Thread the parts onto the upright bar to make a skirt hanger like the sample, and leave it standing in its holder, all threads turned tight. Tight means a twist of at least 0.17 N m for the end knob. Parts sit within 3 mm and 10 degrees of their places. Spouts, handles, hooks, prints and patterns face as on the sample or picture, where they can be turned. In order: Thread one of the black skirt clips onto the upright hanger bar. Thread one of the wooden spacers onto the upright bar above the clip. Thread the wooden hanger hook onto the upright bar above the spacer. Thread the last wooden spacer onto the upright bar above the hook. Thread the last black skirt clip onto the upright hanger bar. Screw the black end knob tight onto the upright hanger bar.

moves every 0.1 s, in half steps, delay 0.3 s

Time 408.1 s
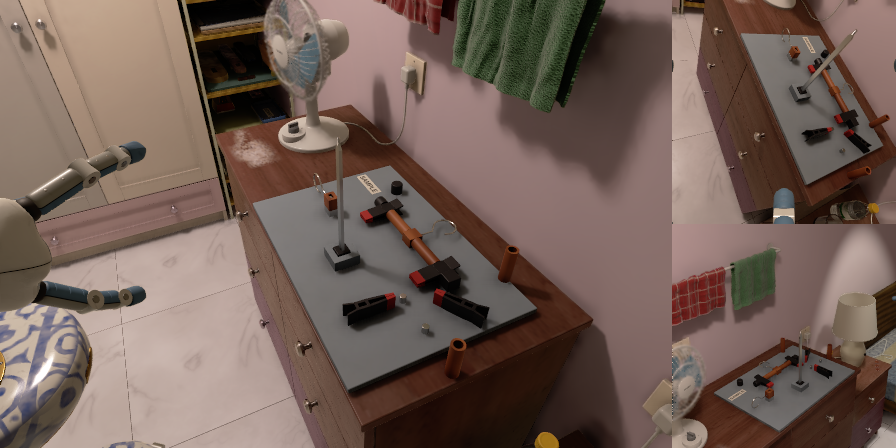C540 R438562334524542587596503472142t500418647i571541647m429541647e363511329

hold
R500498500t500506500i495497500m505497500
Rt500512500i490494500m510494500
R500496500t500511500i490494500m510494500
Rt500509499i491495499m509495499
Rt500506500i491495500m509495500
Rt500505500i490495500m510495500
Rt500506500i490494500m510494500
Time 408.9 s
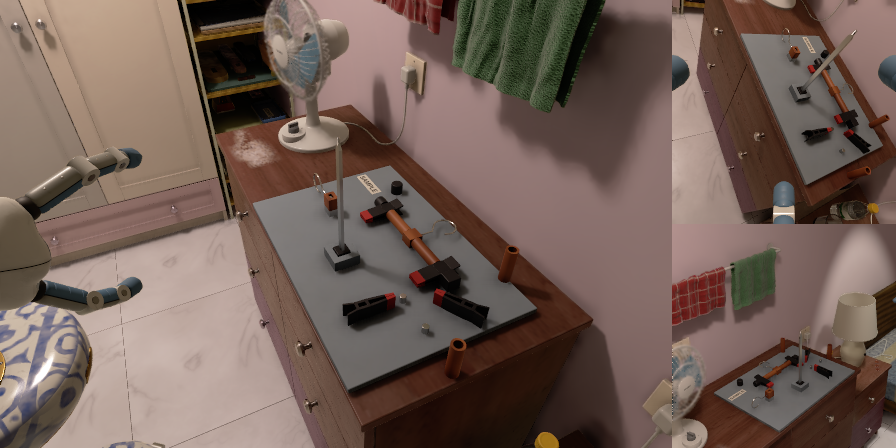C540 R438561334524542587596503472126t500429647i561535647m439535647e363511329

Rt500507500i490494500m510494500
Rt500508500i490494500m510494500 B501500500
Rt500508500i490494500m510494500 B505500501
Rt500508500i490494500m510494500 B511499504
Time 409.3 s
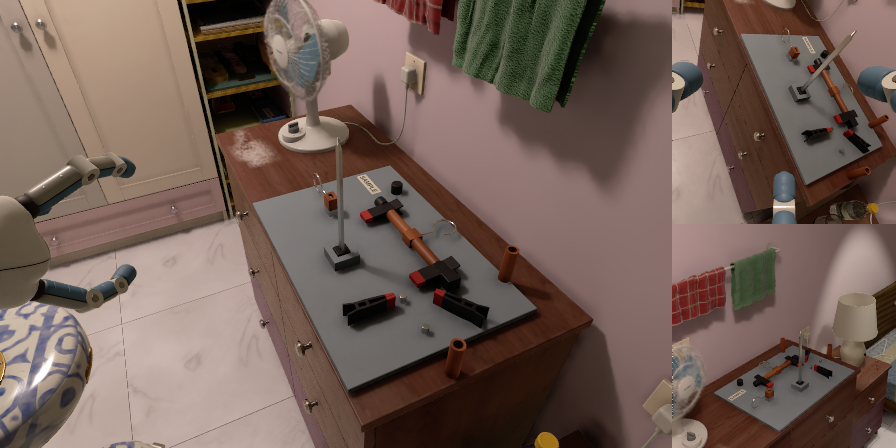C540 R438561334524542587596503472103t500437647i550529647m450529647e363511329

Rt500508500i490494500m510494500 B519499506
Rt500508500i490494500m510494500 B526498508
Rt500511500i495497500m505497500 B532498509
Rt500512500i496498500m504498500 B537498511
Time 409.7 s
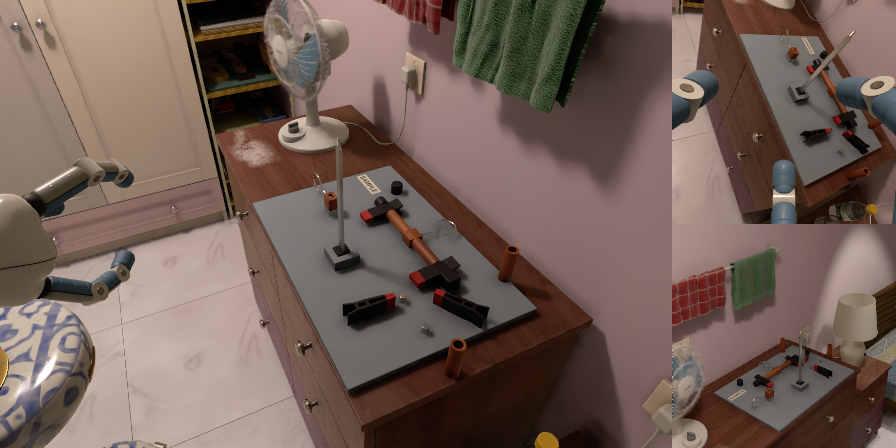C540 R440561335524542588596503472078t500447647i538522647m462522647e365511330

Rt500512500 B541498512
Rt500502500i494497499m506497499 B544498514
Rt500501500i499499500m501499500 B547498514
Rt500502499i499499499m502499499 B548497514
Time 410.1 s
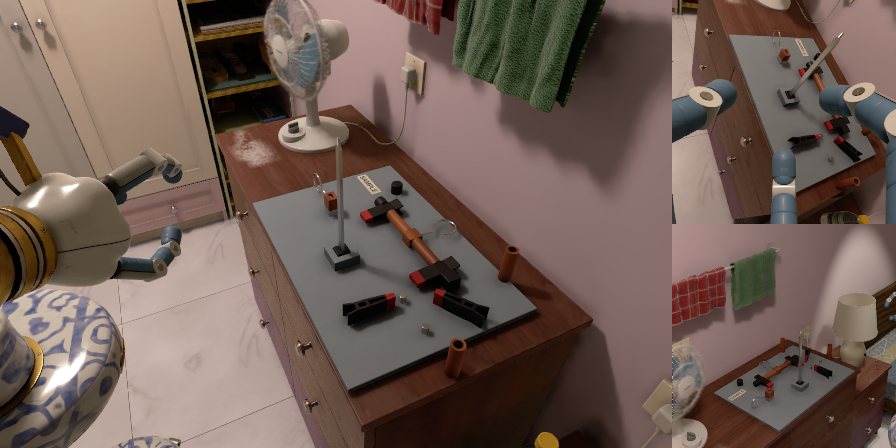C540 R453561340521542588597503475057t500460647i530517647m470517647e378511333

Rt500507498i495497498m505497498 B548497514
Rt500503500i501501500m499501500 B547498515
Rm497502501 B545498514
B541498512
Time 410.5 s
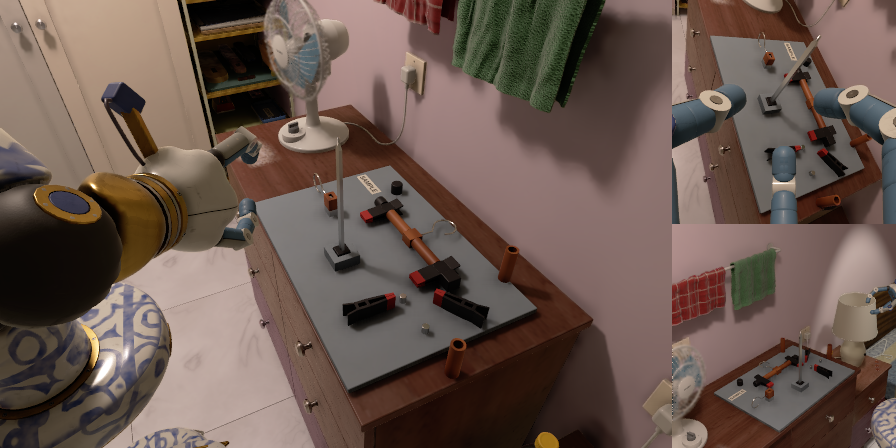C540 R472561350518542589598503479049t500465647i527515646m474515646e397511339

B537498511
B532498510
B526498508
B519499506
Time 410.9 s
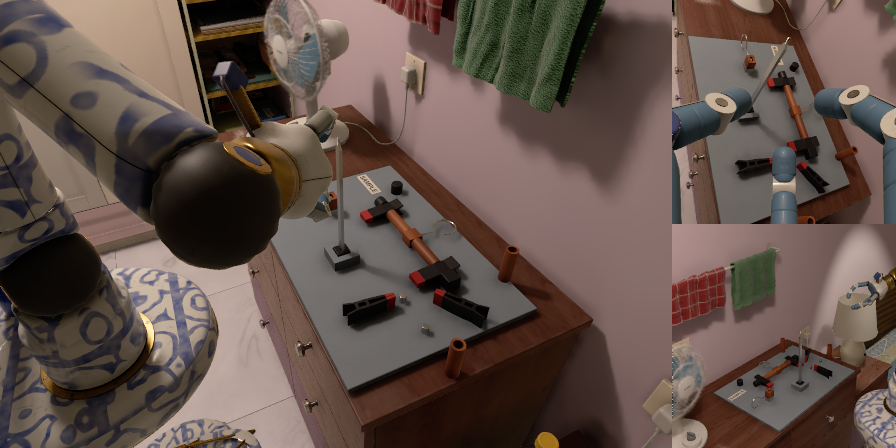C540 R490561359514542590599503483048t500468647i527516646m473516647e416511346

R498500498 B512499503
hold
hold
hold
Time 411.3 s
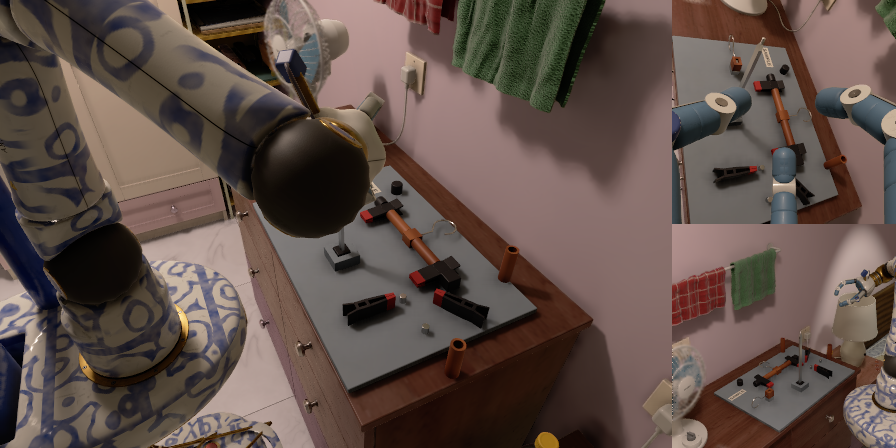C540 R500561365512542590599503486048t500467647i527516646m472516647e427511350

hold
hold
hold
hold
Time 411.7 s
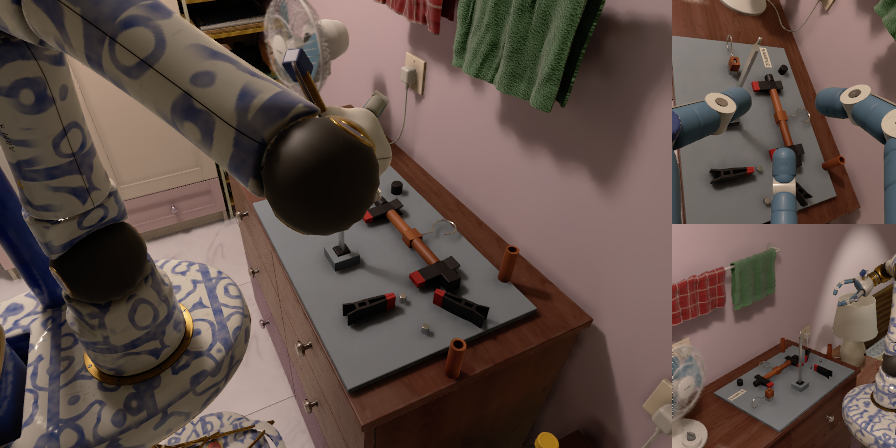C540 R501561366512542590599503486048t500467647i527516646m472516647e428511350

R500504502498496498500
R499518508491484495500
R497536517484468491500
R496552525477452484500
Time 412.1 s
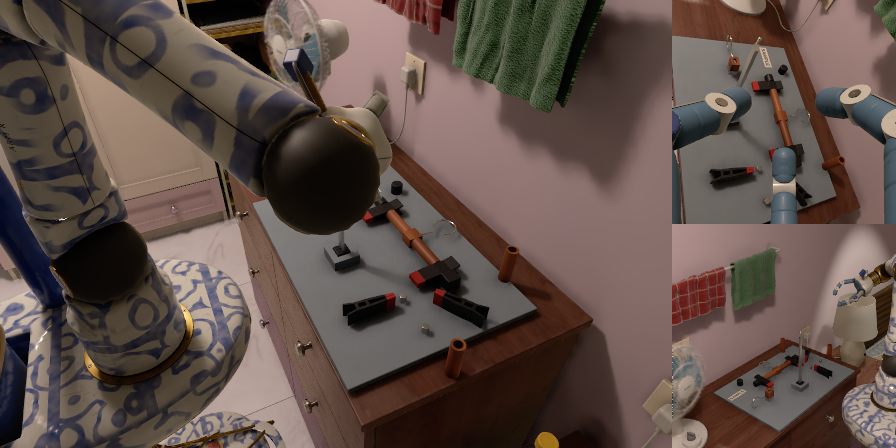C540 R501561366512542590599503486048t500467647i527516646m472516647e428511351

R496566527470436479500e550510494
R498578527467422473500e563514501
R503586528467408471500e573518510
R506588525469398471500e577522522
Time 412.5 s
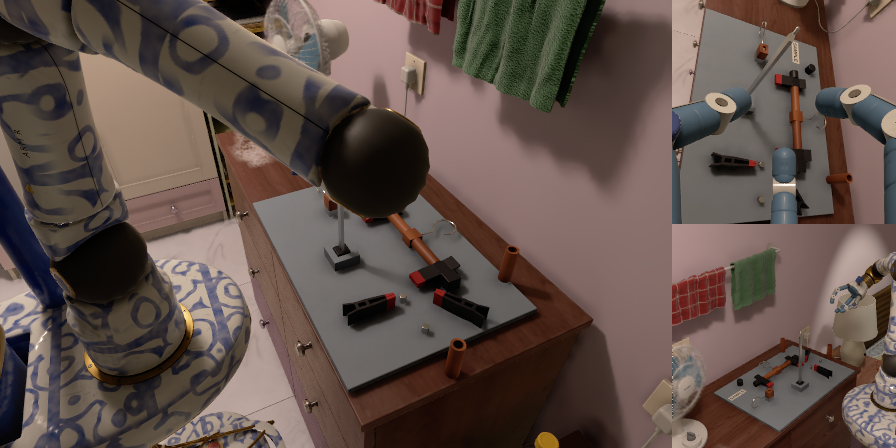C540 R500571370492554584599493514048t500467647i527516646m472516647e433512348

R514586522471392470500e575526536
R522578523475392474500e569528549
R530566523478394479500e561528559
R535554525481404483500e549526561
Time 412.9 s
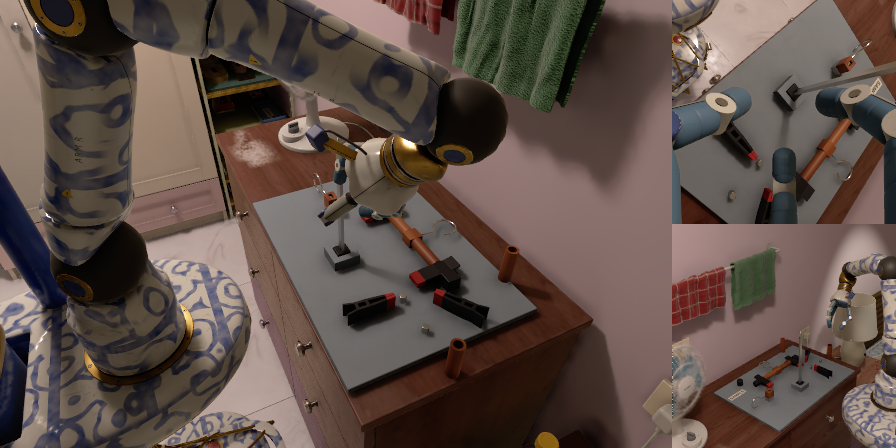C540 R500590374457576550563486576049t500467647i527516646m472516647e448515350

R533540525486418488500e534524557
R526528524488438492500e522518547
R519518517493460493500e511512531
R510508509495480497500
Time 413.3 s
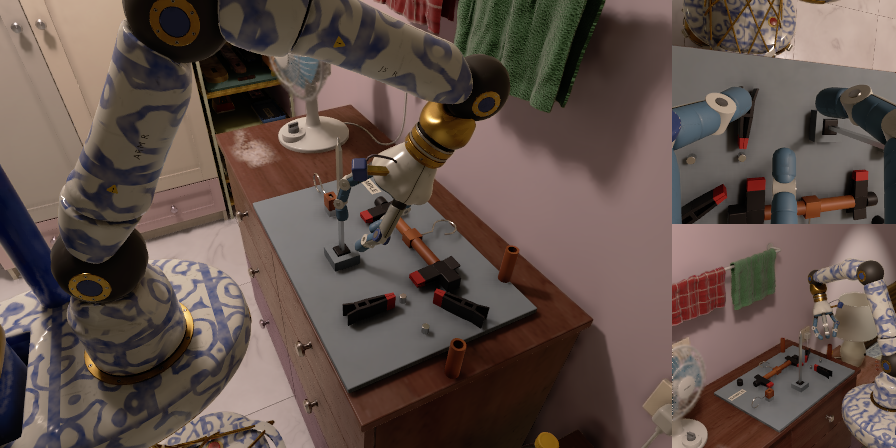C540 R506604378449586501492495600048t500467647i527516646m472516647e461522362

hold
hold
hold
hold
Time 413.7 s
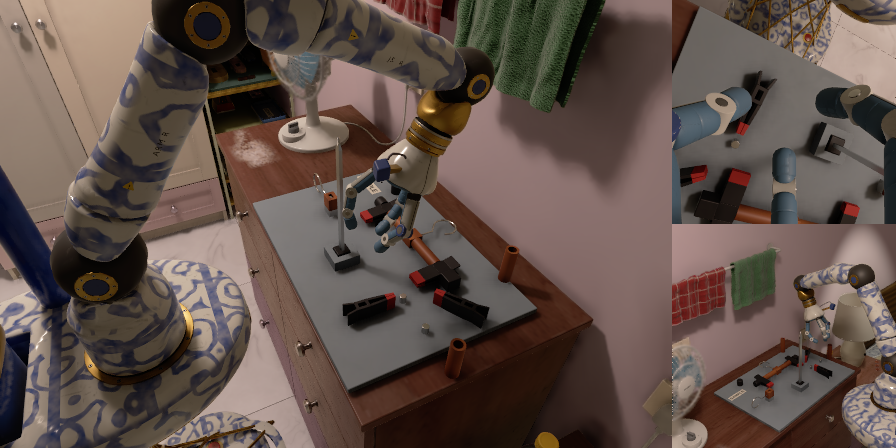C540 R510607380454587483466500594048t500467647i527516646m472516647e465525369

R500508498
R500520498
R500538500
R502556500
R502572500
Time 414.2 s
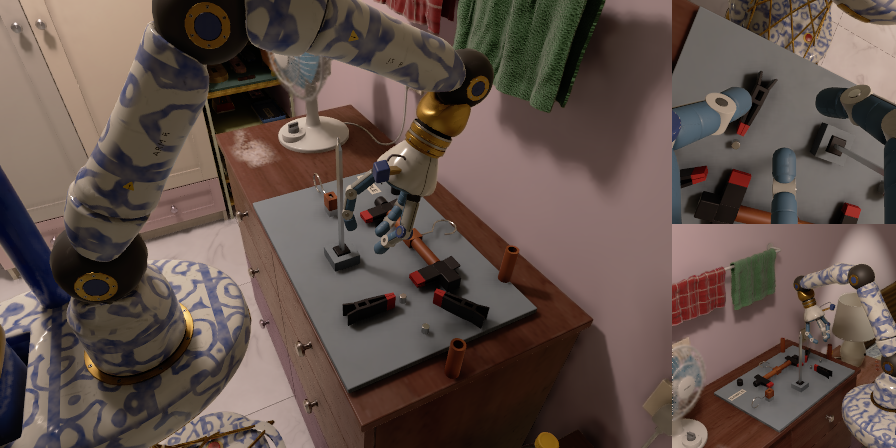C540 R510608380454587484466500594048t500467647i527516646m472516647e465525369

R502582500
R500578500502500498500
R500564500
R500544500
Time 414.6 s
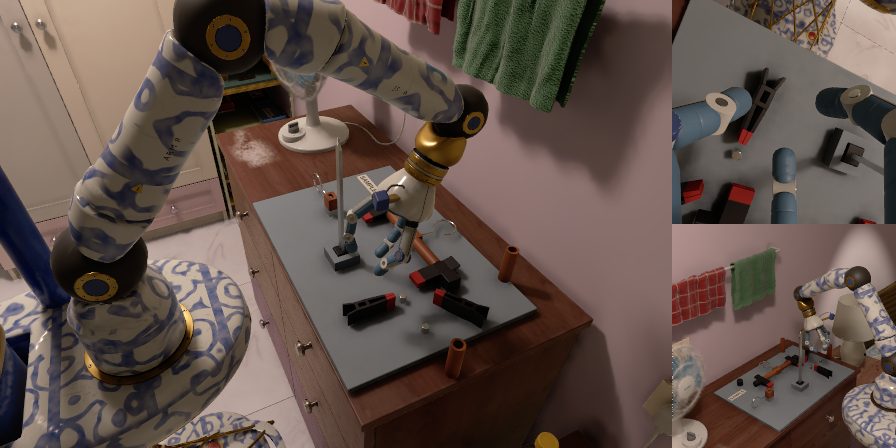C540 R510621380454587483467500594048t500467647i527516646m472516647e469528370

R500528500
R500512500
hold
hold
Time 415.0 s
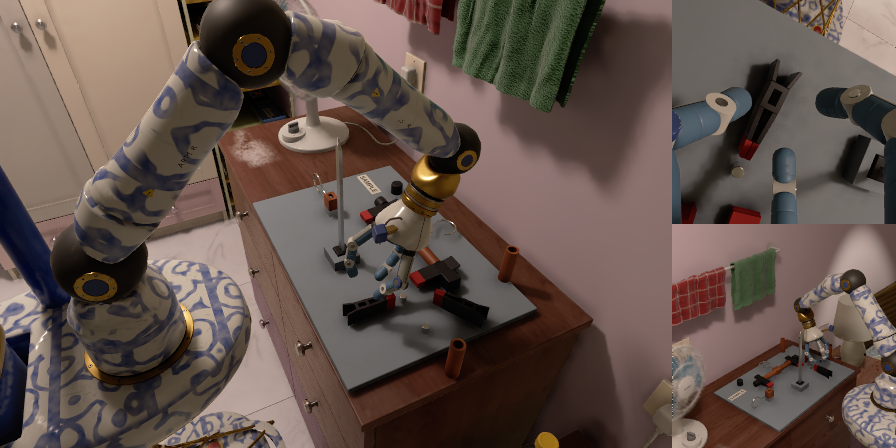C540 R510634380454587484467500594049t500467647i527516646m472516647e474532371

R496506501500502500500
R492516501
R490528500
R488538502
R492540501
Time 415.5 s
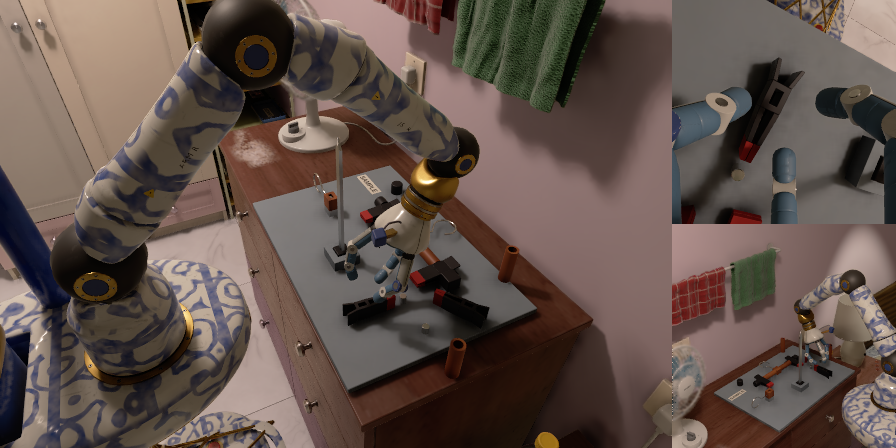C540 R510635380454588484467500594049t500467647i527516646m472516647e475533371

R498536500
R500528500
R500518500t500503500i498499500m503498500
R500512500t500508500i493496500m507496500
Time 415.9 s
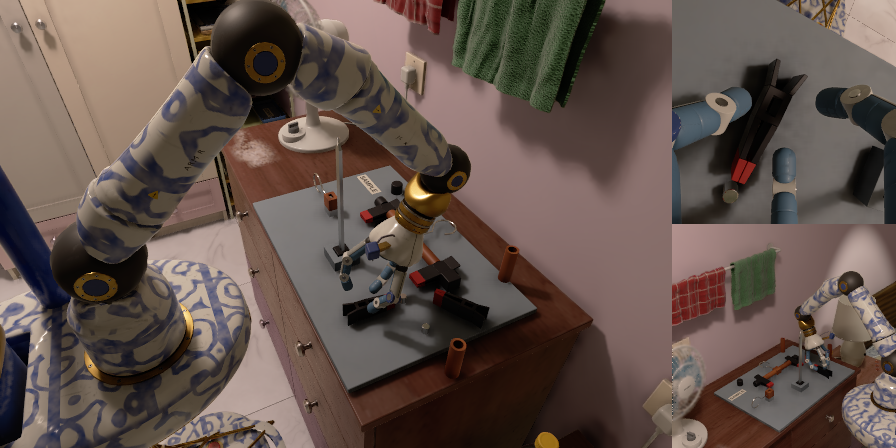C540 R508644380454587484467500595049t500467647i527516646m472516647e478536372

R500510500t500512500i490494500m511494500
R500508500t500512500i490494500m511494500
R500506500t500502499i497498499m503498499
R500506500t500504498i494496497m506496497
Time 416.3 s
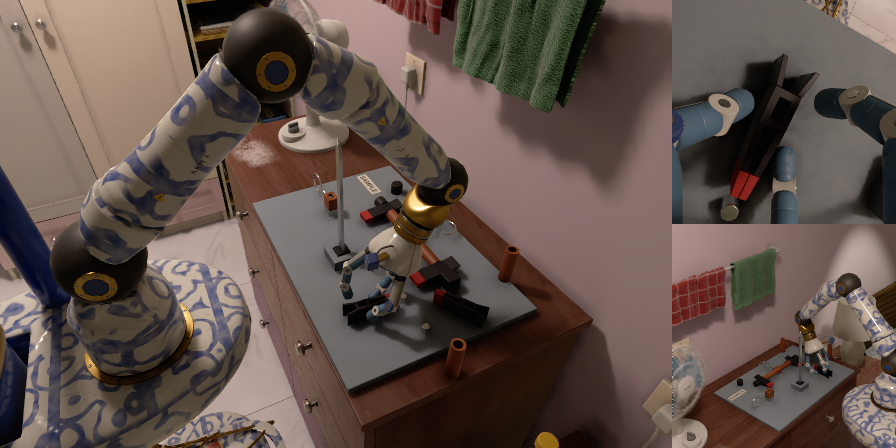C540 R508647380454587484467500595043t500471647i525515646m475515647e479537373

Rt500508495i490493494m509493494
Rt500511496i489493495m510493495
R500502498t500511496i492494496m509493496
Ri495494497m507493496
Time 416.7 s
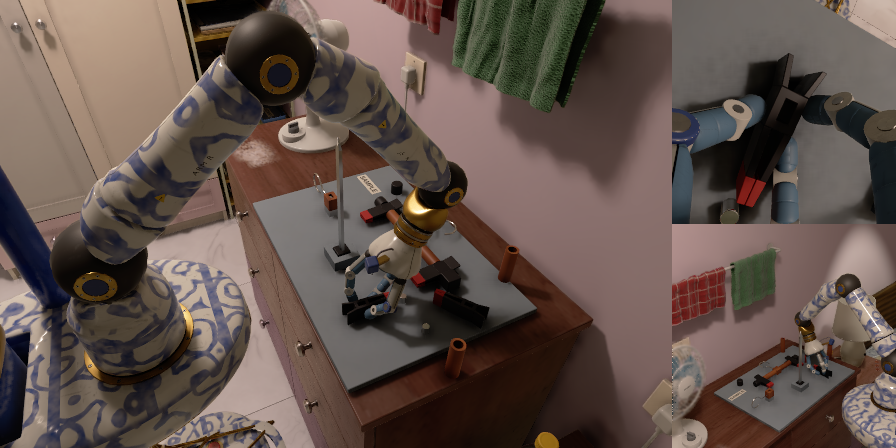C540 R508649381454588484467500595025t500478646i518511646m483511646e480538373

Ri496493497m505492496
hold
hold
R498494500i496492498m504491497
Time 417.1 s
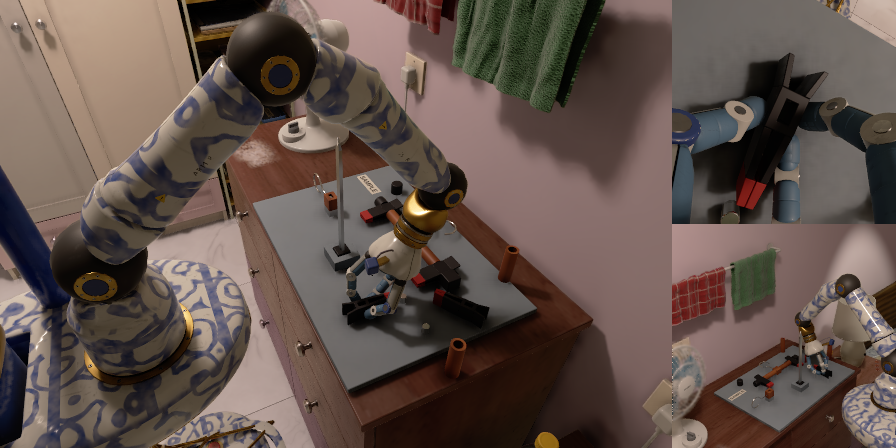C540 R508649380454588484467500595019t500480646i513510644m487510645e480538373

R500486500500502500500
R500472502500504498500
R503456506499508496500
R504436513499520494500t500511495i498492497m504491497
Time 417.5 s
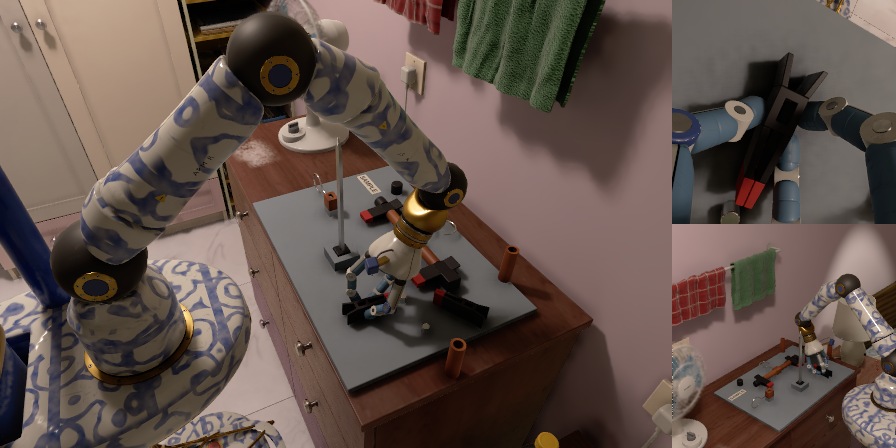C540 R508649380454588484467500595019t500479646i513509644m487510644e479538373

R510420521499532492500
R513410526500544488500
R516404532500554488500
R516400534500558490500
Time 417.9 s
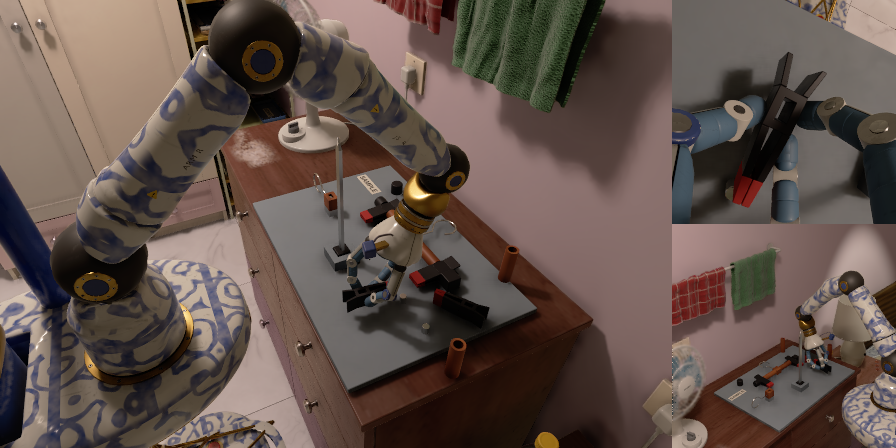C540 R508640382456589487475501597019t500479646i513509645m486509645e475533372

R516398536501560492500i499493498m503491497
R516398536503560495500
R516400536506560497500
R518400535506560501500
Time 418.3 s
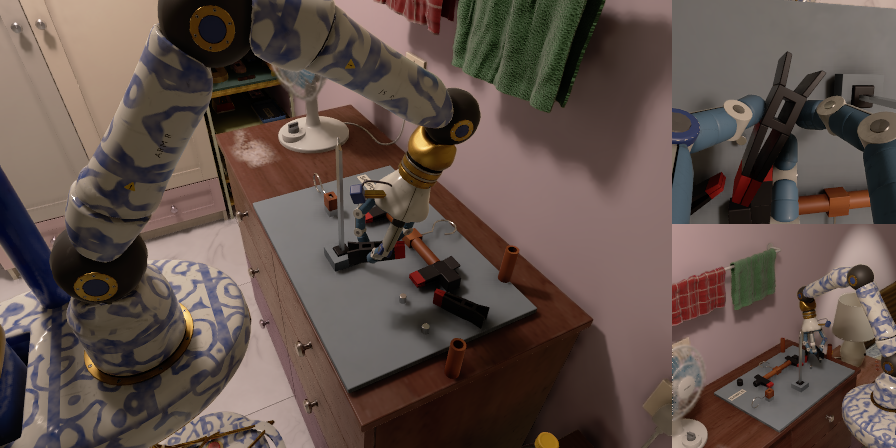C540 R512617390463593505518502598019t500478646i513508645m487509645e462523368

R514400536507562503500i500492498m502491497
R502406536509560507500
R488414535510558509500
R475428531510552510500
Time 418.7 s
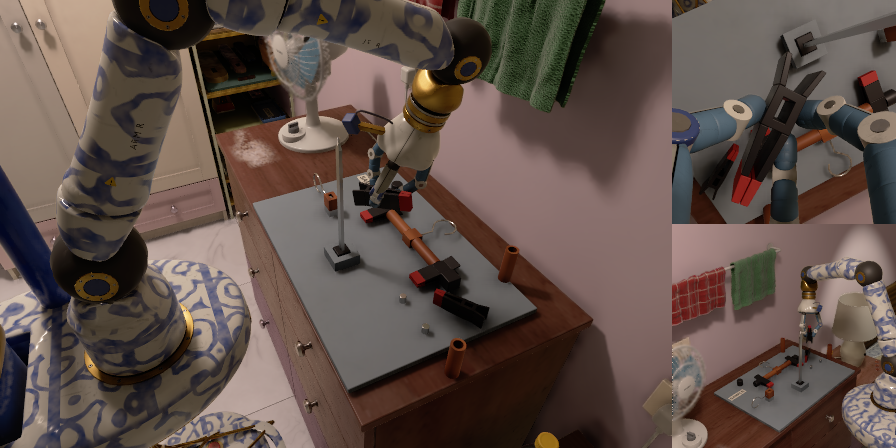C540 R515598397470593521554499584020t500478646i513508645m486508645e457520367

R464444526510544510500
R467464518507532507500
R475478510505518505500
R489490504503508504500t500513494
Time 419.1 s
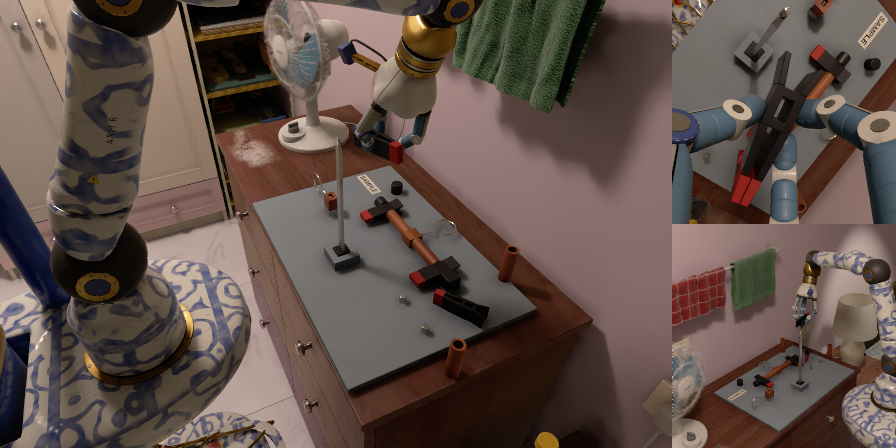C540 R513579405478590538584498554020t500478646i514508645m486508645e448516365

hold
R500500500
hold
hold
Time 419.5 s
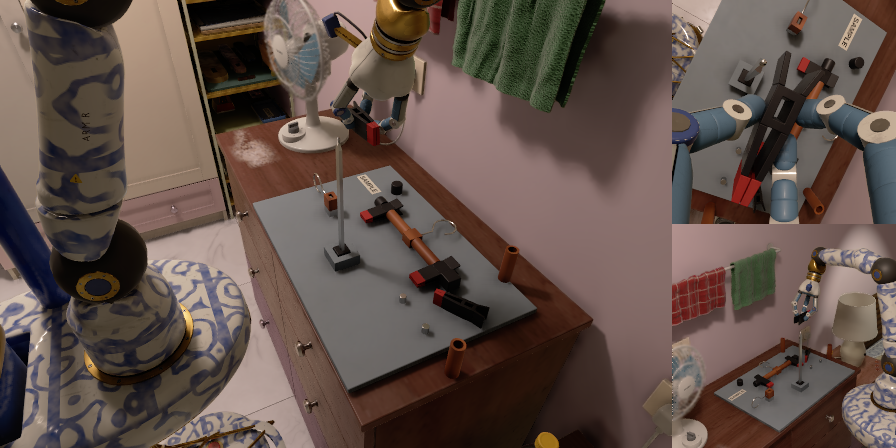C540 R508573408481587545592500539020t500478646i514508645m486508645e440513363

R494502503
R487506508498500502500
R478512516499500504500
R471516519499500504500
R472518517499500504500
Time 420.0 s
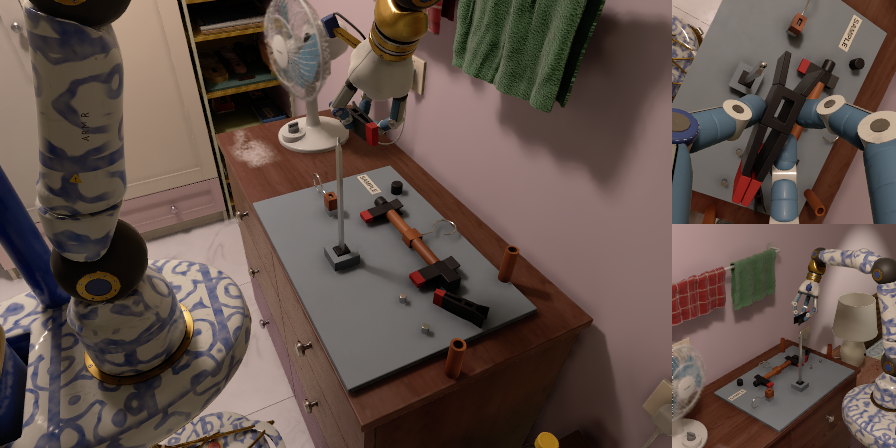C540 R507574408481587545592500539020t500478646i514508645m486508645e440513363

R480522512
R491526508498500502500
R496524503
R500526500
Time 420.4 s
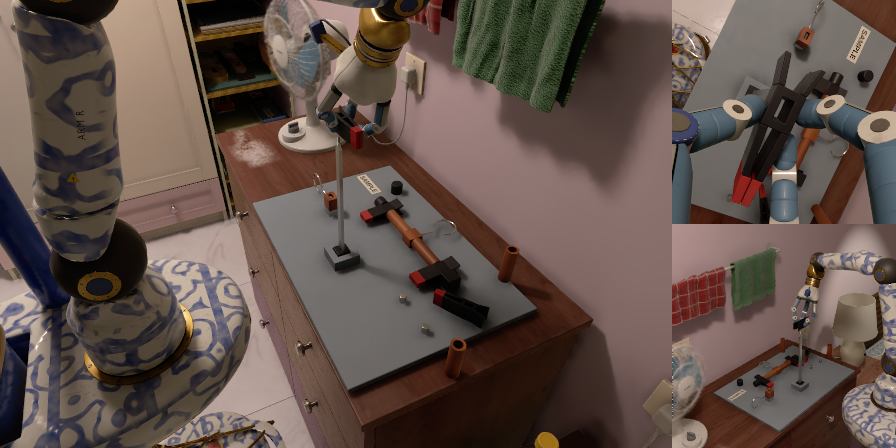C540 R502578412478587544592504539020t500478646i514508645m486508645e438512363

R500528500
R500536498
R500546500
R500558500
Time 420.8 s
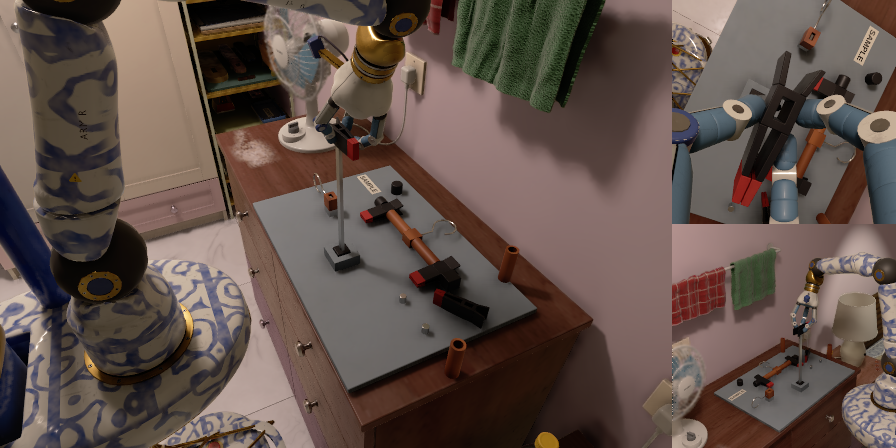C540 R501583413477587543592504539020t500478646i514508645m486508645e438513363

R500566500
R500570500
R500574500
R500576500
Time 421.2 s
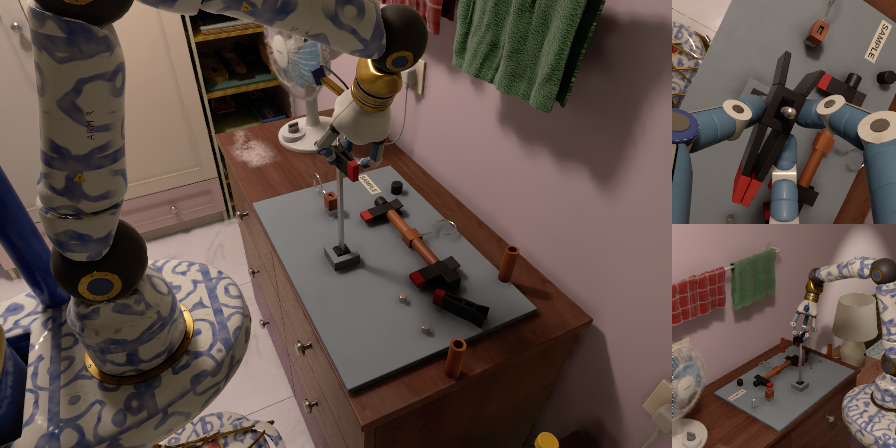C540 R501594413477587543592504539020t500478646i514508645m486508645e440513364

R500578500
R500578500
R500578498e536516518
R500578500
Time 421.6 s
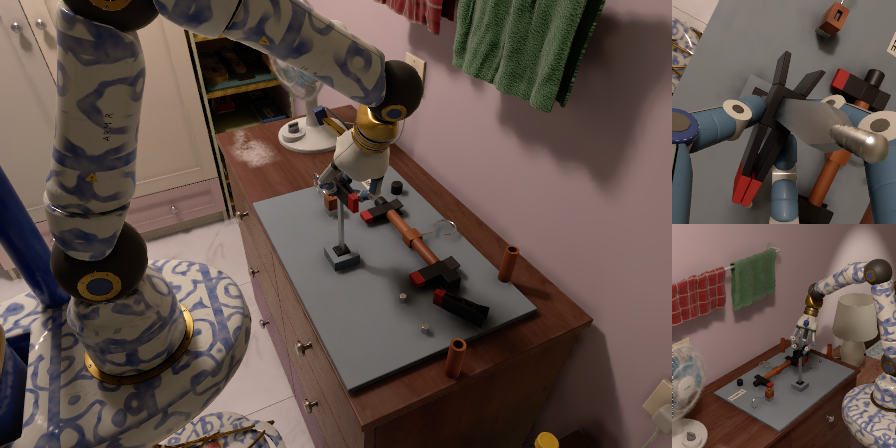C540 R501611413477587543592505539020t500478646i514508645m486508645e446515366

R500576500
R500572500
R502564500
R500550500
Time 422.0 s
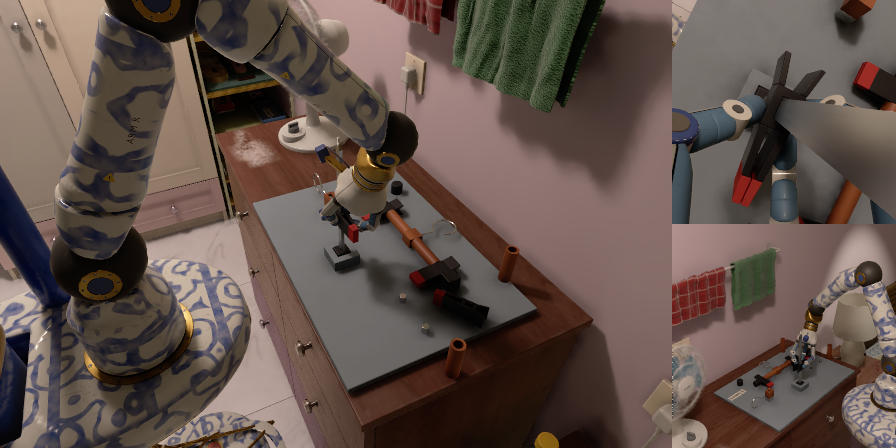C540 R501628413477587543592505539020t500478646i514508645m486508645e455519369

R500534500
R500518500
R500510500
hold
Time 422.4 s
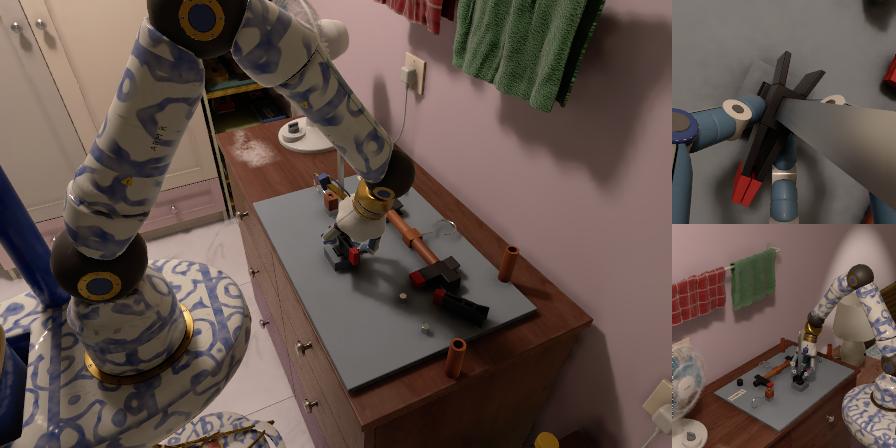C540 R501641413477587543592505539020t500478646i514508645m486508645e463524372

hold
Rt500510496i499496499m502495499
R500500500t500504499i500498500m500498500
R500498500t500499500i501500500m499500500
R500498500t500499500i501500500m499500500
R501494496t500498500i502501500m498501500
R505490491t500498500i503501500m497501500
R507484483t500495499i507504500m492504500
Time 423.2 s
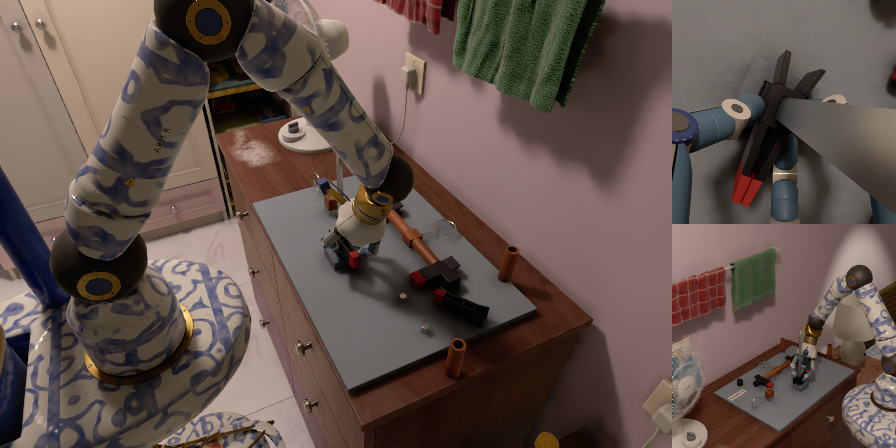C540 R501642413478588543592504539021t500477647i514508645m486509645e464525372

R510478474t500494500i508505501m491504501
R514472465t500497500i507504501m492504501
R519468458499496496500i505503501
R526472449498488490500i503502501
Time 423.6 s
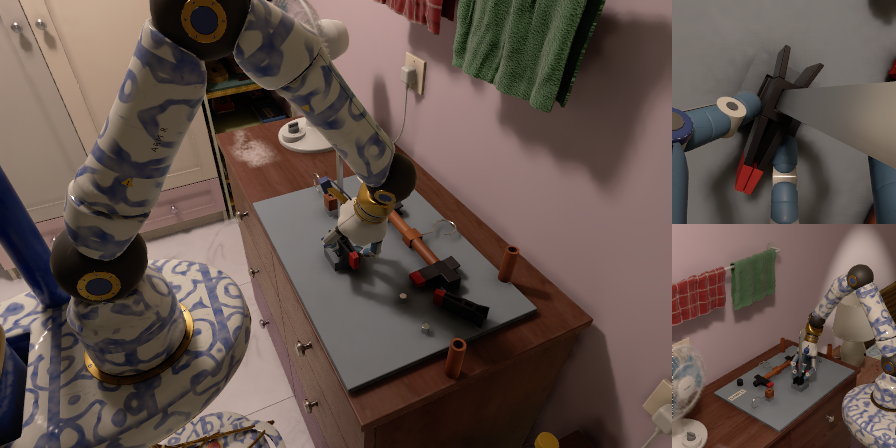C540 R502640411478588543592504539028t500473647i518510645m483510645e463524371

R533476442495480485500t500502500i500500501m500500501
R543484432492470479500t500503499i497498499m503498499
R550490423489460473500t500501500i499500500m500500501
R555492416485454470500
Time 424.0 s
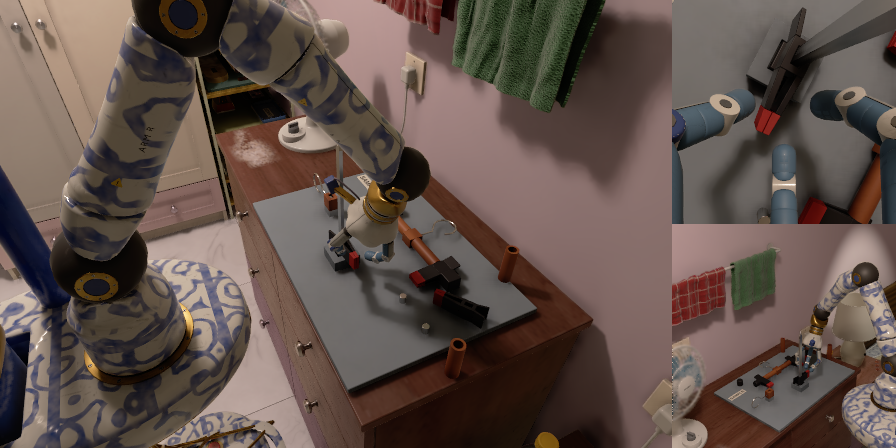C540 R507634400480589541590500545042t500470647i525514646m475514646e461522366

R556492413483452470500
R556494413483450472500
R556494413481450473500
R557494415480448475500
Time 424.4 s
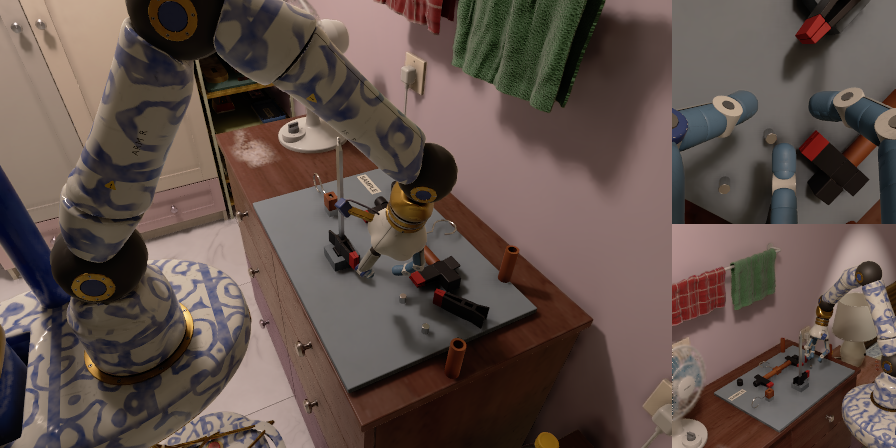C540 R517631385486594530574490566040t500472646i523514646m476514647e461522364

R555494416478450477500
R550496425479454481500
R542496436481462485500
R531496454486472490500
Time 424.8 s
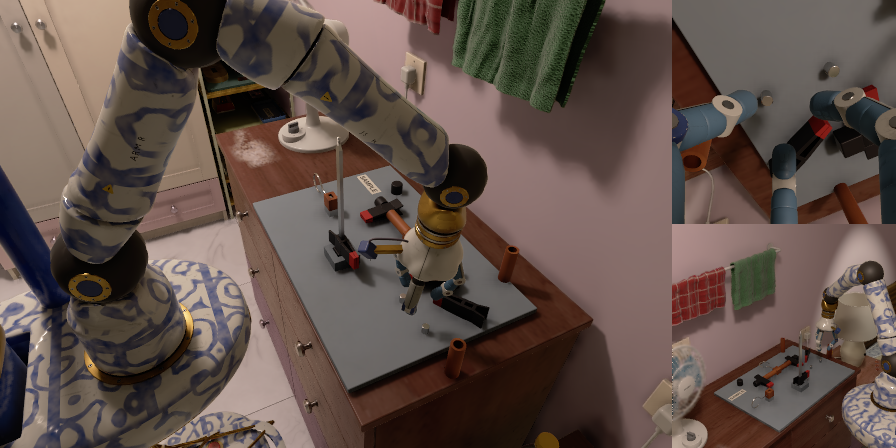C540 R529630366496599515543488590040t500472647i524514646m475514647e463523360

R518498473491482493500
R508500488
R504500497498498498500
hold
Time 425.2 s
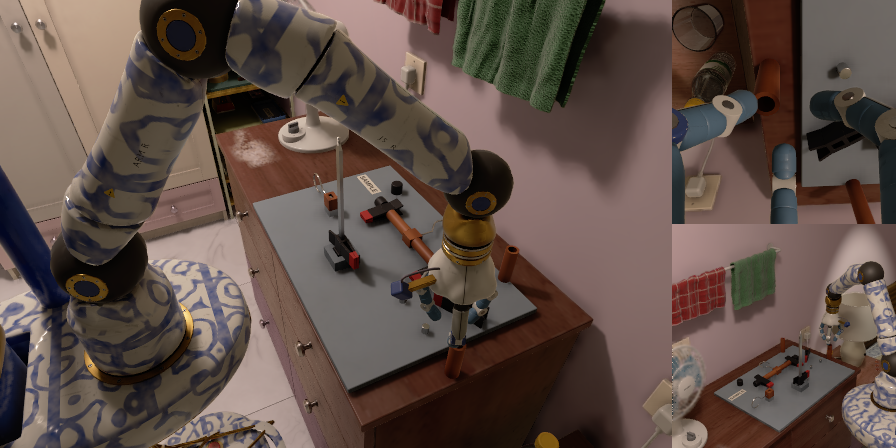C540 R538629352505600502515497599040t500472647i524514646m475514647e466524358

hold
R500510500
R500520498
R502536498e517512507
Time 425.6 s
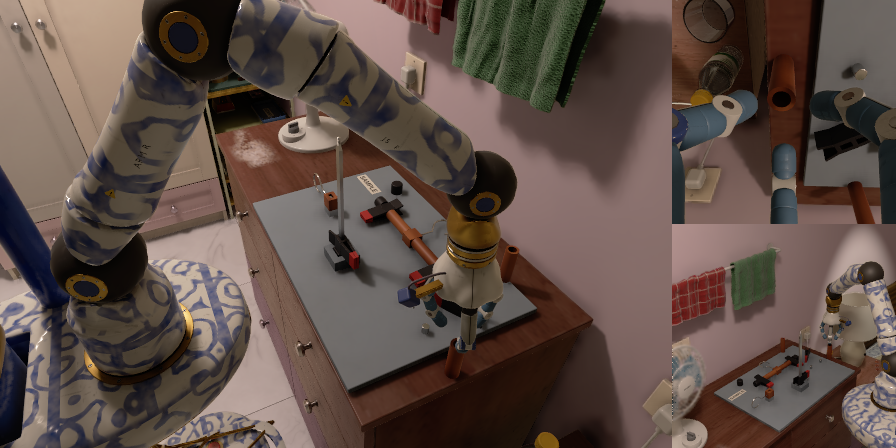C540 R540629351506600500511499599040t500472647i524514646m475514647e466524358

R504544497
R504548499
R502542500t500503500i499499500m503498499
R500532500t500505500i497498500m505497499
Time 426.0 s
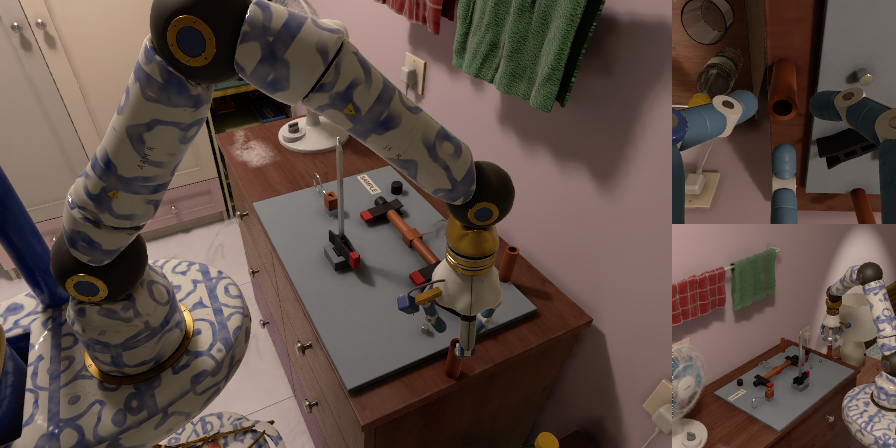C540 R540635350506600500511499599040t500472647i524514646m475514647e470527359

R500520502t500505500m505497500
Rt500505500i497498500m504498500
Rt500505500i497498500m504498500
Rt500505500i497498500m504497500
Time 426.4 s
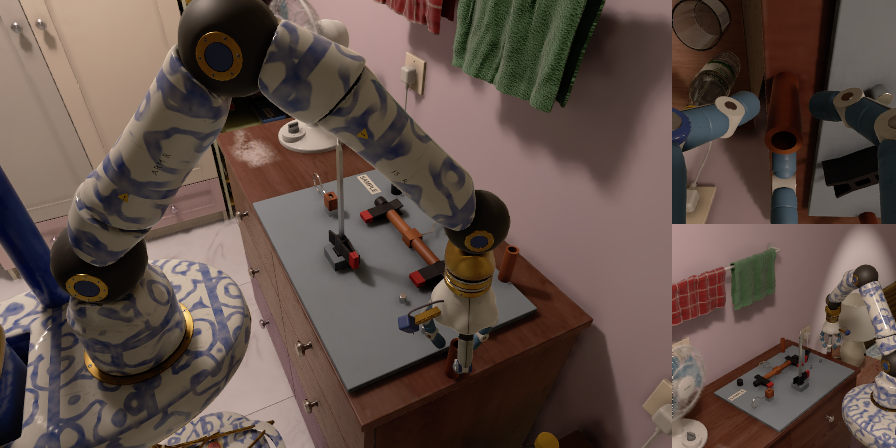C540 R540642350506600500511499599036t500474647i523513646m478513646e473529359

Rt500505500i496498500m504497500
R502500500t500505500i496498500m504497500
Rt500505500i496498500m505498500
Rt500501499i499499499m502499499
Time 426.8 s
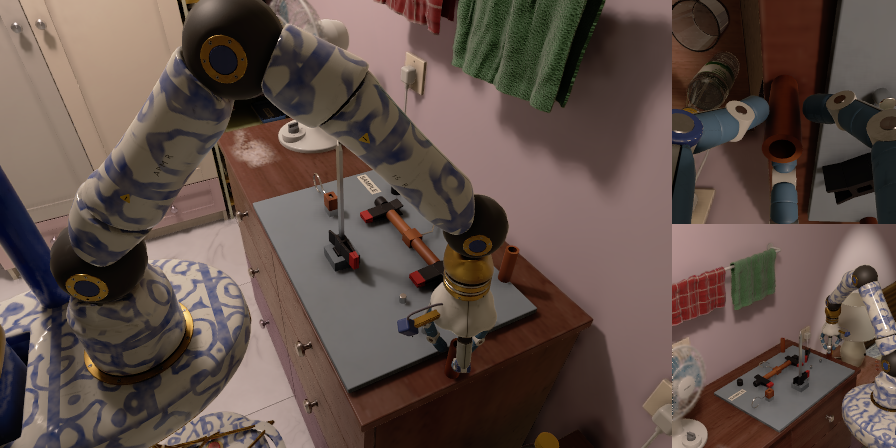C540 R540644350506600500511499599025t500481647i519511646m483510647e473530359

Rt500504497i494496497m507496496
Rt500508495i489493494m511493493
Rt500511495i486492493m513493493
hold
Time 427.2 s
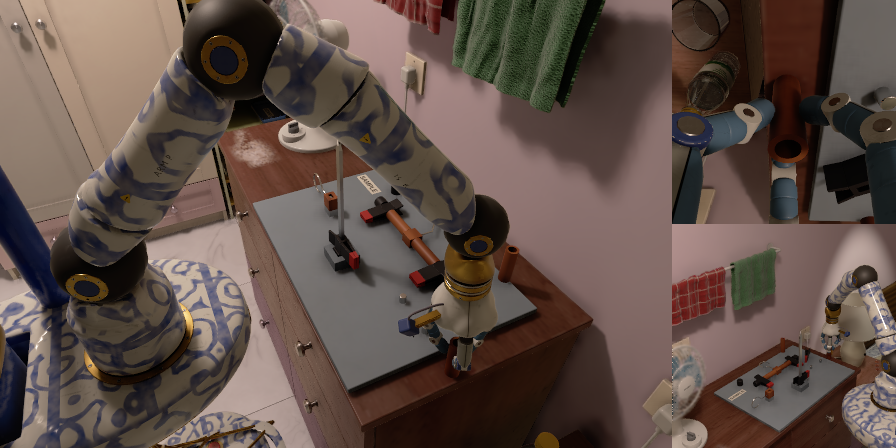C540 R540644350506600500511499599019t500484647i517510647m485508647e473530359

R500494500t500509496
R498486500
R496474503
R495462507
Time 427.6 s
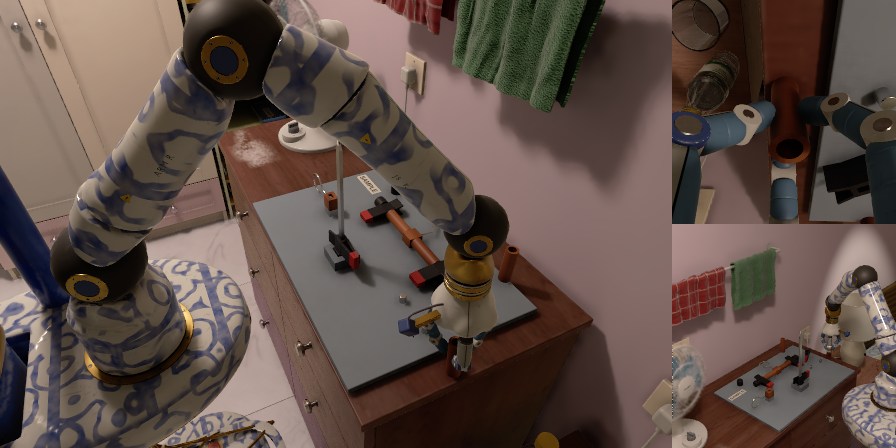C540 R540644350506600500511499599017t500485646i517509646m487508646e473530359

R489448518500496500500
R483436529500492500500
R474426541500488502500
R468422552500486502500
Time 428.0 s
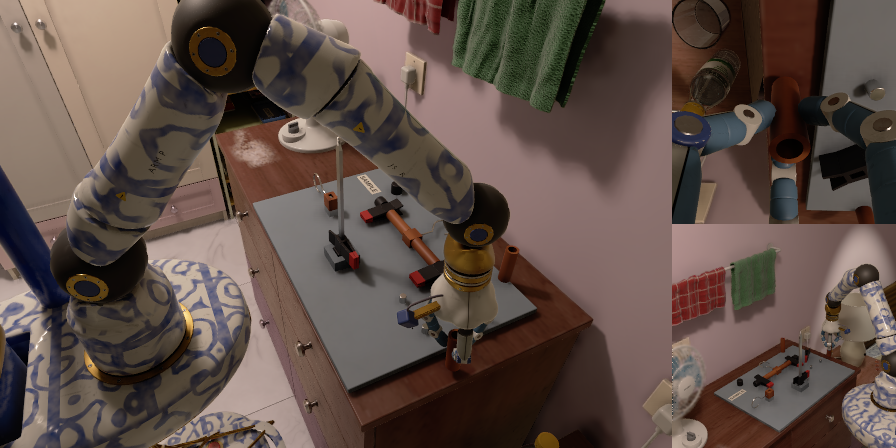C540 R540638351506600500511499599017t500485646i517509646m487508646e471528359

R465420557500486502500
R463420559498486502500
R465420559500486502500
R465420559500486502500
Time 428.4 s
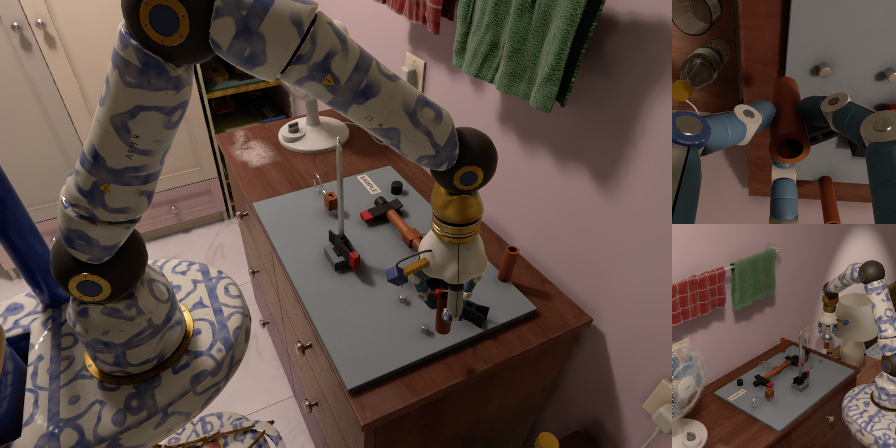C540 R535623359506600501503499600017t500485646i517509646m487507646e460521361

R465420557500486502500
R465420559500484502500
R465418559500484502500
R465420559500486502500
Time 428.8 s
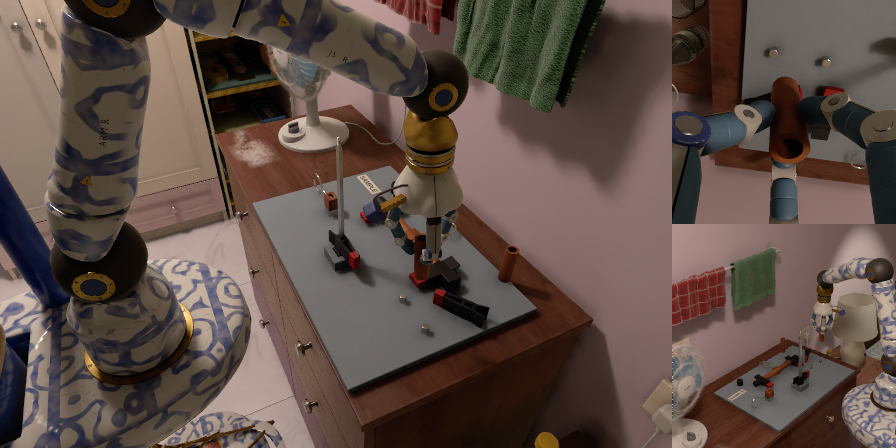C540 R527606372506600501493500600017t500485646i517509646m487507646e447515362

R465422559500486502500
R465424559500486502500
R462428563500484502500
R461436568500484502500
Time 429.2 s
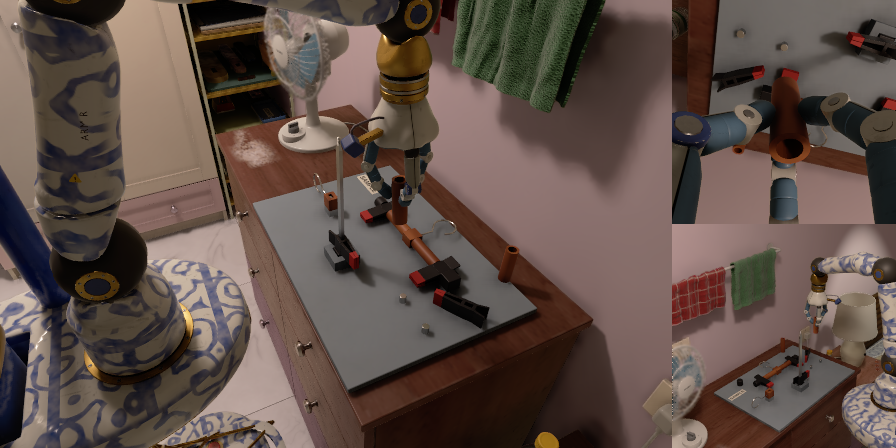C540 R519589385505600501482500598017t500485646i517509646m487507646e438512362

R457448572500486502500
R456458576500486500500
R457468570502488500500i486493492m511494494
R464476561502490502500
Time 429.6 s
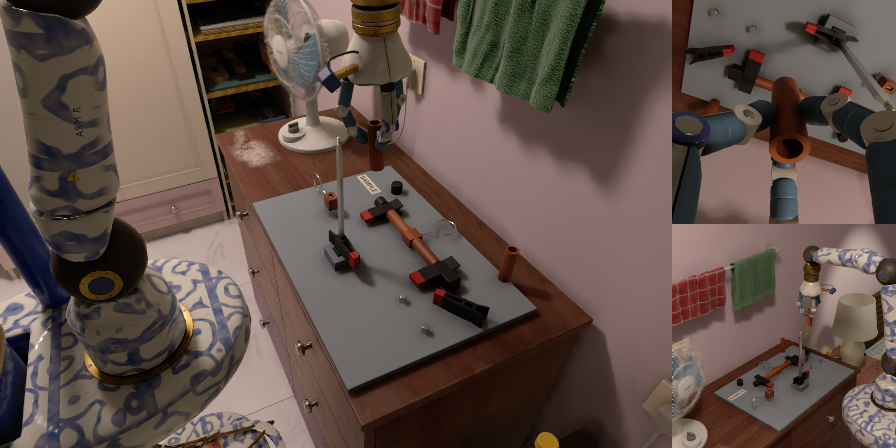C540 R511573398504600501471500596017t500485646i517509646m487507646e434512363

R473484543500492502500
R484490527
R492494514
hold
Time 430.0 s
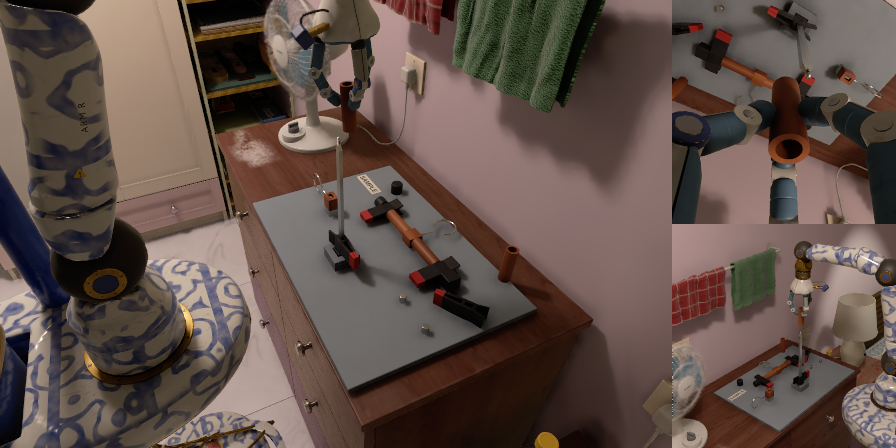C540 R502566413504600502463500593017t500485646i516509646m487507646e433512365

hold
hold
R499506496500498502500t501508496i488493494m511495495
R499514492t501507497i489494495m510496496
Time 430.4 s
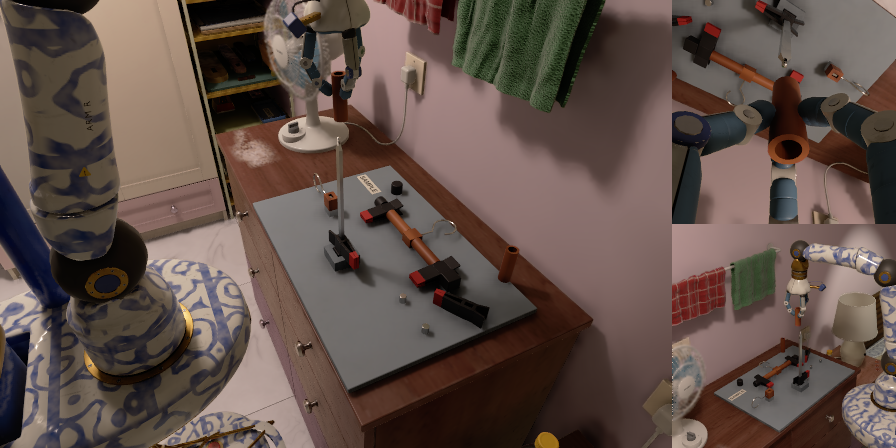C540 R500564417504600502461500592017t500485646i516510645m487507646e433512366

R498522488501500504500t501506497i490494495m509496496
R496528489t501506498m508496496
R499530492500500502500i491495496
R499528496t501505498
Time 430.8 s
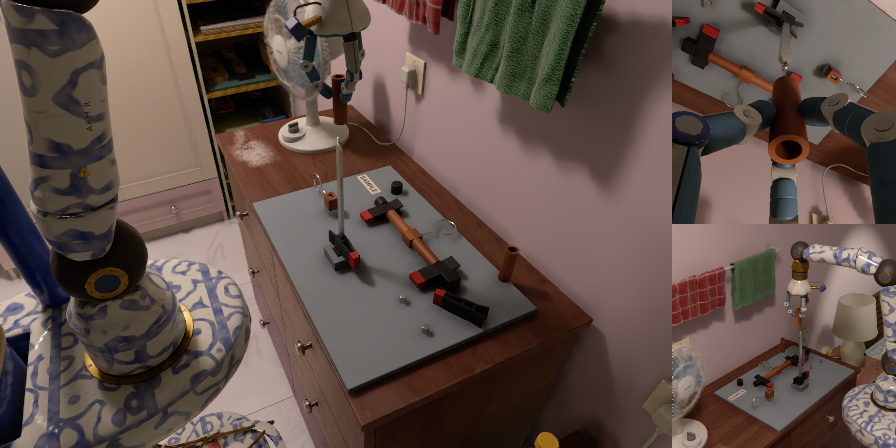C540 R499566416503600502460499592017t500485646i516510646m486508646e433512366

R500526500m507497497
R500528500t501505497
R500534500
R500540500t501505498i491496496
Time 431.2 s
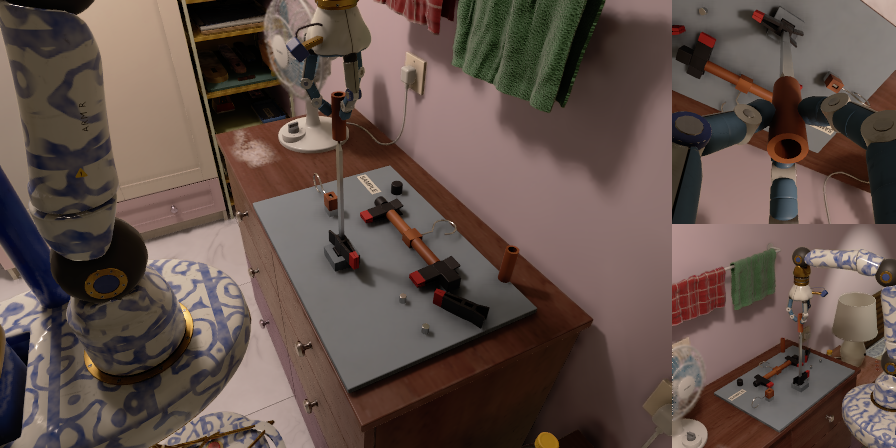C540 R499572414501600502460498592017t500485646i517509646m486508646e432511365

R498548500t501505498m506497497
R498552500499500496500t501505498
R496548501498500486500t501505498i491495496
R496542501496500476500
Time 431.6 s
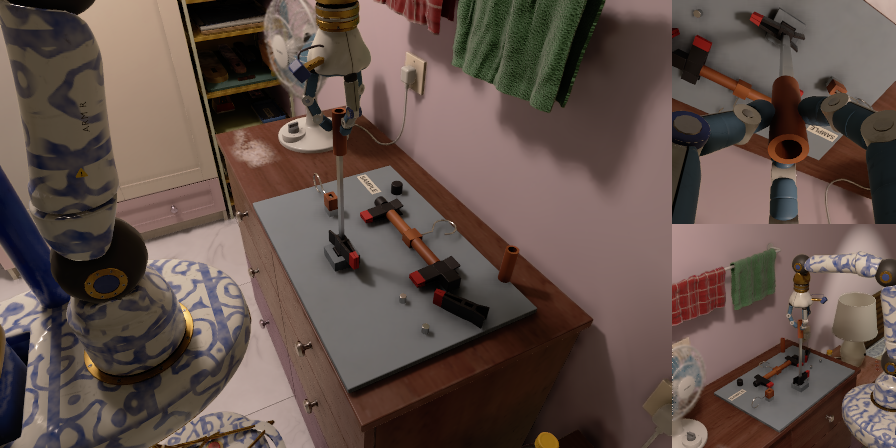C540 R499580414501600502460498592017t500485646i517510646m486508646e433511365

R494536499495500468500
R494532499494502465500
R494532499494502463500
R494532501494500463500
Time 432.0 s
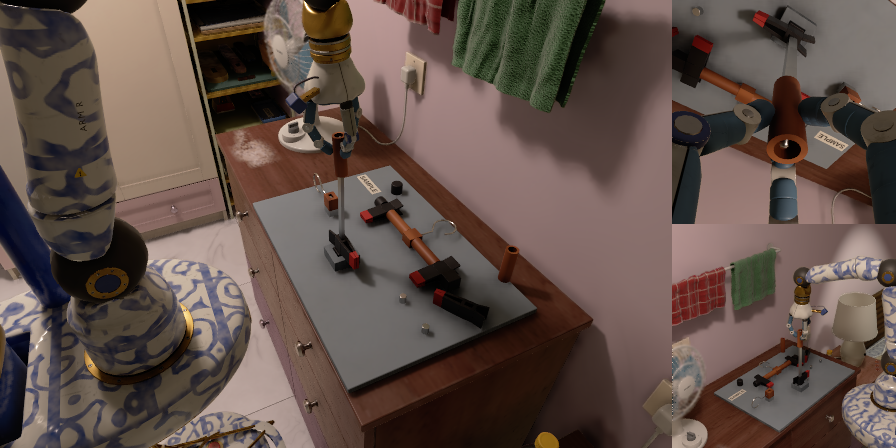C540 R499590414510599500460504592018t500485646i516510646m486507646e430511365

R494534501496500462500t501504498i495498499m505499498
R494536501496500466500i496498499
R496546501496500476500m506498497
R500556500498500486500
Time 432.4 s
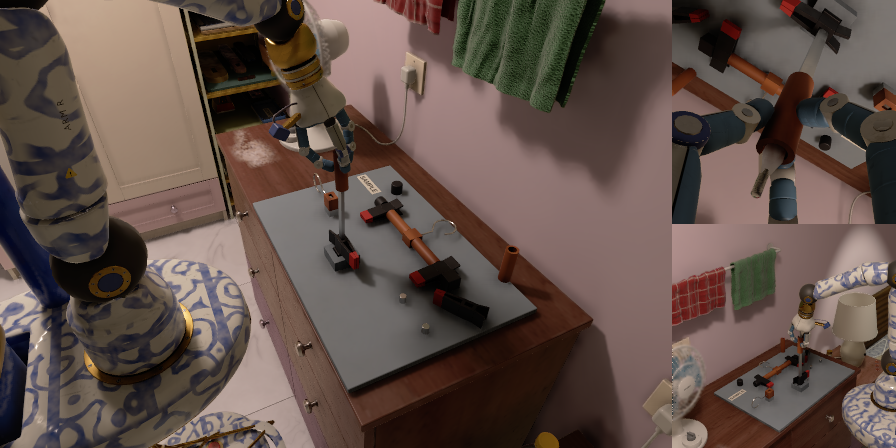C540 R498597414536593496464518592018t500484647i515509645m485508647e423510362

R502566500
R500570500499500496500
R500568500500500498500
R502560500
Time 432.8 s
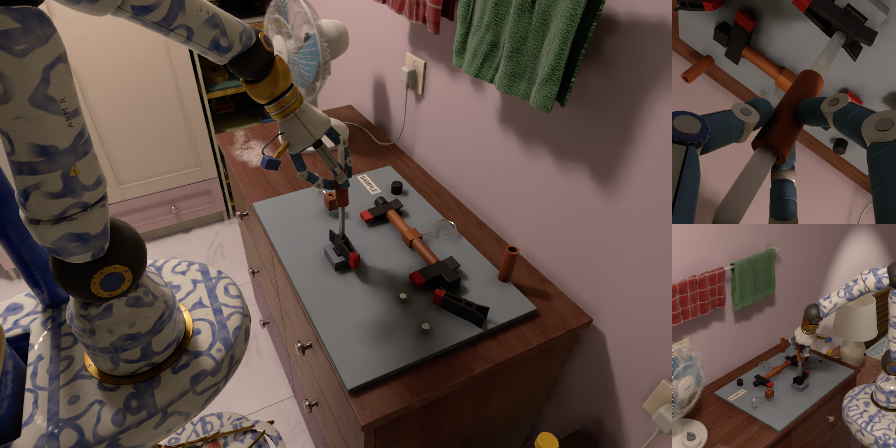C540 R498607415552585494467526591020t500483647i516509645m484509647e423510363

R502546500
R500534500i496498499m508496496
R500520500
R502510500
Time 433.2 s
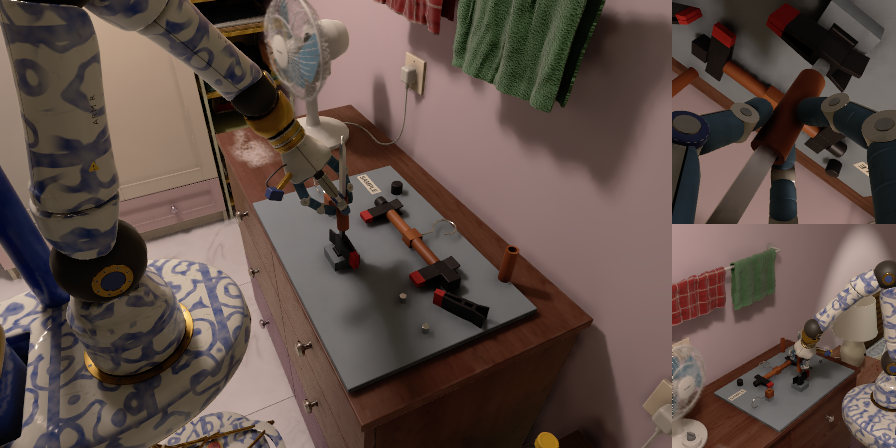C540 R498622415552585494468526591021t500483647i516510645m483509647e433512371

R502504500
Rt500507497i494497498m509496496
Ri493497498m510496496
Rt500508497
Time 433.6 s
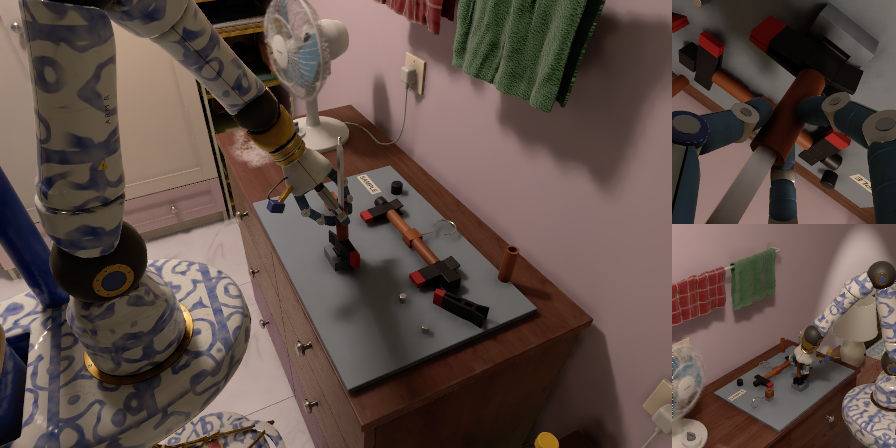C540 R497626415552585494468526591021t500483647i517510645m484508647e434513372

Rt500506498i495498499m508497497
Rt500502499i498499499m503499499
R504500499t500499500i501500500m499500500
Rt500499500i501501500m499501500
R500498500t500498500i502501501m498501500
R496496501t500498499i502501500m498501499
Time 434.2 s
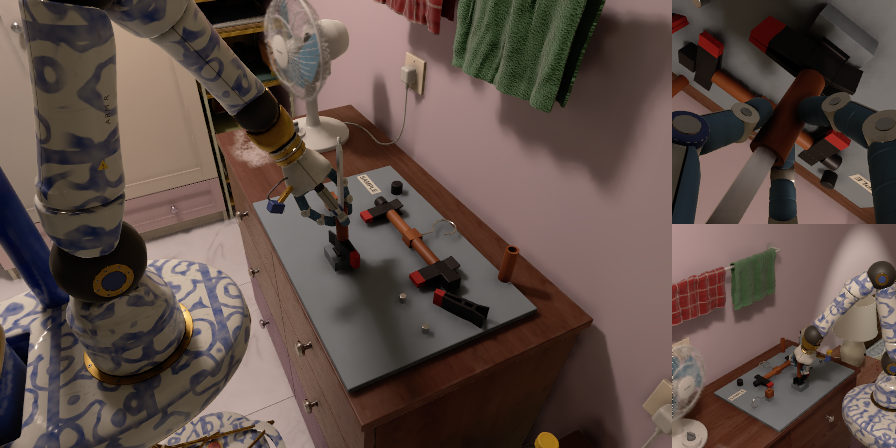C540 R497626415552585494468526591021t500483647i517510645m484508647e434513372

R490494502t500493499i506503500m495503499
R478494502t500492500i507505501m494505500
R468492503i505503501
R459490507i502501501
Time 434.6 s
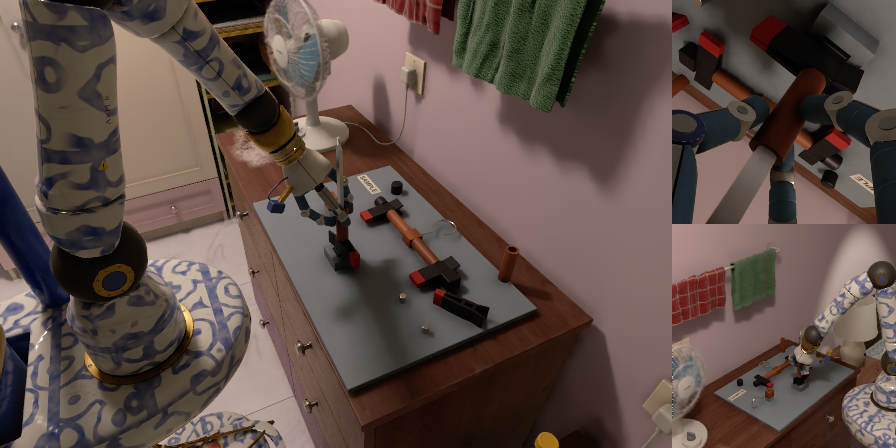C540 R497626415552585494468526591025t500480647i519511646m482509647e434513372

R452490514496498503500m499501500
R447494525489494506500i499500500
R450498543484490511500t500497500i501501500m498502500
R464504561475486518500t500492500i506504500m493504500
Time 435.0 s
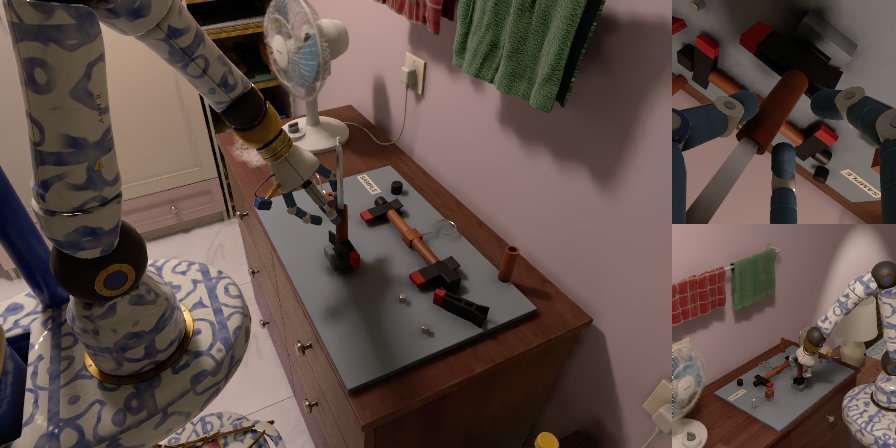C540 R491624416553585494468526591040t500472647i525514646m476513647e430512370

R480510574468484524500t500491500i508505500m492505500
R502514585466480526500t500493500
R519516590466478528500
R536516591467478530500
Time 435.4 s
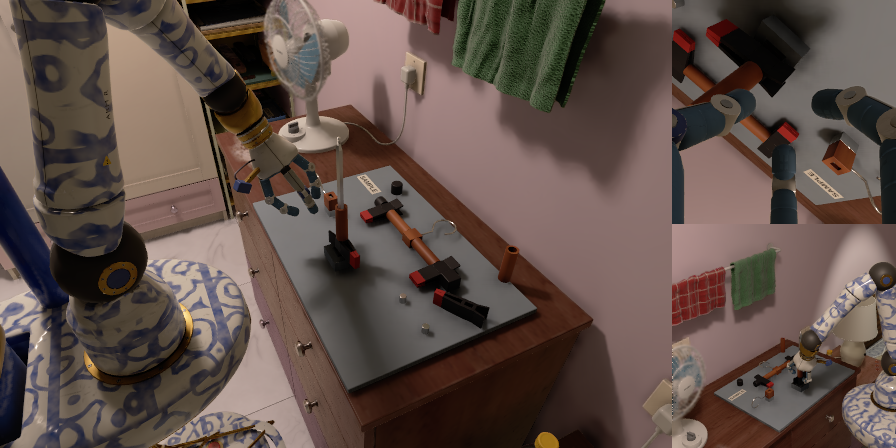C540 R481623424547587487459534585045t500469647i526515647m474515647e432513375

R546516592469480530500
R546514579472482527500
R537512565478484524500
R528510546487488516500
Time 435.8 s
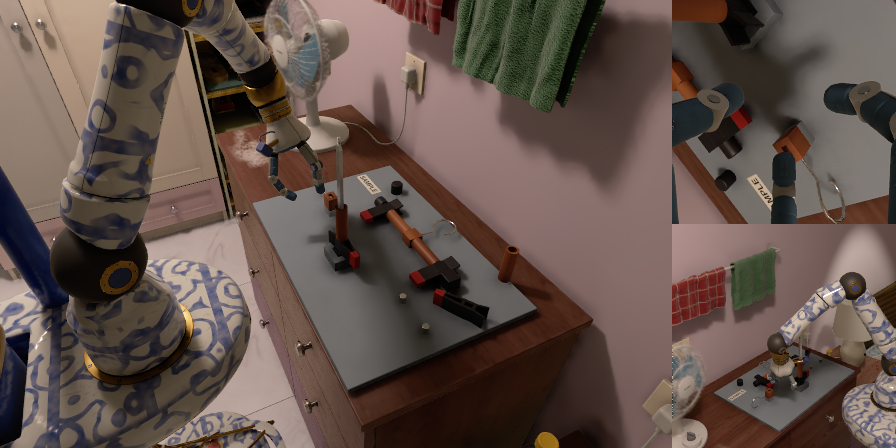C540 R483627442532590469440544567059t500462647i532519647m468519647e449525395

R517506528493492507500
R508500513496496503500
hold
R502500500
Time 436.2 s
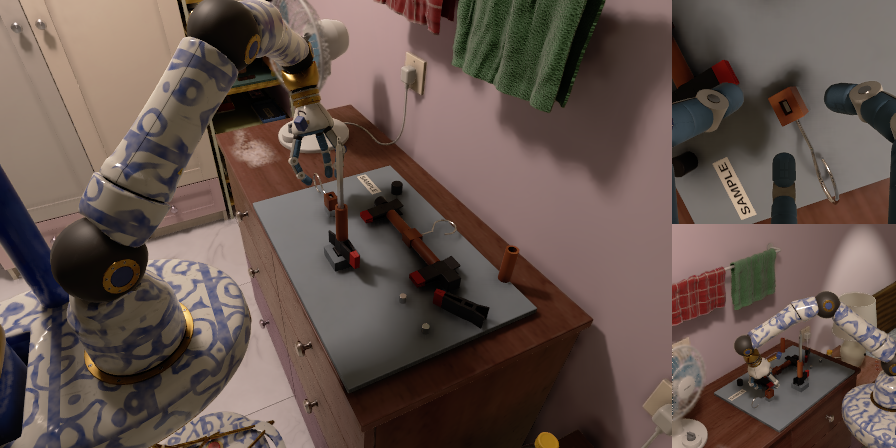C540 R490629456519588457425542551060t500462647i533519647m467519647e460543410

hold
hold
R504506497
R507512495
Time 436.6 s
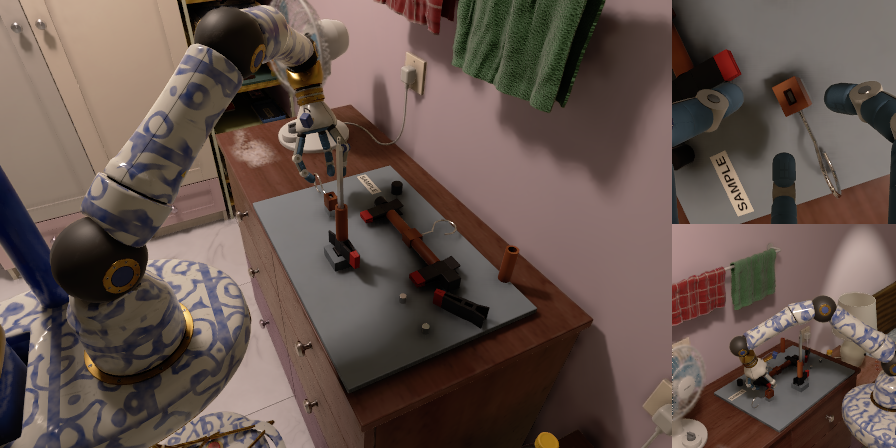C540 R491630458519588456423541549060t500462647i533519647m467519647e460546412

R512524490
R516534487
R514540487
R509540492
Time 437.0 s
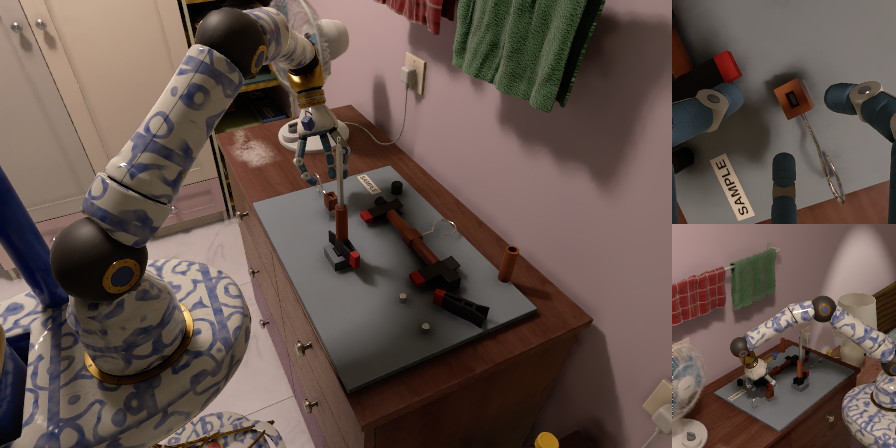C540 R492632457519588456424542549060t500462647i533519647m467519647e461546412

R503536495
R502532500t500504500i498498500m503498500
R500522500t500509500i493495500m508495500
R500514500t500513500i490494500m511494500
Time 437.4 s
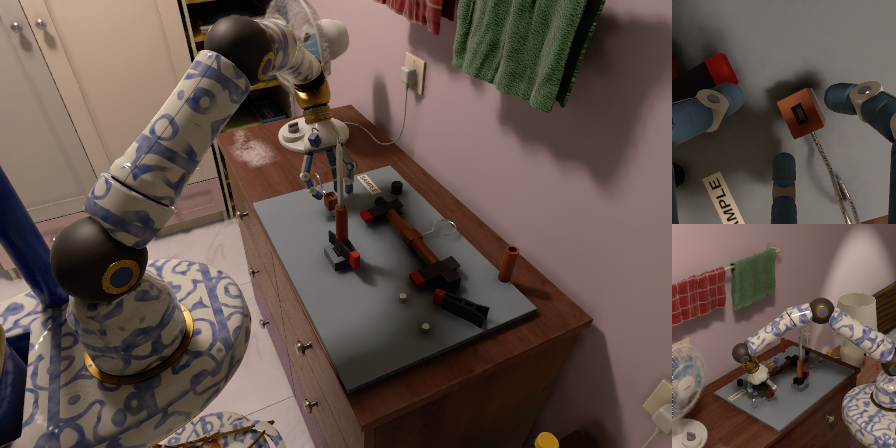C540 R495640455519587455424542549060t500462647i533519647m467519647e463549412

Rt500513500i489494500m511494500
R500502500500502500500t500513500i489494500m511494500
Rt500502499i498499499m502499499
Rt500501498i494497497m503498497
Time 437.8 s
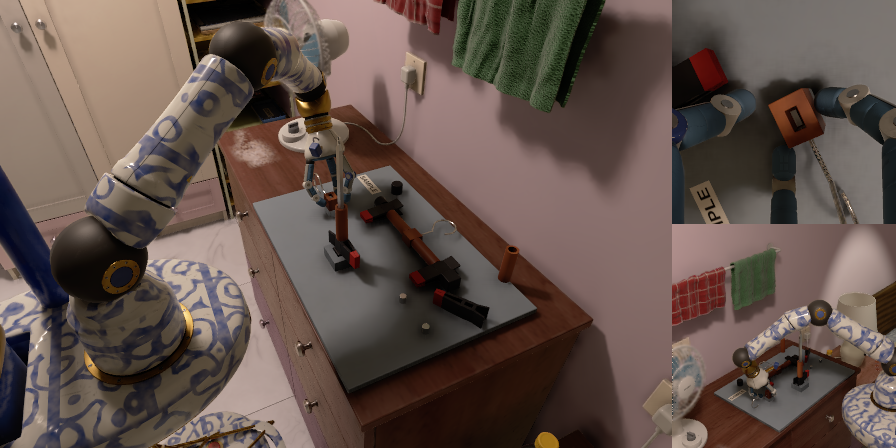C540 R495645455519588456424542549040t500473647i526514647m476514647e464551413

R502500500t500504496i489494494m507496495
Rt500507496i485492493m510494494
hold
Rt500506498i485492494m508497497
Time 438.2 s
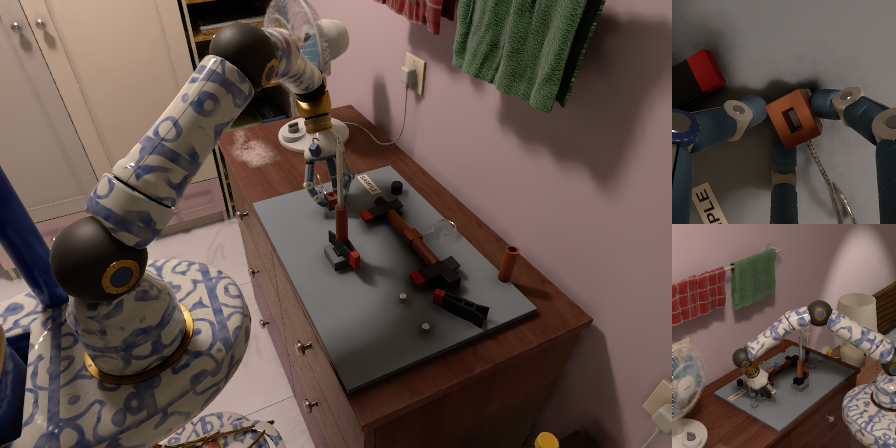C540 R495645455518588455424542550029t500479646i524513647m482510645e464551414

Rm506498498
hold
hold
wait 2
R502492500
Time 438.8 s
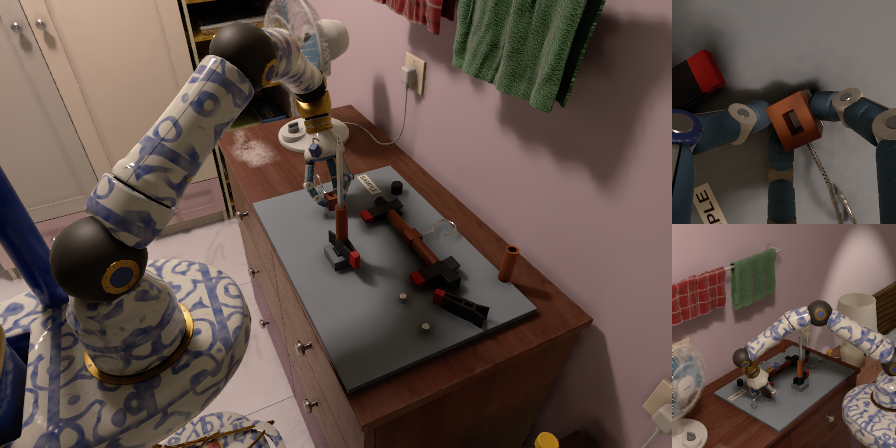C540 R495645455518588455424542550022t500483644i523513646m488504642e464551413

R502486500m505500498
R500474502
R500464502i485490493
R502454498
R501446494
R499434484t500502499i488491495m503502500
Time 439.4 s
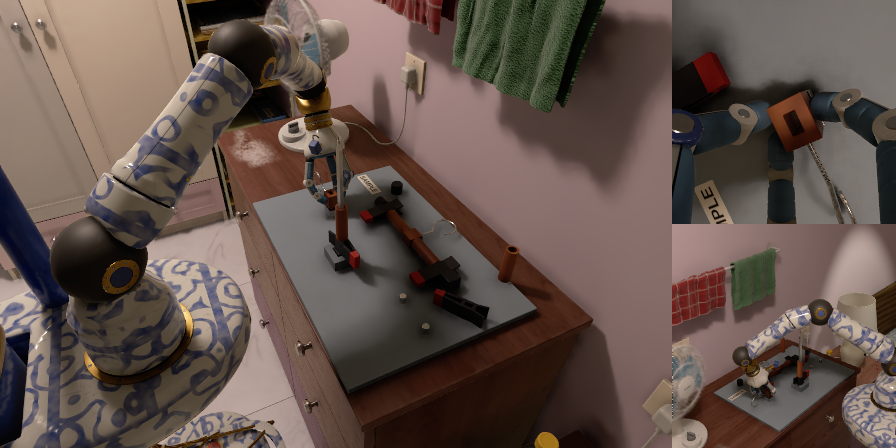C540 R495641455519588455424542550021t500484644i523514646m488504642e463549412

R498420474t500501500i491492496m502504501
R496408464
R495402458500500500500t500502499m503503499
R497400456t500504498i489492495m505502498
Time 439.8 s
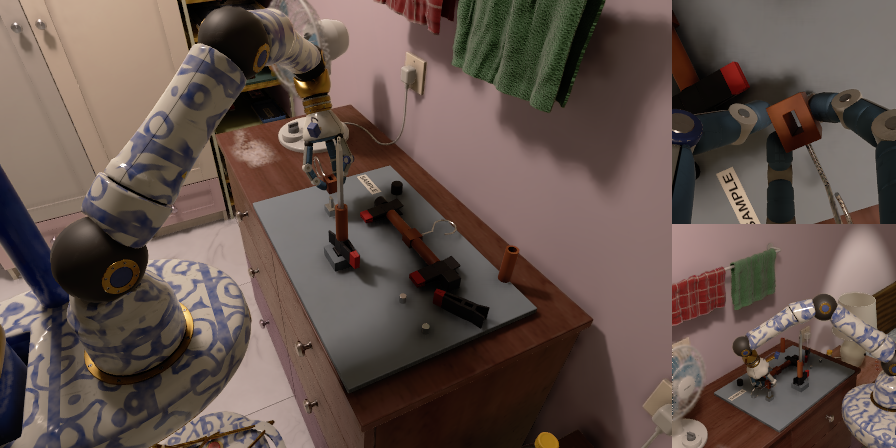C540 R495631453519588456424542550021t500483644i522514646m487504642e462544409

R497400456t500505498i487491494m506501498
R497402458498500500500t500505498i486490494
R497402458
R497404456
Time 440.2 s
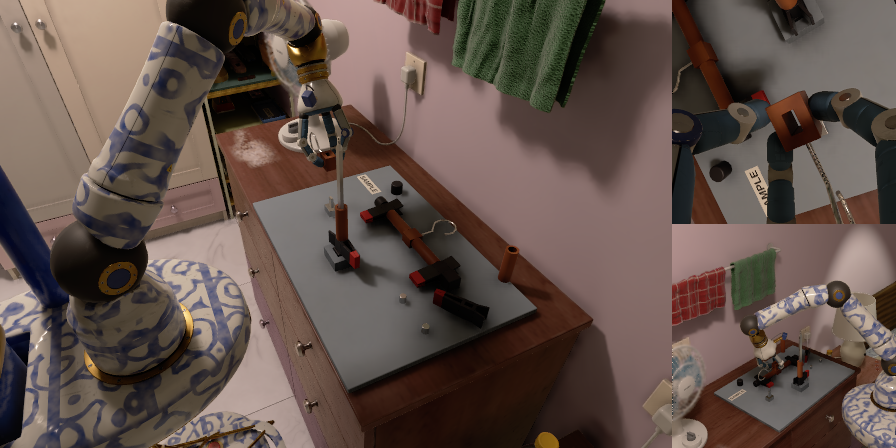C540 R494610445519588456424541550022t500483644i523513647m487504642e457532399

R496408452
R497418446m506502498
R496430442
R496452452
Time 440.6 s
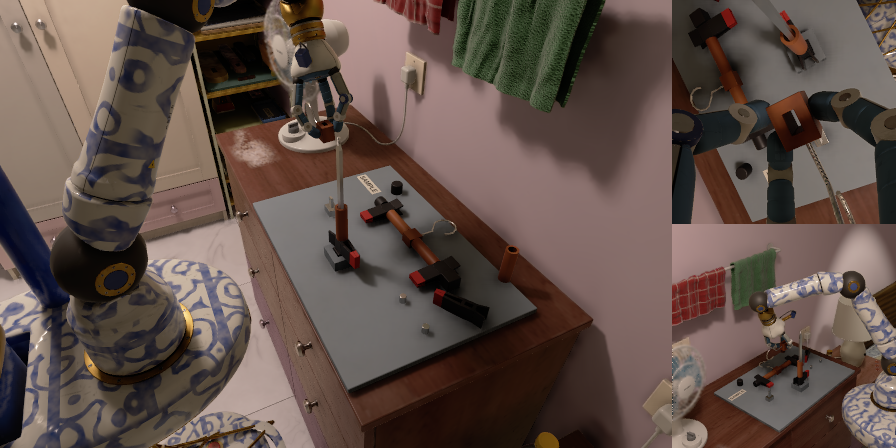C540 R494587434519588456424542550021t500483644i522513647m488504642e448521386

R497472468
R499488484t500503499i489491495m504503500
Rt500501500i491492496m502505501
hold
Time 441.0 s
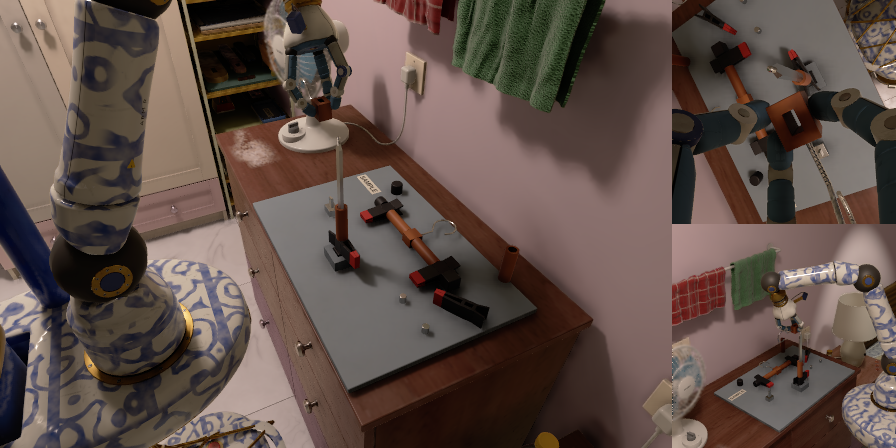C540 R493575424519588456424541550021t500483644i522513647m488504642e443517380

Rt500502499m502504499
Ri489494495m502502499
R505502495
R512504490502500502500
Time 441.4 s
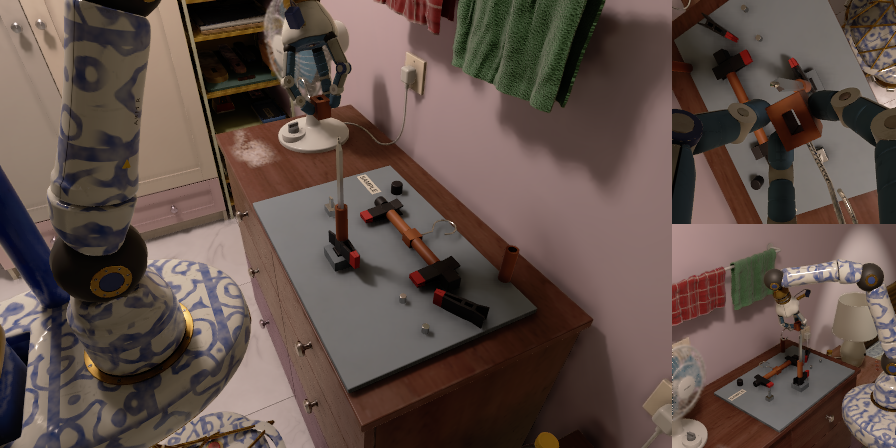C540 R493573422519588456424542550022t500483645i523513647m487505643e442516378

R521510480505500503500
R528514473505500503500
R528518475505500503500
R521522482
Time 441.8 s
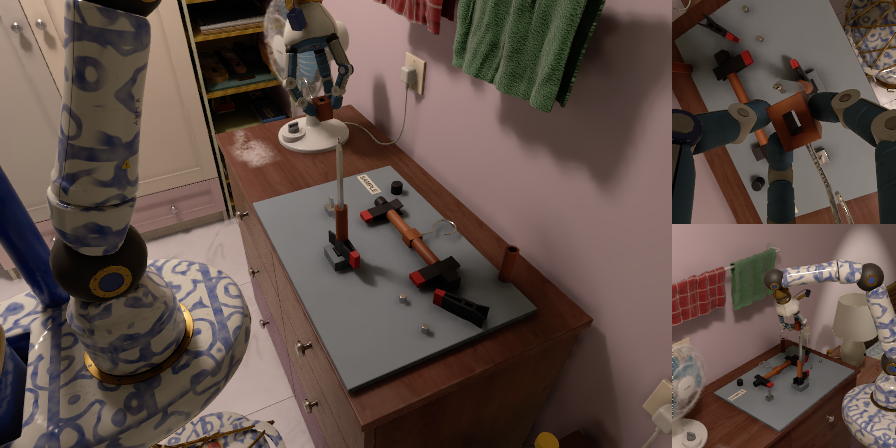C540 R494574421519588456424541550022t500483644i522514647m487505643e442516378

R512524490
R503524495i491492496
R500526500
R500528500
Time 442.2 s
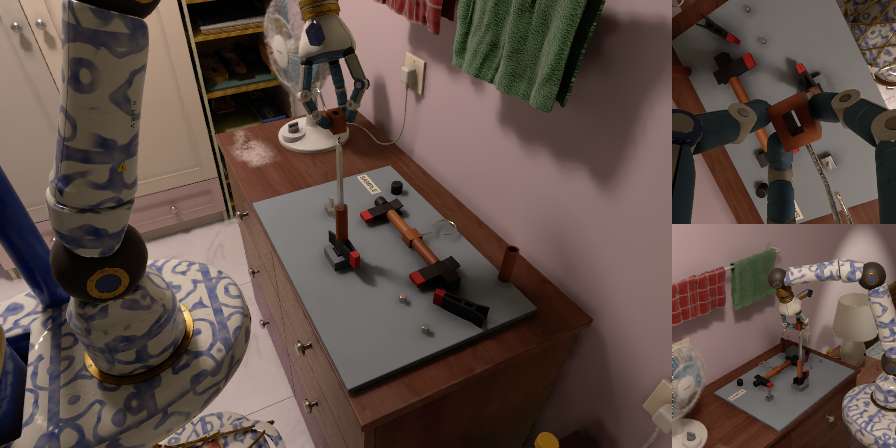C540 R499578416517590459423538551022t500483644i522514647m487504643e443516375

R500534500
R500542500
R500554500500500500500
R500566500498500500500
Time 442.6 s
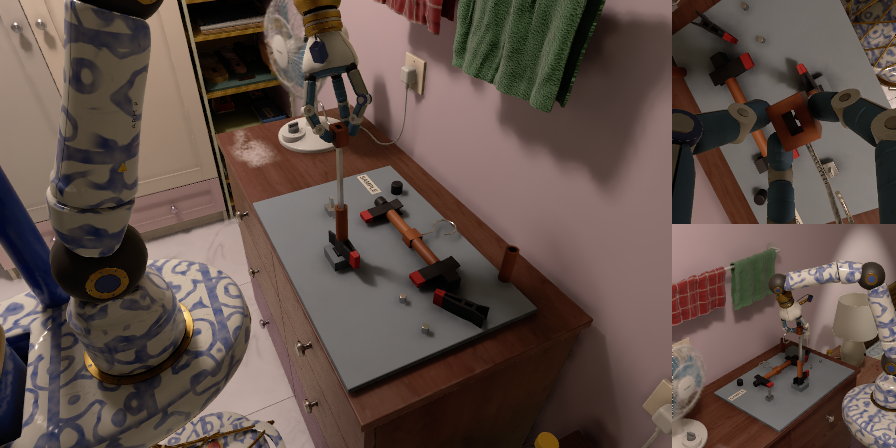C540 R500584416517589459423538551022t500483644i522513647m487504643e444516376

R500572500
R500574502t500503499i489491495m505502499
R498572502t500505498i487490494m507501498
R500566500
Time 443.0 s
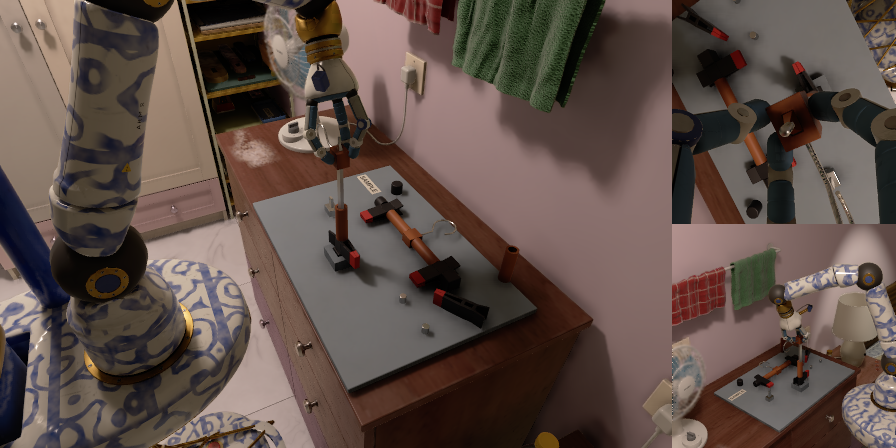C540 R500595416517589458423538551022t500483644i522513647m487504643e446517377

R500550500
R500534500
R500520500t500503498i488491494m504503499
R500510500t500501499i490493496m502504500
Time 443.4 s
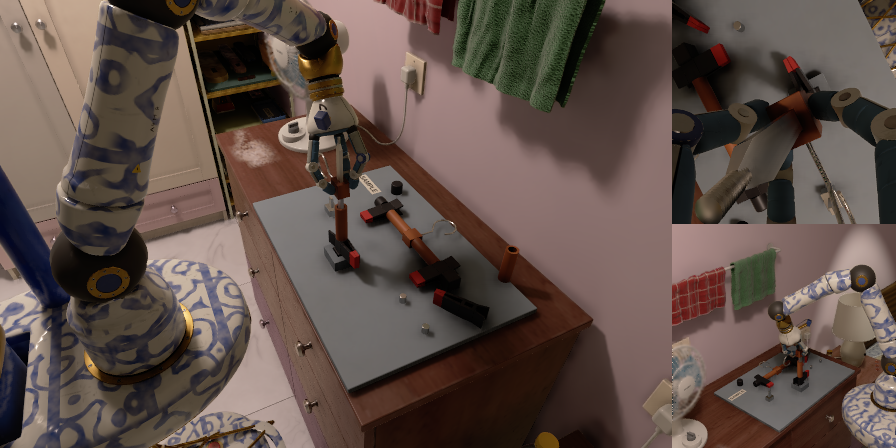C540 R500611416517589457423539551021t500483644i523513647m488504642e451520380

R500504500
Ri491493496
hold
hold
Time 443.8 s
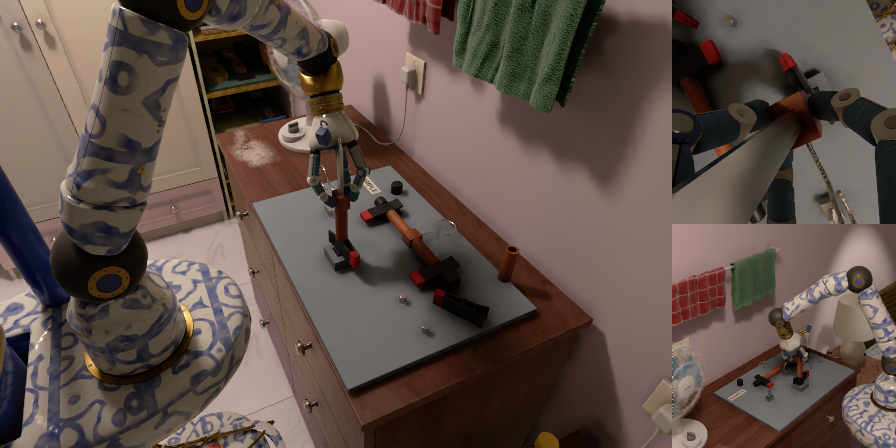C540 R500616416517589458423538551022t500483644i523513647m487504643e452521382

Rt500501500i495497498m501502500
R500498500t500500501i499500500m500499500
R500496500t500499500i501500500m499501500
R500496500t500498500i501500500m498501500
R498492502t500497499i501501499m498502500
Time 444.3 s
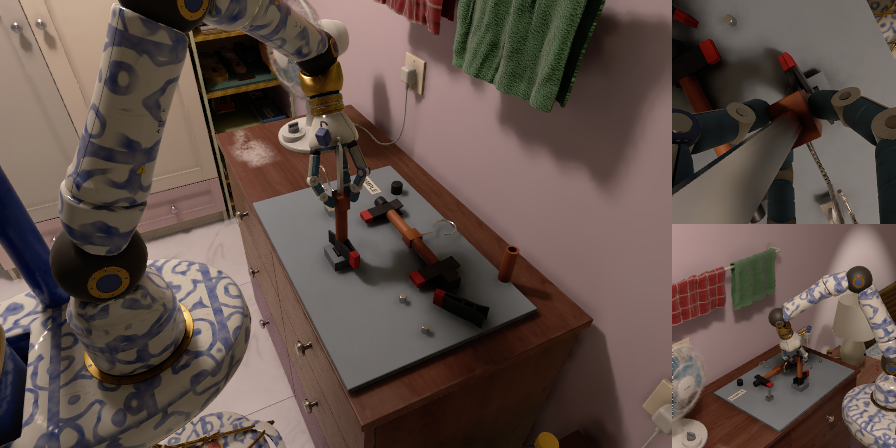C540 R500616416517589458423538551023t500482644i524513647m487504643e452521382

R497488507t500497500i502501500m497502501
R494480513t500490501i506504500m489508502
R493470517t500489502m488509503
R492460526500500498500t500490502i503502500m490509503
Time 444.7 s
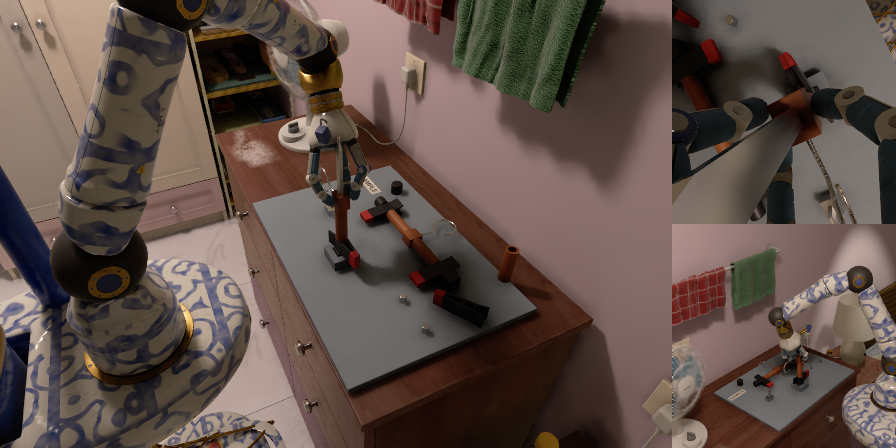C540 R500615417517589458423538551028t500480644i525514647m485505643e452521381

R495454531500502498500t500500501i496498500m499503502
R504452538
R515456540502506498500i495497499m502499500
R534470531507512495500t500503499i495497498m505497498
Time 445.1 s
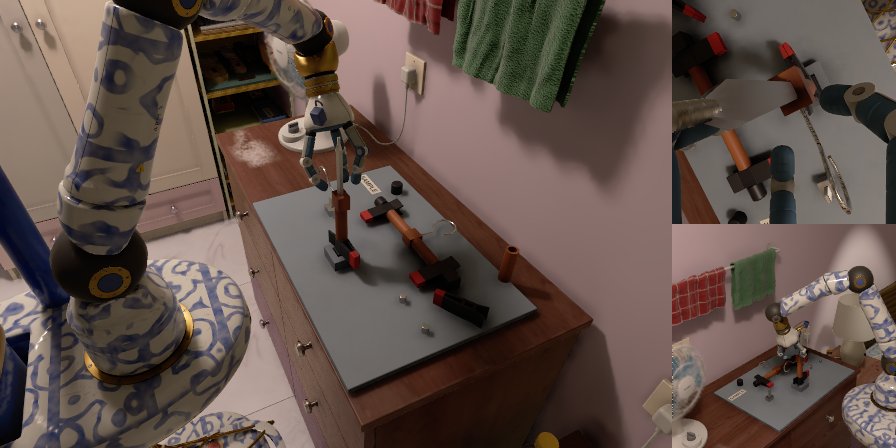C540 R498608421517589458423539551048t500468646i530517647m474514646e451520382

R553486515513520492500t500501500i498499500m501500500
R571506490518528487500m499500500
R580524470522536484500t500499501m498501501
R584532457524540486500
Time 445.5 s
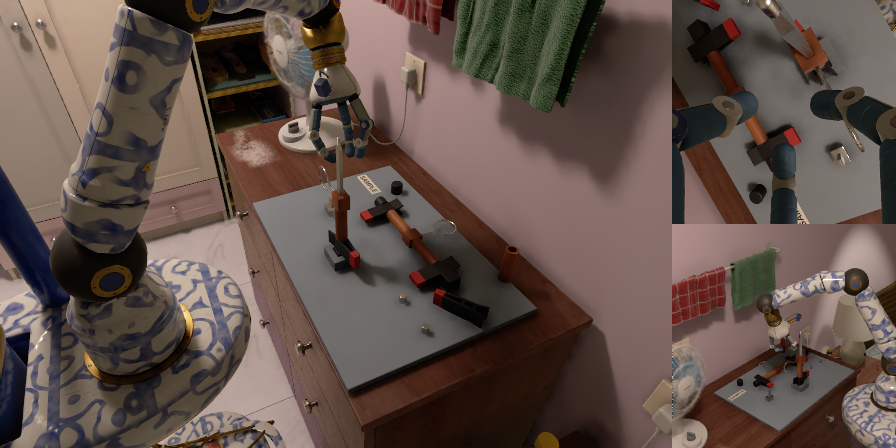C540 R503600429517590460428539557038t500473646i524514646m477513646e452522385

R588534455526540485500
R590534454526542485500
R588534455524542488500
R587536453525542490500
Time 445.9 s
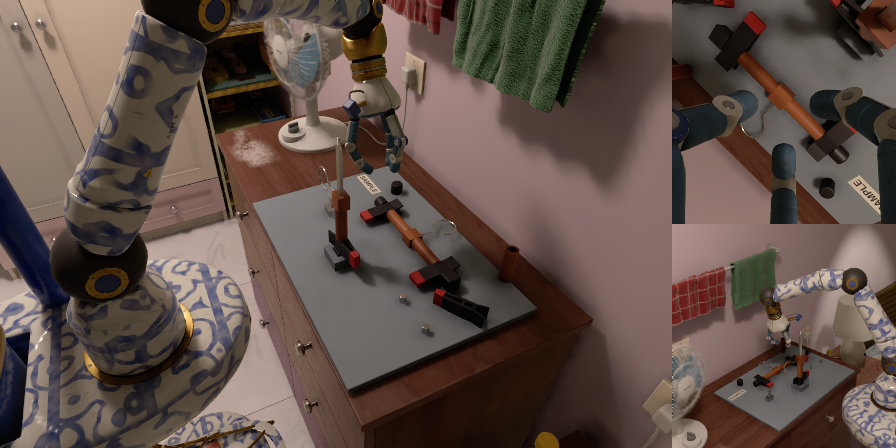C540 R520605423516594470450534580040t500472647i524514647m476514647e458524383

R589536452525542490500
R587536453525544492500
R588536455525544494500
R588536455526544496500
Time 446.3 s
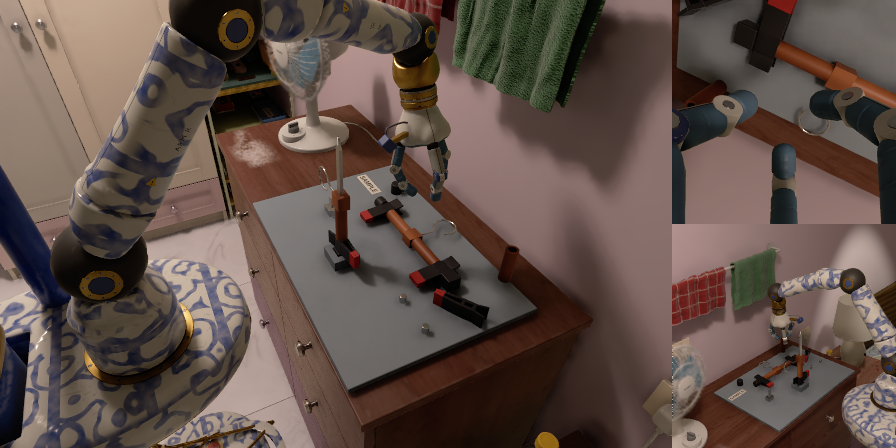C540 R540613413516597482481521596040t500472647i524514647m476514647e466527378

R586534455526542496500
R578530460524538496500
R565526467520532499500
R547518476514524500500
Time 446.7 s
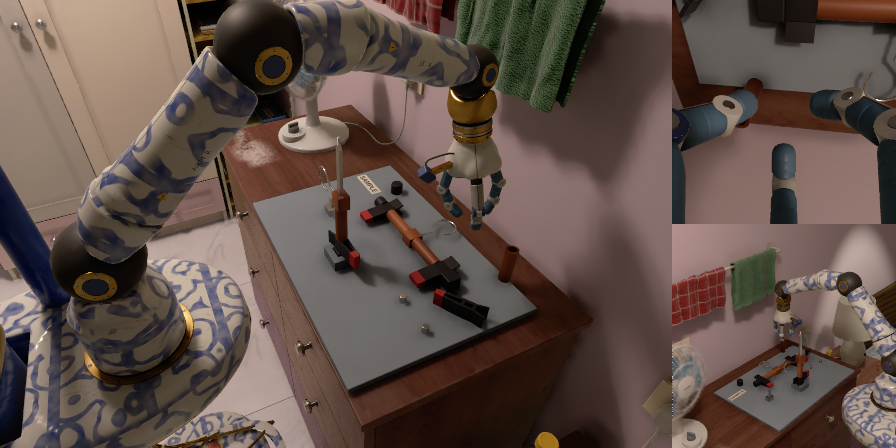C540 R559620404516599495514503599040t500472647i524514647m476514647e476535374

R528512485508514499500
R513504494
hold
R500500500500500500500
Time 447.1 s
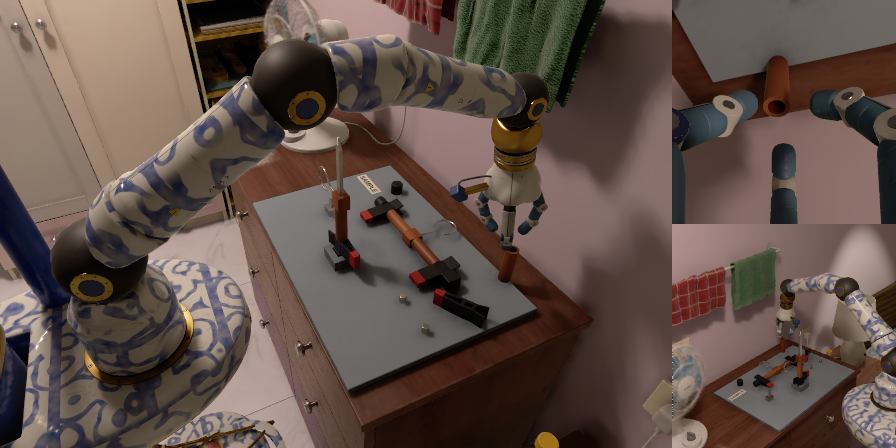C540 R571625398516599504535491593040t500472647i524514647m476514647e486544369

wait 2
R500508500
R504520499
R506536499
R508546499
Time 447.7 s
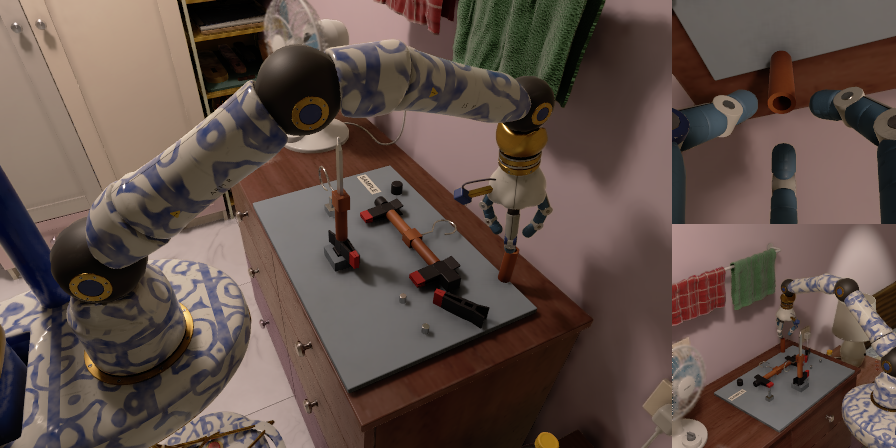C540 R572626397516599504536490593040t500472647i524514647m476514647e487546369

R508546501
R508542501t500504500i497498500m502499500
R504530501t500506500i495497500m504498500
R502520502t500506500m504498500
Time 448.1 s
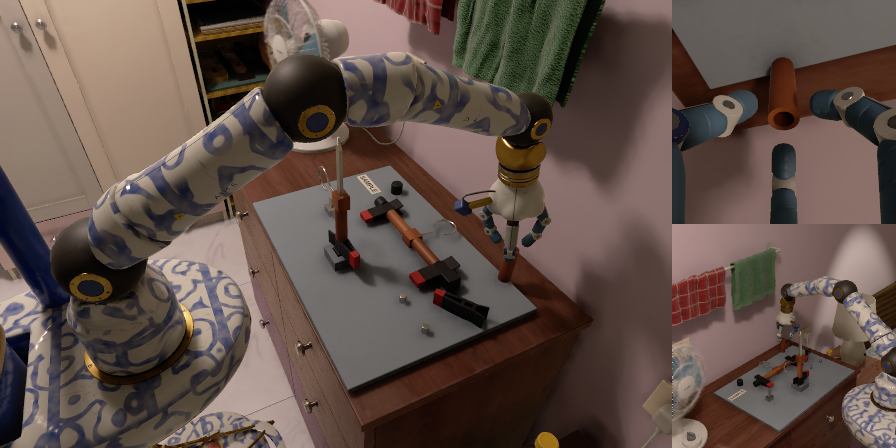C540 R573633397516599504536490593040t500472647i524514647m476514647e489549369

Rt500506500i495497500m504498500
Rt500506500i495497500m504498500
Rt500506500i495497500m504497500
Rt500506500i495497500m504497500
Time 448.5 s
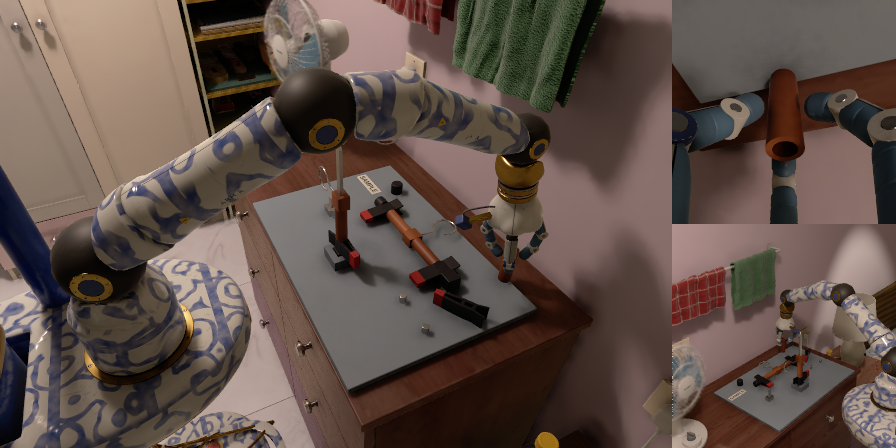C540 R574640397516599504536490593031t500477647i520512647m479512647e491552370

R500500500t500506500i495497500m505497500
Rt500503498i496498498m504498498
Rt500507496i491495495m509495495
Rt500510494i486492491m514492492
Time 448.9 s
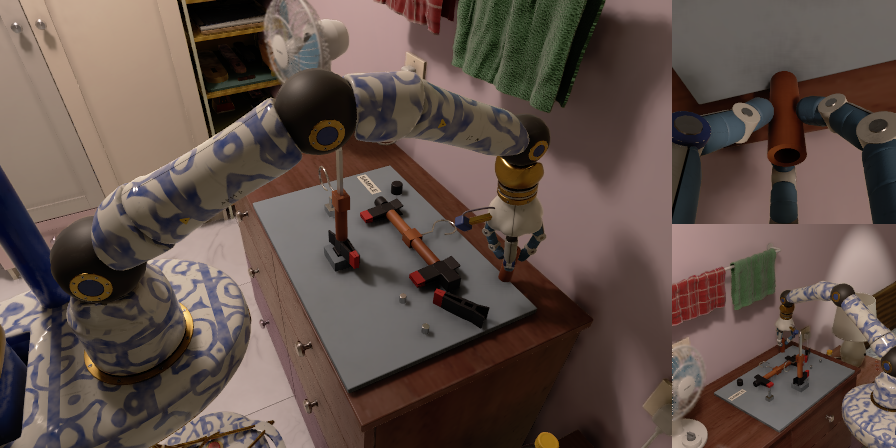C540 R575640397516599504536490593020t500484648i515509648m482510647e491552370

Rt500511494
Rt500510495
R500498500
R500494500
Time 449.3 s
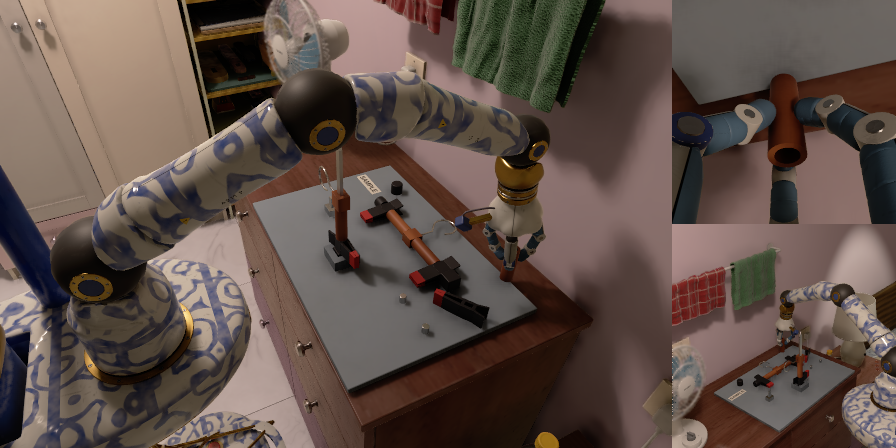C540 R575640397516599504536490593017t500485647i514508647m484509646e491553370

R500486500
R494472501
R488460502500502500500e486476490
R473446507500504500500
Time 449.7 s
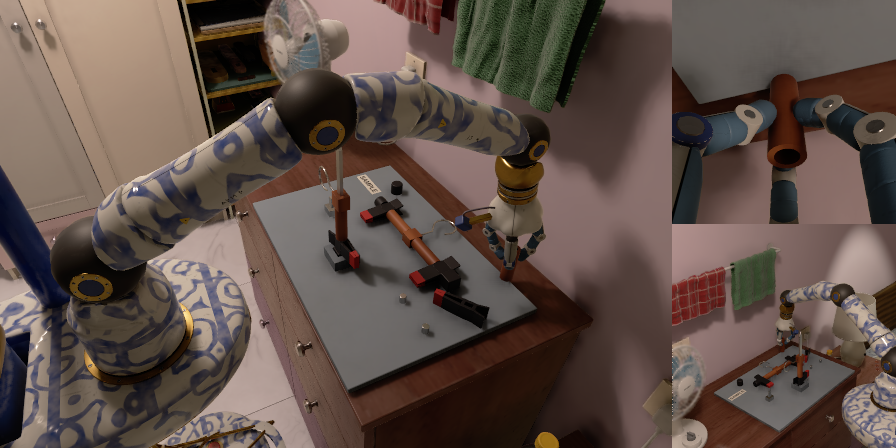C540 R575640397516599504536490593017t500486646i514508646m484509646e491552370

R459436509500504500500
R440428514500504502500
R428426518500506502500
R424426519500506502500
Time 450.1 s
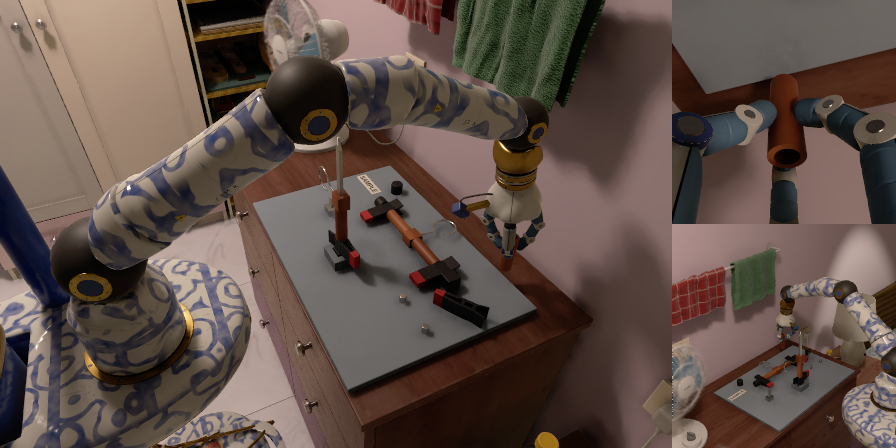C540 R572632398517599504537490592017t500486646i514508646m484509646e488547369

R422426519498506502500
R422426519499508504500
R420424522501508504500
R422424521501506504500i486494493m514492493
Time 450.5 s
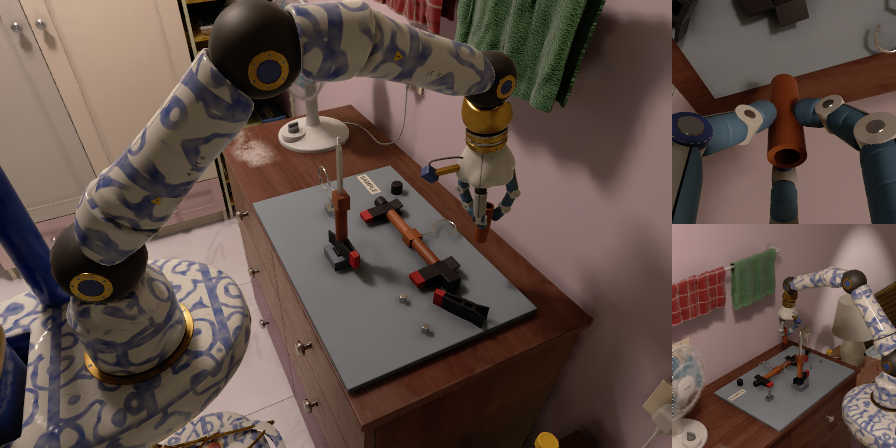C540 R558616401517598504540489591017t500486646i514508646m484509646e475532368

R422424519499506504500
R420426520499506504500
R420424522500506502500
R422424519500506502500
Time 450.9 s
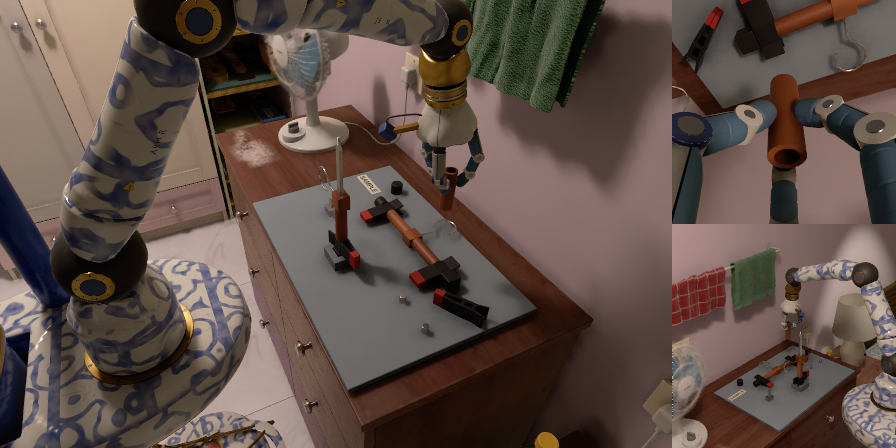C540 R541600406516599503545490589017t500486646i514508646m484509646e460521368

R422426519499508504500
R420428522499508504500
R420430522499510504500
R426440519499512504500
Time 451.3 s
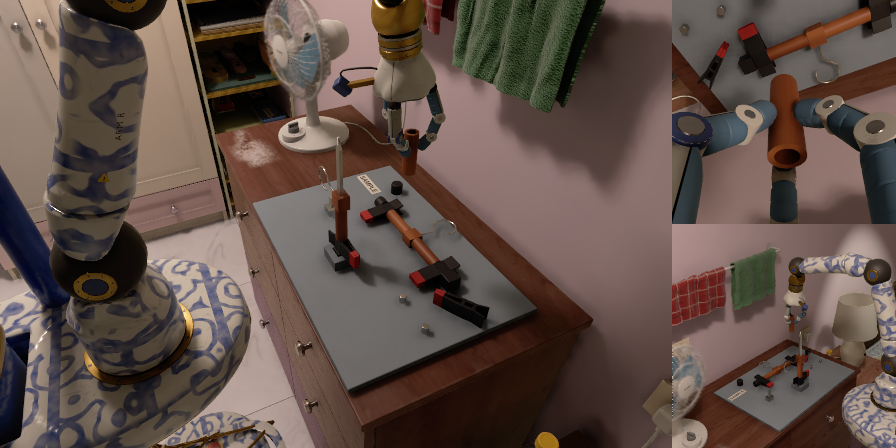C540 R524584410515599503549490587017t500486646i514508646m484509646e445515366

R438452517499510504500
R456466514500508502500
R471478509500506502500
R486490502
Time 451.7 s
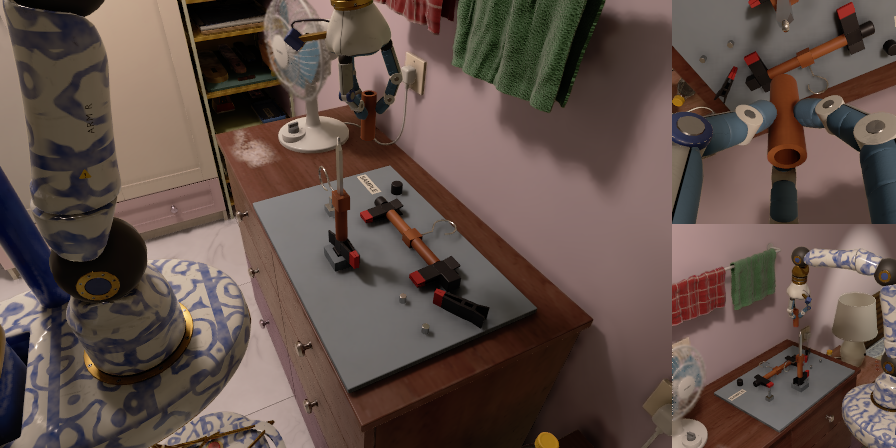C540 R506569414513599501556492582017t500486646i514508646m484509646e432511364

hold
R500500500
hold
R500500500
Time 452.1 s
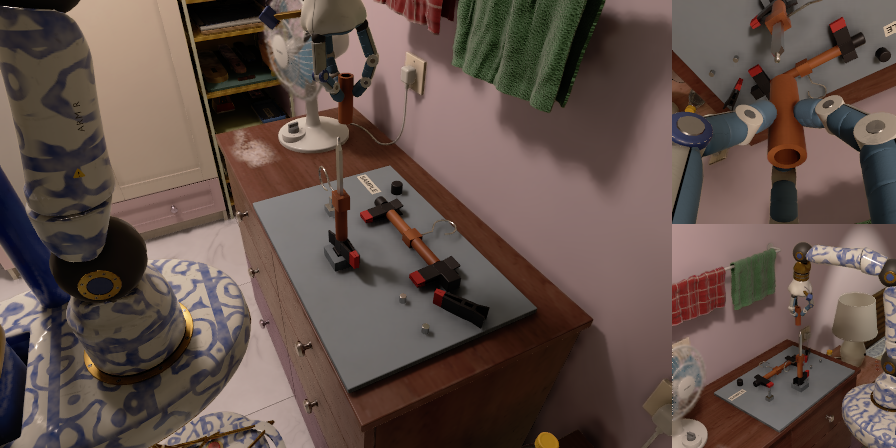C540 R500565415513599500559492580017t500486646i514508646m484509646e430511364

R498504498
R493510497500500502500
R489520496
R489526494501500504500
R493526495
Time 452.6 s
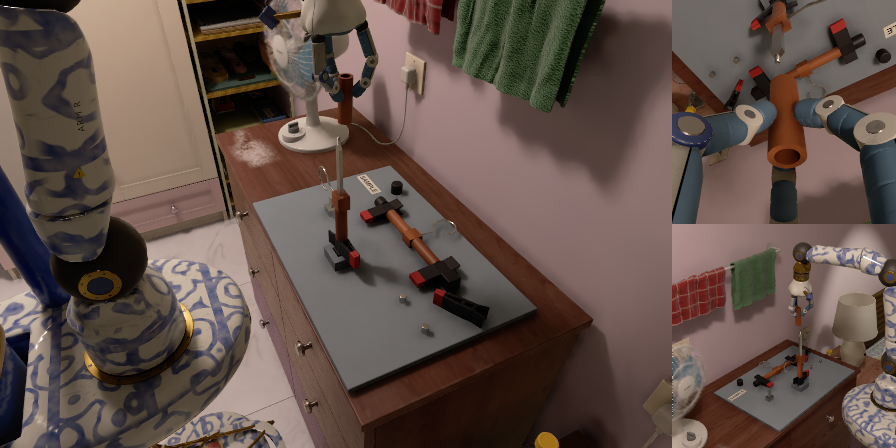C540 R500565415512599500559493580017t500486646i514508646m484509646e429511364

R498526498
R498528500
R498528500
R500534500
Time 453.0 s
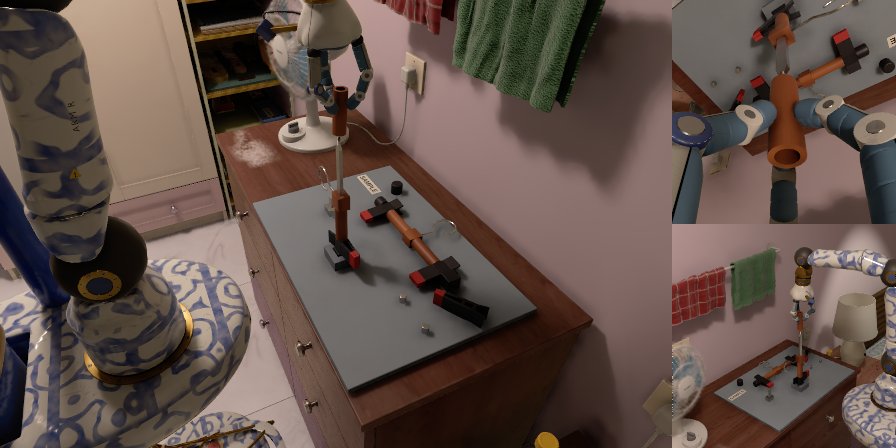C540 R498570414510599501559494580017t500486646i514508646m484509646e428511363

R500546500
R500560500
R500570500
R500572500
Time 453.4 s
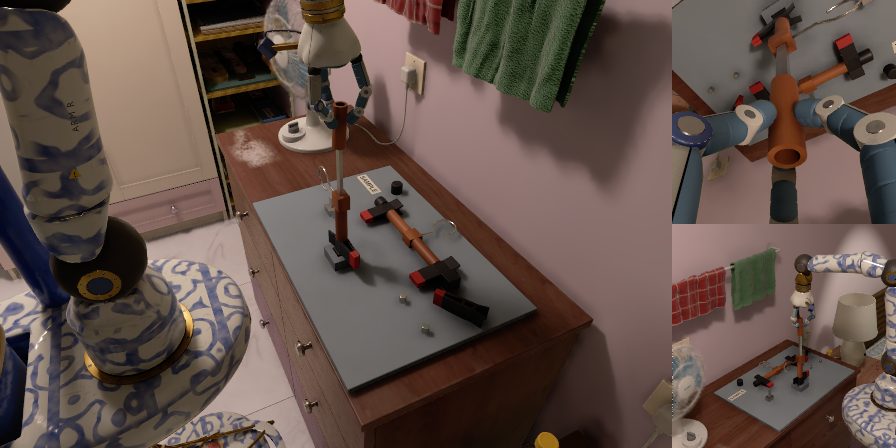C540 R498578414510600501559494580017t500486646i514508646m484509646e428511363

R500566500
R500550500
R500534500
R500520500
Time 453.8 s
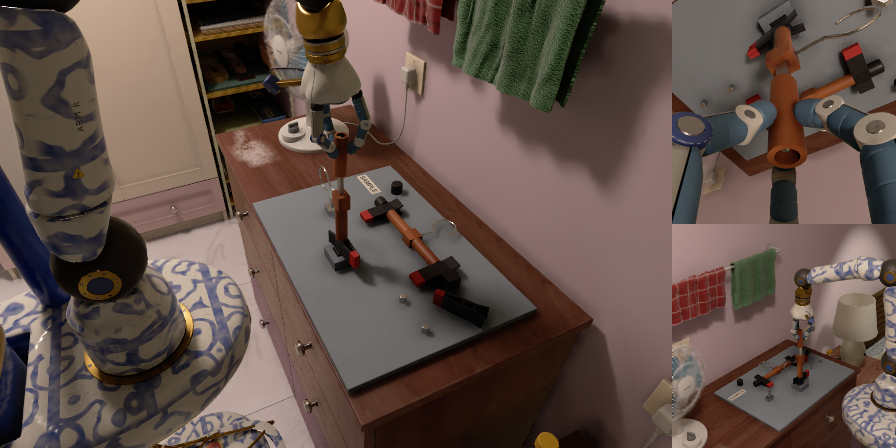C540 R498591415510600500559494580017t500486646i514508646m484509646e430511364

R500510500
hold
hold
hold
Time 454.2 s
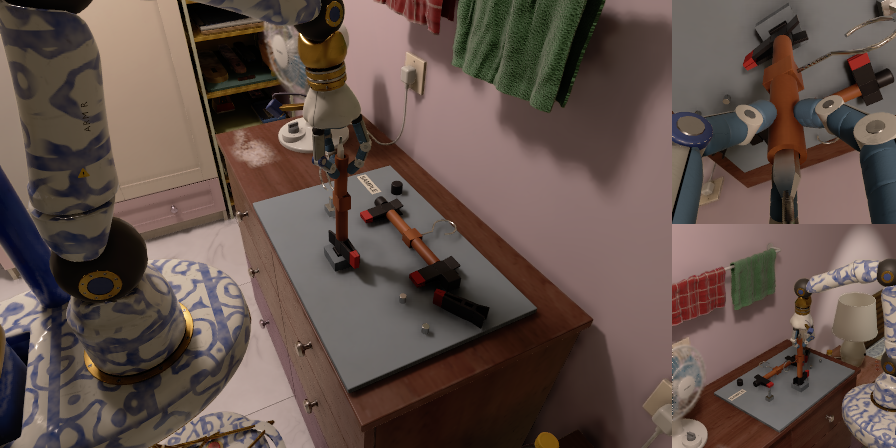C540 R498599415510599501559494580017t500486646i514508646m484509646e432511365

Rt500504498i493497497m507496497
R500500500t500499500i499500500m501500500
R500498500i501500500m499500500
R500496500t500499500i501501500m499501500
R500492498t500498500i502501500m498501500
R500486498t500498500i502502500m498501500
R500474500t500491500i507504500m493504500
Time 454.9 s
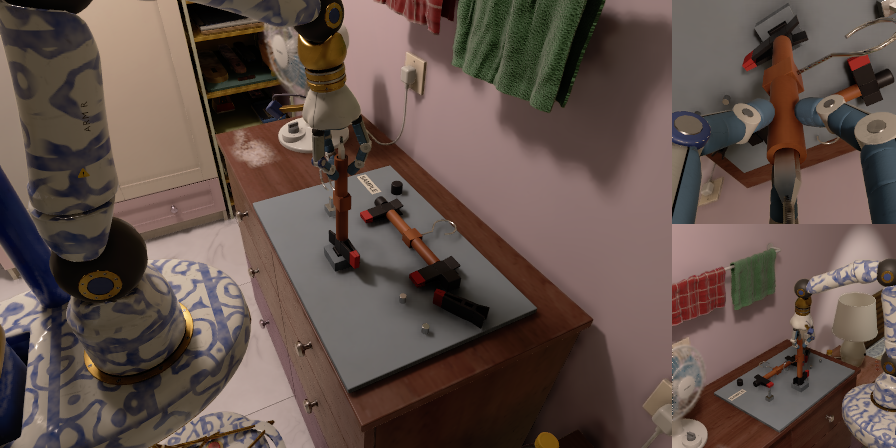C540 R498599415510599501559493580020t500484647i515508647m483510647e432511365

R500462500t500490500i508505500
R500450500m496502500
R502446500i503502500
R514450498
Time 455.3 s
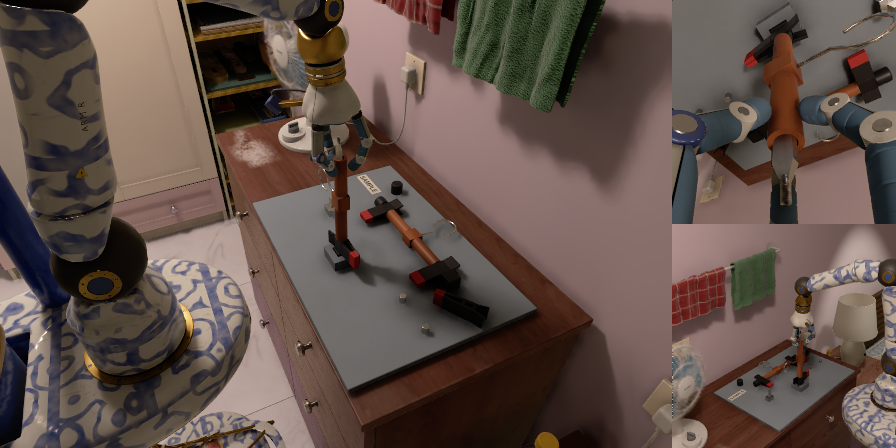C540 R498596414510599501559494580027t500480647i518510647m479512647e431511364

R530458497t500497500i502501500m498501500
R552472493500502502500t500496500i504502500m497502500
R571488490502506502500
R582508482505512505500t500498500
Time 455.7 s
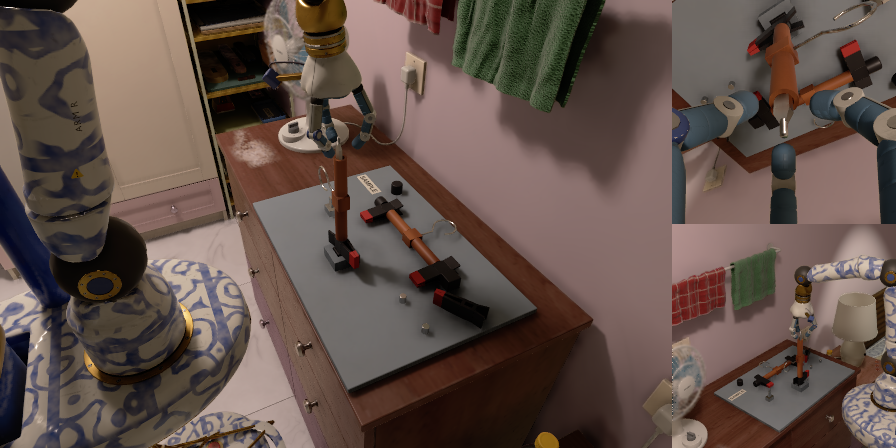C540 R499586414510599501559493580040t500472647i524514647m476514647e430511364

R583528474506518509500
R575548461508526513500
R563564453511532518500
R556572446512538520500
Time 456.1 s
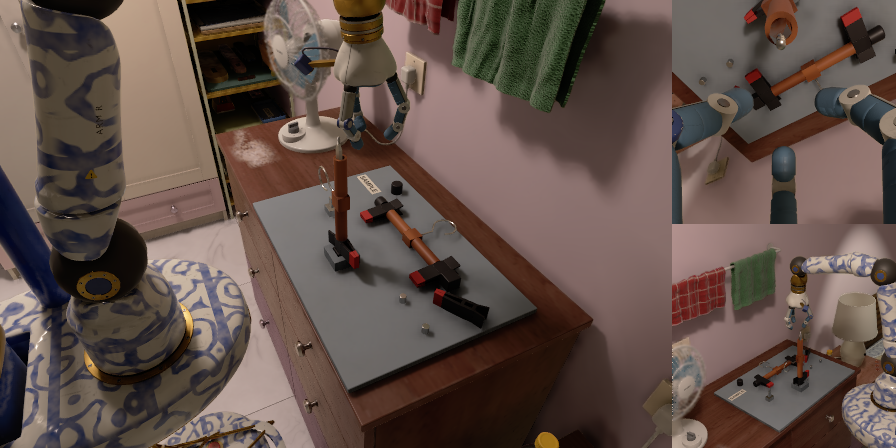C540 R515583411507600502565494576047t500468647i528516647m473515647e444514367

R555576444510540523500
R553576444508542525500
R553578442506540525500
R553580442504540526500
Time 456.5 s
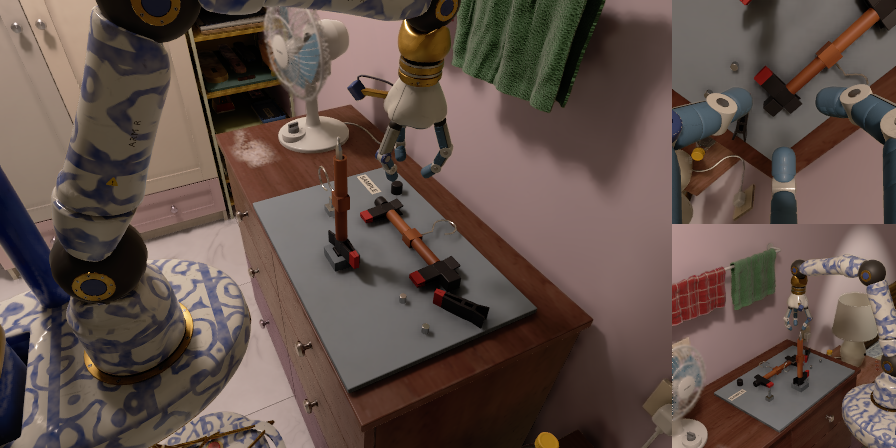C540 R527595403495600508580499561048t500468647i528516647m473516647e456519366

R553578442503540528500
R553578442501540528500
R551578445501538528500
R547570452500534526500
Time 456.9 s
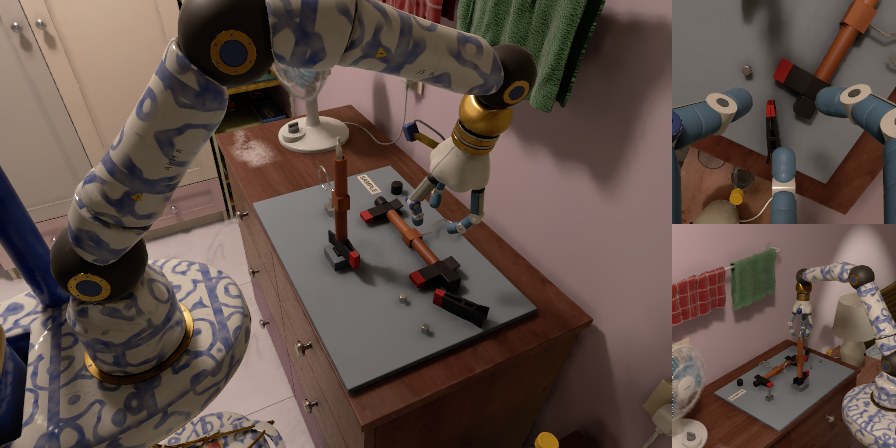C540 R538612391480596517593514534048t500468647i528516647m473516647e474530363

R541560456498528523500
R529542469497520517500
R517526481498512511500
R507512493
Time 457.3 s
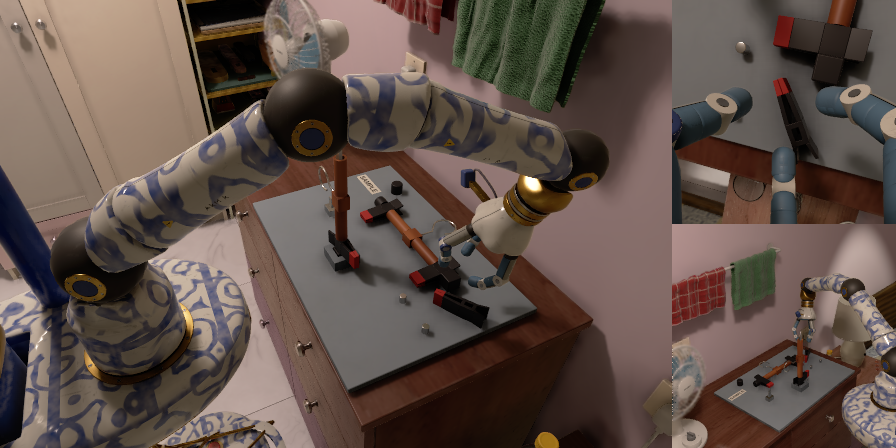C540 R548628380465590525594534508048t500468647i528516647m473516647e491551359

R502504498500502500500
hold
hold
hold
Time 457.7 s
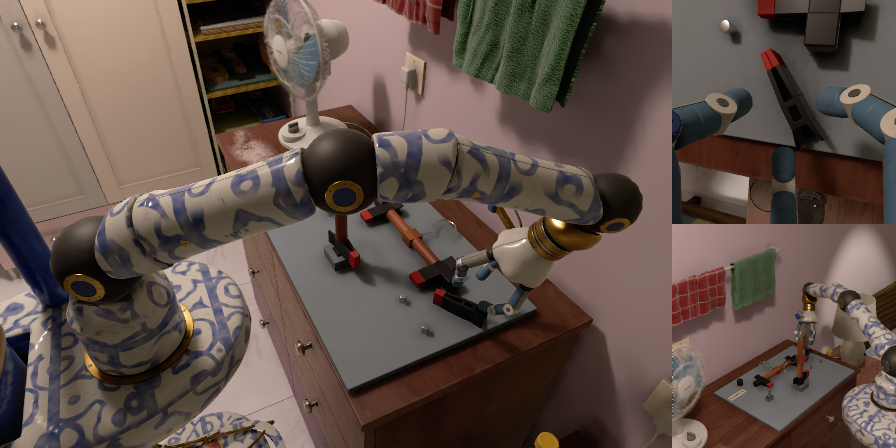C540 R553635375460587527590543498048t500468647i528516647m473516647e498565356

R496506501
R490516500
R488530498
R488538498
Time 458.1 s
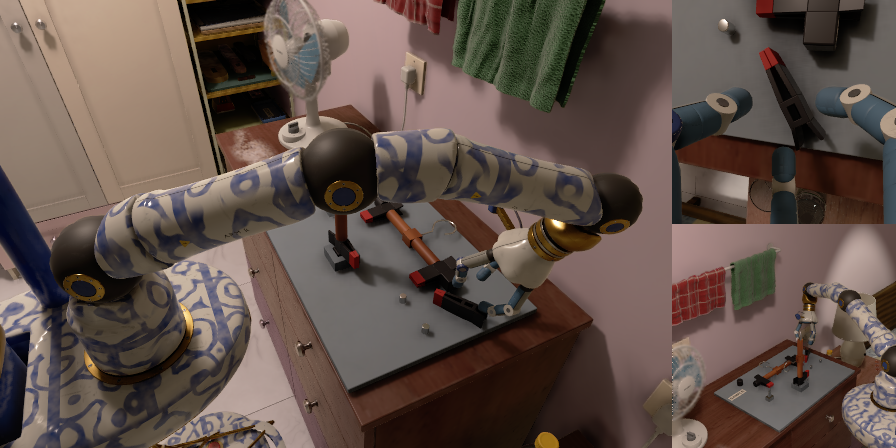C540 R553635375460587528591542498048t500468647i528516647m473516647e498564356

R492542499
R496538499
R498528500
R500518500t500503500i497498500m503499500
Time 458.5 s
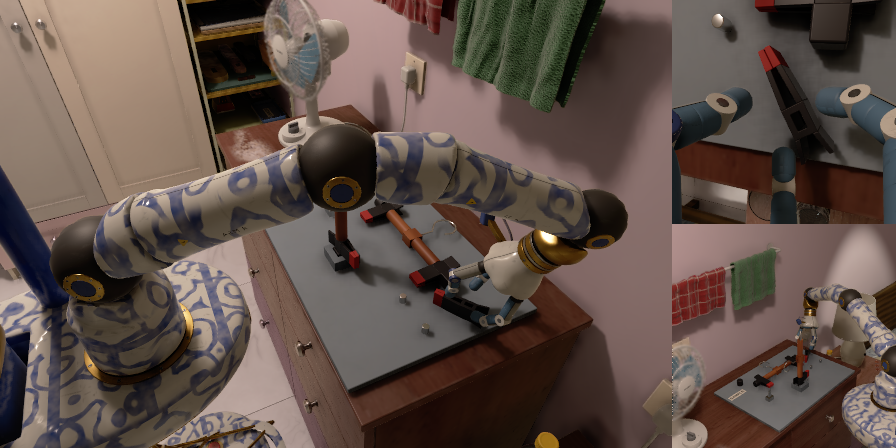C540 R550642375460587528591542498048t500468647i528516647m473516647e497563356

R500512500t500508500i492495500m508496500
R500510500t500512500i489494500m511494500
R500510500t500512500i489494500m510494500
R500508500t500503499i495497498m505497498
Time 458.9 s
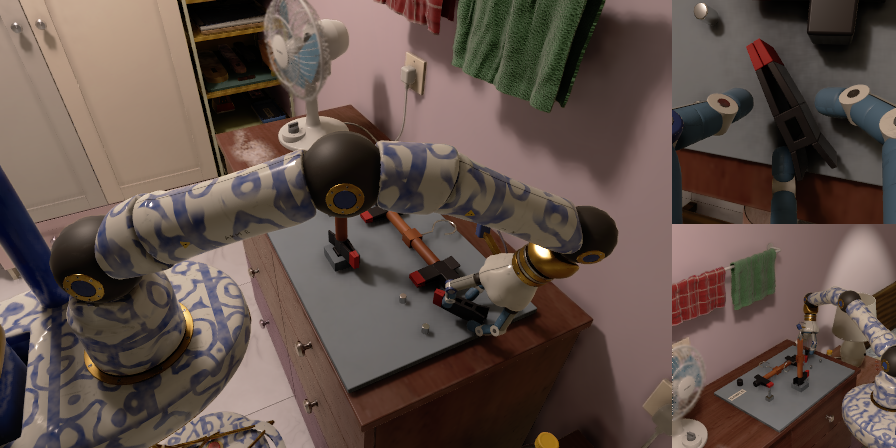C540 R550647375460587528591542498044t500470647i526515647m474515647e498565356

R500506500t500505497i491495495m508496496
R498506500t500509495i486493492m511495494
Rm511496495
Ri486494494
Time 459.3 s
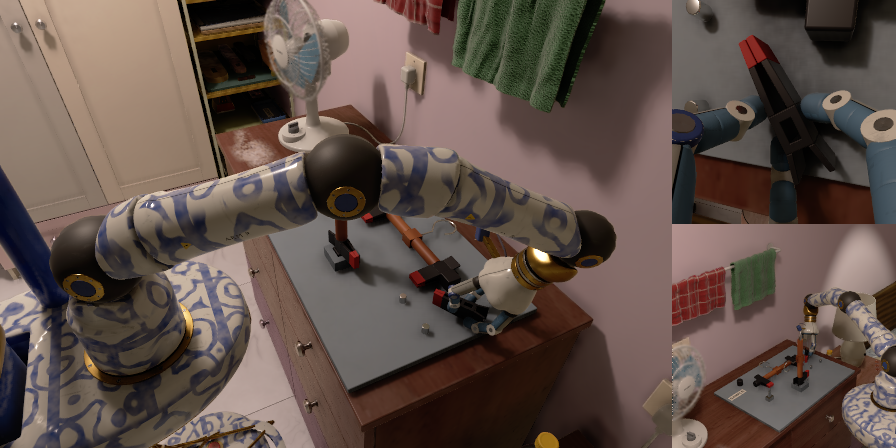C540 R550649375460587528591542498024t500480646i519510646m483508646e498566356

R500502500m509499497
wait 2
R500496500
R500488500
R496472503502496498500i486492493m509500496
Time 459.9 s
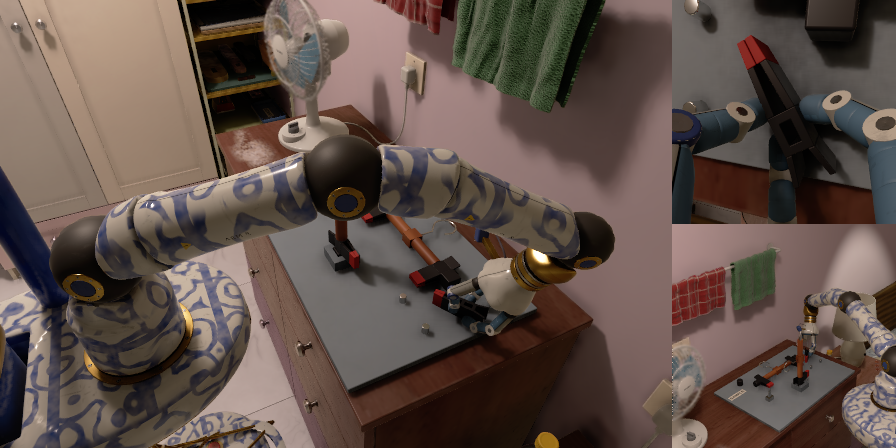C540 R550649375460587528591542498021t500481645i518509646m485506645e498566356

R493456505501490494500
R486442515502478488500
R477434522503466483500i487491493m510501496
R469428530502452477500
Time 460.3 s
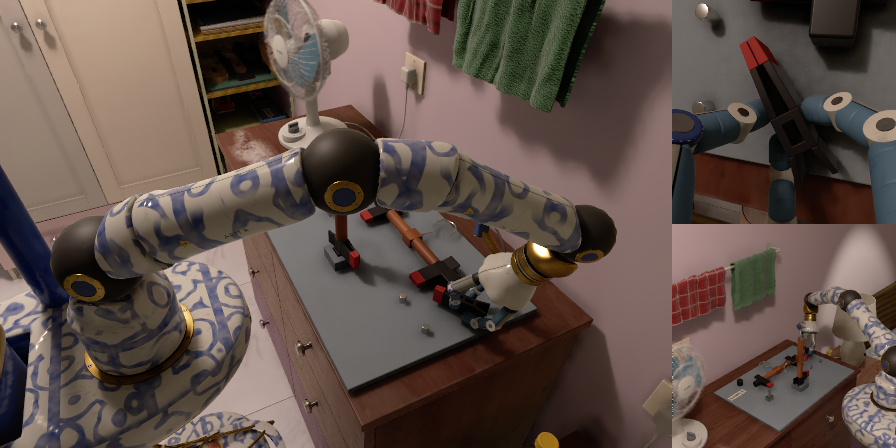C540 R549645375461588527591541500020t500483645i518511646m485507645e498564356

R463426535502444475500
R460424539502440475500
R462424539500438478500
R462424539497436480500t500505498i486491493m509501497
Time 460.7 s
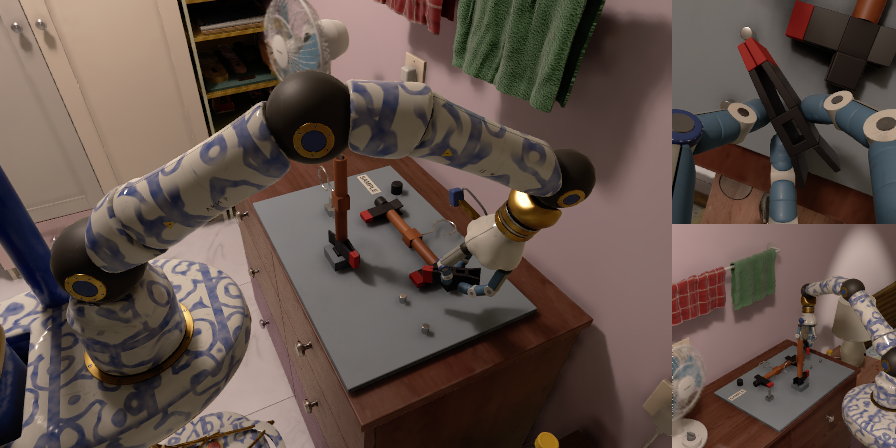C540 R544631380467593519592527527020t500483645i519510646m486507644e490549359

R462426537495436483500
R460426537495436485500
R460426537494436487500
R462426539490436488500
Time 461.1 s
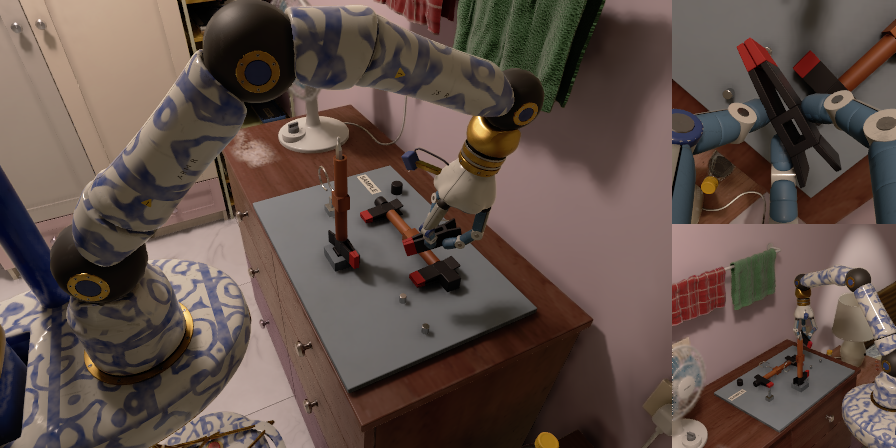C540 R536615388478597505574513566021t500483645i519510646m486508644e476533364

R462426539488436490500
R462426539487434494500i486490492m508502497
R462426537485434496500
R462428539483436497500
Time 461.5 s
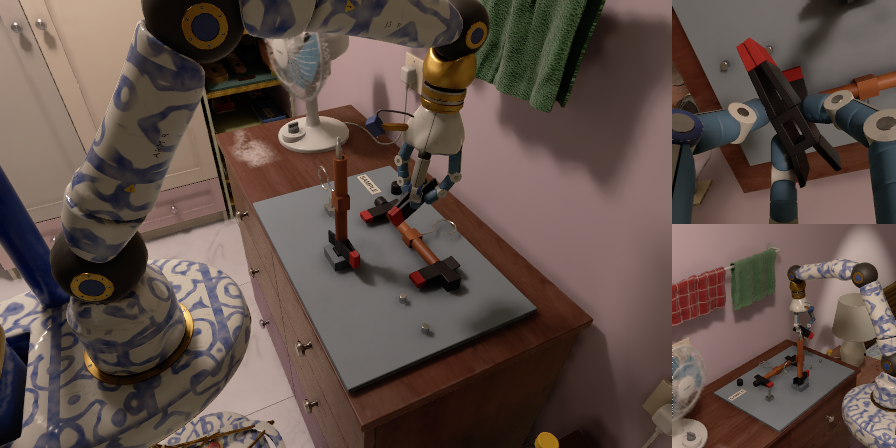C540 R528600395490599491536512593021t500482645i519510646m486508644e463523367

R460430539482438499500
R458438542480438501500
R455448544478438504500t501505498i485491492m507502498
R448466551477438506500
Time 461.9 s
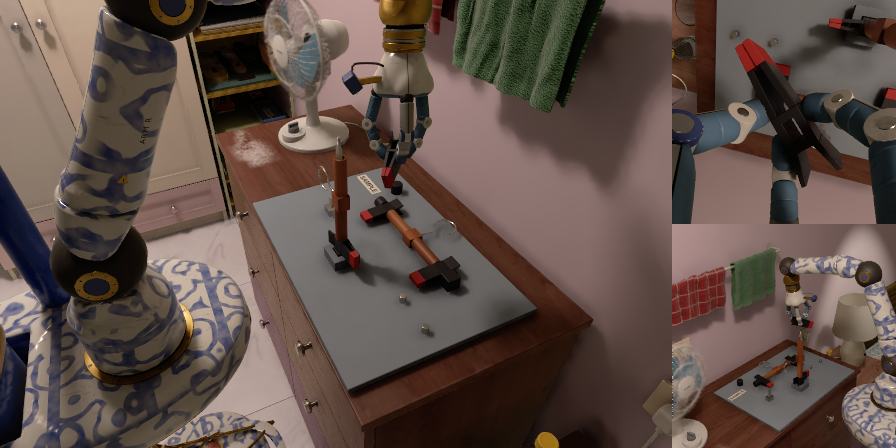C540 R520584403501597478489522597021t500482645i519510646m487508644e454519370

R443480556475440508500
R444492554475446510500
R451498549477456510500
R465502534485468507500
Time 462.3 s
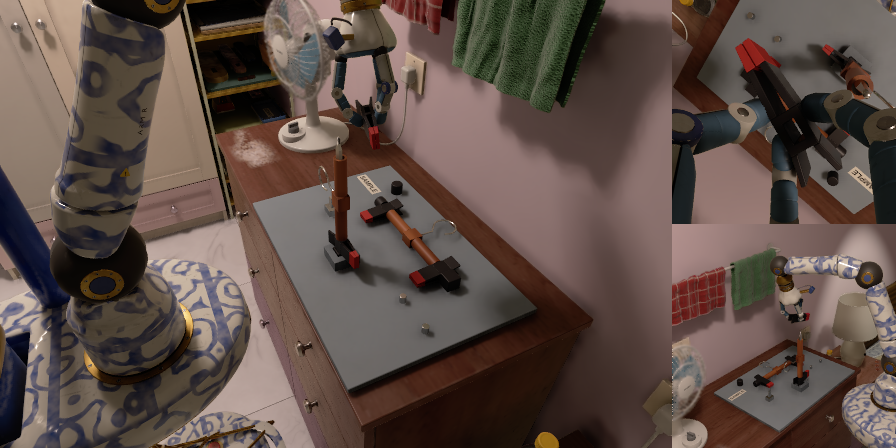C540 R510574413512593465447536577021t500482645i519510646m486508644e449517374

R477502522490480504500
R490500510
hold
R500500500500500502500
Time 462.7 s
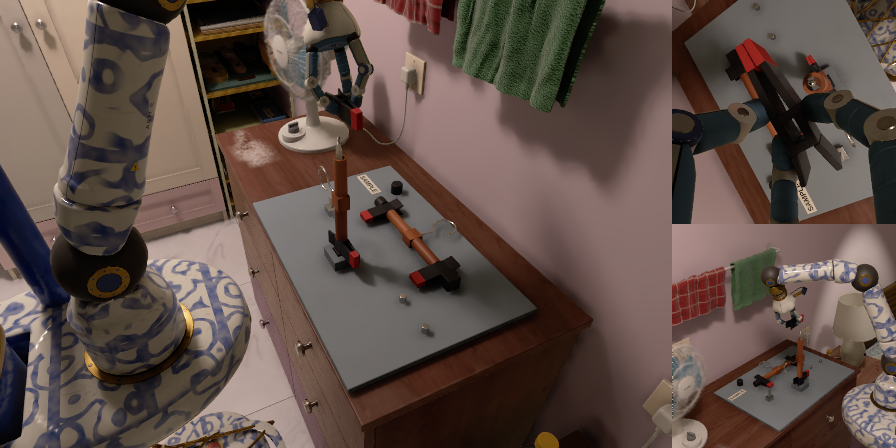C540 R500573422519588456425542551021t500482645i519510646m486508645e447518380

hold
R500500500500500500500t501505498i484491492m506502499
R500500498
R501502492500502500500e505500491
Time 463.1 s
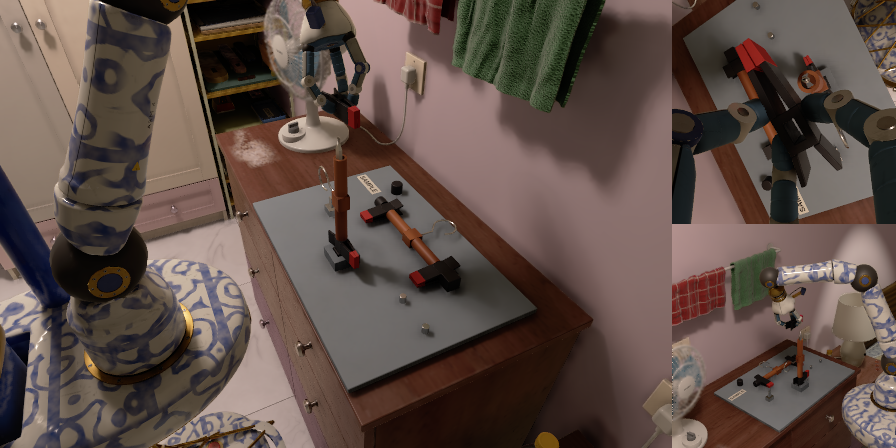C540 R500573423519588455424542550021t500482645i519510646m486508645e447518380

R501506484500504500500
R501512471500508502500
R500514464501510504500
R501518467498508502500
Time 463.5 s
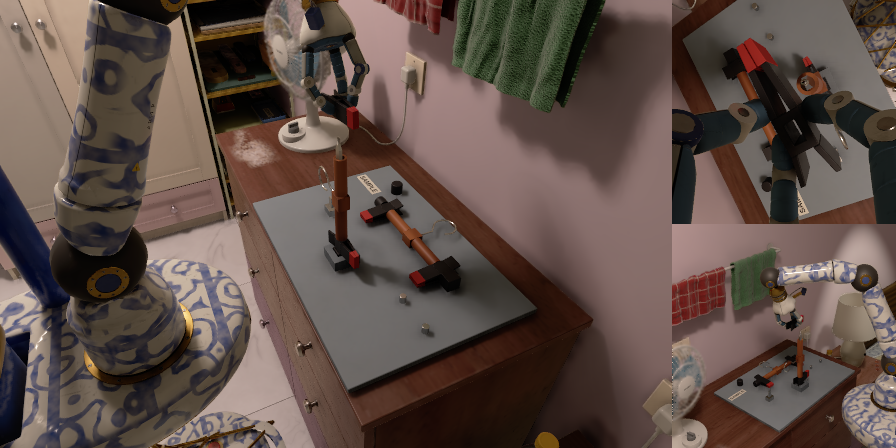C540 R500574422519588455424542550021t500483645i519511646m486508645e448518379

R500522478498506502500
R500524490
R499526494
R500526498t501504498i484490491m508502497
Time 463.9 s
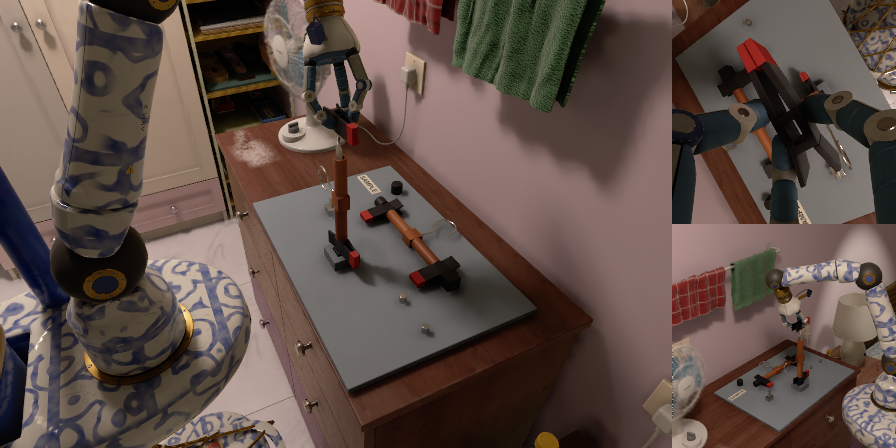C540 R500578415515588454427541555021t500483645i519511646m486508645e447517376

R500526500
R500524500
R500524500
R500522500
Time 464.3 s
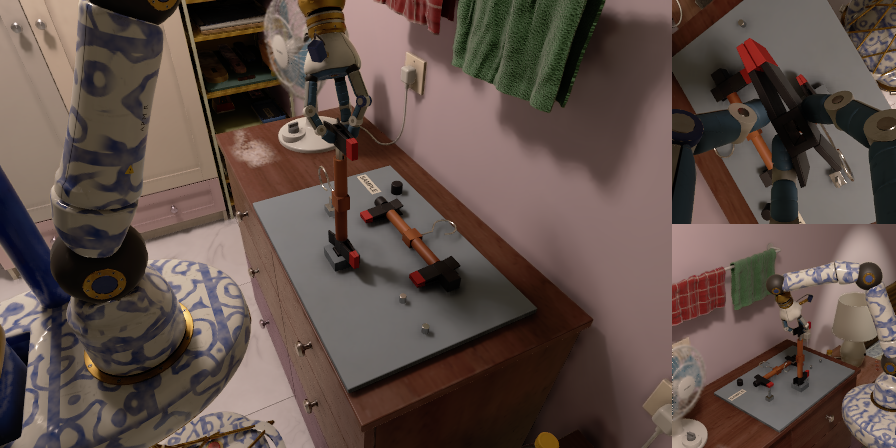C540 R500583414514588454427540555021t500483645i519511646m486508645e447517376

R500520500
R500514500
R500508500
R500504500
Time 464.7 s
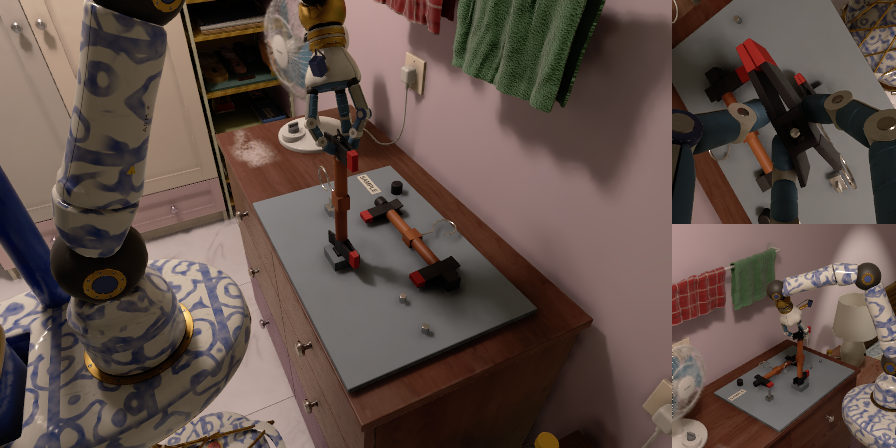C540 R500588414514588454427540555021t500483645i519510646m486508645e448518376

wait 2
R500500500t500502499i492495496m503501499
R500498500t500501500i499500500m500500501
Rt500499500i501500500m499501500
R500496500t500498500i501501500m499501500
R500492500t500497500i501501500m498502500
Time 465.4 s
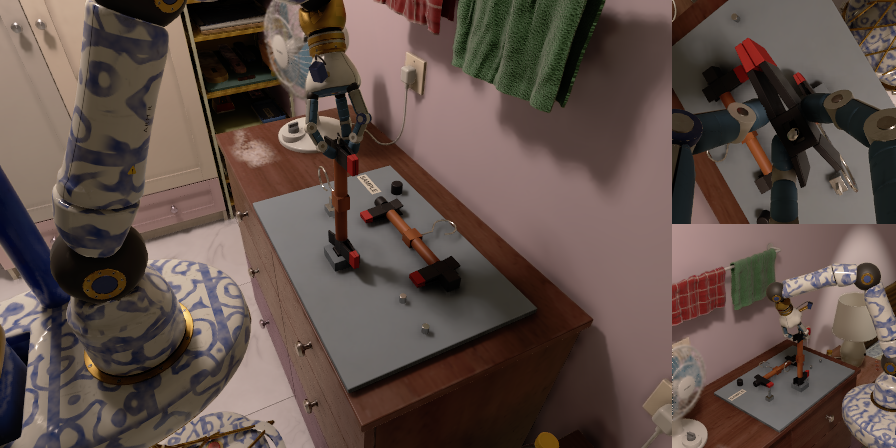C540 R500590414514588454427540555021t500482645i519510646m486508645e448518376

R500486502t500497500i501501499m497502500
R499476504t500493501i505503500m492505501
R497466509t500493501i504503500m492505501
R501460516502498500500t500494501m493504501
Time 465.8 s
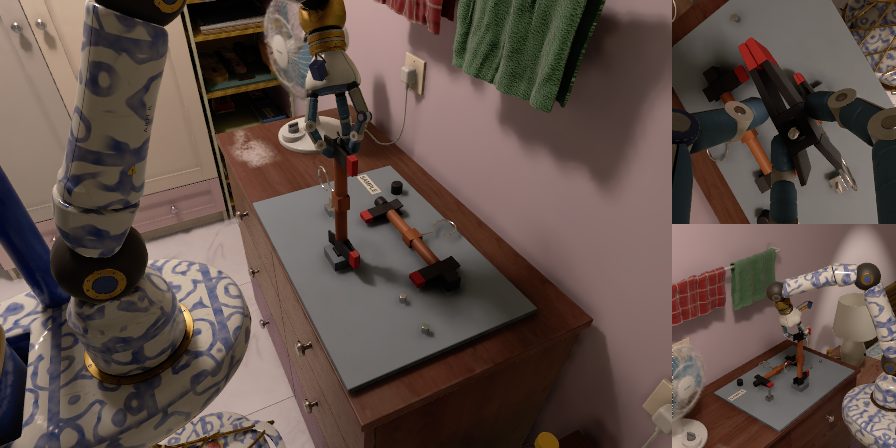C540 R500589414514588454427540555026t500480645i522512647m485508645e448518376

R508460525502496502500
R519472541505494505500t500498501
R532488555510490509500m498501500
R540512566512484510500t500499500
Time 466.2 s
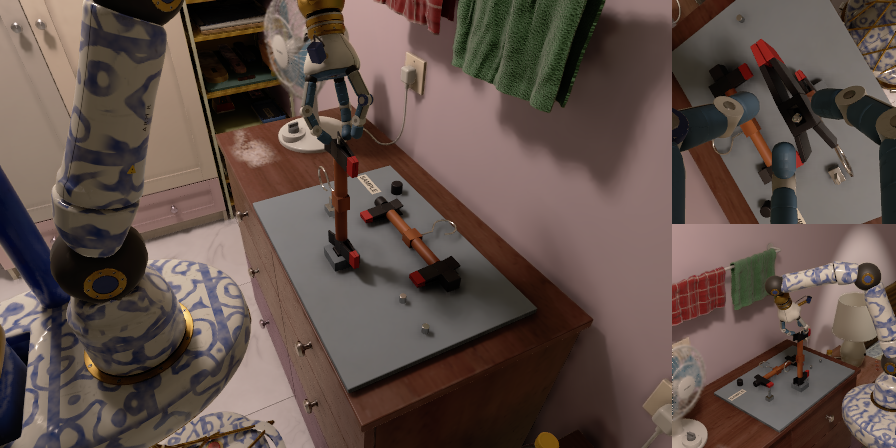C540 R500582416514588455427540555040t500472646i526514647m477513646e448518377

R542534570514482510500
R542554568516480509500
R539570562516480509500
R536578557515480508500
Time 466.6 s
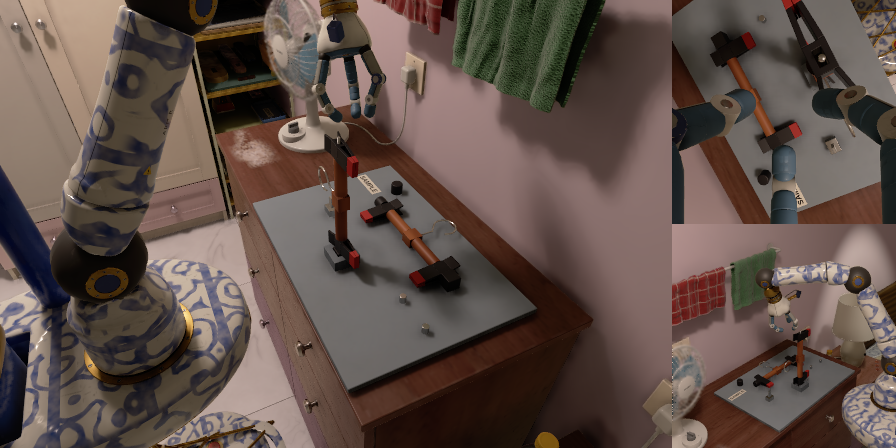C540 R506580428512591461421532551043t500470647i526515647m474515646e455523383

R536580557515480508500
R536582557517478507500
R536582559517478507500
R536582557517480507500
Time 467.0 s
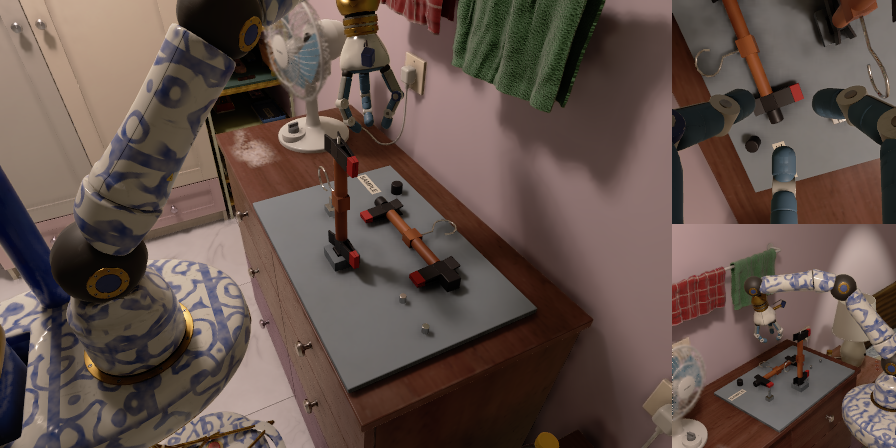C540 R515596443510596473411520541044t500470647i526515647m474515646e467534391

R536584557519480505500
R536582557519480503500
R536580557517478503500
R533572551517480503500
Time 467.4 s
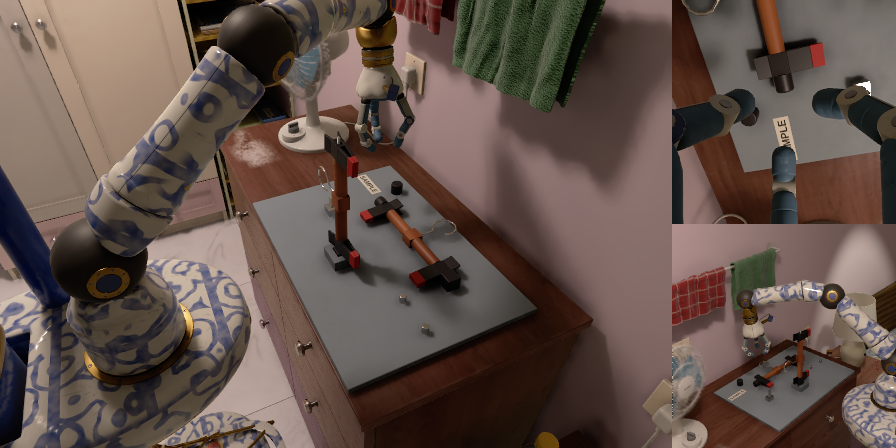C540 R521611454507598484405512530044t500470647i526515647m474515646e473543396

R527562542514484502500
R519544529510490500500
R512528520506494501500
R506512509504496499500
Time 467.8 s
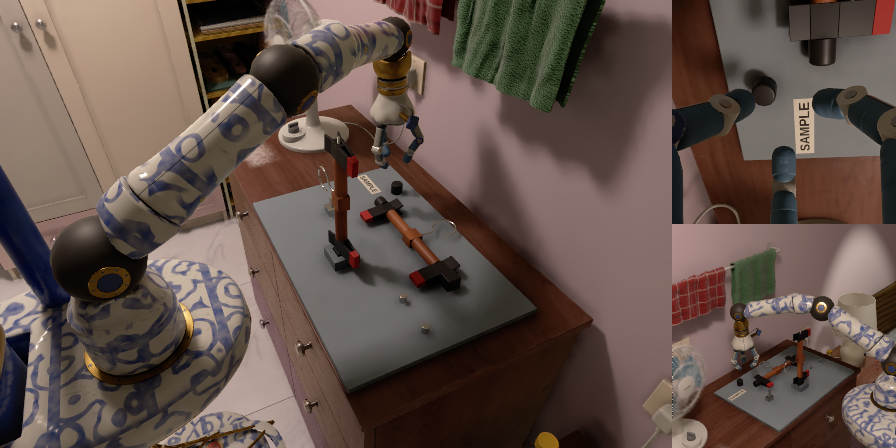C540 R528628466505600496402505517044t500470647i526515647m474515646e480557402

hold
hold
R502506500
R502514502500500502500
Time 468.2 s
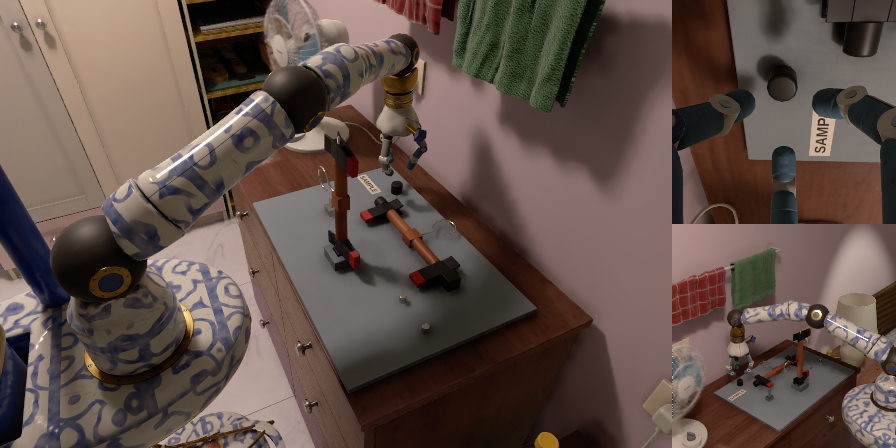C540 R531634471504600501401504512044t500470647i526515647m474515646e481564404

R504526501499500504500
R504536499497500507500
R504542499
R502540500500500502500
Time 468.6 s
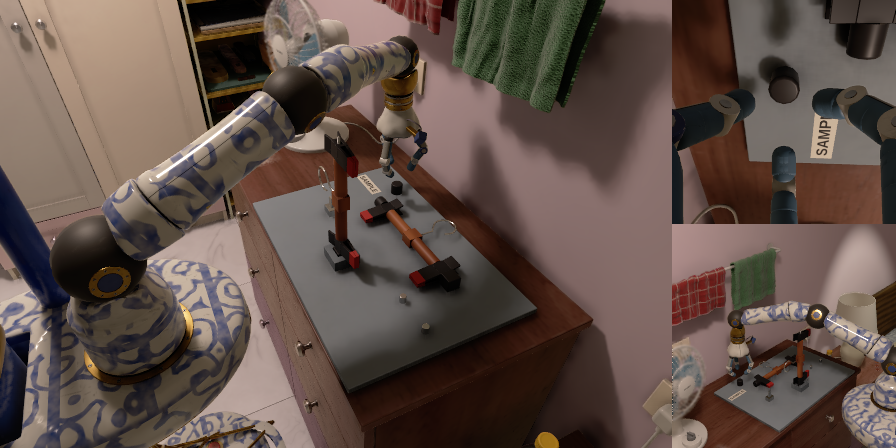C540 R532636471504600502401504511044t500470647i526515647m474515646e482565404

R500536500
R500530500t500503500i497499500m502499500
R500522500t500505500i496498500m504498500
R502512500i496498500
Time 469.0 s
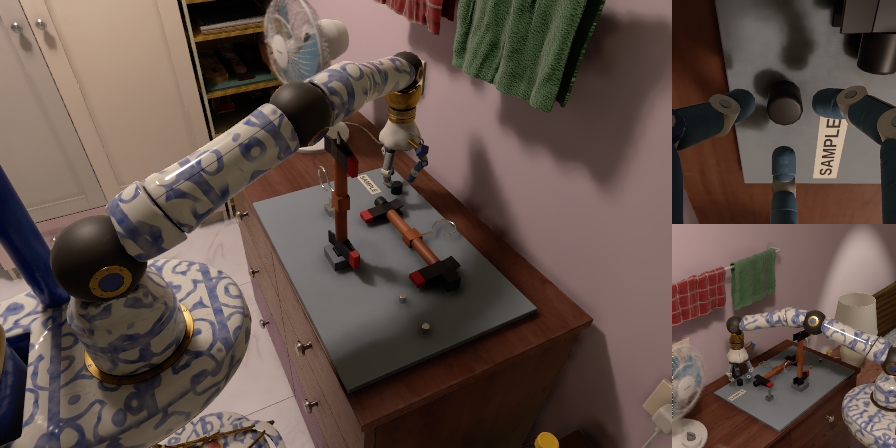C540 R532644471501600500401501511044t500470647i526515647m474515646e483571406

Rt500505500i496497500m504498500
R500500500t500505500i496497500m504498500
Rt500505500i496497500
Rt500505500i495498500m504498500
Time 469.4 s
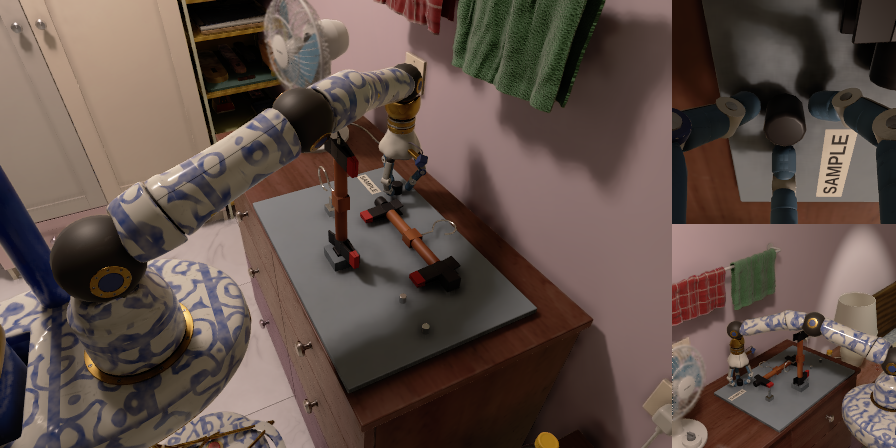C540 R532649471501600501401500511037t500474646i523513647m477513646e484573406

Rt500505500i495498500m504498500
Rt500499500i499500500
Rt500502499i497497498m502499499
Rt500507497i492494496m506496497
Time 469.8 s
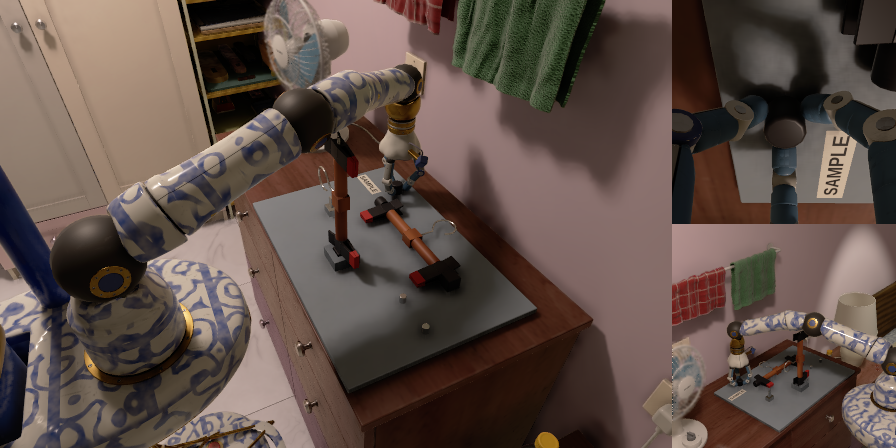C540 R532649471501600501401501511027t500480647i518511647m481511646e484573406

Rt500510496i489493494m509495495
hold
Ri490494495m508495496
R500494500t500508497
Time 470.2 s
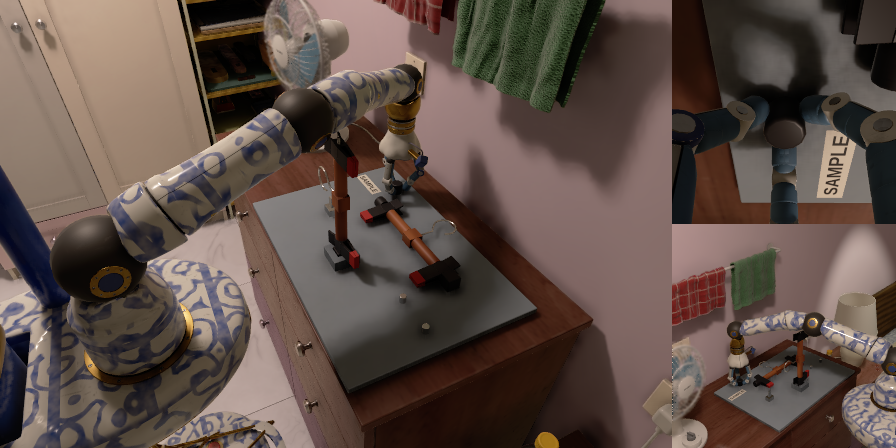C540 R532649471501600501401501511024t500481647i517510647m482510646e484573406

R500488500
R497474496
R495462493500498500500
R489446484498494500500
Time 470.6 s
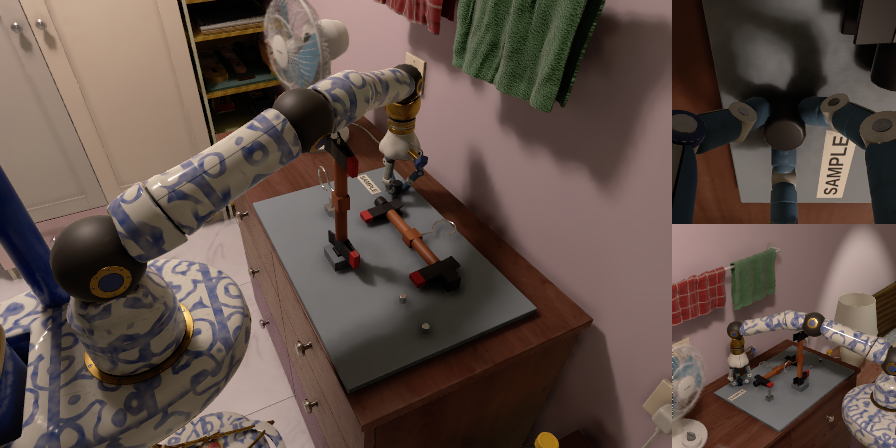C540 R532649471501600501401501511022t500482646i516510646m483510646e484573406

R483434474498490500500
R475424462500486500500e497424448
R470418452500482502500
R467414447500480502500t500510496i489493495m510495496
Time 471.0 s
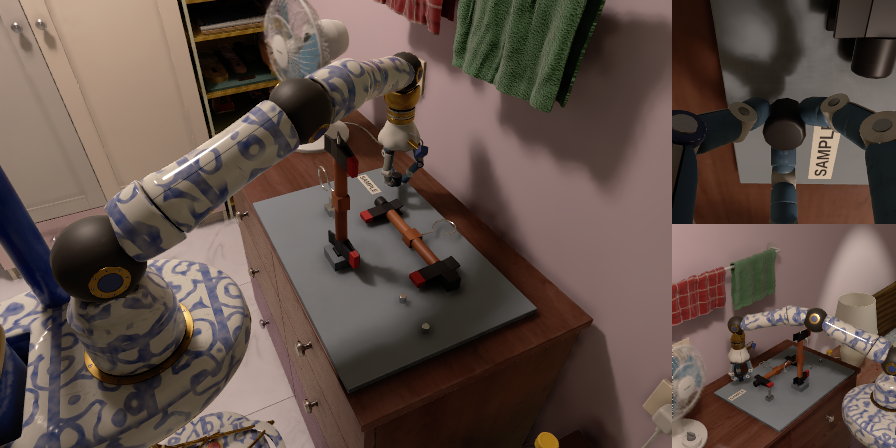C540 R531641469501600500400501509022t500482647i516510646m483510646e483567404

R465416447498480502500t500511495i488492494m511494495
R465416447498480500500i487491494m512494495
R465414449500480502500
R465414447500480502500t500511495
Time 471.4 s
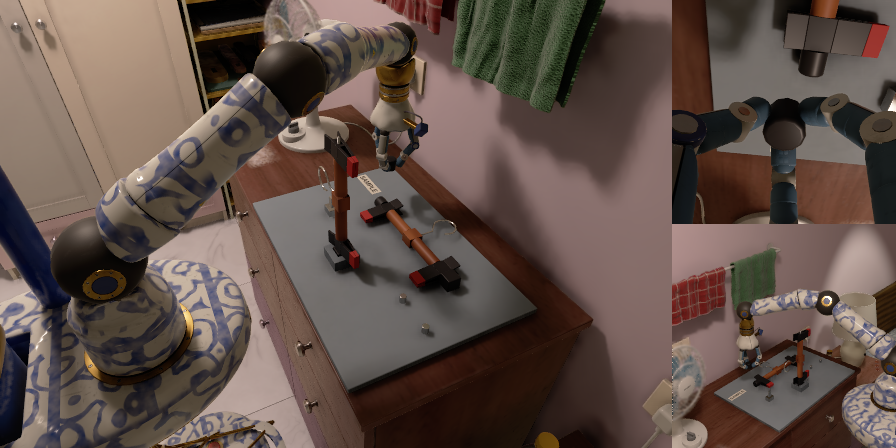C540 R524622459501600501400501495022t500482647i516510646m483510646e480546389

R465414447498480502500i487491493m511493494
R465414447498480502500
R465416447498480502500
R462420446498480502500
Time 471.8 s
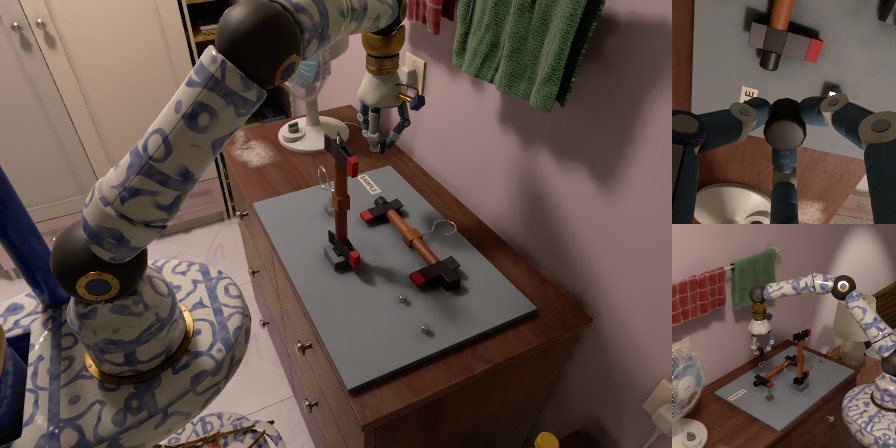C540 R518606449501600501402501483022t500482646i516510647m483510646e474535380

R460424442498482502500
R457434436498486502500
R454444431500488502500
R456456434500490502500
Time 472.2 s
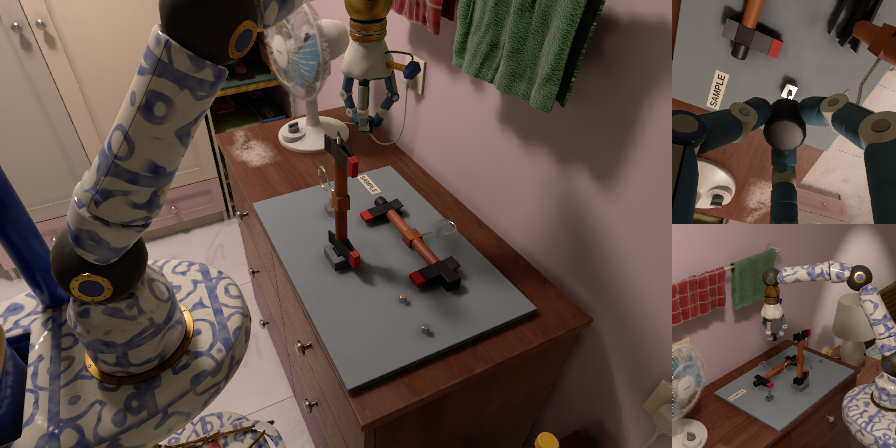C540 R510589438501600500405501469021t500482646i516510647m483510645e464525370

R462468442
R473480460498496502500
R483486474
R492494487t500510495i489492494m509495496
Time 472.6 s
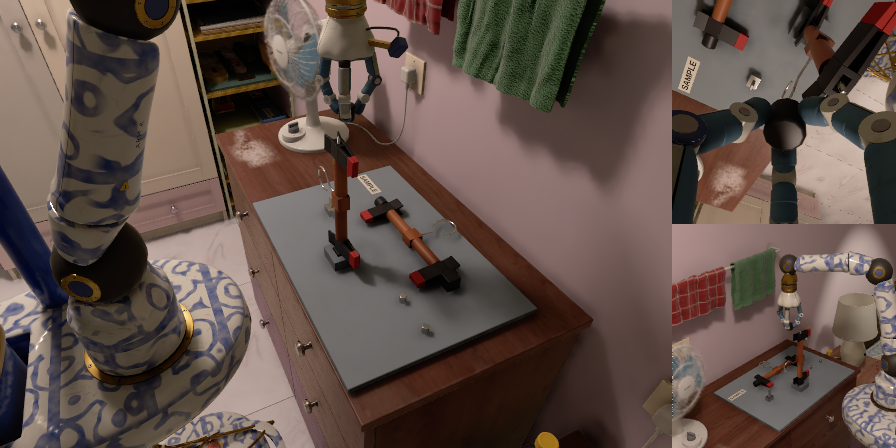C540 R501576423501600501408501460021t500482646i516510647m483510645e448515361

R497498496t500508496i491493495m507496497
hold
hold
hold
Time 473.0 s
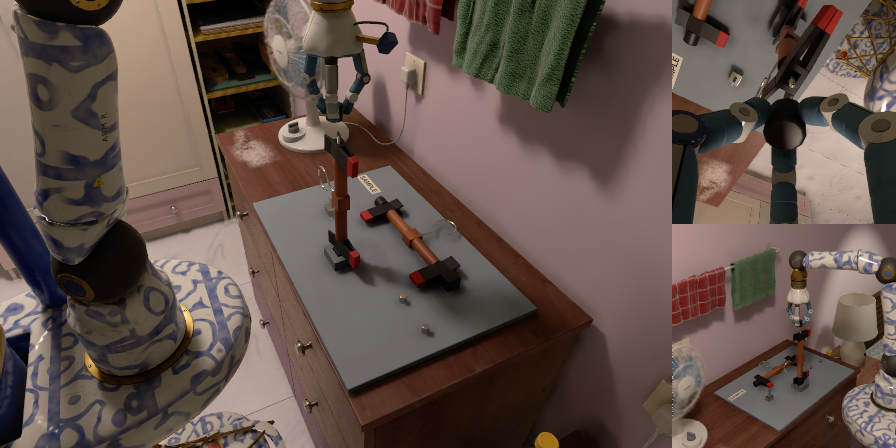C540 R497573417500600500409500458022t500482646i516510647m483510645e439513360

R502504498
R503508495
R503510493
R503508495
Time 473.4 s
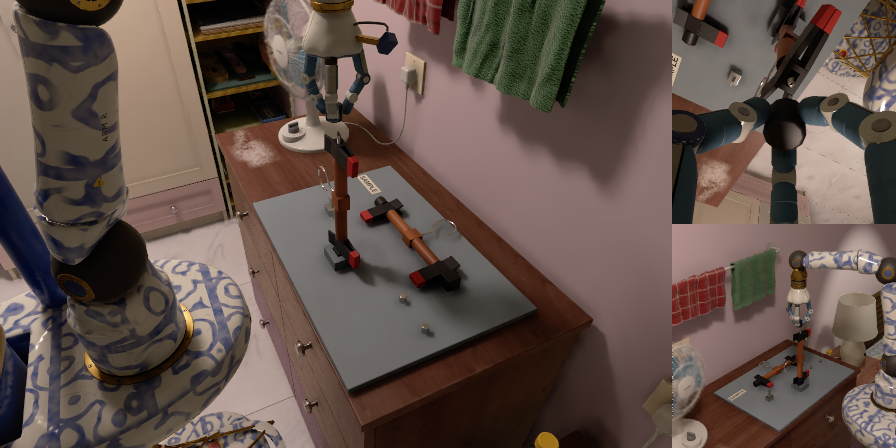C540 R497573417500600500409500458022t500482646i516510646m483510646e439513360

R503508495500500498500
R503510495
R501510496
R501510496
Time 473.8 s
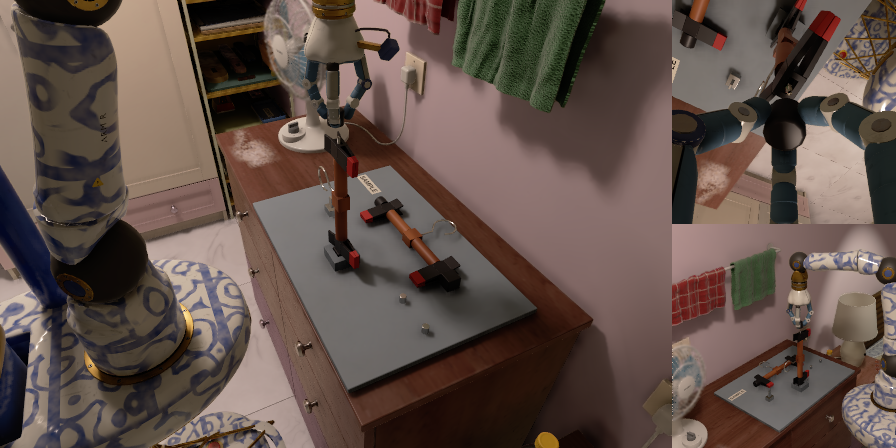C540 R497575416500600500409500458022t500482646i516510646m483510646e439513360

R501510496
R501510496
R502510498
R502510498
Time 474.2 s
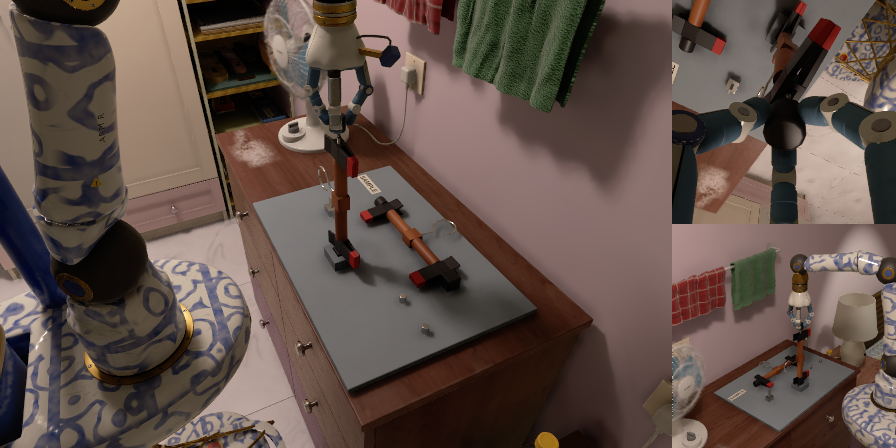C540 R498578415500600500409500458022t500482646i516510646m483510646e439512359

R500510500
R500510500
R500512500
R500512500
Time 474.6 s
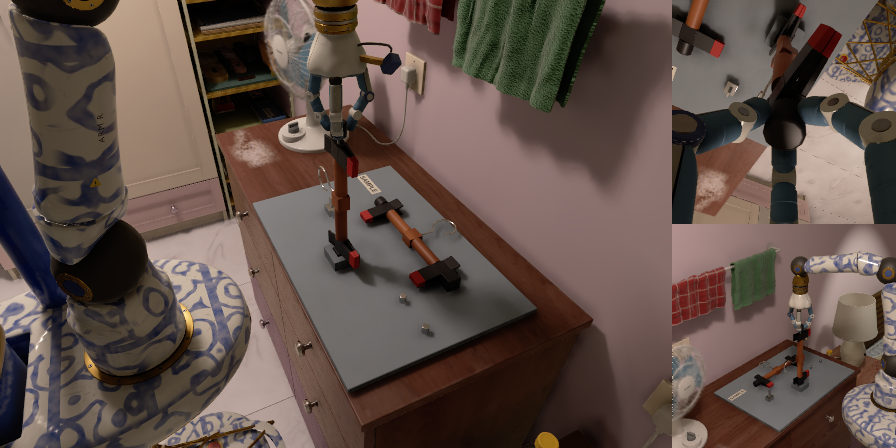C540 R498580415500600500409500458022t500482646i516510646m483510646e439512359

R500510500
R500500500
Rt500508497i490492495m508494496
hold
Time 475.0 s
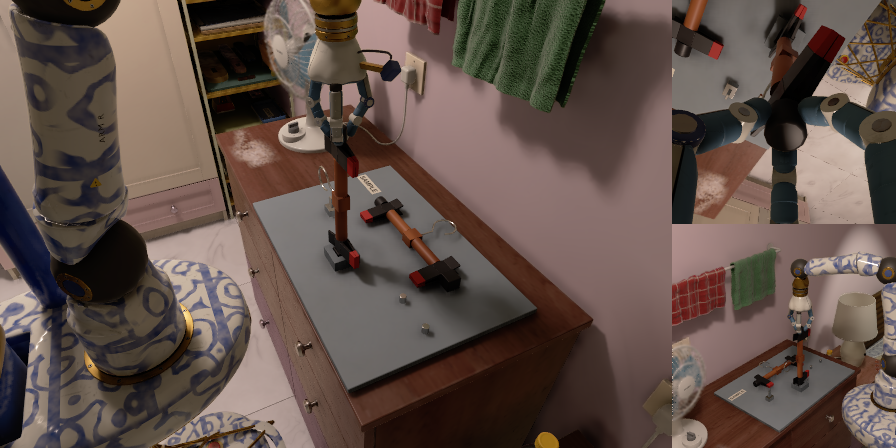C540 R498582415501600500409501458022t500482646i516510646m483510646e439512359

hold
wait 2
R500500500500546500500m509494496
R500500500500592500500t500509496i489492494m510493495
R500500500500610500500t500510496i487491494m511493495
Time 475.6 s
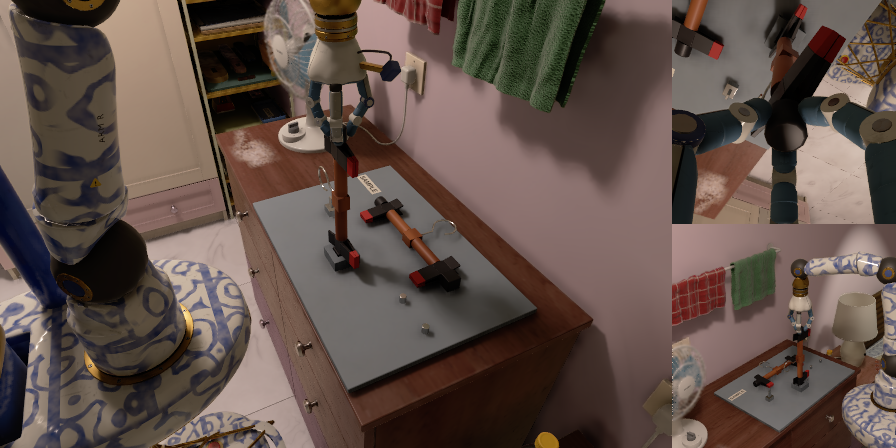C540 R498582415501600500409501458022t500482646i516510646m483510646e439512359

R500500500500612500500t500512495i485490492m512492494
R500500500500612500500t500513494i483490491m514491492
R500500500500612500500t500514494i483489490m515490492
R500500500502614500500
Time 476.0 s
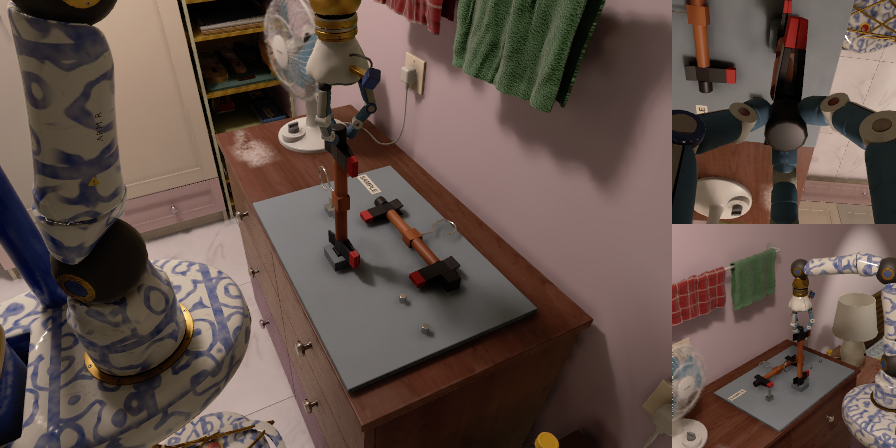C540 R498582415501600500400501510022t500482646i517509646m483510646e438512360

R500500500502614500500t500513494
R500500500500612500500i483489490
R502500500500612500500
R500500500500612500500
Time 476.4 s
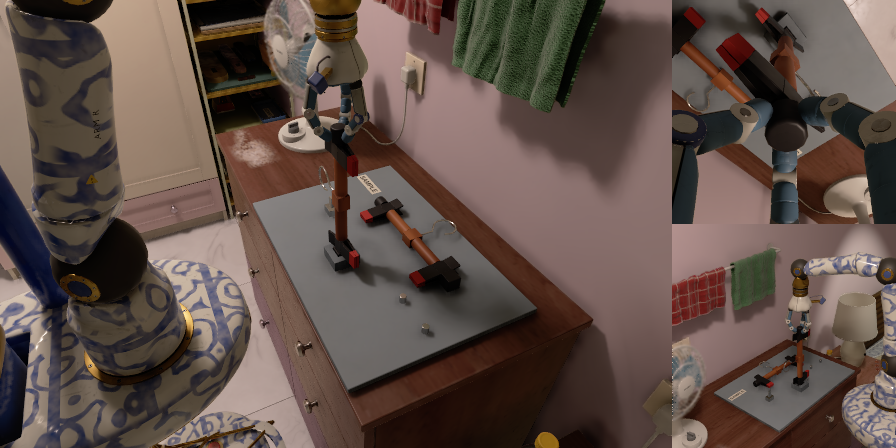C540 R498582415501600500441500580021t500483646i516510646m483510646e437512361

R500500500502612500500
R500500500502612498500
R500498500500612498500
R500498500500612500500
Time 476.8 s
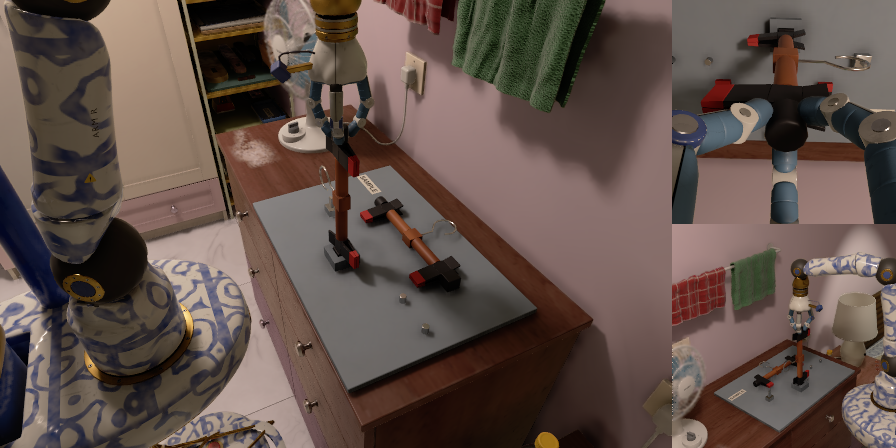C540 R498582415501600500519500598021t500483646i516510646m483510646e436512362

R502500500502612500500
R500500500502612498500
R500498500500612498500
R500498500500614498500
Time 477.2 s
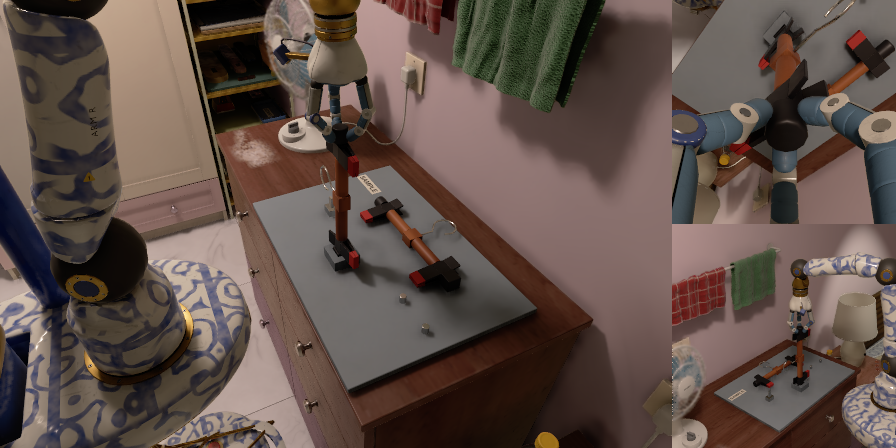C540 R498582415501600499585500552021t500483646i516510646m483510646e436512363

R502500500502614498500
R500498500502612498500
R500498500500612500500
R500500500500612500500
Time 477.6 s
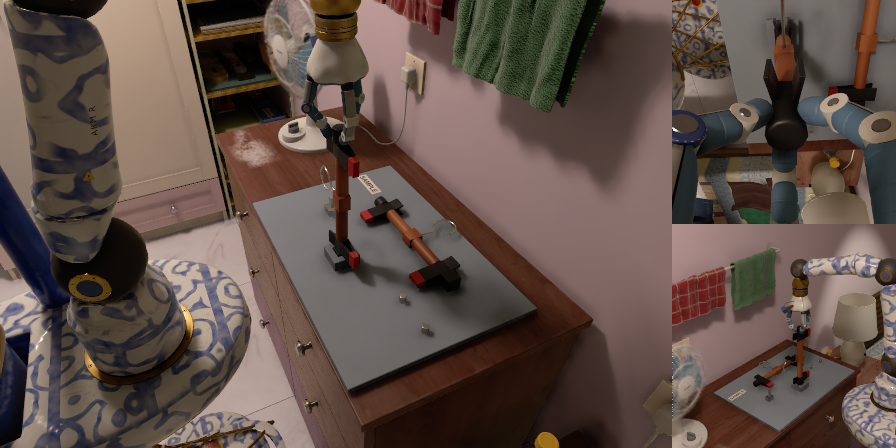C540 R498582415501600499596499472021t500483646i516510646m483510646e435512364

R500500500500612498500i482490490m515489491
R500498500500612498500
R500498500500614498500t500510496i487492493m512492494
R500498498500614500500t500503499i496497498m504497498
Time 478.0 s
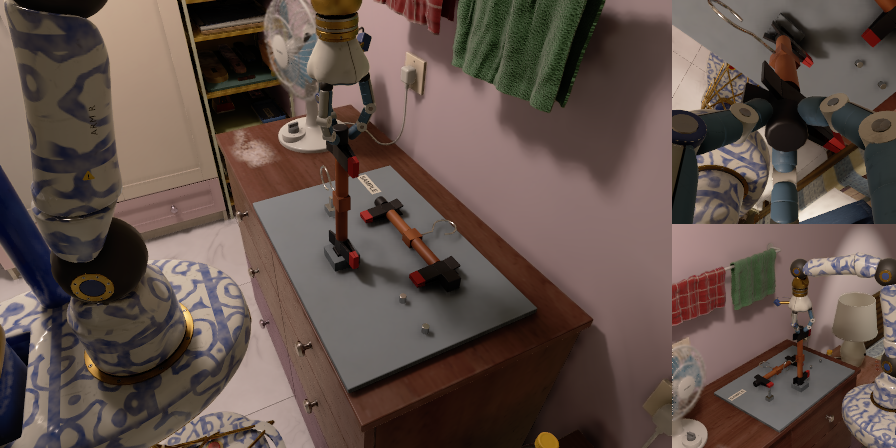C540 R499582415500600500544500410021t500483646i516510646m483510646e435512364

R500498498500598500500t500499500i501500500m500501500
R500498500500520500500t500499500i501500500m499501500
R500500500498436500500t500498500i501501500m499501500
R500500500498396500500t500498500i501501500m498501500
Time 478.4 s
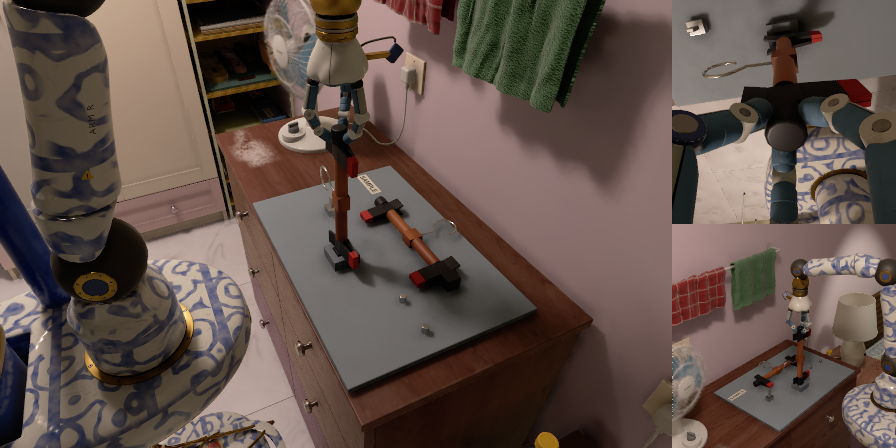C540 R498582415500600500463500407022t500482646i516510647m483510646e434512364

R500500500500388500500t500495500i504502500m496502500e505500493
R500500500500386500500
R500500498500386500500t500496500
R500500500500388502500m499500500
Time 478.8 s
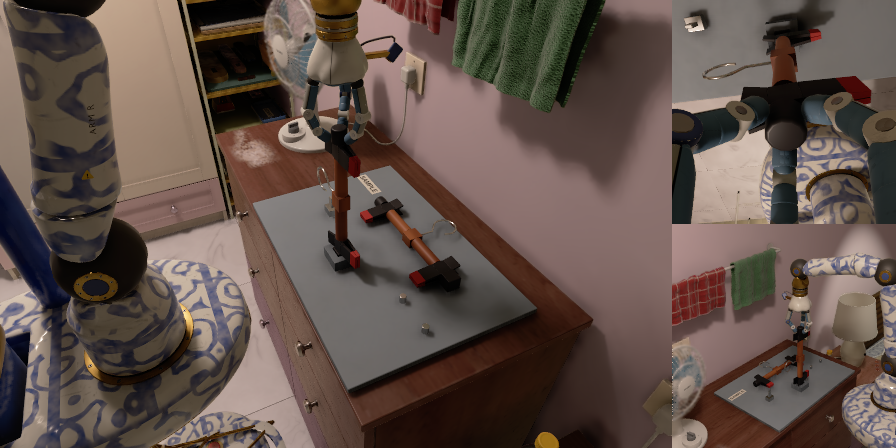C540 R498582415500600499496499400028t500479646i519512647m480512647e435512364

R500498500500388502500
R500500500500388500500m501500500
R500500500500388500500
R500500500500388500500
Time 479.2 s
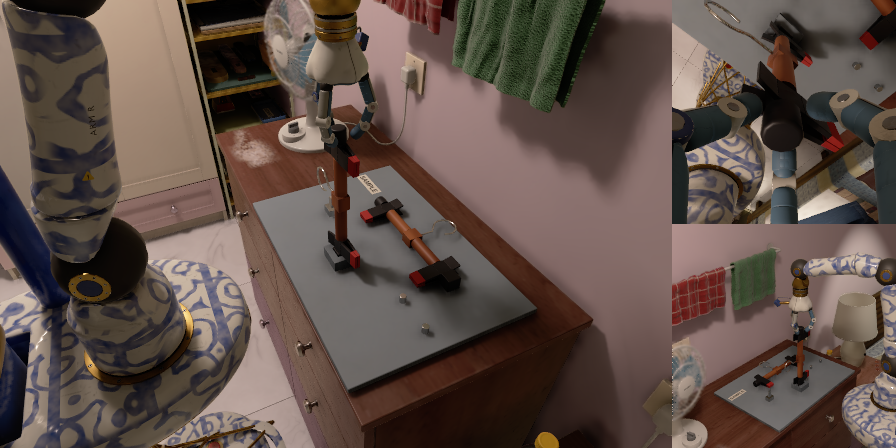C540 R498582415501600500564499423035t500475646i522513647m477513647e435512363

R500500500500386500500
R500498500498386500500
R500498500498388500500
R502500500500388502500
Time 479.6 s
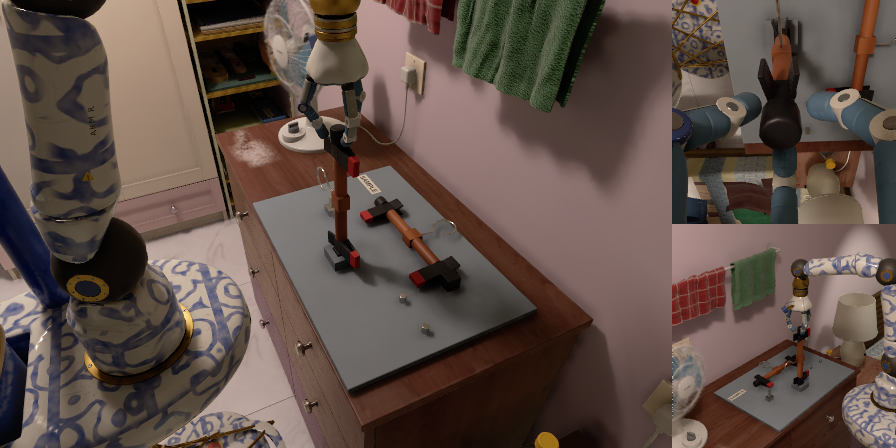C540 R498582415501600500600499495035t500475646i522513647m478513647e435512363

R500500500500388502500
R500500500500386500500
R500500500500388500500e507500493
R500500500498388500500
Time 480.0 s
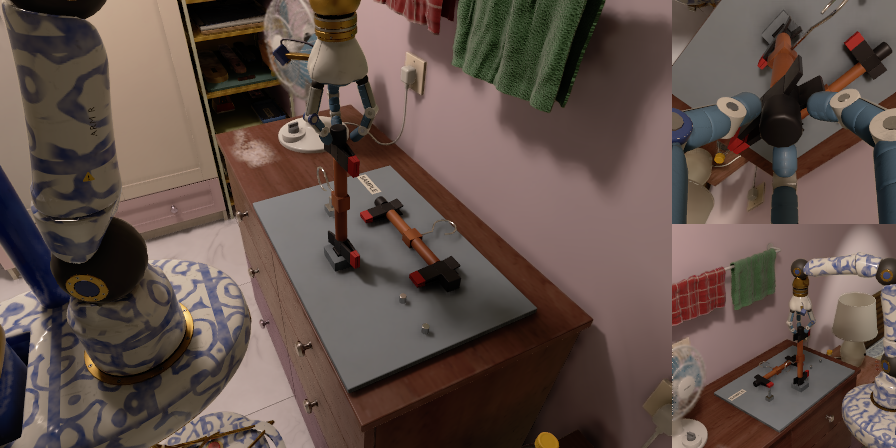C540 R498582415501600500571499571035t500475646i522513647m478513647e435512363

R500500498498388500500
R498500500500386500500
R500498500500386500500
R500498500500388500500
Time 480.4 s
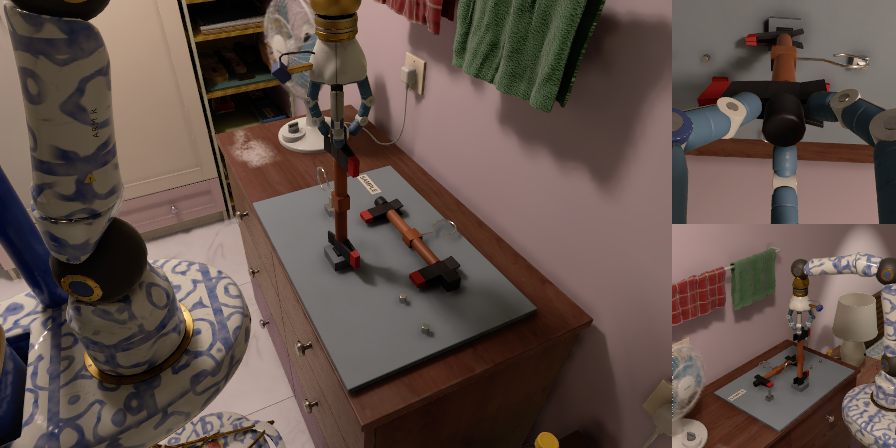C540 R499582415501600500495500600035t500475646i522513647m478513647e437512362

R500500500500388502500
R500500500498388500500
R502500500500388500500t500502500i497498499m502498500
R500500500500386500500t500504500i495497499m504497500e509502490
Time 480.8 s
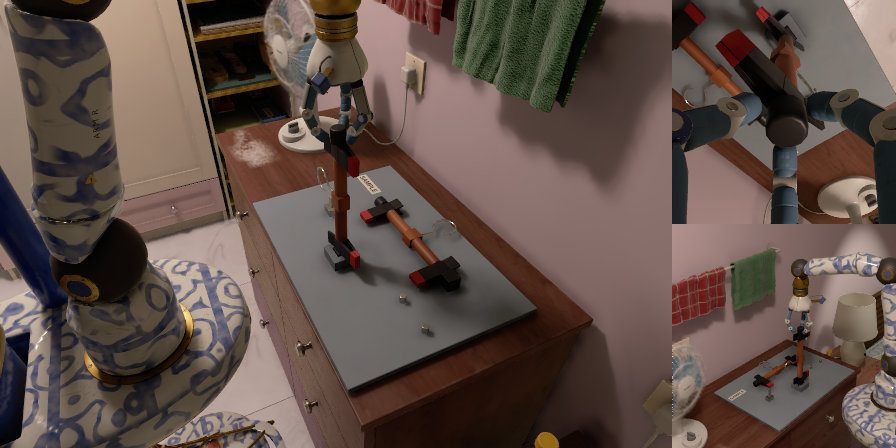C540 R498582415501600500423500563035t500475646i522513647m478513647e437512361

R500500498500394500500t500504500
R500500498500434500500t500504500i496497500m504497500
R498498500500476500500t500504500i496498500m504497500
Rt500504500i501500500m501500500
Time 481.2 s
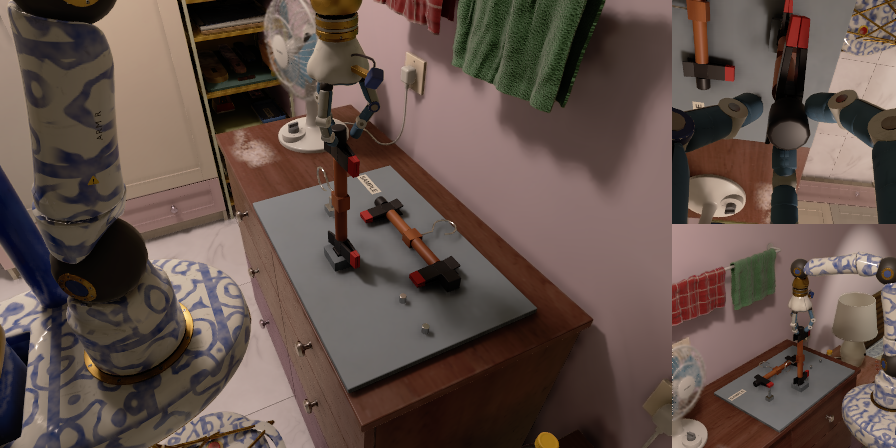C540 R498582415500600500401500485031t500477646i520512647m480512647e438512360

R500500500t500503499i496497498m505498498
R500500500500508500500t500507496i489493494m512494494
R500500500500546500500t500512494i482489490m517490490
R500498500500588500500t500513494i482490490m518490490
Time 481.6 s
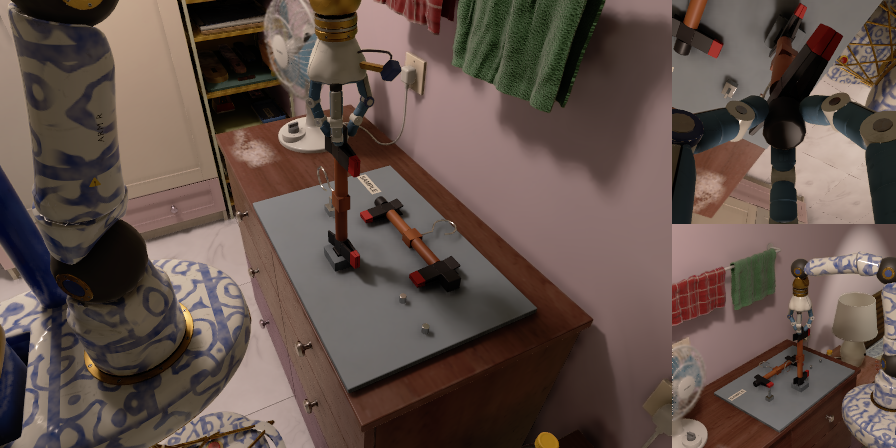C540 R498582415501600500410501457025t500481647i518511647m482510647e439512359

R500498500500608500500t500512494m516491491
R500498500500612500500
R500498500500614500500
R500498500500612500500
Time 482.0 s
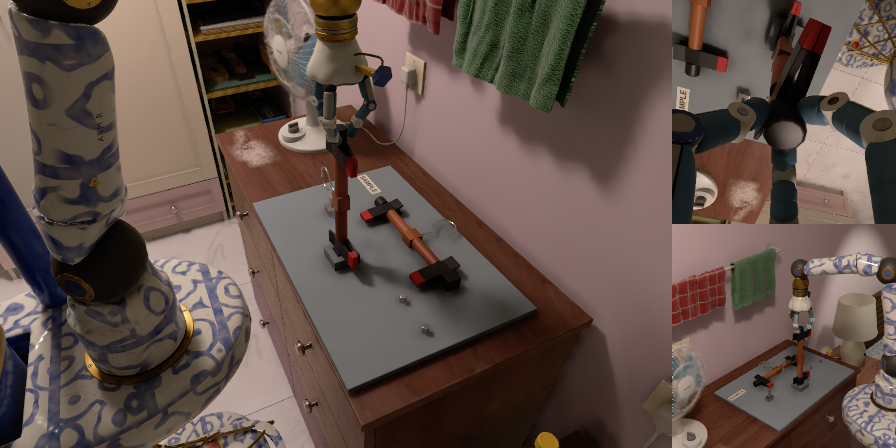C540 R498582415500600500400500499021t500482646i517509646m484509646e438512360

R500498500500612500500
R500498500500612500500
R500498500500612500500
R500498500500614498500
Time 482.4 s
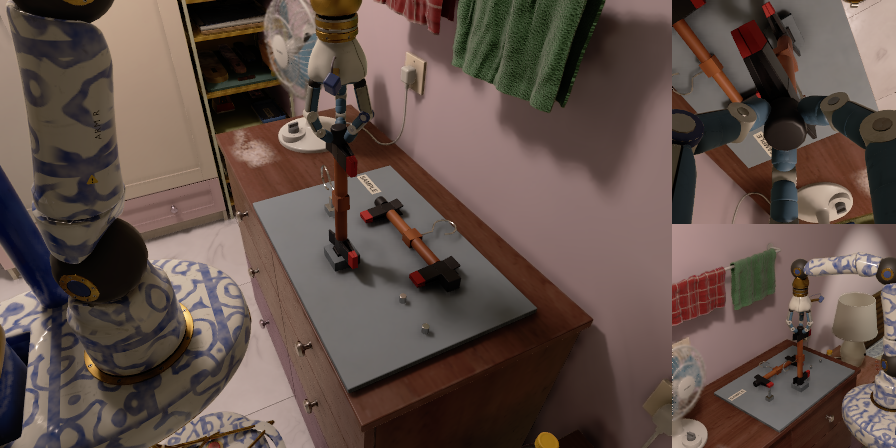C540 R498582415500600500425500566021t500482646i517509646m484509646e437512361

R500498500500614498500
R500498500500612500500
R500498500500612500500
R500498500500612500500i481492490
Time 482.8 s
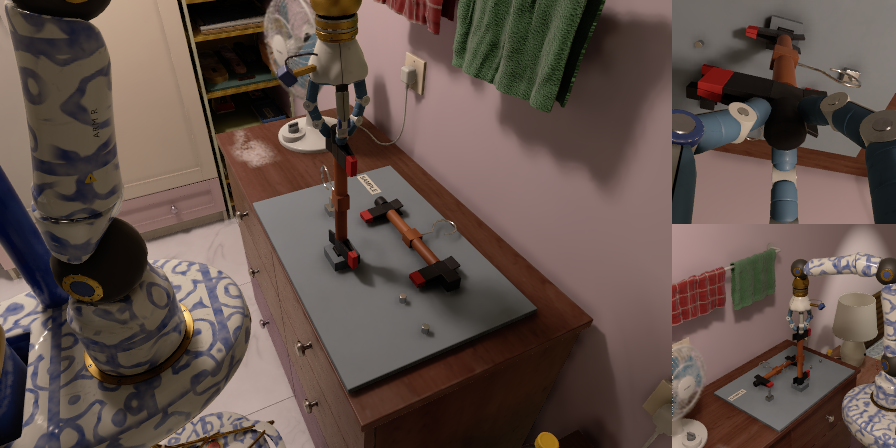C540 R498582415501600500498500600021t500482646i517509646m484509646e436512362

R500498498502612500500
R500498498502614498500
R500498500500614498500
R500498500500612500500
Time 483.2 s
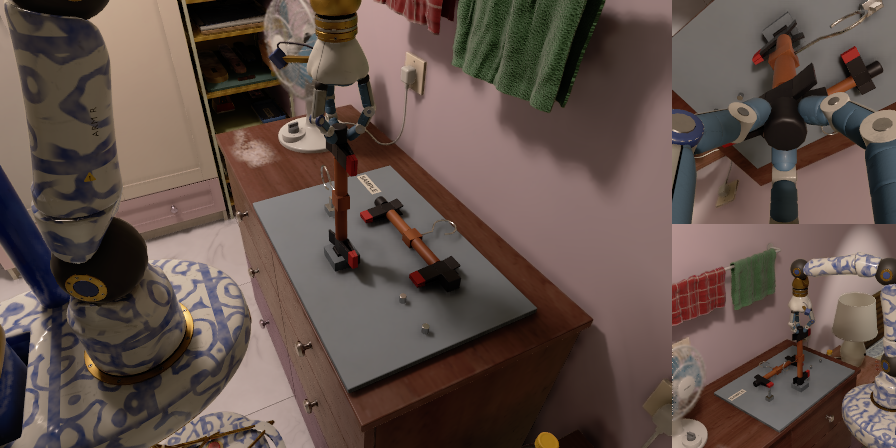C540 R498582415500600500572500569021t500482646i517509646m484509646e436512363

R500498500500612500500
R500498500500612500500
R500498500500612500500
R500498500502612500500
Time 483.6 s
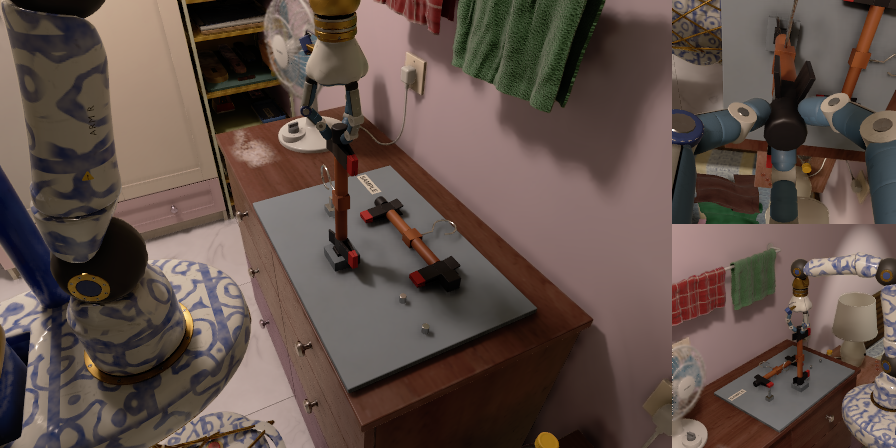C540 R498582415501600500600499493021t500482645i516510646m484509646e435512363

R500498500502614498500
R500498500500614498500
R500498500500612500500
R500498500500612500500t500508496i486493493m512493494
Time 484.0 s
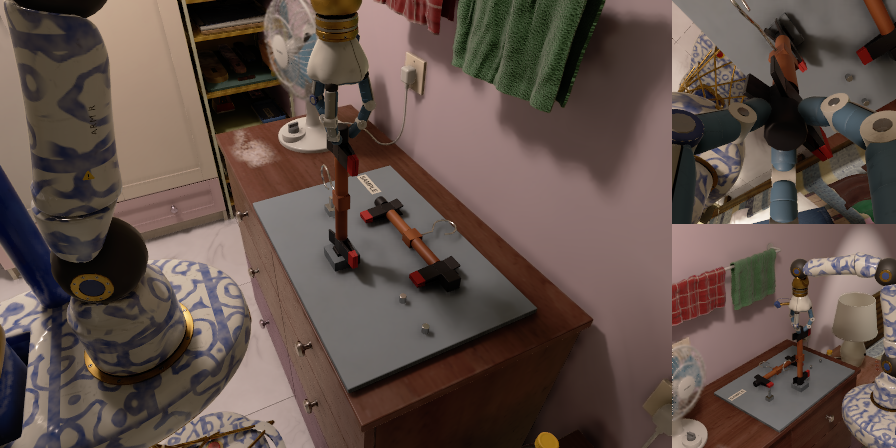C540 R498582415500600500562500421021t500482645i516510646m484509646e435512364

R500498500500614500500t500503499i495498498m504498498
R500500498500598498500t500499500i501500500m499500500
R500500498500520500500t500499500i501501500m499501500
R500498500500436500500t500499500i501501500m499501500
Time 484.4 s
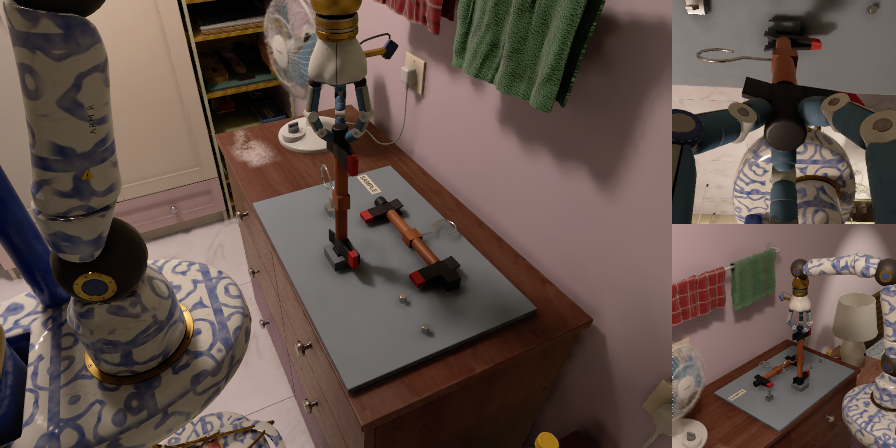C540 R498582415500600500483500401021t500482645i516510646m484509646e435512364

R500498500500396500500t500498500i501501500m499501500
R500498500500388500500t500497499i502501499m498502499e505500493
R500500500500388500500
R500500500500388500500t500499500m499501500
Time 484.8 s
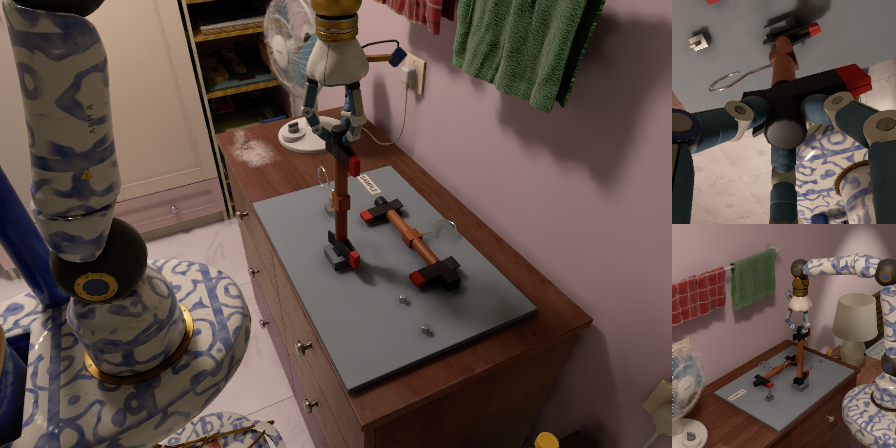C540 R498582415500600500466500406026t500480646i519511647m482510646e435512365

R498500500500386500500m499500500
R500500500500386500500
R502500500500388502500t500499500i501500500m499500500
R500500500498388502500i501500501
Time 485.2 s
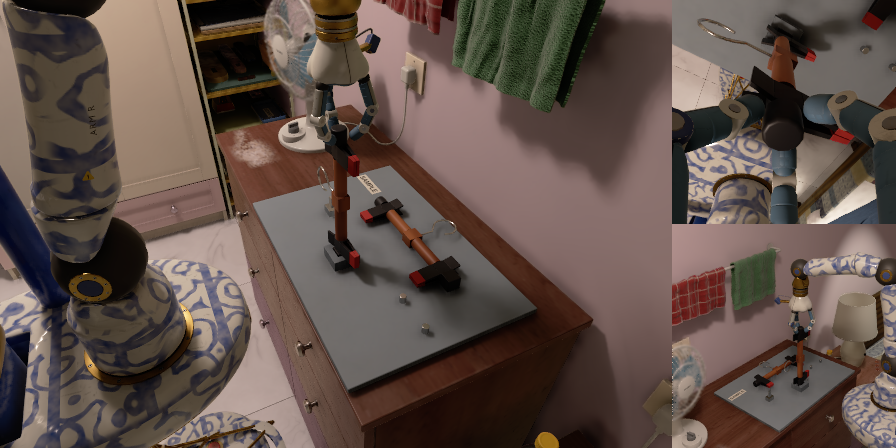C540 R498582415501600500546499411031t500477645i520512646m480512646e435512364

R500498500500388500500t500498501m499501501
R500498500500388500500
R500500498500388500500i501500500
R500500500500388500500
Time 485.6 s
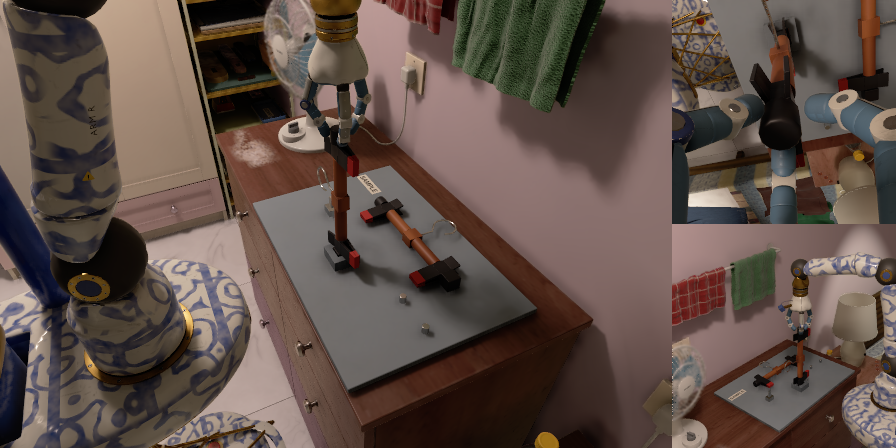C540 R498582415501600500597499475032t500476646i521512646m479512646e435512363

R500500500500388500500
R500500500498388500500
R500500500498388500500
R500498500500388502500e509502492
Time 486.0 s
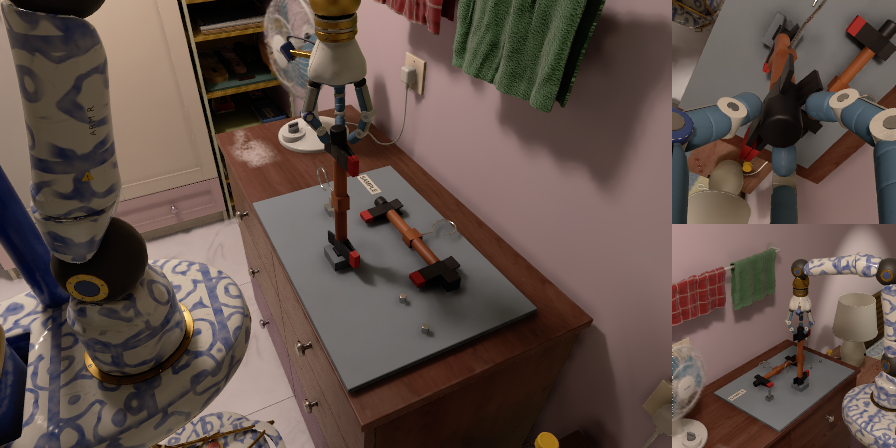C540 R498582415501600501584499554034t500475647i522512647m478513647e435512363

R500500500500388502500
R502500498500388500500
R500500500500386500500
R500498500500388500500
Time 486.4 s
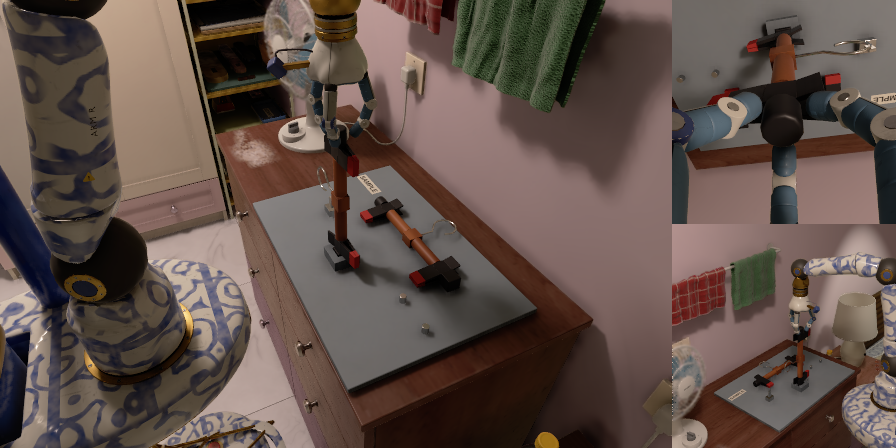C540 R498582415500600500517499599034t500475647i522512647m478513647e436512362

R500500500500388500500
R498500500500388500500
R500500500500388500500
R500500500500388500500t500503500i498499500m503498500
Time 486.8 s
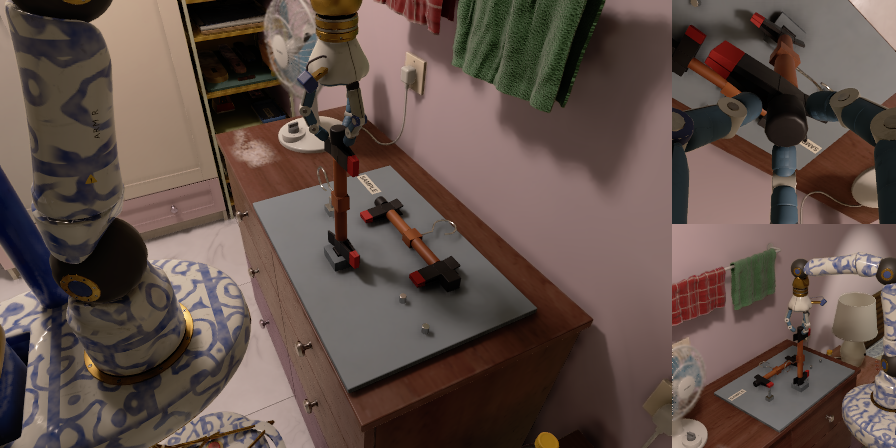C540 R499582415500600501438500579034t500475647i522512647m478513647e437512361

R500500500500388500500t500505500i496498500m505497500e509502490
R500500498500394500500t500505500i496498500
R500498498500432500500t500505500i496498500m505497500
R500498500t500505500i495498500m505497500
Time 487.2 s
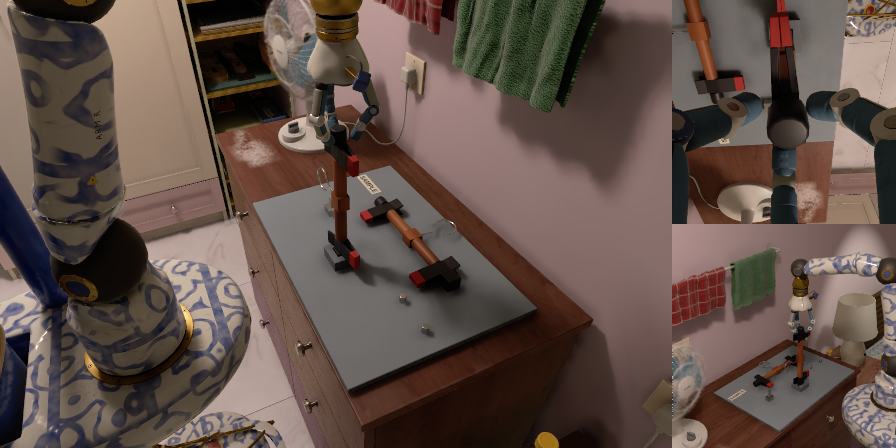C540 R498582415500600500400500507033t500476647i522512646m479512647e438512361

Rt500501499i498499499m502499499
Rt500506497i492495496m509496495
R500500500500508500500t500511494i486491492m515492491
R500500500500546500500t500514493i482489490m519490489
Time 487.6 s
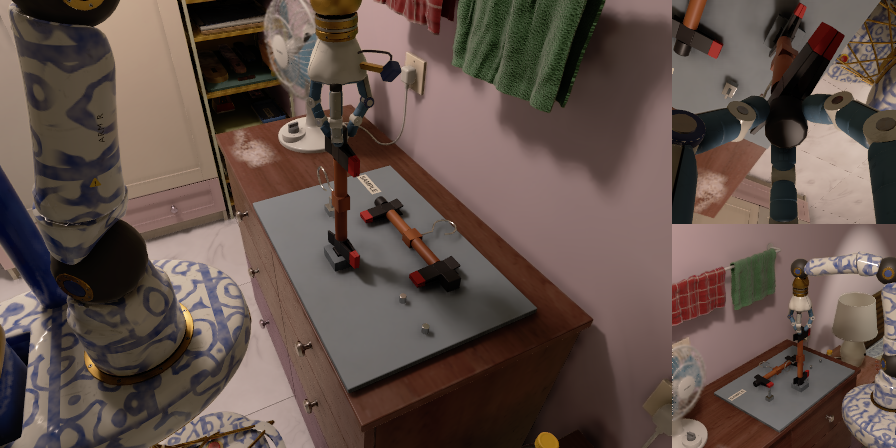C540 R498582415500600500409500458024t500481647i519511647m483509648e439512359

R500498500500588500500m517491490
R500498500500608498500
R500498500500612498500m516491491
R498498500500614500500
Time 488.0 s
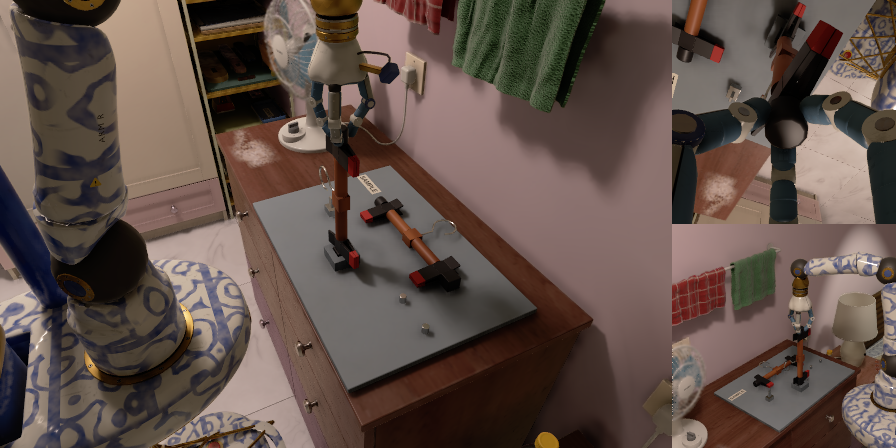C540 R499582415500600500402500480021t500482646i518510646m485509646e438512360

R500498500500614500500
R500498500500612500500
R500498500500612500500
R500498500500612500500
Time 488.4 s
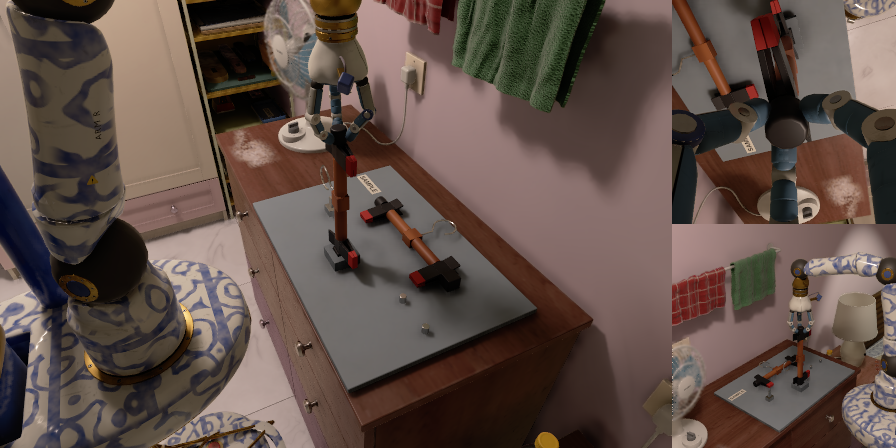C540 R498582415500600500413500550021t500482646i518509646m485509646e437512361

R500498500500612500500
R500498500500614500500
R500498500498612500500i481491490
R500498498498612500500
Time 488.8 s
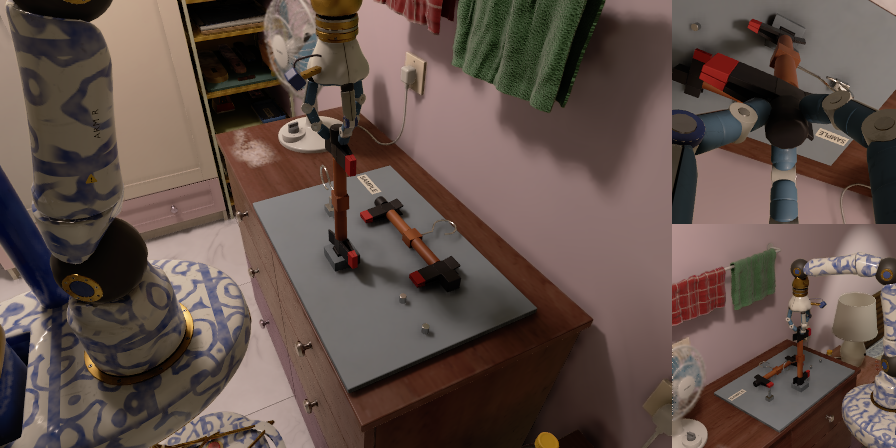C540 R498582415500600500478500598021t500482646i518509646m485509646e437512362

R500498498500614500500
R500498500500614498500
R500498500500612498500
R500498500500612500500
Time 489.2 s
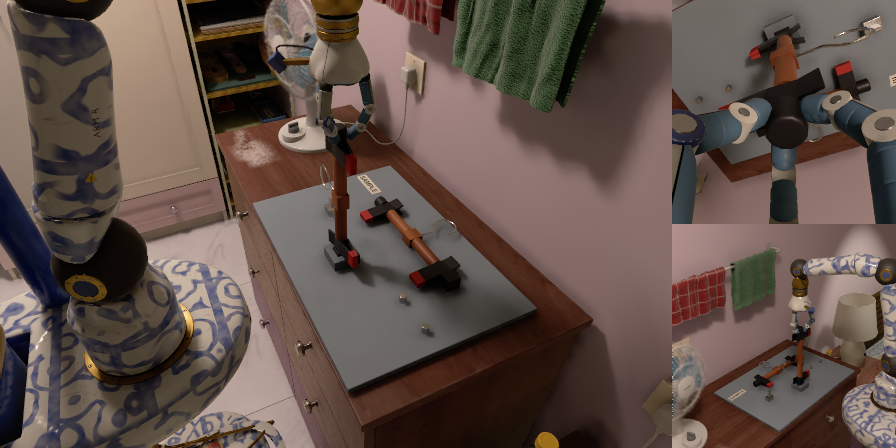C540 R499582415500600500558500582021t500482646i518509646m485508646e436512363

R500498500500612500500
R500498500500612500500
R500498500500614500500
R498498498500614500500
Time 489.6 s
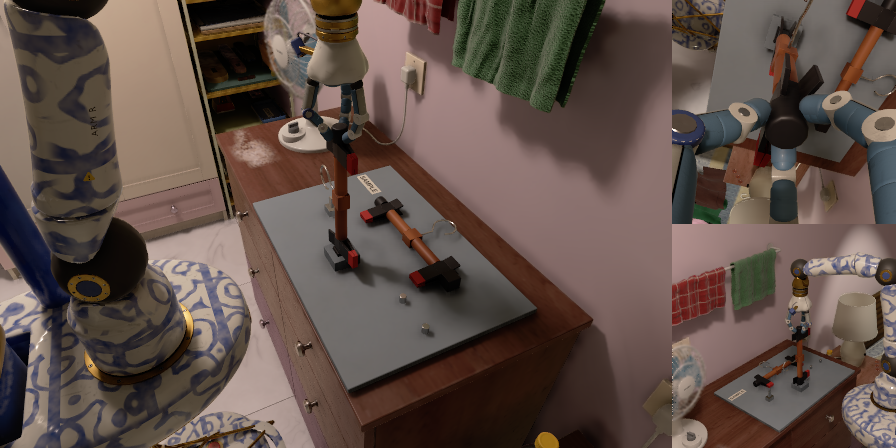C540 R498582415500600500599500512021t500482646i518510646m485508646e435512363

R500498500500612498500
R500498500500612498500
R500498500500612500500
R500498498500614500500
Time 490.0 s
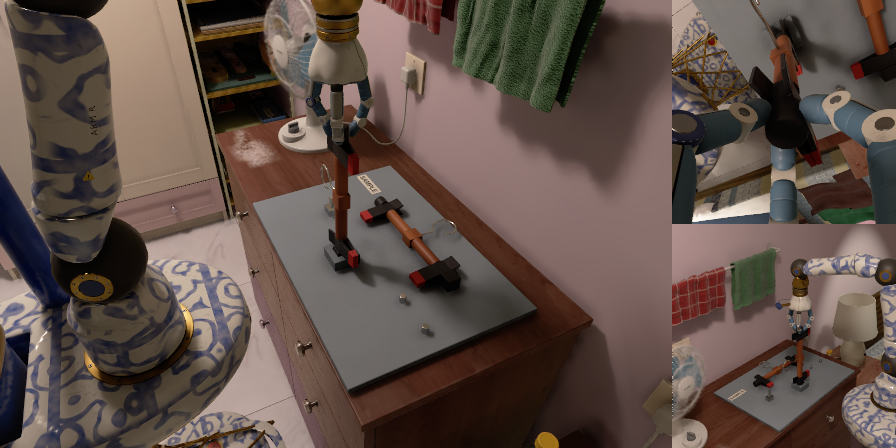C540 R498582415500600500576500435021t500482646i518510646m485508646e435512364

R500498500500614498500t500509496i485493493m512494494
R500498500500612498500t500503499i495498498m504498498
R500498500500596500500t500499500i501500500m499500500
R500500500500520500500t500499500i501501500m499500500
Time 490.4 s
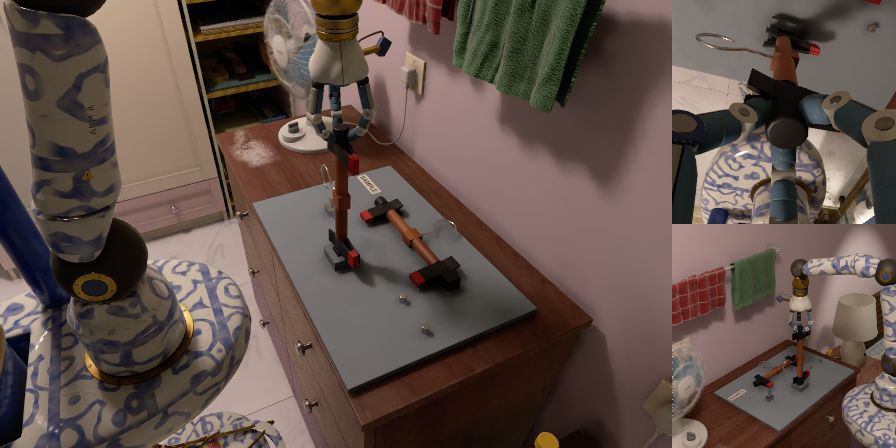C540 R498582415500600500503500400021t500482646i518510646m485508646e435512364

R500500500500438500500t500498500i501501500m499501500
R500498500500396500500i501501500m499501500
R500498500500388500500t500497499i503501499m497502499
R500500500500388500500e505500491
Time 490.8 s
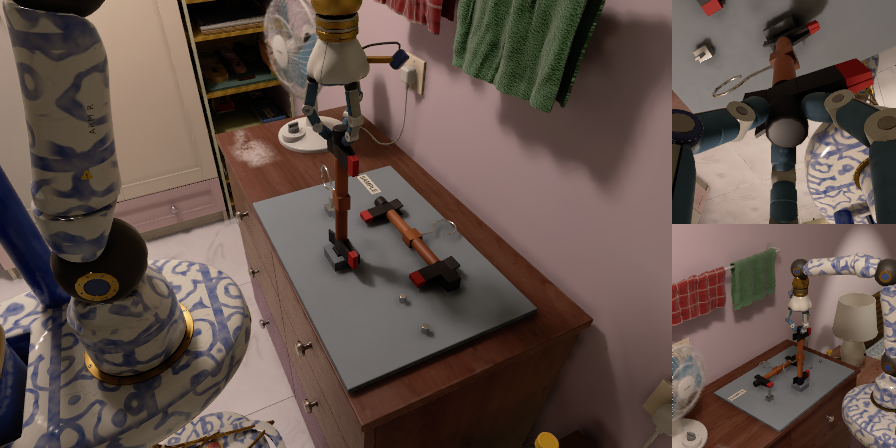C540 R499582415500600500450500414025t500480646i520511647m483509646e434512365

R500500498500388500500t500498500i501500500m498501500
R500500498500386502500m499501500
R500500502500386502500
R500500502500388502500t500499500i499500500m499501500
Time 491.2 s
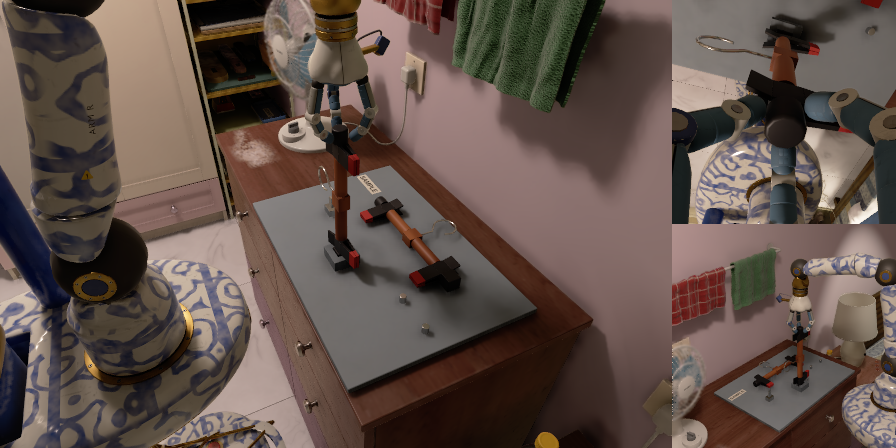C540 R498582415501600500526500403030t500478646i522512646m481511646e435512364

R500500500500388500500m499501501
R500498498500388500500t500499501i500501500m499501501
R500498498500388502500t500499501
R500500500500388502500
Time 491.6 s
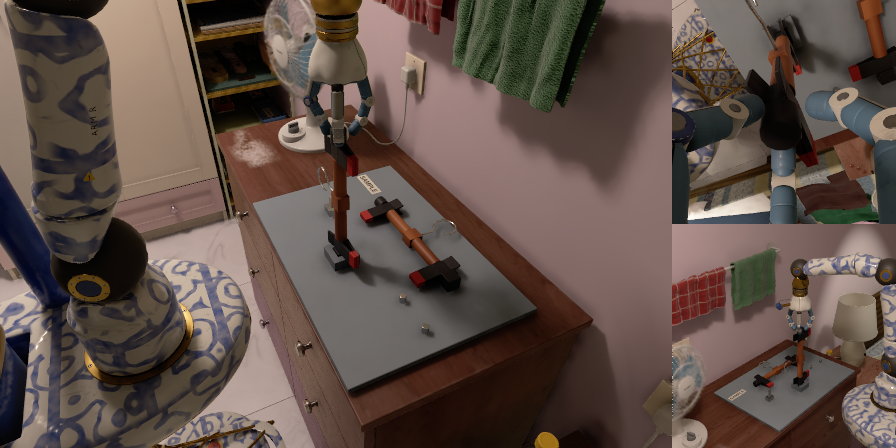C540 R498582415500600500589500454032t500477646i522512646m480512646e436512363

R500500500500388500500t500499500
R500500500500386500500
R500500500500386500500
R502500500500388502500m499500500
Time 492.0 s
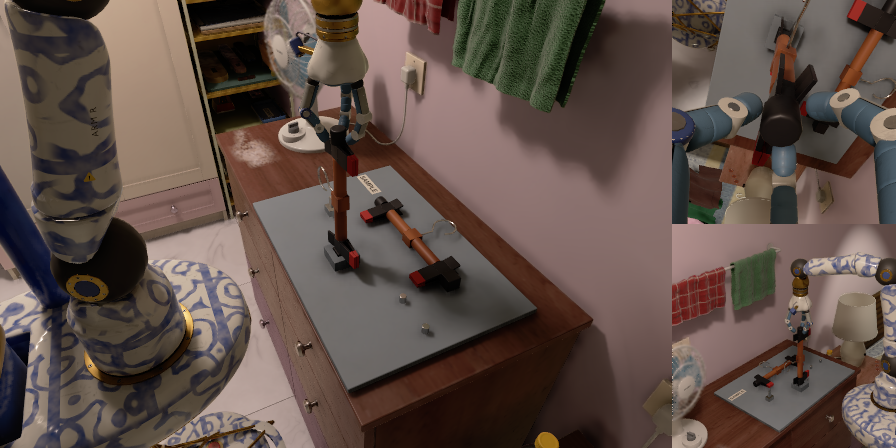C540 R498582415500600500594500535034t500475647i522513647m478512647e436512363

R500498500500388502500
R500500500500388500500
R500500498500388500500
R498500500500388500500e507500491
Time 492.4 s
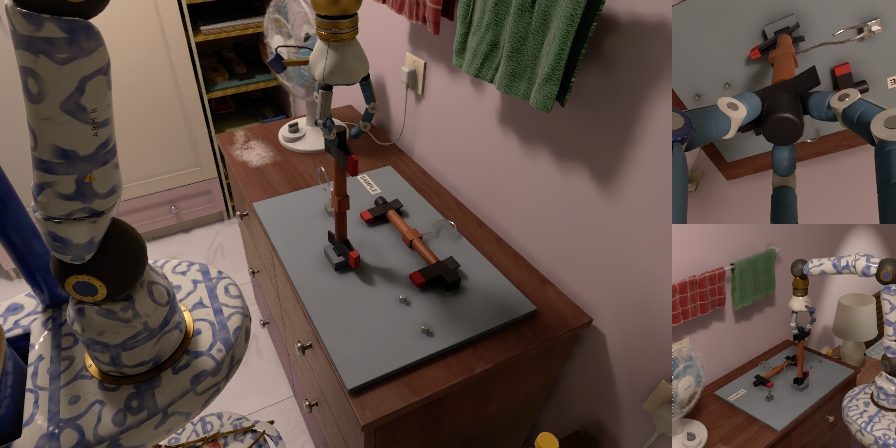C540 R499582415500600500537500593035t500474647i522513647m478512647e436512363

R500500500500388500500
R500500500500388500500
R500498500500386500500
R500498500500386502500
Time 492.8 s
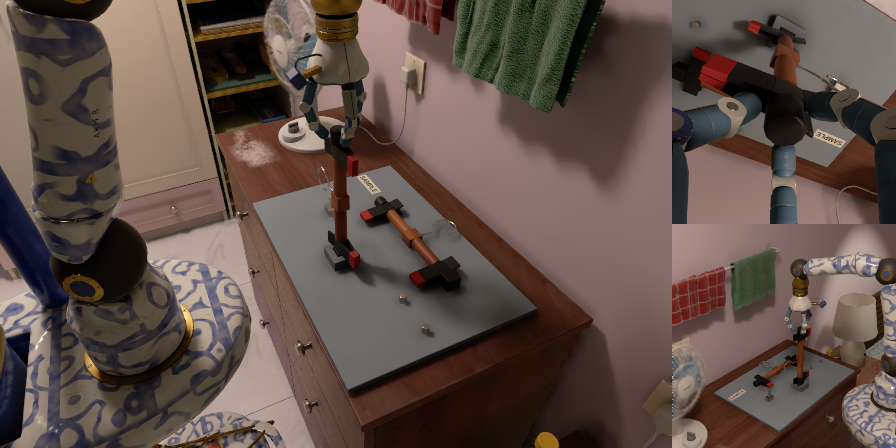C540 R498582415500600500456500590035t500474647i522513647m478513647e437512362

R500500500500388502500t500503500i498499500m503499500
R500500500500388500500t500505500i496498500m505498500
R500500500500394500500t500505500i496498500
R500500500500434500500t500505500i496498500m505497500
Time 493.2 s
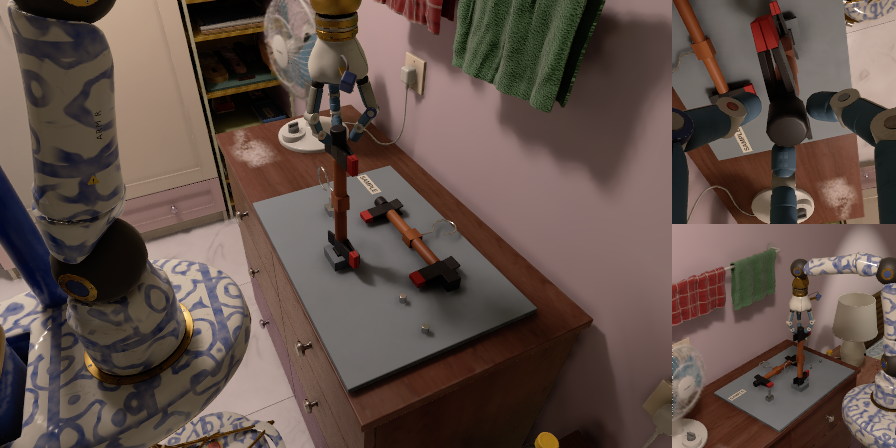C540 R498582415500600500404500528035t500474647i522513647m478513647e438512361

R500500500500476500500t500505500i496497500m504497500
Rt500501499i499499499m501499499
Rt500506497i493495496m508496496
Rt500511494i486491492m514492492
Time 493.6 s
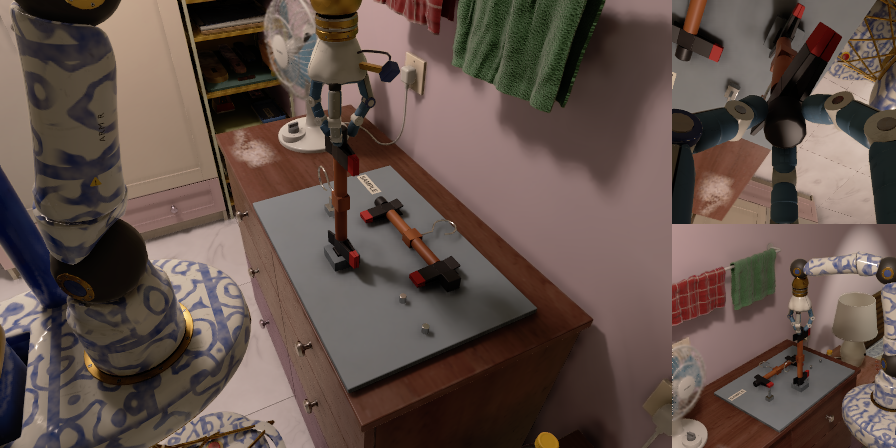C540 R498582415500600500409500460026t500480647i519511647m482511647e439512360

R500500500500508500500t500514493i483489490m518490490
R500498500500546500500
R500498500502588498500i484490491
R500498500500608498500i483491491m516490491
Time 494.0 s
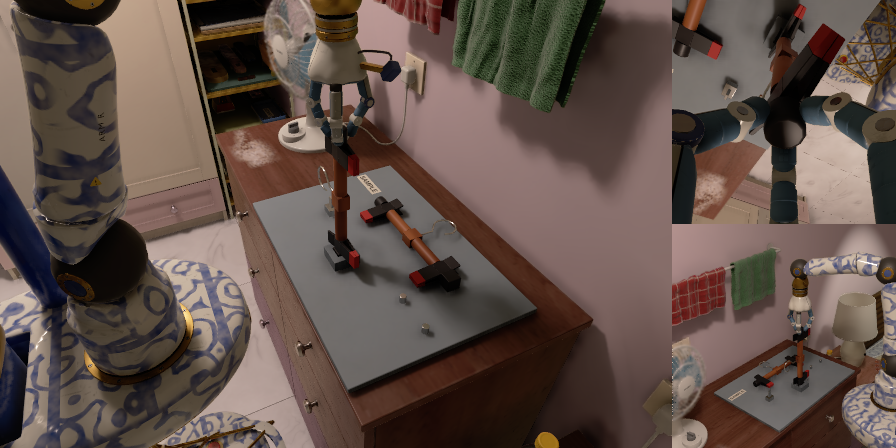C540 R498582415500600499409500459022t500481646i517510646m484510646e439512360

R500496500500612498500
R502498500500612498500
R500498498500614500500
R500498500500614500500
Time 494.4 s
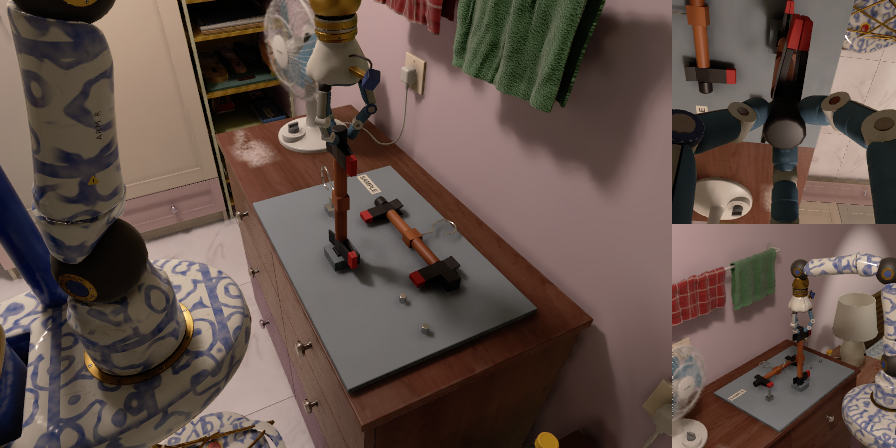C540 R498582415501600500401501510022t500482646i517509646m484510646e438512361

R500498500500612498500
R500498500500612498500
R500498500500612498500
R500498500500612500500
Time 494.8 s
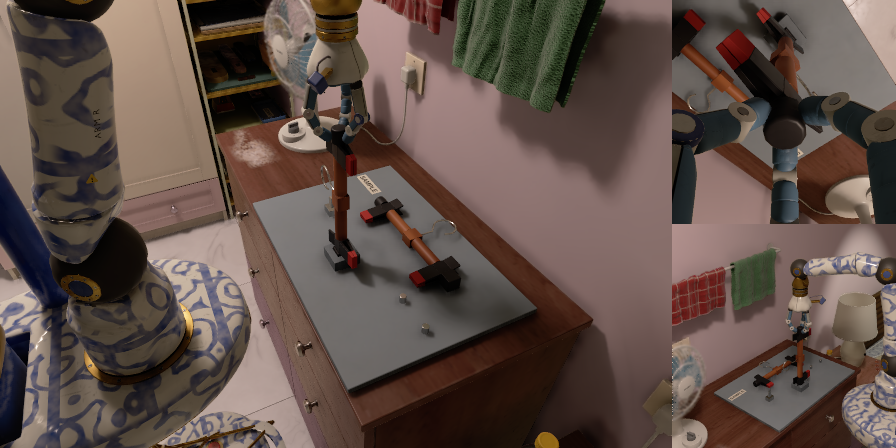C540 R499582415500600499450501586022t500482646i517509646m484510646e437512362

R500498500500614500500
R500498498500614498500
R498498500500612498500
R498498500500612498500
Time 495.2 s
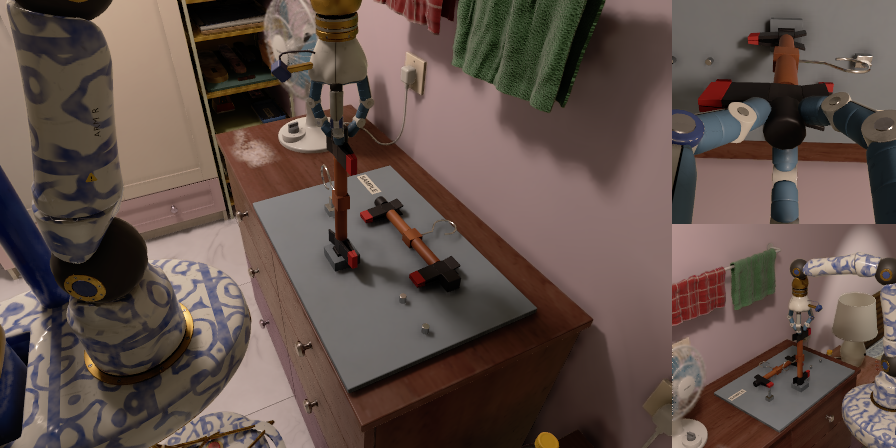C540 R499582415500600499519501598022t500482646i517509646m484510646e437512363

R500498500500612500500i483492491m515489491
R500498500500614500500
R502498498500614498500
R500498498500612498500
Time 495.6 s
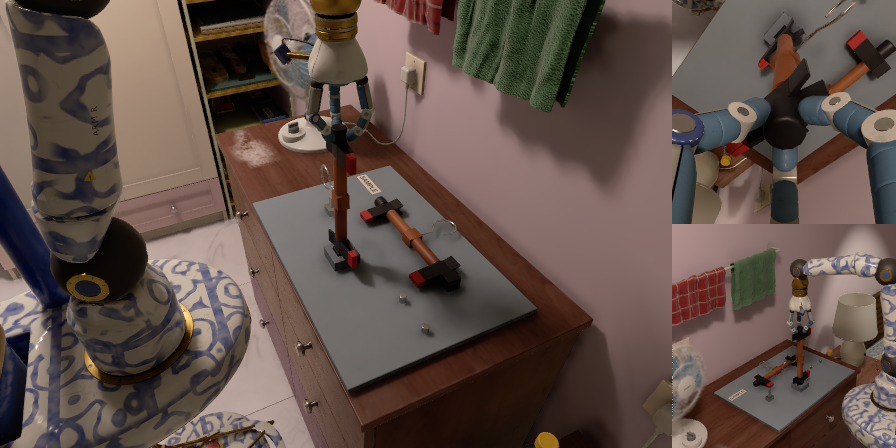C540 R498582415500600499586500552022t500482646i517509646m484510646e436512363

R500498500500612498500
R500498500500612500500
R500498500500612500500
R498498500500614498500
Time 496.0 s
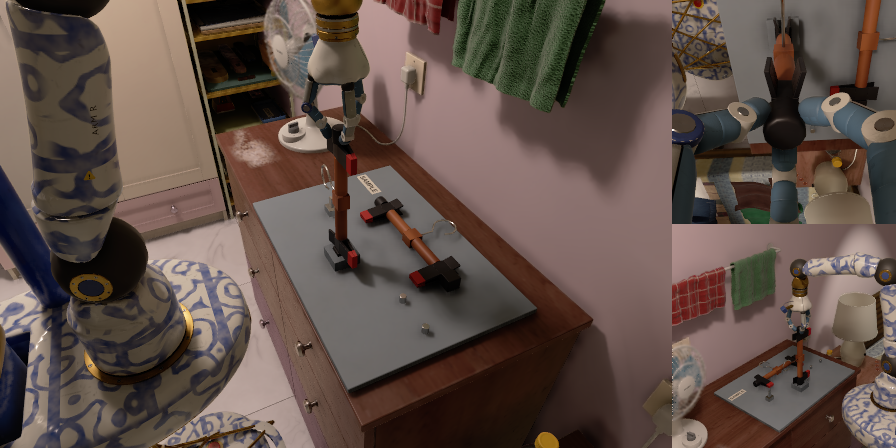C540 R498582415500600499596500471021t500482646i517510646m484510646e436512364

R500498500500614498500
R500498500500612498500
R500498498500612498500t500510496i487494494m511491494
R500498500500614498500t500503498i495498498m504497498
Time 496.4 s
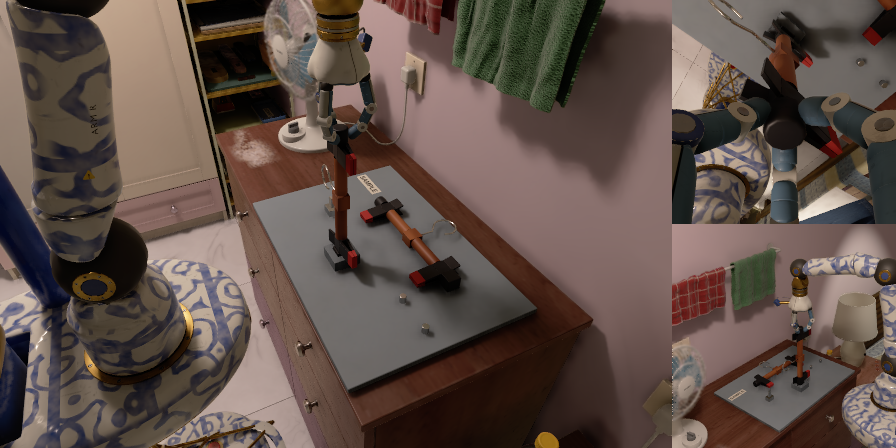C540 R498582415500600500534500406021t500482646i517510646m484510646e435512364

R500498500500600500500t500499500i500501500m499500500
R500500500500520500500t500499500i500501500m498500500
R500500500500438500500t500499500i500502500m497499500
R500498500500396500500t500498500i501502500m498500500e505502493
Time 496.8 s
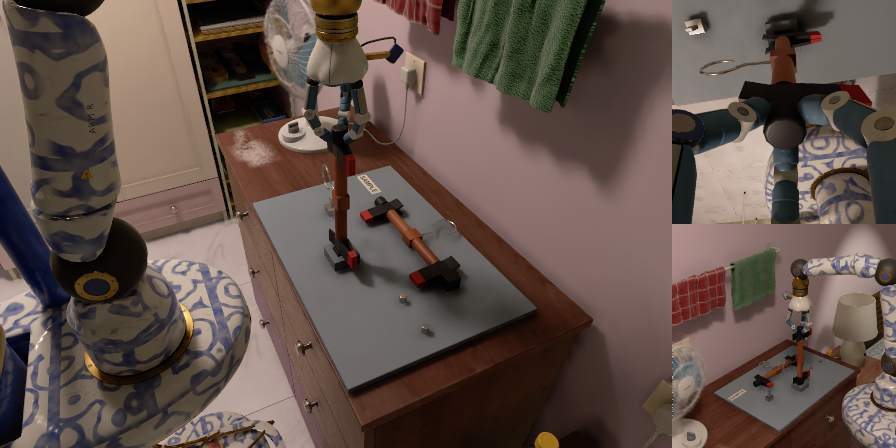C540 R498582415500600500462500407022t500481646i518509646m485511646e434512365

R500498500500388502500t500497499i503502499m498501499
R500500498500388502500t500498500m498501500
R500500500500386502500i501500500m499501500
R500500500500386500500t500499500m499501500
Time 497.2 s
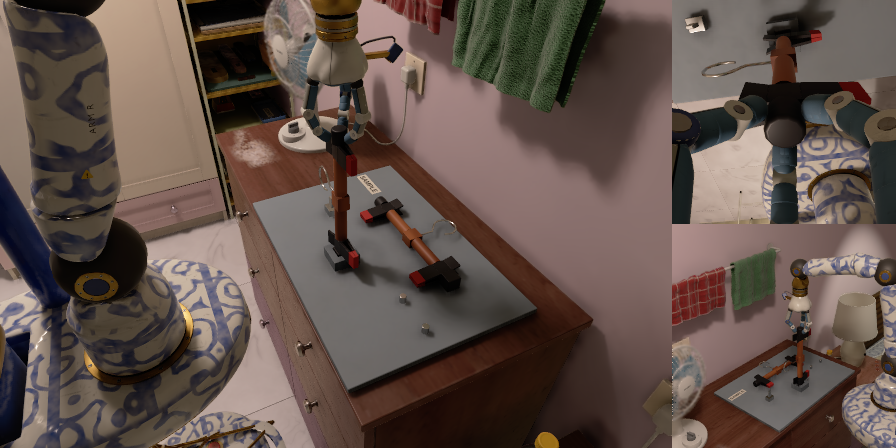C540 R498582415500600500485500401027t500479646i519511646m482511646e435512364

R500500500500388502500
R500498500500388502500t500499500m499500500
R500500500500388502500i501501500m499500500
R500500500500388500500t500499501m499500501
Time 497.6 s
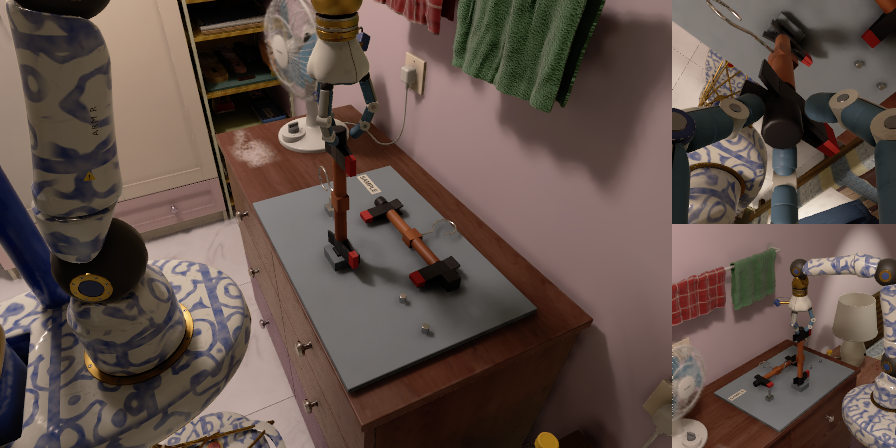C540 R498582415500600499563499423031t500477646i521512646m480512646e436512364

R500500500500388500500
R500498500500388502500m499500500
R500500498500386502500
R500500498500386502500
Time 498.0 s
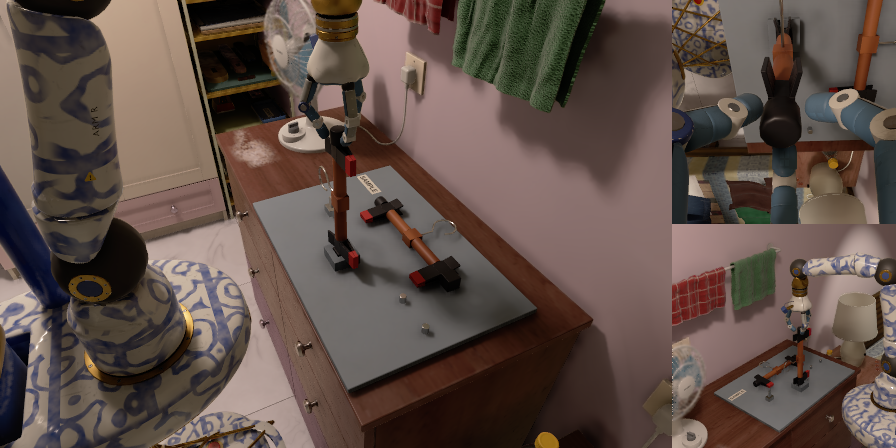C540 R498582415500600499600500494033t500476646i522512646m479513646e436512364

R500500500500388502500
R502500500500388500500e507500493
R500500500500388500500
R500498500500388502500
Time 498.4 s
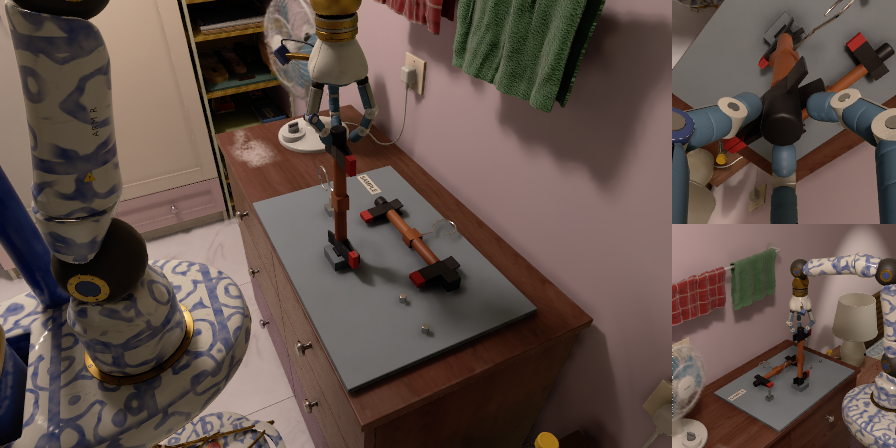C540 R498582415500600499563500577034t500475647i522513646m478513646e436512363

R500498502500388502500
R500500500500388500500
R498500498500388500500
R500500500500386500500
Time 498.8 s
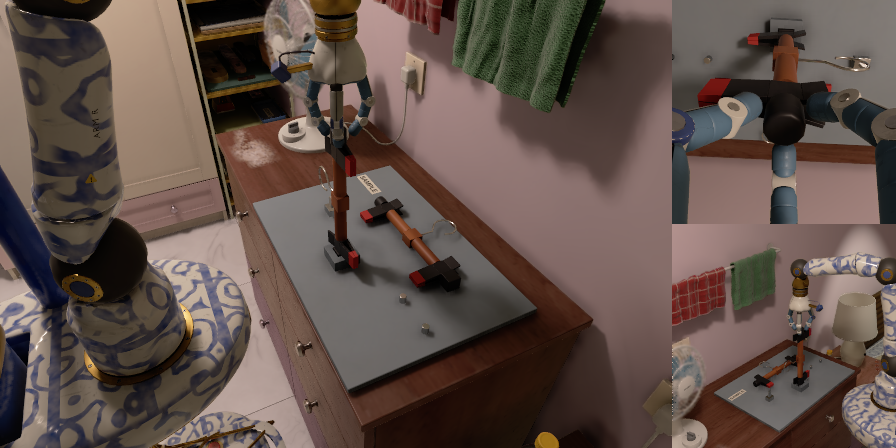C540 R498582415500600500485500599034t500475647i522513646m478513646e437512362

R502500500500386502500
R500500500500388502500
R500500500500388500500t500503500i499499501m502499501
R500500500500388500500t500506500i497498501m504498501
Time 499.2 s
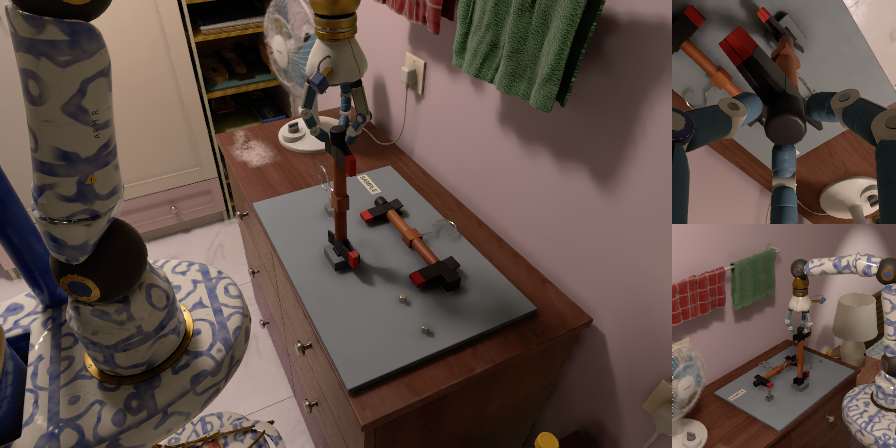C540 R498582415501600500423501564034t500475647i522513646m478513646e437512361

R500500500500394500500i496498500m504498500e509502490
R500498500500434500500t500506500i495497500m505497500
R500498498500476500500t500506500i495497500m505497500
Rt500502499i498499499m502499499
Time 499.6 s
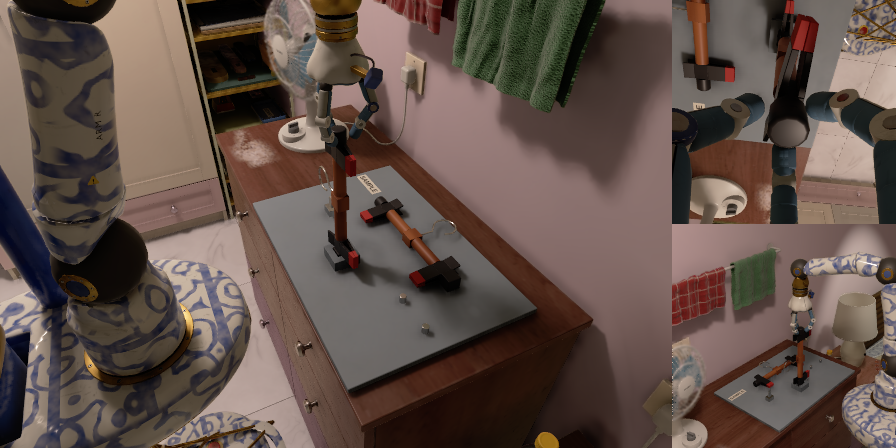C540 R498582415500600500401500487031t500478647i521512647m479512647e438512361

Rt500506496i492495495m509495495
R500500500500508500500t500511494i485491491m516491491
R500500500500546500500t500514493i482489490m519490489
R500498500500588500500
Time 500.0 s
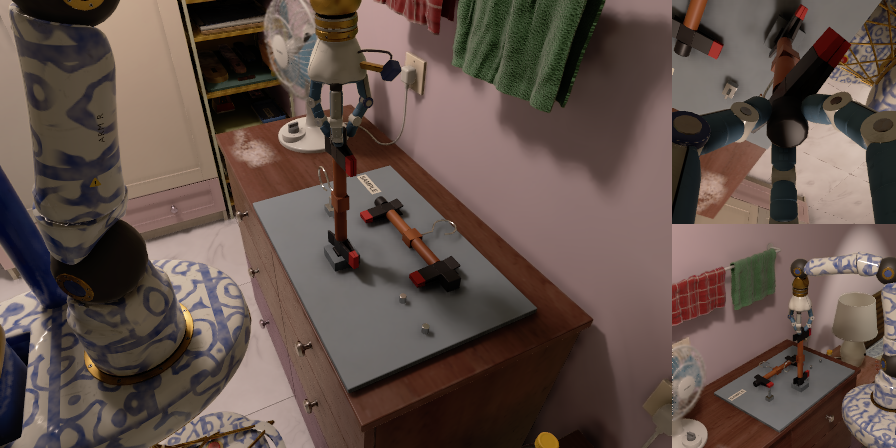C540 R498582415500600500409500458024t500482648i518511648m482510648e439513360

R500498500500608500500m517490490
R500498500500612498500i480494491m514488491
R500496498500614498500i478496490m512486491
R500496500500610500500
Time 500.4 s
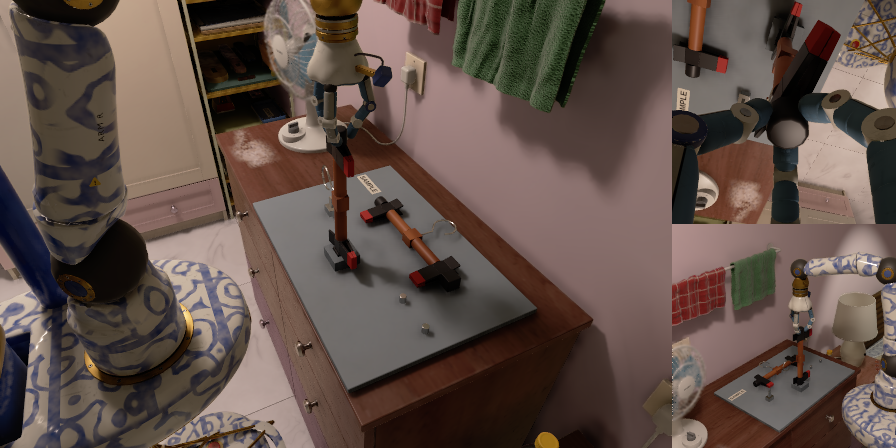C540 R498582415500600500401500489022t500483646i519508646m485511646e438512360

R500498500500584500500i477498490m511485492
R500500498500464500500
Ri475500490m510484492
hold
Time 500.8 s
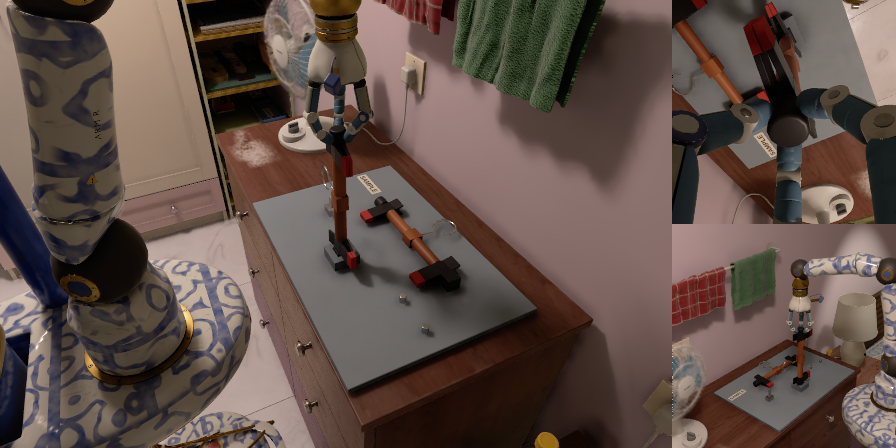C540 R499582415500600500424501565022t500484646i521506646m487512646e437512361

Ri480496490m516488490
hold
R500498500500516500500t501514493i477493488m520487488
R500498500500546500500
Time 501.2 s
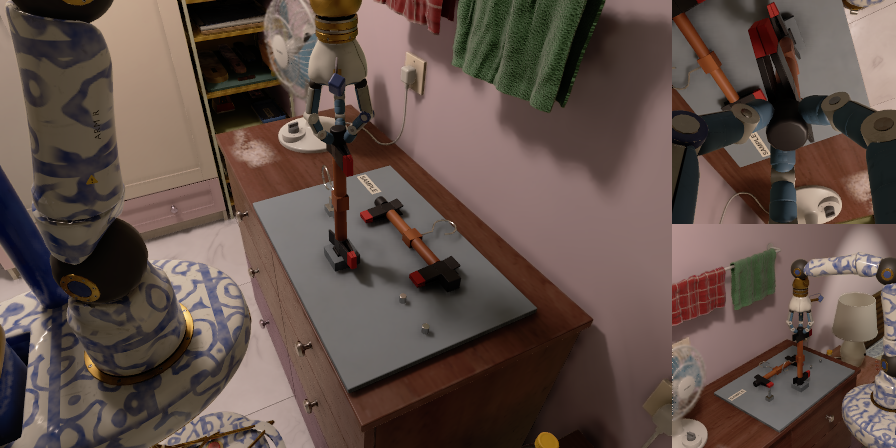C540 R498583414501600500415501552021t500484646i517510646m483509646e437512361

R500498500500554500500i476494487m520486487
R500498500500534500500m518484487
Ri474497487m517481487
Ri473498487
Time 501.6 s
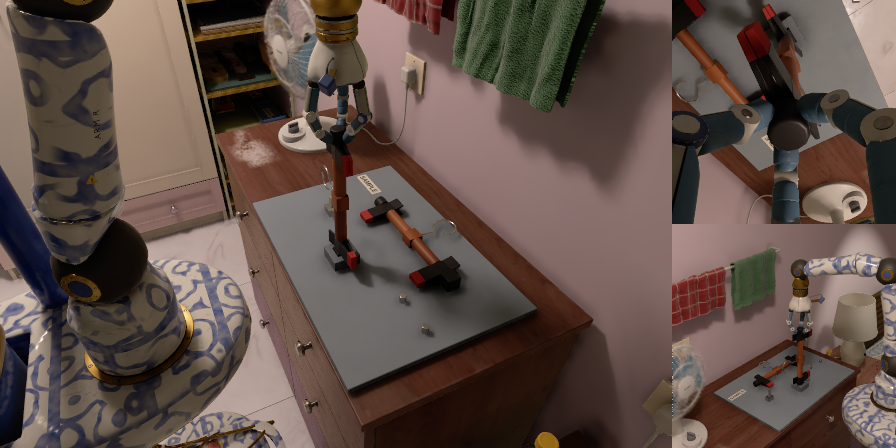C540 R499583414501600500427501568021t500484646i519507646m485512646e437512361

hold
Rt501514493i473500487m516480487
hold
R498494500
Rt501514493i473501487m516479487
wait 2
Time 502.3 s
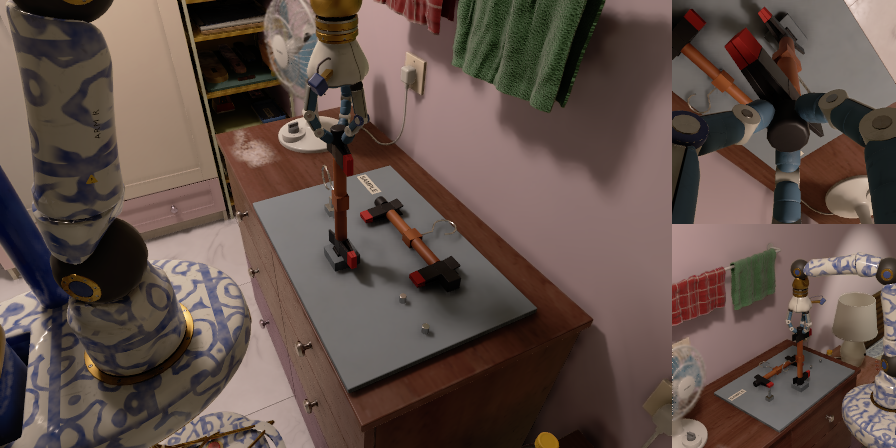C540 R499583414501600500433501574020t500484645i518507646m484512646e437512362

Rt500508497i484500494m511489494
R500498500t500501500i499500500m501499500
Rt500499500i501500500m499500500
R500496500t500499500i501501500m499500500
Rt500498499i501501499m499500499
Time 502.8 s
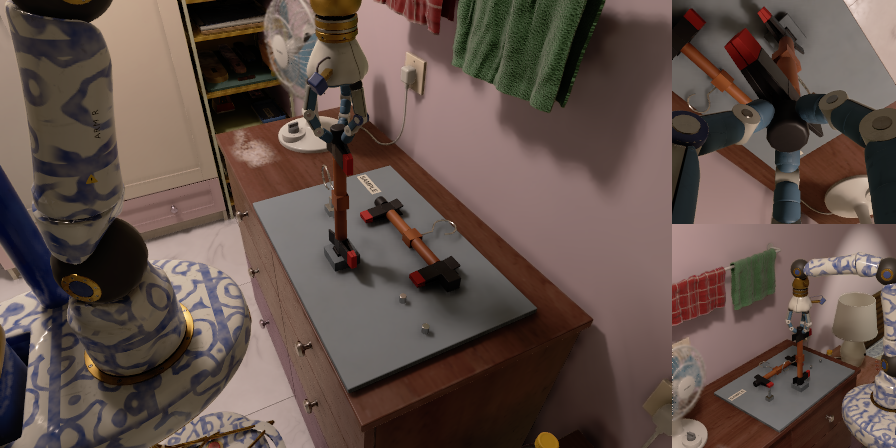C540 R498582415501600500433501574021t500484646i518507646m484513647e437512362

R500494498t500498499i501502499m498500499
R500492498t500490500i506505500m493502500
R500486500t500490501i507506500m492502500
R498474500t500492501i505505501m494501500
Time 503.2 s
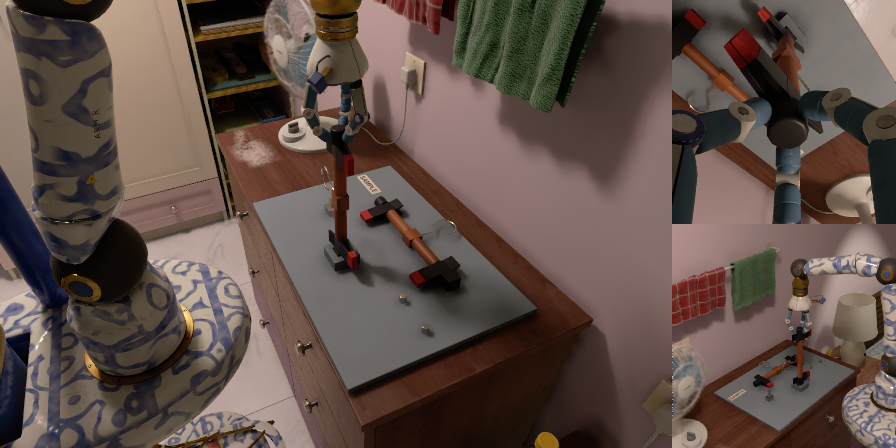C540 R498582415501600500433500574026t500481646i520508646m482514647e437512362

R496462499502500498500i502503500
R483454493503500493500
R474454488504500489500t500499500
R478470492503500491500
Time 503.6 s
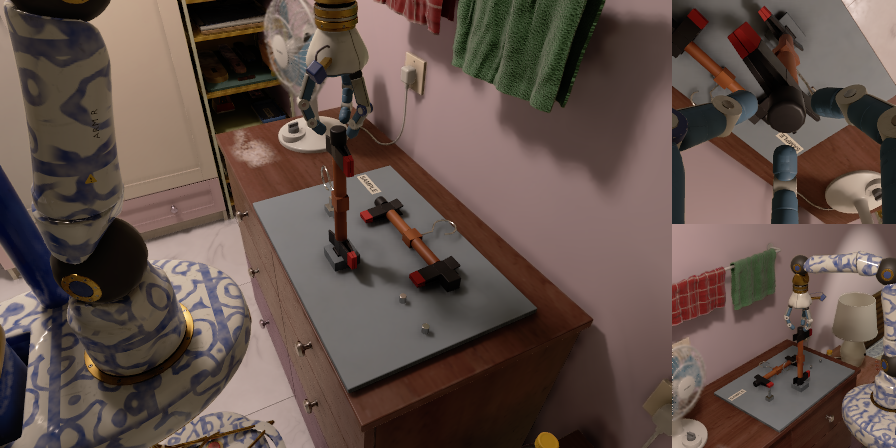C540 R498578414501600500433501575043t500471647i526514646m475515647e436512362

hold
R502498500500500500500t500498500i501501500m499500500
R478486490505500491500t500493500i506504500m494503500
R445466477510500478500t500492500i506504500m493504500e374502501
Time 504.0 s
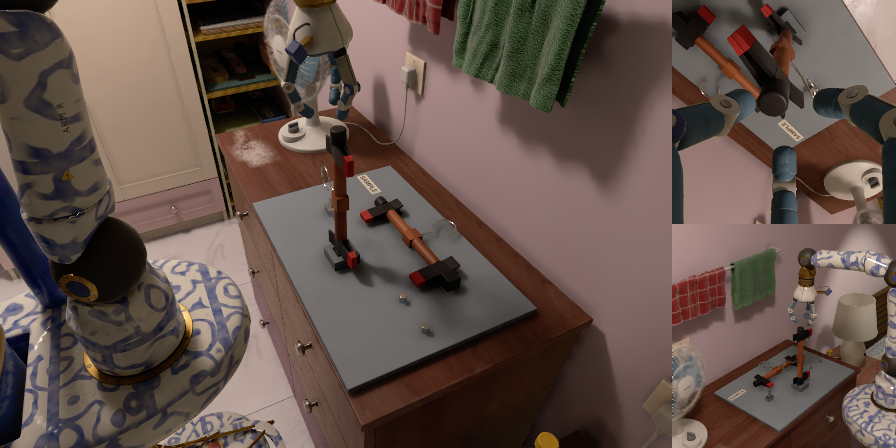C540 R494570413507600502433503575044t500470647i526515646m474515647e426511362

R426456472513500471500
R430458471513500471500
R449470476508500478500
R465480486504500485500
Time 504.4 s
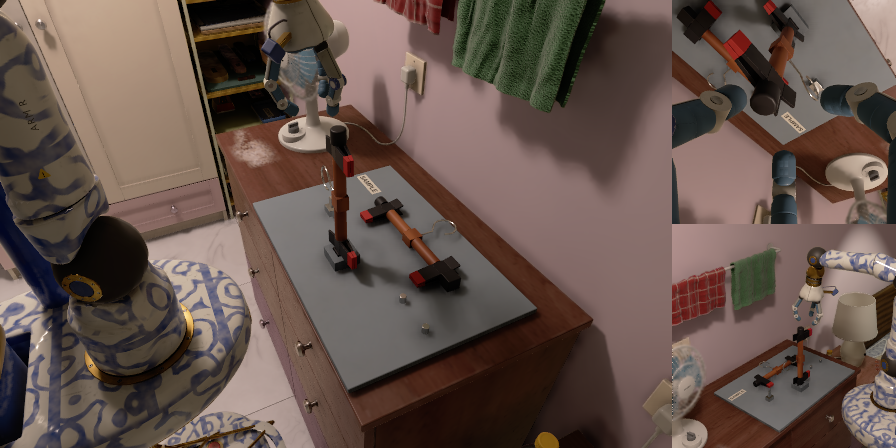C540 R487565410517598508434506575057t500463647i531518646m469518647e413511363

R485490492501500494500
hold
hold
hold
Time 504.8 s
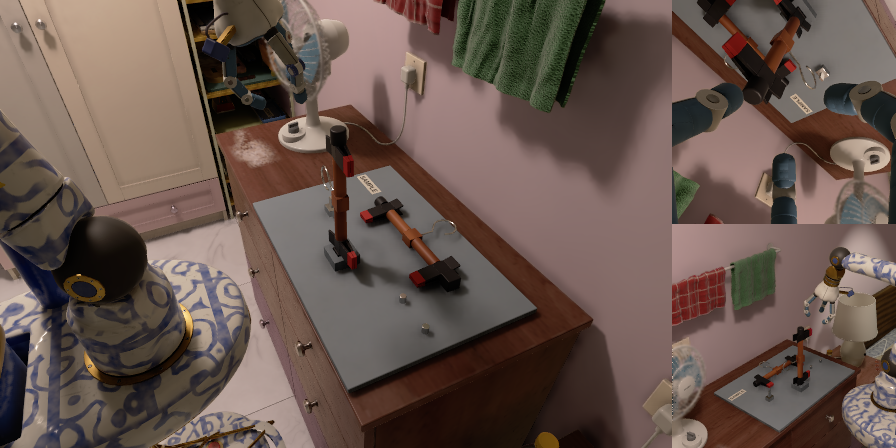C540 R478559406532594513435511575060t500462647i532519646m467519647e388516360

hold
R500500500
R500502500
hold
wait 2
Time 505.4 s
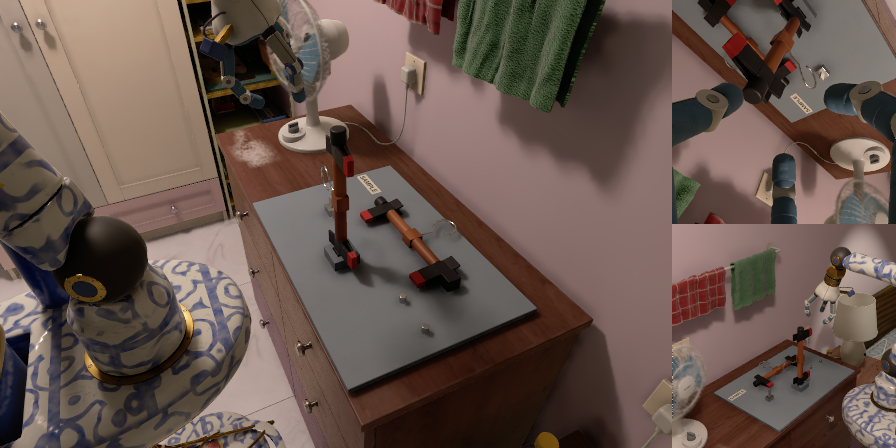C540 R478559406532594513435511575060t500462647i532519646m467519647e387516360

hold
hold
hold
hold
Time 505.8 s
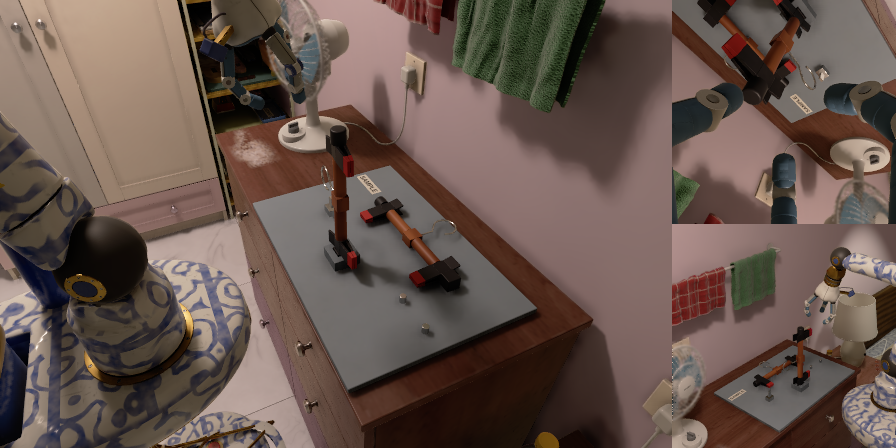C540 R478560406532594513435511575060t500462647i532519646m467519647e387516360

hold
hold
hold
hold
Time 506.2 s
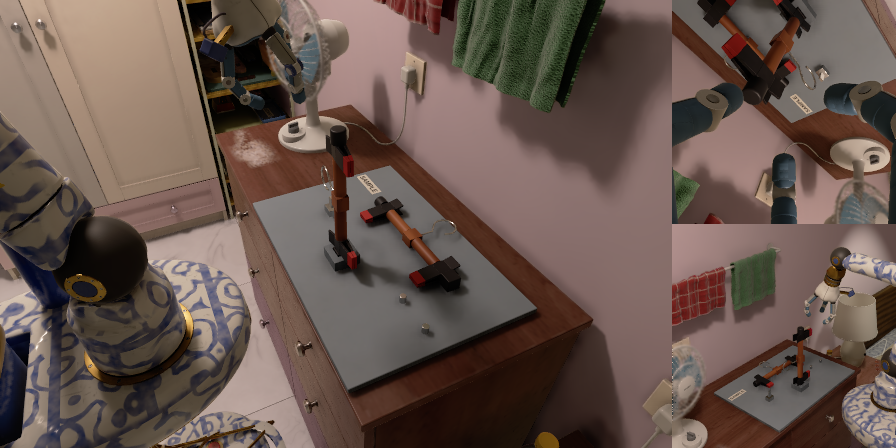C540 R478560406532594513435511575060t500462647i532519646m467519647e387516360

done
